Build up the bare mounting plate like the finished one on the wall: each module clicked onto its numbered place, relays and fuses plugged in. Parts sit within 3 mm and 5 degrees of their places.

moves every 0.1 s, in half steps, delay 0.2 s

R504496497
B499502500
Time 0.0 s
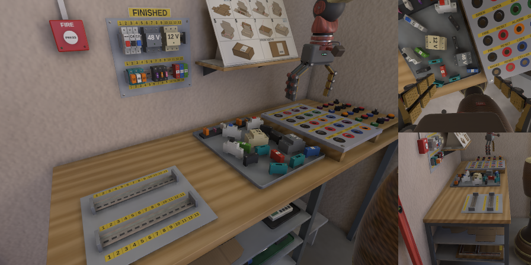C527 R595559429500600500598500522132e629427352

B497507500
R500498498 B494514500
B491520500
B488527500
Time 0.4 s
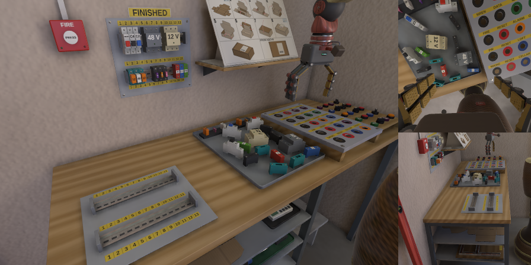C527 R593559428500600500598500522132e626427350

R499496496 B486533500
B484538500
B482542500
B481545500
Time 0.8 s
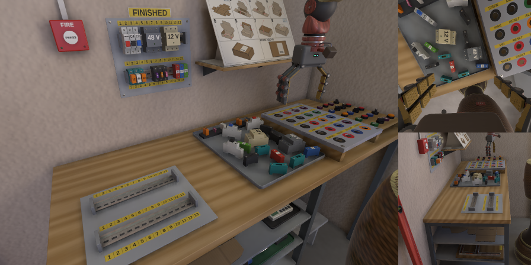C527 R580558419500600500598500522132e614427341

B480547501
B479548501
B478549500
B479549500
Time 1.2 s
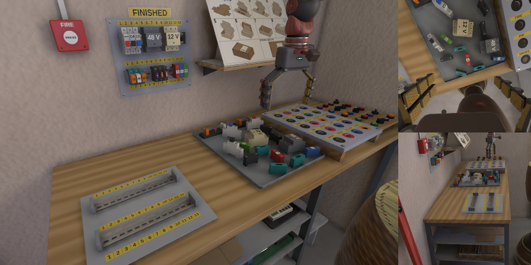C527 R562559406500600500597500522132e596427329

B480547500
B481544500
B483540500
B485536500
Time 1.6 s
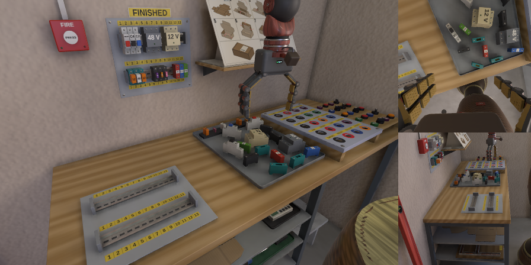C527 R544559392500600500597500522132e578427316

B487530500
B489524500
B492518500
B495512500
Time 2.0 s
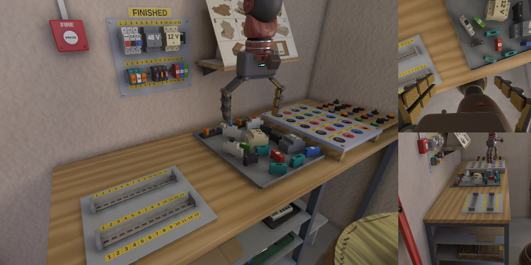C527 R532559384500600500597500522132e566427307

hold
hold
hold
hold
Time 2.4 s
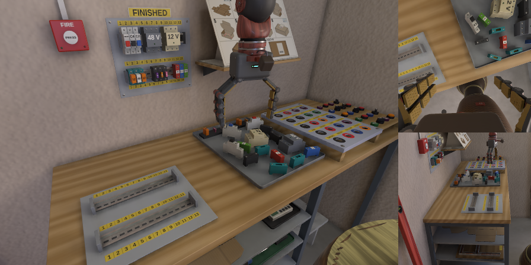C527 R529559382500600500597500522132e563427305

hold
hold
hold
R504496499
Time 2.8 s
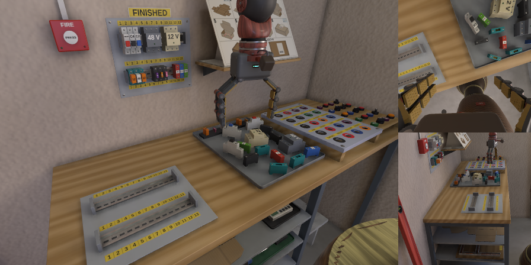C527 R529559382500600500597500522132e563427305

Re500510502
R504496499e502516498
Re501518496
Re501518496
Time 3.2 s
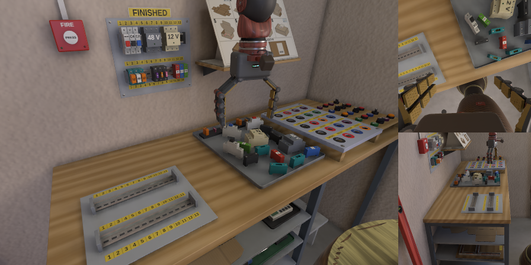C527 R529559382500600500597500522132e564428304

Re501522496
Re503524493
Re504526491
R502494500e504528491
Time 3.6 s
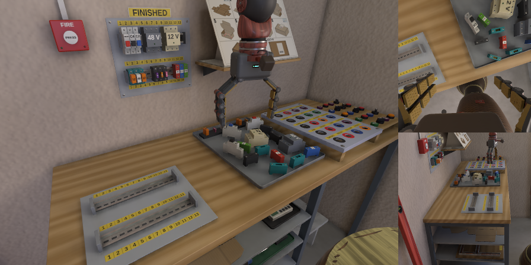C527 R529559382500600500597500522132e565433302

Re502530491
Re503530493
Re503530493
Re503528493
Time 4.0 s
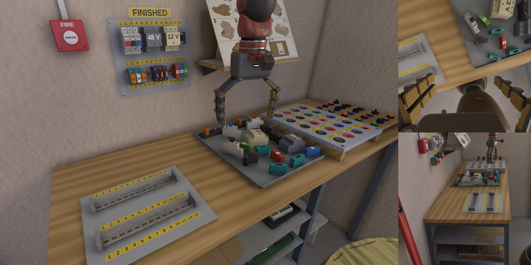C527 R529558382500600500597500522132e566438298

Re503528495
Re501528496
Re501528496
Re502528498
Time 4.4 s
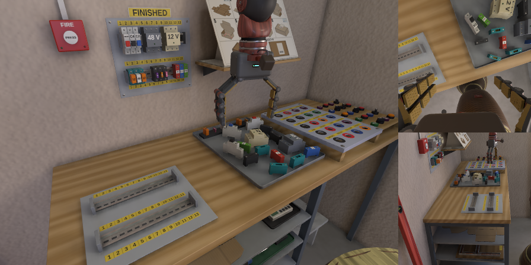C527 R529558382500600500597500522132e568444296

Re501528496
Re502528498
Re501528496
Re501528496
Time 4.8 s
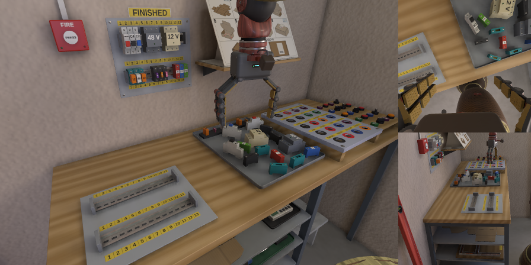C527 R529558382500600500597500522132e569450293

Re502528498
Re502526498
Re500526500
Re500526500
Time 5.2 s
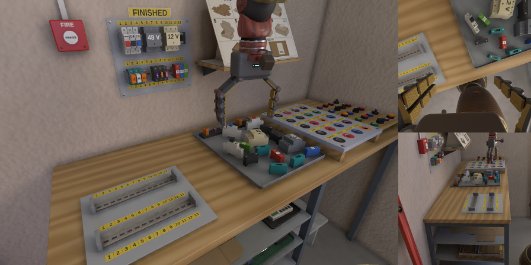C527 R529558382500600500597500522132e569456291

Re500526500
Re500526500
Re500526500
Re500526500
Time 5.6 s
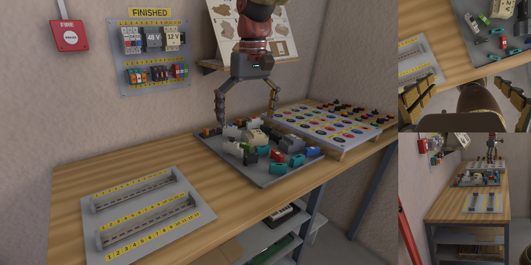C527 R529558382500600500597500522132e570460290

Re500526500
Re500526500
Re500526502
Re500524502
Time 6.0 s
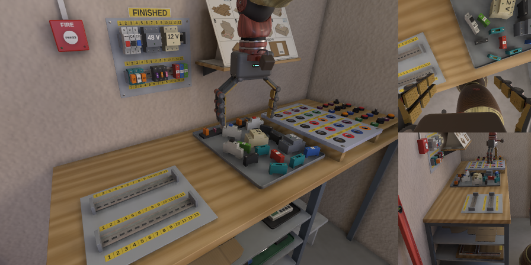C527 R529558382500600500597500522132e571467289

Re498522502
Re498522502
R502500500e498518502
Re499510504
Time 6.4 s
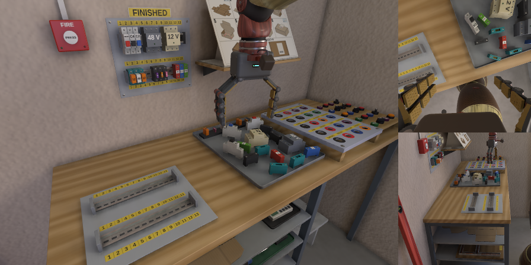C527 R529558382500600500598500522132e571472288

Re499504504
hold
R504498497
hold
hold
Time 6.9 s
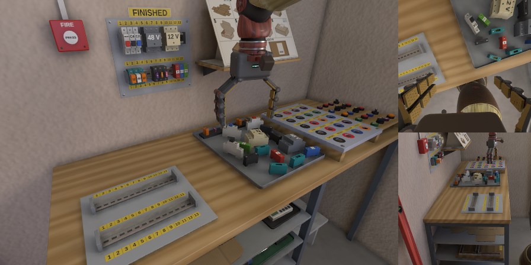C527 R529558382500600500598500522132e571473288

R508504511500500500460
R517516525500498500460
R527540546500492500460
R532562561500486500500
R538580572502484500500
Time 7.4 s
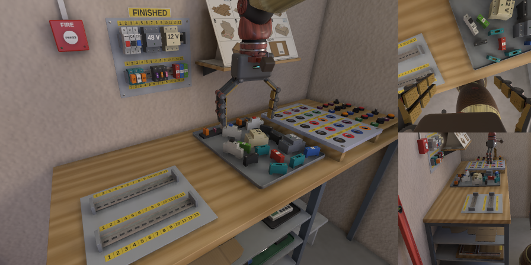C527 R532561386500600499597500524132e570474293

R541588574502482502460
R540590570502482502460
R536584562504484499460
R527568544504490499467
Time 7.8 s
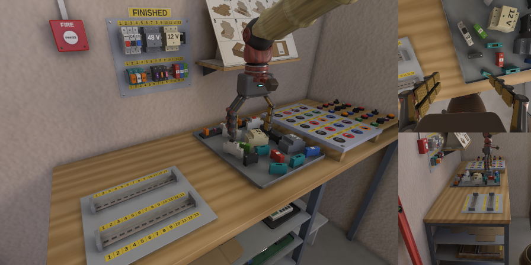C527 R539579402499600498593501536106e567479309

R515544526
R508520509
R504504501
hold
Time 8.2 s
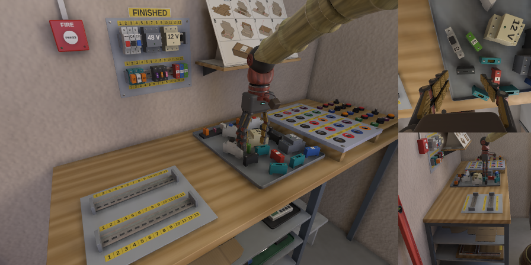C527 R544593410500600499591501541069e567483317

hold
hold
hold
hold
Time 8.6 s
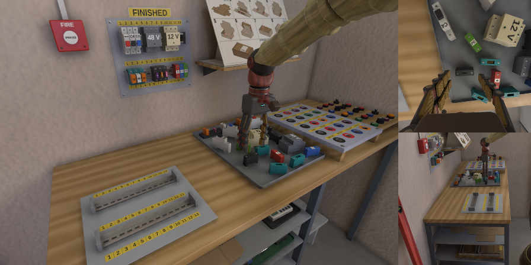C527 R544593411500600500591500541068e567483317

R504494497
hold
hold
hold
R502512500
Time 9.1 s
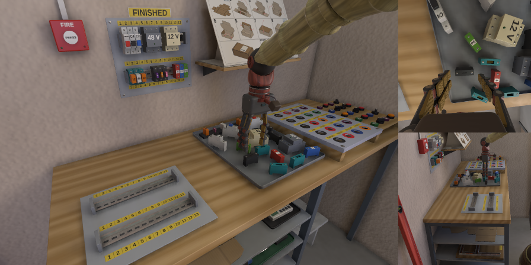C527 R544593410500600500591500541068e567483316

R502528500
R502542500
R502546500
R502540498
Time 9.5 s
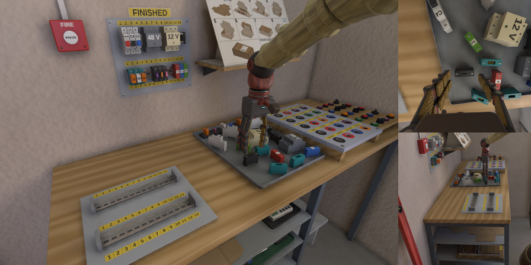C527 R544597411500600500591500541068e566484319

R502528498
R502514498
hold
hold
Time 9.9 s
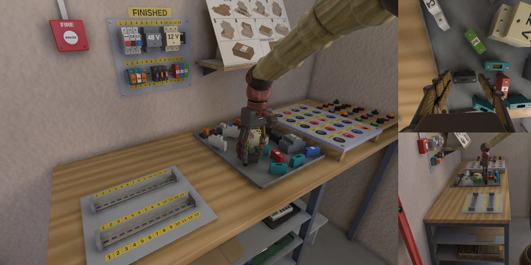C527 R544606411500600500591500541068e565486321

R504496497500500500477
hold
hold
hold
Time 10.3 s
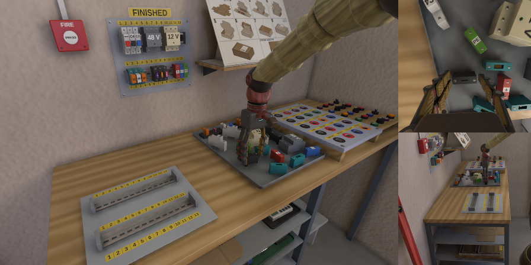C527 R544606411500600500591500541068e566486321

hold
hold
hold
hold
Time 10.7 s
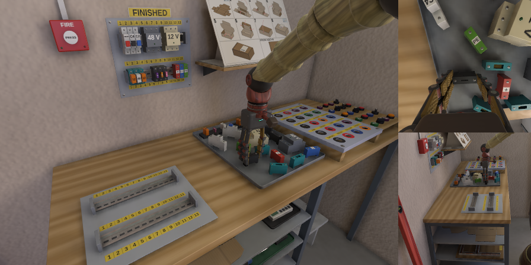C527 R544606411500600500591500541055e566486321

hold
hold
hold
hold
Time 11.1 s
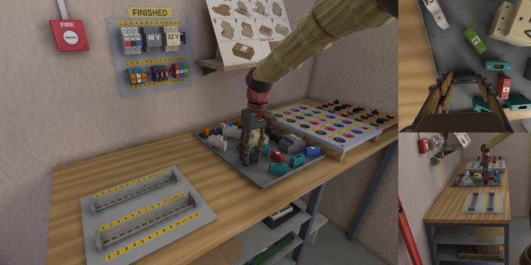C527 R544606411500600500591500541055e566486321

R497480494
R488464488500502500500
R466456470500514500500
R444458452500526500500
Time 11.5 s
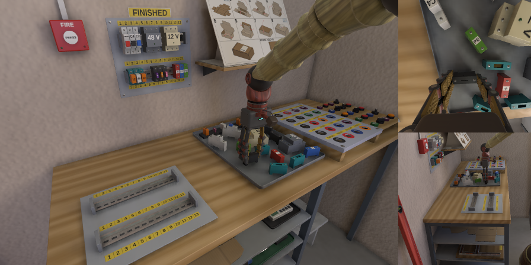C527 R543602410500600500591500541055e565485319

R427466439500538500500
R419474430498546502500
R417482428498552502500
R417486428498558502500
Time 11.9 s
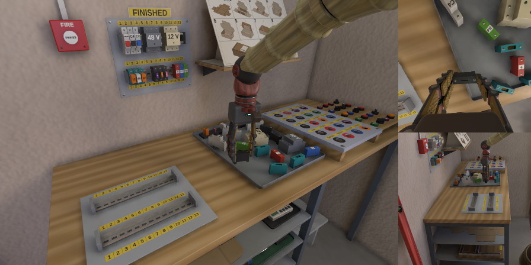C527 R528596397501600501599499515055e563481309

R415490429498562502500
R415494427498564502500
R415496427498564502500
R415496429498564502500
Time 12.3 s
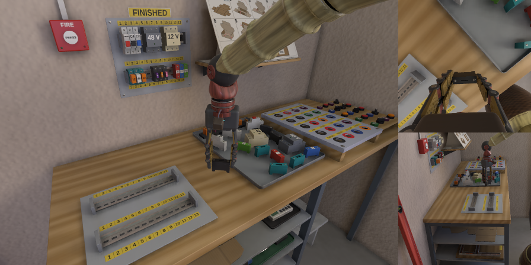C527 R509594382501600500595499470055e559479302

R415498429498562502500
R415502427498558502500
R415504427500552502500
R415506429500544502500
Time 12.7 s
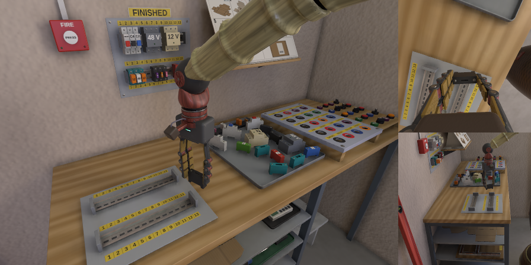C527 R490594367501600500572500430055e554479298

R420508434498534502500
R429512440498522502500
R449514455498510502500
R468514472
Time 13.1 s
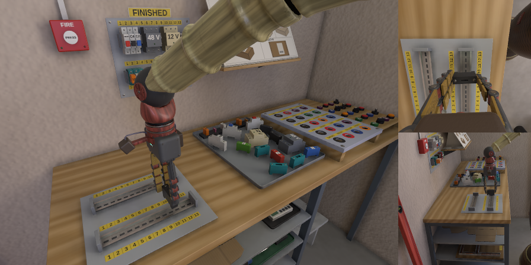C527 R472597353501600500551500414055e547481297

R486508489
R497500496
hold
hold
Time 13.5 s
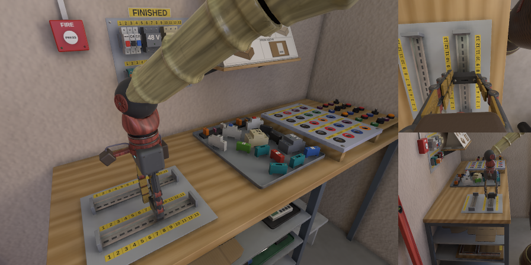C527 R467599349500600500550500414055e544482297

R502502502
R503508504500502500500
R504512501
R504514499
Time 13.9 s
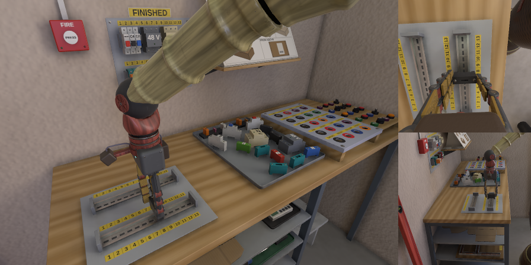C527 R467600350500600500550500413055e544482297

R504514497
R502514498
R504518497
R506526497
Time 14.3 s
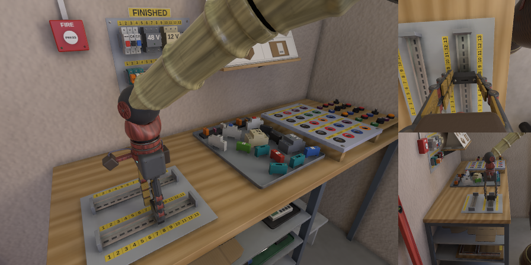C527 R467604350500600500550500413055e543483298

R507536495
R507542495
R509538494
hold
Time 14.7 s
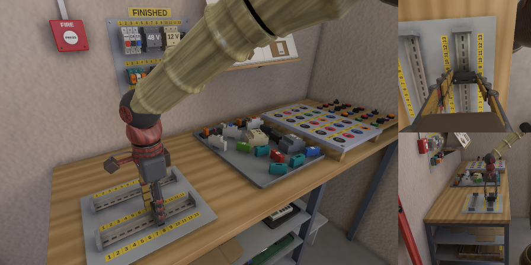C527 R468605350500600500550500413055e542484299

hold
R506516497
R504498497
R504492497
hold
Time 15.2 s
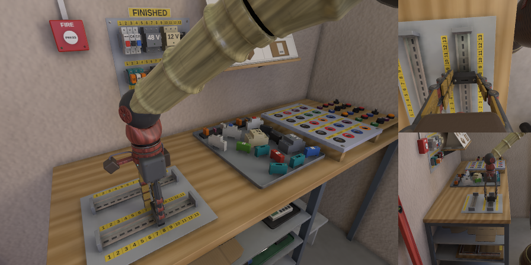C527 R467605350500600500550500413055e542484298

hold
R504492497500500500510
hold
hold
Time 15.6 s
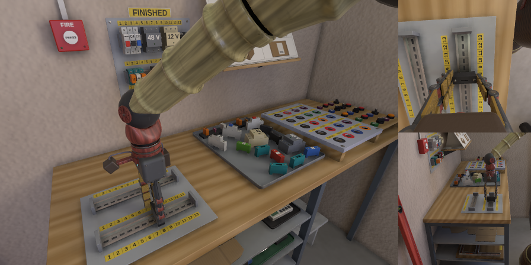C527 R467605350500600500550500413055e543483298

hold
hold
hold
hold
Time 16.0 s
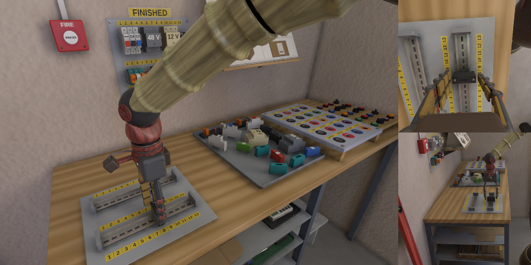C527 R468604350500600500550500413065e543483298

hold
hold
R504478499
R511458504500498500503
R536450518500494500500
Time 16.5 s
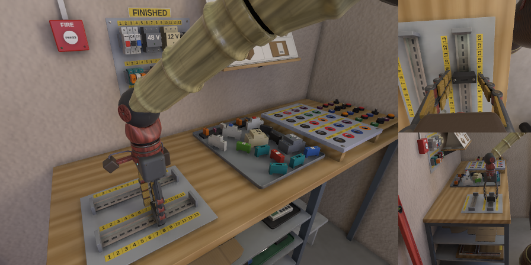C527 R468604350500600500550500413065e543483298

R567456530500488500500
R591466542500480500500
R607474549500472500500
R612484554500466500500
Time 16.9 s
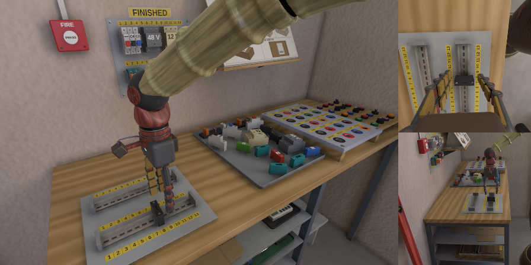C527 R477595354500600500555500417065e553479295

R612490554502462498500
R612494554502460498500
R614496553502460498500
R616498553502458498500
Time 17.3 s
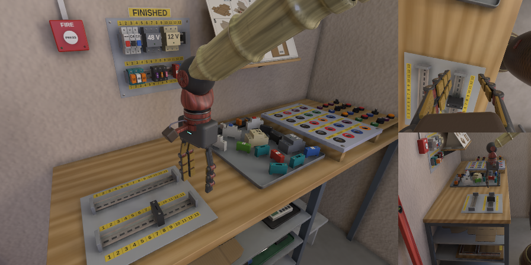C527 R501592366499600500575500434068e563477293

R616502553502458498500
R614504553502460498500
R614506553502460498500
R614508553502464498500
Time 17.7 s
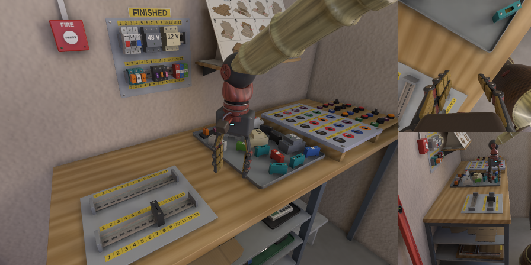C527 R526593377499600500592501460068e568477294

R612510554502470498500
R610514552501476496500
R601518548501484496500
R576520534502492498500
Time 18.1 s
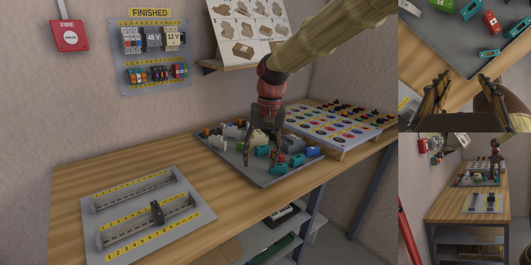C527 R547594387498600500598502482068e571477298

R549518521
R524510508
R508502500
hold
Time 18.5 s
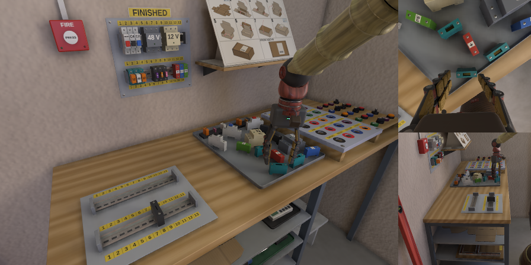C527 R564599395499600500599501489068e574479304

hold
R500512500
R500526500
R502530498
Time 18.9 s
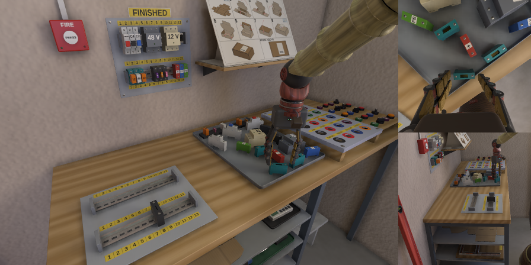C527 R564599395500600500599500489068e574479305

R502522498
R502512498
hold
hold
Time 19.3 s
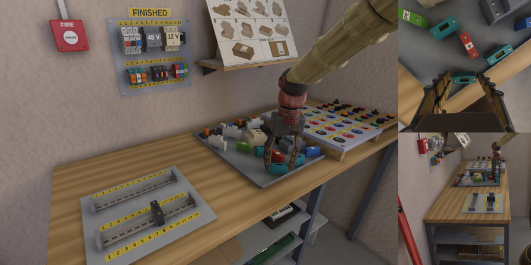C527 R564606395500600500599500489068e573481307

R502496498500500500477
hold
hold
hold
hold
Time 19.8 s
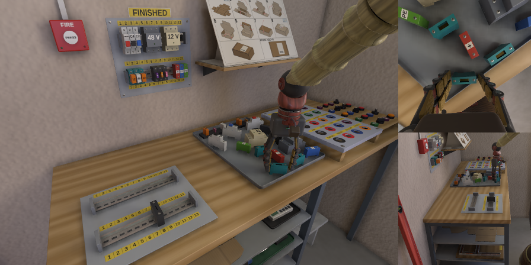C527 R564606395500600500599500489067e573481307

hold
hold
hold
hold
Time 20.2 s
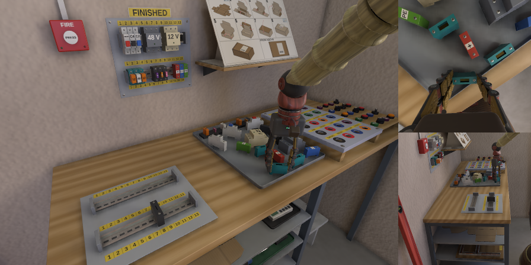C527 R564606395500600500599500489055e573481307

hold
hold
hold
hold
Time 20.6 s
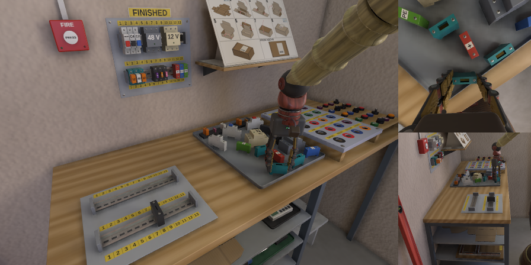C527 R564606395500600500599500489055e573481307

hold
R497478496
R491456494
R466440480500504500500
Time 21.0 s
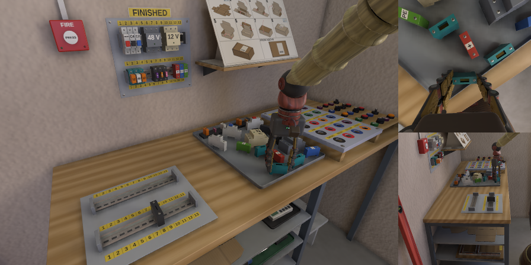C527 R564605395500600500599500489055e573480307

R436440465500510500500
R414450455500516500500
R403462449500520502500
R400474446498522502500
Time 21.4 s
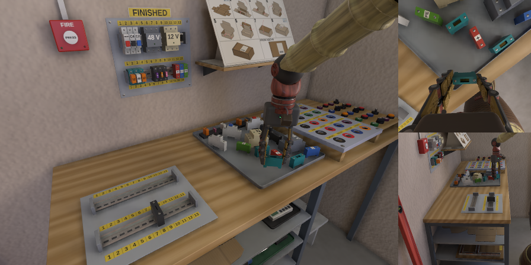C527 R552593389501600501598499482055e572477297

R400482446498524502500
R398486446498526502500
R396488447498528502500
R398492444498530502500
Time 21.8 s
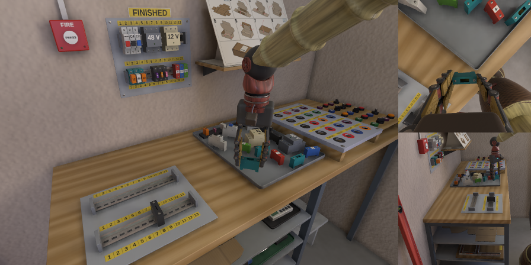C527 R529589378501600501594499465055e569476291

R398496444498530502500
R398498446499530504500
R398500446499530504500
R398502444498530502500
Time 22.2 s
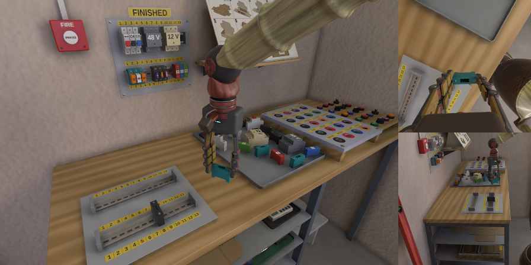C527 R506588367501600501583499445055e564476291

R396504445500528502500
R396504445500528502500
R398506444499528504500
R398508446499526504500
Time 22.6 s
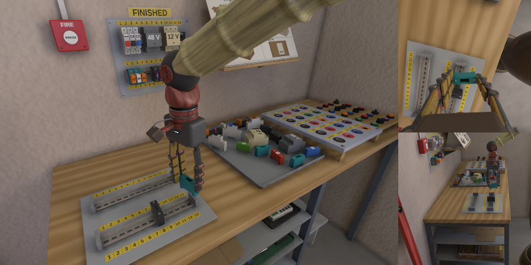C527 R483589355501600501570500428055e556477293

R398510446498522502500
R396510445498520502500
R398514446498518502500
R405516449500512502500
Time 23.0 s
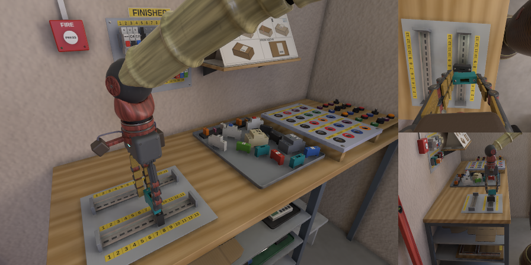C527 R461591344501600500556500417055e543481295

R414518453500506502500
R436518463
R461518477
R482508489
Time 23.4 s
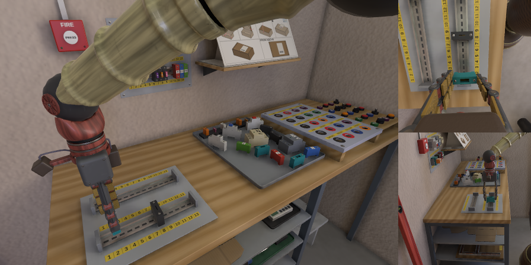C527 R442596334501600501551500414055e530486295

R495500497
hold
hold
R500496500500502500500
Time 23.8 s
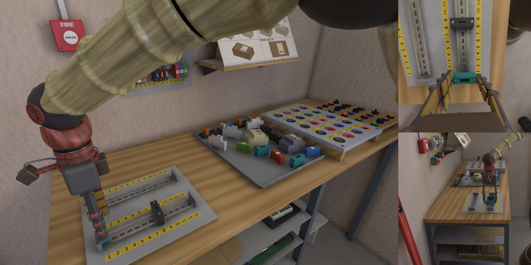C527 R439597333500600500551500414055e529487295

R500498500
R500512500
R502524500
R502524498
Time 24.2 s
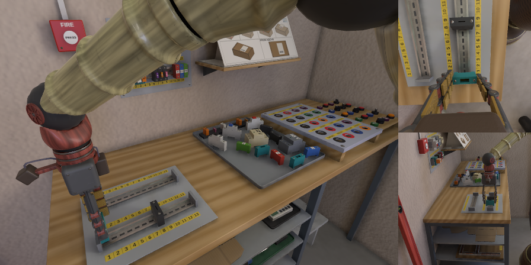C527 R439598333500600500550500414055e528487295

R500516498
R501514496
R502514498
R504516497
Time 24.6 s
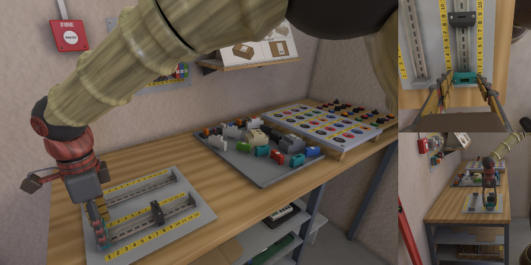C527 R439603333500600500550500414055e526489296

R504520497
R506530497
R506540497
R506542497
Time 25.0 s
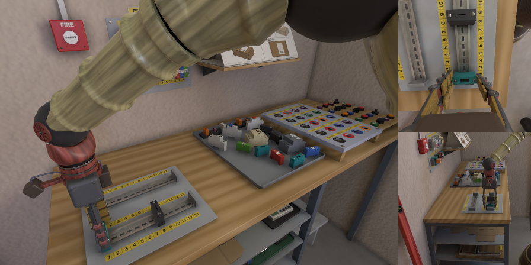C527 R439605333499600501550501414055e525489296

R506540497500500500500
hold
hold
R504518497
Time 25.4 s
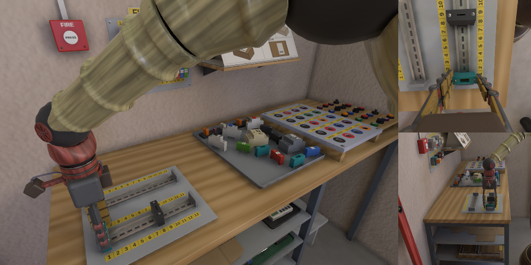C527 R439605333500600500550500414055e525490297

R504498499
R504494499
hold
hold
R504494499500500500510
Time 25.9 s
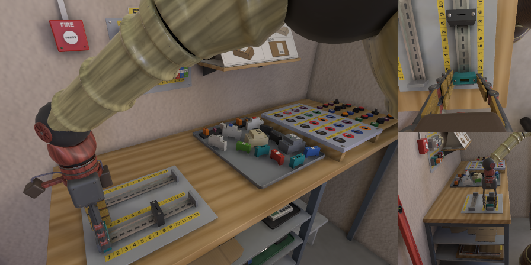C527 R439605333500600500550500414055e526489296

hold
hold
hold
R502494498
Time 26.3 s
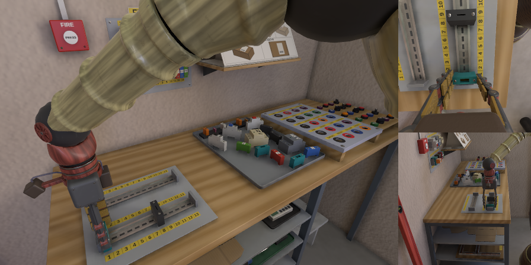C527 R439605333500600500550500414058e526489296

hold
hold
hold
hold
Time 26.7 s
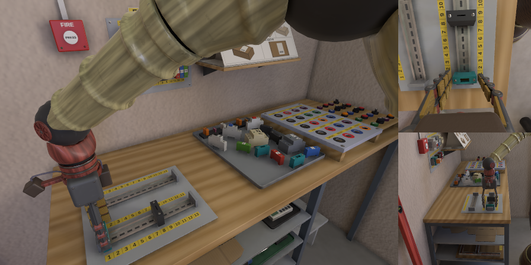C527 R439604333500600500550500414065e526489296

R504480501
R509462504500500500492
R527454521500498500500
R549460542500494500500
R567468563500488500500
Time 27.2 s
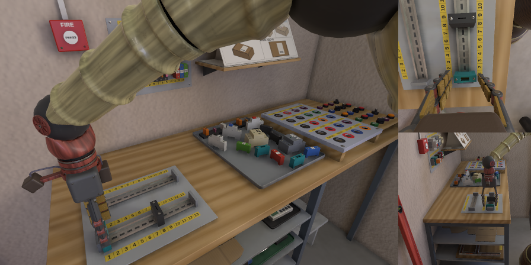C527 R440600334500600500550500414065e529487296

R577472575500484500500
R583478580500480500500
R584482580502478498500
R586486579502476498500
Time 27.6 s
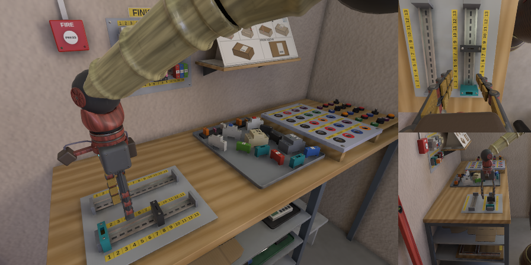C527 R455593349499600500559500419057e539483299

R587488581502472498500
R587488581502470498500
R587492581502470500500
R585492581502470500500
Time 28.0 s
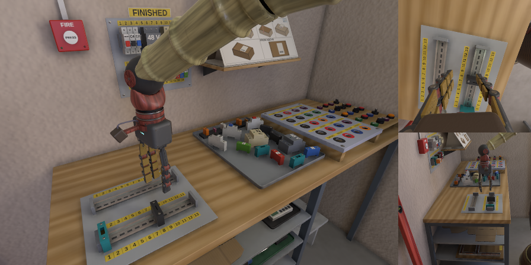C527 R473591366499600499573500432057e547481303

R587492581502468498500
R585494581502468498500
R585496581502468498500
R587496581502468500500
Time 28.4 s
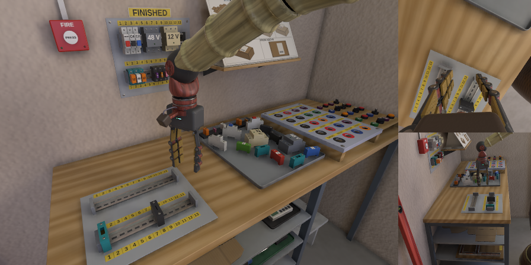C527 R492590384499600499587500451057e552481308

R587494581502468500500
R587496581502470498500
R585498581502470498500
R585500581502472500500
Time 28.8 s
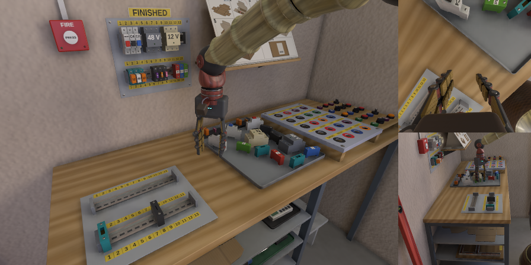C527 R511589402499600499596501473057e557483316

R587500581502474500500
R586500579504476497500
R584500580504476497500
R585502581502478500500
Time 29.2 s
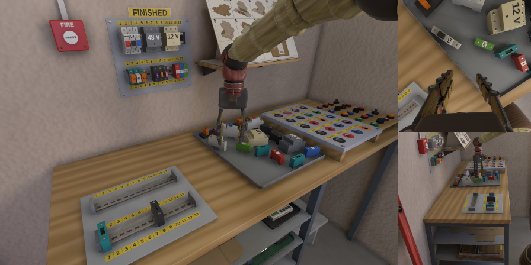C527 R529590419499600499600501493057e561487327

R584506580502484500500
R580508576502490498500
R572508570502494498500
R555510551
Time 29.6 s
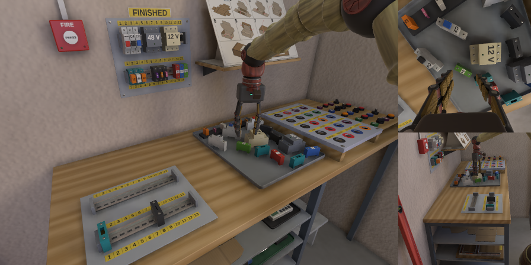C527 R548591437499600499600501508057e566494339

R537510532
R516504511
R504498501
hold
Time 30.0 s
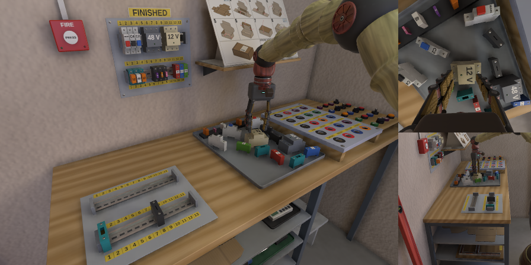C527 R558594447500600499600500510057e569498346

hold
hold
hold
R502510498
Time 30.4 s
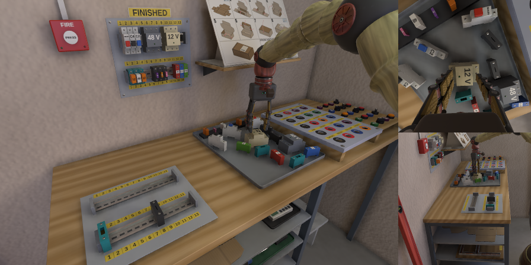C527 R558594447500600500600500510057e569498346

R502520498
R500524498
R500518498
R502510498
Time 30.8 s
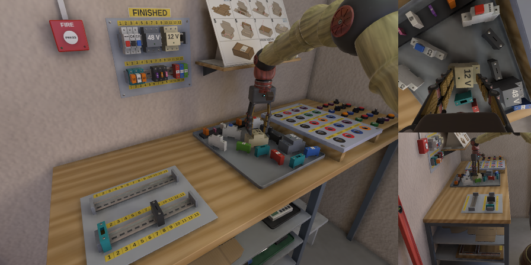C527 R558598447500600500600500510057e569499347

R502500498
hold
R502496498500500500477
hold
hold
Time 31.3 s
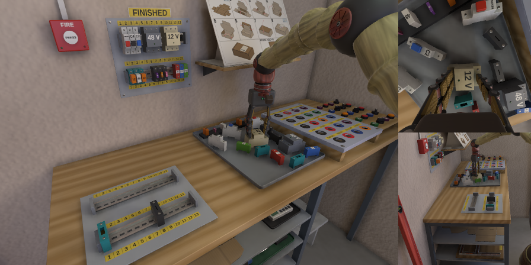C527 R558600447500600500600500510057e569499347

hold
hold
hold
hold
hold
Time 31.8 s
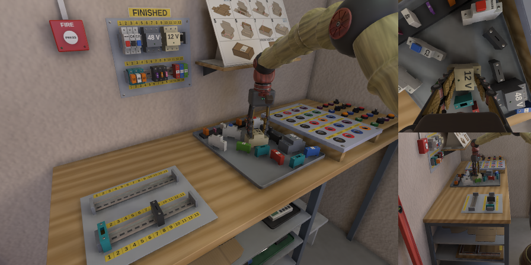C527 R558600447500600500600500510045e569499347

hold
hold
hold
hold
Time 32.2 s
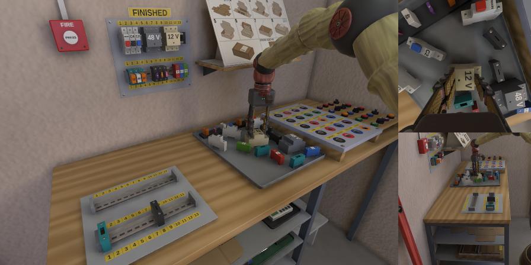C527 R558600447500600500600500510044e569499347

hold
hold
R500476498
R497456496
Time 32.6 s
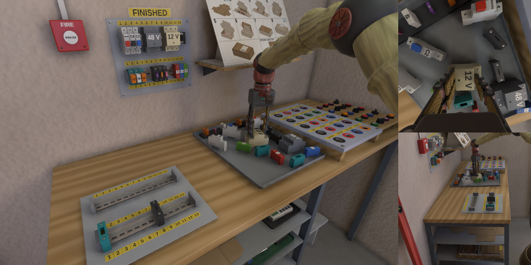C527 R558600447500600500600500510044e569499347

R488442490502496502500
R473444479500492500500
R445452460500480500500
R422464446500464500500
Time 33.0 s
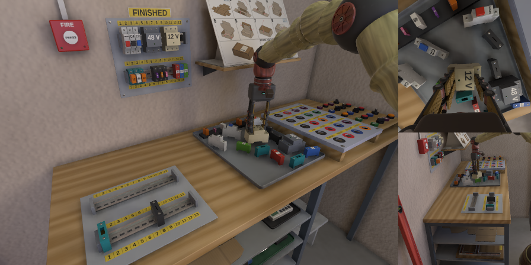C527 R556591446500600500599500511044e568496343

R408472436500452500500
R406476433498444500500
R406484433498436500500
R406488435500432502500
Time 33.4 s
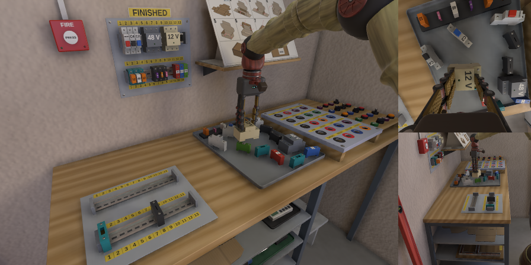C527 R542585436500600501594500534044e563491336

R406490435500428502500
R408490432498426500500
R406494433498426500500
R406498435498426502500
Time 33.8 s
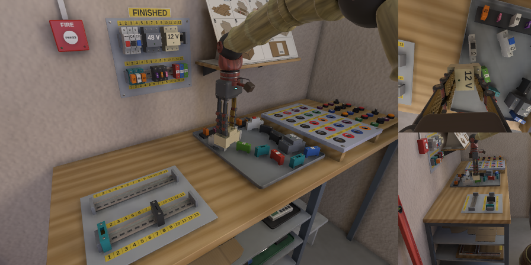C527 R518583420500600501560499580044e555486325

R408500434500426502500
R408502434500428502500
R406502433498432502500
R406506433498436502500
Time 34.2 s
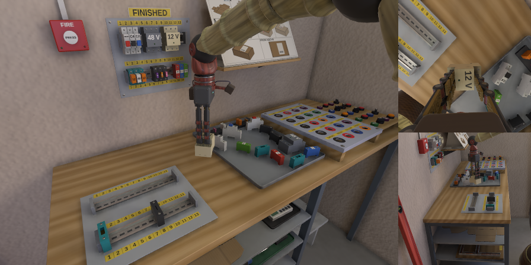C527 R496583406500600501507499600044e548485319

R406510435498442502500
R408516434500452502500
R415522439500466502500
R424528445498478502500
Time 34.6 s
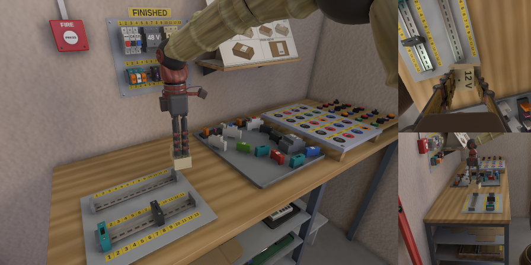C527 R478585394500600500466500594044e542486316

R450528463498490502500
R473528479
R492514491
R502502498
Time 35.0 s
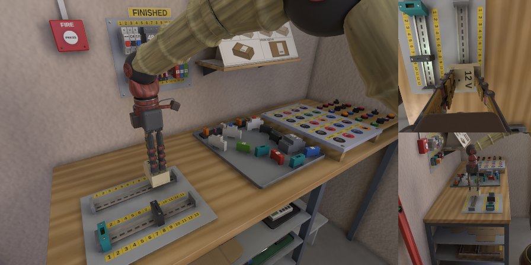C527 R460593382500600500449500586044e534490314

hold
hold
R504494499
R506496499
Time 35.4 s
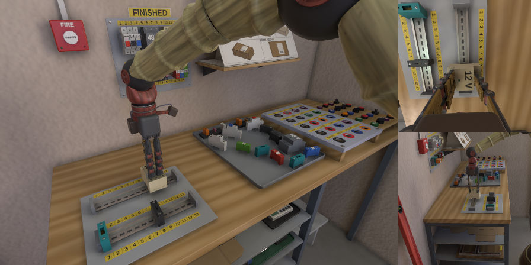C527 R460595382499600500449500586044e533490315

R506504499
R504512499
R502514500
R504512497
R506514497
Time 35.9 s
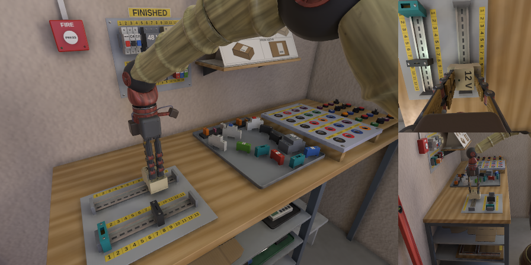C527 R460597382499600500449500586044e533491315

R506520497
R506530497
R507540495
hold
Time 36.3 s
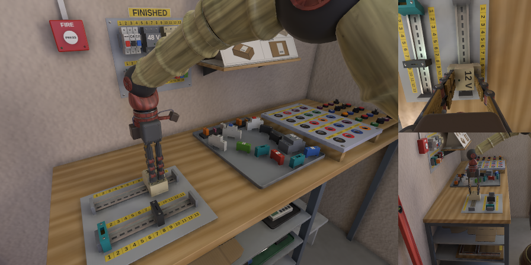C527 R460599382498600500449499586044e533491315

R509540494
hold
hold
R506516497
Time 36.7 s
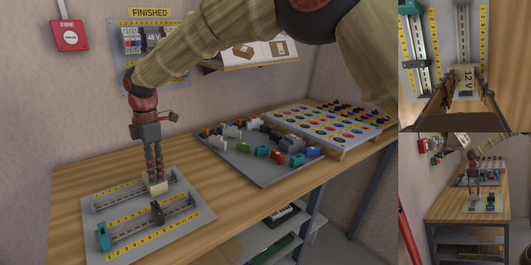C527 R460599382499600500449499586044e532491316

R504496497
R502492498
hold
hold
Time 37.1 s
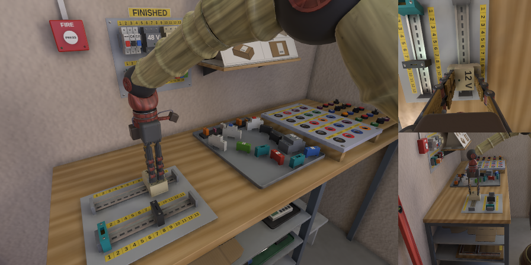C527 R460599382499600500449499586044e533491315

R502492500500500500510
R502492500500500500509
hold
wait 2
R504496497
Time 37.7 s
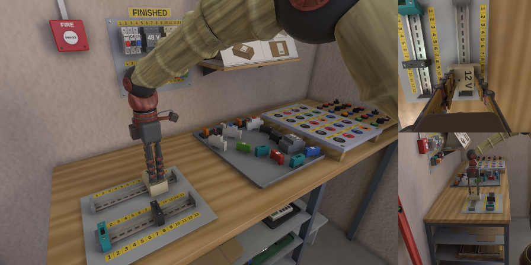C527 R460599382499600500449499586045e533491315

hold
hold
hold
hold
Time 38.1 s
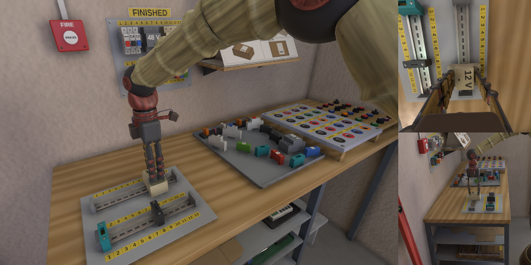C527 R460599382499600500449499586053e533491315

R506478501
R517462505500502500515
R546456516500512500500
R577462528500526500500
R599472540500542500500
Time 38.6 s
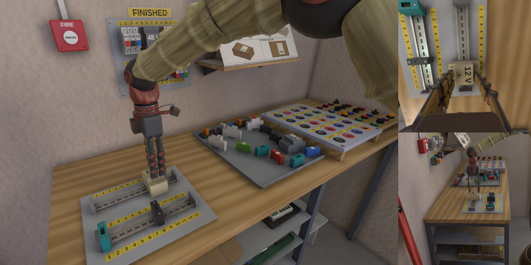C527 R464593384499600500453499588054e536488314

R611482546500554500500
R615492545500564498500
R615496545500570498500
R613500546500574498500
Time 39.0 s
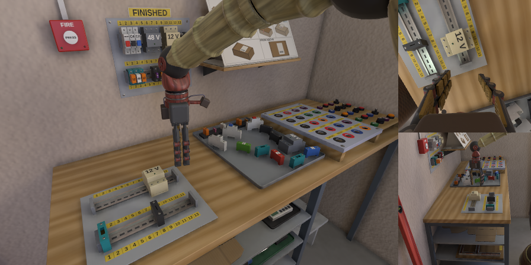C527 R487589393499600500490500599068e548484313

R615502545500576498500
R615506547500576498500
R615508547500576498500
R615508545500574498500
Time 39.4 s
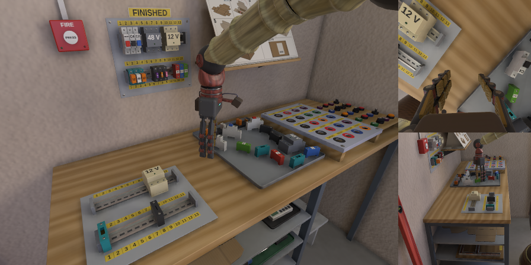C527 R512590403499600500545501589068e556483315

R615510545500570498500
R615512545500562498500
R613514546502554498500
R608518544502542498500
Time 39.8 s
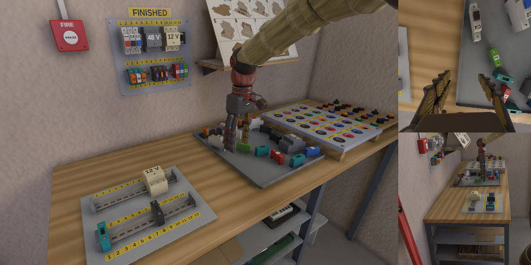C527 R537593413499600499584501555068e564484320

R599520540502528498500
R575522530502514498500
R548518517
R522510506
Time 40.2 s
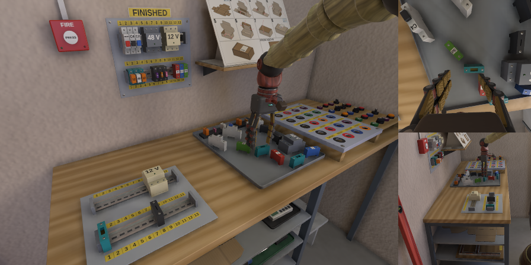C527 R556597421499600500594501534068e569486324

hold
hold
R500498500500500500500
hold
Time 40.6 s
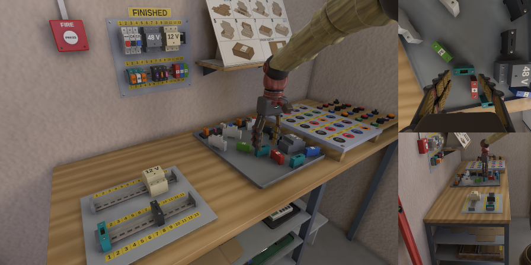C527 R560599422500600500594500534068e571487327

R502504498
R499518496500502500500
R499526496
R500528498
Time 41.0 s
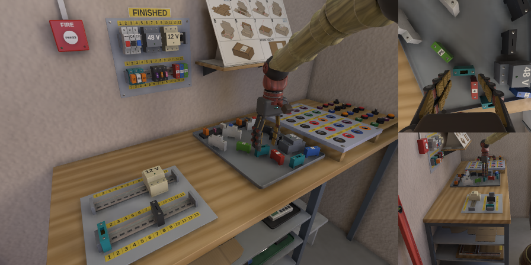C527 R560601422500600500594500533068e571488328

R500518500
R502506498
hold
R502496498
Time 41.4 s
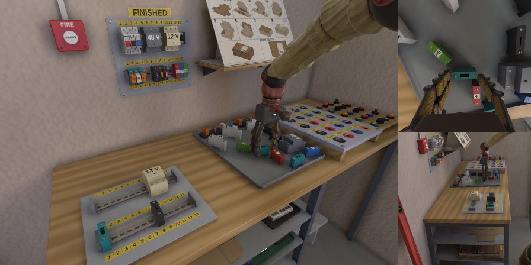C527 R560606422500600500594500533068e570489329

R502496500500500500477
hold
hold
hold
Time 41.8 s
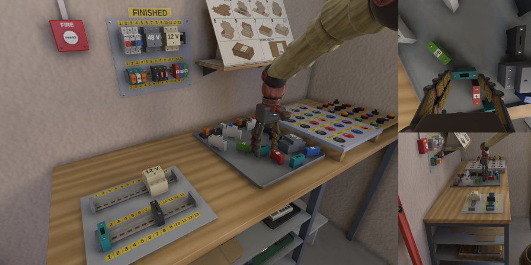C527 R560606422500600500594500533068e570489329

hold
R500498498
hold
hold
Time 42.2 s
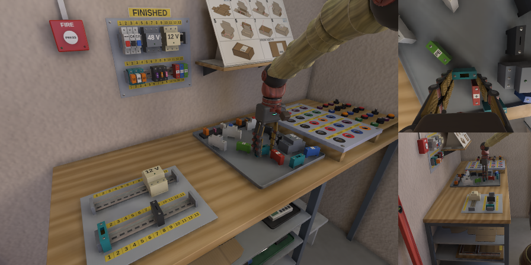C527 R560606422500600500594500533055e570489329

R502498498
hold
hold
hold
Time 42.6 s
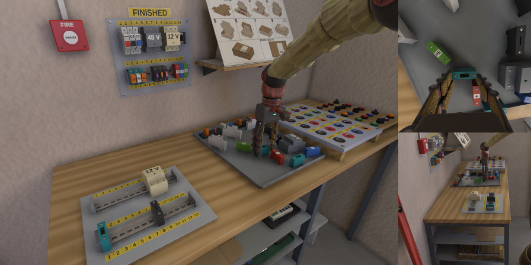C527 R560606422500600500594500533055e570489329

hold
hold
R497478494
R490456490500498500500
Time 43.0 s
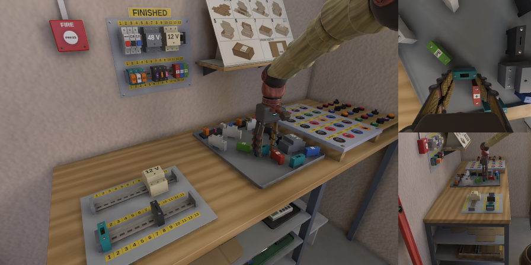C527 R560606422500600500594500533055e570489329

R468438473500488500500
R442438454500478500500
R423448439500470500500
R413460431500464500500
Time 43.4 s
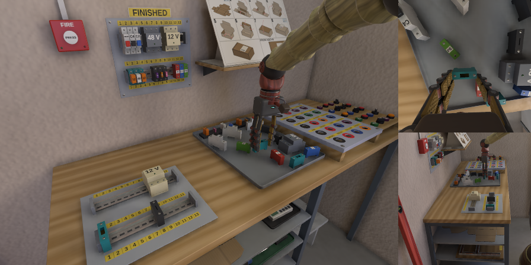C527 R552595417500600500591500541054e569484321

R411472428498458500500
R409478428498454502500
R409484428498452502500
R411486428498448502500
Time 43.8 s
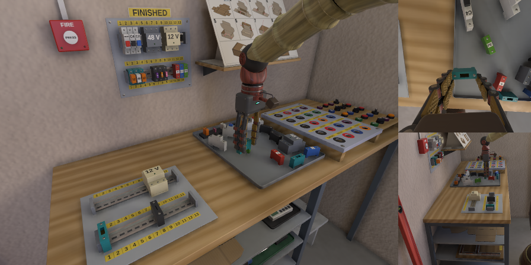C527 R533589402501600501574499567054e564480310

R409490428498446502500
R408492426498444502500
R406494426498444502500
R409498428498444502500
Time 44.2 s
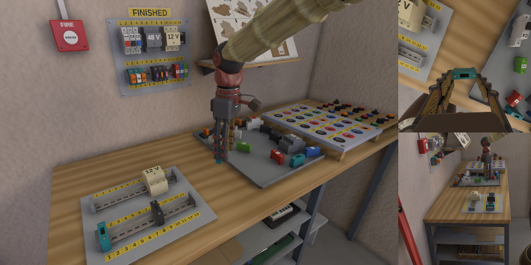C527 R515587388501600501547499588054e562478304

R409500428498444502500
R408500426498444502500
R408502426498448502500
R406504426498450502500
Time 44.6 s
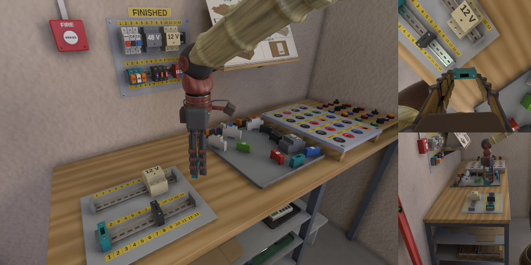C527 R492587371500600500501500600054e556478298

R406506426498452502500
R407506428498456502500
R409508428498462502500
R409510428498466502500
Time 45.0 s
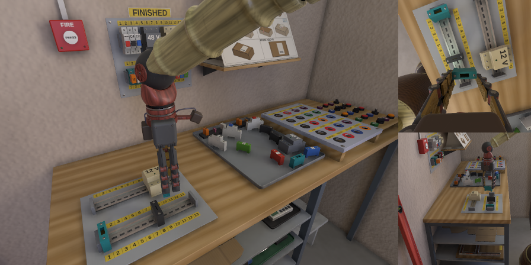C527 R471589356501600500467500594054e548480297

R413514429498476502500
R420516436498488502500
R442516452
R464514470
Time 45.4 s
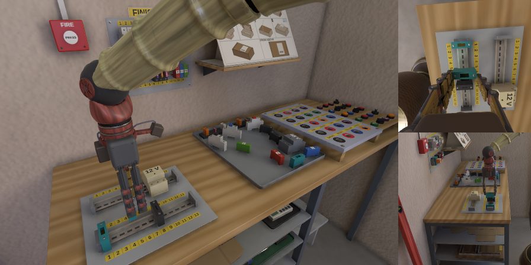C527 R452592341501600500450500587054e537483296

R483508487
hold
hold
R502496500500498500500
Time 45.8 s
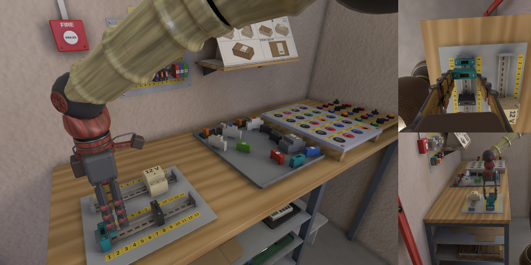C527 R447594337500600499450501587054e534484295

hold
hold
hold
R500498498
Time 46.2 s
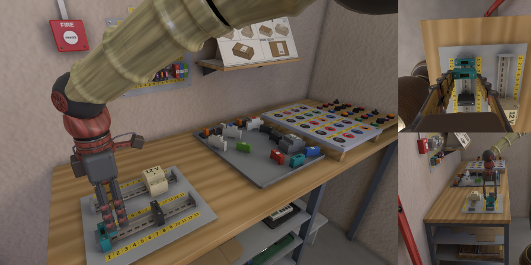C527 R446594337500600499449501586054e534484296

R500510498
R502522498
R504528499
R502526500
R500520498
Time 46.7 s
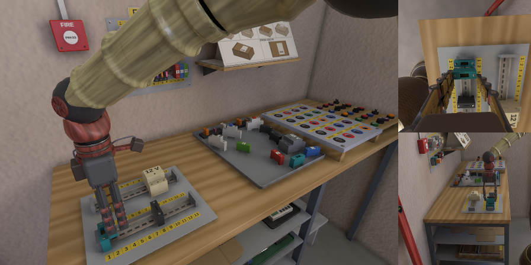C527 R446598337500600499449501586054e532486296

R500514498
R500512498
R502514498
R504518497
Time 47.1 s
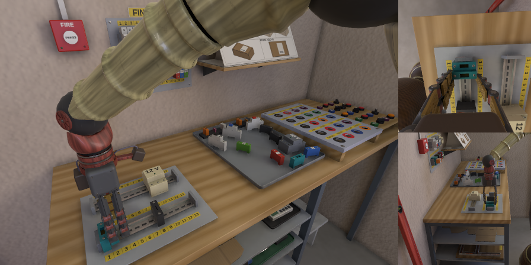C527 R446603337500600499449501586054e530487297

R504520497
R506532497
R507542497
R507542497
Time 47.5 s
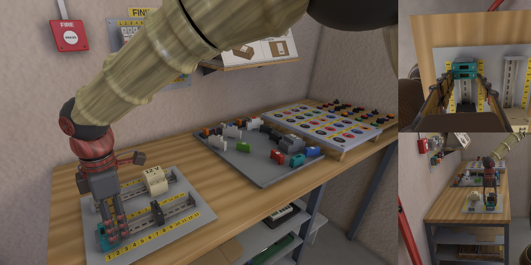C527 R446605337499600499449500586055e530487297

hold
hold
R506518497
R504498499
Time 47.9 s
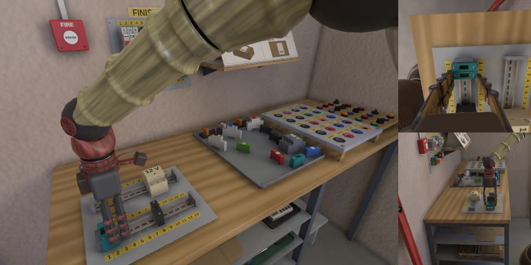C527 R446605337498600499449500586055e529488298

R502494500
hold
hold
R502492500500500498510
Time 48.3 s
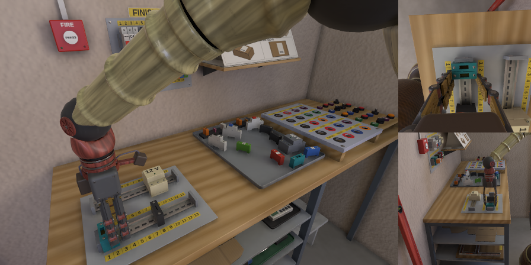C527 R446605337499600499449500586054e530487297

hold
hold
hold
hold
R504498497
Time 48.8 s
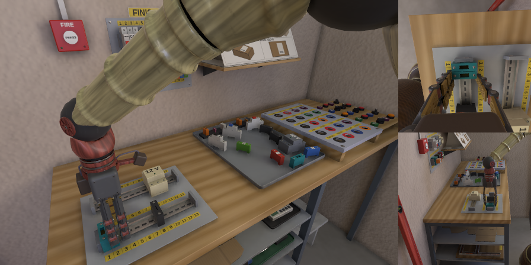C527 R446605337499600499449500586058e530487297

hold
hold
hold
R504478499
R507462505502500500503
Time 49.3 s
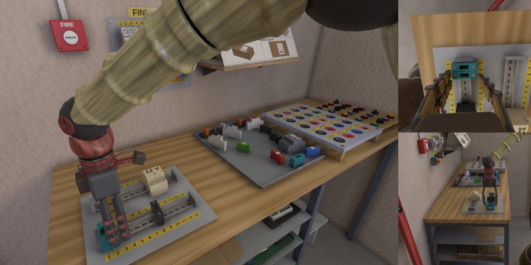C527 R446605337500600499449501586065e530487297

R525454522502498500500
R544458540500496500500
R563462561498494500500
R575470575500490500500
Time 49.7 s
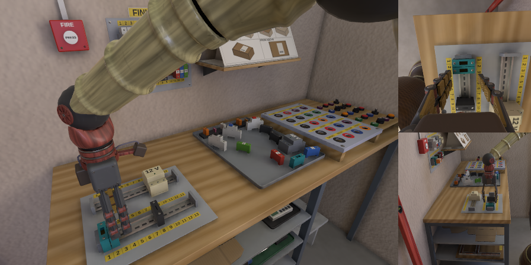C527 R448599339500600500448500586065e533485297

R581478580502488500500
R583482580502488500500
R583486580502486498500
R583488580502484498500
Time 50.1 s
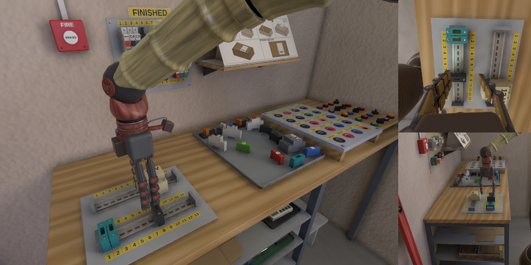C527 R465592357499600499442500581068e544482300

R581490580502484498500
R583490582502482500500
R583492582502482500500
R583492582502482500500
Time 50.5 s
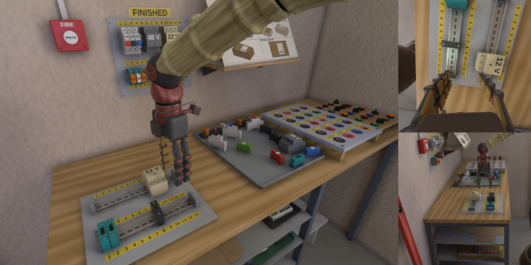C527 R483590374500600499433500574068e550481305

R583494582502482498500
R583496582502484498500
R583498582502484498500
R583498582502484500500
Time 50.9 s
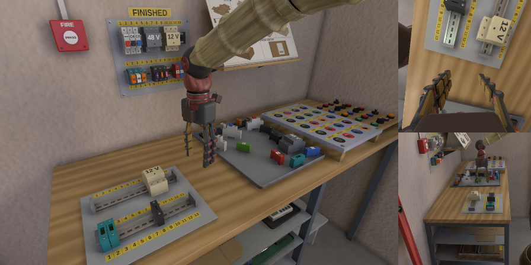C527 R501589392500600499423500564068e554482311

R583500582502486500500
R583500582502486500500
R583504582502488498500
R581506580502490498500
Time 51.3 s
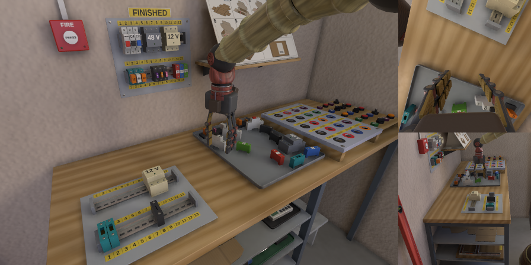C527 R518590410499600499417500555068e558485321

R578508577504492499500
R570508570
R555510551
R535512532
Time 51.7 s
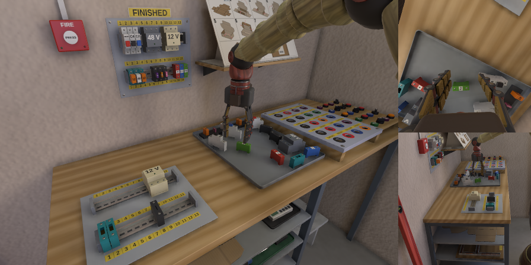C527 R536591427499600499413500549068e562490332

R515508513
R504500501
hold
hold
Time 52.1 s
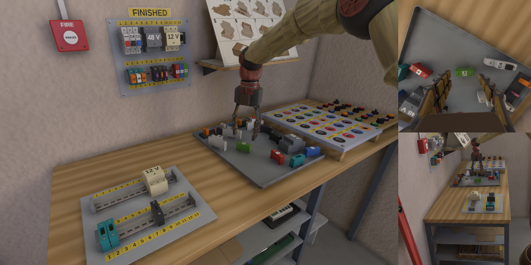C527 R542594433500600500413500549068e563491335

R502512500
R502528500
R502542498
R502546498
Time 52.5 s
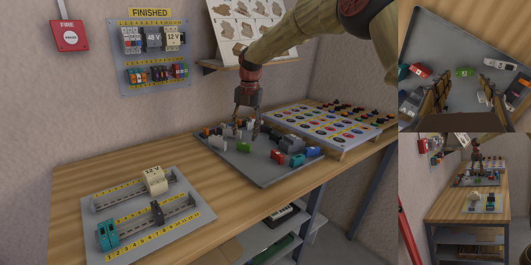C527 R542596433500600500413500549068e563492336

R502540498500500500500
R502526498
R502510498
hold
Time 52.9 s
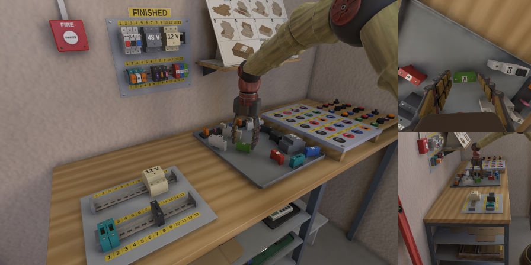C527 R542605433500600500413500549068e562495339

hold
R504498497500500500477
hold
hold
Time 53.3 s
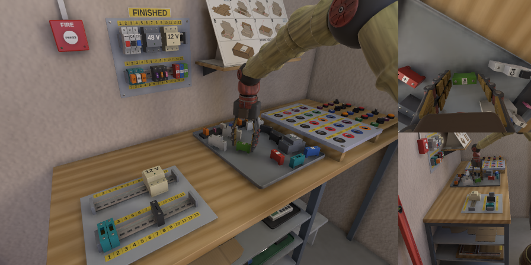C527 R542606433500600500413500549068e562495339

R502496500
hold
hold
hold
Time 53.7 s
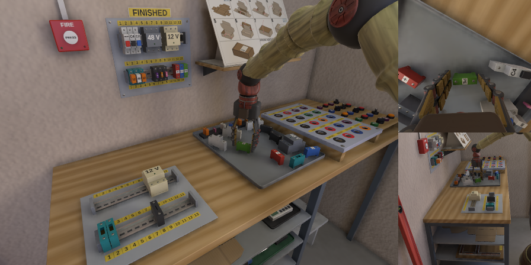C527 R542606433500600500413500549064e562495339

hold
hold
hold
hold
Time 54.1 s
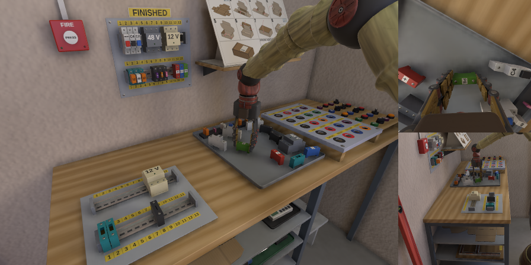C527 R542606433500600500413500549055e562495339

hold
hold
hold
R498480492
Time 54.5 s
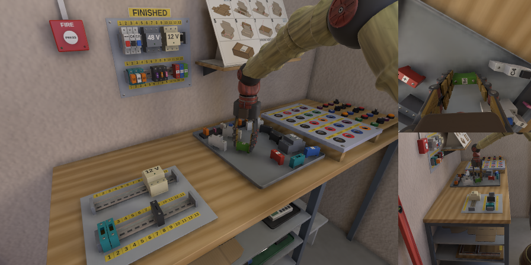C527 R542606433500600500413500549055e562495339

R491462483500502500500
R472450461500506500500
R455456435500510500500
R441462418500516500500
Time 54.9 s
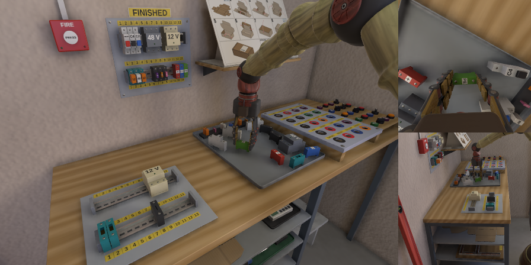C527 R540602431500600500413500550054e562492334

R436472410498520500500
R434482409498522500500
R434486409498524500500
R433488407498526502500
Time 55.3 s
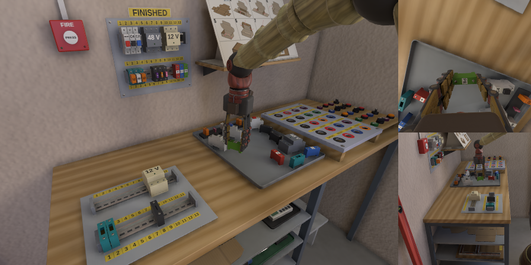C527 R528595415501600501419500559054e560486323

R433492405498526502500
R433496405498524500500
R433498407498524500500
R431500407498522500500
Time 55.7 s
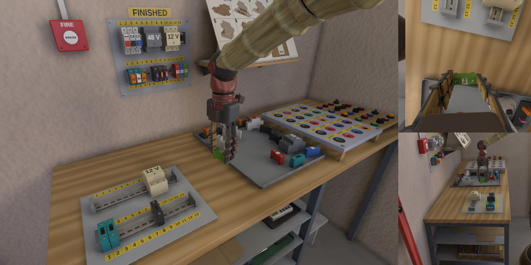C527 R511593393501600501434500575054e557481308

R434502409498518502500
R436506412498514502500
R444510419498510502500
R458514441
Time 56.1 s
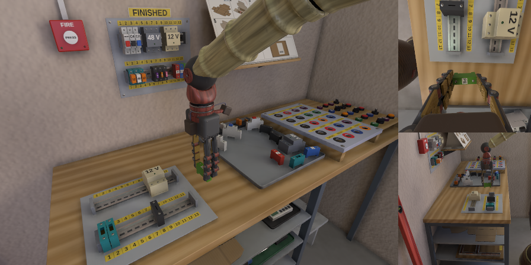C527 R496594373501600501446500584054e555479299

R474514462
R489508484
hold
hold
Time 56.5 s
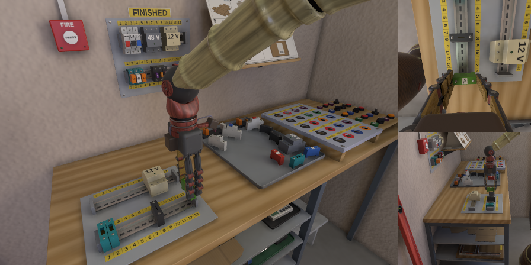C527 R487598362501600500448500586054e553479297

R502496498
hold
hold
R503498495500502500500
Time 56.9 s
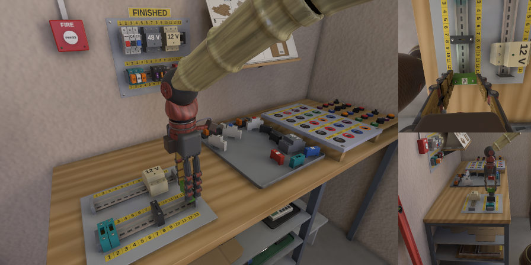C527 R487598362500600500448500586054e553479297

R505500493500504500500
R505512493500504500500
R504524497
R504524499
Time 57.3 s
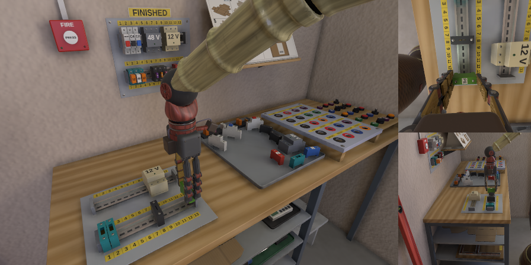C527 R487598361500600500450500587054e553480297

R504516501
R506512499
R504514499
R504518497
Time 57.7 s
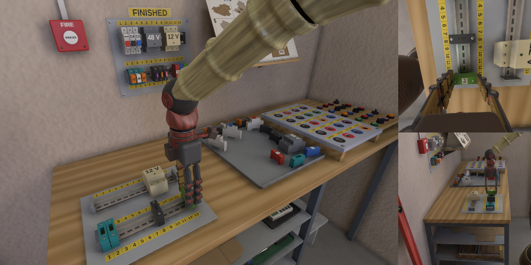C527 R488604361501600500450500587054e552481299

R503522495
R505528495
R505540493
R507542493
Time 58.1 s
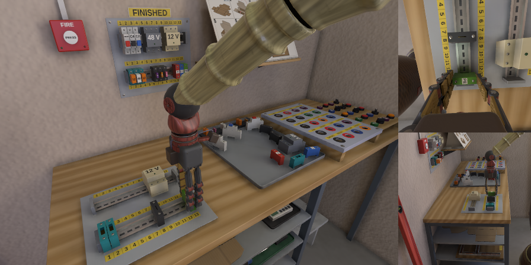C527 R488606362500600500450500587054e551481300

hold
hold
R503518495
R504498497
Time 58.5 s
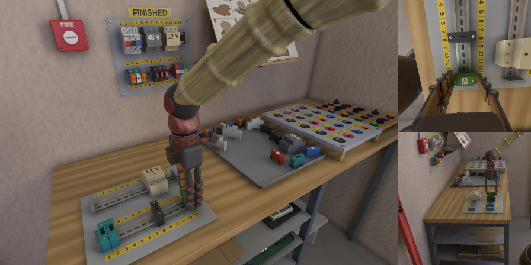C527 R488606362500600500450500587054e551481300

R502494500
hold
hold
R502492500500500500510
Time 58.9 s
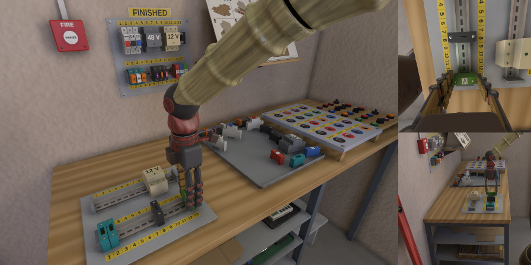C527 R488606362500600500450500587054e551481300

hold
hold
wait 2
R504498497
hold
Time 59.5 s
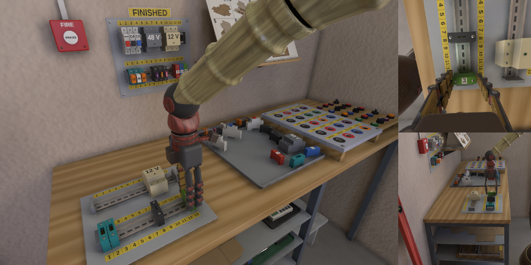C527 R488605362500600500450500587064e552481299

hold
hold
R504478499
R511458502500502500504
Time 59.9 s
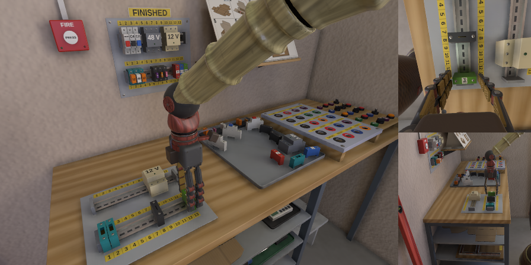C527 R488605362500600500450500587065e552481299

R538448515500510500500
R568452528500522500500
R593462539500536500500
R607472547500548500500
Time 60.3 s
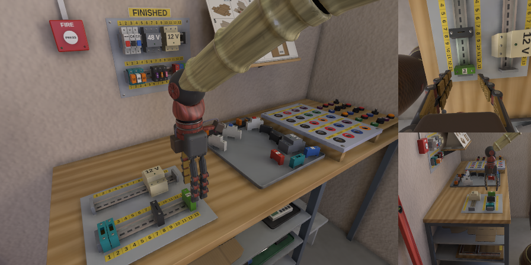C527 R496596365500600500458500591065e558478296

R613480550500556500500
R615484549500564498500
R617488547500568498500
R617490549502570498500
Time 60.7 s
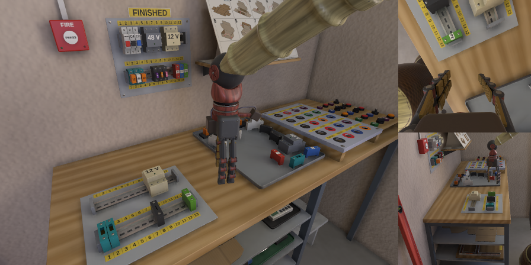C527 R519592375499600499497501600069e566476294

R618494551501572496500
R616498551499572496500
R616500551500570498500
R617500549502566498500
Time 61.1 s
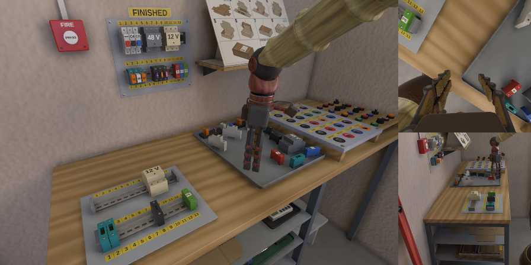C527 R544590386499600499548501587069e571476296

R617502549501560496500
R617504549501554496500
R613510548502540498500
R604512543502528498500
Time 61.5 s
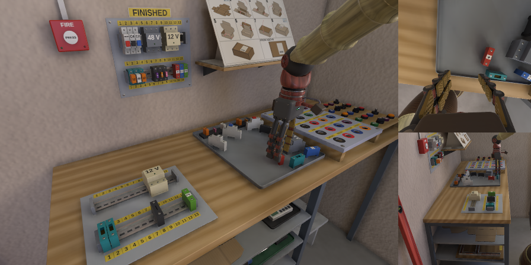C527 R569591396499600499582501557069e575478303

R577516532
R549516521502504498500
R524510508
hold
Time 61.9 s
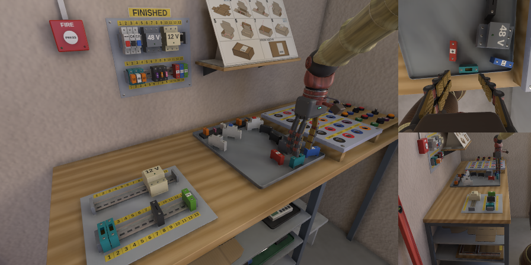C527 R586595404499600499589501546069e579480310

hold
hold
R500498500
hold
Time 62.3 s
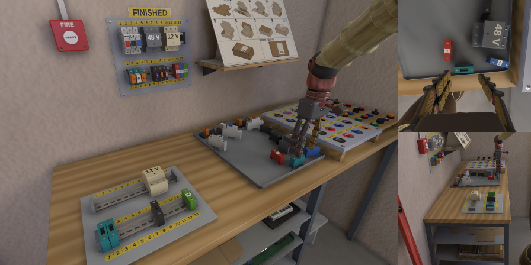C527 R587595404500600500589500546069e580480310

hold
R498498498
hold
hold
hold
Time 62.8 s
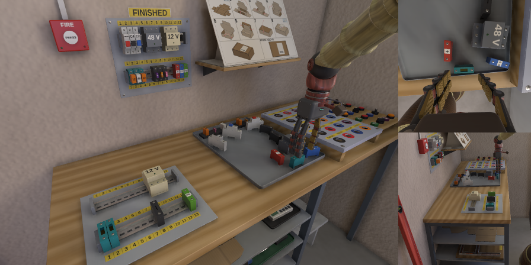C527 R587595404500600500589500546069e579480310

R502508498
R499522496
R499534496
R500538498
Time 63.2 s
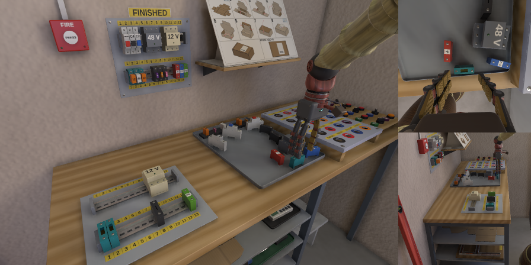C527 R587598404500600500589500546069e579481311

R502532498
R502522498
R499510496
hold
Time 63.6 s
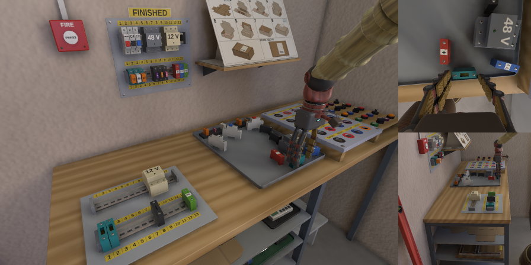C527 R587605404500600500589500546069e580482315

hold
R502496498500500500477
hold
hold
hold
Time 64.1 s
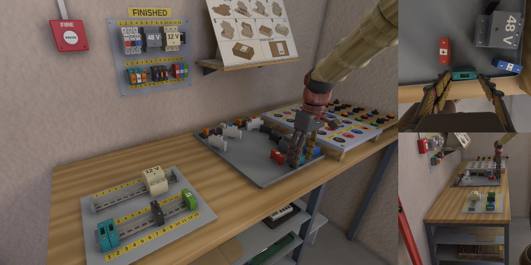C527 R587606404500600500589500546069e580482315

hold
hold
hold
hold
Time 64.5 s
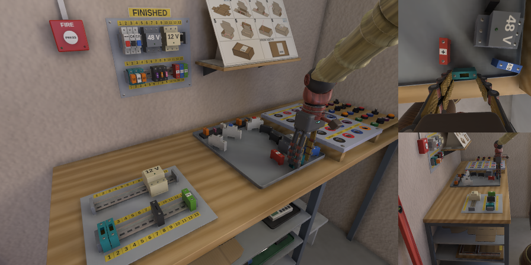C527 R587606404500600500589500546055e580482315

hold
hold
hold
hold
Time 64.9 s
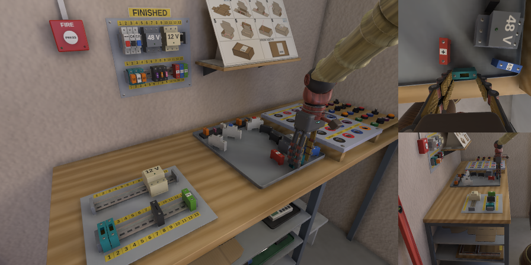C527 R587606404500600500589500546055e580482315

hold
hold
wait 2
R493480493
R479464486
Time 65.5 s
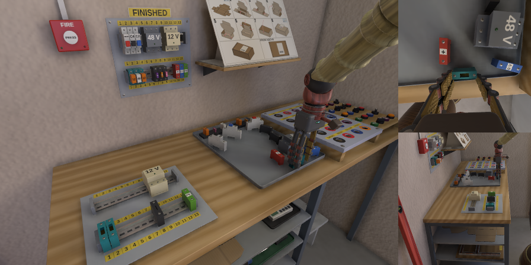C527 R587606404500600500589500546055e580482315

R448456473500492500500
R419460459500480500500
R401466452500472500500
R392474447498466500500
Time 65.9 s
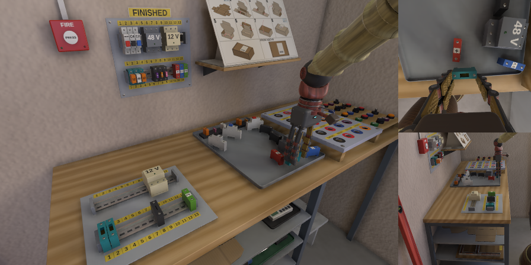C527 R576598399500600500585499552055e576479306

R390478446498462502500
R392482445498458502500
R391484443498454502500
R389486444498452502500
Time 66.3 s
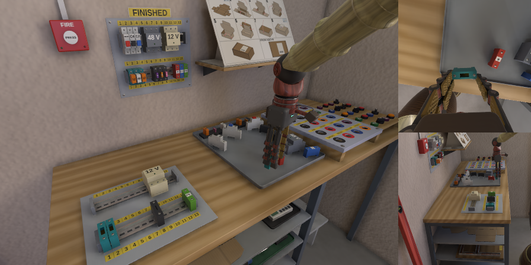C527 R552594388501600500568499574055e572477297

R391490443499450504500
R392490445499448504500
R392490445498448502500
R389492444498448502500
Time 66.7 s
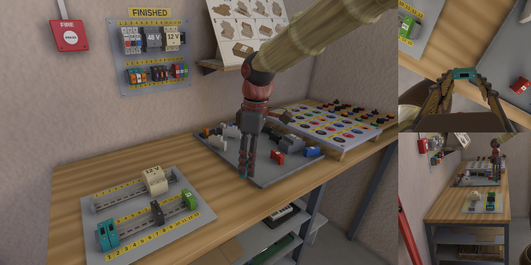C527 R528592376501600501536499593055e569476292

R389494444498448502500
R392494445498448502500
R392496445498450502500
R390496446499452504500
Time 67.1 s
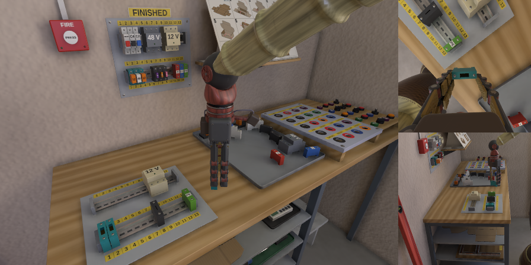C527 R504591364501600501498500600055e563476291

R389496444498456502500
R389498444498458502500
R389500444498462502500
R392502445498468502500
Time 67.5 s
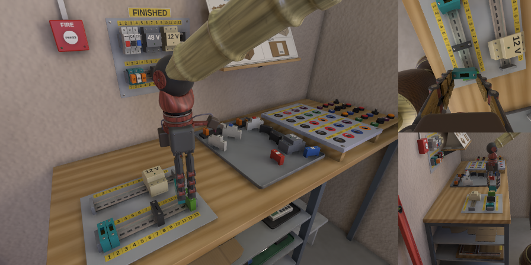C527 R480591353501600500465500594055e553478293

R396504447498478502500
R405508451499488504500
R428510463
R453510476498498502500
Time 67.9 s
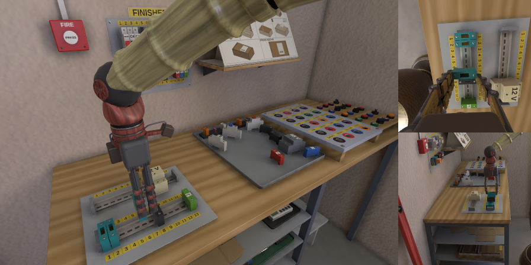C527 R457592342501600500450500586055e541482295

R479506488
hold
R502496500
hold
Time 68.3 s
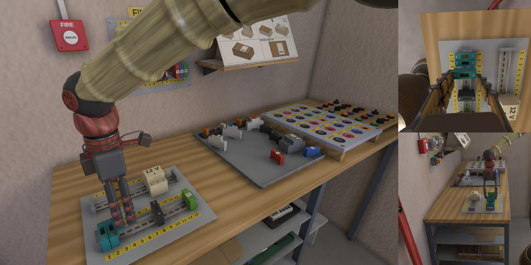C527 R450594339500600499449501586055e536483295

hold
hold
R502496500
R502498502500502500500
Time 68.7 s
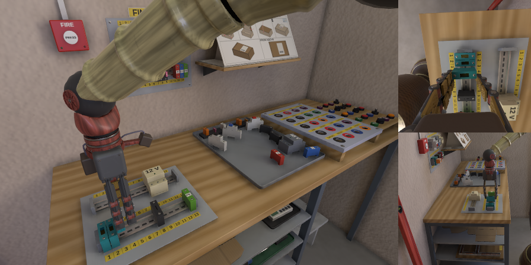C527 R450594339500600499449501586055e536483296

R502510502
R502522500
R504528499
R502526500
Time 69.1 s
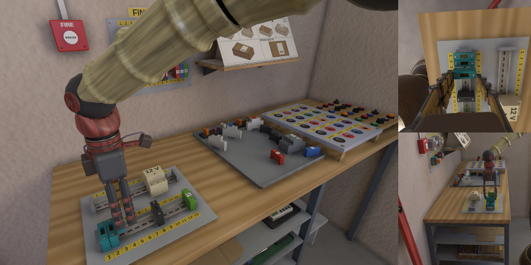C527 R450597340500600499450501586055e535484296

R502522498
R500516498
R500512498
R500512498
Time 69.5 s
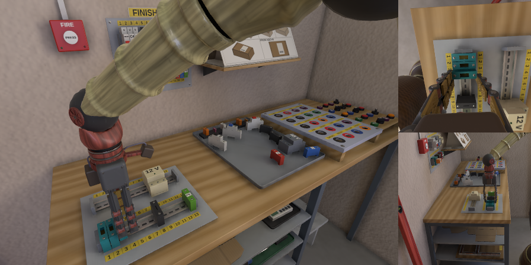C527 R450602340500600499450501586055e533485297

R502516498
R504520497500500502500
R506530497
R507540497
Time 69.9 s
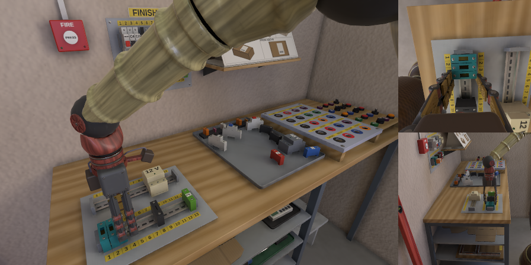C527 R450605340499600499450500586055e532486298

R505542495
hold
hold
R504518497
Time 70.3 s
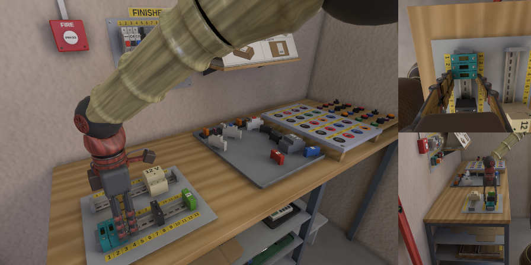C527 R450605340498600499449500586055e532487298

R502498498
R502494498
hold
R502492498
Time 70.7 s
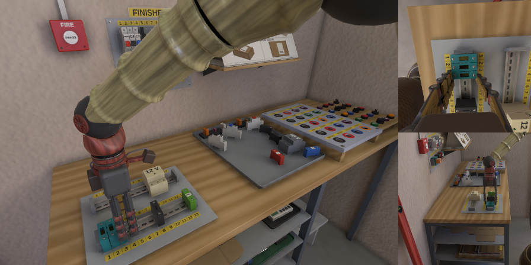C527 R450605340499600499449500586055e533486298

hold
R502492498500500498510
hold
hold
hold
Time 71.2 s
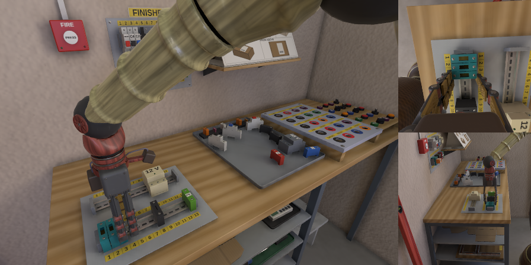C527 R450605340499600499449500586054e533486297

hold
hold
R504498499
hold
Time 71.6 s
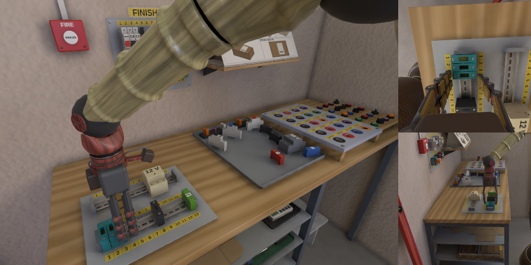C527 R450604339499600499449500586065e533486297

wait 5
R504496499
hold
hold
hold
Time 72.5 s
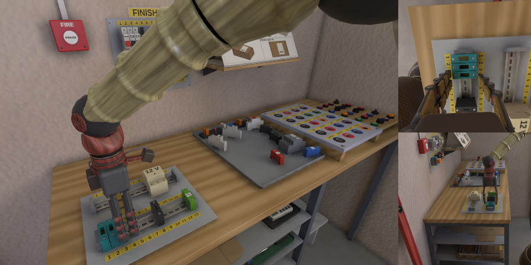C527 R450605340500600499449501586065e533486297

R504478499
R509456502
R529440513502506500500
R556440524500512500500
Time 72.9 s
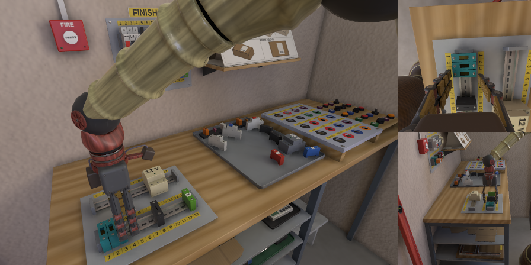C527 R451600340500600499449500586065e535485297

R579448538500518500500
R595458549500526500500
R602470552500532498500
R604478551500534498500
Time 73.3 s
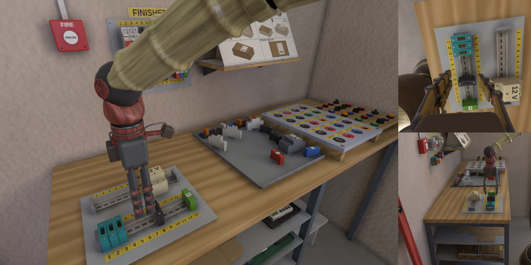C527 R466590348499600499462500592065e547479294

R604484551502538498500
R606486553502542498500
R608490553500544498500
R608492553500544498500
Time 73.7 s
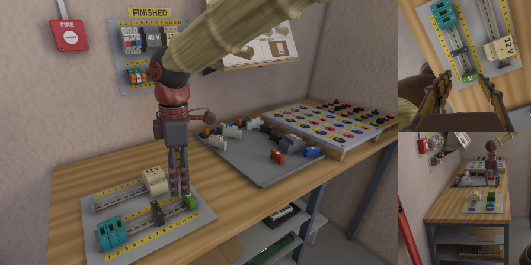C527 R488586359499600500489500599065e559476292

R606494553502546498500
R606496553501548496500
R606498553502550498500
R606500555502550498500
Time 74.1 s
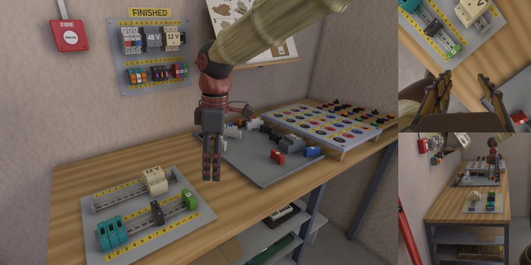C527 R511585370499600499523501597065e566475291

R608500553500550498500
R608502553500550498500
R608504555501548496500
R606504555501548496500
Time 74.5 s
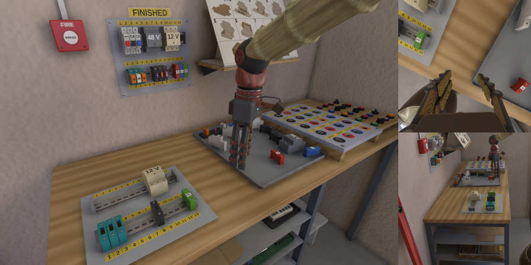C527 R534586382498600499557502582065e570475293

R606504553502546498500
R608506553502544498500
R608508553502542498500
R606508553500540498500
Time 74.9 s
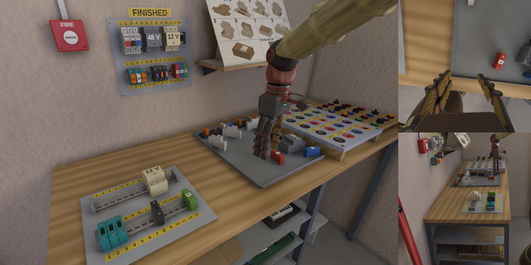C527 R557587393499600500581501558065e573476299

R606508553500538498500
R606510555502534498500
R606512555502530498500
R606514553502526498500
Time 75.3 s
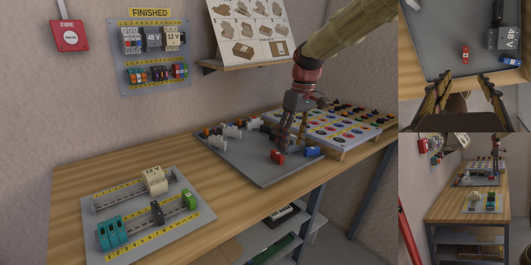C527 R579589405499600499594502533065e578479309

R601516550502516498500
R590518544502506498500
R568518534
R543516522
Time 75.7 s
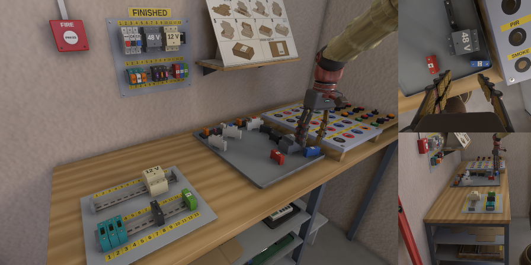C527 R601593415499600499598502521065e585483320

R518508509
R504500501
hold
hold
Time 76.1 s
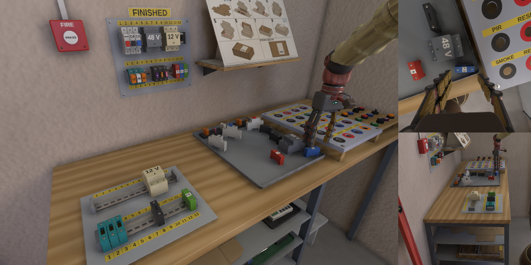C527 R607595418499600500598501521065e587485324

hold
hold
R498498498
R495498497
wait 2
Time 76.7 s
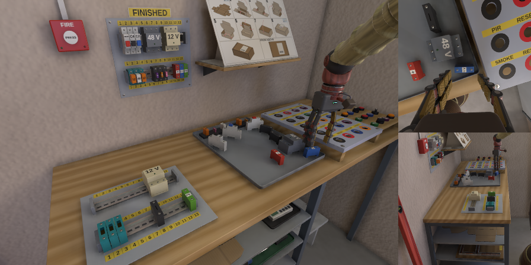C527 R607595419500600500598500521065e587485324

hold
R500510498500502500500
R500524498
R500536498500502500500
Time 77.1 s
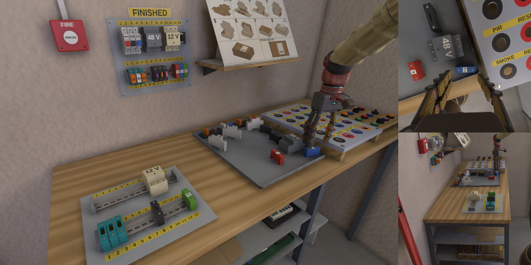C527 R606595418500600500598500521065e587486324

R500538498
R499532496
R499522496
R499510496
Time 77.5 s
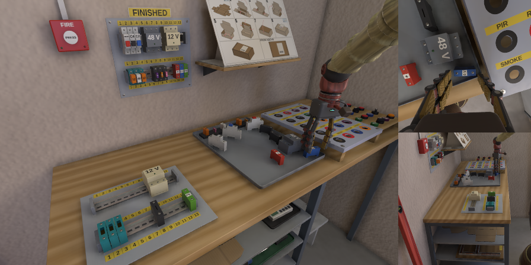C527 R606604418499600500598501519065e587488327

hold
hold
R500496498500500500480
hold
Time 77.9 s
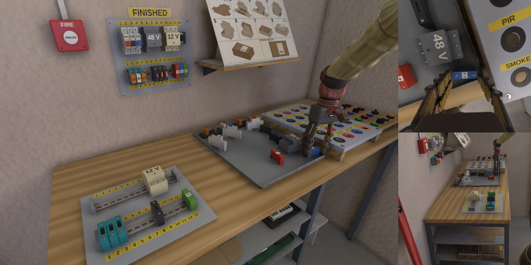C527 R606606418499600500598501519065e588488328

hold
hold
hold
hold
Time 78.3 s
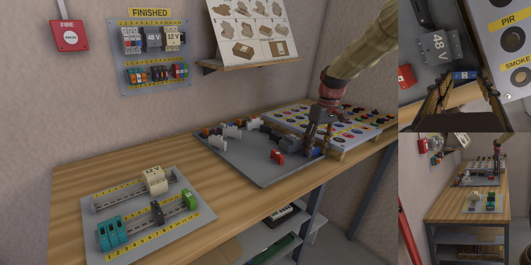C527 R606606418499600500598501519056e588488328

hold
hold
hold
hold
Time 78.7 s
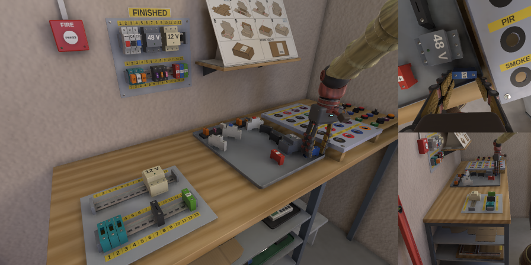C527 R606606418499600500598501519055e588488328

hold
hold
R493480495
R480464490500502500500
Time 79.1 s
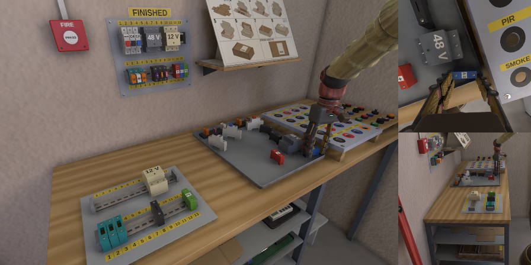C527 R606606418499600500598501519054e588488328

R453454476502508498500
R425454461500514500500
R407460451500520500500
R401468450498524500500
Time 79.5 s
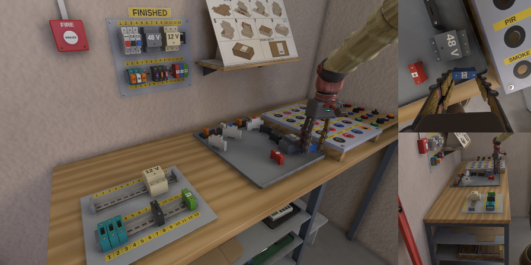C527 R597598414500600500599500514054e583484320

R396474449498528502500
R396476449498532502500
R396478447498536502500
R396482447498536502500
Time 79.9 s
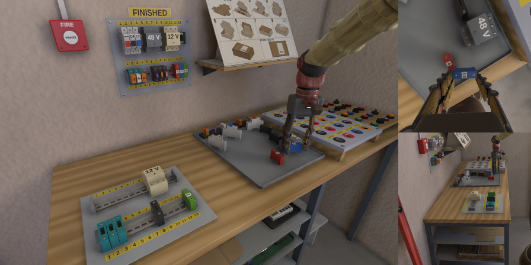C527 R578593405501600500600499496054e577480311

R396484447499538504500
R396486447499540504500
R396486447498540502500
R398488446498540502500
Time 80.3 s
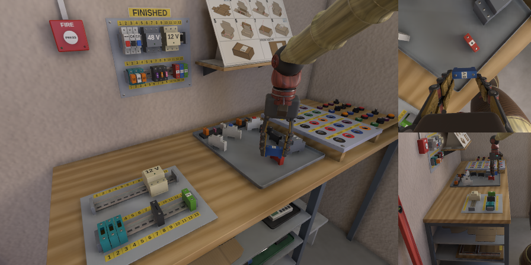C527 R552590392500600500594500465054e571477299

R396490447498540502500
R396492447499538504500
R396494447501536504500
R396494447500536502500
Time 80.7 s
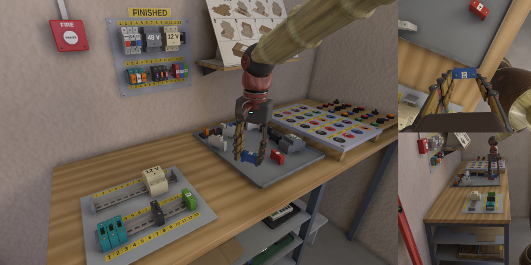C527 R529588381501600500579500439054e568476294

R396496447498534502500
R396500449499532504500
R398504448499528504500
R398508446498522502500
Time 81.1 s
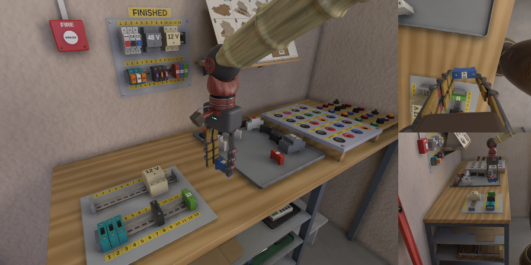C527 R506588370500600501561501421054e563476293

R403514449498516502500
R412520456498510502500
R439526469
R468526482
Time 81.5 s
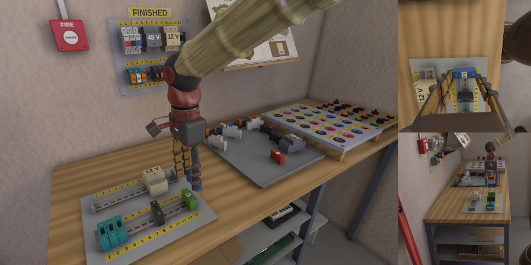C527 R485591360500600501551500414054e555478295

R488514492
R499502496
hold
hold
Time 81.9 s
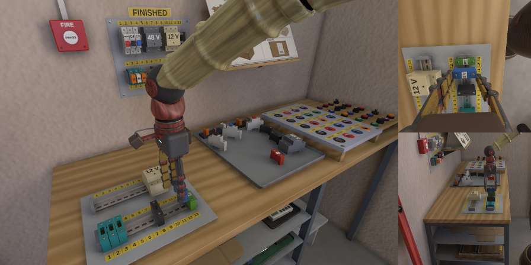C527 R480595358500600500551500414054e552479296

hold
hold
hold
R504496499
hold
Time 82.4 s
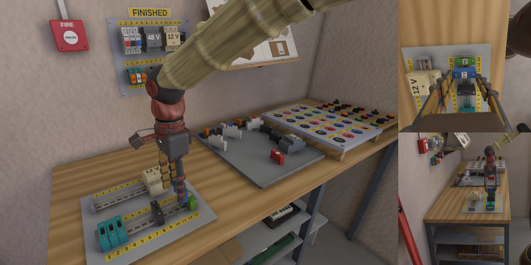C527 R480595358500600500551500414054e552479296

R504496499
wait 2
R504496497
R506500497
R506510497
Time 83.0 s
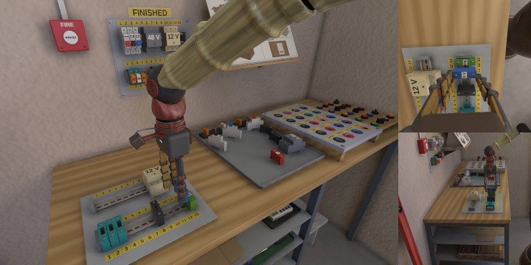C527 R480595358500600500551500414054e552479296

R504520499
R502524500
R502524498
R504520497
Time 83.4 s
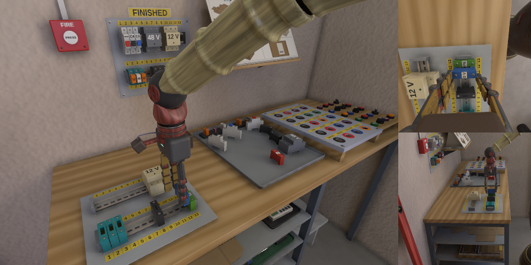C527 R481600358500600500551500414054e551480297

R506514499
R506512499
R506514499
R504518497
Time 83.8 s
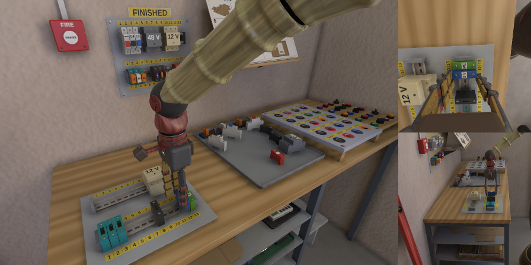C527 R481604358500600500551500414054e550481298

R506522497
R507528497
R509538496
R509540496
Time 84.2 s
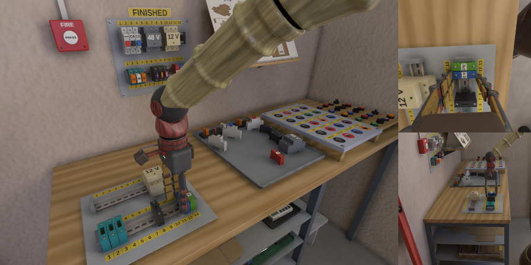C527 R481606358499600501551501414054e548481299

hold
hold
R506518497
R504498497
R504492497
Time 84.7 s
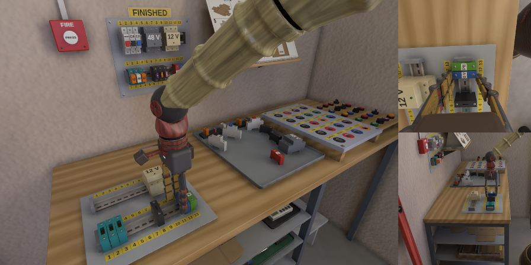C527 R481606358500600501551501414054e548482299

hold
hold
R504492499500500500510
hold
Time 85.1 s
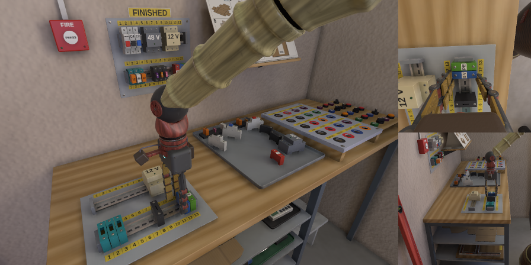C527 R481606358499600500551501414054e549481299

hold
hold
hold
R502498498
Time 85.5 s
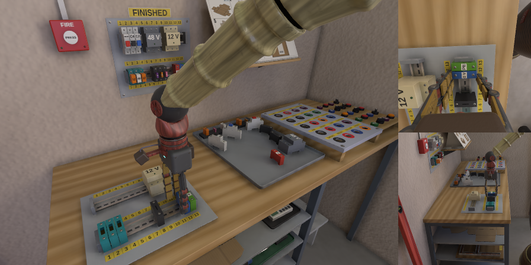C527 R481605358499600501551501414062e549481299

hold
hold
hold
R504478499
R509462502500500500504
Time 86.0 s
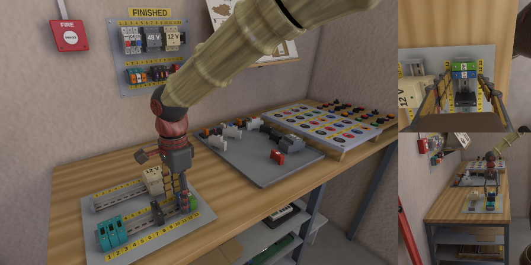C527 R481605358500600500551501414064e549481299

R525454516
R550458529500502500500
R572466545500504500500
R588474554500504500500
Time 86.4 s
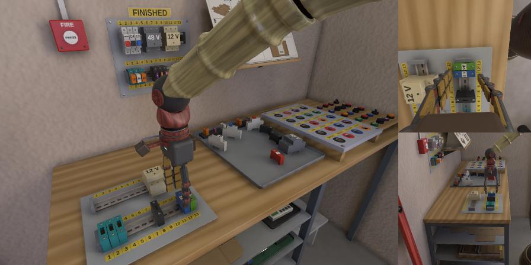C527 R485598360499600500551501414064e554479296

R595482559500506500500
R597486561500506498500
R597492559502506498500
R597496559502506498500
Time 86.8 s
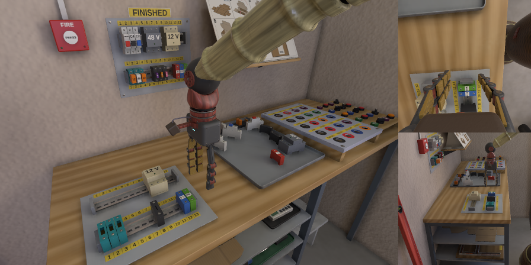C527 R504593372498600500547501412068e561477297

R599498560502508498500
R599498560502508498500
R597502561502506498500
R597502561502506498500
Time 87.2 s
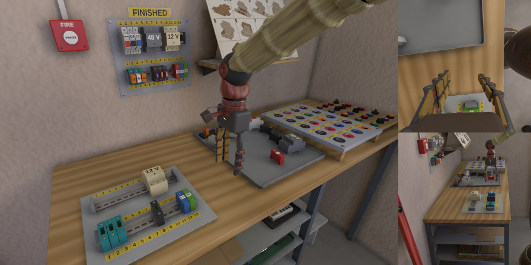C527 R522593383499600500543500410068e565477299

R597504561502506498500
R599506560502506498500
R597508561502506498500
R597510561502506498500
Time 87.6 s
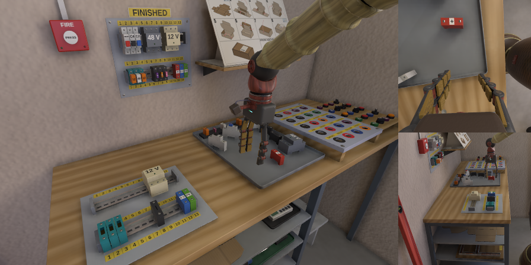C527 R546594398499600500538500408068e569479308

R591514558
R583516551502502498500
R562518537
R539516523
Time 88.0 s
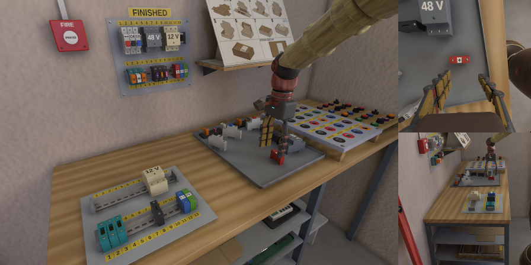C527 R566597410499600500535500406068e574482318

R516510509
hold
R500496498
hold
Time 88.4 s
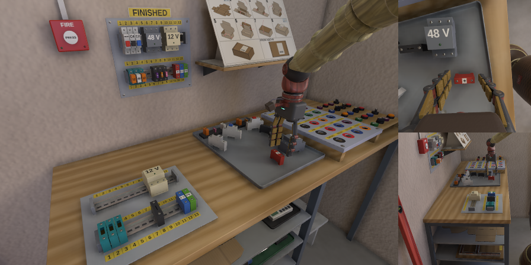C527 R573600415499600500534500406068e575484321

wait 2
R500498498
hold
R500498498
hold
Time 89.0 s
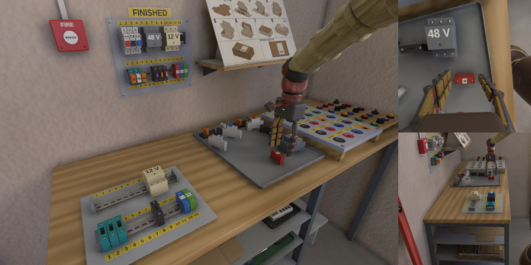C527 R573600415500600500535500406068e575484321

hold
R500510500
R502522500
R502528500
R502522500
R499512496
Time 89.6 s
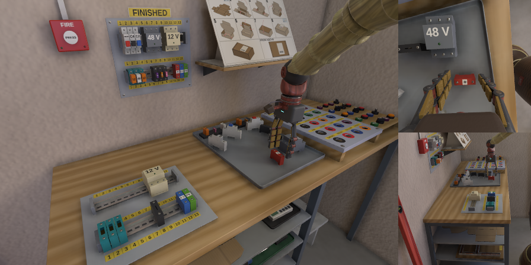C527 R573604415500600500535500406068e575485323

R499502496
hold
R502498500500500500477
R502498500
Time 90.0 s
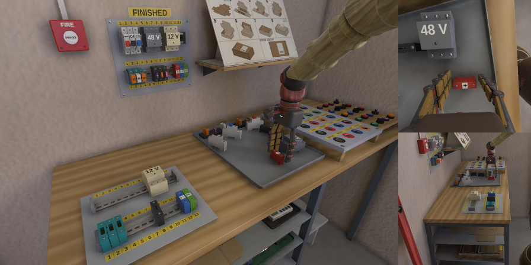C527 R573606415500600500535500406068e575486323

hold
hold
hold
hold
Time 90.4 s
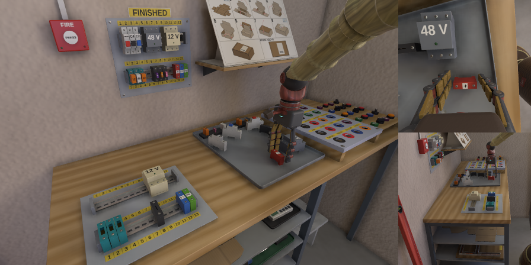C527 R573606415500600500535500406067e575486324

hold
hold
hold
hold
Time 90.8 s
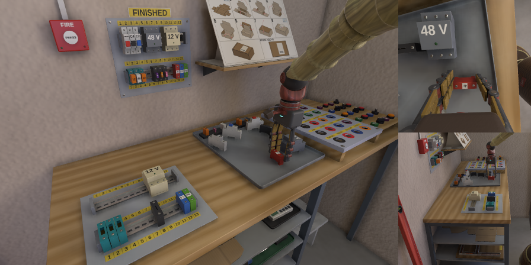C527 R573606415500600500535500406055e575486324

hold
hold
hold
hold
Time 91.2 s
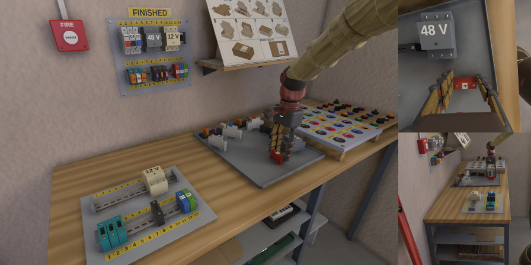C527 R573606415500600500535500406054e575486324

R495480493
R483462487500494500500
R457452469500472500500
R432456454500448500500
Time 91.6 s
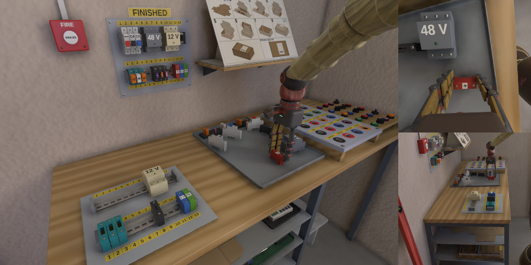C527 R572604415500600500535500406054e575484321

R421466448500432500500
R423476450498426500500
R430482452498424500500
R434486456498422502500
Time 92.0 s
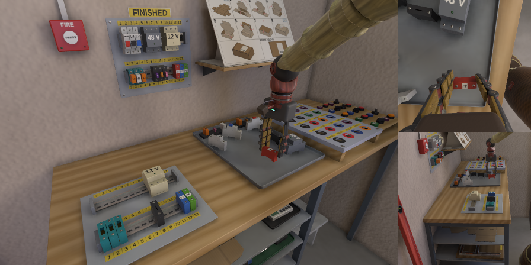C527 R557596405501600501569500428054e570480311

R439488457498422502500
R441488458498422502500
R441490460498422500500
R444490462500422500500
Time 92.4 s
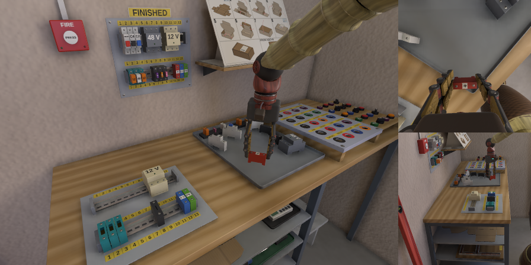C527 R543594396501600500598500478054e568478305

R446492463500424502500
R446494462498424502500
R446494462498424500500
R446494463498424500500
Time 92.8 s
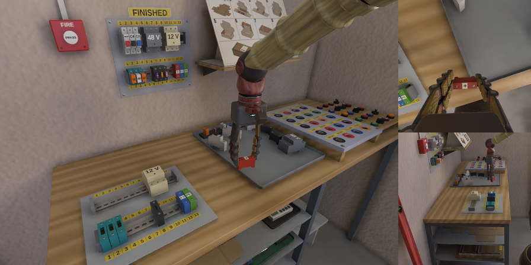C527 R530593388501600500593499536054e565478301

R446494462498422502500
R444494462500422502500
R441494460500424502500
R441496458498424502500
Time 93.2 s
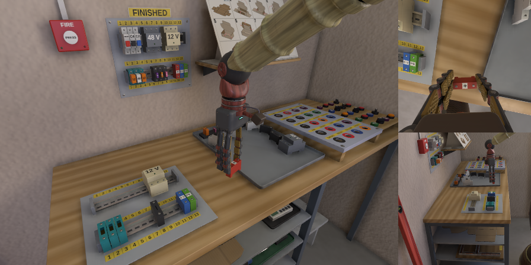C527 R517592380501600500557500582054e563477298

R437498457498424500500
R434498454500424500500
R427498449500422502500
R420498444498426502500
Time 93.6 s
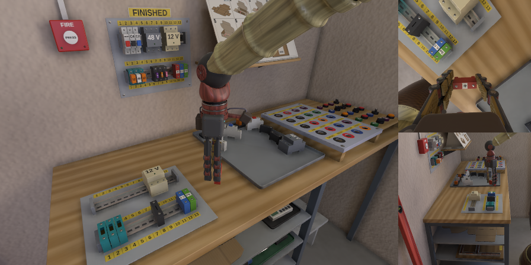C527 R503592372501600500503500600054e559477296

R416502443498440502500
R416508445498458502500
R437512457498478502500
R462512473
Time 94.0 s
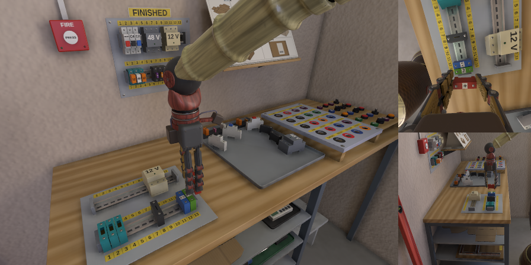C527 R485593360501600500455500589054e553479296

R485506487
hold
hold
hold
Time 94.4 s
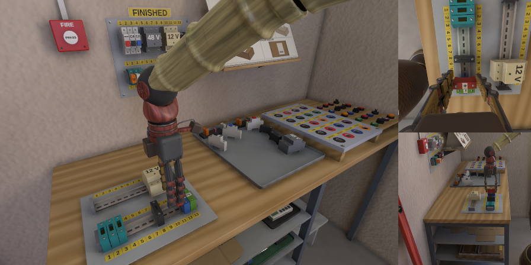C527 R477595355500600500449500586054e550479296

hold
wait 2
R504496497
hold
hold
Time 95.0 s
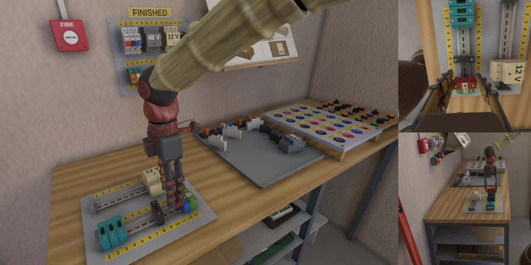C527 R477595355500600500450500586054e550479296

hold
R502508500
R502520498500502500500
R502526498
R502524500
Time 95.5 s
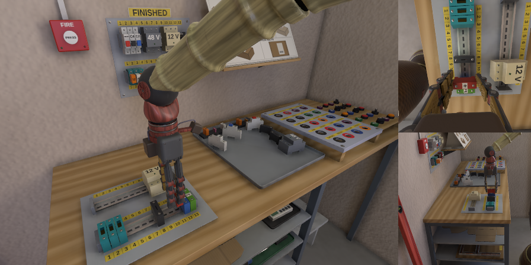C527 R477597355500600500450500586054e549480297

R504520499
R504516501
R504512501
R504514499
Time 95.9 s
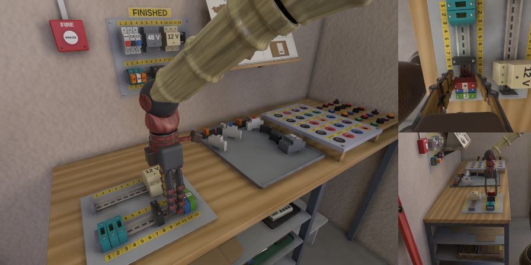C527 R477603355500600500450500587054e548481298

R504518497
R504522497
R506530497
R507540495
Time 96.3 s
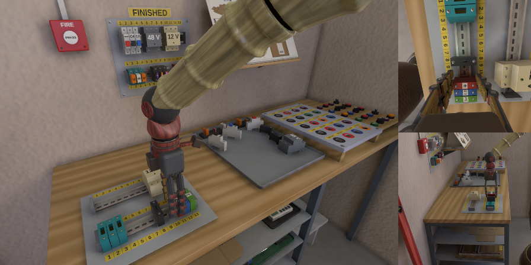C527 R477605355500600500450500587054e547482299

R507540495
hold
hold
R506516497
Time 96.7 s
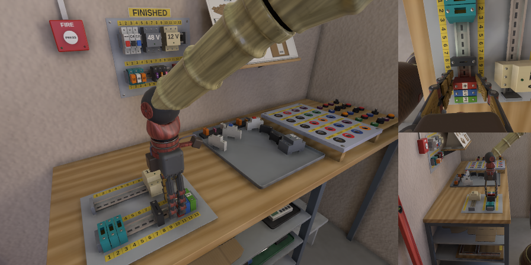C527 R477606355500600500450500587054e546482300

R504496499
R504492499
hold
hold
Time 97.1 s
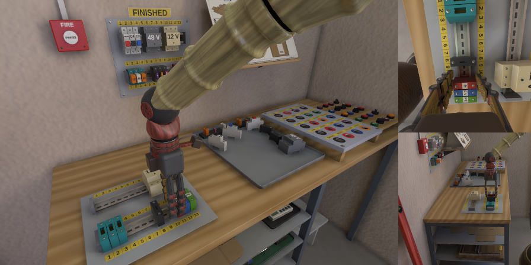C527 R477606355500600500450500587054e547482299

R504492499500500500510
hold
hold
hold
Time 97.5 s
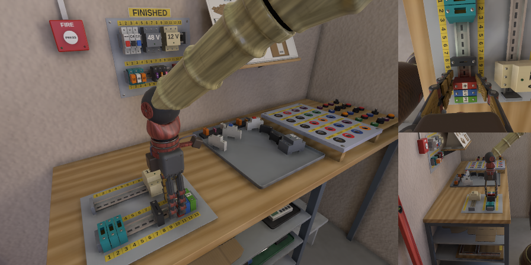C527 R477606355500600500450500587054e547482299

hold
hold
R500498498
hold
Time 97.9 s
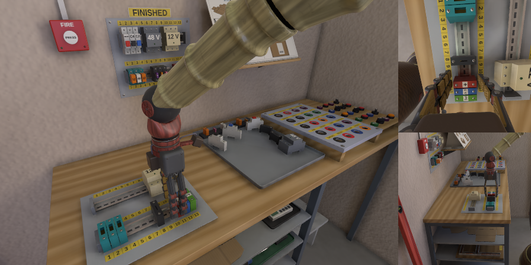C527 R477605355500600500450500587064e547482299

hold
hold
R504476499
R507452505500502500504
R523436524500512502500
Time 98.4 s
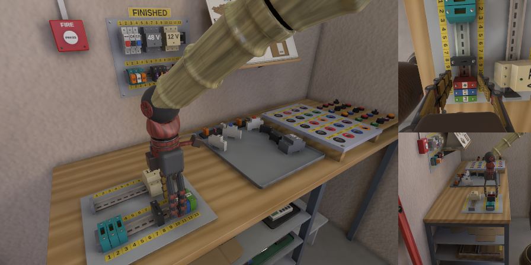C527 R477605355500600500450500587064e548481298

R541434545499524504500
R558444566497538507500
R569456583497550507500
R574470588497562507500
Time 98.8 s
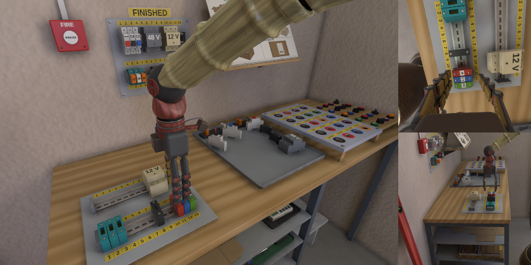C527 R483592362498600499462500592068e554478297

R576476589500568508500
R576482587502572510500
R575484585504574509500
R571488584506576509500
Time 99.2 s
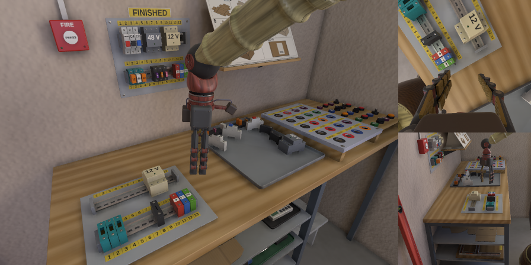C527 R499586382491600500508501600068e560478301

R569492583508576509500
R568494581508576509500
R568494581509576506500
R568496581511576506500
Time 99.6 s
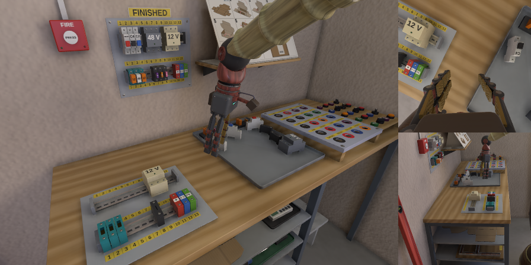C527 R515584400486598510561501579068e564478304

R568498581511576504500
R571500582513576502500
R571500584515576501500
R573502586515576501500
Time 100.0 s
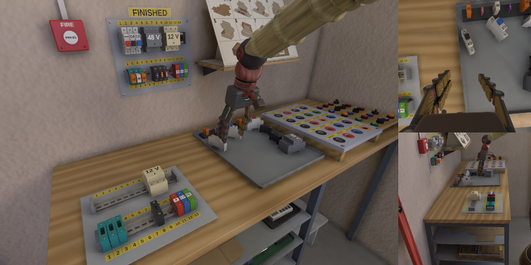C527 R530584418491597523594501533068e566480310

R576502589514576499500
R576504589511572496500
R579506591511566494500
R579510591511558494500
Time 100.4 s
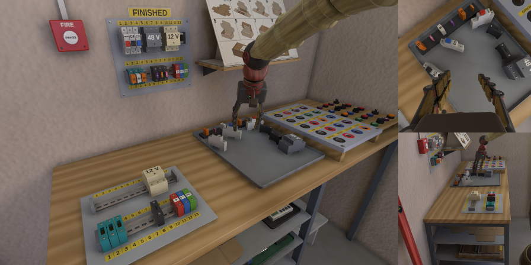C527 R546585437507594532597501477068e565484321

R578512589509550496500
R573512584507536497500
R566514577506520497500
R548516558
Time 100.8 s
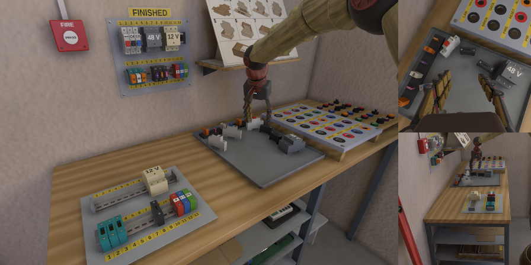C527 R563588456523592531579500439068e566493338

R531516537502500498500
R513506516
hold
hold
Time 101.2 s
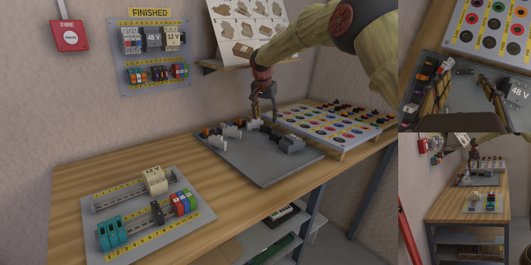C527 R573592468526592530576500435068e567499346

R500498498
hold
hold
R500498498
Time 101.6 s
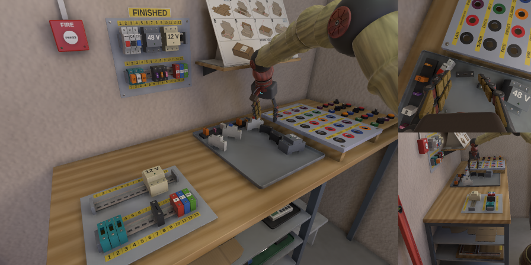C527 R573592468526591531576500435068e567499346

hold
hold
hold
R502514498498500502500
R501532496495500505500
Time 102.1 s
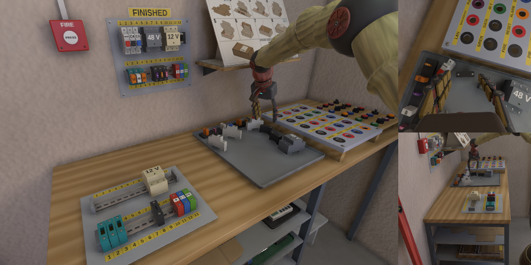C527 R573592468526591531576500435068e567499346

R504548497491502508500
R504550499491500508500
R502544500493500505500
R502530498495500505500
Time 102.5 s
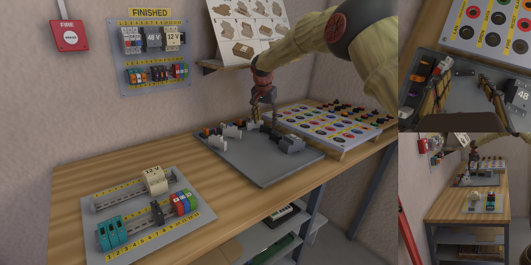C527 R573600468523594526576500435068e568503351

R502512498
R502502498
hold
R500498498500500500477
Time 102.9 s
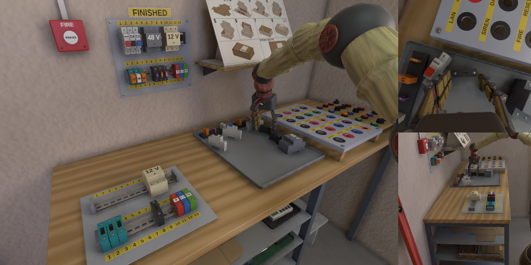C527 R573606468520595523576500435068e569505353

hold
R502496498
hold
hold
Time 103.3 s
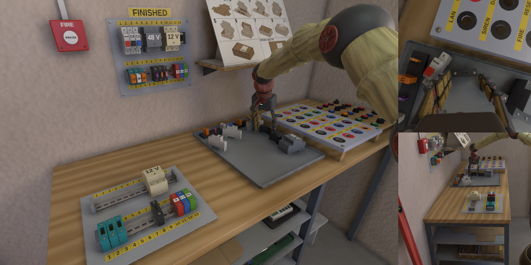C527 R573606468520595523576500435068e569505353

hold
hold
hold
hold
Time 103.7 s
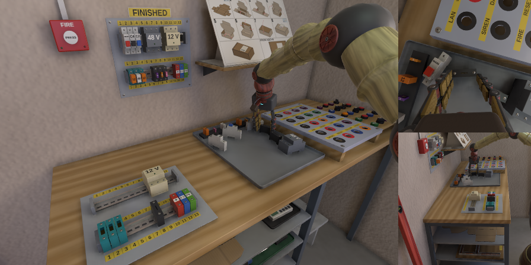C527 R573606468520595523576500435056e569505353

hold
hold
hold
hold
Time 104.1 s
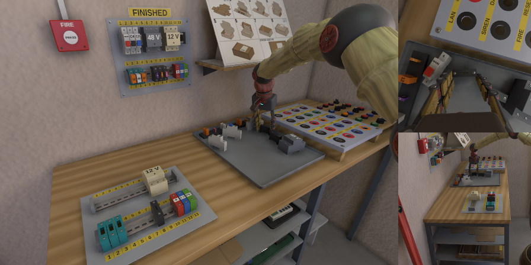C527 R573606468520595523576500435055e569505353

hold
R500474498504500497500
R499450496507500495500
R499428496511500492500
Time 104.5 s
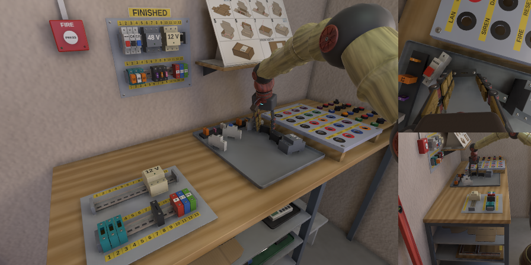C527 R573606468520595523576500435055e568505352

R497422493512500490500
R482434479
R464452460
R445468437500504500500
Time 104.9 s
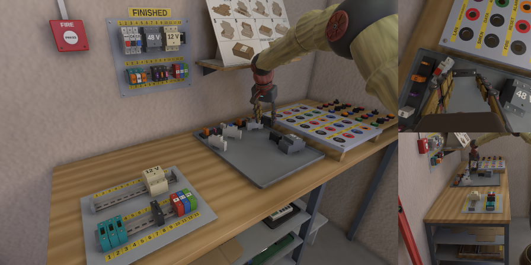C527 R572591467526592531576500435054e567498344

R430476420498506500500
R422482411498506500500
R420488410496506503500
R421492407496506503500
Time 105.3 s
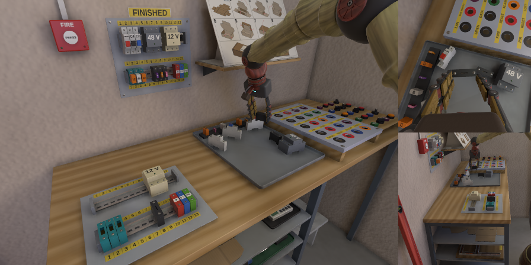C527 R559585453527591530574500433054e562490332

R421496407494508503500
R421498409494508503500
R420498410496510503500
R420500410497510505500
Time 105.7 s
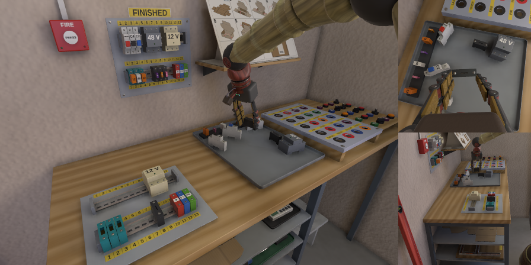C527 R541584433528592528571500429054e558485321

R421500407497510505500
R421502409494510503500
R421502407494510503500
R420504410497510505500
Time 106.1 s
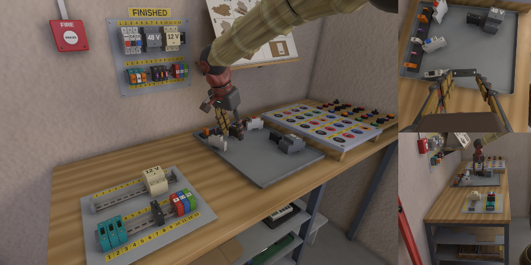C527 R523585414528593525565500424054e553483312

R419504408497508505500
R419504408494508503500
R420506410494510503500
R420508410496510503500
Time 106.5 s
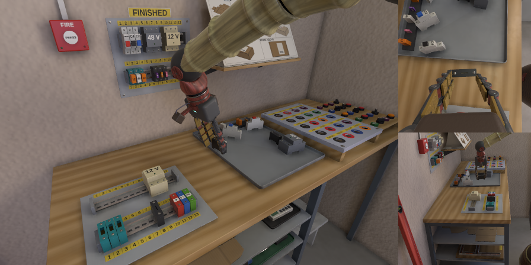C527 R505586394528594521560500420054e549482305

R419508408497508505500
R421508407497508505500
R421508409496508503500
R420510410496506503500
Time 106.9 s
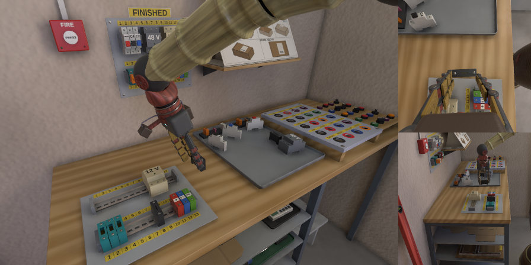C527 R487588375528594518555500416054e543483301

R420514410496504503500
R424516413
R432516421498502502500
R448516441
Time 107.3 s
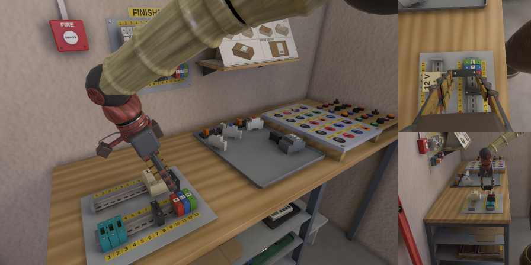C527 R469591356527595516552500414054e534485297

R466514460
R484508481
hold
hold
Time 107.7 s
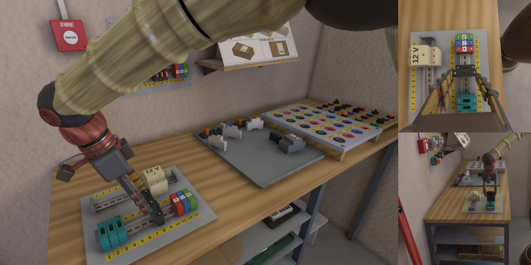C527 R459594345527595516551500414054e529488295

hold
hold
R502498500
R502508502
R504522501
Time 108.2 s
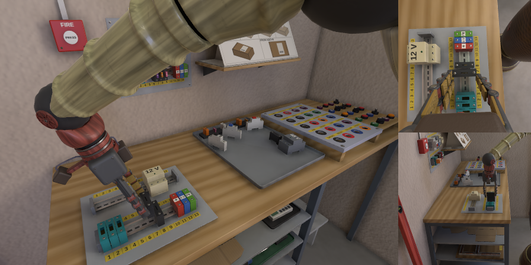C527 R459595345527595515551500414054e529488295

R504528499
R504526497
R504520497
R506516499
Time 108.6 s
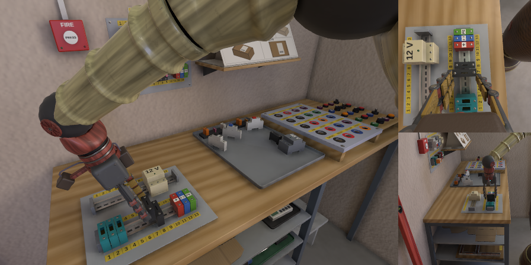C527 R459599345527595515551499414054e528489296

R504512499
R504512499
R504518497
R506526497
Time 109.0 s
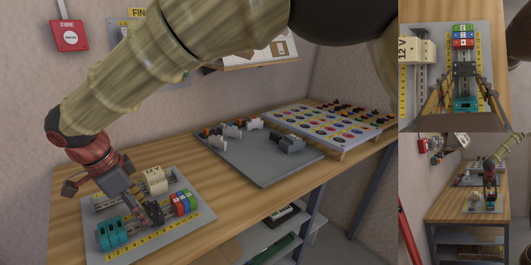C527 R460604345527595515551500414054e526490297

R506536497
R507540497
R507540497
hold
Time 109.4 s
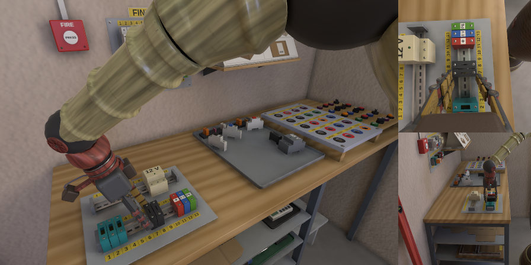C527 R460605345527595517551500414055e525491297

hold
R506518497
R504498499
R502494500
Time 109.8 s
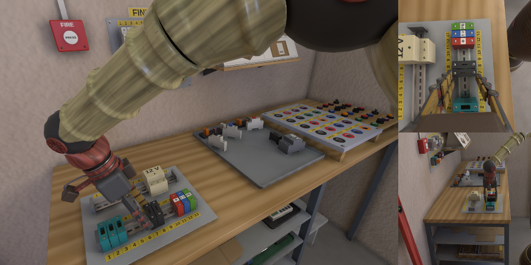C527 R460605345527595517551500414055e525491297

R502492500
hold
hold
R502494498500500500510
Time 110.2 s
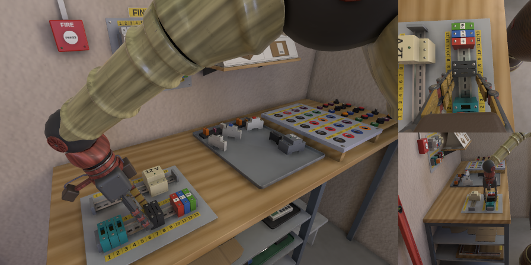C527 R460605345527595516551500414055e526491297

hold
hold
hold
hold
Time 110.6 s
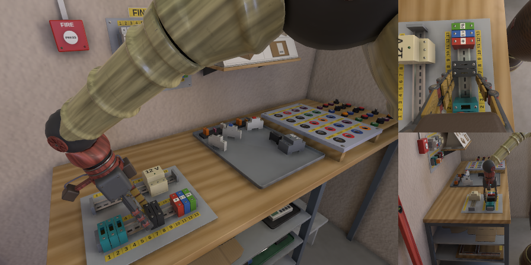C527 R459605345527595516551500414058e526490297

hold
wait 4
R504494497
hold
R504496499
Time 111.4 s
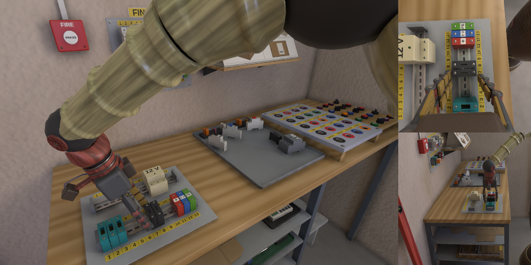C527 R460605345527595516551500414065e526490297

hold
hold
R502476498
R504458501
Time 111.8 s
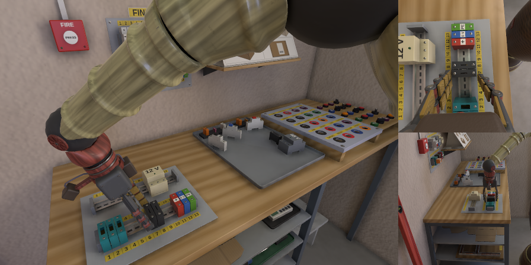C527 R460605345527595516551500414065e526490297

R515450515
R531458535500498500492
R548464560500492500500
R562468580502486498500
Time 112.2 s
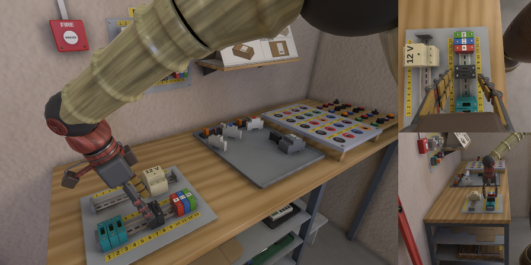C527 R463596349527595516552500414065e531487297

R570474588504480497500
R572478590504476497500
R572482590503474495500
R573484592505474495500
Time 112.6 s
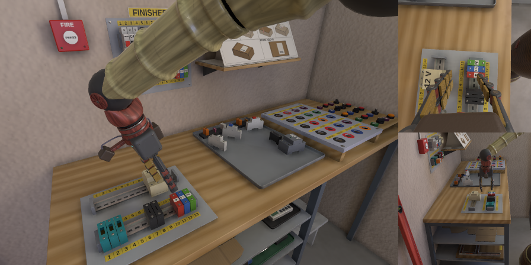C527 R477591367525595520563500422056e540484300

R573486592507472497500
R575488592507470497500
R573488592506468497500
R573490592506466497500
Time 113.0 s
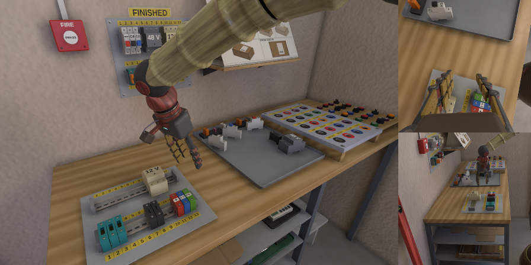C527 R493589388523593528578500437057e547482302

R573492592507466497500
R573492592507466497500
R571492592507466497500
R571492592508466498500
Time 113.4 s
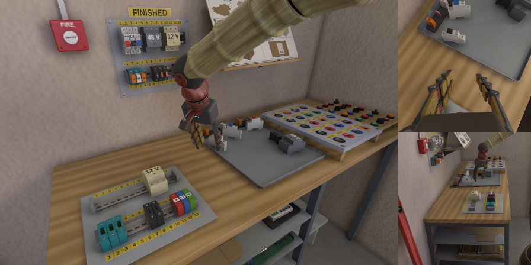C527 R509587408516592536591500458057e554482306

R573494592508466498500
R573494594508466498500
R573494594508466498500
R573496592508468498500
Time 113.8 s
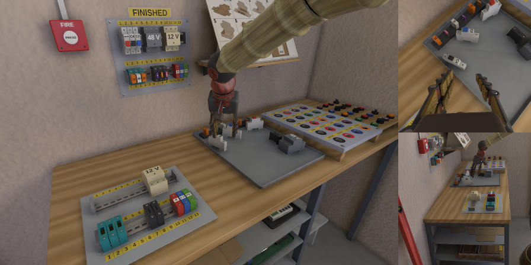C527 R524587428507590542599500483057e560482311

R573498592508470500500
R573498592506472501500
R573498592506476501500
R573500592506478501500
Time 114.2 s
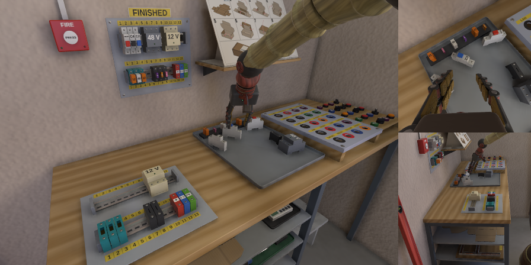C527 R540587448497589546600500506057e565485322

R573500592506480499500
R572502590506482499500
R568504587504488501500
R562508578
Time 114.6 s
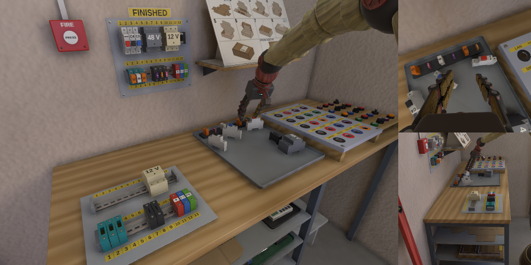C527 R555587468490587548598500521057e571492336

R547510556
R531508535
R513502514
hold
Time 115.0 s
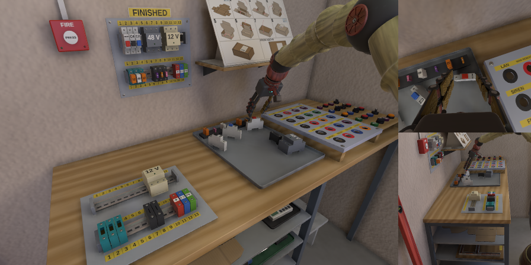C527 R566590482488587548597501524057e576499347

hold
hold
hold
R498498498
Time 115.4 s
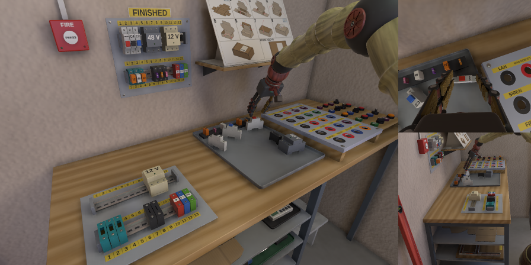C527 R567590482488587548597500523057e576500347

R498498498
hold
hold
hold
R500512500493498497500
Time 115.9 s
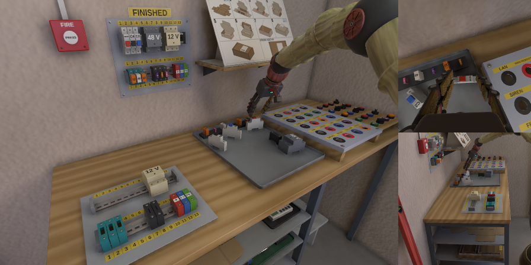C527 R566590482488587548597500523057e575500348

R500528500489498496500
R500536502487500496500
R500528500489500498500
R500514498494500499500
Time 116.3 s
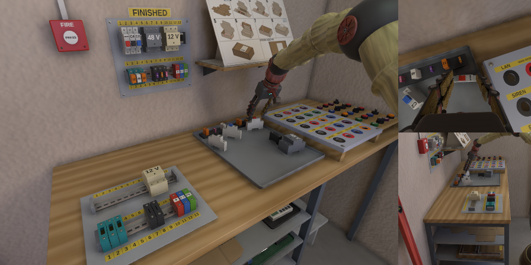C527 R566596483490590542597500524057e575504352

R499500496498500498500
hold
R500496498500500500477
hold
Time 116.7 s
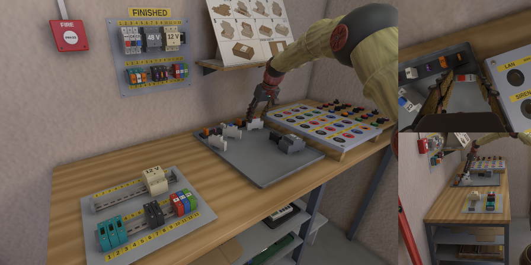C527 R566598483491591539597500524057e575505354

R502498498
hold
hold
hold
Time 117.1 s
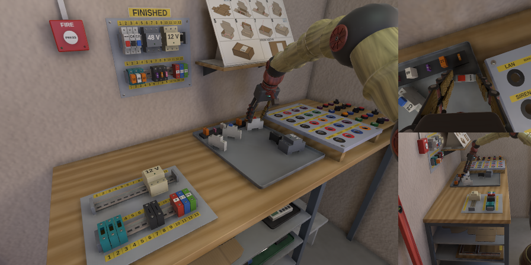C527 R566598483490591539597500524052e575505354

hold
hold
hold
hold
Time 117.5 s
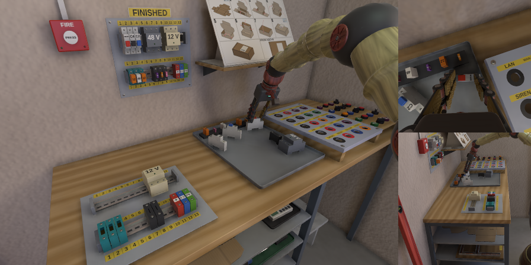C527 R566598483490591539597500524044e575505354

hold
hold
hold
hold
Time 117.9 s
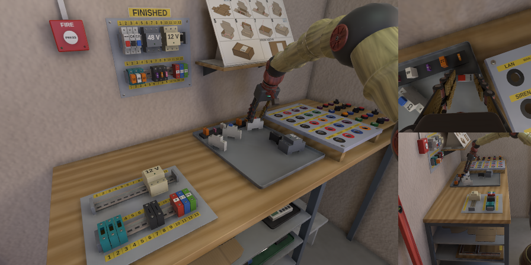C527 R566598483490591539597500524044e575505354

R499484484
R496468466500498500500
R484450440500492500500
R470446416500486500500
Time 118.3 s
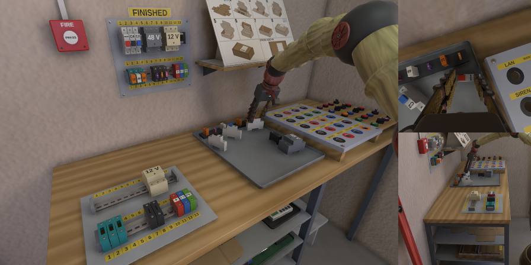C527 R566596480490591539597500525044e575502351

R453450405500478500500
R439456404498472500500
R429466406498468500500
R421470409498464500500
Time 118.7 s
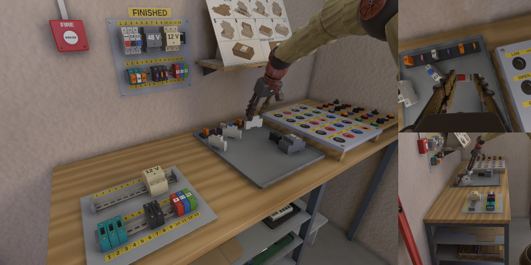C527 R556586460484591538592500539044e573490334

R416474410498462500500
R412476413498460500500
R410480415498456500500
R409482418498454502500
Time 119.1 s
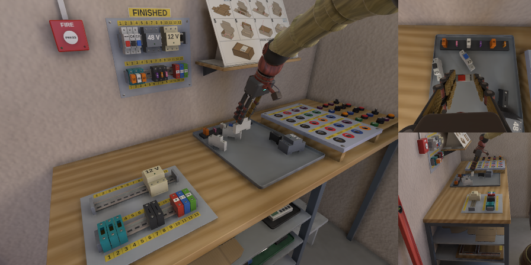C527 R538581441475591532578499562044e570483321

R407486418498454502500
R405488418498454500500
R403488421500452502500
R404490423500450502500
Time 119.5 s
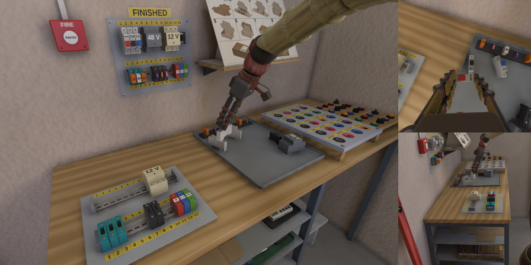C527 R517578424466591522553499585044e566481313

R404492423498452502500
R402494425498452502500
R402496425498452502500
R402498425498454500500
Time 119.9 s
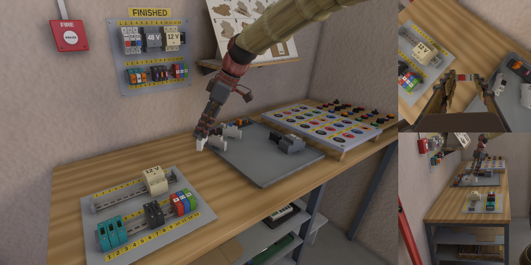C527 R496577408460591509520499598044e562480310

R401498427500454502500
R399498428500456502500
R399500428498460502500
R399502430498462502500
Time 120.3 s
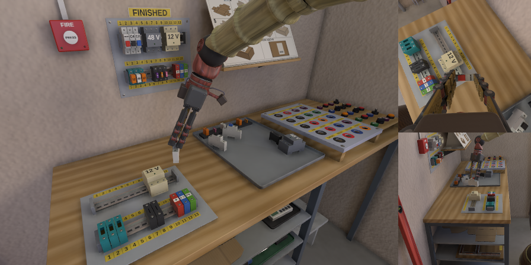C527 R474578392460592495487500599044e554482311

R399506430498464502500
R399508430498466502500
R399512432500470502500
R400516434500476502500
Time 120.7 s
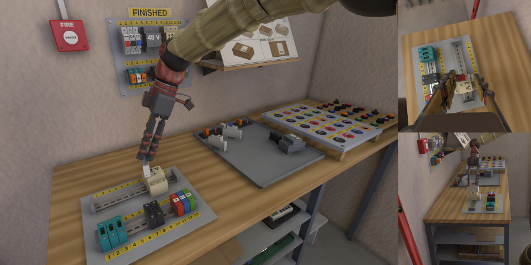C527 R451580378463591484461501592044e543486313

R404522437498484502500
R414526443
R439528459
R465526476
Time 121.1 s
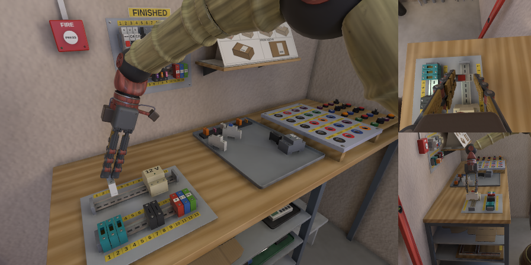C527 R430585365465591479450501586044e531491314

R486514490500500502500
R498502498
hold
hold
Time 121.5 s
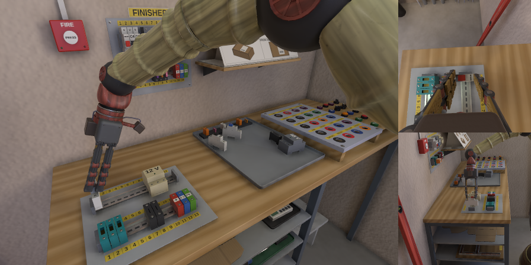C527 R425589362465591479450500586044e528493314

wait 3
R504494499
hold
hold
R504496497
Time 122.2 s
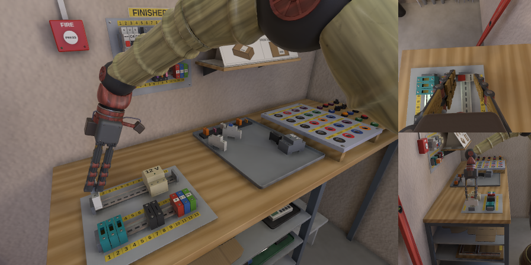C527 R425589362465591479450500586044e528493314

hold
R502500498
R502510498
R502518498
R502522500
R502516500
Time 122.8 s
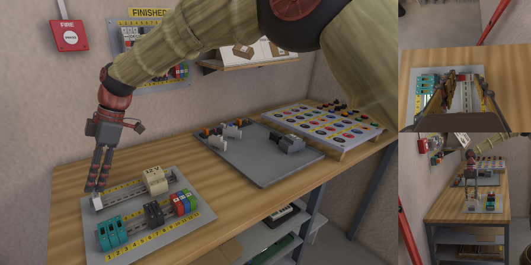C527 R425591362465591479450500586044e527493314

R500506498
R499502496
R501506496
R504514497
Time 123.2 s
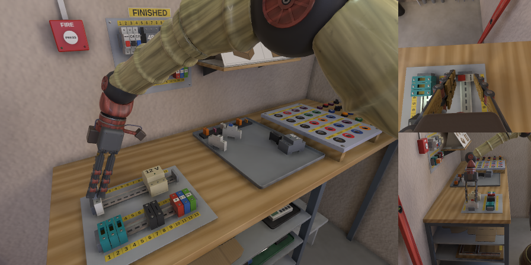C527 R425595362465591479450500586044e526494315

R504518499
R506524497
R507534495
R507540495
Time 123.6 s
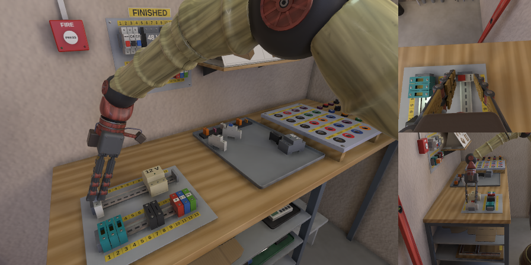C527 R425597361464591479450500586044e526495315

hold
hold
R506516497
R504496497
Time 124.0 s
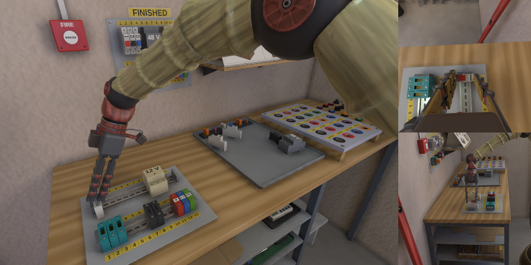C527 R425597361463590479450499586044e526495315

R504492497
hold
hold
R504492497500500498510
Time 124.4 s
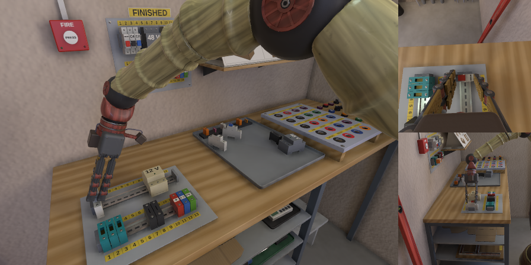C527 R425597361463591479450499586044e526495315

R504492497500500498509
hold
hold
hold
hold
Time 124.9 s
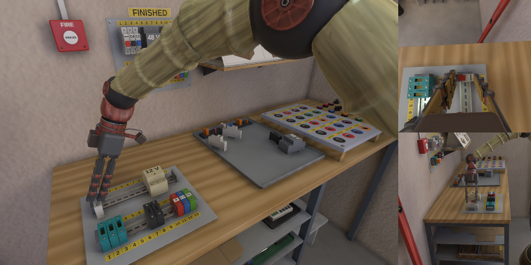C527 R425597361463591479450499586045e527495315

hold
hold
hold
hold
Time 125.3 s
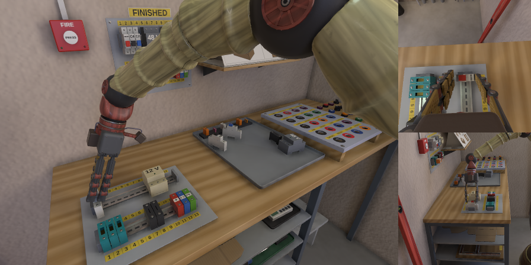C527 R425597361464591479450500586053e526495315

R504474501
R509452504500504500504
R527436521502520500500
R549436542502538498500
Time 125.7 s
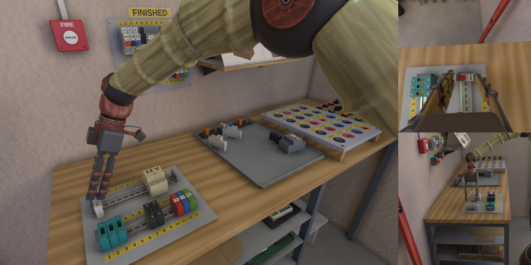C527 R425592362464591480451500587053e528493314

R569446560501556496500
R578462568501570494500
R578478568501576494500
R574486565499576494500
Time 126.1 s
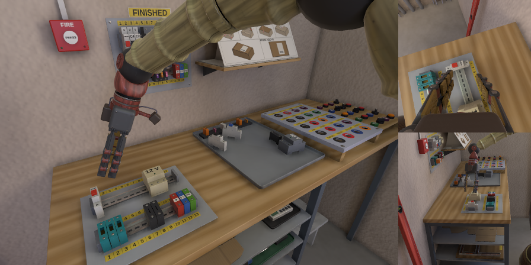C527 R439581374461592495488500599057e539486309

R571492562498576492500
R569494560498576492500
R566498559498578492500
R565498555499578494500
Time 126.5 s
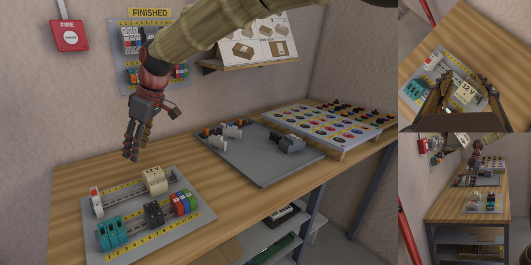C527 R454580387468594514544501590057e546482306

R563500555497576494500
R565500555497576494500
R565504555495578495500
R565506555495578497500
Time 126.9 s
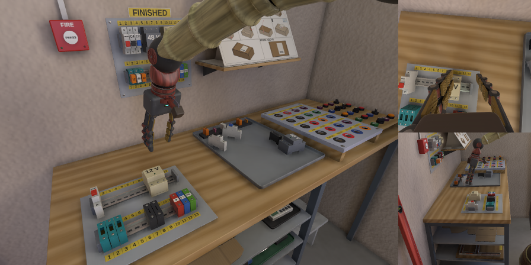C527 R468580400484595525586501551057e546482308

R568508556495578497500
R570508558496576499500
R573510561496576499500
R575512563494576499500
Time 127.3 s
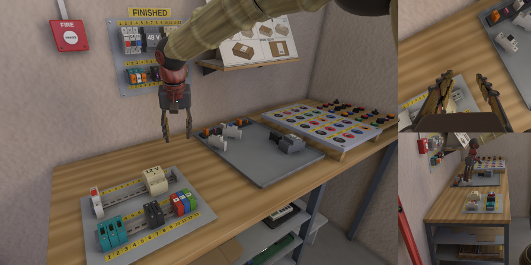C527 R482582412500597526600501496057e545485315

R580514568494574501500
R585518571496568501500
R585522569498552500500
R577522563500532500500
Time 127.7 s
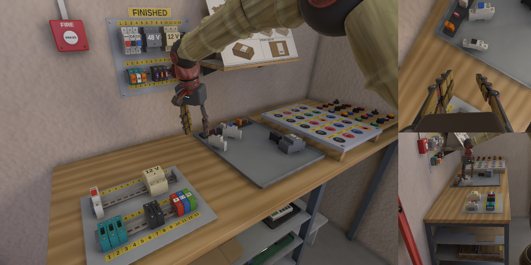C527 R499586427512598517583500444057e544491328

R558520546502516500500
R536518528
R516510511
hold
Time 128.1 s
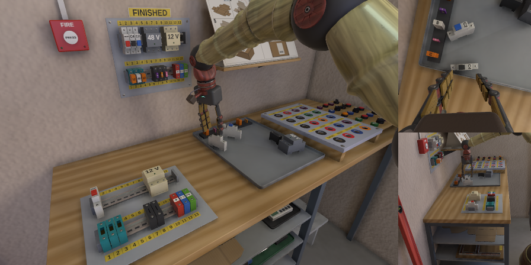C527 R512591438515598515572500431057e547495336

hold
hold
R505512503495500505500
R507528507492500510500
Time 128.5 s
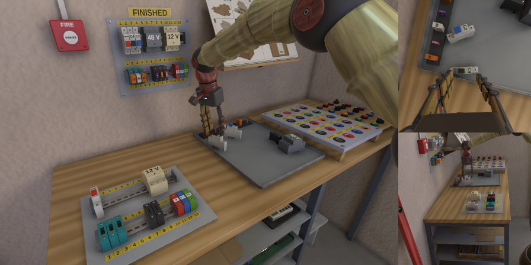C527 R512591438515598515573500431057e547496336

R509536506490500510500
R506530501491500508500
R504516497495500505500
hold
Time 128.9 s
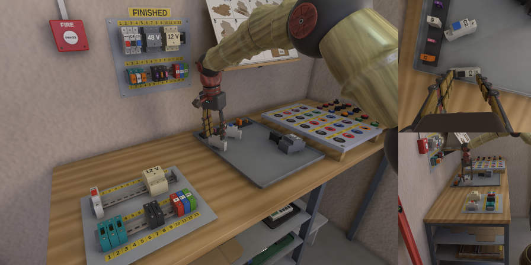C527 R513599439508599509573500431057e548499341

hold
R502496498500500500477
hold
hold
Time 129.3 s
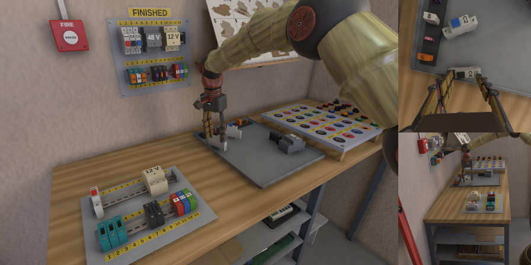C527 R513599439507599508573500431057e548499341

hold
hold
hold
hold
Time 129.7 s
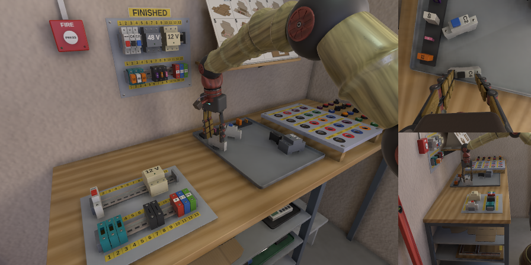C527 R513599439508599508573500431045e548499341

hold
hold
hold
hold
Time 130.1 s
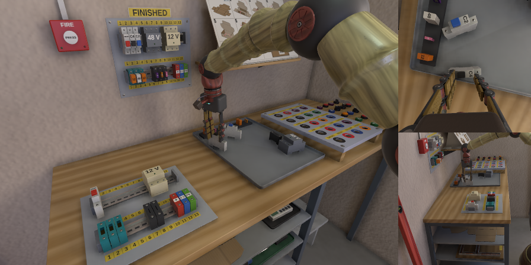C527 R513599439508599508573500431044e548499341

hold
hold
hold
R502474498505500495500
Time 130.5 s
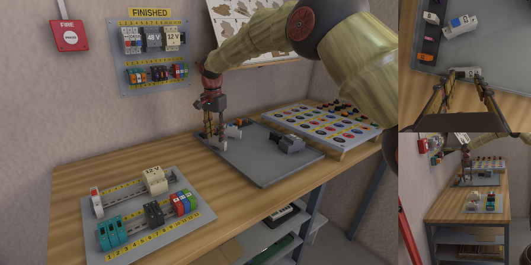C527 R513599439508599508573500431044e548499341

R499450496511498492500
R490424488513492491500
R479416476509482494500
R457420457504460497500
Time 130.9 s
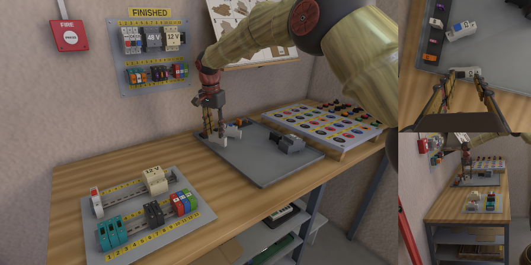C527 R512591438512598514574500433044e547495336

R437438439498438500500
R428456430496426501500
R428468432496422501500
R433480437496422501500
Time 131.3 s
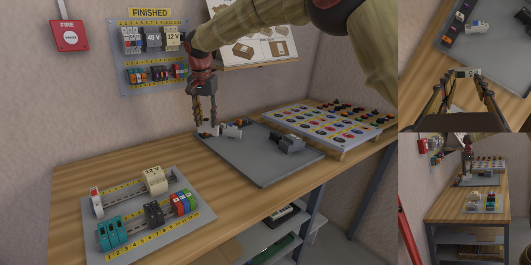C527 R500577427506598519595500469044e547488325

R438486441496422501500
R440488440496420501500
R440490440496420501500
R442492442498422500500
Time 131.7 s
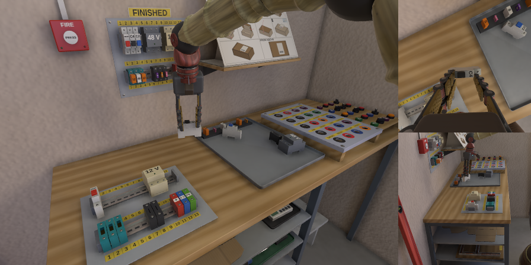C527 R485574414496598517596499528044e547485317

R442494444498422500500
R442496444498422498500
R442498444498420498500
R440500442498420498500
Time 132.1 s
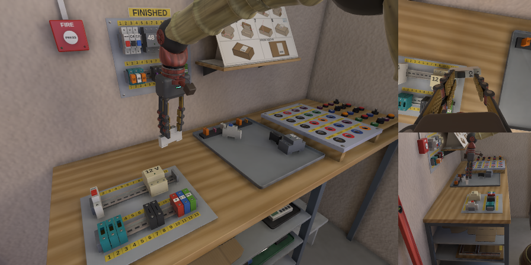C527 R472573402489599511564499577044e544484314

R440500440498422498500
R437500437498422498500
R434502433500422498500
R427506428500422498500
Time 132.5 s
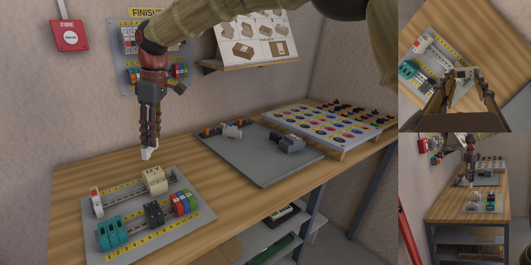C527 R457574389487599501509500600044e538486314

R422508421500426500500
R422512421500442500500
R427516428500460500500
R447518445500480500500
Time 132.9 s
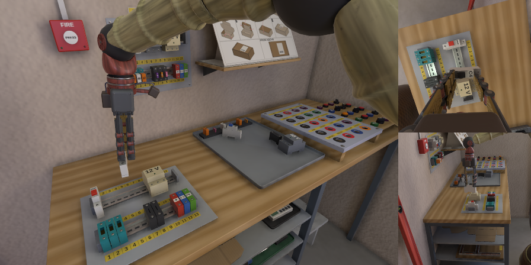C527 R440577373490599495458500591044e529490312

R467516466498494502500
R489506484
hold
R504496499
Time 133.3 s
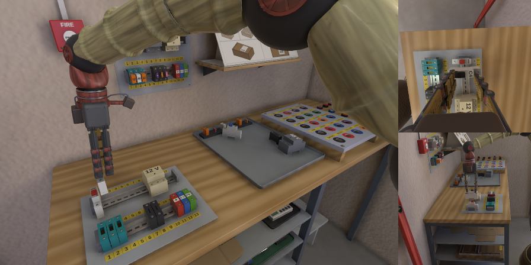C527 R431581365490599494449500586044e524492311

hold
R502498498
R502510500
R502524500500502500500
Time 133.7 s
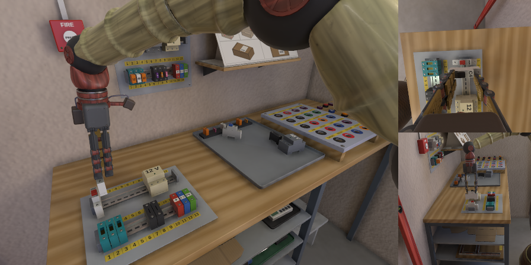C527 R431581365490599494449500586044e524492311

R504530499
R502528500
R504528497
R504530497
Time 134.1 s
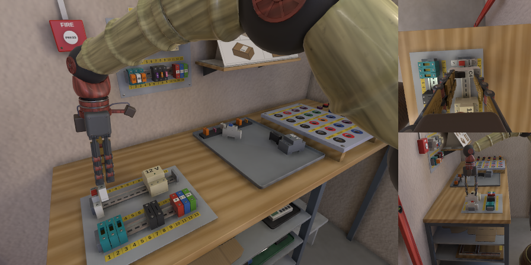C527 R431587365490599494450500587044e522493312

R504530497
R502528500
R500516498
R500506498
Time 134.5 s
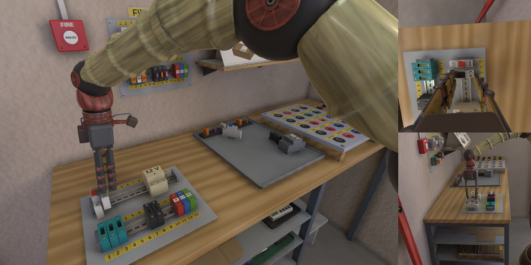C527 R431595365490599494450500587044e521495312

R502504498
R502510498
R504516497
R506522497
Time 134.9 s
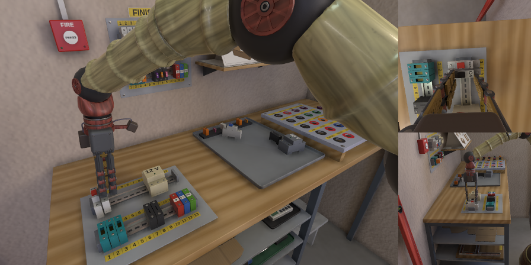C527 R431598365490599494450501587044e520496313

R507526497
R510534498
R509536496
hold
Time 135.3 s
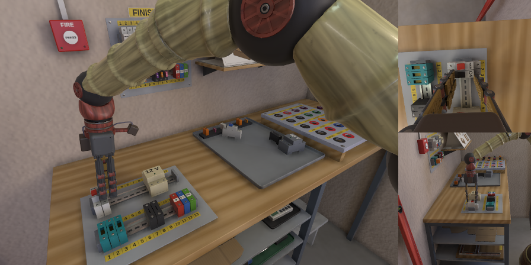C527 R430599365489599494450500587044e520496313

R509536496
hold
R509534496
R506514497
R504496497
R504492497
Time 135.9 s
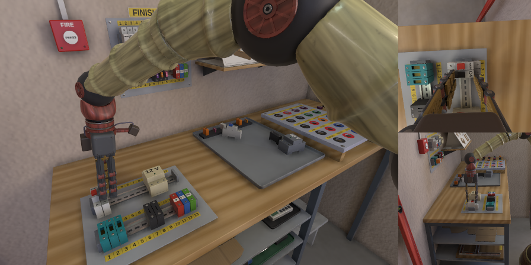C527 R430599365488599494450499587044e520496313

hold
R504492499
hold
R504492499500500498510
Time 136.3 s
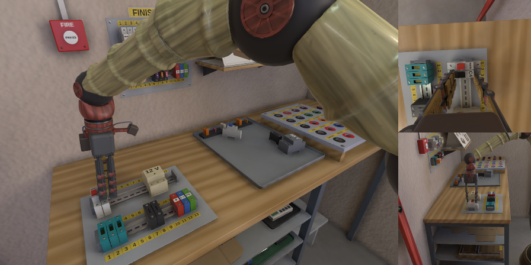C527 R430599365489599494450500586043e520496313

hold
hold
hold
hold
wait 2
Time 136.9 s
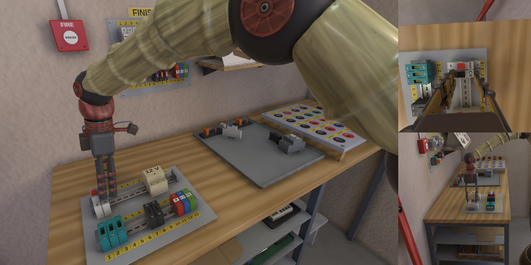C527 R430598365490599494450500586052e520496313

R502498498
hold
hold
R504480501
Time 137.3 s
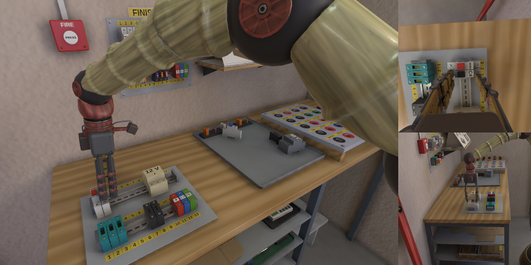C527 R430598365490599494450501586054e520496313

R511462506502500500503
R531456525504498497500
R553462545505496493500
R572468566508492488500
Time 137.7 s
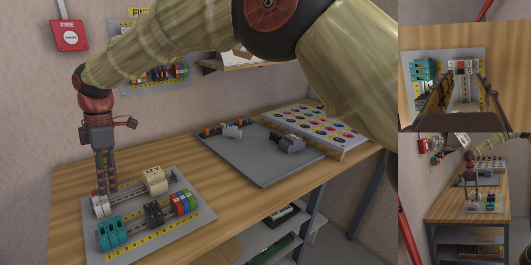C527 R433592367491599495449500586054e522494313

R582474576511488484500
R586480577513486481500
R586484577516486479500
R586486579518484476500
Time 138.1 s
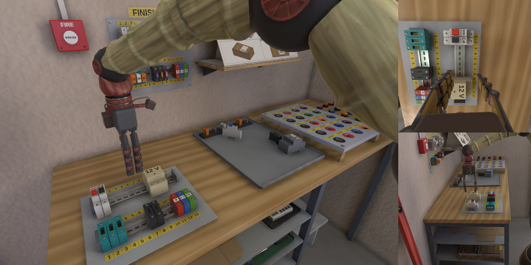C527 R450588383502600501443500582057e527493316

R586488579520482476500
R588492579522482475500
R588492579524482475500
R588494579526480475500
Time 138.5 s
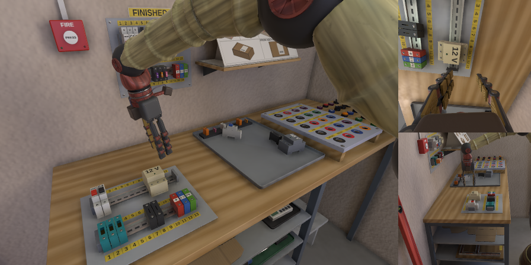C527 R469586400518597516433500574057e530492318

R587496581528480476500
R587496581528480476500
R586496579528482478500
R586498579527482481500
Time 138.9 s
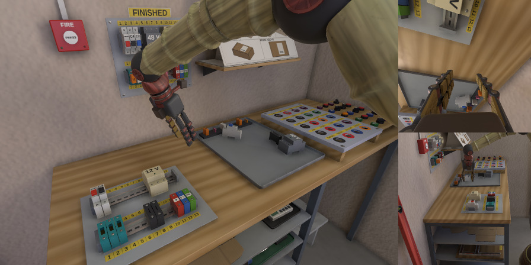C527 R488585418530588537423500563057e535491319

R586498579527482483500
R586500579526482485500
R584502578524484485500
R584504578522486488500
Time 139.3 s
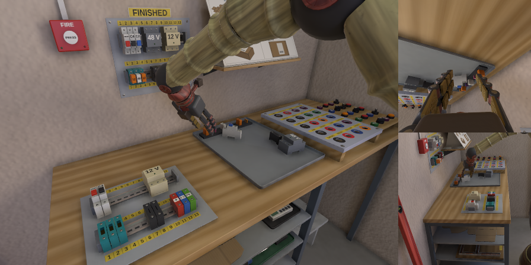C527 R504585433535577554416500554057e539490320

R582506578519488490500
R581508574513492493500
R574510567509496496500
R554514549
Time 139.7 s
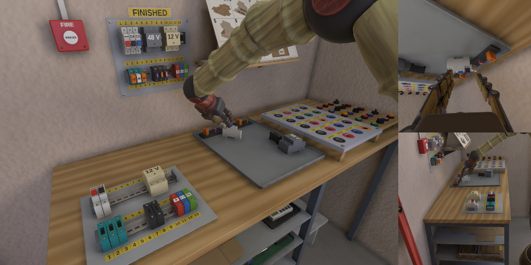C527 R524587452535565568411501545057e547492325

R534514528
R516506511
R507500503
hold
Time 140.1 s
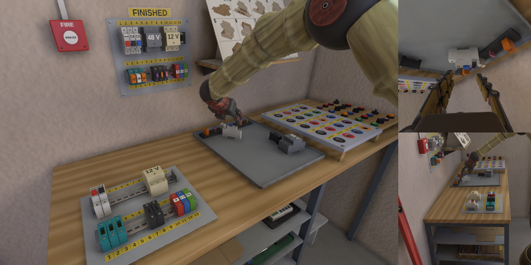C527 R533590460535563569411501545057e549494330

hold
R504514499483498509500
R505530503467498517500
R507532507463500519500
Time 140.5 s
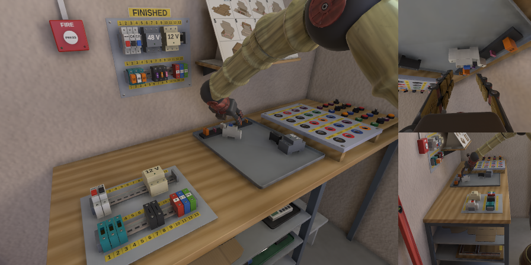C527 R533591460535564568411501545057e549495330

R503528504467500517478
R502514500480498510500
hold
hold
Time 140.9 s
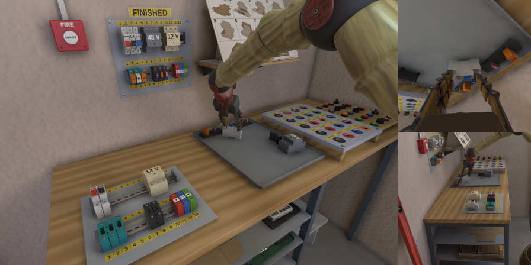C527 R533598461524584549410501544056e551496338

hold
hold
hold
hold
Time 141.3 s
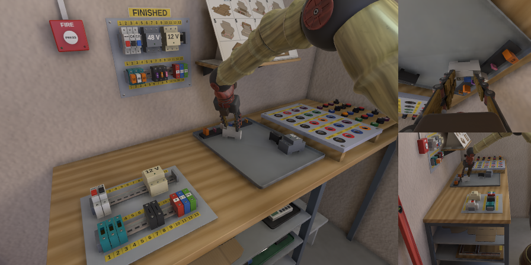C527 R533598461524584549410500544044e552495338

hold
hold
hold
hold
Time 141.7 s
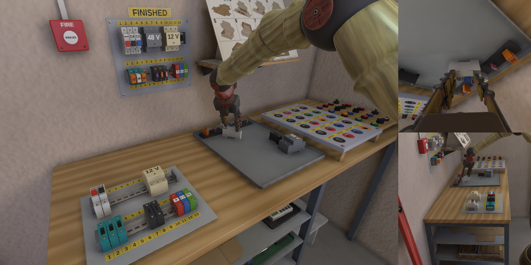C527 R533598461524584549410500544044e552496338

R502486498507500497500
R501474496519502490500
R500462492533502483500
R500456488541500482500
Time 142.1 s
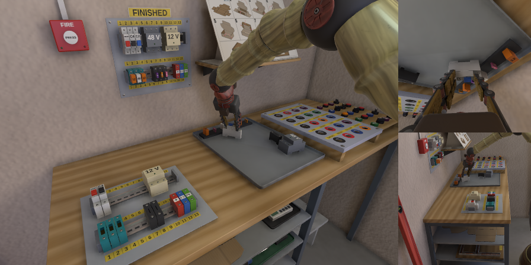C527 R533596461527580554410501544044e551495336

R500456469530504486500
R501454451515514493500
R497452429504536497500
R485450411498558502500
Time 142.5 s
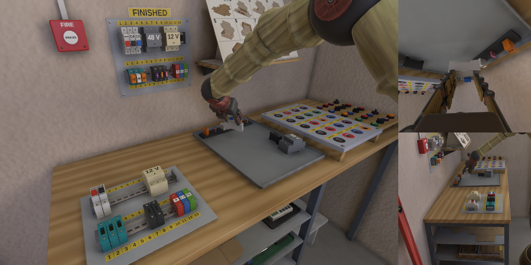C527 R533587455537563568412500548044e550492326

R470458408490568510500
R461470416481570518500
R458480429477568529500
R457486437479564537500
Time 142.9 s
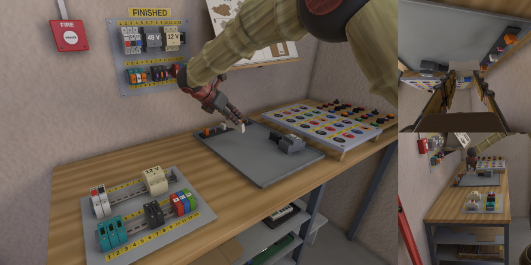C527 R527578436558570541443499582044e542492326

R458486441484562542500
R457488443488562545500
R455490447493562546500
R454490454497562547500
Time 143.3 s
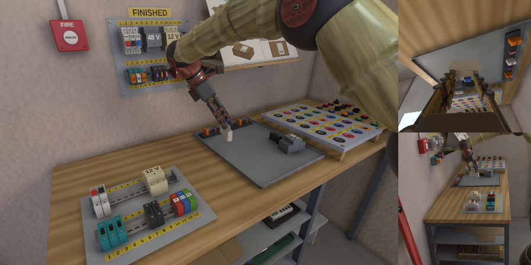C527 R517576424546588507487499599044e540494331

R453490454502564544500
R451490454508566539500
R447492455511568535500
R447492455512570528500
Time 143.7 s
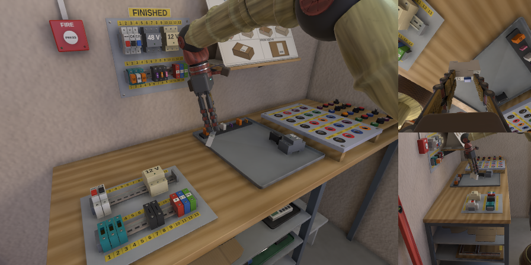C527 R507575414517598495534499594044e546490327

R447492455510572519500
R445492456506572511500
R443496456498574502500
R443498456491574498500
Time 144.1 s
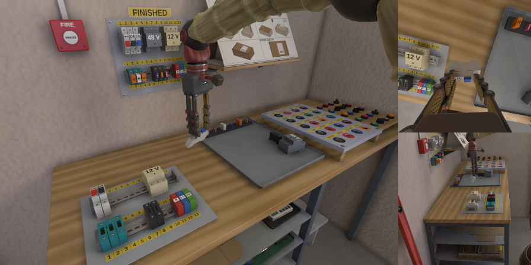C527 R495574405501600499578499563044e549485318

R445498456485574497500
R447498455479572496500
R447496455471570499500
R445498456468570502500
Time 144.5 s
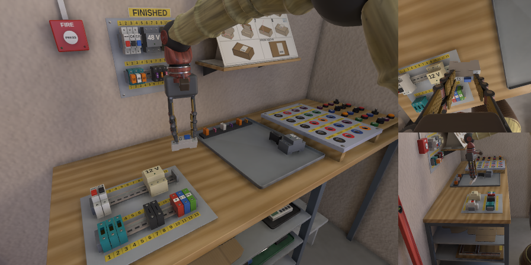C527 R482575396502599488599500512044e542488321

R441498456467570506500
R438498455468568512500
R434498454468568516500
R428500453471568518500
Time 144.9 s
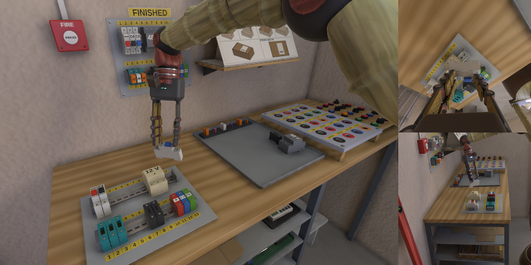C527 R468575387487594468592500462044e539491325

R417502449479570518500
R410504446487566517500
R410504446494550509500
R417506451499530504500
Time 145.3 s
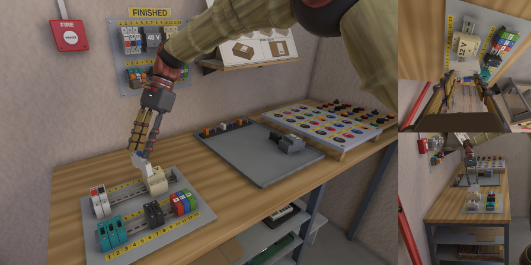C527 R450577376459585467562500422044e541488319

R434508464500514502500
R457504476
R481498487
hold
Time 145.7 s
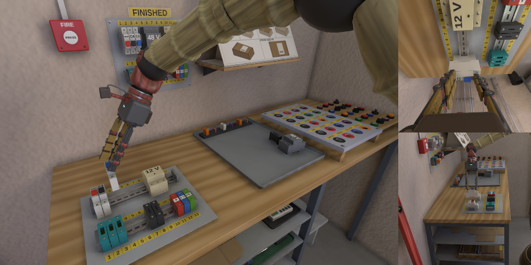C527 R435579368454584473550500414044e537488315

hold
R502496500
R502500500
R502512498
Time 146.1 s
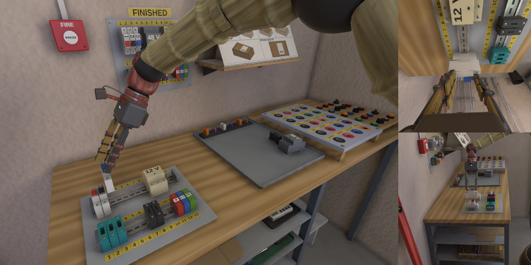C527 R434579367453584473550500414044e537488315

R501524496
R501530496
R504530497
R504530499
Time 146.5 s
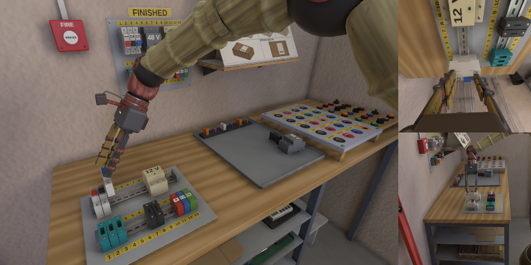C527 R434584367453584473551500414044e536490316

R504530499
R504530497
R502526498
R502516498
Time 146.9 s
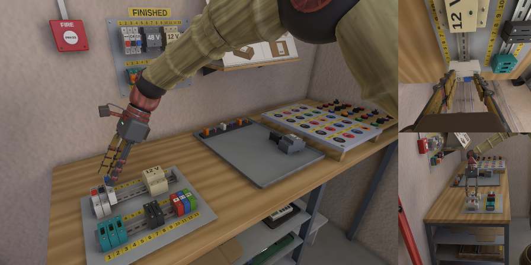C527 R434592367453584472551500414044e534492318

R501506496
R503504493
R503508495
R504516497
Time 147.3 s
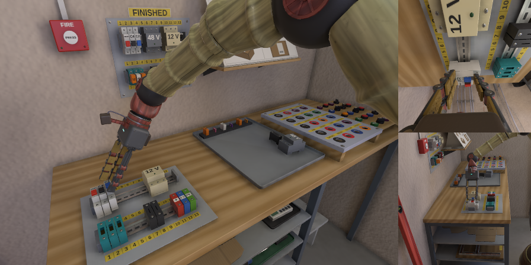C527 R434595367453584473551500414044e534492318

R506522497
R506530497
R505540495
R507540495
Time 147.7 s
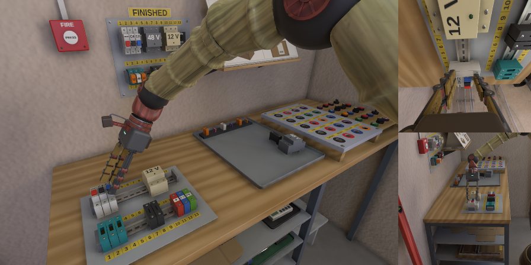C527 R434597367451583473551501414044e533493319

R507540493
hold
hold
R505518495
R504498497
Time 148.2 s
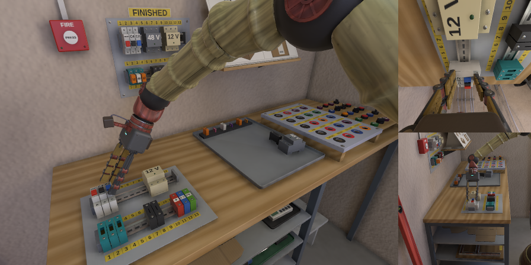C527 R434597367451583473551502414044e533494319

R502494498
R504492497
hold
R504492499
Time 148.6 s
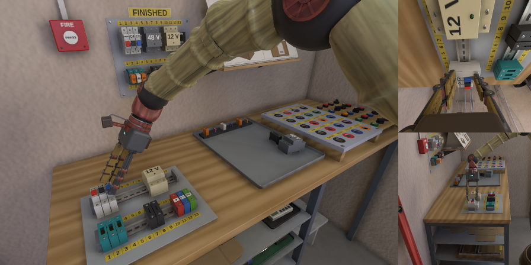C527 R434597367453584473551501414044e533493318

R504492499500500498510
hold
hold
hold
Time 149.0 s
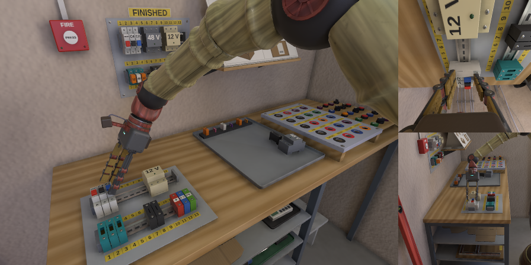C527 R434597367453584473551501414044e534493318

hold
R502500498
hold
hold
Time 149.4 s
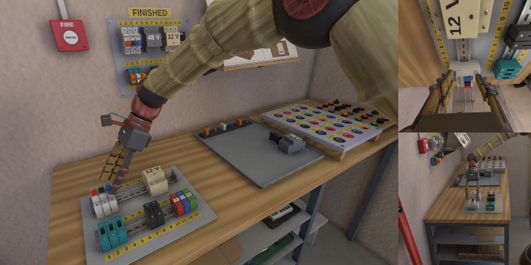C527 R434596367453584473551501414054e533493318

hold
R506480501
R515464503500500502503
R541458514500496500500
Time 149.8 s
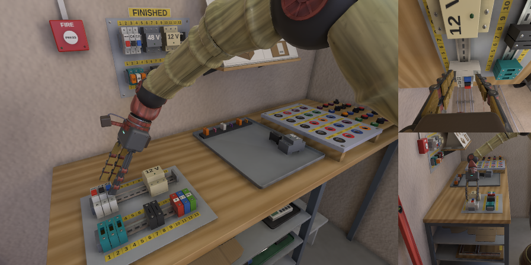C527 R434596367453584473551500414054e534492318

R570464527502492498500
R593472541503484495500
R606478545505478493500
R611486548506474491500
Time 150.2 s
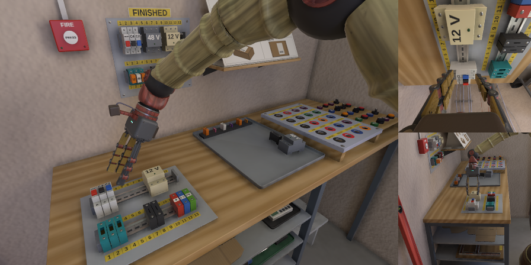C527 R445589371455585472554501416054e540489318

R613490546508472488500
R613492548510468488500
R613494548510466490500
R615496547510464490500
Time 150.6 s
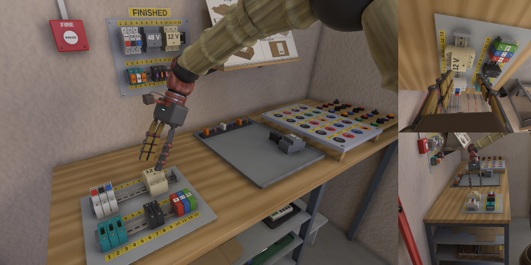C527 R469586381466589469570501428057e547488321

R615496547512462490500
R613498548514462489500
R613498548517460491500
R613500548517460491500
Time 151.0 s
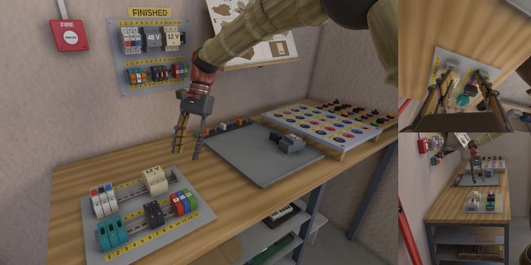C527 R493586392480593469586501449057e552488324

R615500549517460493500
R613502550515460495500
R613502550515460495500
R613504550517462495500
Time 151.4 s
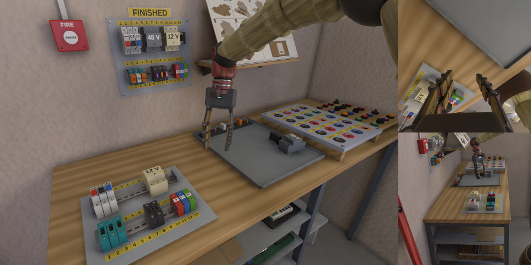C527 R517586402493597477597502477057e558486325

R613502548518464497500
R613502548516464499500
R613506550514466499500
R613508550514470499500
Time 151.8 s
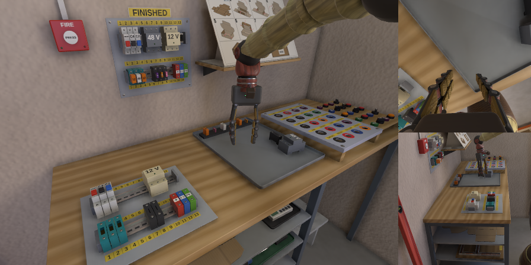C527 R541587412499599487600501504057e566486325

R613508550513472502500
R611508548513474502500
R611510548510478500500
R606512545506486499500
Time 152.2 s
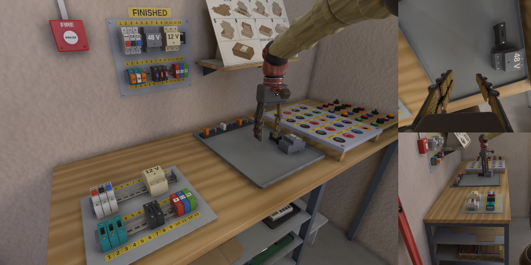C527 R565589423500600496596502526057e574486327

R596514543504494499500
R573514531
R547512520
R522506508
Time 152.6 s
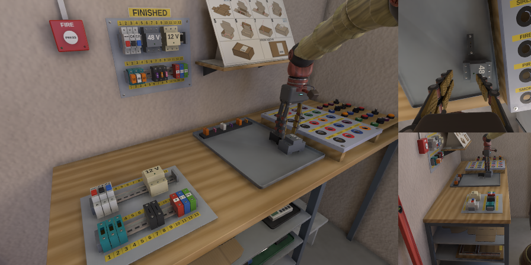C527 R587592432499600499594501535057e581490334

hold
hold
hold
hold
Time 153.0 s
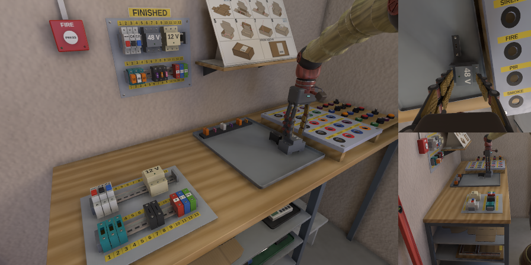C527 R591594434499600500594501535057e582491335

hold
R498498498
hold
hold
hold
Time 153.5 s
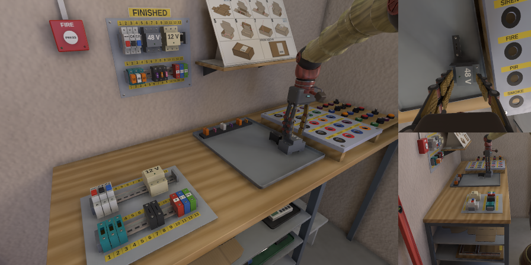C527 R591594434500600500594500535057e582491335

R500508498500498500500
R500520498
R500524498
R499518496
R499508496
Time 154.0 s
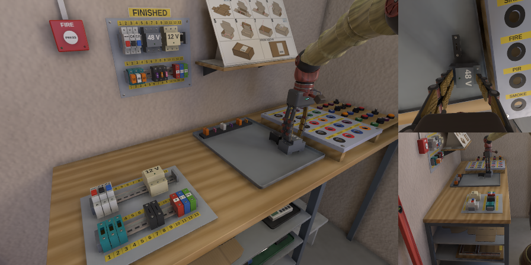C527 R591598434500600500593500535057e582492336

hold
hold
R500496498500500500477
hold
hold
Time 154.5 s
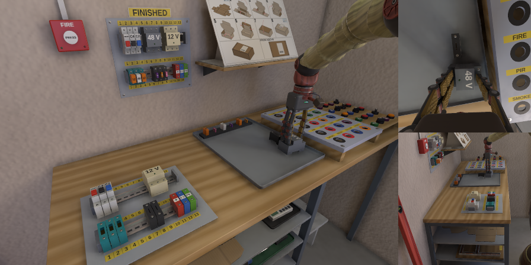C527 R591600434500600499593500535057e582493337

hold
hold
hold
hold
hold
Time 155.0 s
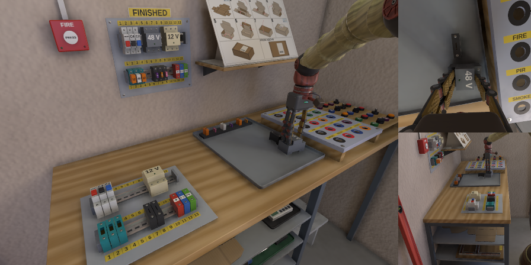C527 R591599434500600499593500535045e582493337

hold
hold
hold
hold
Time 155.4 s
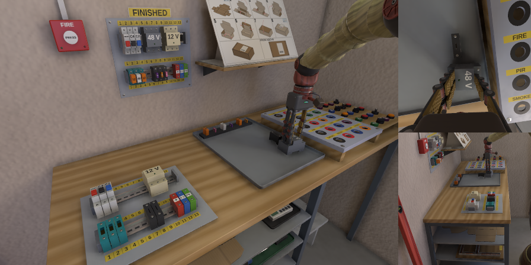C527 R591599434500600499594500535044e582493337

hold
hold
R491480496
R478464490502498500500
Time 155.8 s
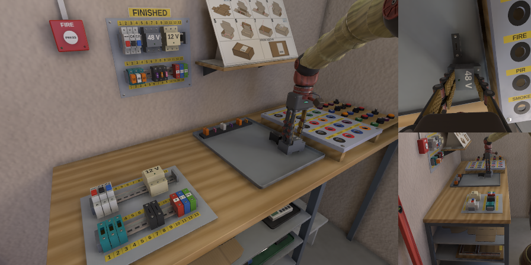C527 R591599434500600500593500535044e582493337

R451454477502492500500
R421456462500482500500
R402460454500474500500
R393468451498470500500
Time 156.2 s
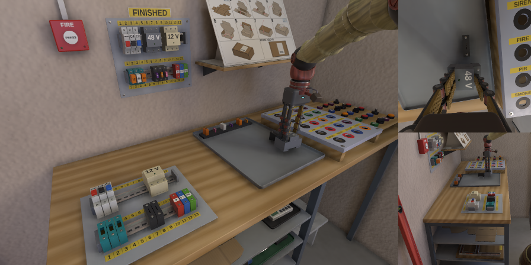C527 R581592430500600500591500542044e578488330

R391474452498464502500
R391476452498460502500
R391478452500456502500
R391480452500454502500
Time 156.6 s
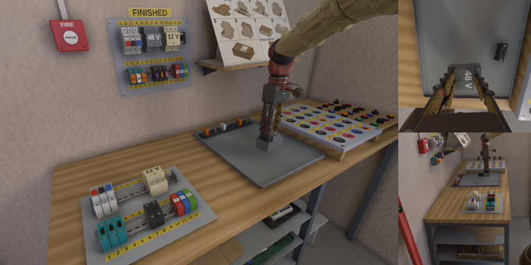C527 R557587420500600500577500564044e570484321

R391482452498452502500
R391484452498450502500
R391484452498448502500
R393484449498448502500
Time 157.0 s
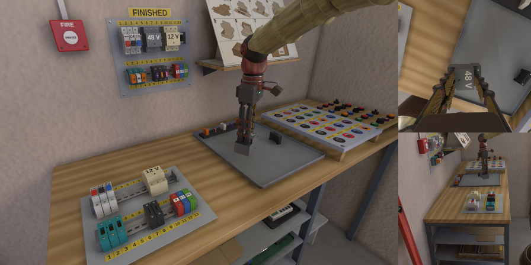C527 R533584410500600500550500587044e564482315

R393486449500448502500
R391486452500450502500
R391486452498450502500
R391488452498450502500
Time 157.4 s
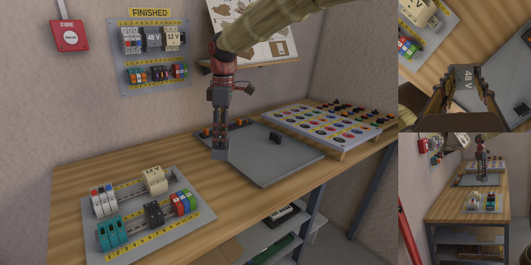C527 R509581400500600500513500599044e557481311

R391490452498452502500
R391490452498456502500
R391492452500460502500
R393492451500462502500
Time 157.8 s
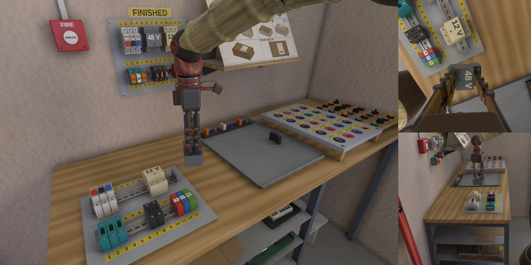C527 R485580390500600499478501597044e548483311

R393494449498466502500
R393496451498472502500
R398498454500480502500
R406500457500490502500
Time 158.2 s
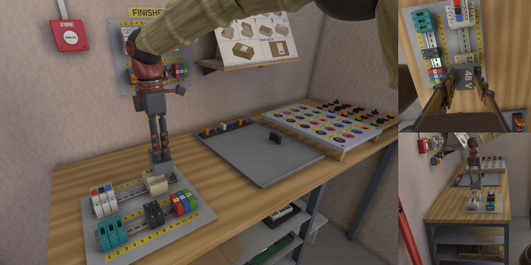C527 R460579379501600499454501589044e536487311

R430504466
R455506478
R482502489
R497498496
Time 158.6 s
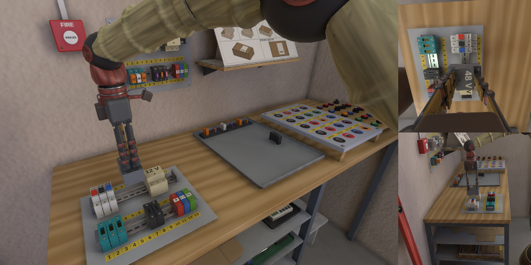C527 R444581373501600500450501586044e527491311

hold
hold
hold
hold
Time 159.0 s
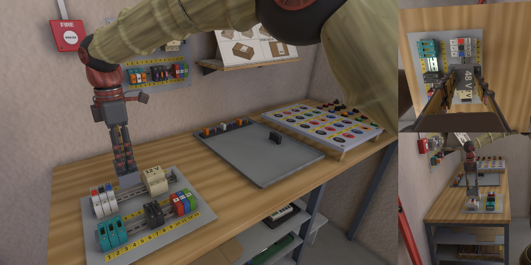C527 R443581372500600499450501587044e527491311

R504494499
R506494499
hold
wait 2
R504510497500498500500
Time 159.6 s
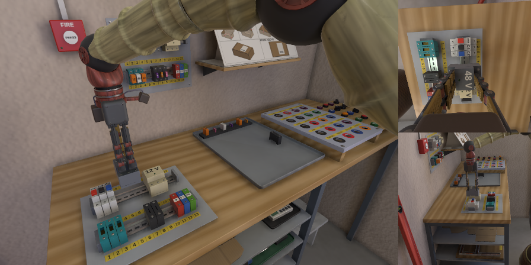C527 R444581372500600499450500587044e527491311

R504524497
R504530499
R502526500
R502528498
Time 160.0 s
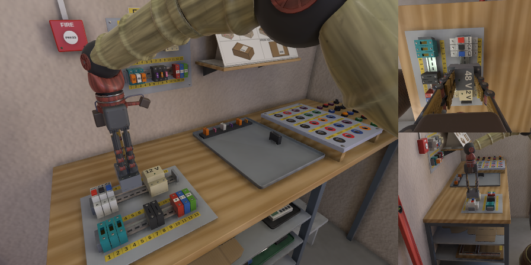C527 R444586372500600499449501586044e526492312

R504528497
R504528497
R504526499
R502518498
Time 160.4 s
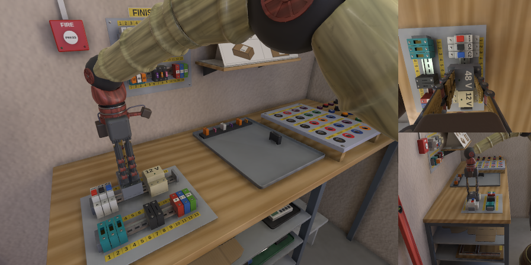C527 R444593372500600499449501586044e525493313

R502506498
R504504497
R504510499
R504516499
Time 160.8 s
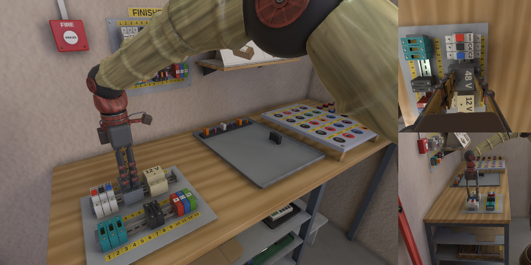C527 R444597372500600499449501586044e524494313

R506522497
R505530495
R507538495
R507540495
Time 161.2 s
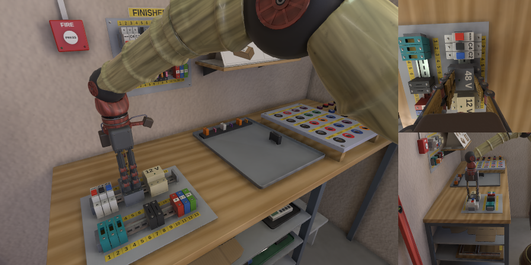C527 R444599372499600500449499586044e524495313

R509540494
hold
hold
R506516497
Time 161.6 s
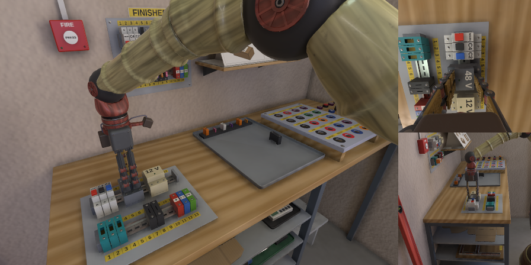C527 R444599372499600500449500586044e523495314

R504496497
R504492497
hold
hold
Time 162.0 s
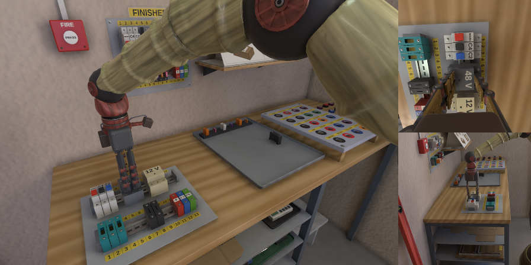C527 R444599372500600500449500586044e524495313

R504492497498500500510
R504492497498500500509
hold
hold
hold
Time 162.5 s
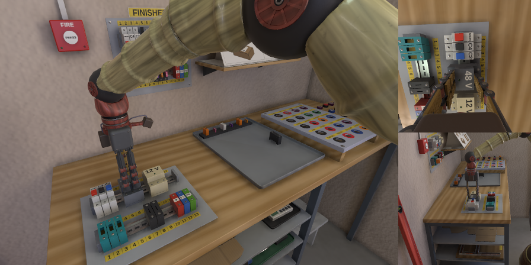C527 R444599372500600500449500586044e524494313

hold
R502498500
hold
hold
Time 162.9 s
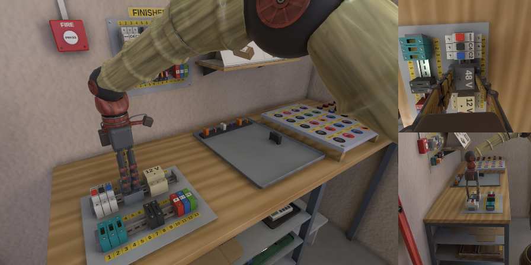C527 R444598372499600499449500586053e524494313

hold
R506480501
R515464505500500500515
R541460521
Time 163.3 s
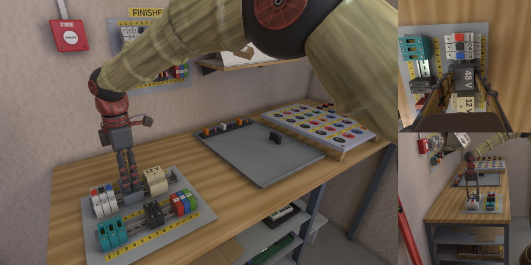C527 R444598372500600499449501586053e524494313

R568468536
R587474551500502500500
R598480556
R603488560502502498500
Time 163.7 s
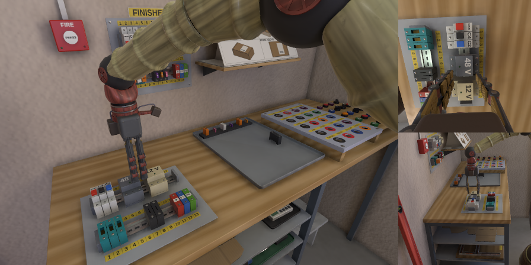C527 R454591378499600499449501586063e533490314

R603492560502504498500
R603494558
R603496558500504500500
R603498558
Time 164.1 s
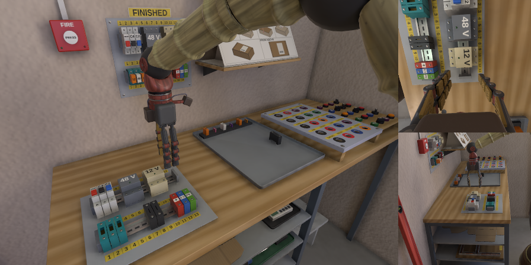C527 R476589391499600499451500587068e543487316

R603498560502504498500
R603500560502504498500
R603502558502504498500
R603502558502504498500
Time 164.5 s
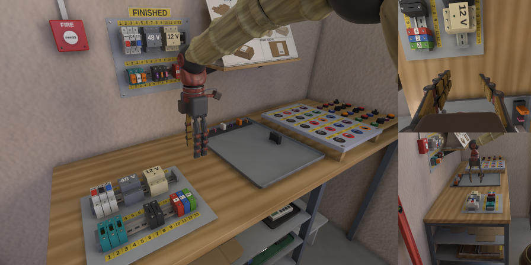C527 R498589404499600499454501589068e551486320

R603504560502504498500
R603504560502504500500
R603504560502504500500
R603504558502504498500
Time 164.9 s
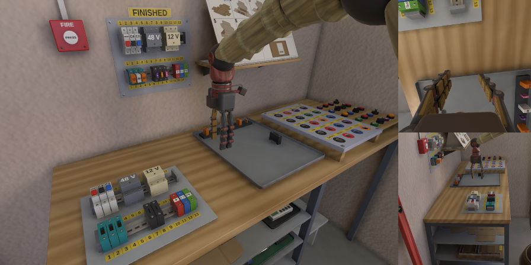C527 R521590417500600499456501590068e558487326

R603508558502504498500
R601508558
R603508558502504500500
R603510558
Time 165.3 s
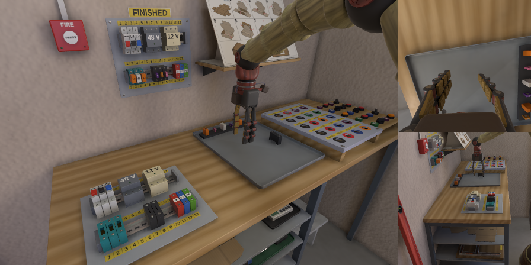C527 R540592428500600499459500591068e563490331

R601512558
R596514555502502498500
R587516551
R564516537
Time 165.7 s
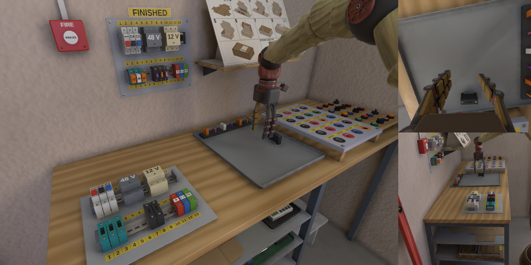C527 R565595442499600499460500592068e573496343

R541514521
R518506507
R504500499
R498496498
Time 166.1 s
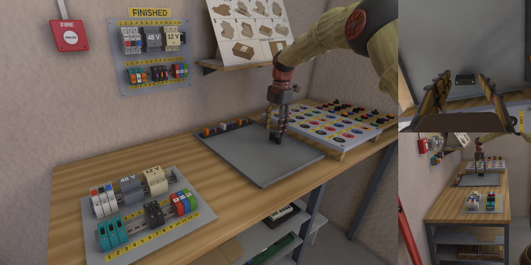C527 R578599450500600500461500592068e577500348

hold
hold
hold
R497496496
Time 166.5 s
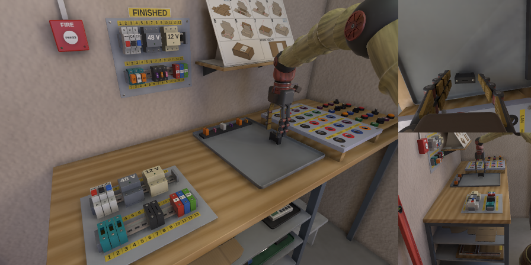C527 R578599450500600500461500592068e577500349

hold
hold
R500498498
hold
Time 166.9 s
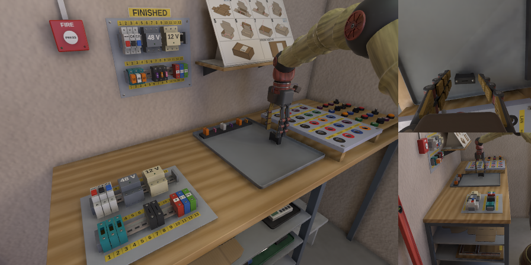C527 R577599450500600500461500592068e577500348

hold
R500510498
R500524498
R500528498
R500522498
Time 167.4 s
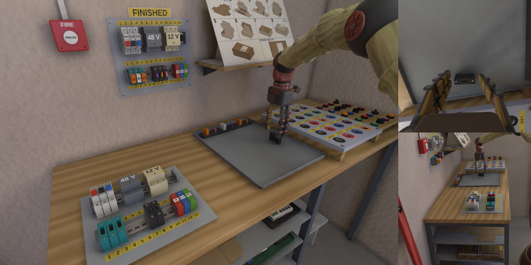C527 R577601450500600500461500592068e577501349

R502512498
hold
hold
R500496498500500500477
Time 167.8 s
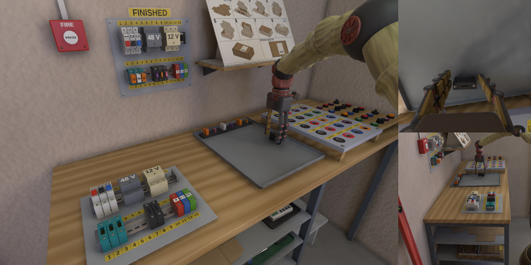C527 R577606450500600500461500592068e577502350

hold
hold
hold
hold
hold
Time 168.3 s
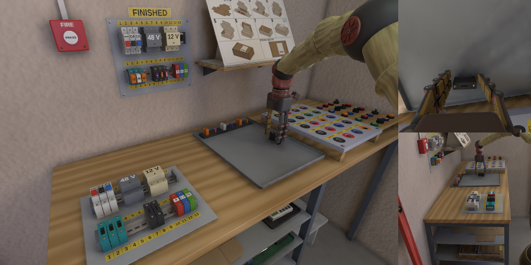C527 R577606450500600500461500592062e577502350

hold
hold
hold
hold
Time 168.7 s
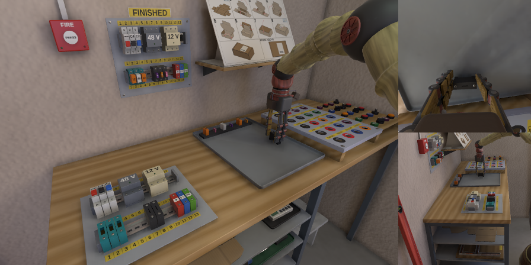C527 R577606450500600500461500592055e577502350

hold
hold
R492480491
R482464481
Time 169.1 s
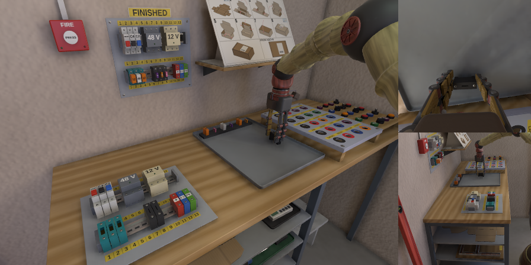C527 R577606450500600500461500592054e577502350

R460456461500498500500
R437460439
R419468426500498500500
R414474421
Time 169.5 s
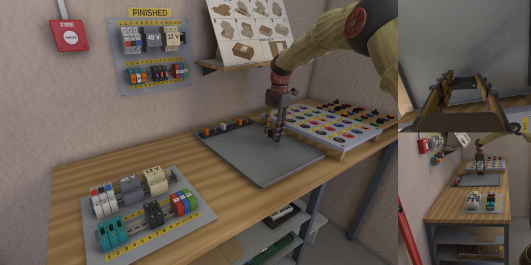C527 R571600444500600500460500592054e573496342

R411480419498498500500
R411482419498496500500
R413484417
R413486417498496502500
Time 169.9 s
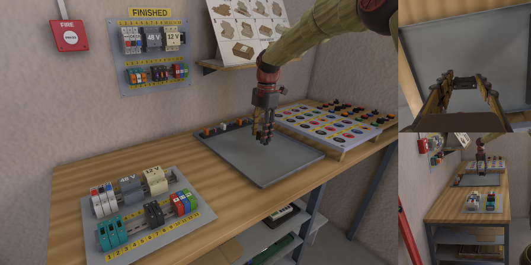C527 R552595427501600501459500591054e567488328

R413486417
R411490417496496501500
R411490419496496501500
R413492419498496502500
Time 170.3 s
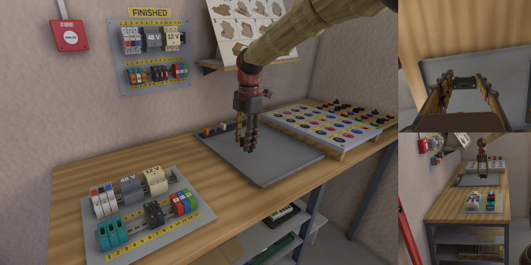C527 R532592410501600501457499590054e562483316

R413492417498496502500
R413492417498496502500
R411494419
R411496417498496502500
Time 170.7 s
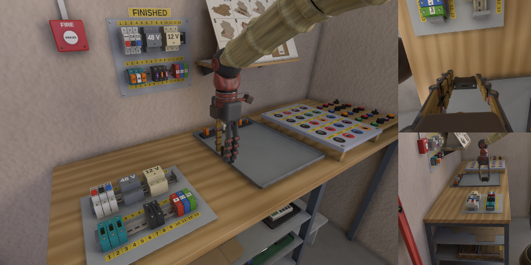C527 R512591392501600500454500589054e558480307

R411496417
R413496417498496500500
R413496417
R411498417498498502500
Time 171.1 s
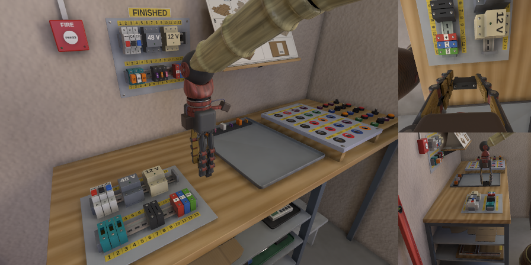C527 R492591375501600500452500588054e553480301

R411500419498498502500
R413502419
R416504420498498502500
R423506427
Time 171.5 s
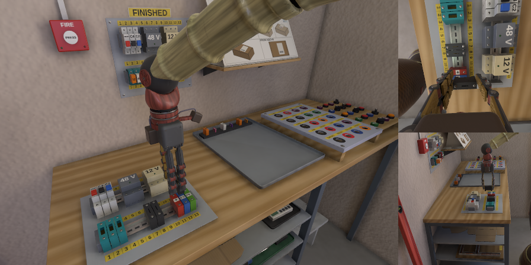C527 R473591357501600500450500587054e547481297

R443508446
R463510464
R482504483
hold
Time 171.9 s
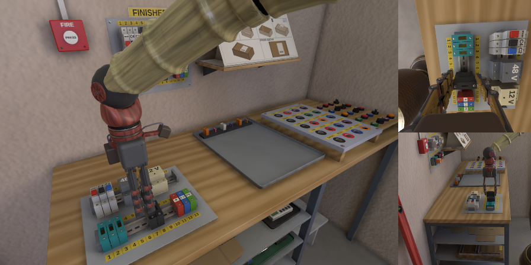C527 R458594344501600500449500586054e540482296

hold
R502498500
hold
hold
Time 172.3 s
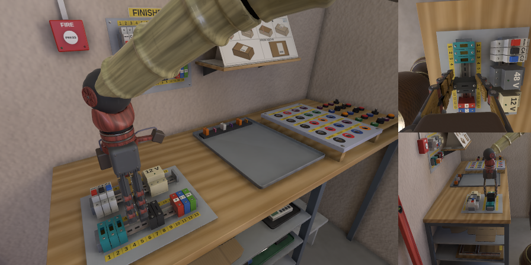C527 R456594343500600500450500586054e540483296

hold
R504496499
hold
hold
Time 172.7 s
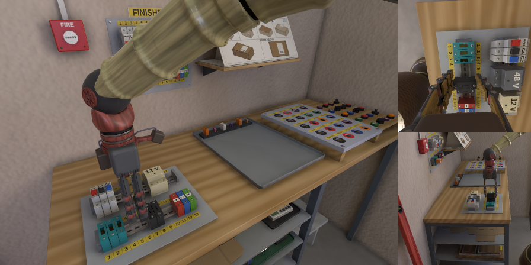C527 R456594343500600500450500586054e540483296

hold
R502510500
R502522500
R502530500
R504526497
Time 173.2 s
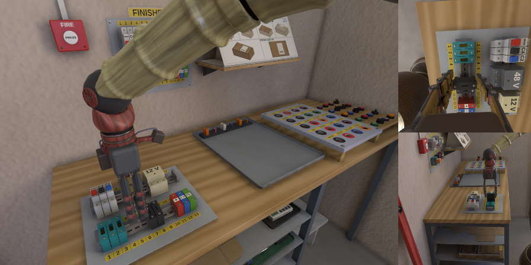C527 R456596343500600500450500586054e539483296

R504520499
R504514501
R504512501
R504514499
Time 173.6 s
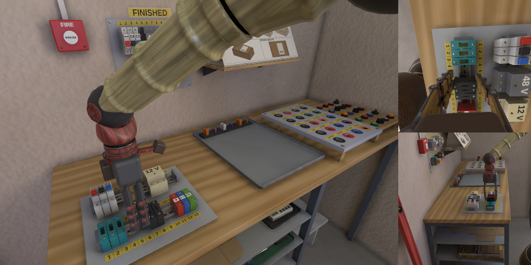C527 R456602343500600500450500586054e537485297

R504518499
R506528497
R506540497
R507546497
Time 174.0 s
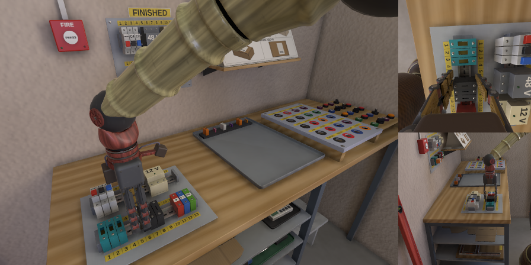C527 R457604343500600500450500586054e536485298

R507542497
hold
hold
R506518497
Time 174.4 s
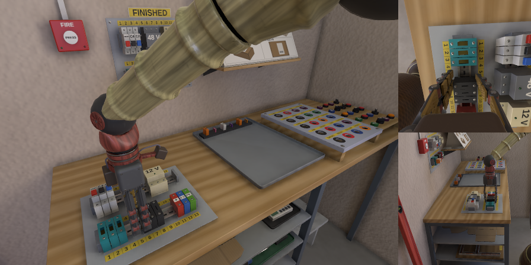C527 R457605344500600500450500586054e535486298

R504498497
R502494498
R502492498
hold
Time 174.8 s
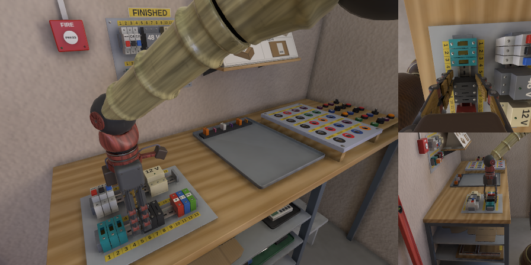C527 R457605344500600500450500586054e536485298

hold
R504492497500500500510
hold
hold
hold
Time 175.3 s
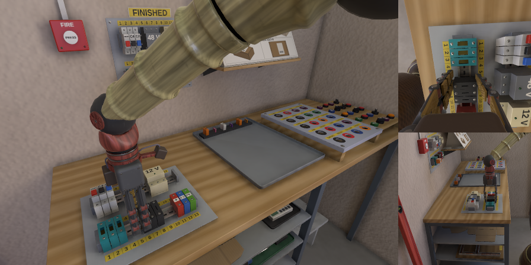C527 R457605344500600500450500586054e537485298

hold
hold
R502498500
hold
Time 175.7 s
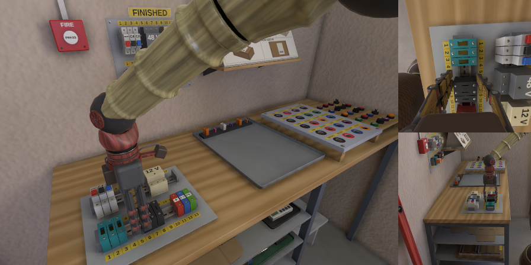C527 R457604343500600500450500586065e537485297

hold
hold
hold
hold
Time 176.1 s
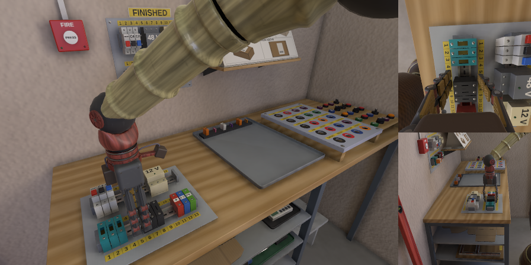C527 R457605343500600500450500586065e537485298

R502476500
R505454507500500500472
R520438531502500498500
R537440556503500495500
R550450582504500491500
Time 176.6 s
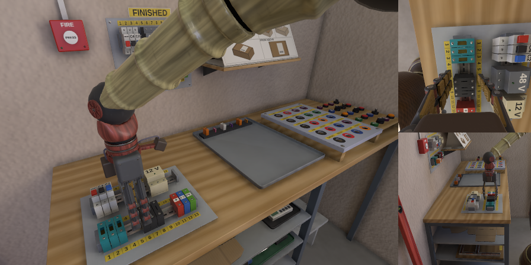C527 R458597346501600500450500586065e539483297

R557462597508500486500
R560474602509500484500
R565482604511500484500
R567486605513500483500
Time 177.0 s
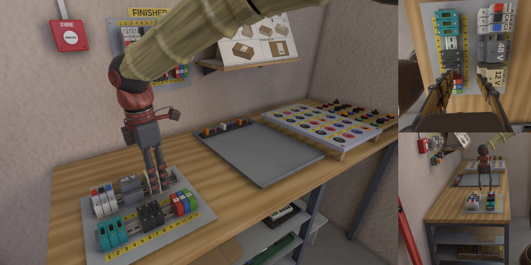C527 R470588366509600504449501586049e541483303

R565488606513500481500
R565492606512500479500
R563496608514500479500
R565498606516500479500
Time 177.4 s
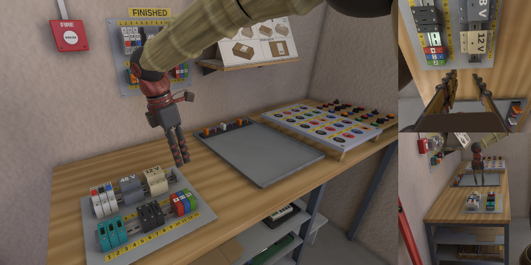C527 R484586389522597511450501586037e540486311

R565498604516500477500
R565498606516500477500
R563502608516500479500
R565504606514500479500
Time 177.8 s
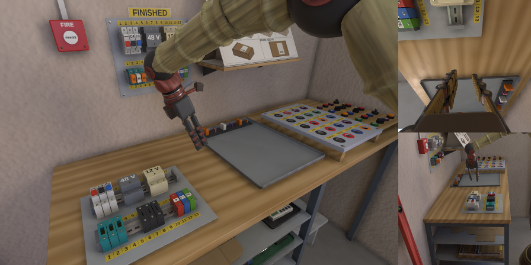C527 R498586412537591520450501587037e537491322

R565504606514500477500
R565504606514500479500
R563506606514498479500
R563506606515498481500
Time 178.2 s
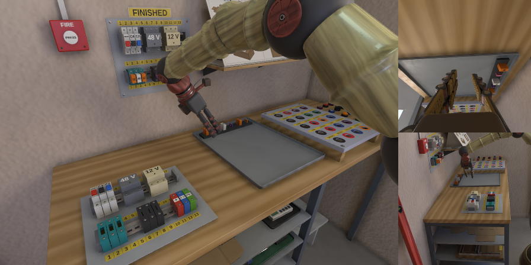C527 R512587436551582527451501587037e535500334

R563508604515498481500
R565510604513498481500
R563512604511498484500
R563512606511500486500
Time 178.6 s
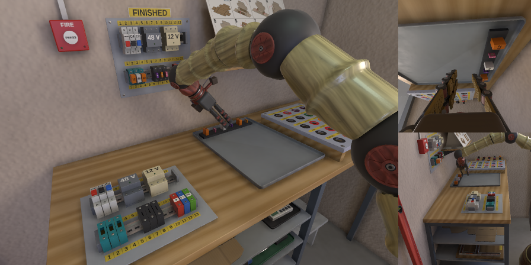C527 R526590459561571534451501587037e534511347

R563514604510500488500
R560518599507498493500
R554520589505498495500
R541518567
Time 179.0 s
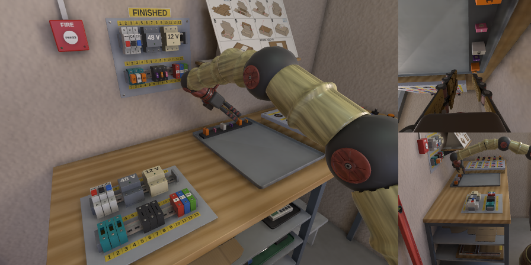C527 R539593481567565536451501587037e536526362

R527518544
R512508520
hold
hold
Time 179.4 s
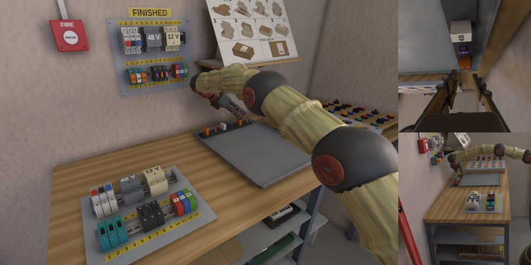C527 R546597492568563537451501587037e538536369

hold
hold
hold
R502514498497498507500
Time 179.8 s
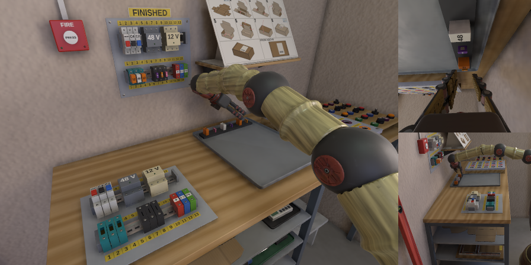C527 R546597492568563538451501587037e538536369

R501530496494496511500
R506536497494496511500
R506530497494498511500
R502516498
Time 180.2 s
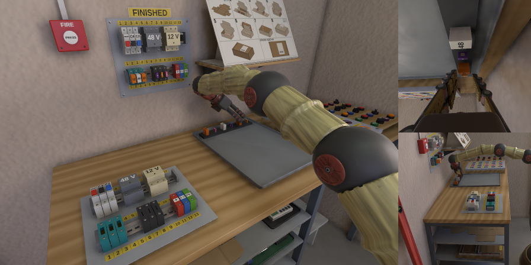C527 R546603492563568537449501586037e539536369

hold
R501496496
R503496495500500502482
hold
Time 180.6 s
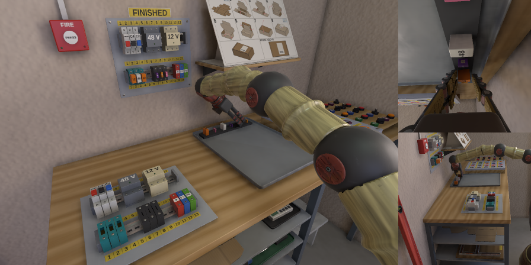C527 R545605492561570536449500586037e540536370

hold
hold
hold
hold
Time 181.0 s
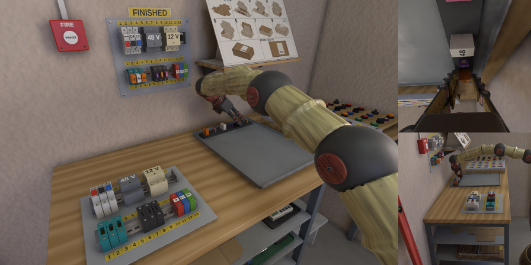C527 R546605492561571536449500586029e540536370

hold
hold
hold
hold
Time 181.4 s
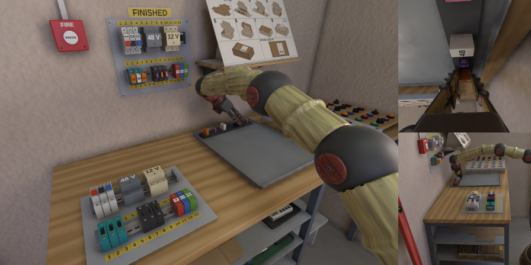C527 R546605492561571536449500586028e540536370

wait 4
R504496497
hold
hold
R503474495503500493500
R503452493506500489500
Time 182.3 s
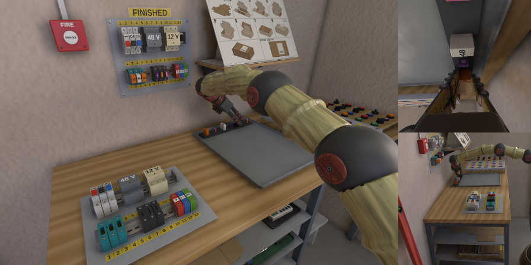C527 R546605492561571536449500586028e540536370

R501450484508500488500
R502464469506502491500
R497476442503512493500
R489482412502522498500
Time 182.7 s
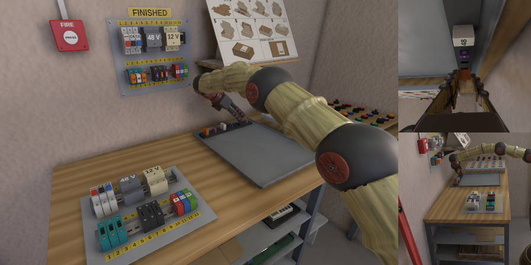C527 R545598490565565539449500586028e539530366

R477484392500534500500
R467484382497546505500
R455490382493556516500
R450494385493560528500
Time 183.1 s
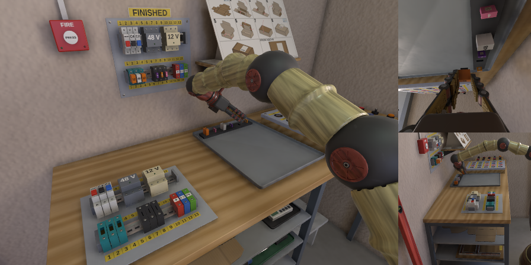C527 R541594471572563527466499594028e535523359

R447492392496562542500
R446490398499562549500
R447490404504562554500
R446492411510562553500
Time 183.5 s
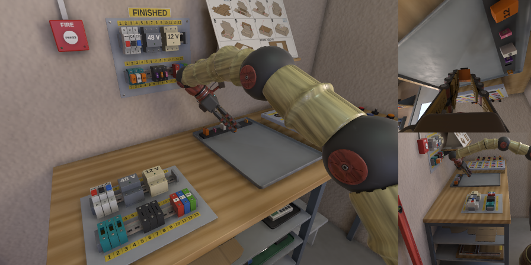C527 R530593447561579496508498600028e536518356

R445492415518564550500
R443492417521564547500
R441492416524566540500
R439490414524570532500
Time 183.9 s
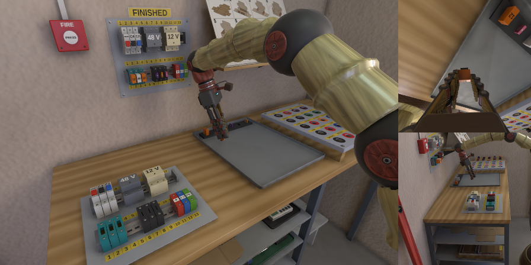C527 R518592428524596487552498585028e546500341

R434492411520574519500
R433492407510576510500
R433494407494576503500
R435494407481576497500
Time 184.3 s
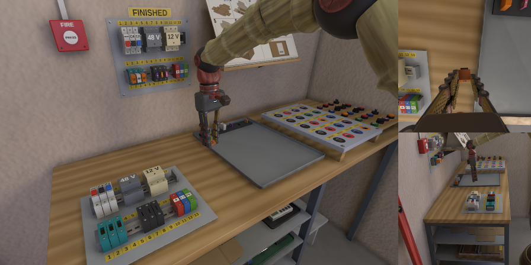C527 R504591410502600499588499547028e550488321

R436496408467572498500
R436496410460568502500
R436494412455566509500
R434492411452564515500
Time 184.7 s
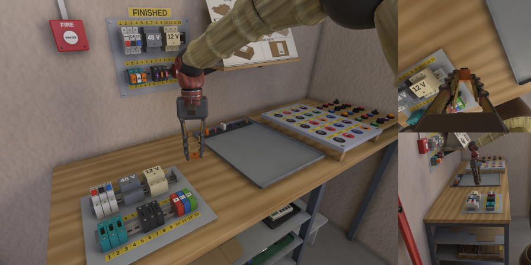C527 R489591390499599483600500493028e545488320

R432492409451562522500
R427494408454562525500
R423494407463560528500
R421492405470556526500
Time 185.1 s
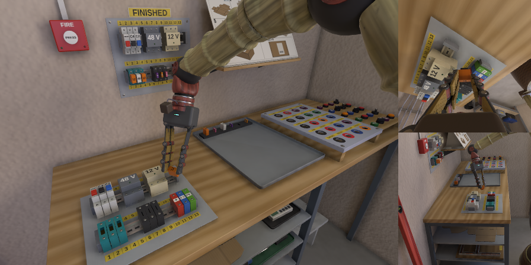C527 R473591371474587457586500448028e546489320

R423494407481550520500
R423498409492544512500
R426502412497528507500
R432504419498512502500
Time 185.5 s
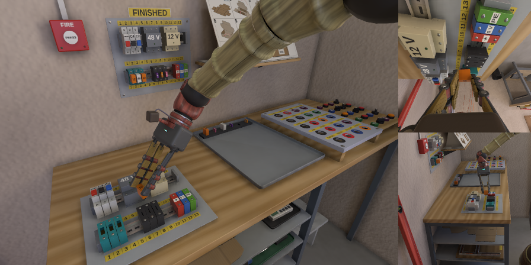C527 R456591351444572459559500419028e550484307

R448508441
R466508462500502502500
R486502480
R498496492
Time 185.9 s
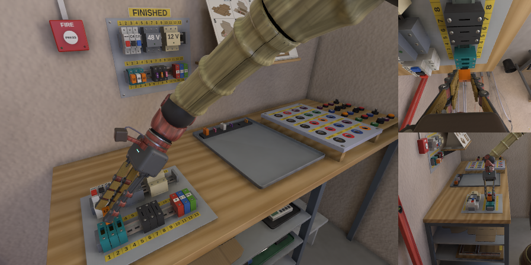C527 R442593336441572464551499414028e547484302

hold
hold
hold
hold
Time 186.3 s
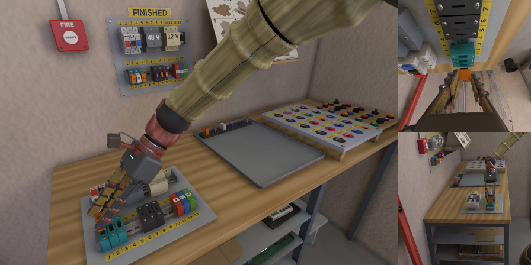C527 R441593334440571465551500414028e547484301

R500496500
hold
hold
hold
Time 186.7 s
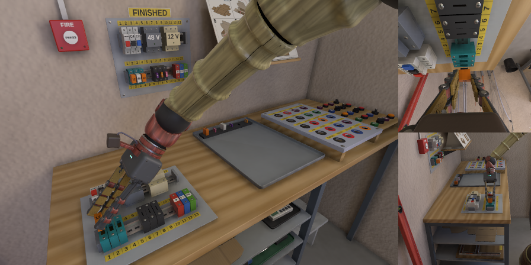C527 R441593334440571464551500414028e547484301

R502496498
R500498498
R500504498500498500500
R502510500
R502514500
R502516500
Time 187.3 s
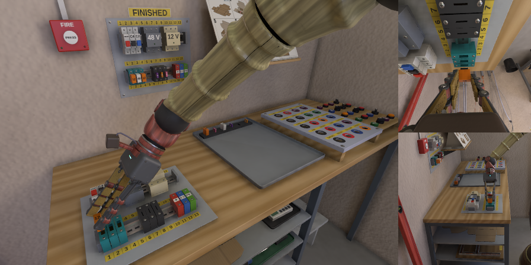C527 R441594334440571464552500414028e546485302

R504520497
R503530495
R505540495
R505550495
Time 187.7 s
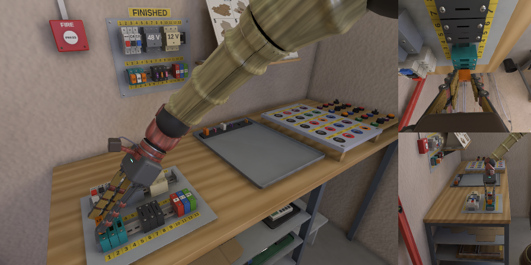C527 R441596335439570464552501414028e545486303

hold
R505540495
hold
hold
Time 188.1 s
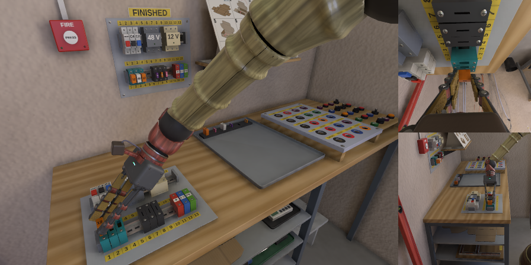C527 R441598335438569463552501414028e544487304

R503518495
R504498497
R504492497
hold
hold
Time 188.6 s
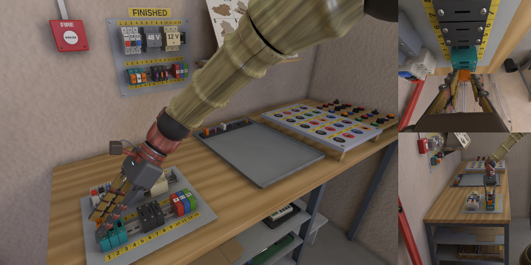C527 R441598334440571464552500414028e545486303

R506492499500500500510
R506492499500500500509
hold
hold
hold
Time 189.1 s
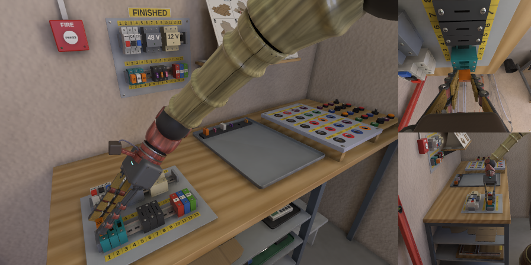C527 R441598334440571464552500414028e545486303

R504494499
hold
hold
hold
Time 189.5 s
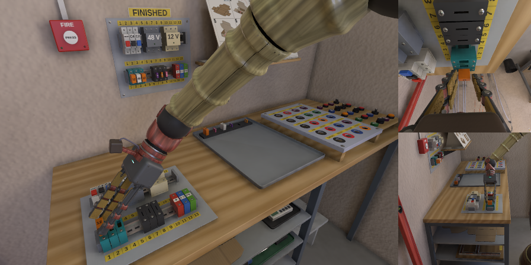C527 R441597335440571464552500414037e545485303

hold
R504476497
R504458501
R514454520
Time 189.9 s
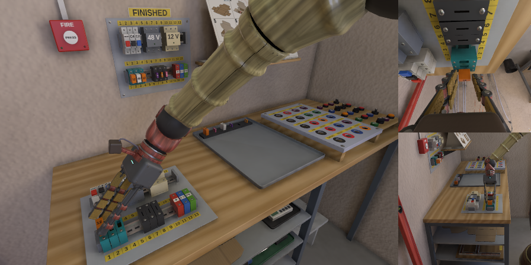C527 R441596334440571464552500414037e546485302

R524460542502500498500
R538470570504500491500
R550478590509500484500
R558486599513500481500
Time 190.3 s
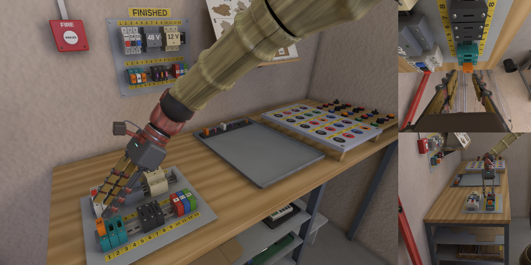C527 R446587343442573465551500414037e549483303

R560490602514500479500
R560494602516500475500
R559496605517500472500
R559498605519500472500
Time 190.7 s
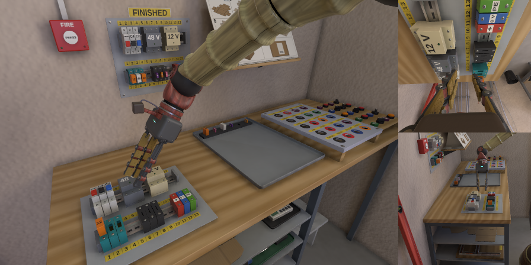C527 R459586366454585472552500414037e549483310

R561500604519500472500
R560502602519500470500
R561502604520500468500
R561504604522500467500
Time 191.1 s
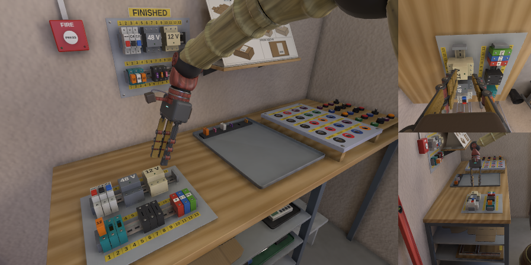C527 R471586388473595484552500414037e547486318

R561504604522500467500
R558504603522500467500
R558506603520500468500
R561506604520500468500
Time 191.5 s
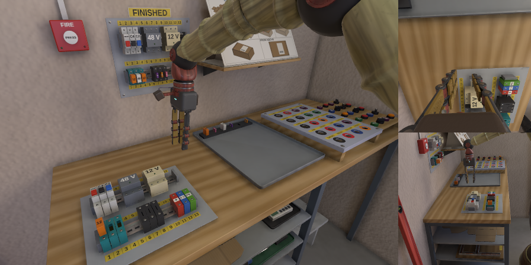C527 R484587411497600498551500414037e542491327

R561506604521500470500
R560508602521500472500
R560508602519500472500
R560510602517498474500
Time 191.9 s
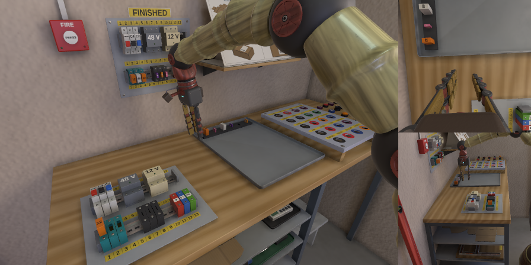C527 R497589434519597511551500414037e538500338

R559512605516498477500
R558512603516500479500
R558512601513500481500
R555514595510498488500
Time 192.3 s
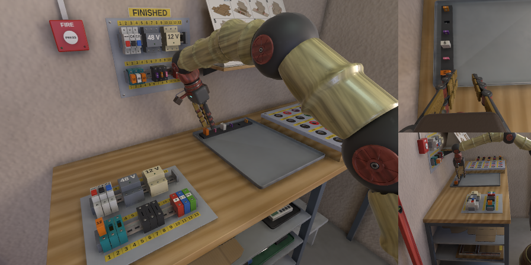C527 R510592457536591521551500414037e535512351

R551518588507498493500
R541518565
R524516540
R511506516
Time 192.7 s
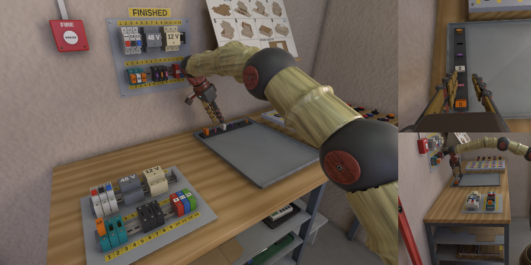C527 R520595474542588524551499414037e535523360

R504500501
hold
hold
hold
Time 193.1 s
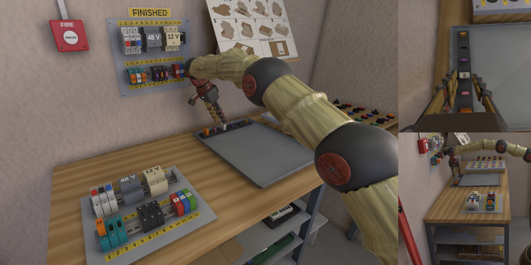C527 R522597478542587525551500414037e536528364

hold
R504498497
hold
hold
hold
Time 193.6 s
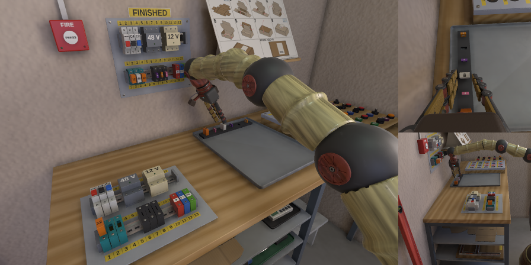C527 R522597478542587525551500414037e536528364

R504514497
R504532499
R504538499
R504530497
R503514495
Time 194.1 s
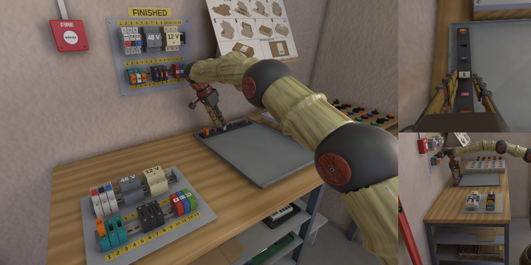C527 R522603478542587525551500414037e536530365

hold
R502496498
R502498498500500500481
hold
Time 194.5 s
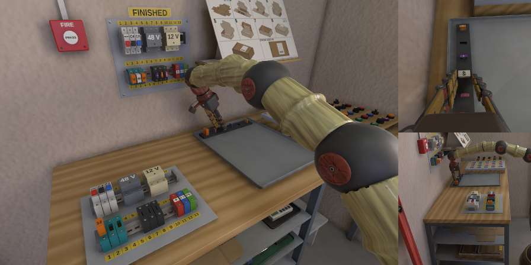C527 R522605478542587525551500414037e536530365

hold
R504496497
hold
hold
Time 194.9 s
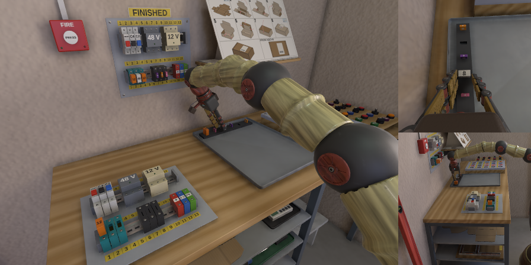C527 R522606478542587525551500414029e536530365

hold
hold
hold
hold
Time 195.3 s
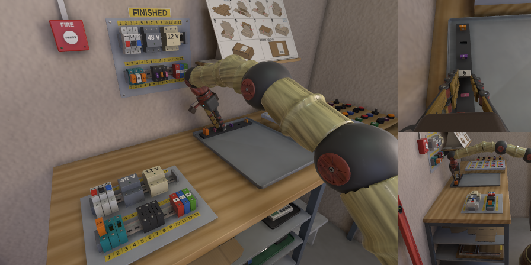C527 R522606478542587525551500414028e536530365

hold
hold
R501476496
R498454488
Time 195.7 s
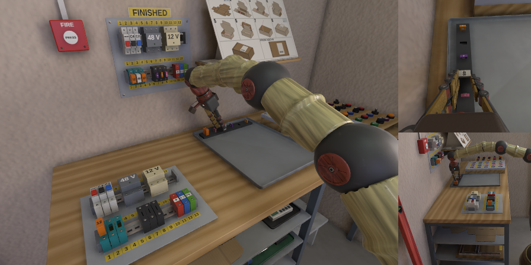C527 R522606478542587525551500414027e536530365

R485436464500488502500
R472434438500472500500
R462440420500460500500
R459458416498456500500
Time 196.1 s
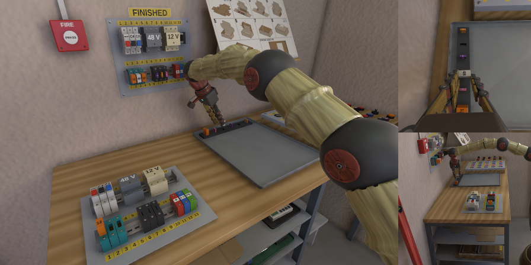C527 R519595471539587530560500420027e537517356

R457472413498448500500
R452476409498438500500
R451476402498432500500
R450480400498428502500
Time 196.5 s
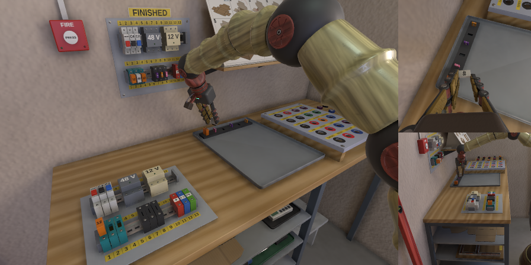C527 R508588453525587543587500450027e541497335

R451484402496424501500
R451486405496422501500
R452490411498424500500
R455492413498426500500
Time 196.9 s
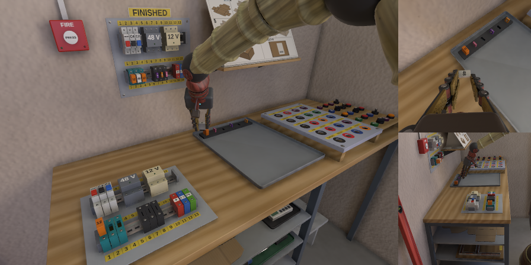C527 R497585431498587549600499504027e550484316

R455492415498426500500
R456492419498428502500
R458494418498428502500
R458494417498428500500
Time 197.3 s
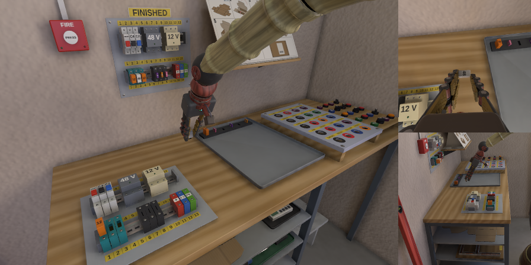C527 R486584413473587541583499556027e557479305

R455494413498426500500
R451496405496424501500
R449498402496422501500
R448498398498422502500
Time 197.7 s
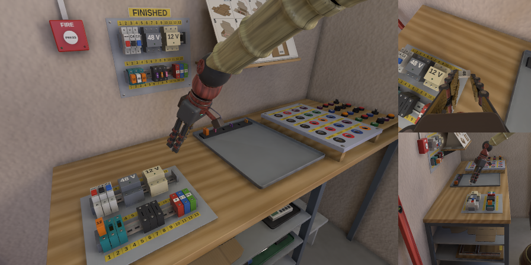C527 R476584393456588521542499591027e559478301

R447500394498422502500
R446500390498426502500
R444502391496432501500
R445504392496438501500
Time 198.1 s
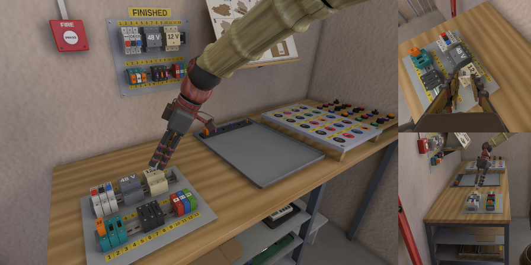C527 R465585371452588494486499599027e556479300

R447506394498448500500
R450508398498466502500
R456508407498484502500
R468510431498494502500
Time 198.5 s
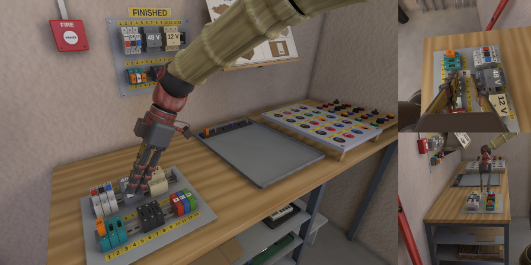C527 R453588348458588477451500587027e550481299

R480510457
R490504481
R497498494498500500500
hold
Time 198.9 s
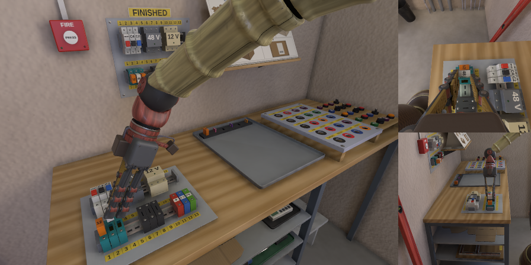C527 R447590338458587476449500586027e549481297

hold
hold
hold
R502496500
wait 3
R502504498
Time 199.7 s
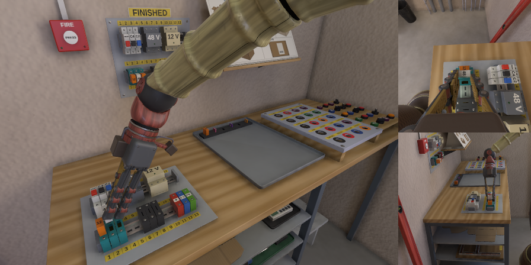C527 R447590338458587475449500586027e549481297

R502514498
R502518498
R504516499
R504510497
R502506498
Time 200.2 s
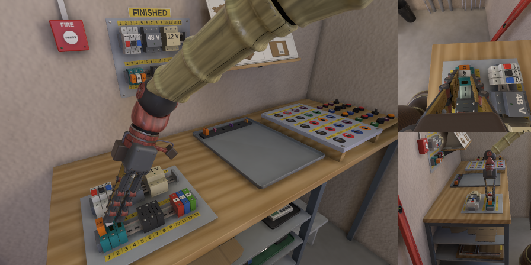C527 R447594338458587475449500586027e547482298

R502508498
R502514500
R504520497
R506526497
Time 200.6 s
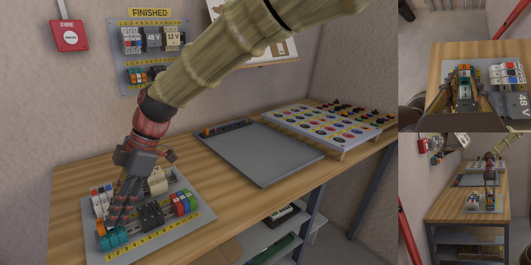C527 R447596338458587475449500586027e547483299

R505538495
R505544495
R507538495
hold
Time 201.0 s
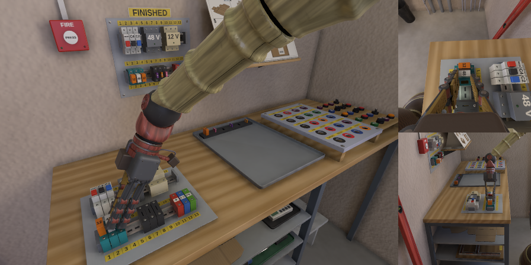C527 R447598338456586475449499586027e546483300

hold
R506516497
R504496497
R504492497
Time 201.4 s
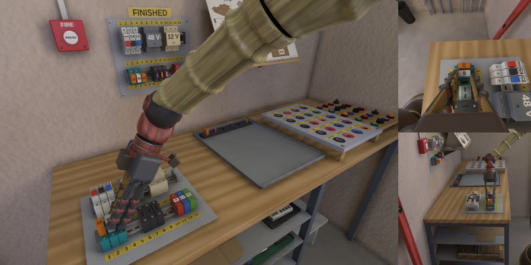C527 R447598338456586475449499586027e546483300

hold
hold
R506492499500500500510
hold
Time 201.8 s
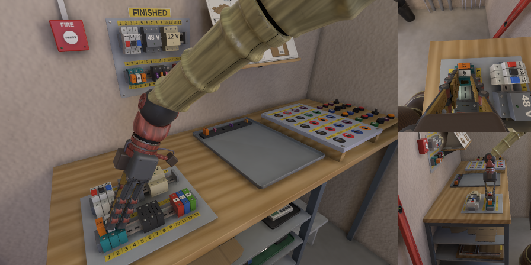C527 R447598338458587475449500586027e546483299

hold
hold
hold
hold
hold
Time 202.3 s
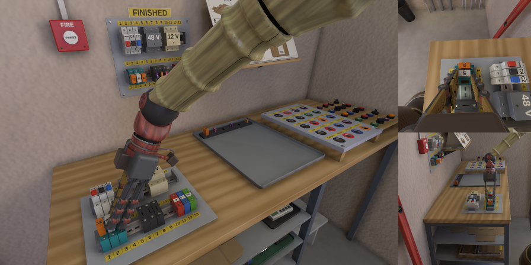C527 R447597338458587475449500586036e547483299

R500498498
hold
hold
hold
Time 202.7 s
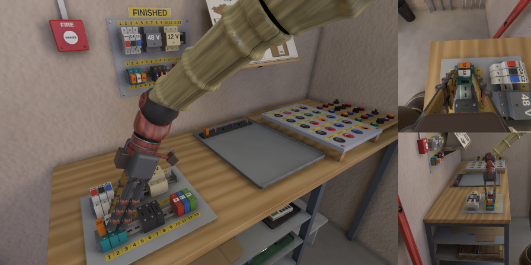C527 R447597338458587475449500586037e546483299

R502478500
R505458503
R512450520
R520458543502500498504
R530470574505500493500
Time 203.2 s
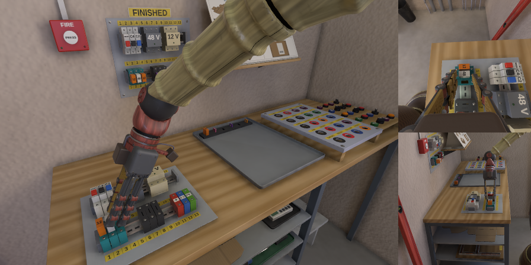C527 R448592339458587475449500586038e549481298

R541480596506498489500
R545486607508500486500
R548492611509500484500
R549496609511500482500
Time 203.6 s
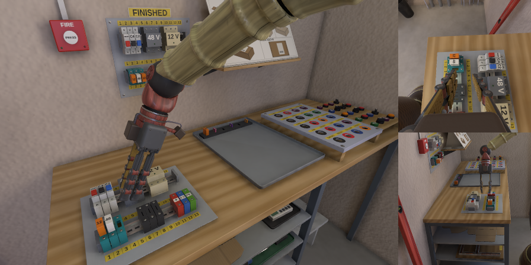C527 R455586356463590478448500586042e548482305

R549500609513500481500
R547502609515500481500
R548502611514500479500
R548504611514500479500
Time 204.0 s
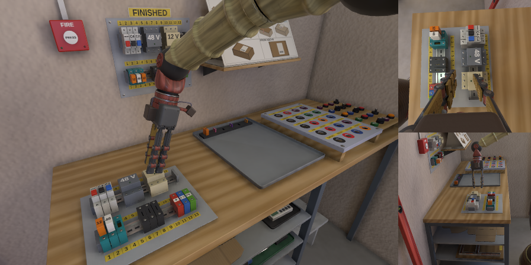C527 R465586380475596484448501586042e544486315

R548506611516500479500
R549506609516502479500
R549506609514502479500
R547510609514500479500
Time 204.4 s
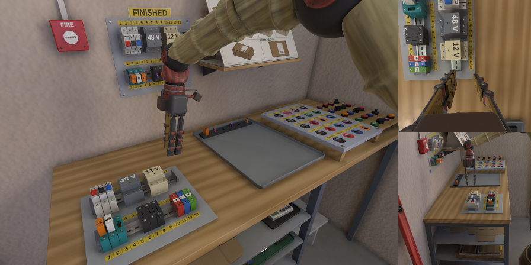C527 R475587405491599494448501586042e540492327

R546512611515500481500
R547512609513500481500
R549512609513500483500
R547514609511500486500
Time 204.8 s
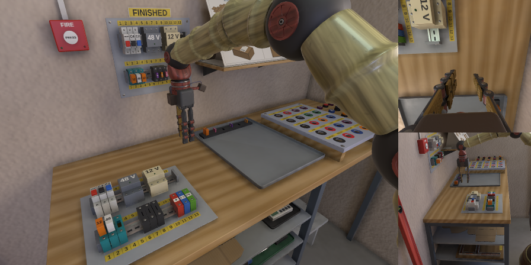C527 R486590429506600502449501586041e536503341

R547516607510500488500
R544518602508500490500
R540520592
R530520570504498497500
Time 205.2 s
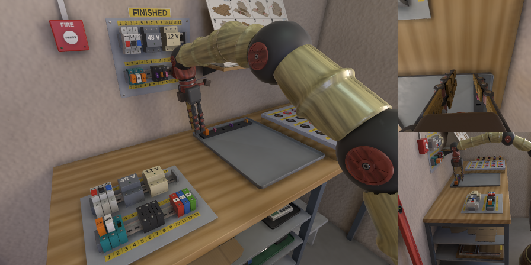C527 R496593452516598508449501586042e534517356

R520518543
R509508517
R505498503
hold
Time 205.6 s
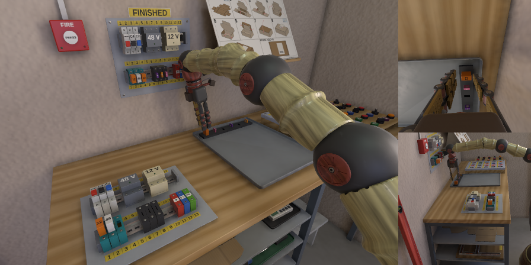C527 R502598466518598509449501586042e534528364

hold
hold
hold
R503498495
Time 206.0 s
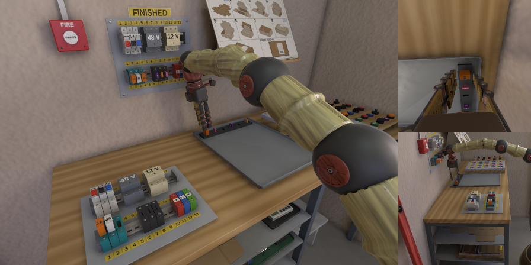C527 R502598466518598510449501586042e534528364

hold
hold
hold
R502514498500504500500
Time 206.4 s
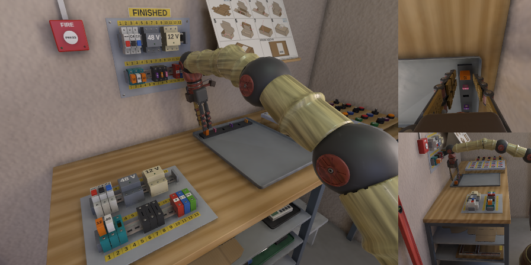C527 R502598466518598510449501586042e534527363

R501530496500508500500
R501536496
R502526498
R504514497
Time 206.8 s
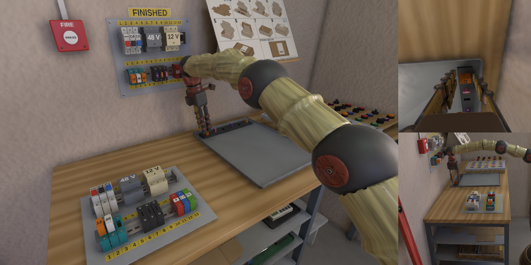C527 R501604466519598509452501588042e534529364

hold
hold
R503496495502500502477
hold
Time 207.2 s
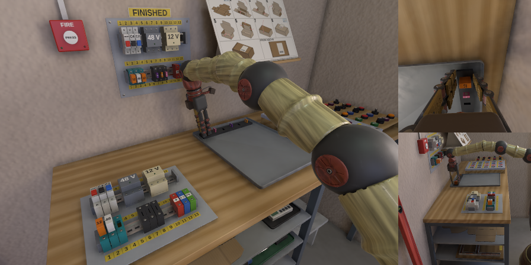C527 R501606466518598509452501588042e534530364

R502494498500500500500
hold
hold
hold
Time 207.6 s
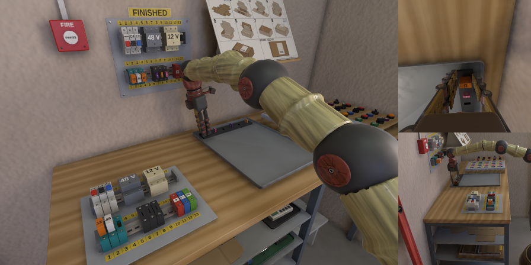C527 R501606466518598510452500588029e534529364

hold
hold
hold
hold
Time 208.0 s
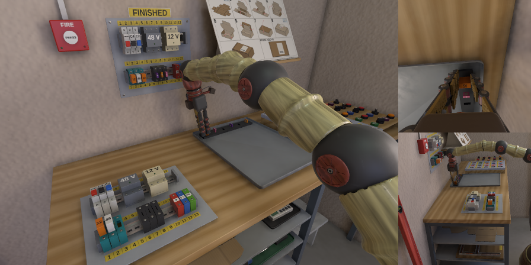C527 R501606466518598510452500588028e534529364

hold
hold
R503476493
R500452488500502500500
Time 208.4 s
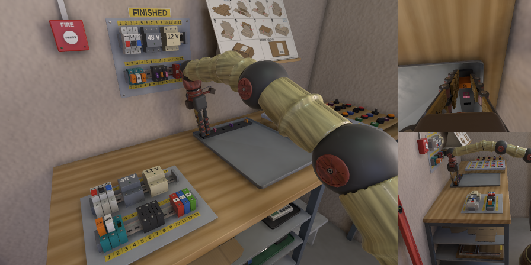C527 R501606466518598510452500588027e534529364

R491432463500518500500
R479430433500536500500
R468440408500554500500
R464454395498568500500
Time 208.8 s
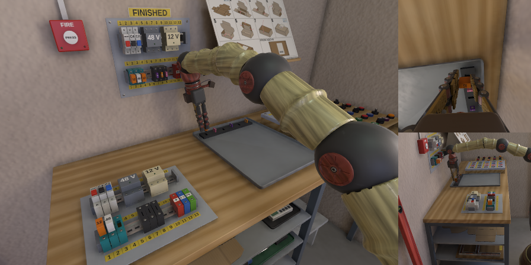C527 R499594459519598508464500593027e533522359

R463468393498574500500
R464476399498578500500
R465482403496580501500
R468484406496580501500
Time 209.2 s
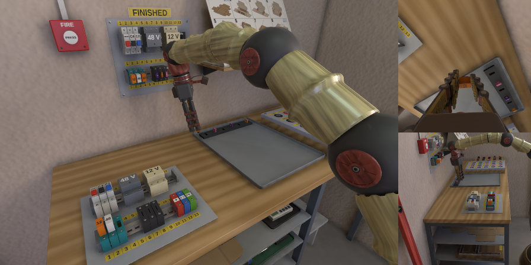C527 R490587437520598498517499599027e531511349

R468488408498578500500
R469490410498578500500
R469490412498580502500
R469494414498580502500
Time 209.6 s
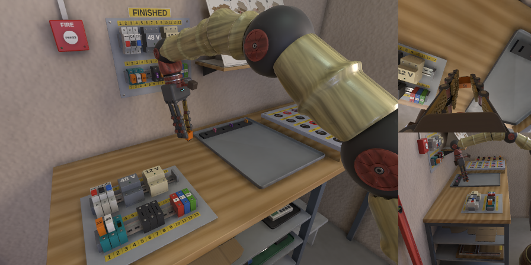C527 R482585417515598486569500573027e531504340

R469494414498578500500
R467494415498578500500
R467496415500580500500
R469496412500580502500
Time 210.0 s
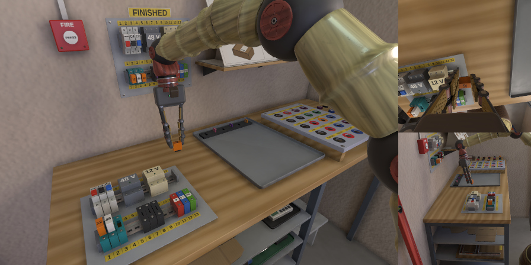C527 R475584399505598480598500522027e534496330

R467496411498578502500
R466498407498578502500
R463502401500578500500
R462502395500578500500
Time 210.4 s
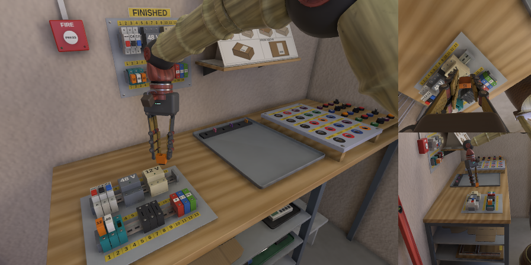C527 R467584380492598482593500463027e539488317

R459502392498572502500
R460506389498564502500
R461508393498546500500
R465512401498528500500
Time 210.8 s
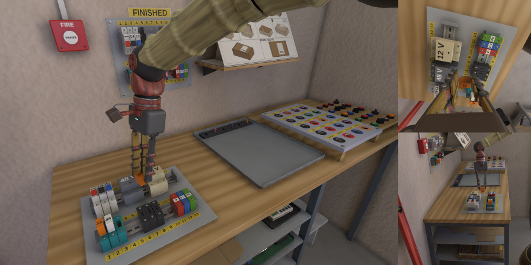C527 R457586357484598489561501421027e544482302

R474514428
R485514454
R494506479
R501500494500500500500
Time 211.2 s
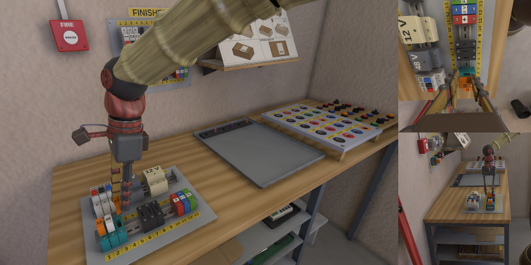C527 R451590341483598490550500414027e544481295

hold
hold
hold
hold
hold
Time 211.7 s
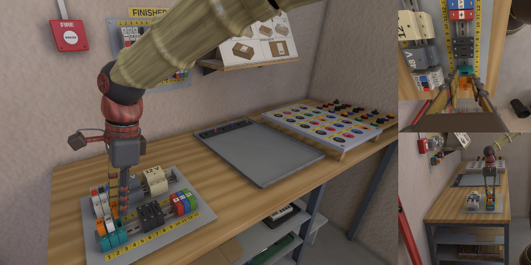C527 R450590340483598490551500414027e544481295

R502496500
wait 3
R504496499500504502500
R506498499
R506512497500502500500
R502524498
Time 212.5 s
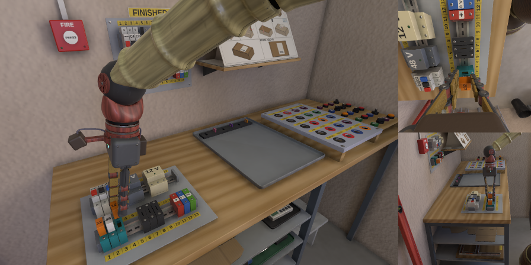C527 R451590340482598491549501413027e545480295

R500524498
R502514500
R504512497
R504514497
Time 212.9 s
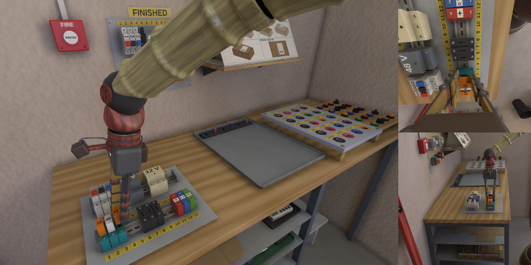C527 R451595340483598491549500413027e543482296

R504520497
R506528499
R507538497
R507542497
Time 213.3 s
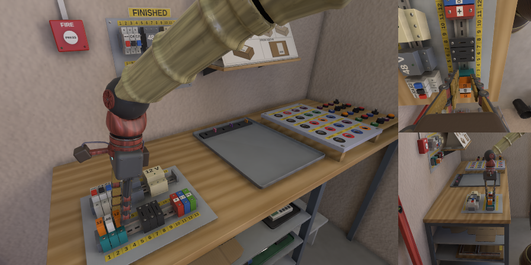C527 R451598340481598491549501413027e542482297

R509540496
hold
hold
R506516497
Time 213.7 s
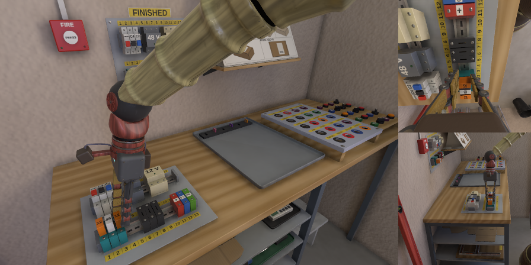C527 R451598340480597490549501413027e542483297

R504496497
R504492499
R504492499
hold
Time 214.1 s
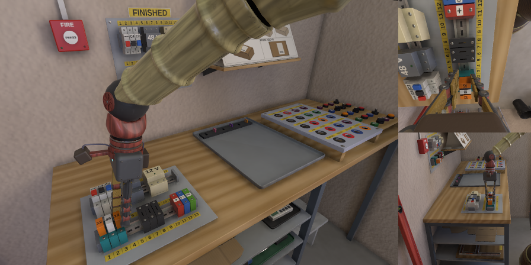C527 R450598340483598490549500413027e542483297

hold
R504492499500502500510
hold
hold
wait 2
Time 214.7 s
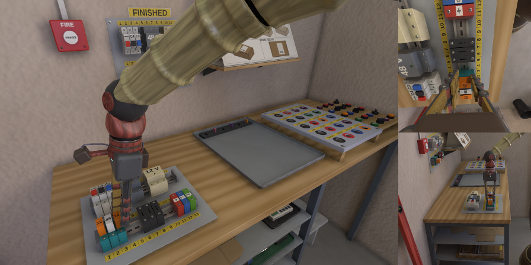C527 R450598340482598490548500412027e542482297

hold
hold
hold
hold
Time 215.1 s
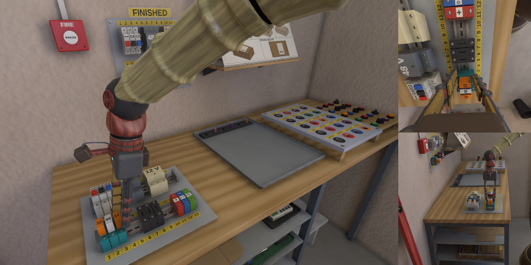C527 R451598340482598491548500412037e542482297

hold
R504476499
R506454501500498500490
R518438517500492502500
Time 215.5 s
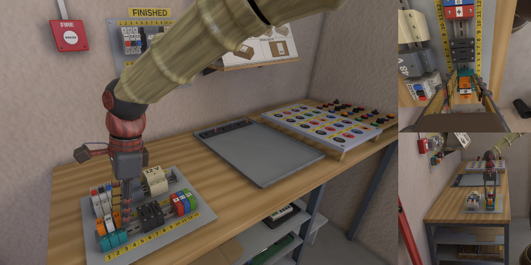C527 R451596340483598490548500412038e543482296

R533440536498484502500
R551452564497472505500
R565466583495458505500
R572480590493446505500
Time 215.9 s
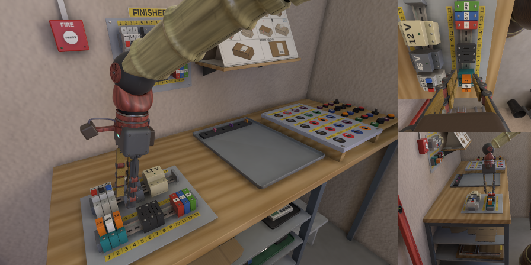C527 R457585348482597487559501419032e548480297

R575490592493438505500
R575500592491432506500
R573504592491428504500
R570506590490426502500
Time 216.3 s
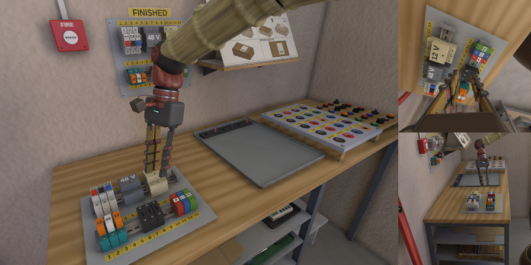C527 R473582368485595474588501453028e547483310

R570508588488424500500
R569510584487424498500
R567510585489424498500
R563510584489424496500
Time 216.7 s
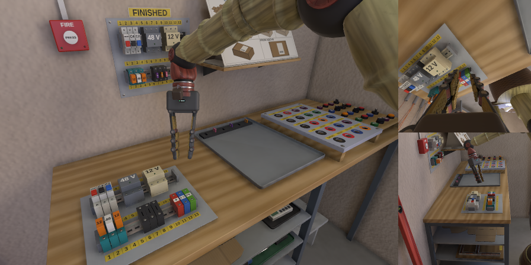C527 R488584388502592461600501507028e542493329

R561512582489422494500
R561514584490422492500
R561514586492422489500
R562514588493422487500
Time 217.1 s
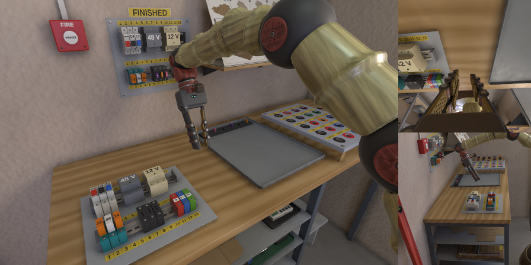C527 R502587406527588461580502560028e535505344

R560514590495422487500
R558516593497422486500
R557516597499422486500
R556516603502424487500
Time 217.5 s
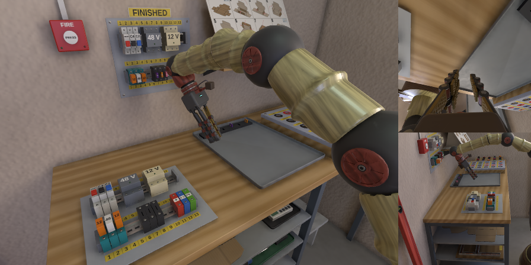C527 R515590426552583479535502594028e532514351

R555516608504426487500
R551516608504430487500
R547516609506436489500
R542514612506444491500
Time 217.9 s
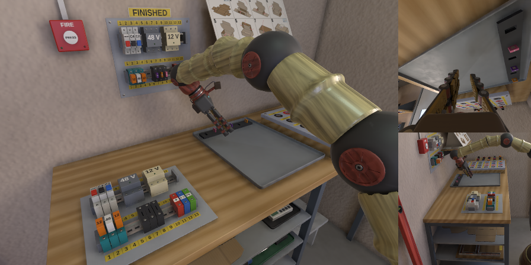C527 R527594449562578510483502598028e533515352

R536514613507450493500
R525514609506466497500
R515512601504482499500
R503508581
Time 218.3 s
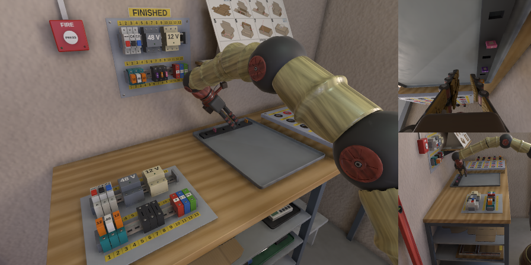C527 R535598473559574532451502587028e537520358

R496504552
R496496523
hold
hold
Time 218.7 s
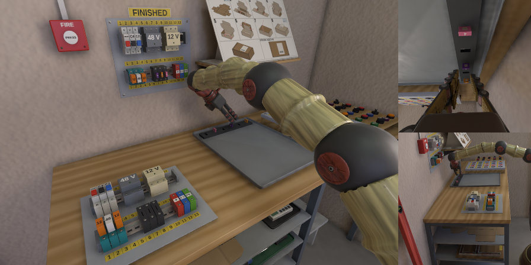C527 R536600486558574534449501586028e537531366

hold
hold
hold
R502498498
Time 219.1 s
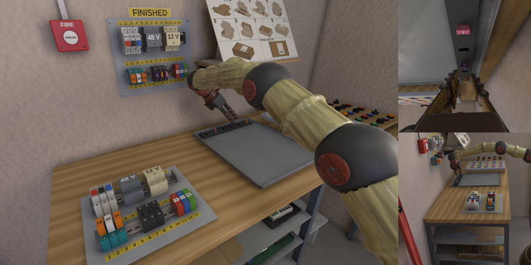C527 R536599486558573535448501586028e537531366

R502498498
hold
hold
hold
R504508497497502505500
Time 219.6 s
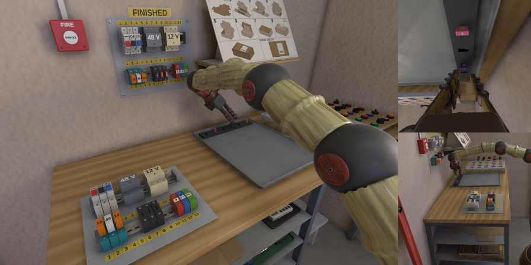C527 R535600486558573535448500586027e536531366

R504520499494504511500
R504524499494504511500
R504518499494502511500
R504508497
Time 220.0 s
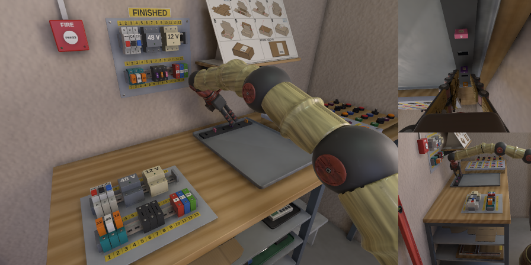C527 R536604486555578531450500587028e538534368

hold
hold
R501498496500500500482
hold
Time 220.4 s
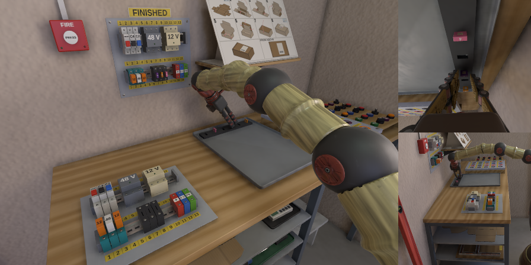C527 R536605486552580530450500587028e538534369

R504496497
hold
R504496497
hold
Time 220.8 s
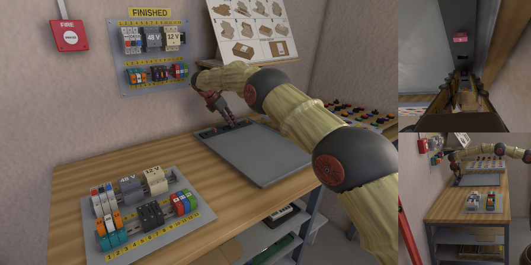C527 R536605486553580529450501587026e538534369

hold
hold
hold
hold
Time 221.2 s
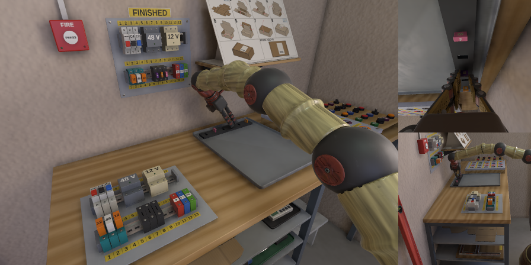C527 R536605486553580530450500587019e538534369

hold
hold
hold
hold
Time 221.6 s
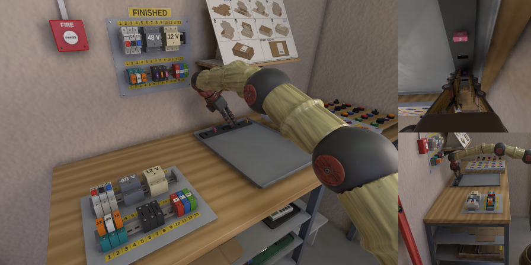C527 R536605486553580530450500587018e538534369

hold
hold
R505496495
hold
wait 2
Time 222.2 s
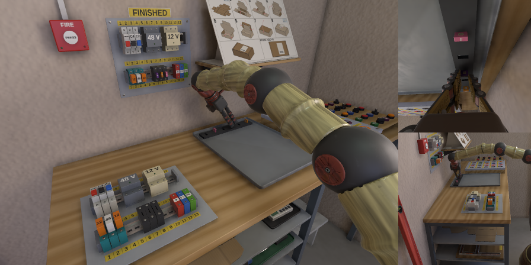C527 R536605486553580530450500587018e538534368

R504482497504500497500
R503468495505500493500
R503464481508500488500
R505470462508502486500
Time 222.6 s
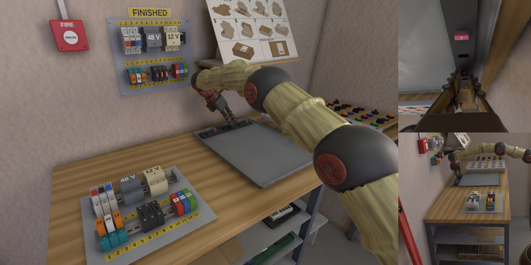C527 R536602486554578531450500587018e538532367

R509474431504514491500
R512474404500532498500
R509478386498546502500
R499480380496558503500
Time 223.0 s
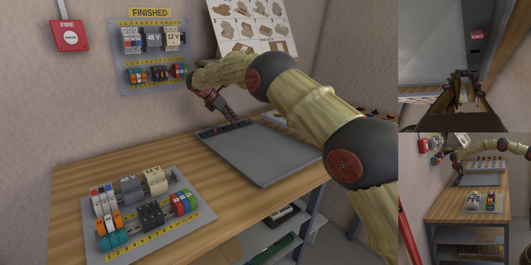C527 R537597472563573528460500592018e537522360

R491482378496568503500
R483484379496572503500
R477486382496576503500
R472486385498580502500
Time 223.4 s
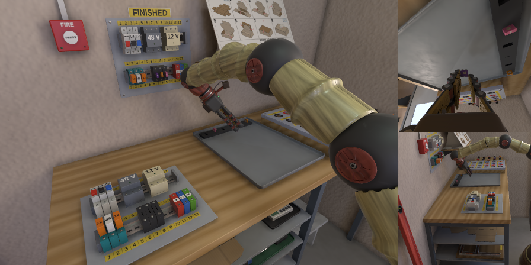C527 R535593447567575497505499600018e535518356

R467488390499580504500
R462488395499580504500
R458488400499580504500
R455490405499580504500
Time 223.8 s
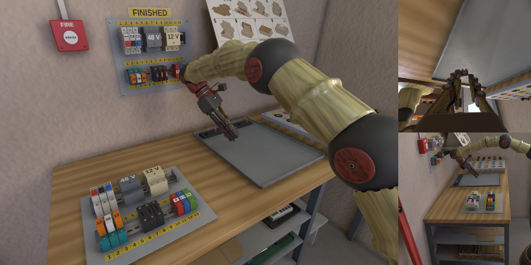C527 R527591423553576463559499581018e536517356

R450492408499580504500
R448494410501580504500
R445492413501580504500
R441492414501580504500
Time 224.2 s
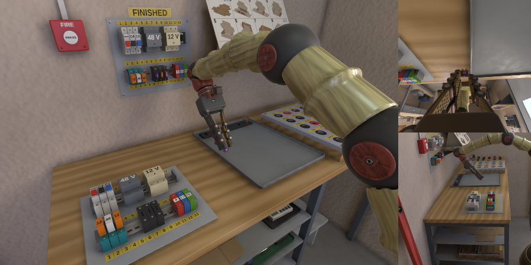C527 R516591403523577441594499535018e542510351

R435494415503580504500
R430494414502580502500
R426494412502578502500
R424496413502576502500
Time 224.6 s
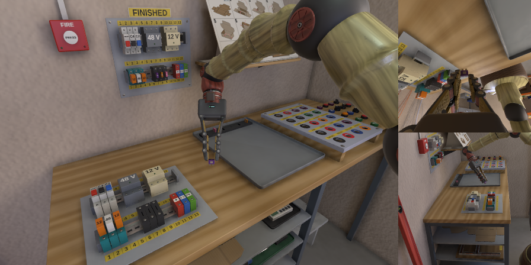C527 R502590385487579440597499478018e550496337

R421496415502574502500
R417498416502568502500
R415500419502560502500
R416500420502552500500
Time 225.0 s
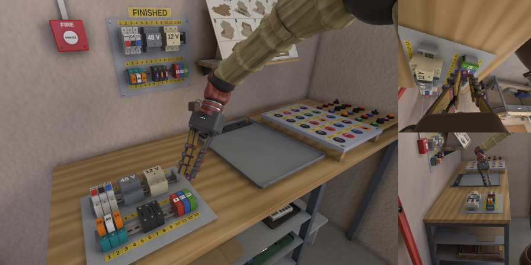C527 R485591366458580456573500431018e556484315

R419500426500536500500
R424502431500520502500
R439504449
R459500467
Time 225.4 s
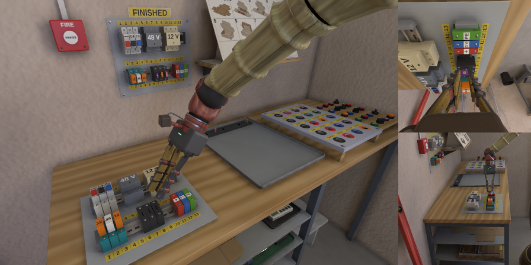C527 R467592350449581470551500414018e556480301

R481498485
R495496495
hold
hold
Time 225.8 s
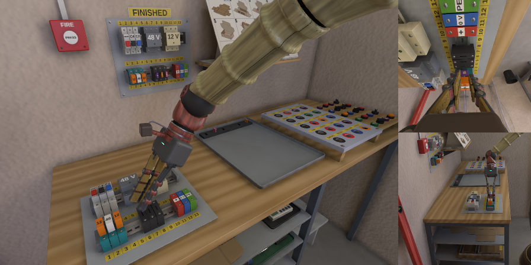C527 R461593346448580470550501414018e555480300

hold
hold
R500494500
hold
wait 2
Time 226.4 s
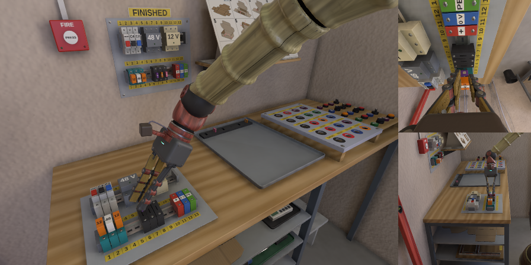C527 R461593346448580470550501414018e555480300

R500498498
hold
R502504498
R502510498
R502514500
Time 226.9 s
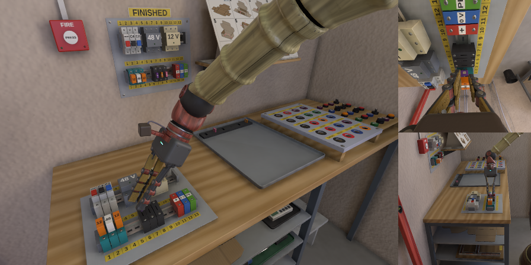C527 R460593346448580470550501414018e554481300

R502516500
R504518497
R506526497
hold
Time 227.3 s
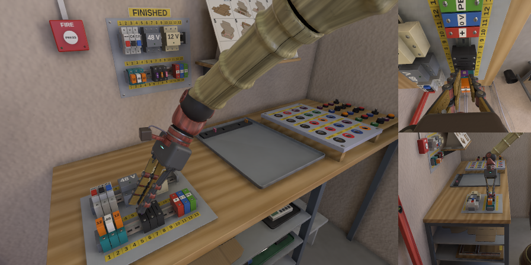C527 R460596346447580471550502414018e553481301

R503526495
hold
hold
R504508497
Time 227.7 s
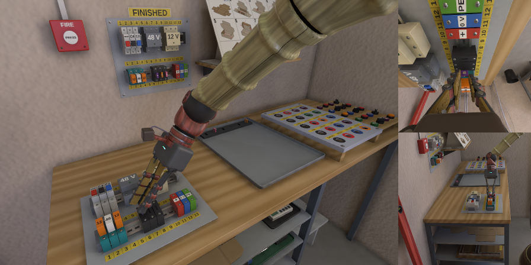C527 R461596346446579471550502414018e553482302

R504494497
R502486498
R504484497
R506488497
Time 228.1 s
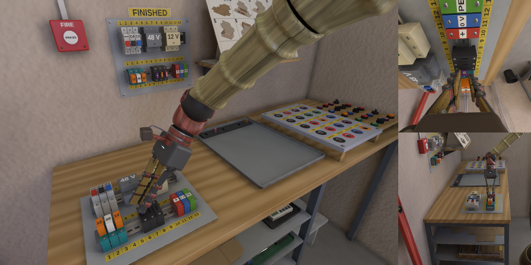C527 R460595346448580470550500414018e554481301

hold
hold
hold
R502492498500502500500
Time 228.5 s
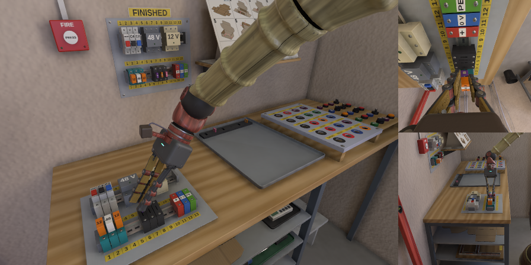C527 R461594346448580470550501414018e554481301

R501488496
R503496495
R504508497
R502516498
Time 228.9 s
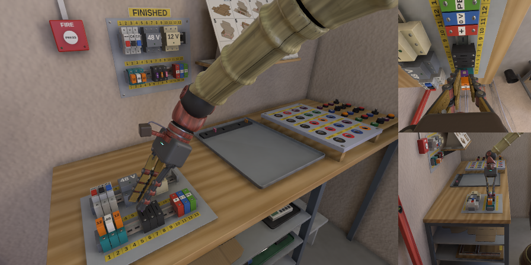C527 R461593346448580471550501413018e555480300

R502518500
R504520497
R506524497
R505524495
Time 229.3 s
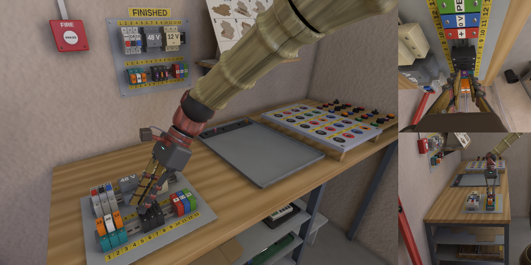C527 R461596346447580471550501413018e554481301

R503522495
hold
hold
R505540493
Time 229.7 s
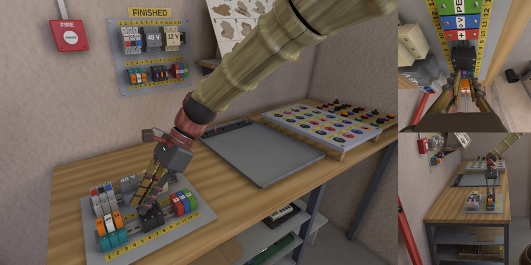C527 R461597346447579471549501413018e553482302

R509556492
R509552492
hold
hold
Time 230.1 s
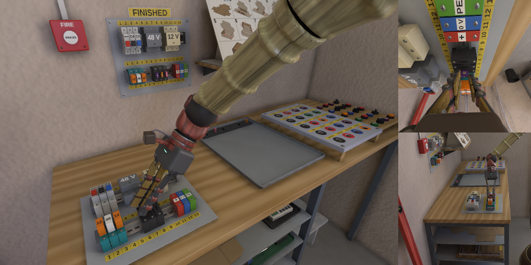C527 R461598346444578471549503413019e553482303

R506550491
R507544493
R505522495
R502498498
R502492498
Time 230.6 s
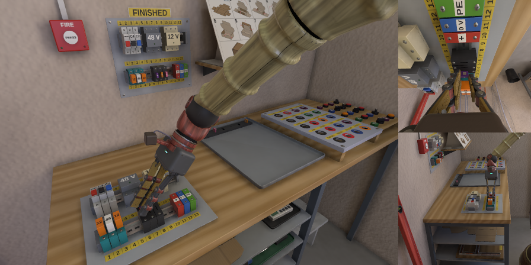C527 R461598346445579471550503413018e553482303

R504492499
hold
hold
R506492499500500500510
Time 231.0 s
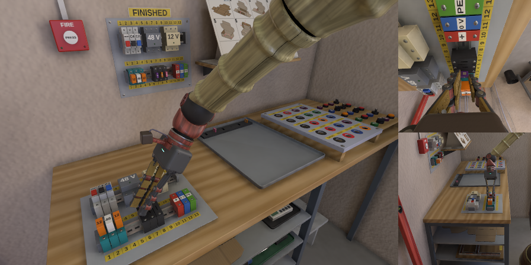C527 R461598346448580471550501413018e553482302

hold
hold
hold
hold
hold
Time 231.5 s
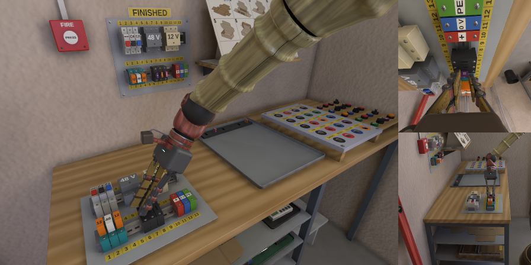C527 R461598346448580471550501413023e553481302

hold
hold
hold
hold
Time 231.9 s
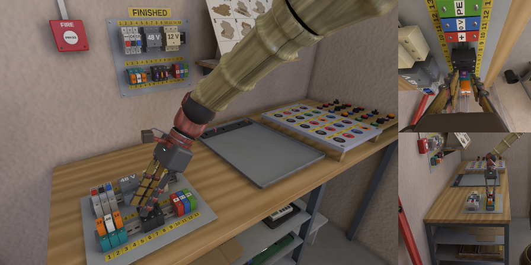C527 R461597346448580471550501413028e553482302

hold
R507488495
R519480490
R547478491500494502500
R575484496500486502500
R593490519498474502500
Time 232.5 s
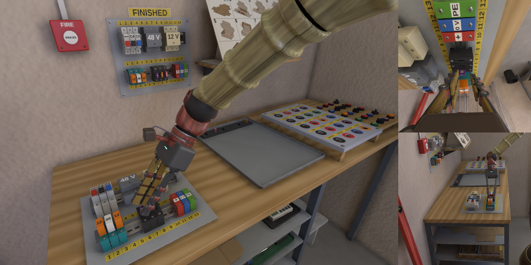C527 R465595345448580470551501414028e557480299

R600492542496460501500
R596496563496450501500
R590498574496446503500
R585500581496440503500
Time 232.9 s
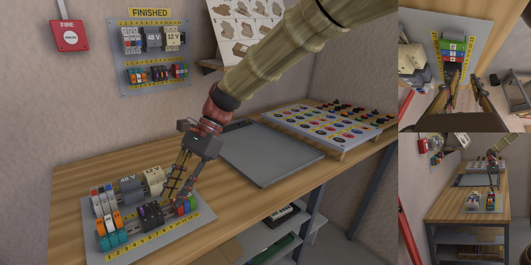C527 R486593352456578456572501430028e559481307

R582500586496436501500
R576502589494432499500
R573502592494428499500
R571502594494424499500
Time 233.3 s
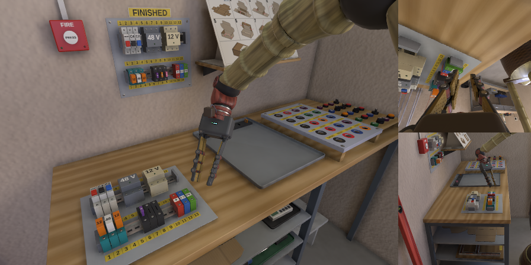C527 R503593371480576438595501470028e553491329

R569502595494424499500
R565504595494424499500
R561504596495422497500
R559502597495422495500
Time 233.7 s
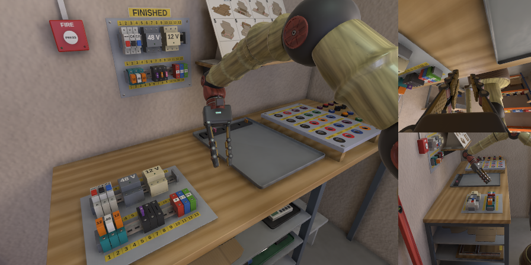C527 R518594392516572433597501524028e545506348

R558502599495422495500
R556504601497422494500
R553504604499422494500
R551502606499422494500
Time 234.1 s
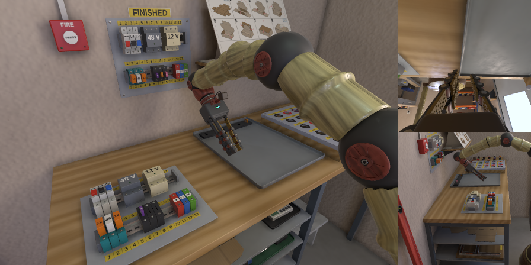C527 R530595413552569450569501573028e538518356

R551502608498422492500
R548502611500424492500
R546504613501428494500
R542502614503430493500
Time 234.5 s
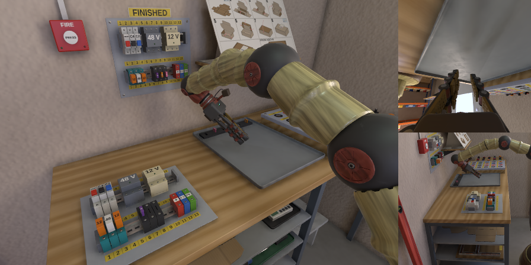C527 R541596437574565484520501598028e535520357

R540504614503434495500
R536502615503440495500
R534502616503444495500
R528504617504450497500
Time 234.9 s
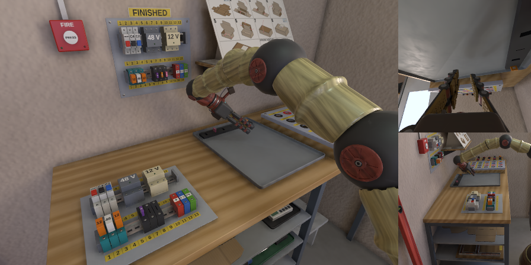C527 R550598461576562520474501597028e539519357

R524504616504458497500
R519504610504472499500
R513502599
R506500576
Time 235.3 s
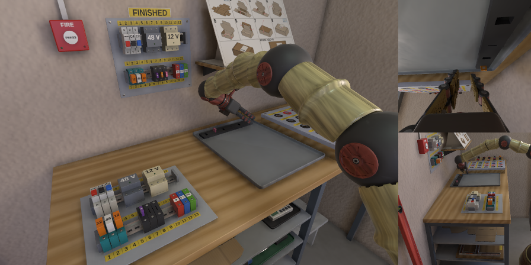C527 R556599486568561541448501585028e543524363

R502500551
R501496524
hold
R502494498502498500500
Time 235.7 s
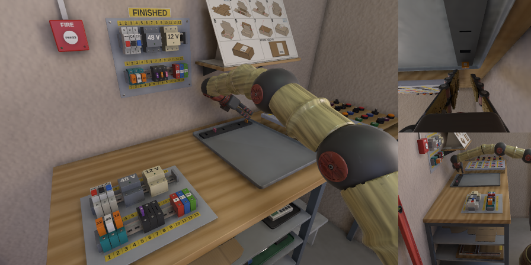C527 R556600498568561542447501585028e543536371

hold
R502502500
R504512499497502505500
R506520499494504511500
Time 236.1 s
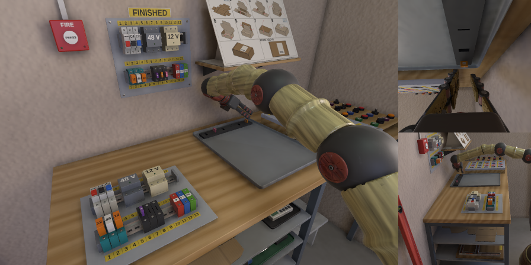C527 R556600498567560543446500584028e543536371

R506522499492504514500
R504518499494500511500
R504510497
R503500495498500502500
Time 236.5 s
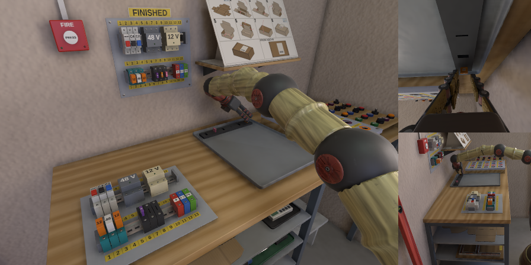C527 R557605499563568538448500586028e545538373

R501496496
R502498498500500500481
hold
hold
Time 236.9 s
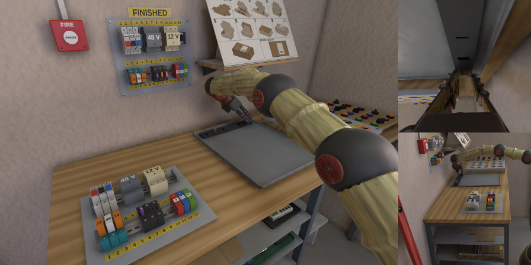C527 R557605499563568538448500585028e545539373

hold
hold
hold
hold
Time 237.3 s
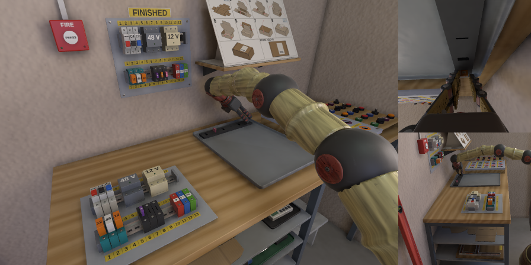C527 R557605499563568538448500585019e545539373

hold
hold
hold
hold
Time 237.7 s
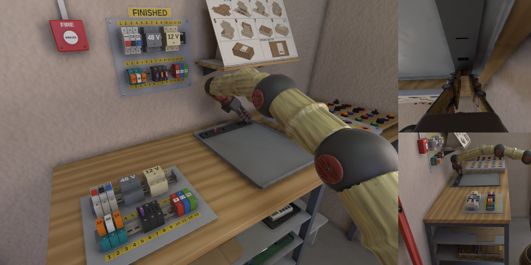C527 R557605499563568538448500585019e545539373

hold
hold
R503496495
R505496495
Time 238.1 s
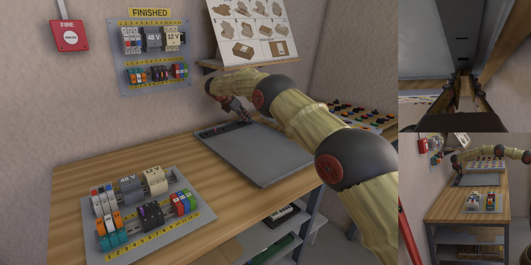C527 R557605499563568538448500585018e545539373

hold
hold
hold
R501482496503500495500
R501468494504500491500
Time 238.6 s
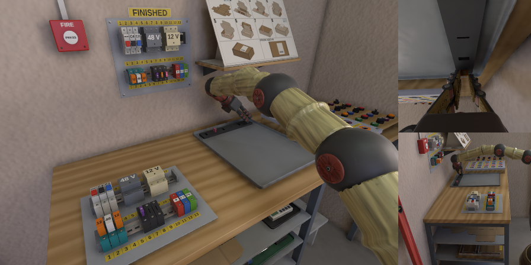C527 R557605498563568538448500585018e545538373

R500464488506500489500
R500468480508500488500
R497474454
R492480424
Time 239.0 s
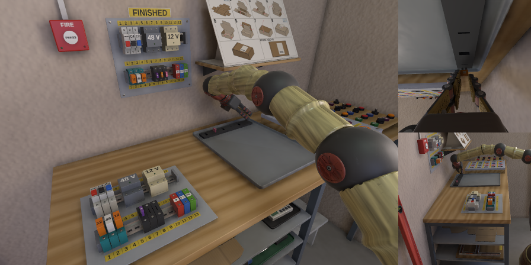C527 R557600497567562540448501585018e543534370

R487482399
R484486385500502500500
R481488381
R479490382
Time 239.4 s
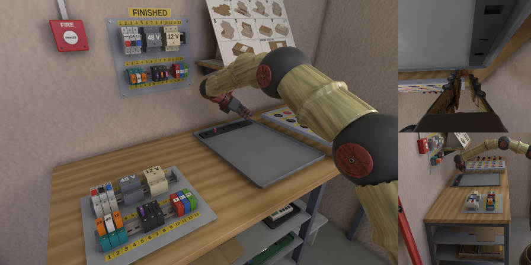C527 R554596480568560543447500585018e543515356

R478492384
R478492384496504501500
R477492382496510501500
R475492381498520502500
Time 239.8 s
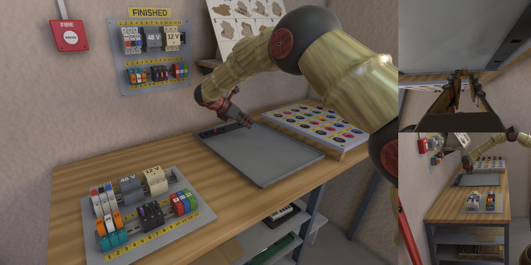C527 R548595454568559543447499585018e543502340

R473494381498538502500
R473496381496558503500
R472498385496572503500
R471496392496578503500
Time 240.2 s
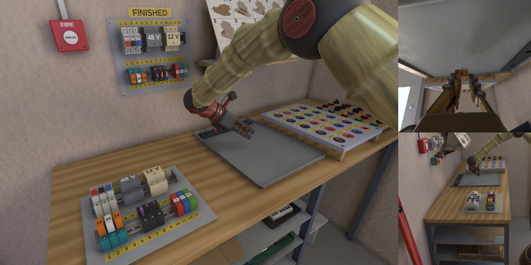C527 R542594428574561529465499594018e539499333

R470494396496580503500
R471494400498582502500
R472496406498582502500
R469496410499580504500
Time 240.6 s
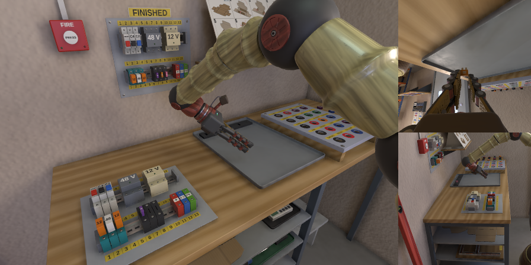C527 R536593408578562491513499599018e535502337

R467494415499580504500
R466494417501580504500
R464496419501582504500
R461494422501582504500
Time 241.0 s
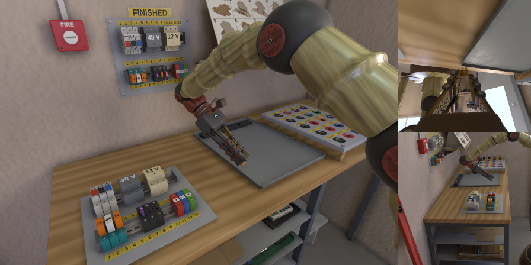C527 R528593387555564446571499571018e539504341

R459494424501580504500
R455494425501580504500
R451494426503580504500
R445494427502580502500
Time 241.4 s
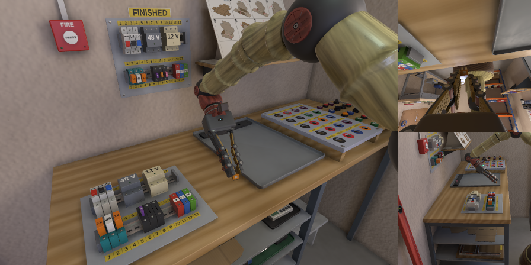C527 R520593370515565426598499520018e549496335

R441494428502580502500
R434494431502580502500
R420494436502580502500
R408494442502578500500
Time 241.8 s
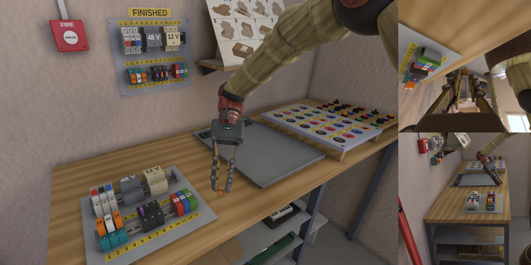C527 R507593353472567431593499462018e559486318

R396494459502570500500
R388496481502560502500
R389496507502538502500
R401496527500516502500
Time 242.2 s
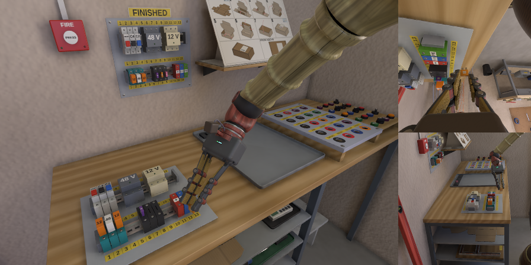C527 R486593342442568455561499420018e563480300

R425496533
R450496528
R476492515
R493492505
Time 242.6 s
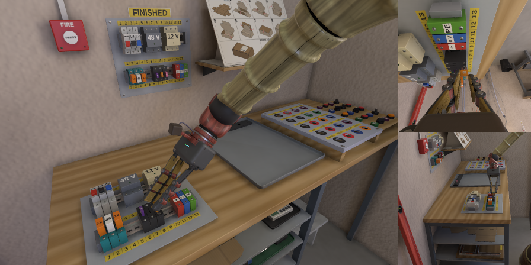C527 R468594347438569462551499414018e556482305

R500494502502502502500
hold
hold
hold
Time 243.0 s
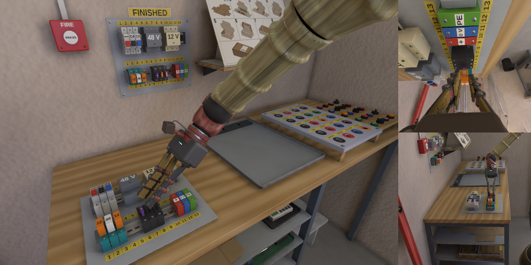C527 R466593348437568464550500414018e556482305

hold
hold
R502496500
hold
R502496500
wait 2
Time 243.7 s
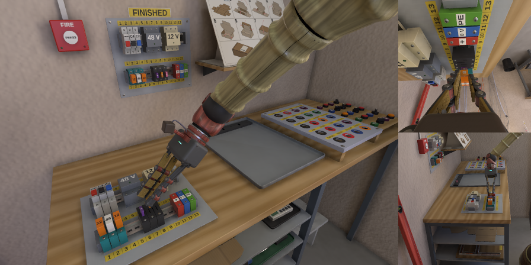C527 R465593349437568463550500414018e556482305

R502502498
R500508498
R500506498
R502504498
R502508498
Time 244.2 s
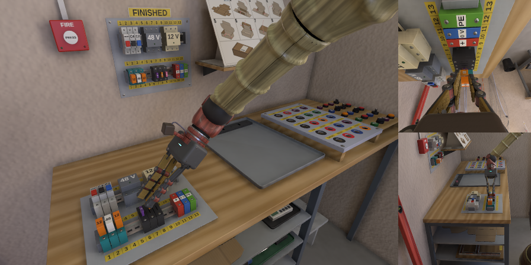C527 R465594349437568463550500414018e555483306

R502514498
R504518497
R506524497
R504524497
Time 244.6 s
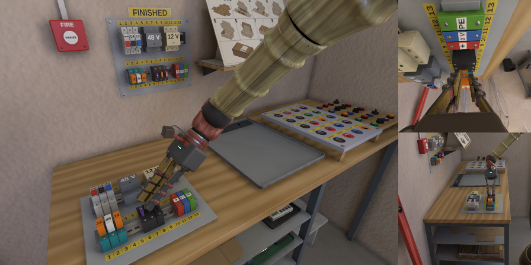C527 R465596348436568463551501414018e555483307

hold
hold
R503532495
R505540495
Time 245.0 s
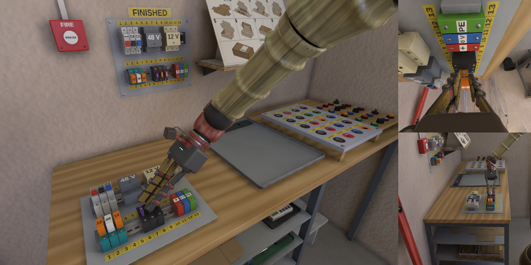C527 R465597349436567463551501414018e554484308

R505538493
hold
hold
R503514495
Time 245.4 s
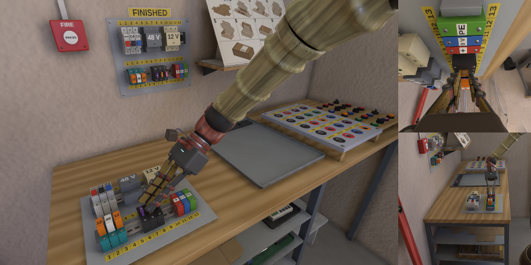C527 R465598349435566463550501414018e554485309

R502496498
R502492500
hold
hold
R504492499500500500510
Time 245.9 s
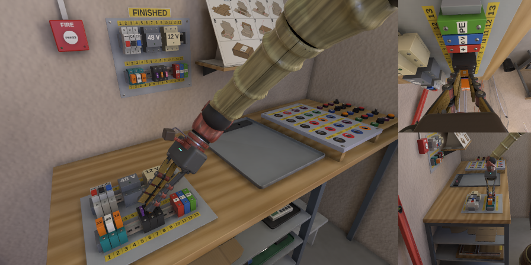C527 R465598349437568463551500414018e554484308

hold
hold
hold
R504496499
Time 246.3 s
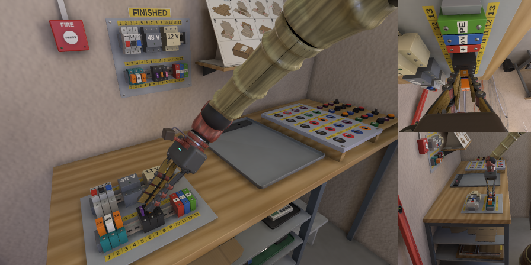C527 R465598349437568463551500414019e554484307

hold
hold
hold
hold
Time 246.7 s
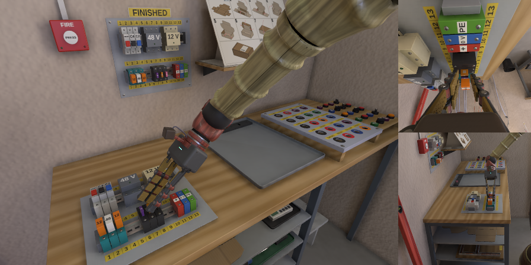C527 R465597349437568463551500414028e554484307

hold
R507480503
R510462512500498500504
R526456538502484500500
R543464565504466497500
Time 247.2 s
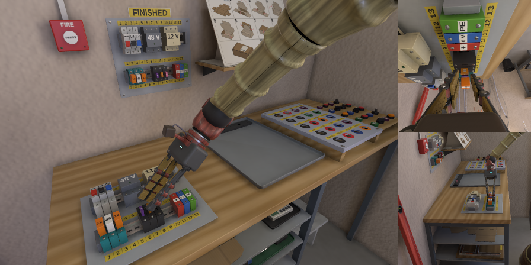C527 R466594350437568463551500414028e556483307

R557480587505446495500
R563490596507432493500
R561496594507426493500
R557498587507422495500
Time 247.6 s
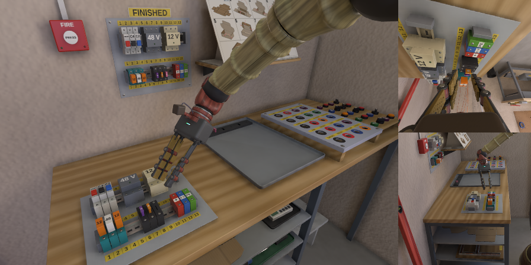C527 R477588367456572446578501438032e551489323

R554500581509420496500
R552502580510420498500
R550504578510420500500
R547506576510420500500
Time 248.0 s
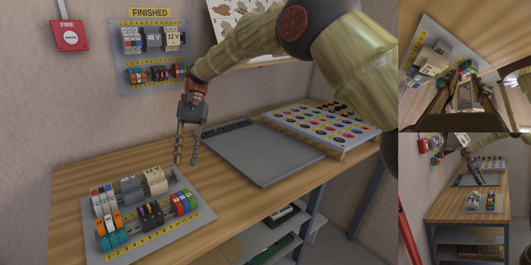C527 R489589386494577436600501491032e540502342

R543506575511420502500
R541506576511420504500
R541506578509420504500
R541506578509420504500
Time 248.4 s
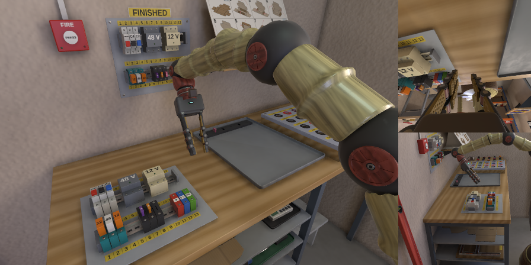C527 R498590403527581449588501548032e532513349

R540508580509420506500
R536506583508420509500
R535508587506420509500
R534510591504418509500
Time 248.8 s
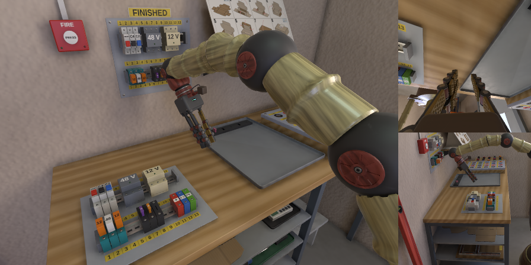C527 R506592421545586475547501588032e530514350

R533512598504418509500
R530512604502420510500
R527514611502424510500
R522516616500430510500
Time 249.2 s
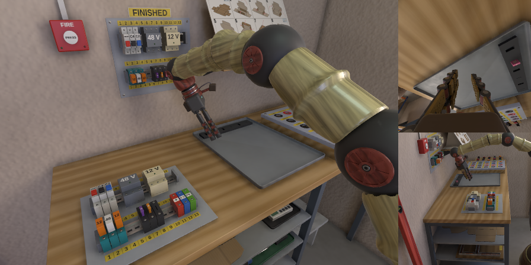C527 R513595442545589503490502599032e533512350

R512516614500448508500
R502516606501468504500
R495514582502484502500
R494508554
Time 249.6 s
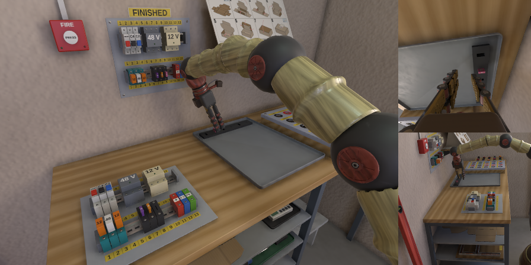C527 R516599466536592518453501588032e536522360

R496500523
hold
hold
hold
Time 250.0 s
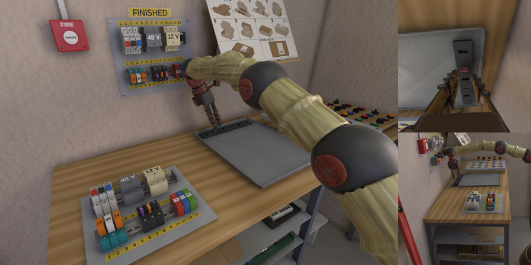C527 R515600474536591519451501587032e535529365

hold
hold
R504498497
R503500495
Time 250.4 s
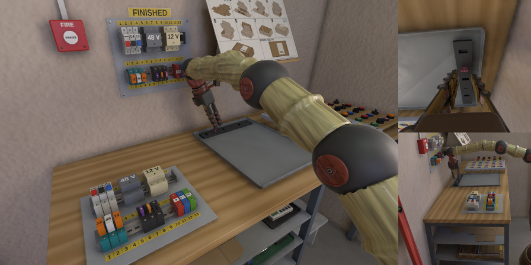C527 R515600474536591520451500587032e535529365

hold
R504498497
hold
hold
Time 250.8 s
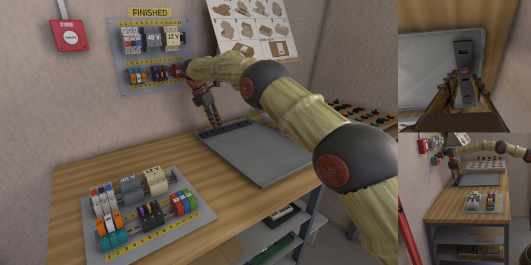C527 R515601474536591520451500587032e535529364

R504506497500502500500
R502516500
R502520500500502500500
R504516499
R504508497
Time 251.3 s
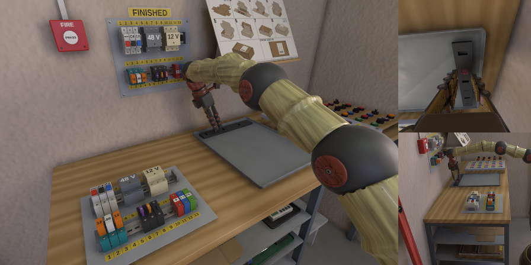C527 R515603474536591519452500588032e534531365

R503500495
hold
R504496497500500500477
hold
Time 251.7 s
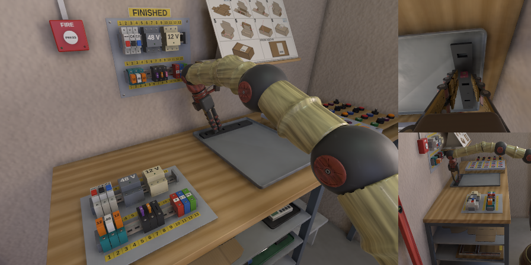C527 R515605474536591519452500588032e534531365

hold
hold
hold
hold
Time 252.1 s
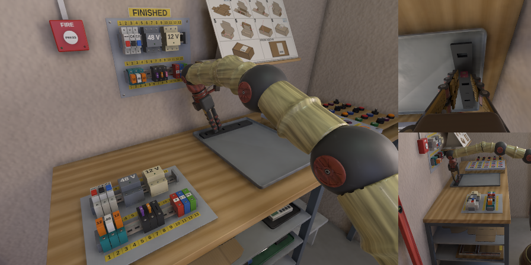C527 R515605474536591519452501588023e534532366

hold
hold
hold
hold
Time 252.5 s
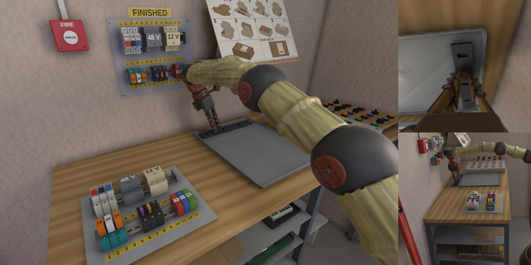C527 R515605474536591519452501588019e534532366

hold
hold
hold
hold
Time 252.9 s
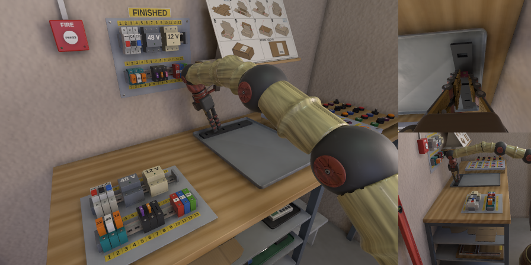C527 R515605474536591519452501588018e534532366

hold
hold
R503494495
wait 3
R501478494
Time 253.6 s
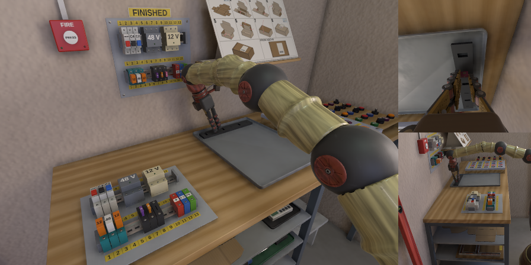C527 R515605474536591519452501588018e534531365

R499460486500502500500
R488450458500516502500
R478454427500532500500
R471462402500550500500
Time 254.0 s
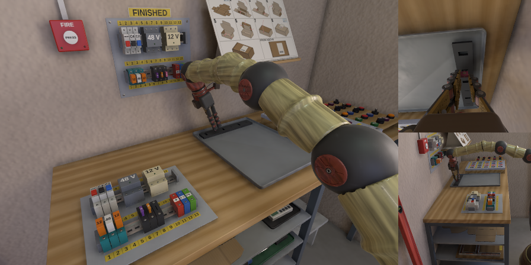C527 R515600472536591518454500589018e534527363

R467472392498566500500
R467480392498576500500
R468484398498578500500
R471486404496580501500
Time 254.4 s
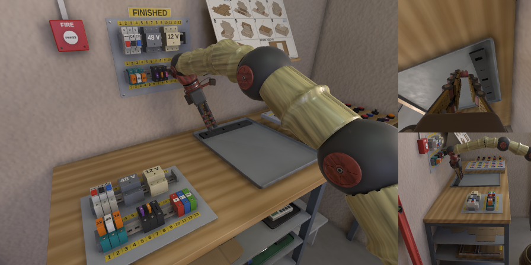C527 R507593451540591504493499600018e530521356

R472488408496580501500
R473490412496580501500
R471490414498580500500
R472490416498580500500
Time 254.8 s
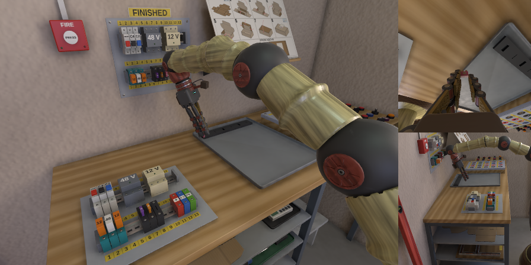C527 R500591431535591480549500587018e529518354

R472492418498580502500
R472494420498580502500
R474494417498578502500
R472494418498578502500
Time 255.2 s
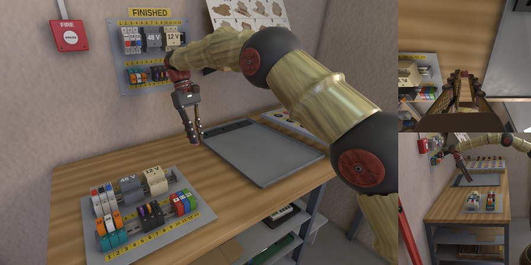C527 R493590414518592464589500545018e534509347

R470492416498580502500
R469494414498580502500
R467494413500580502500e537452430
R466496409500580500500e538452419
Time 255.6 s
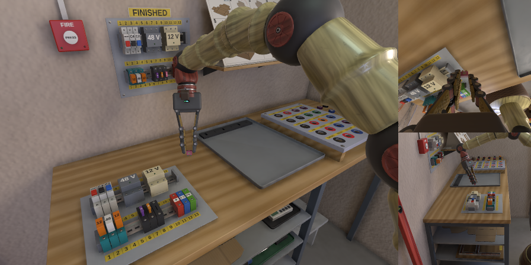C527 R486589396495591460599500488018e542496334

R465496401500578500500e538452411
R462496395500574502500e536454403
R463500391500568502500e535462406
R463504393498552502500e527472419
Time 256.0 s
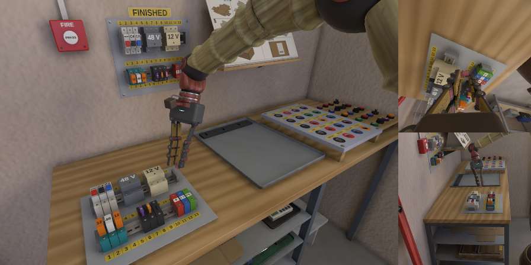C527 R479589378476592468580500441018e549487318

R467506402498532500500e517484442
R476512427498514500500e506496466
R485512454
R494506477
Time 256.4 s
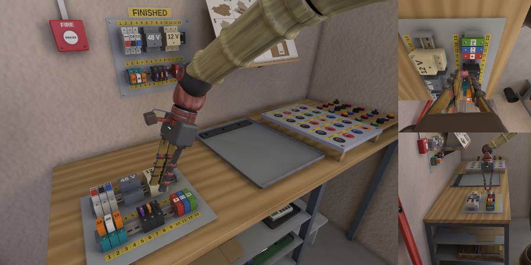C527 R470591354465592481551501414018e556480298

hold
hold
hold
hold
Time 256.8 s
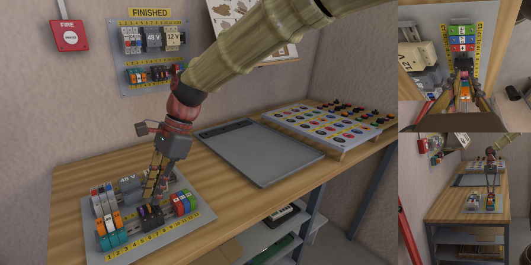C527 R468593350465591480551501414018e556480297

hold
R500496500
hold
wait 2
R504498499
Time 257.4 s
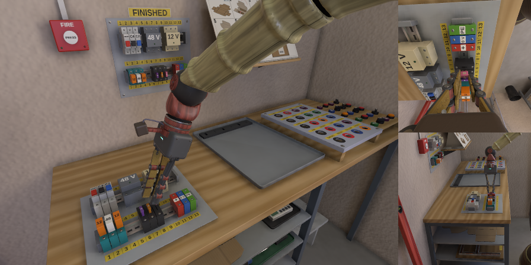C527 R468593350465591480551501414018e556480297

R504498501
R502502502500502500500
R502506500
R502506498
R502504498
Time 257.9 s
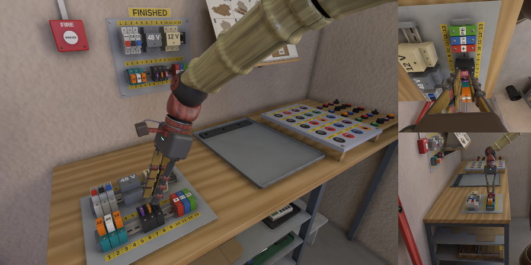C527 R468594350465591480550500413018e555480297

R502508498
R504514497
R504518497
R506524497
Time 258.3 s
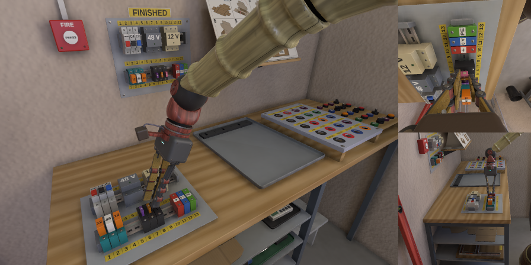C527 R468596350465591480550501413018e555481298

R504526497
hold
hold
R504508497
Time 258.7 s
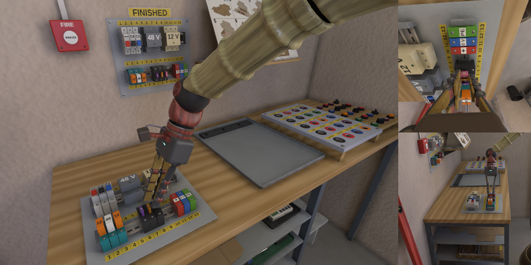C527 R468596350463591481550502413018e555481298

R504494497
R504486497
R504484497
hold
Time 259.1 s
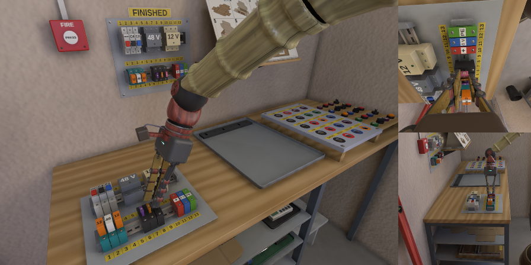C527 R468595350465591480550500413018e555481298

R504492497
hold
hold
hold
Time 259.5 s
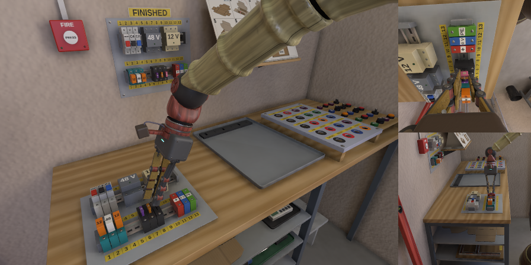C527 R468594350465591480550501413018e556480297

R504498497
hold
R502502498
R502508498
R502516498
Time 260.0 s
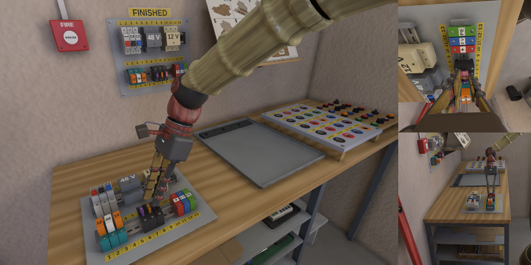C527 R468595350465591480550501413018e555480297

R504520497
R506524497
R506524497
hold
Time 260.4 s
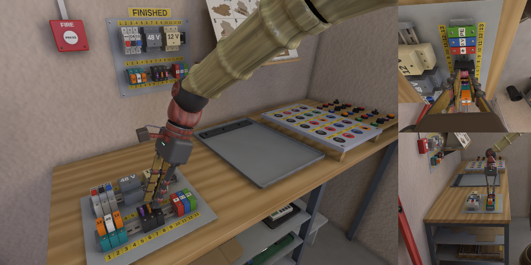C527 R468597350463591481550502413018e555481298

hold
R505542495
R509556492
R509552492
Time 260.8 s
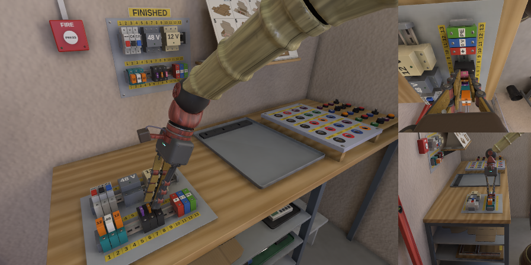C527 R468598350463591481550501413018e554481299

hold
hold
hold
R505522495
R504498497
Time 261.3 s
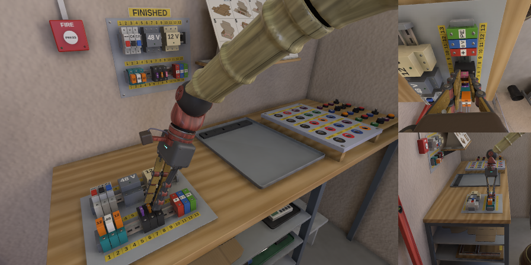C527 R468598350462590481550503413018e554481299

R504494497
R504492497
hold
hold
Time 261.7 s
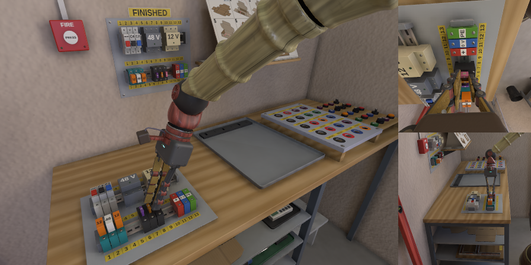C527 R468598350465591480550500413018e554481298

R506492497500498500510
hold
R506494497500500500500
hold
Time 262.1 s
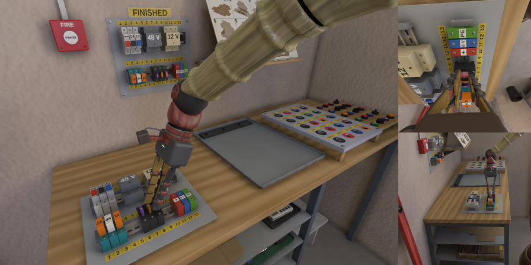C527 R468598350464591480550501413018e555481298

hold
hold
hold
R500498500
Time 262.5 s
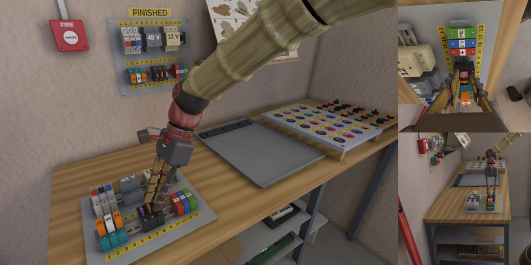C527 R468597350464591480550501413028e555481298

hold
hold
hold
R502478498502500498500
R501458494503500495500
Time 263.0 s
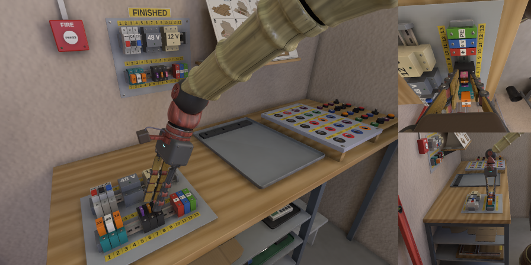C527 R468598350465591480550501413028e555481298

R495434487508500488500
R492420481512500479540
R490418480512500477540
R490428481511500482540
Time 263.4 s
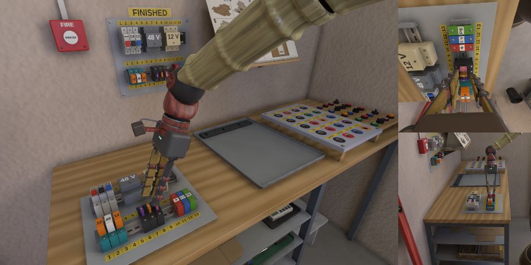C527 R467588348471594484550501413028e557478293

R493450487506498489540
R496468491501498496540
R501486494500500500540
R501492496500500500540
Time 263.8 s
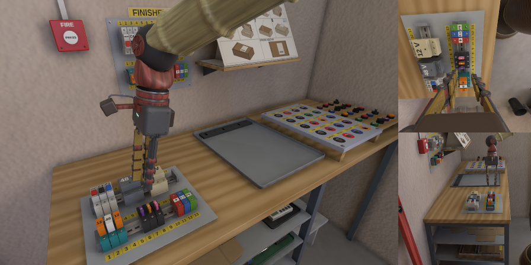C527 R465575345482598490551501414041e557477290

R502496498498500500537
hold
hold
R504496497
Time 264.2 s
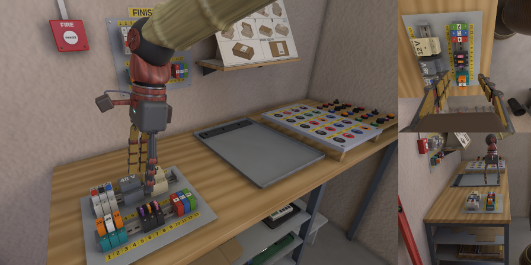C527 R465574345482598490550500414076e557477290

hold
hold
hold
hold
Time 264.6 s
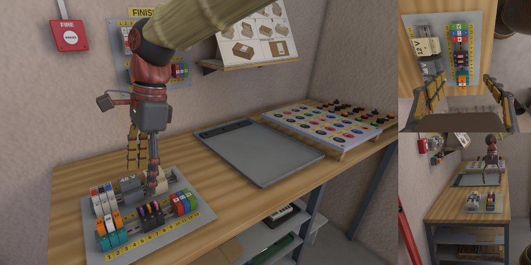C527 R465574345482598490550500414091e557476290

hold
hold
hold
hold
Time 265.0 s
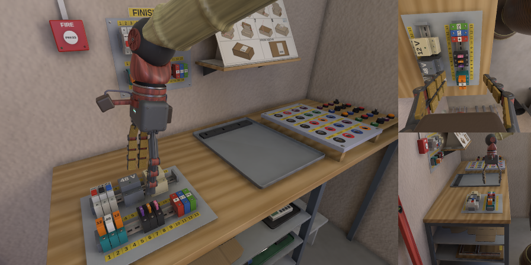C527 R465574345482598490550500414091e557476290

hold
hold
hold
hold
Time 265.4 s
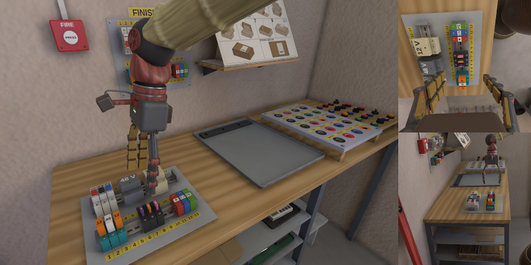C527 R465574345482598490550500414091e557476290

done
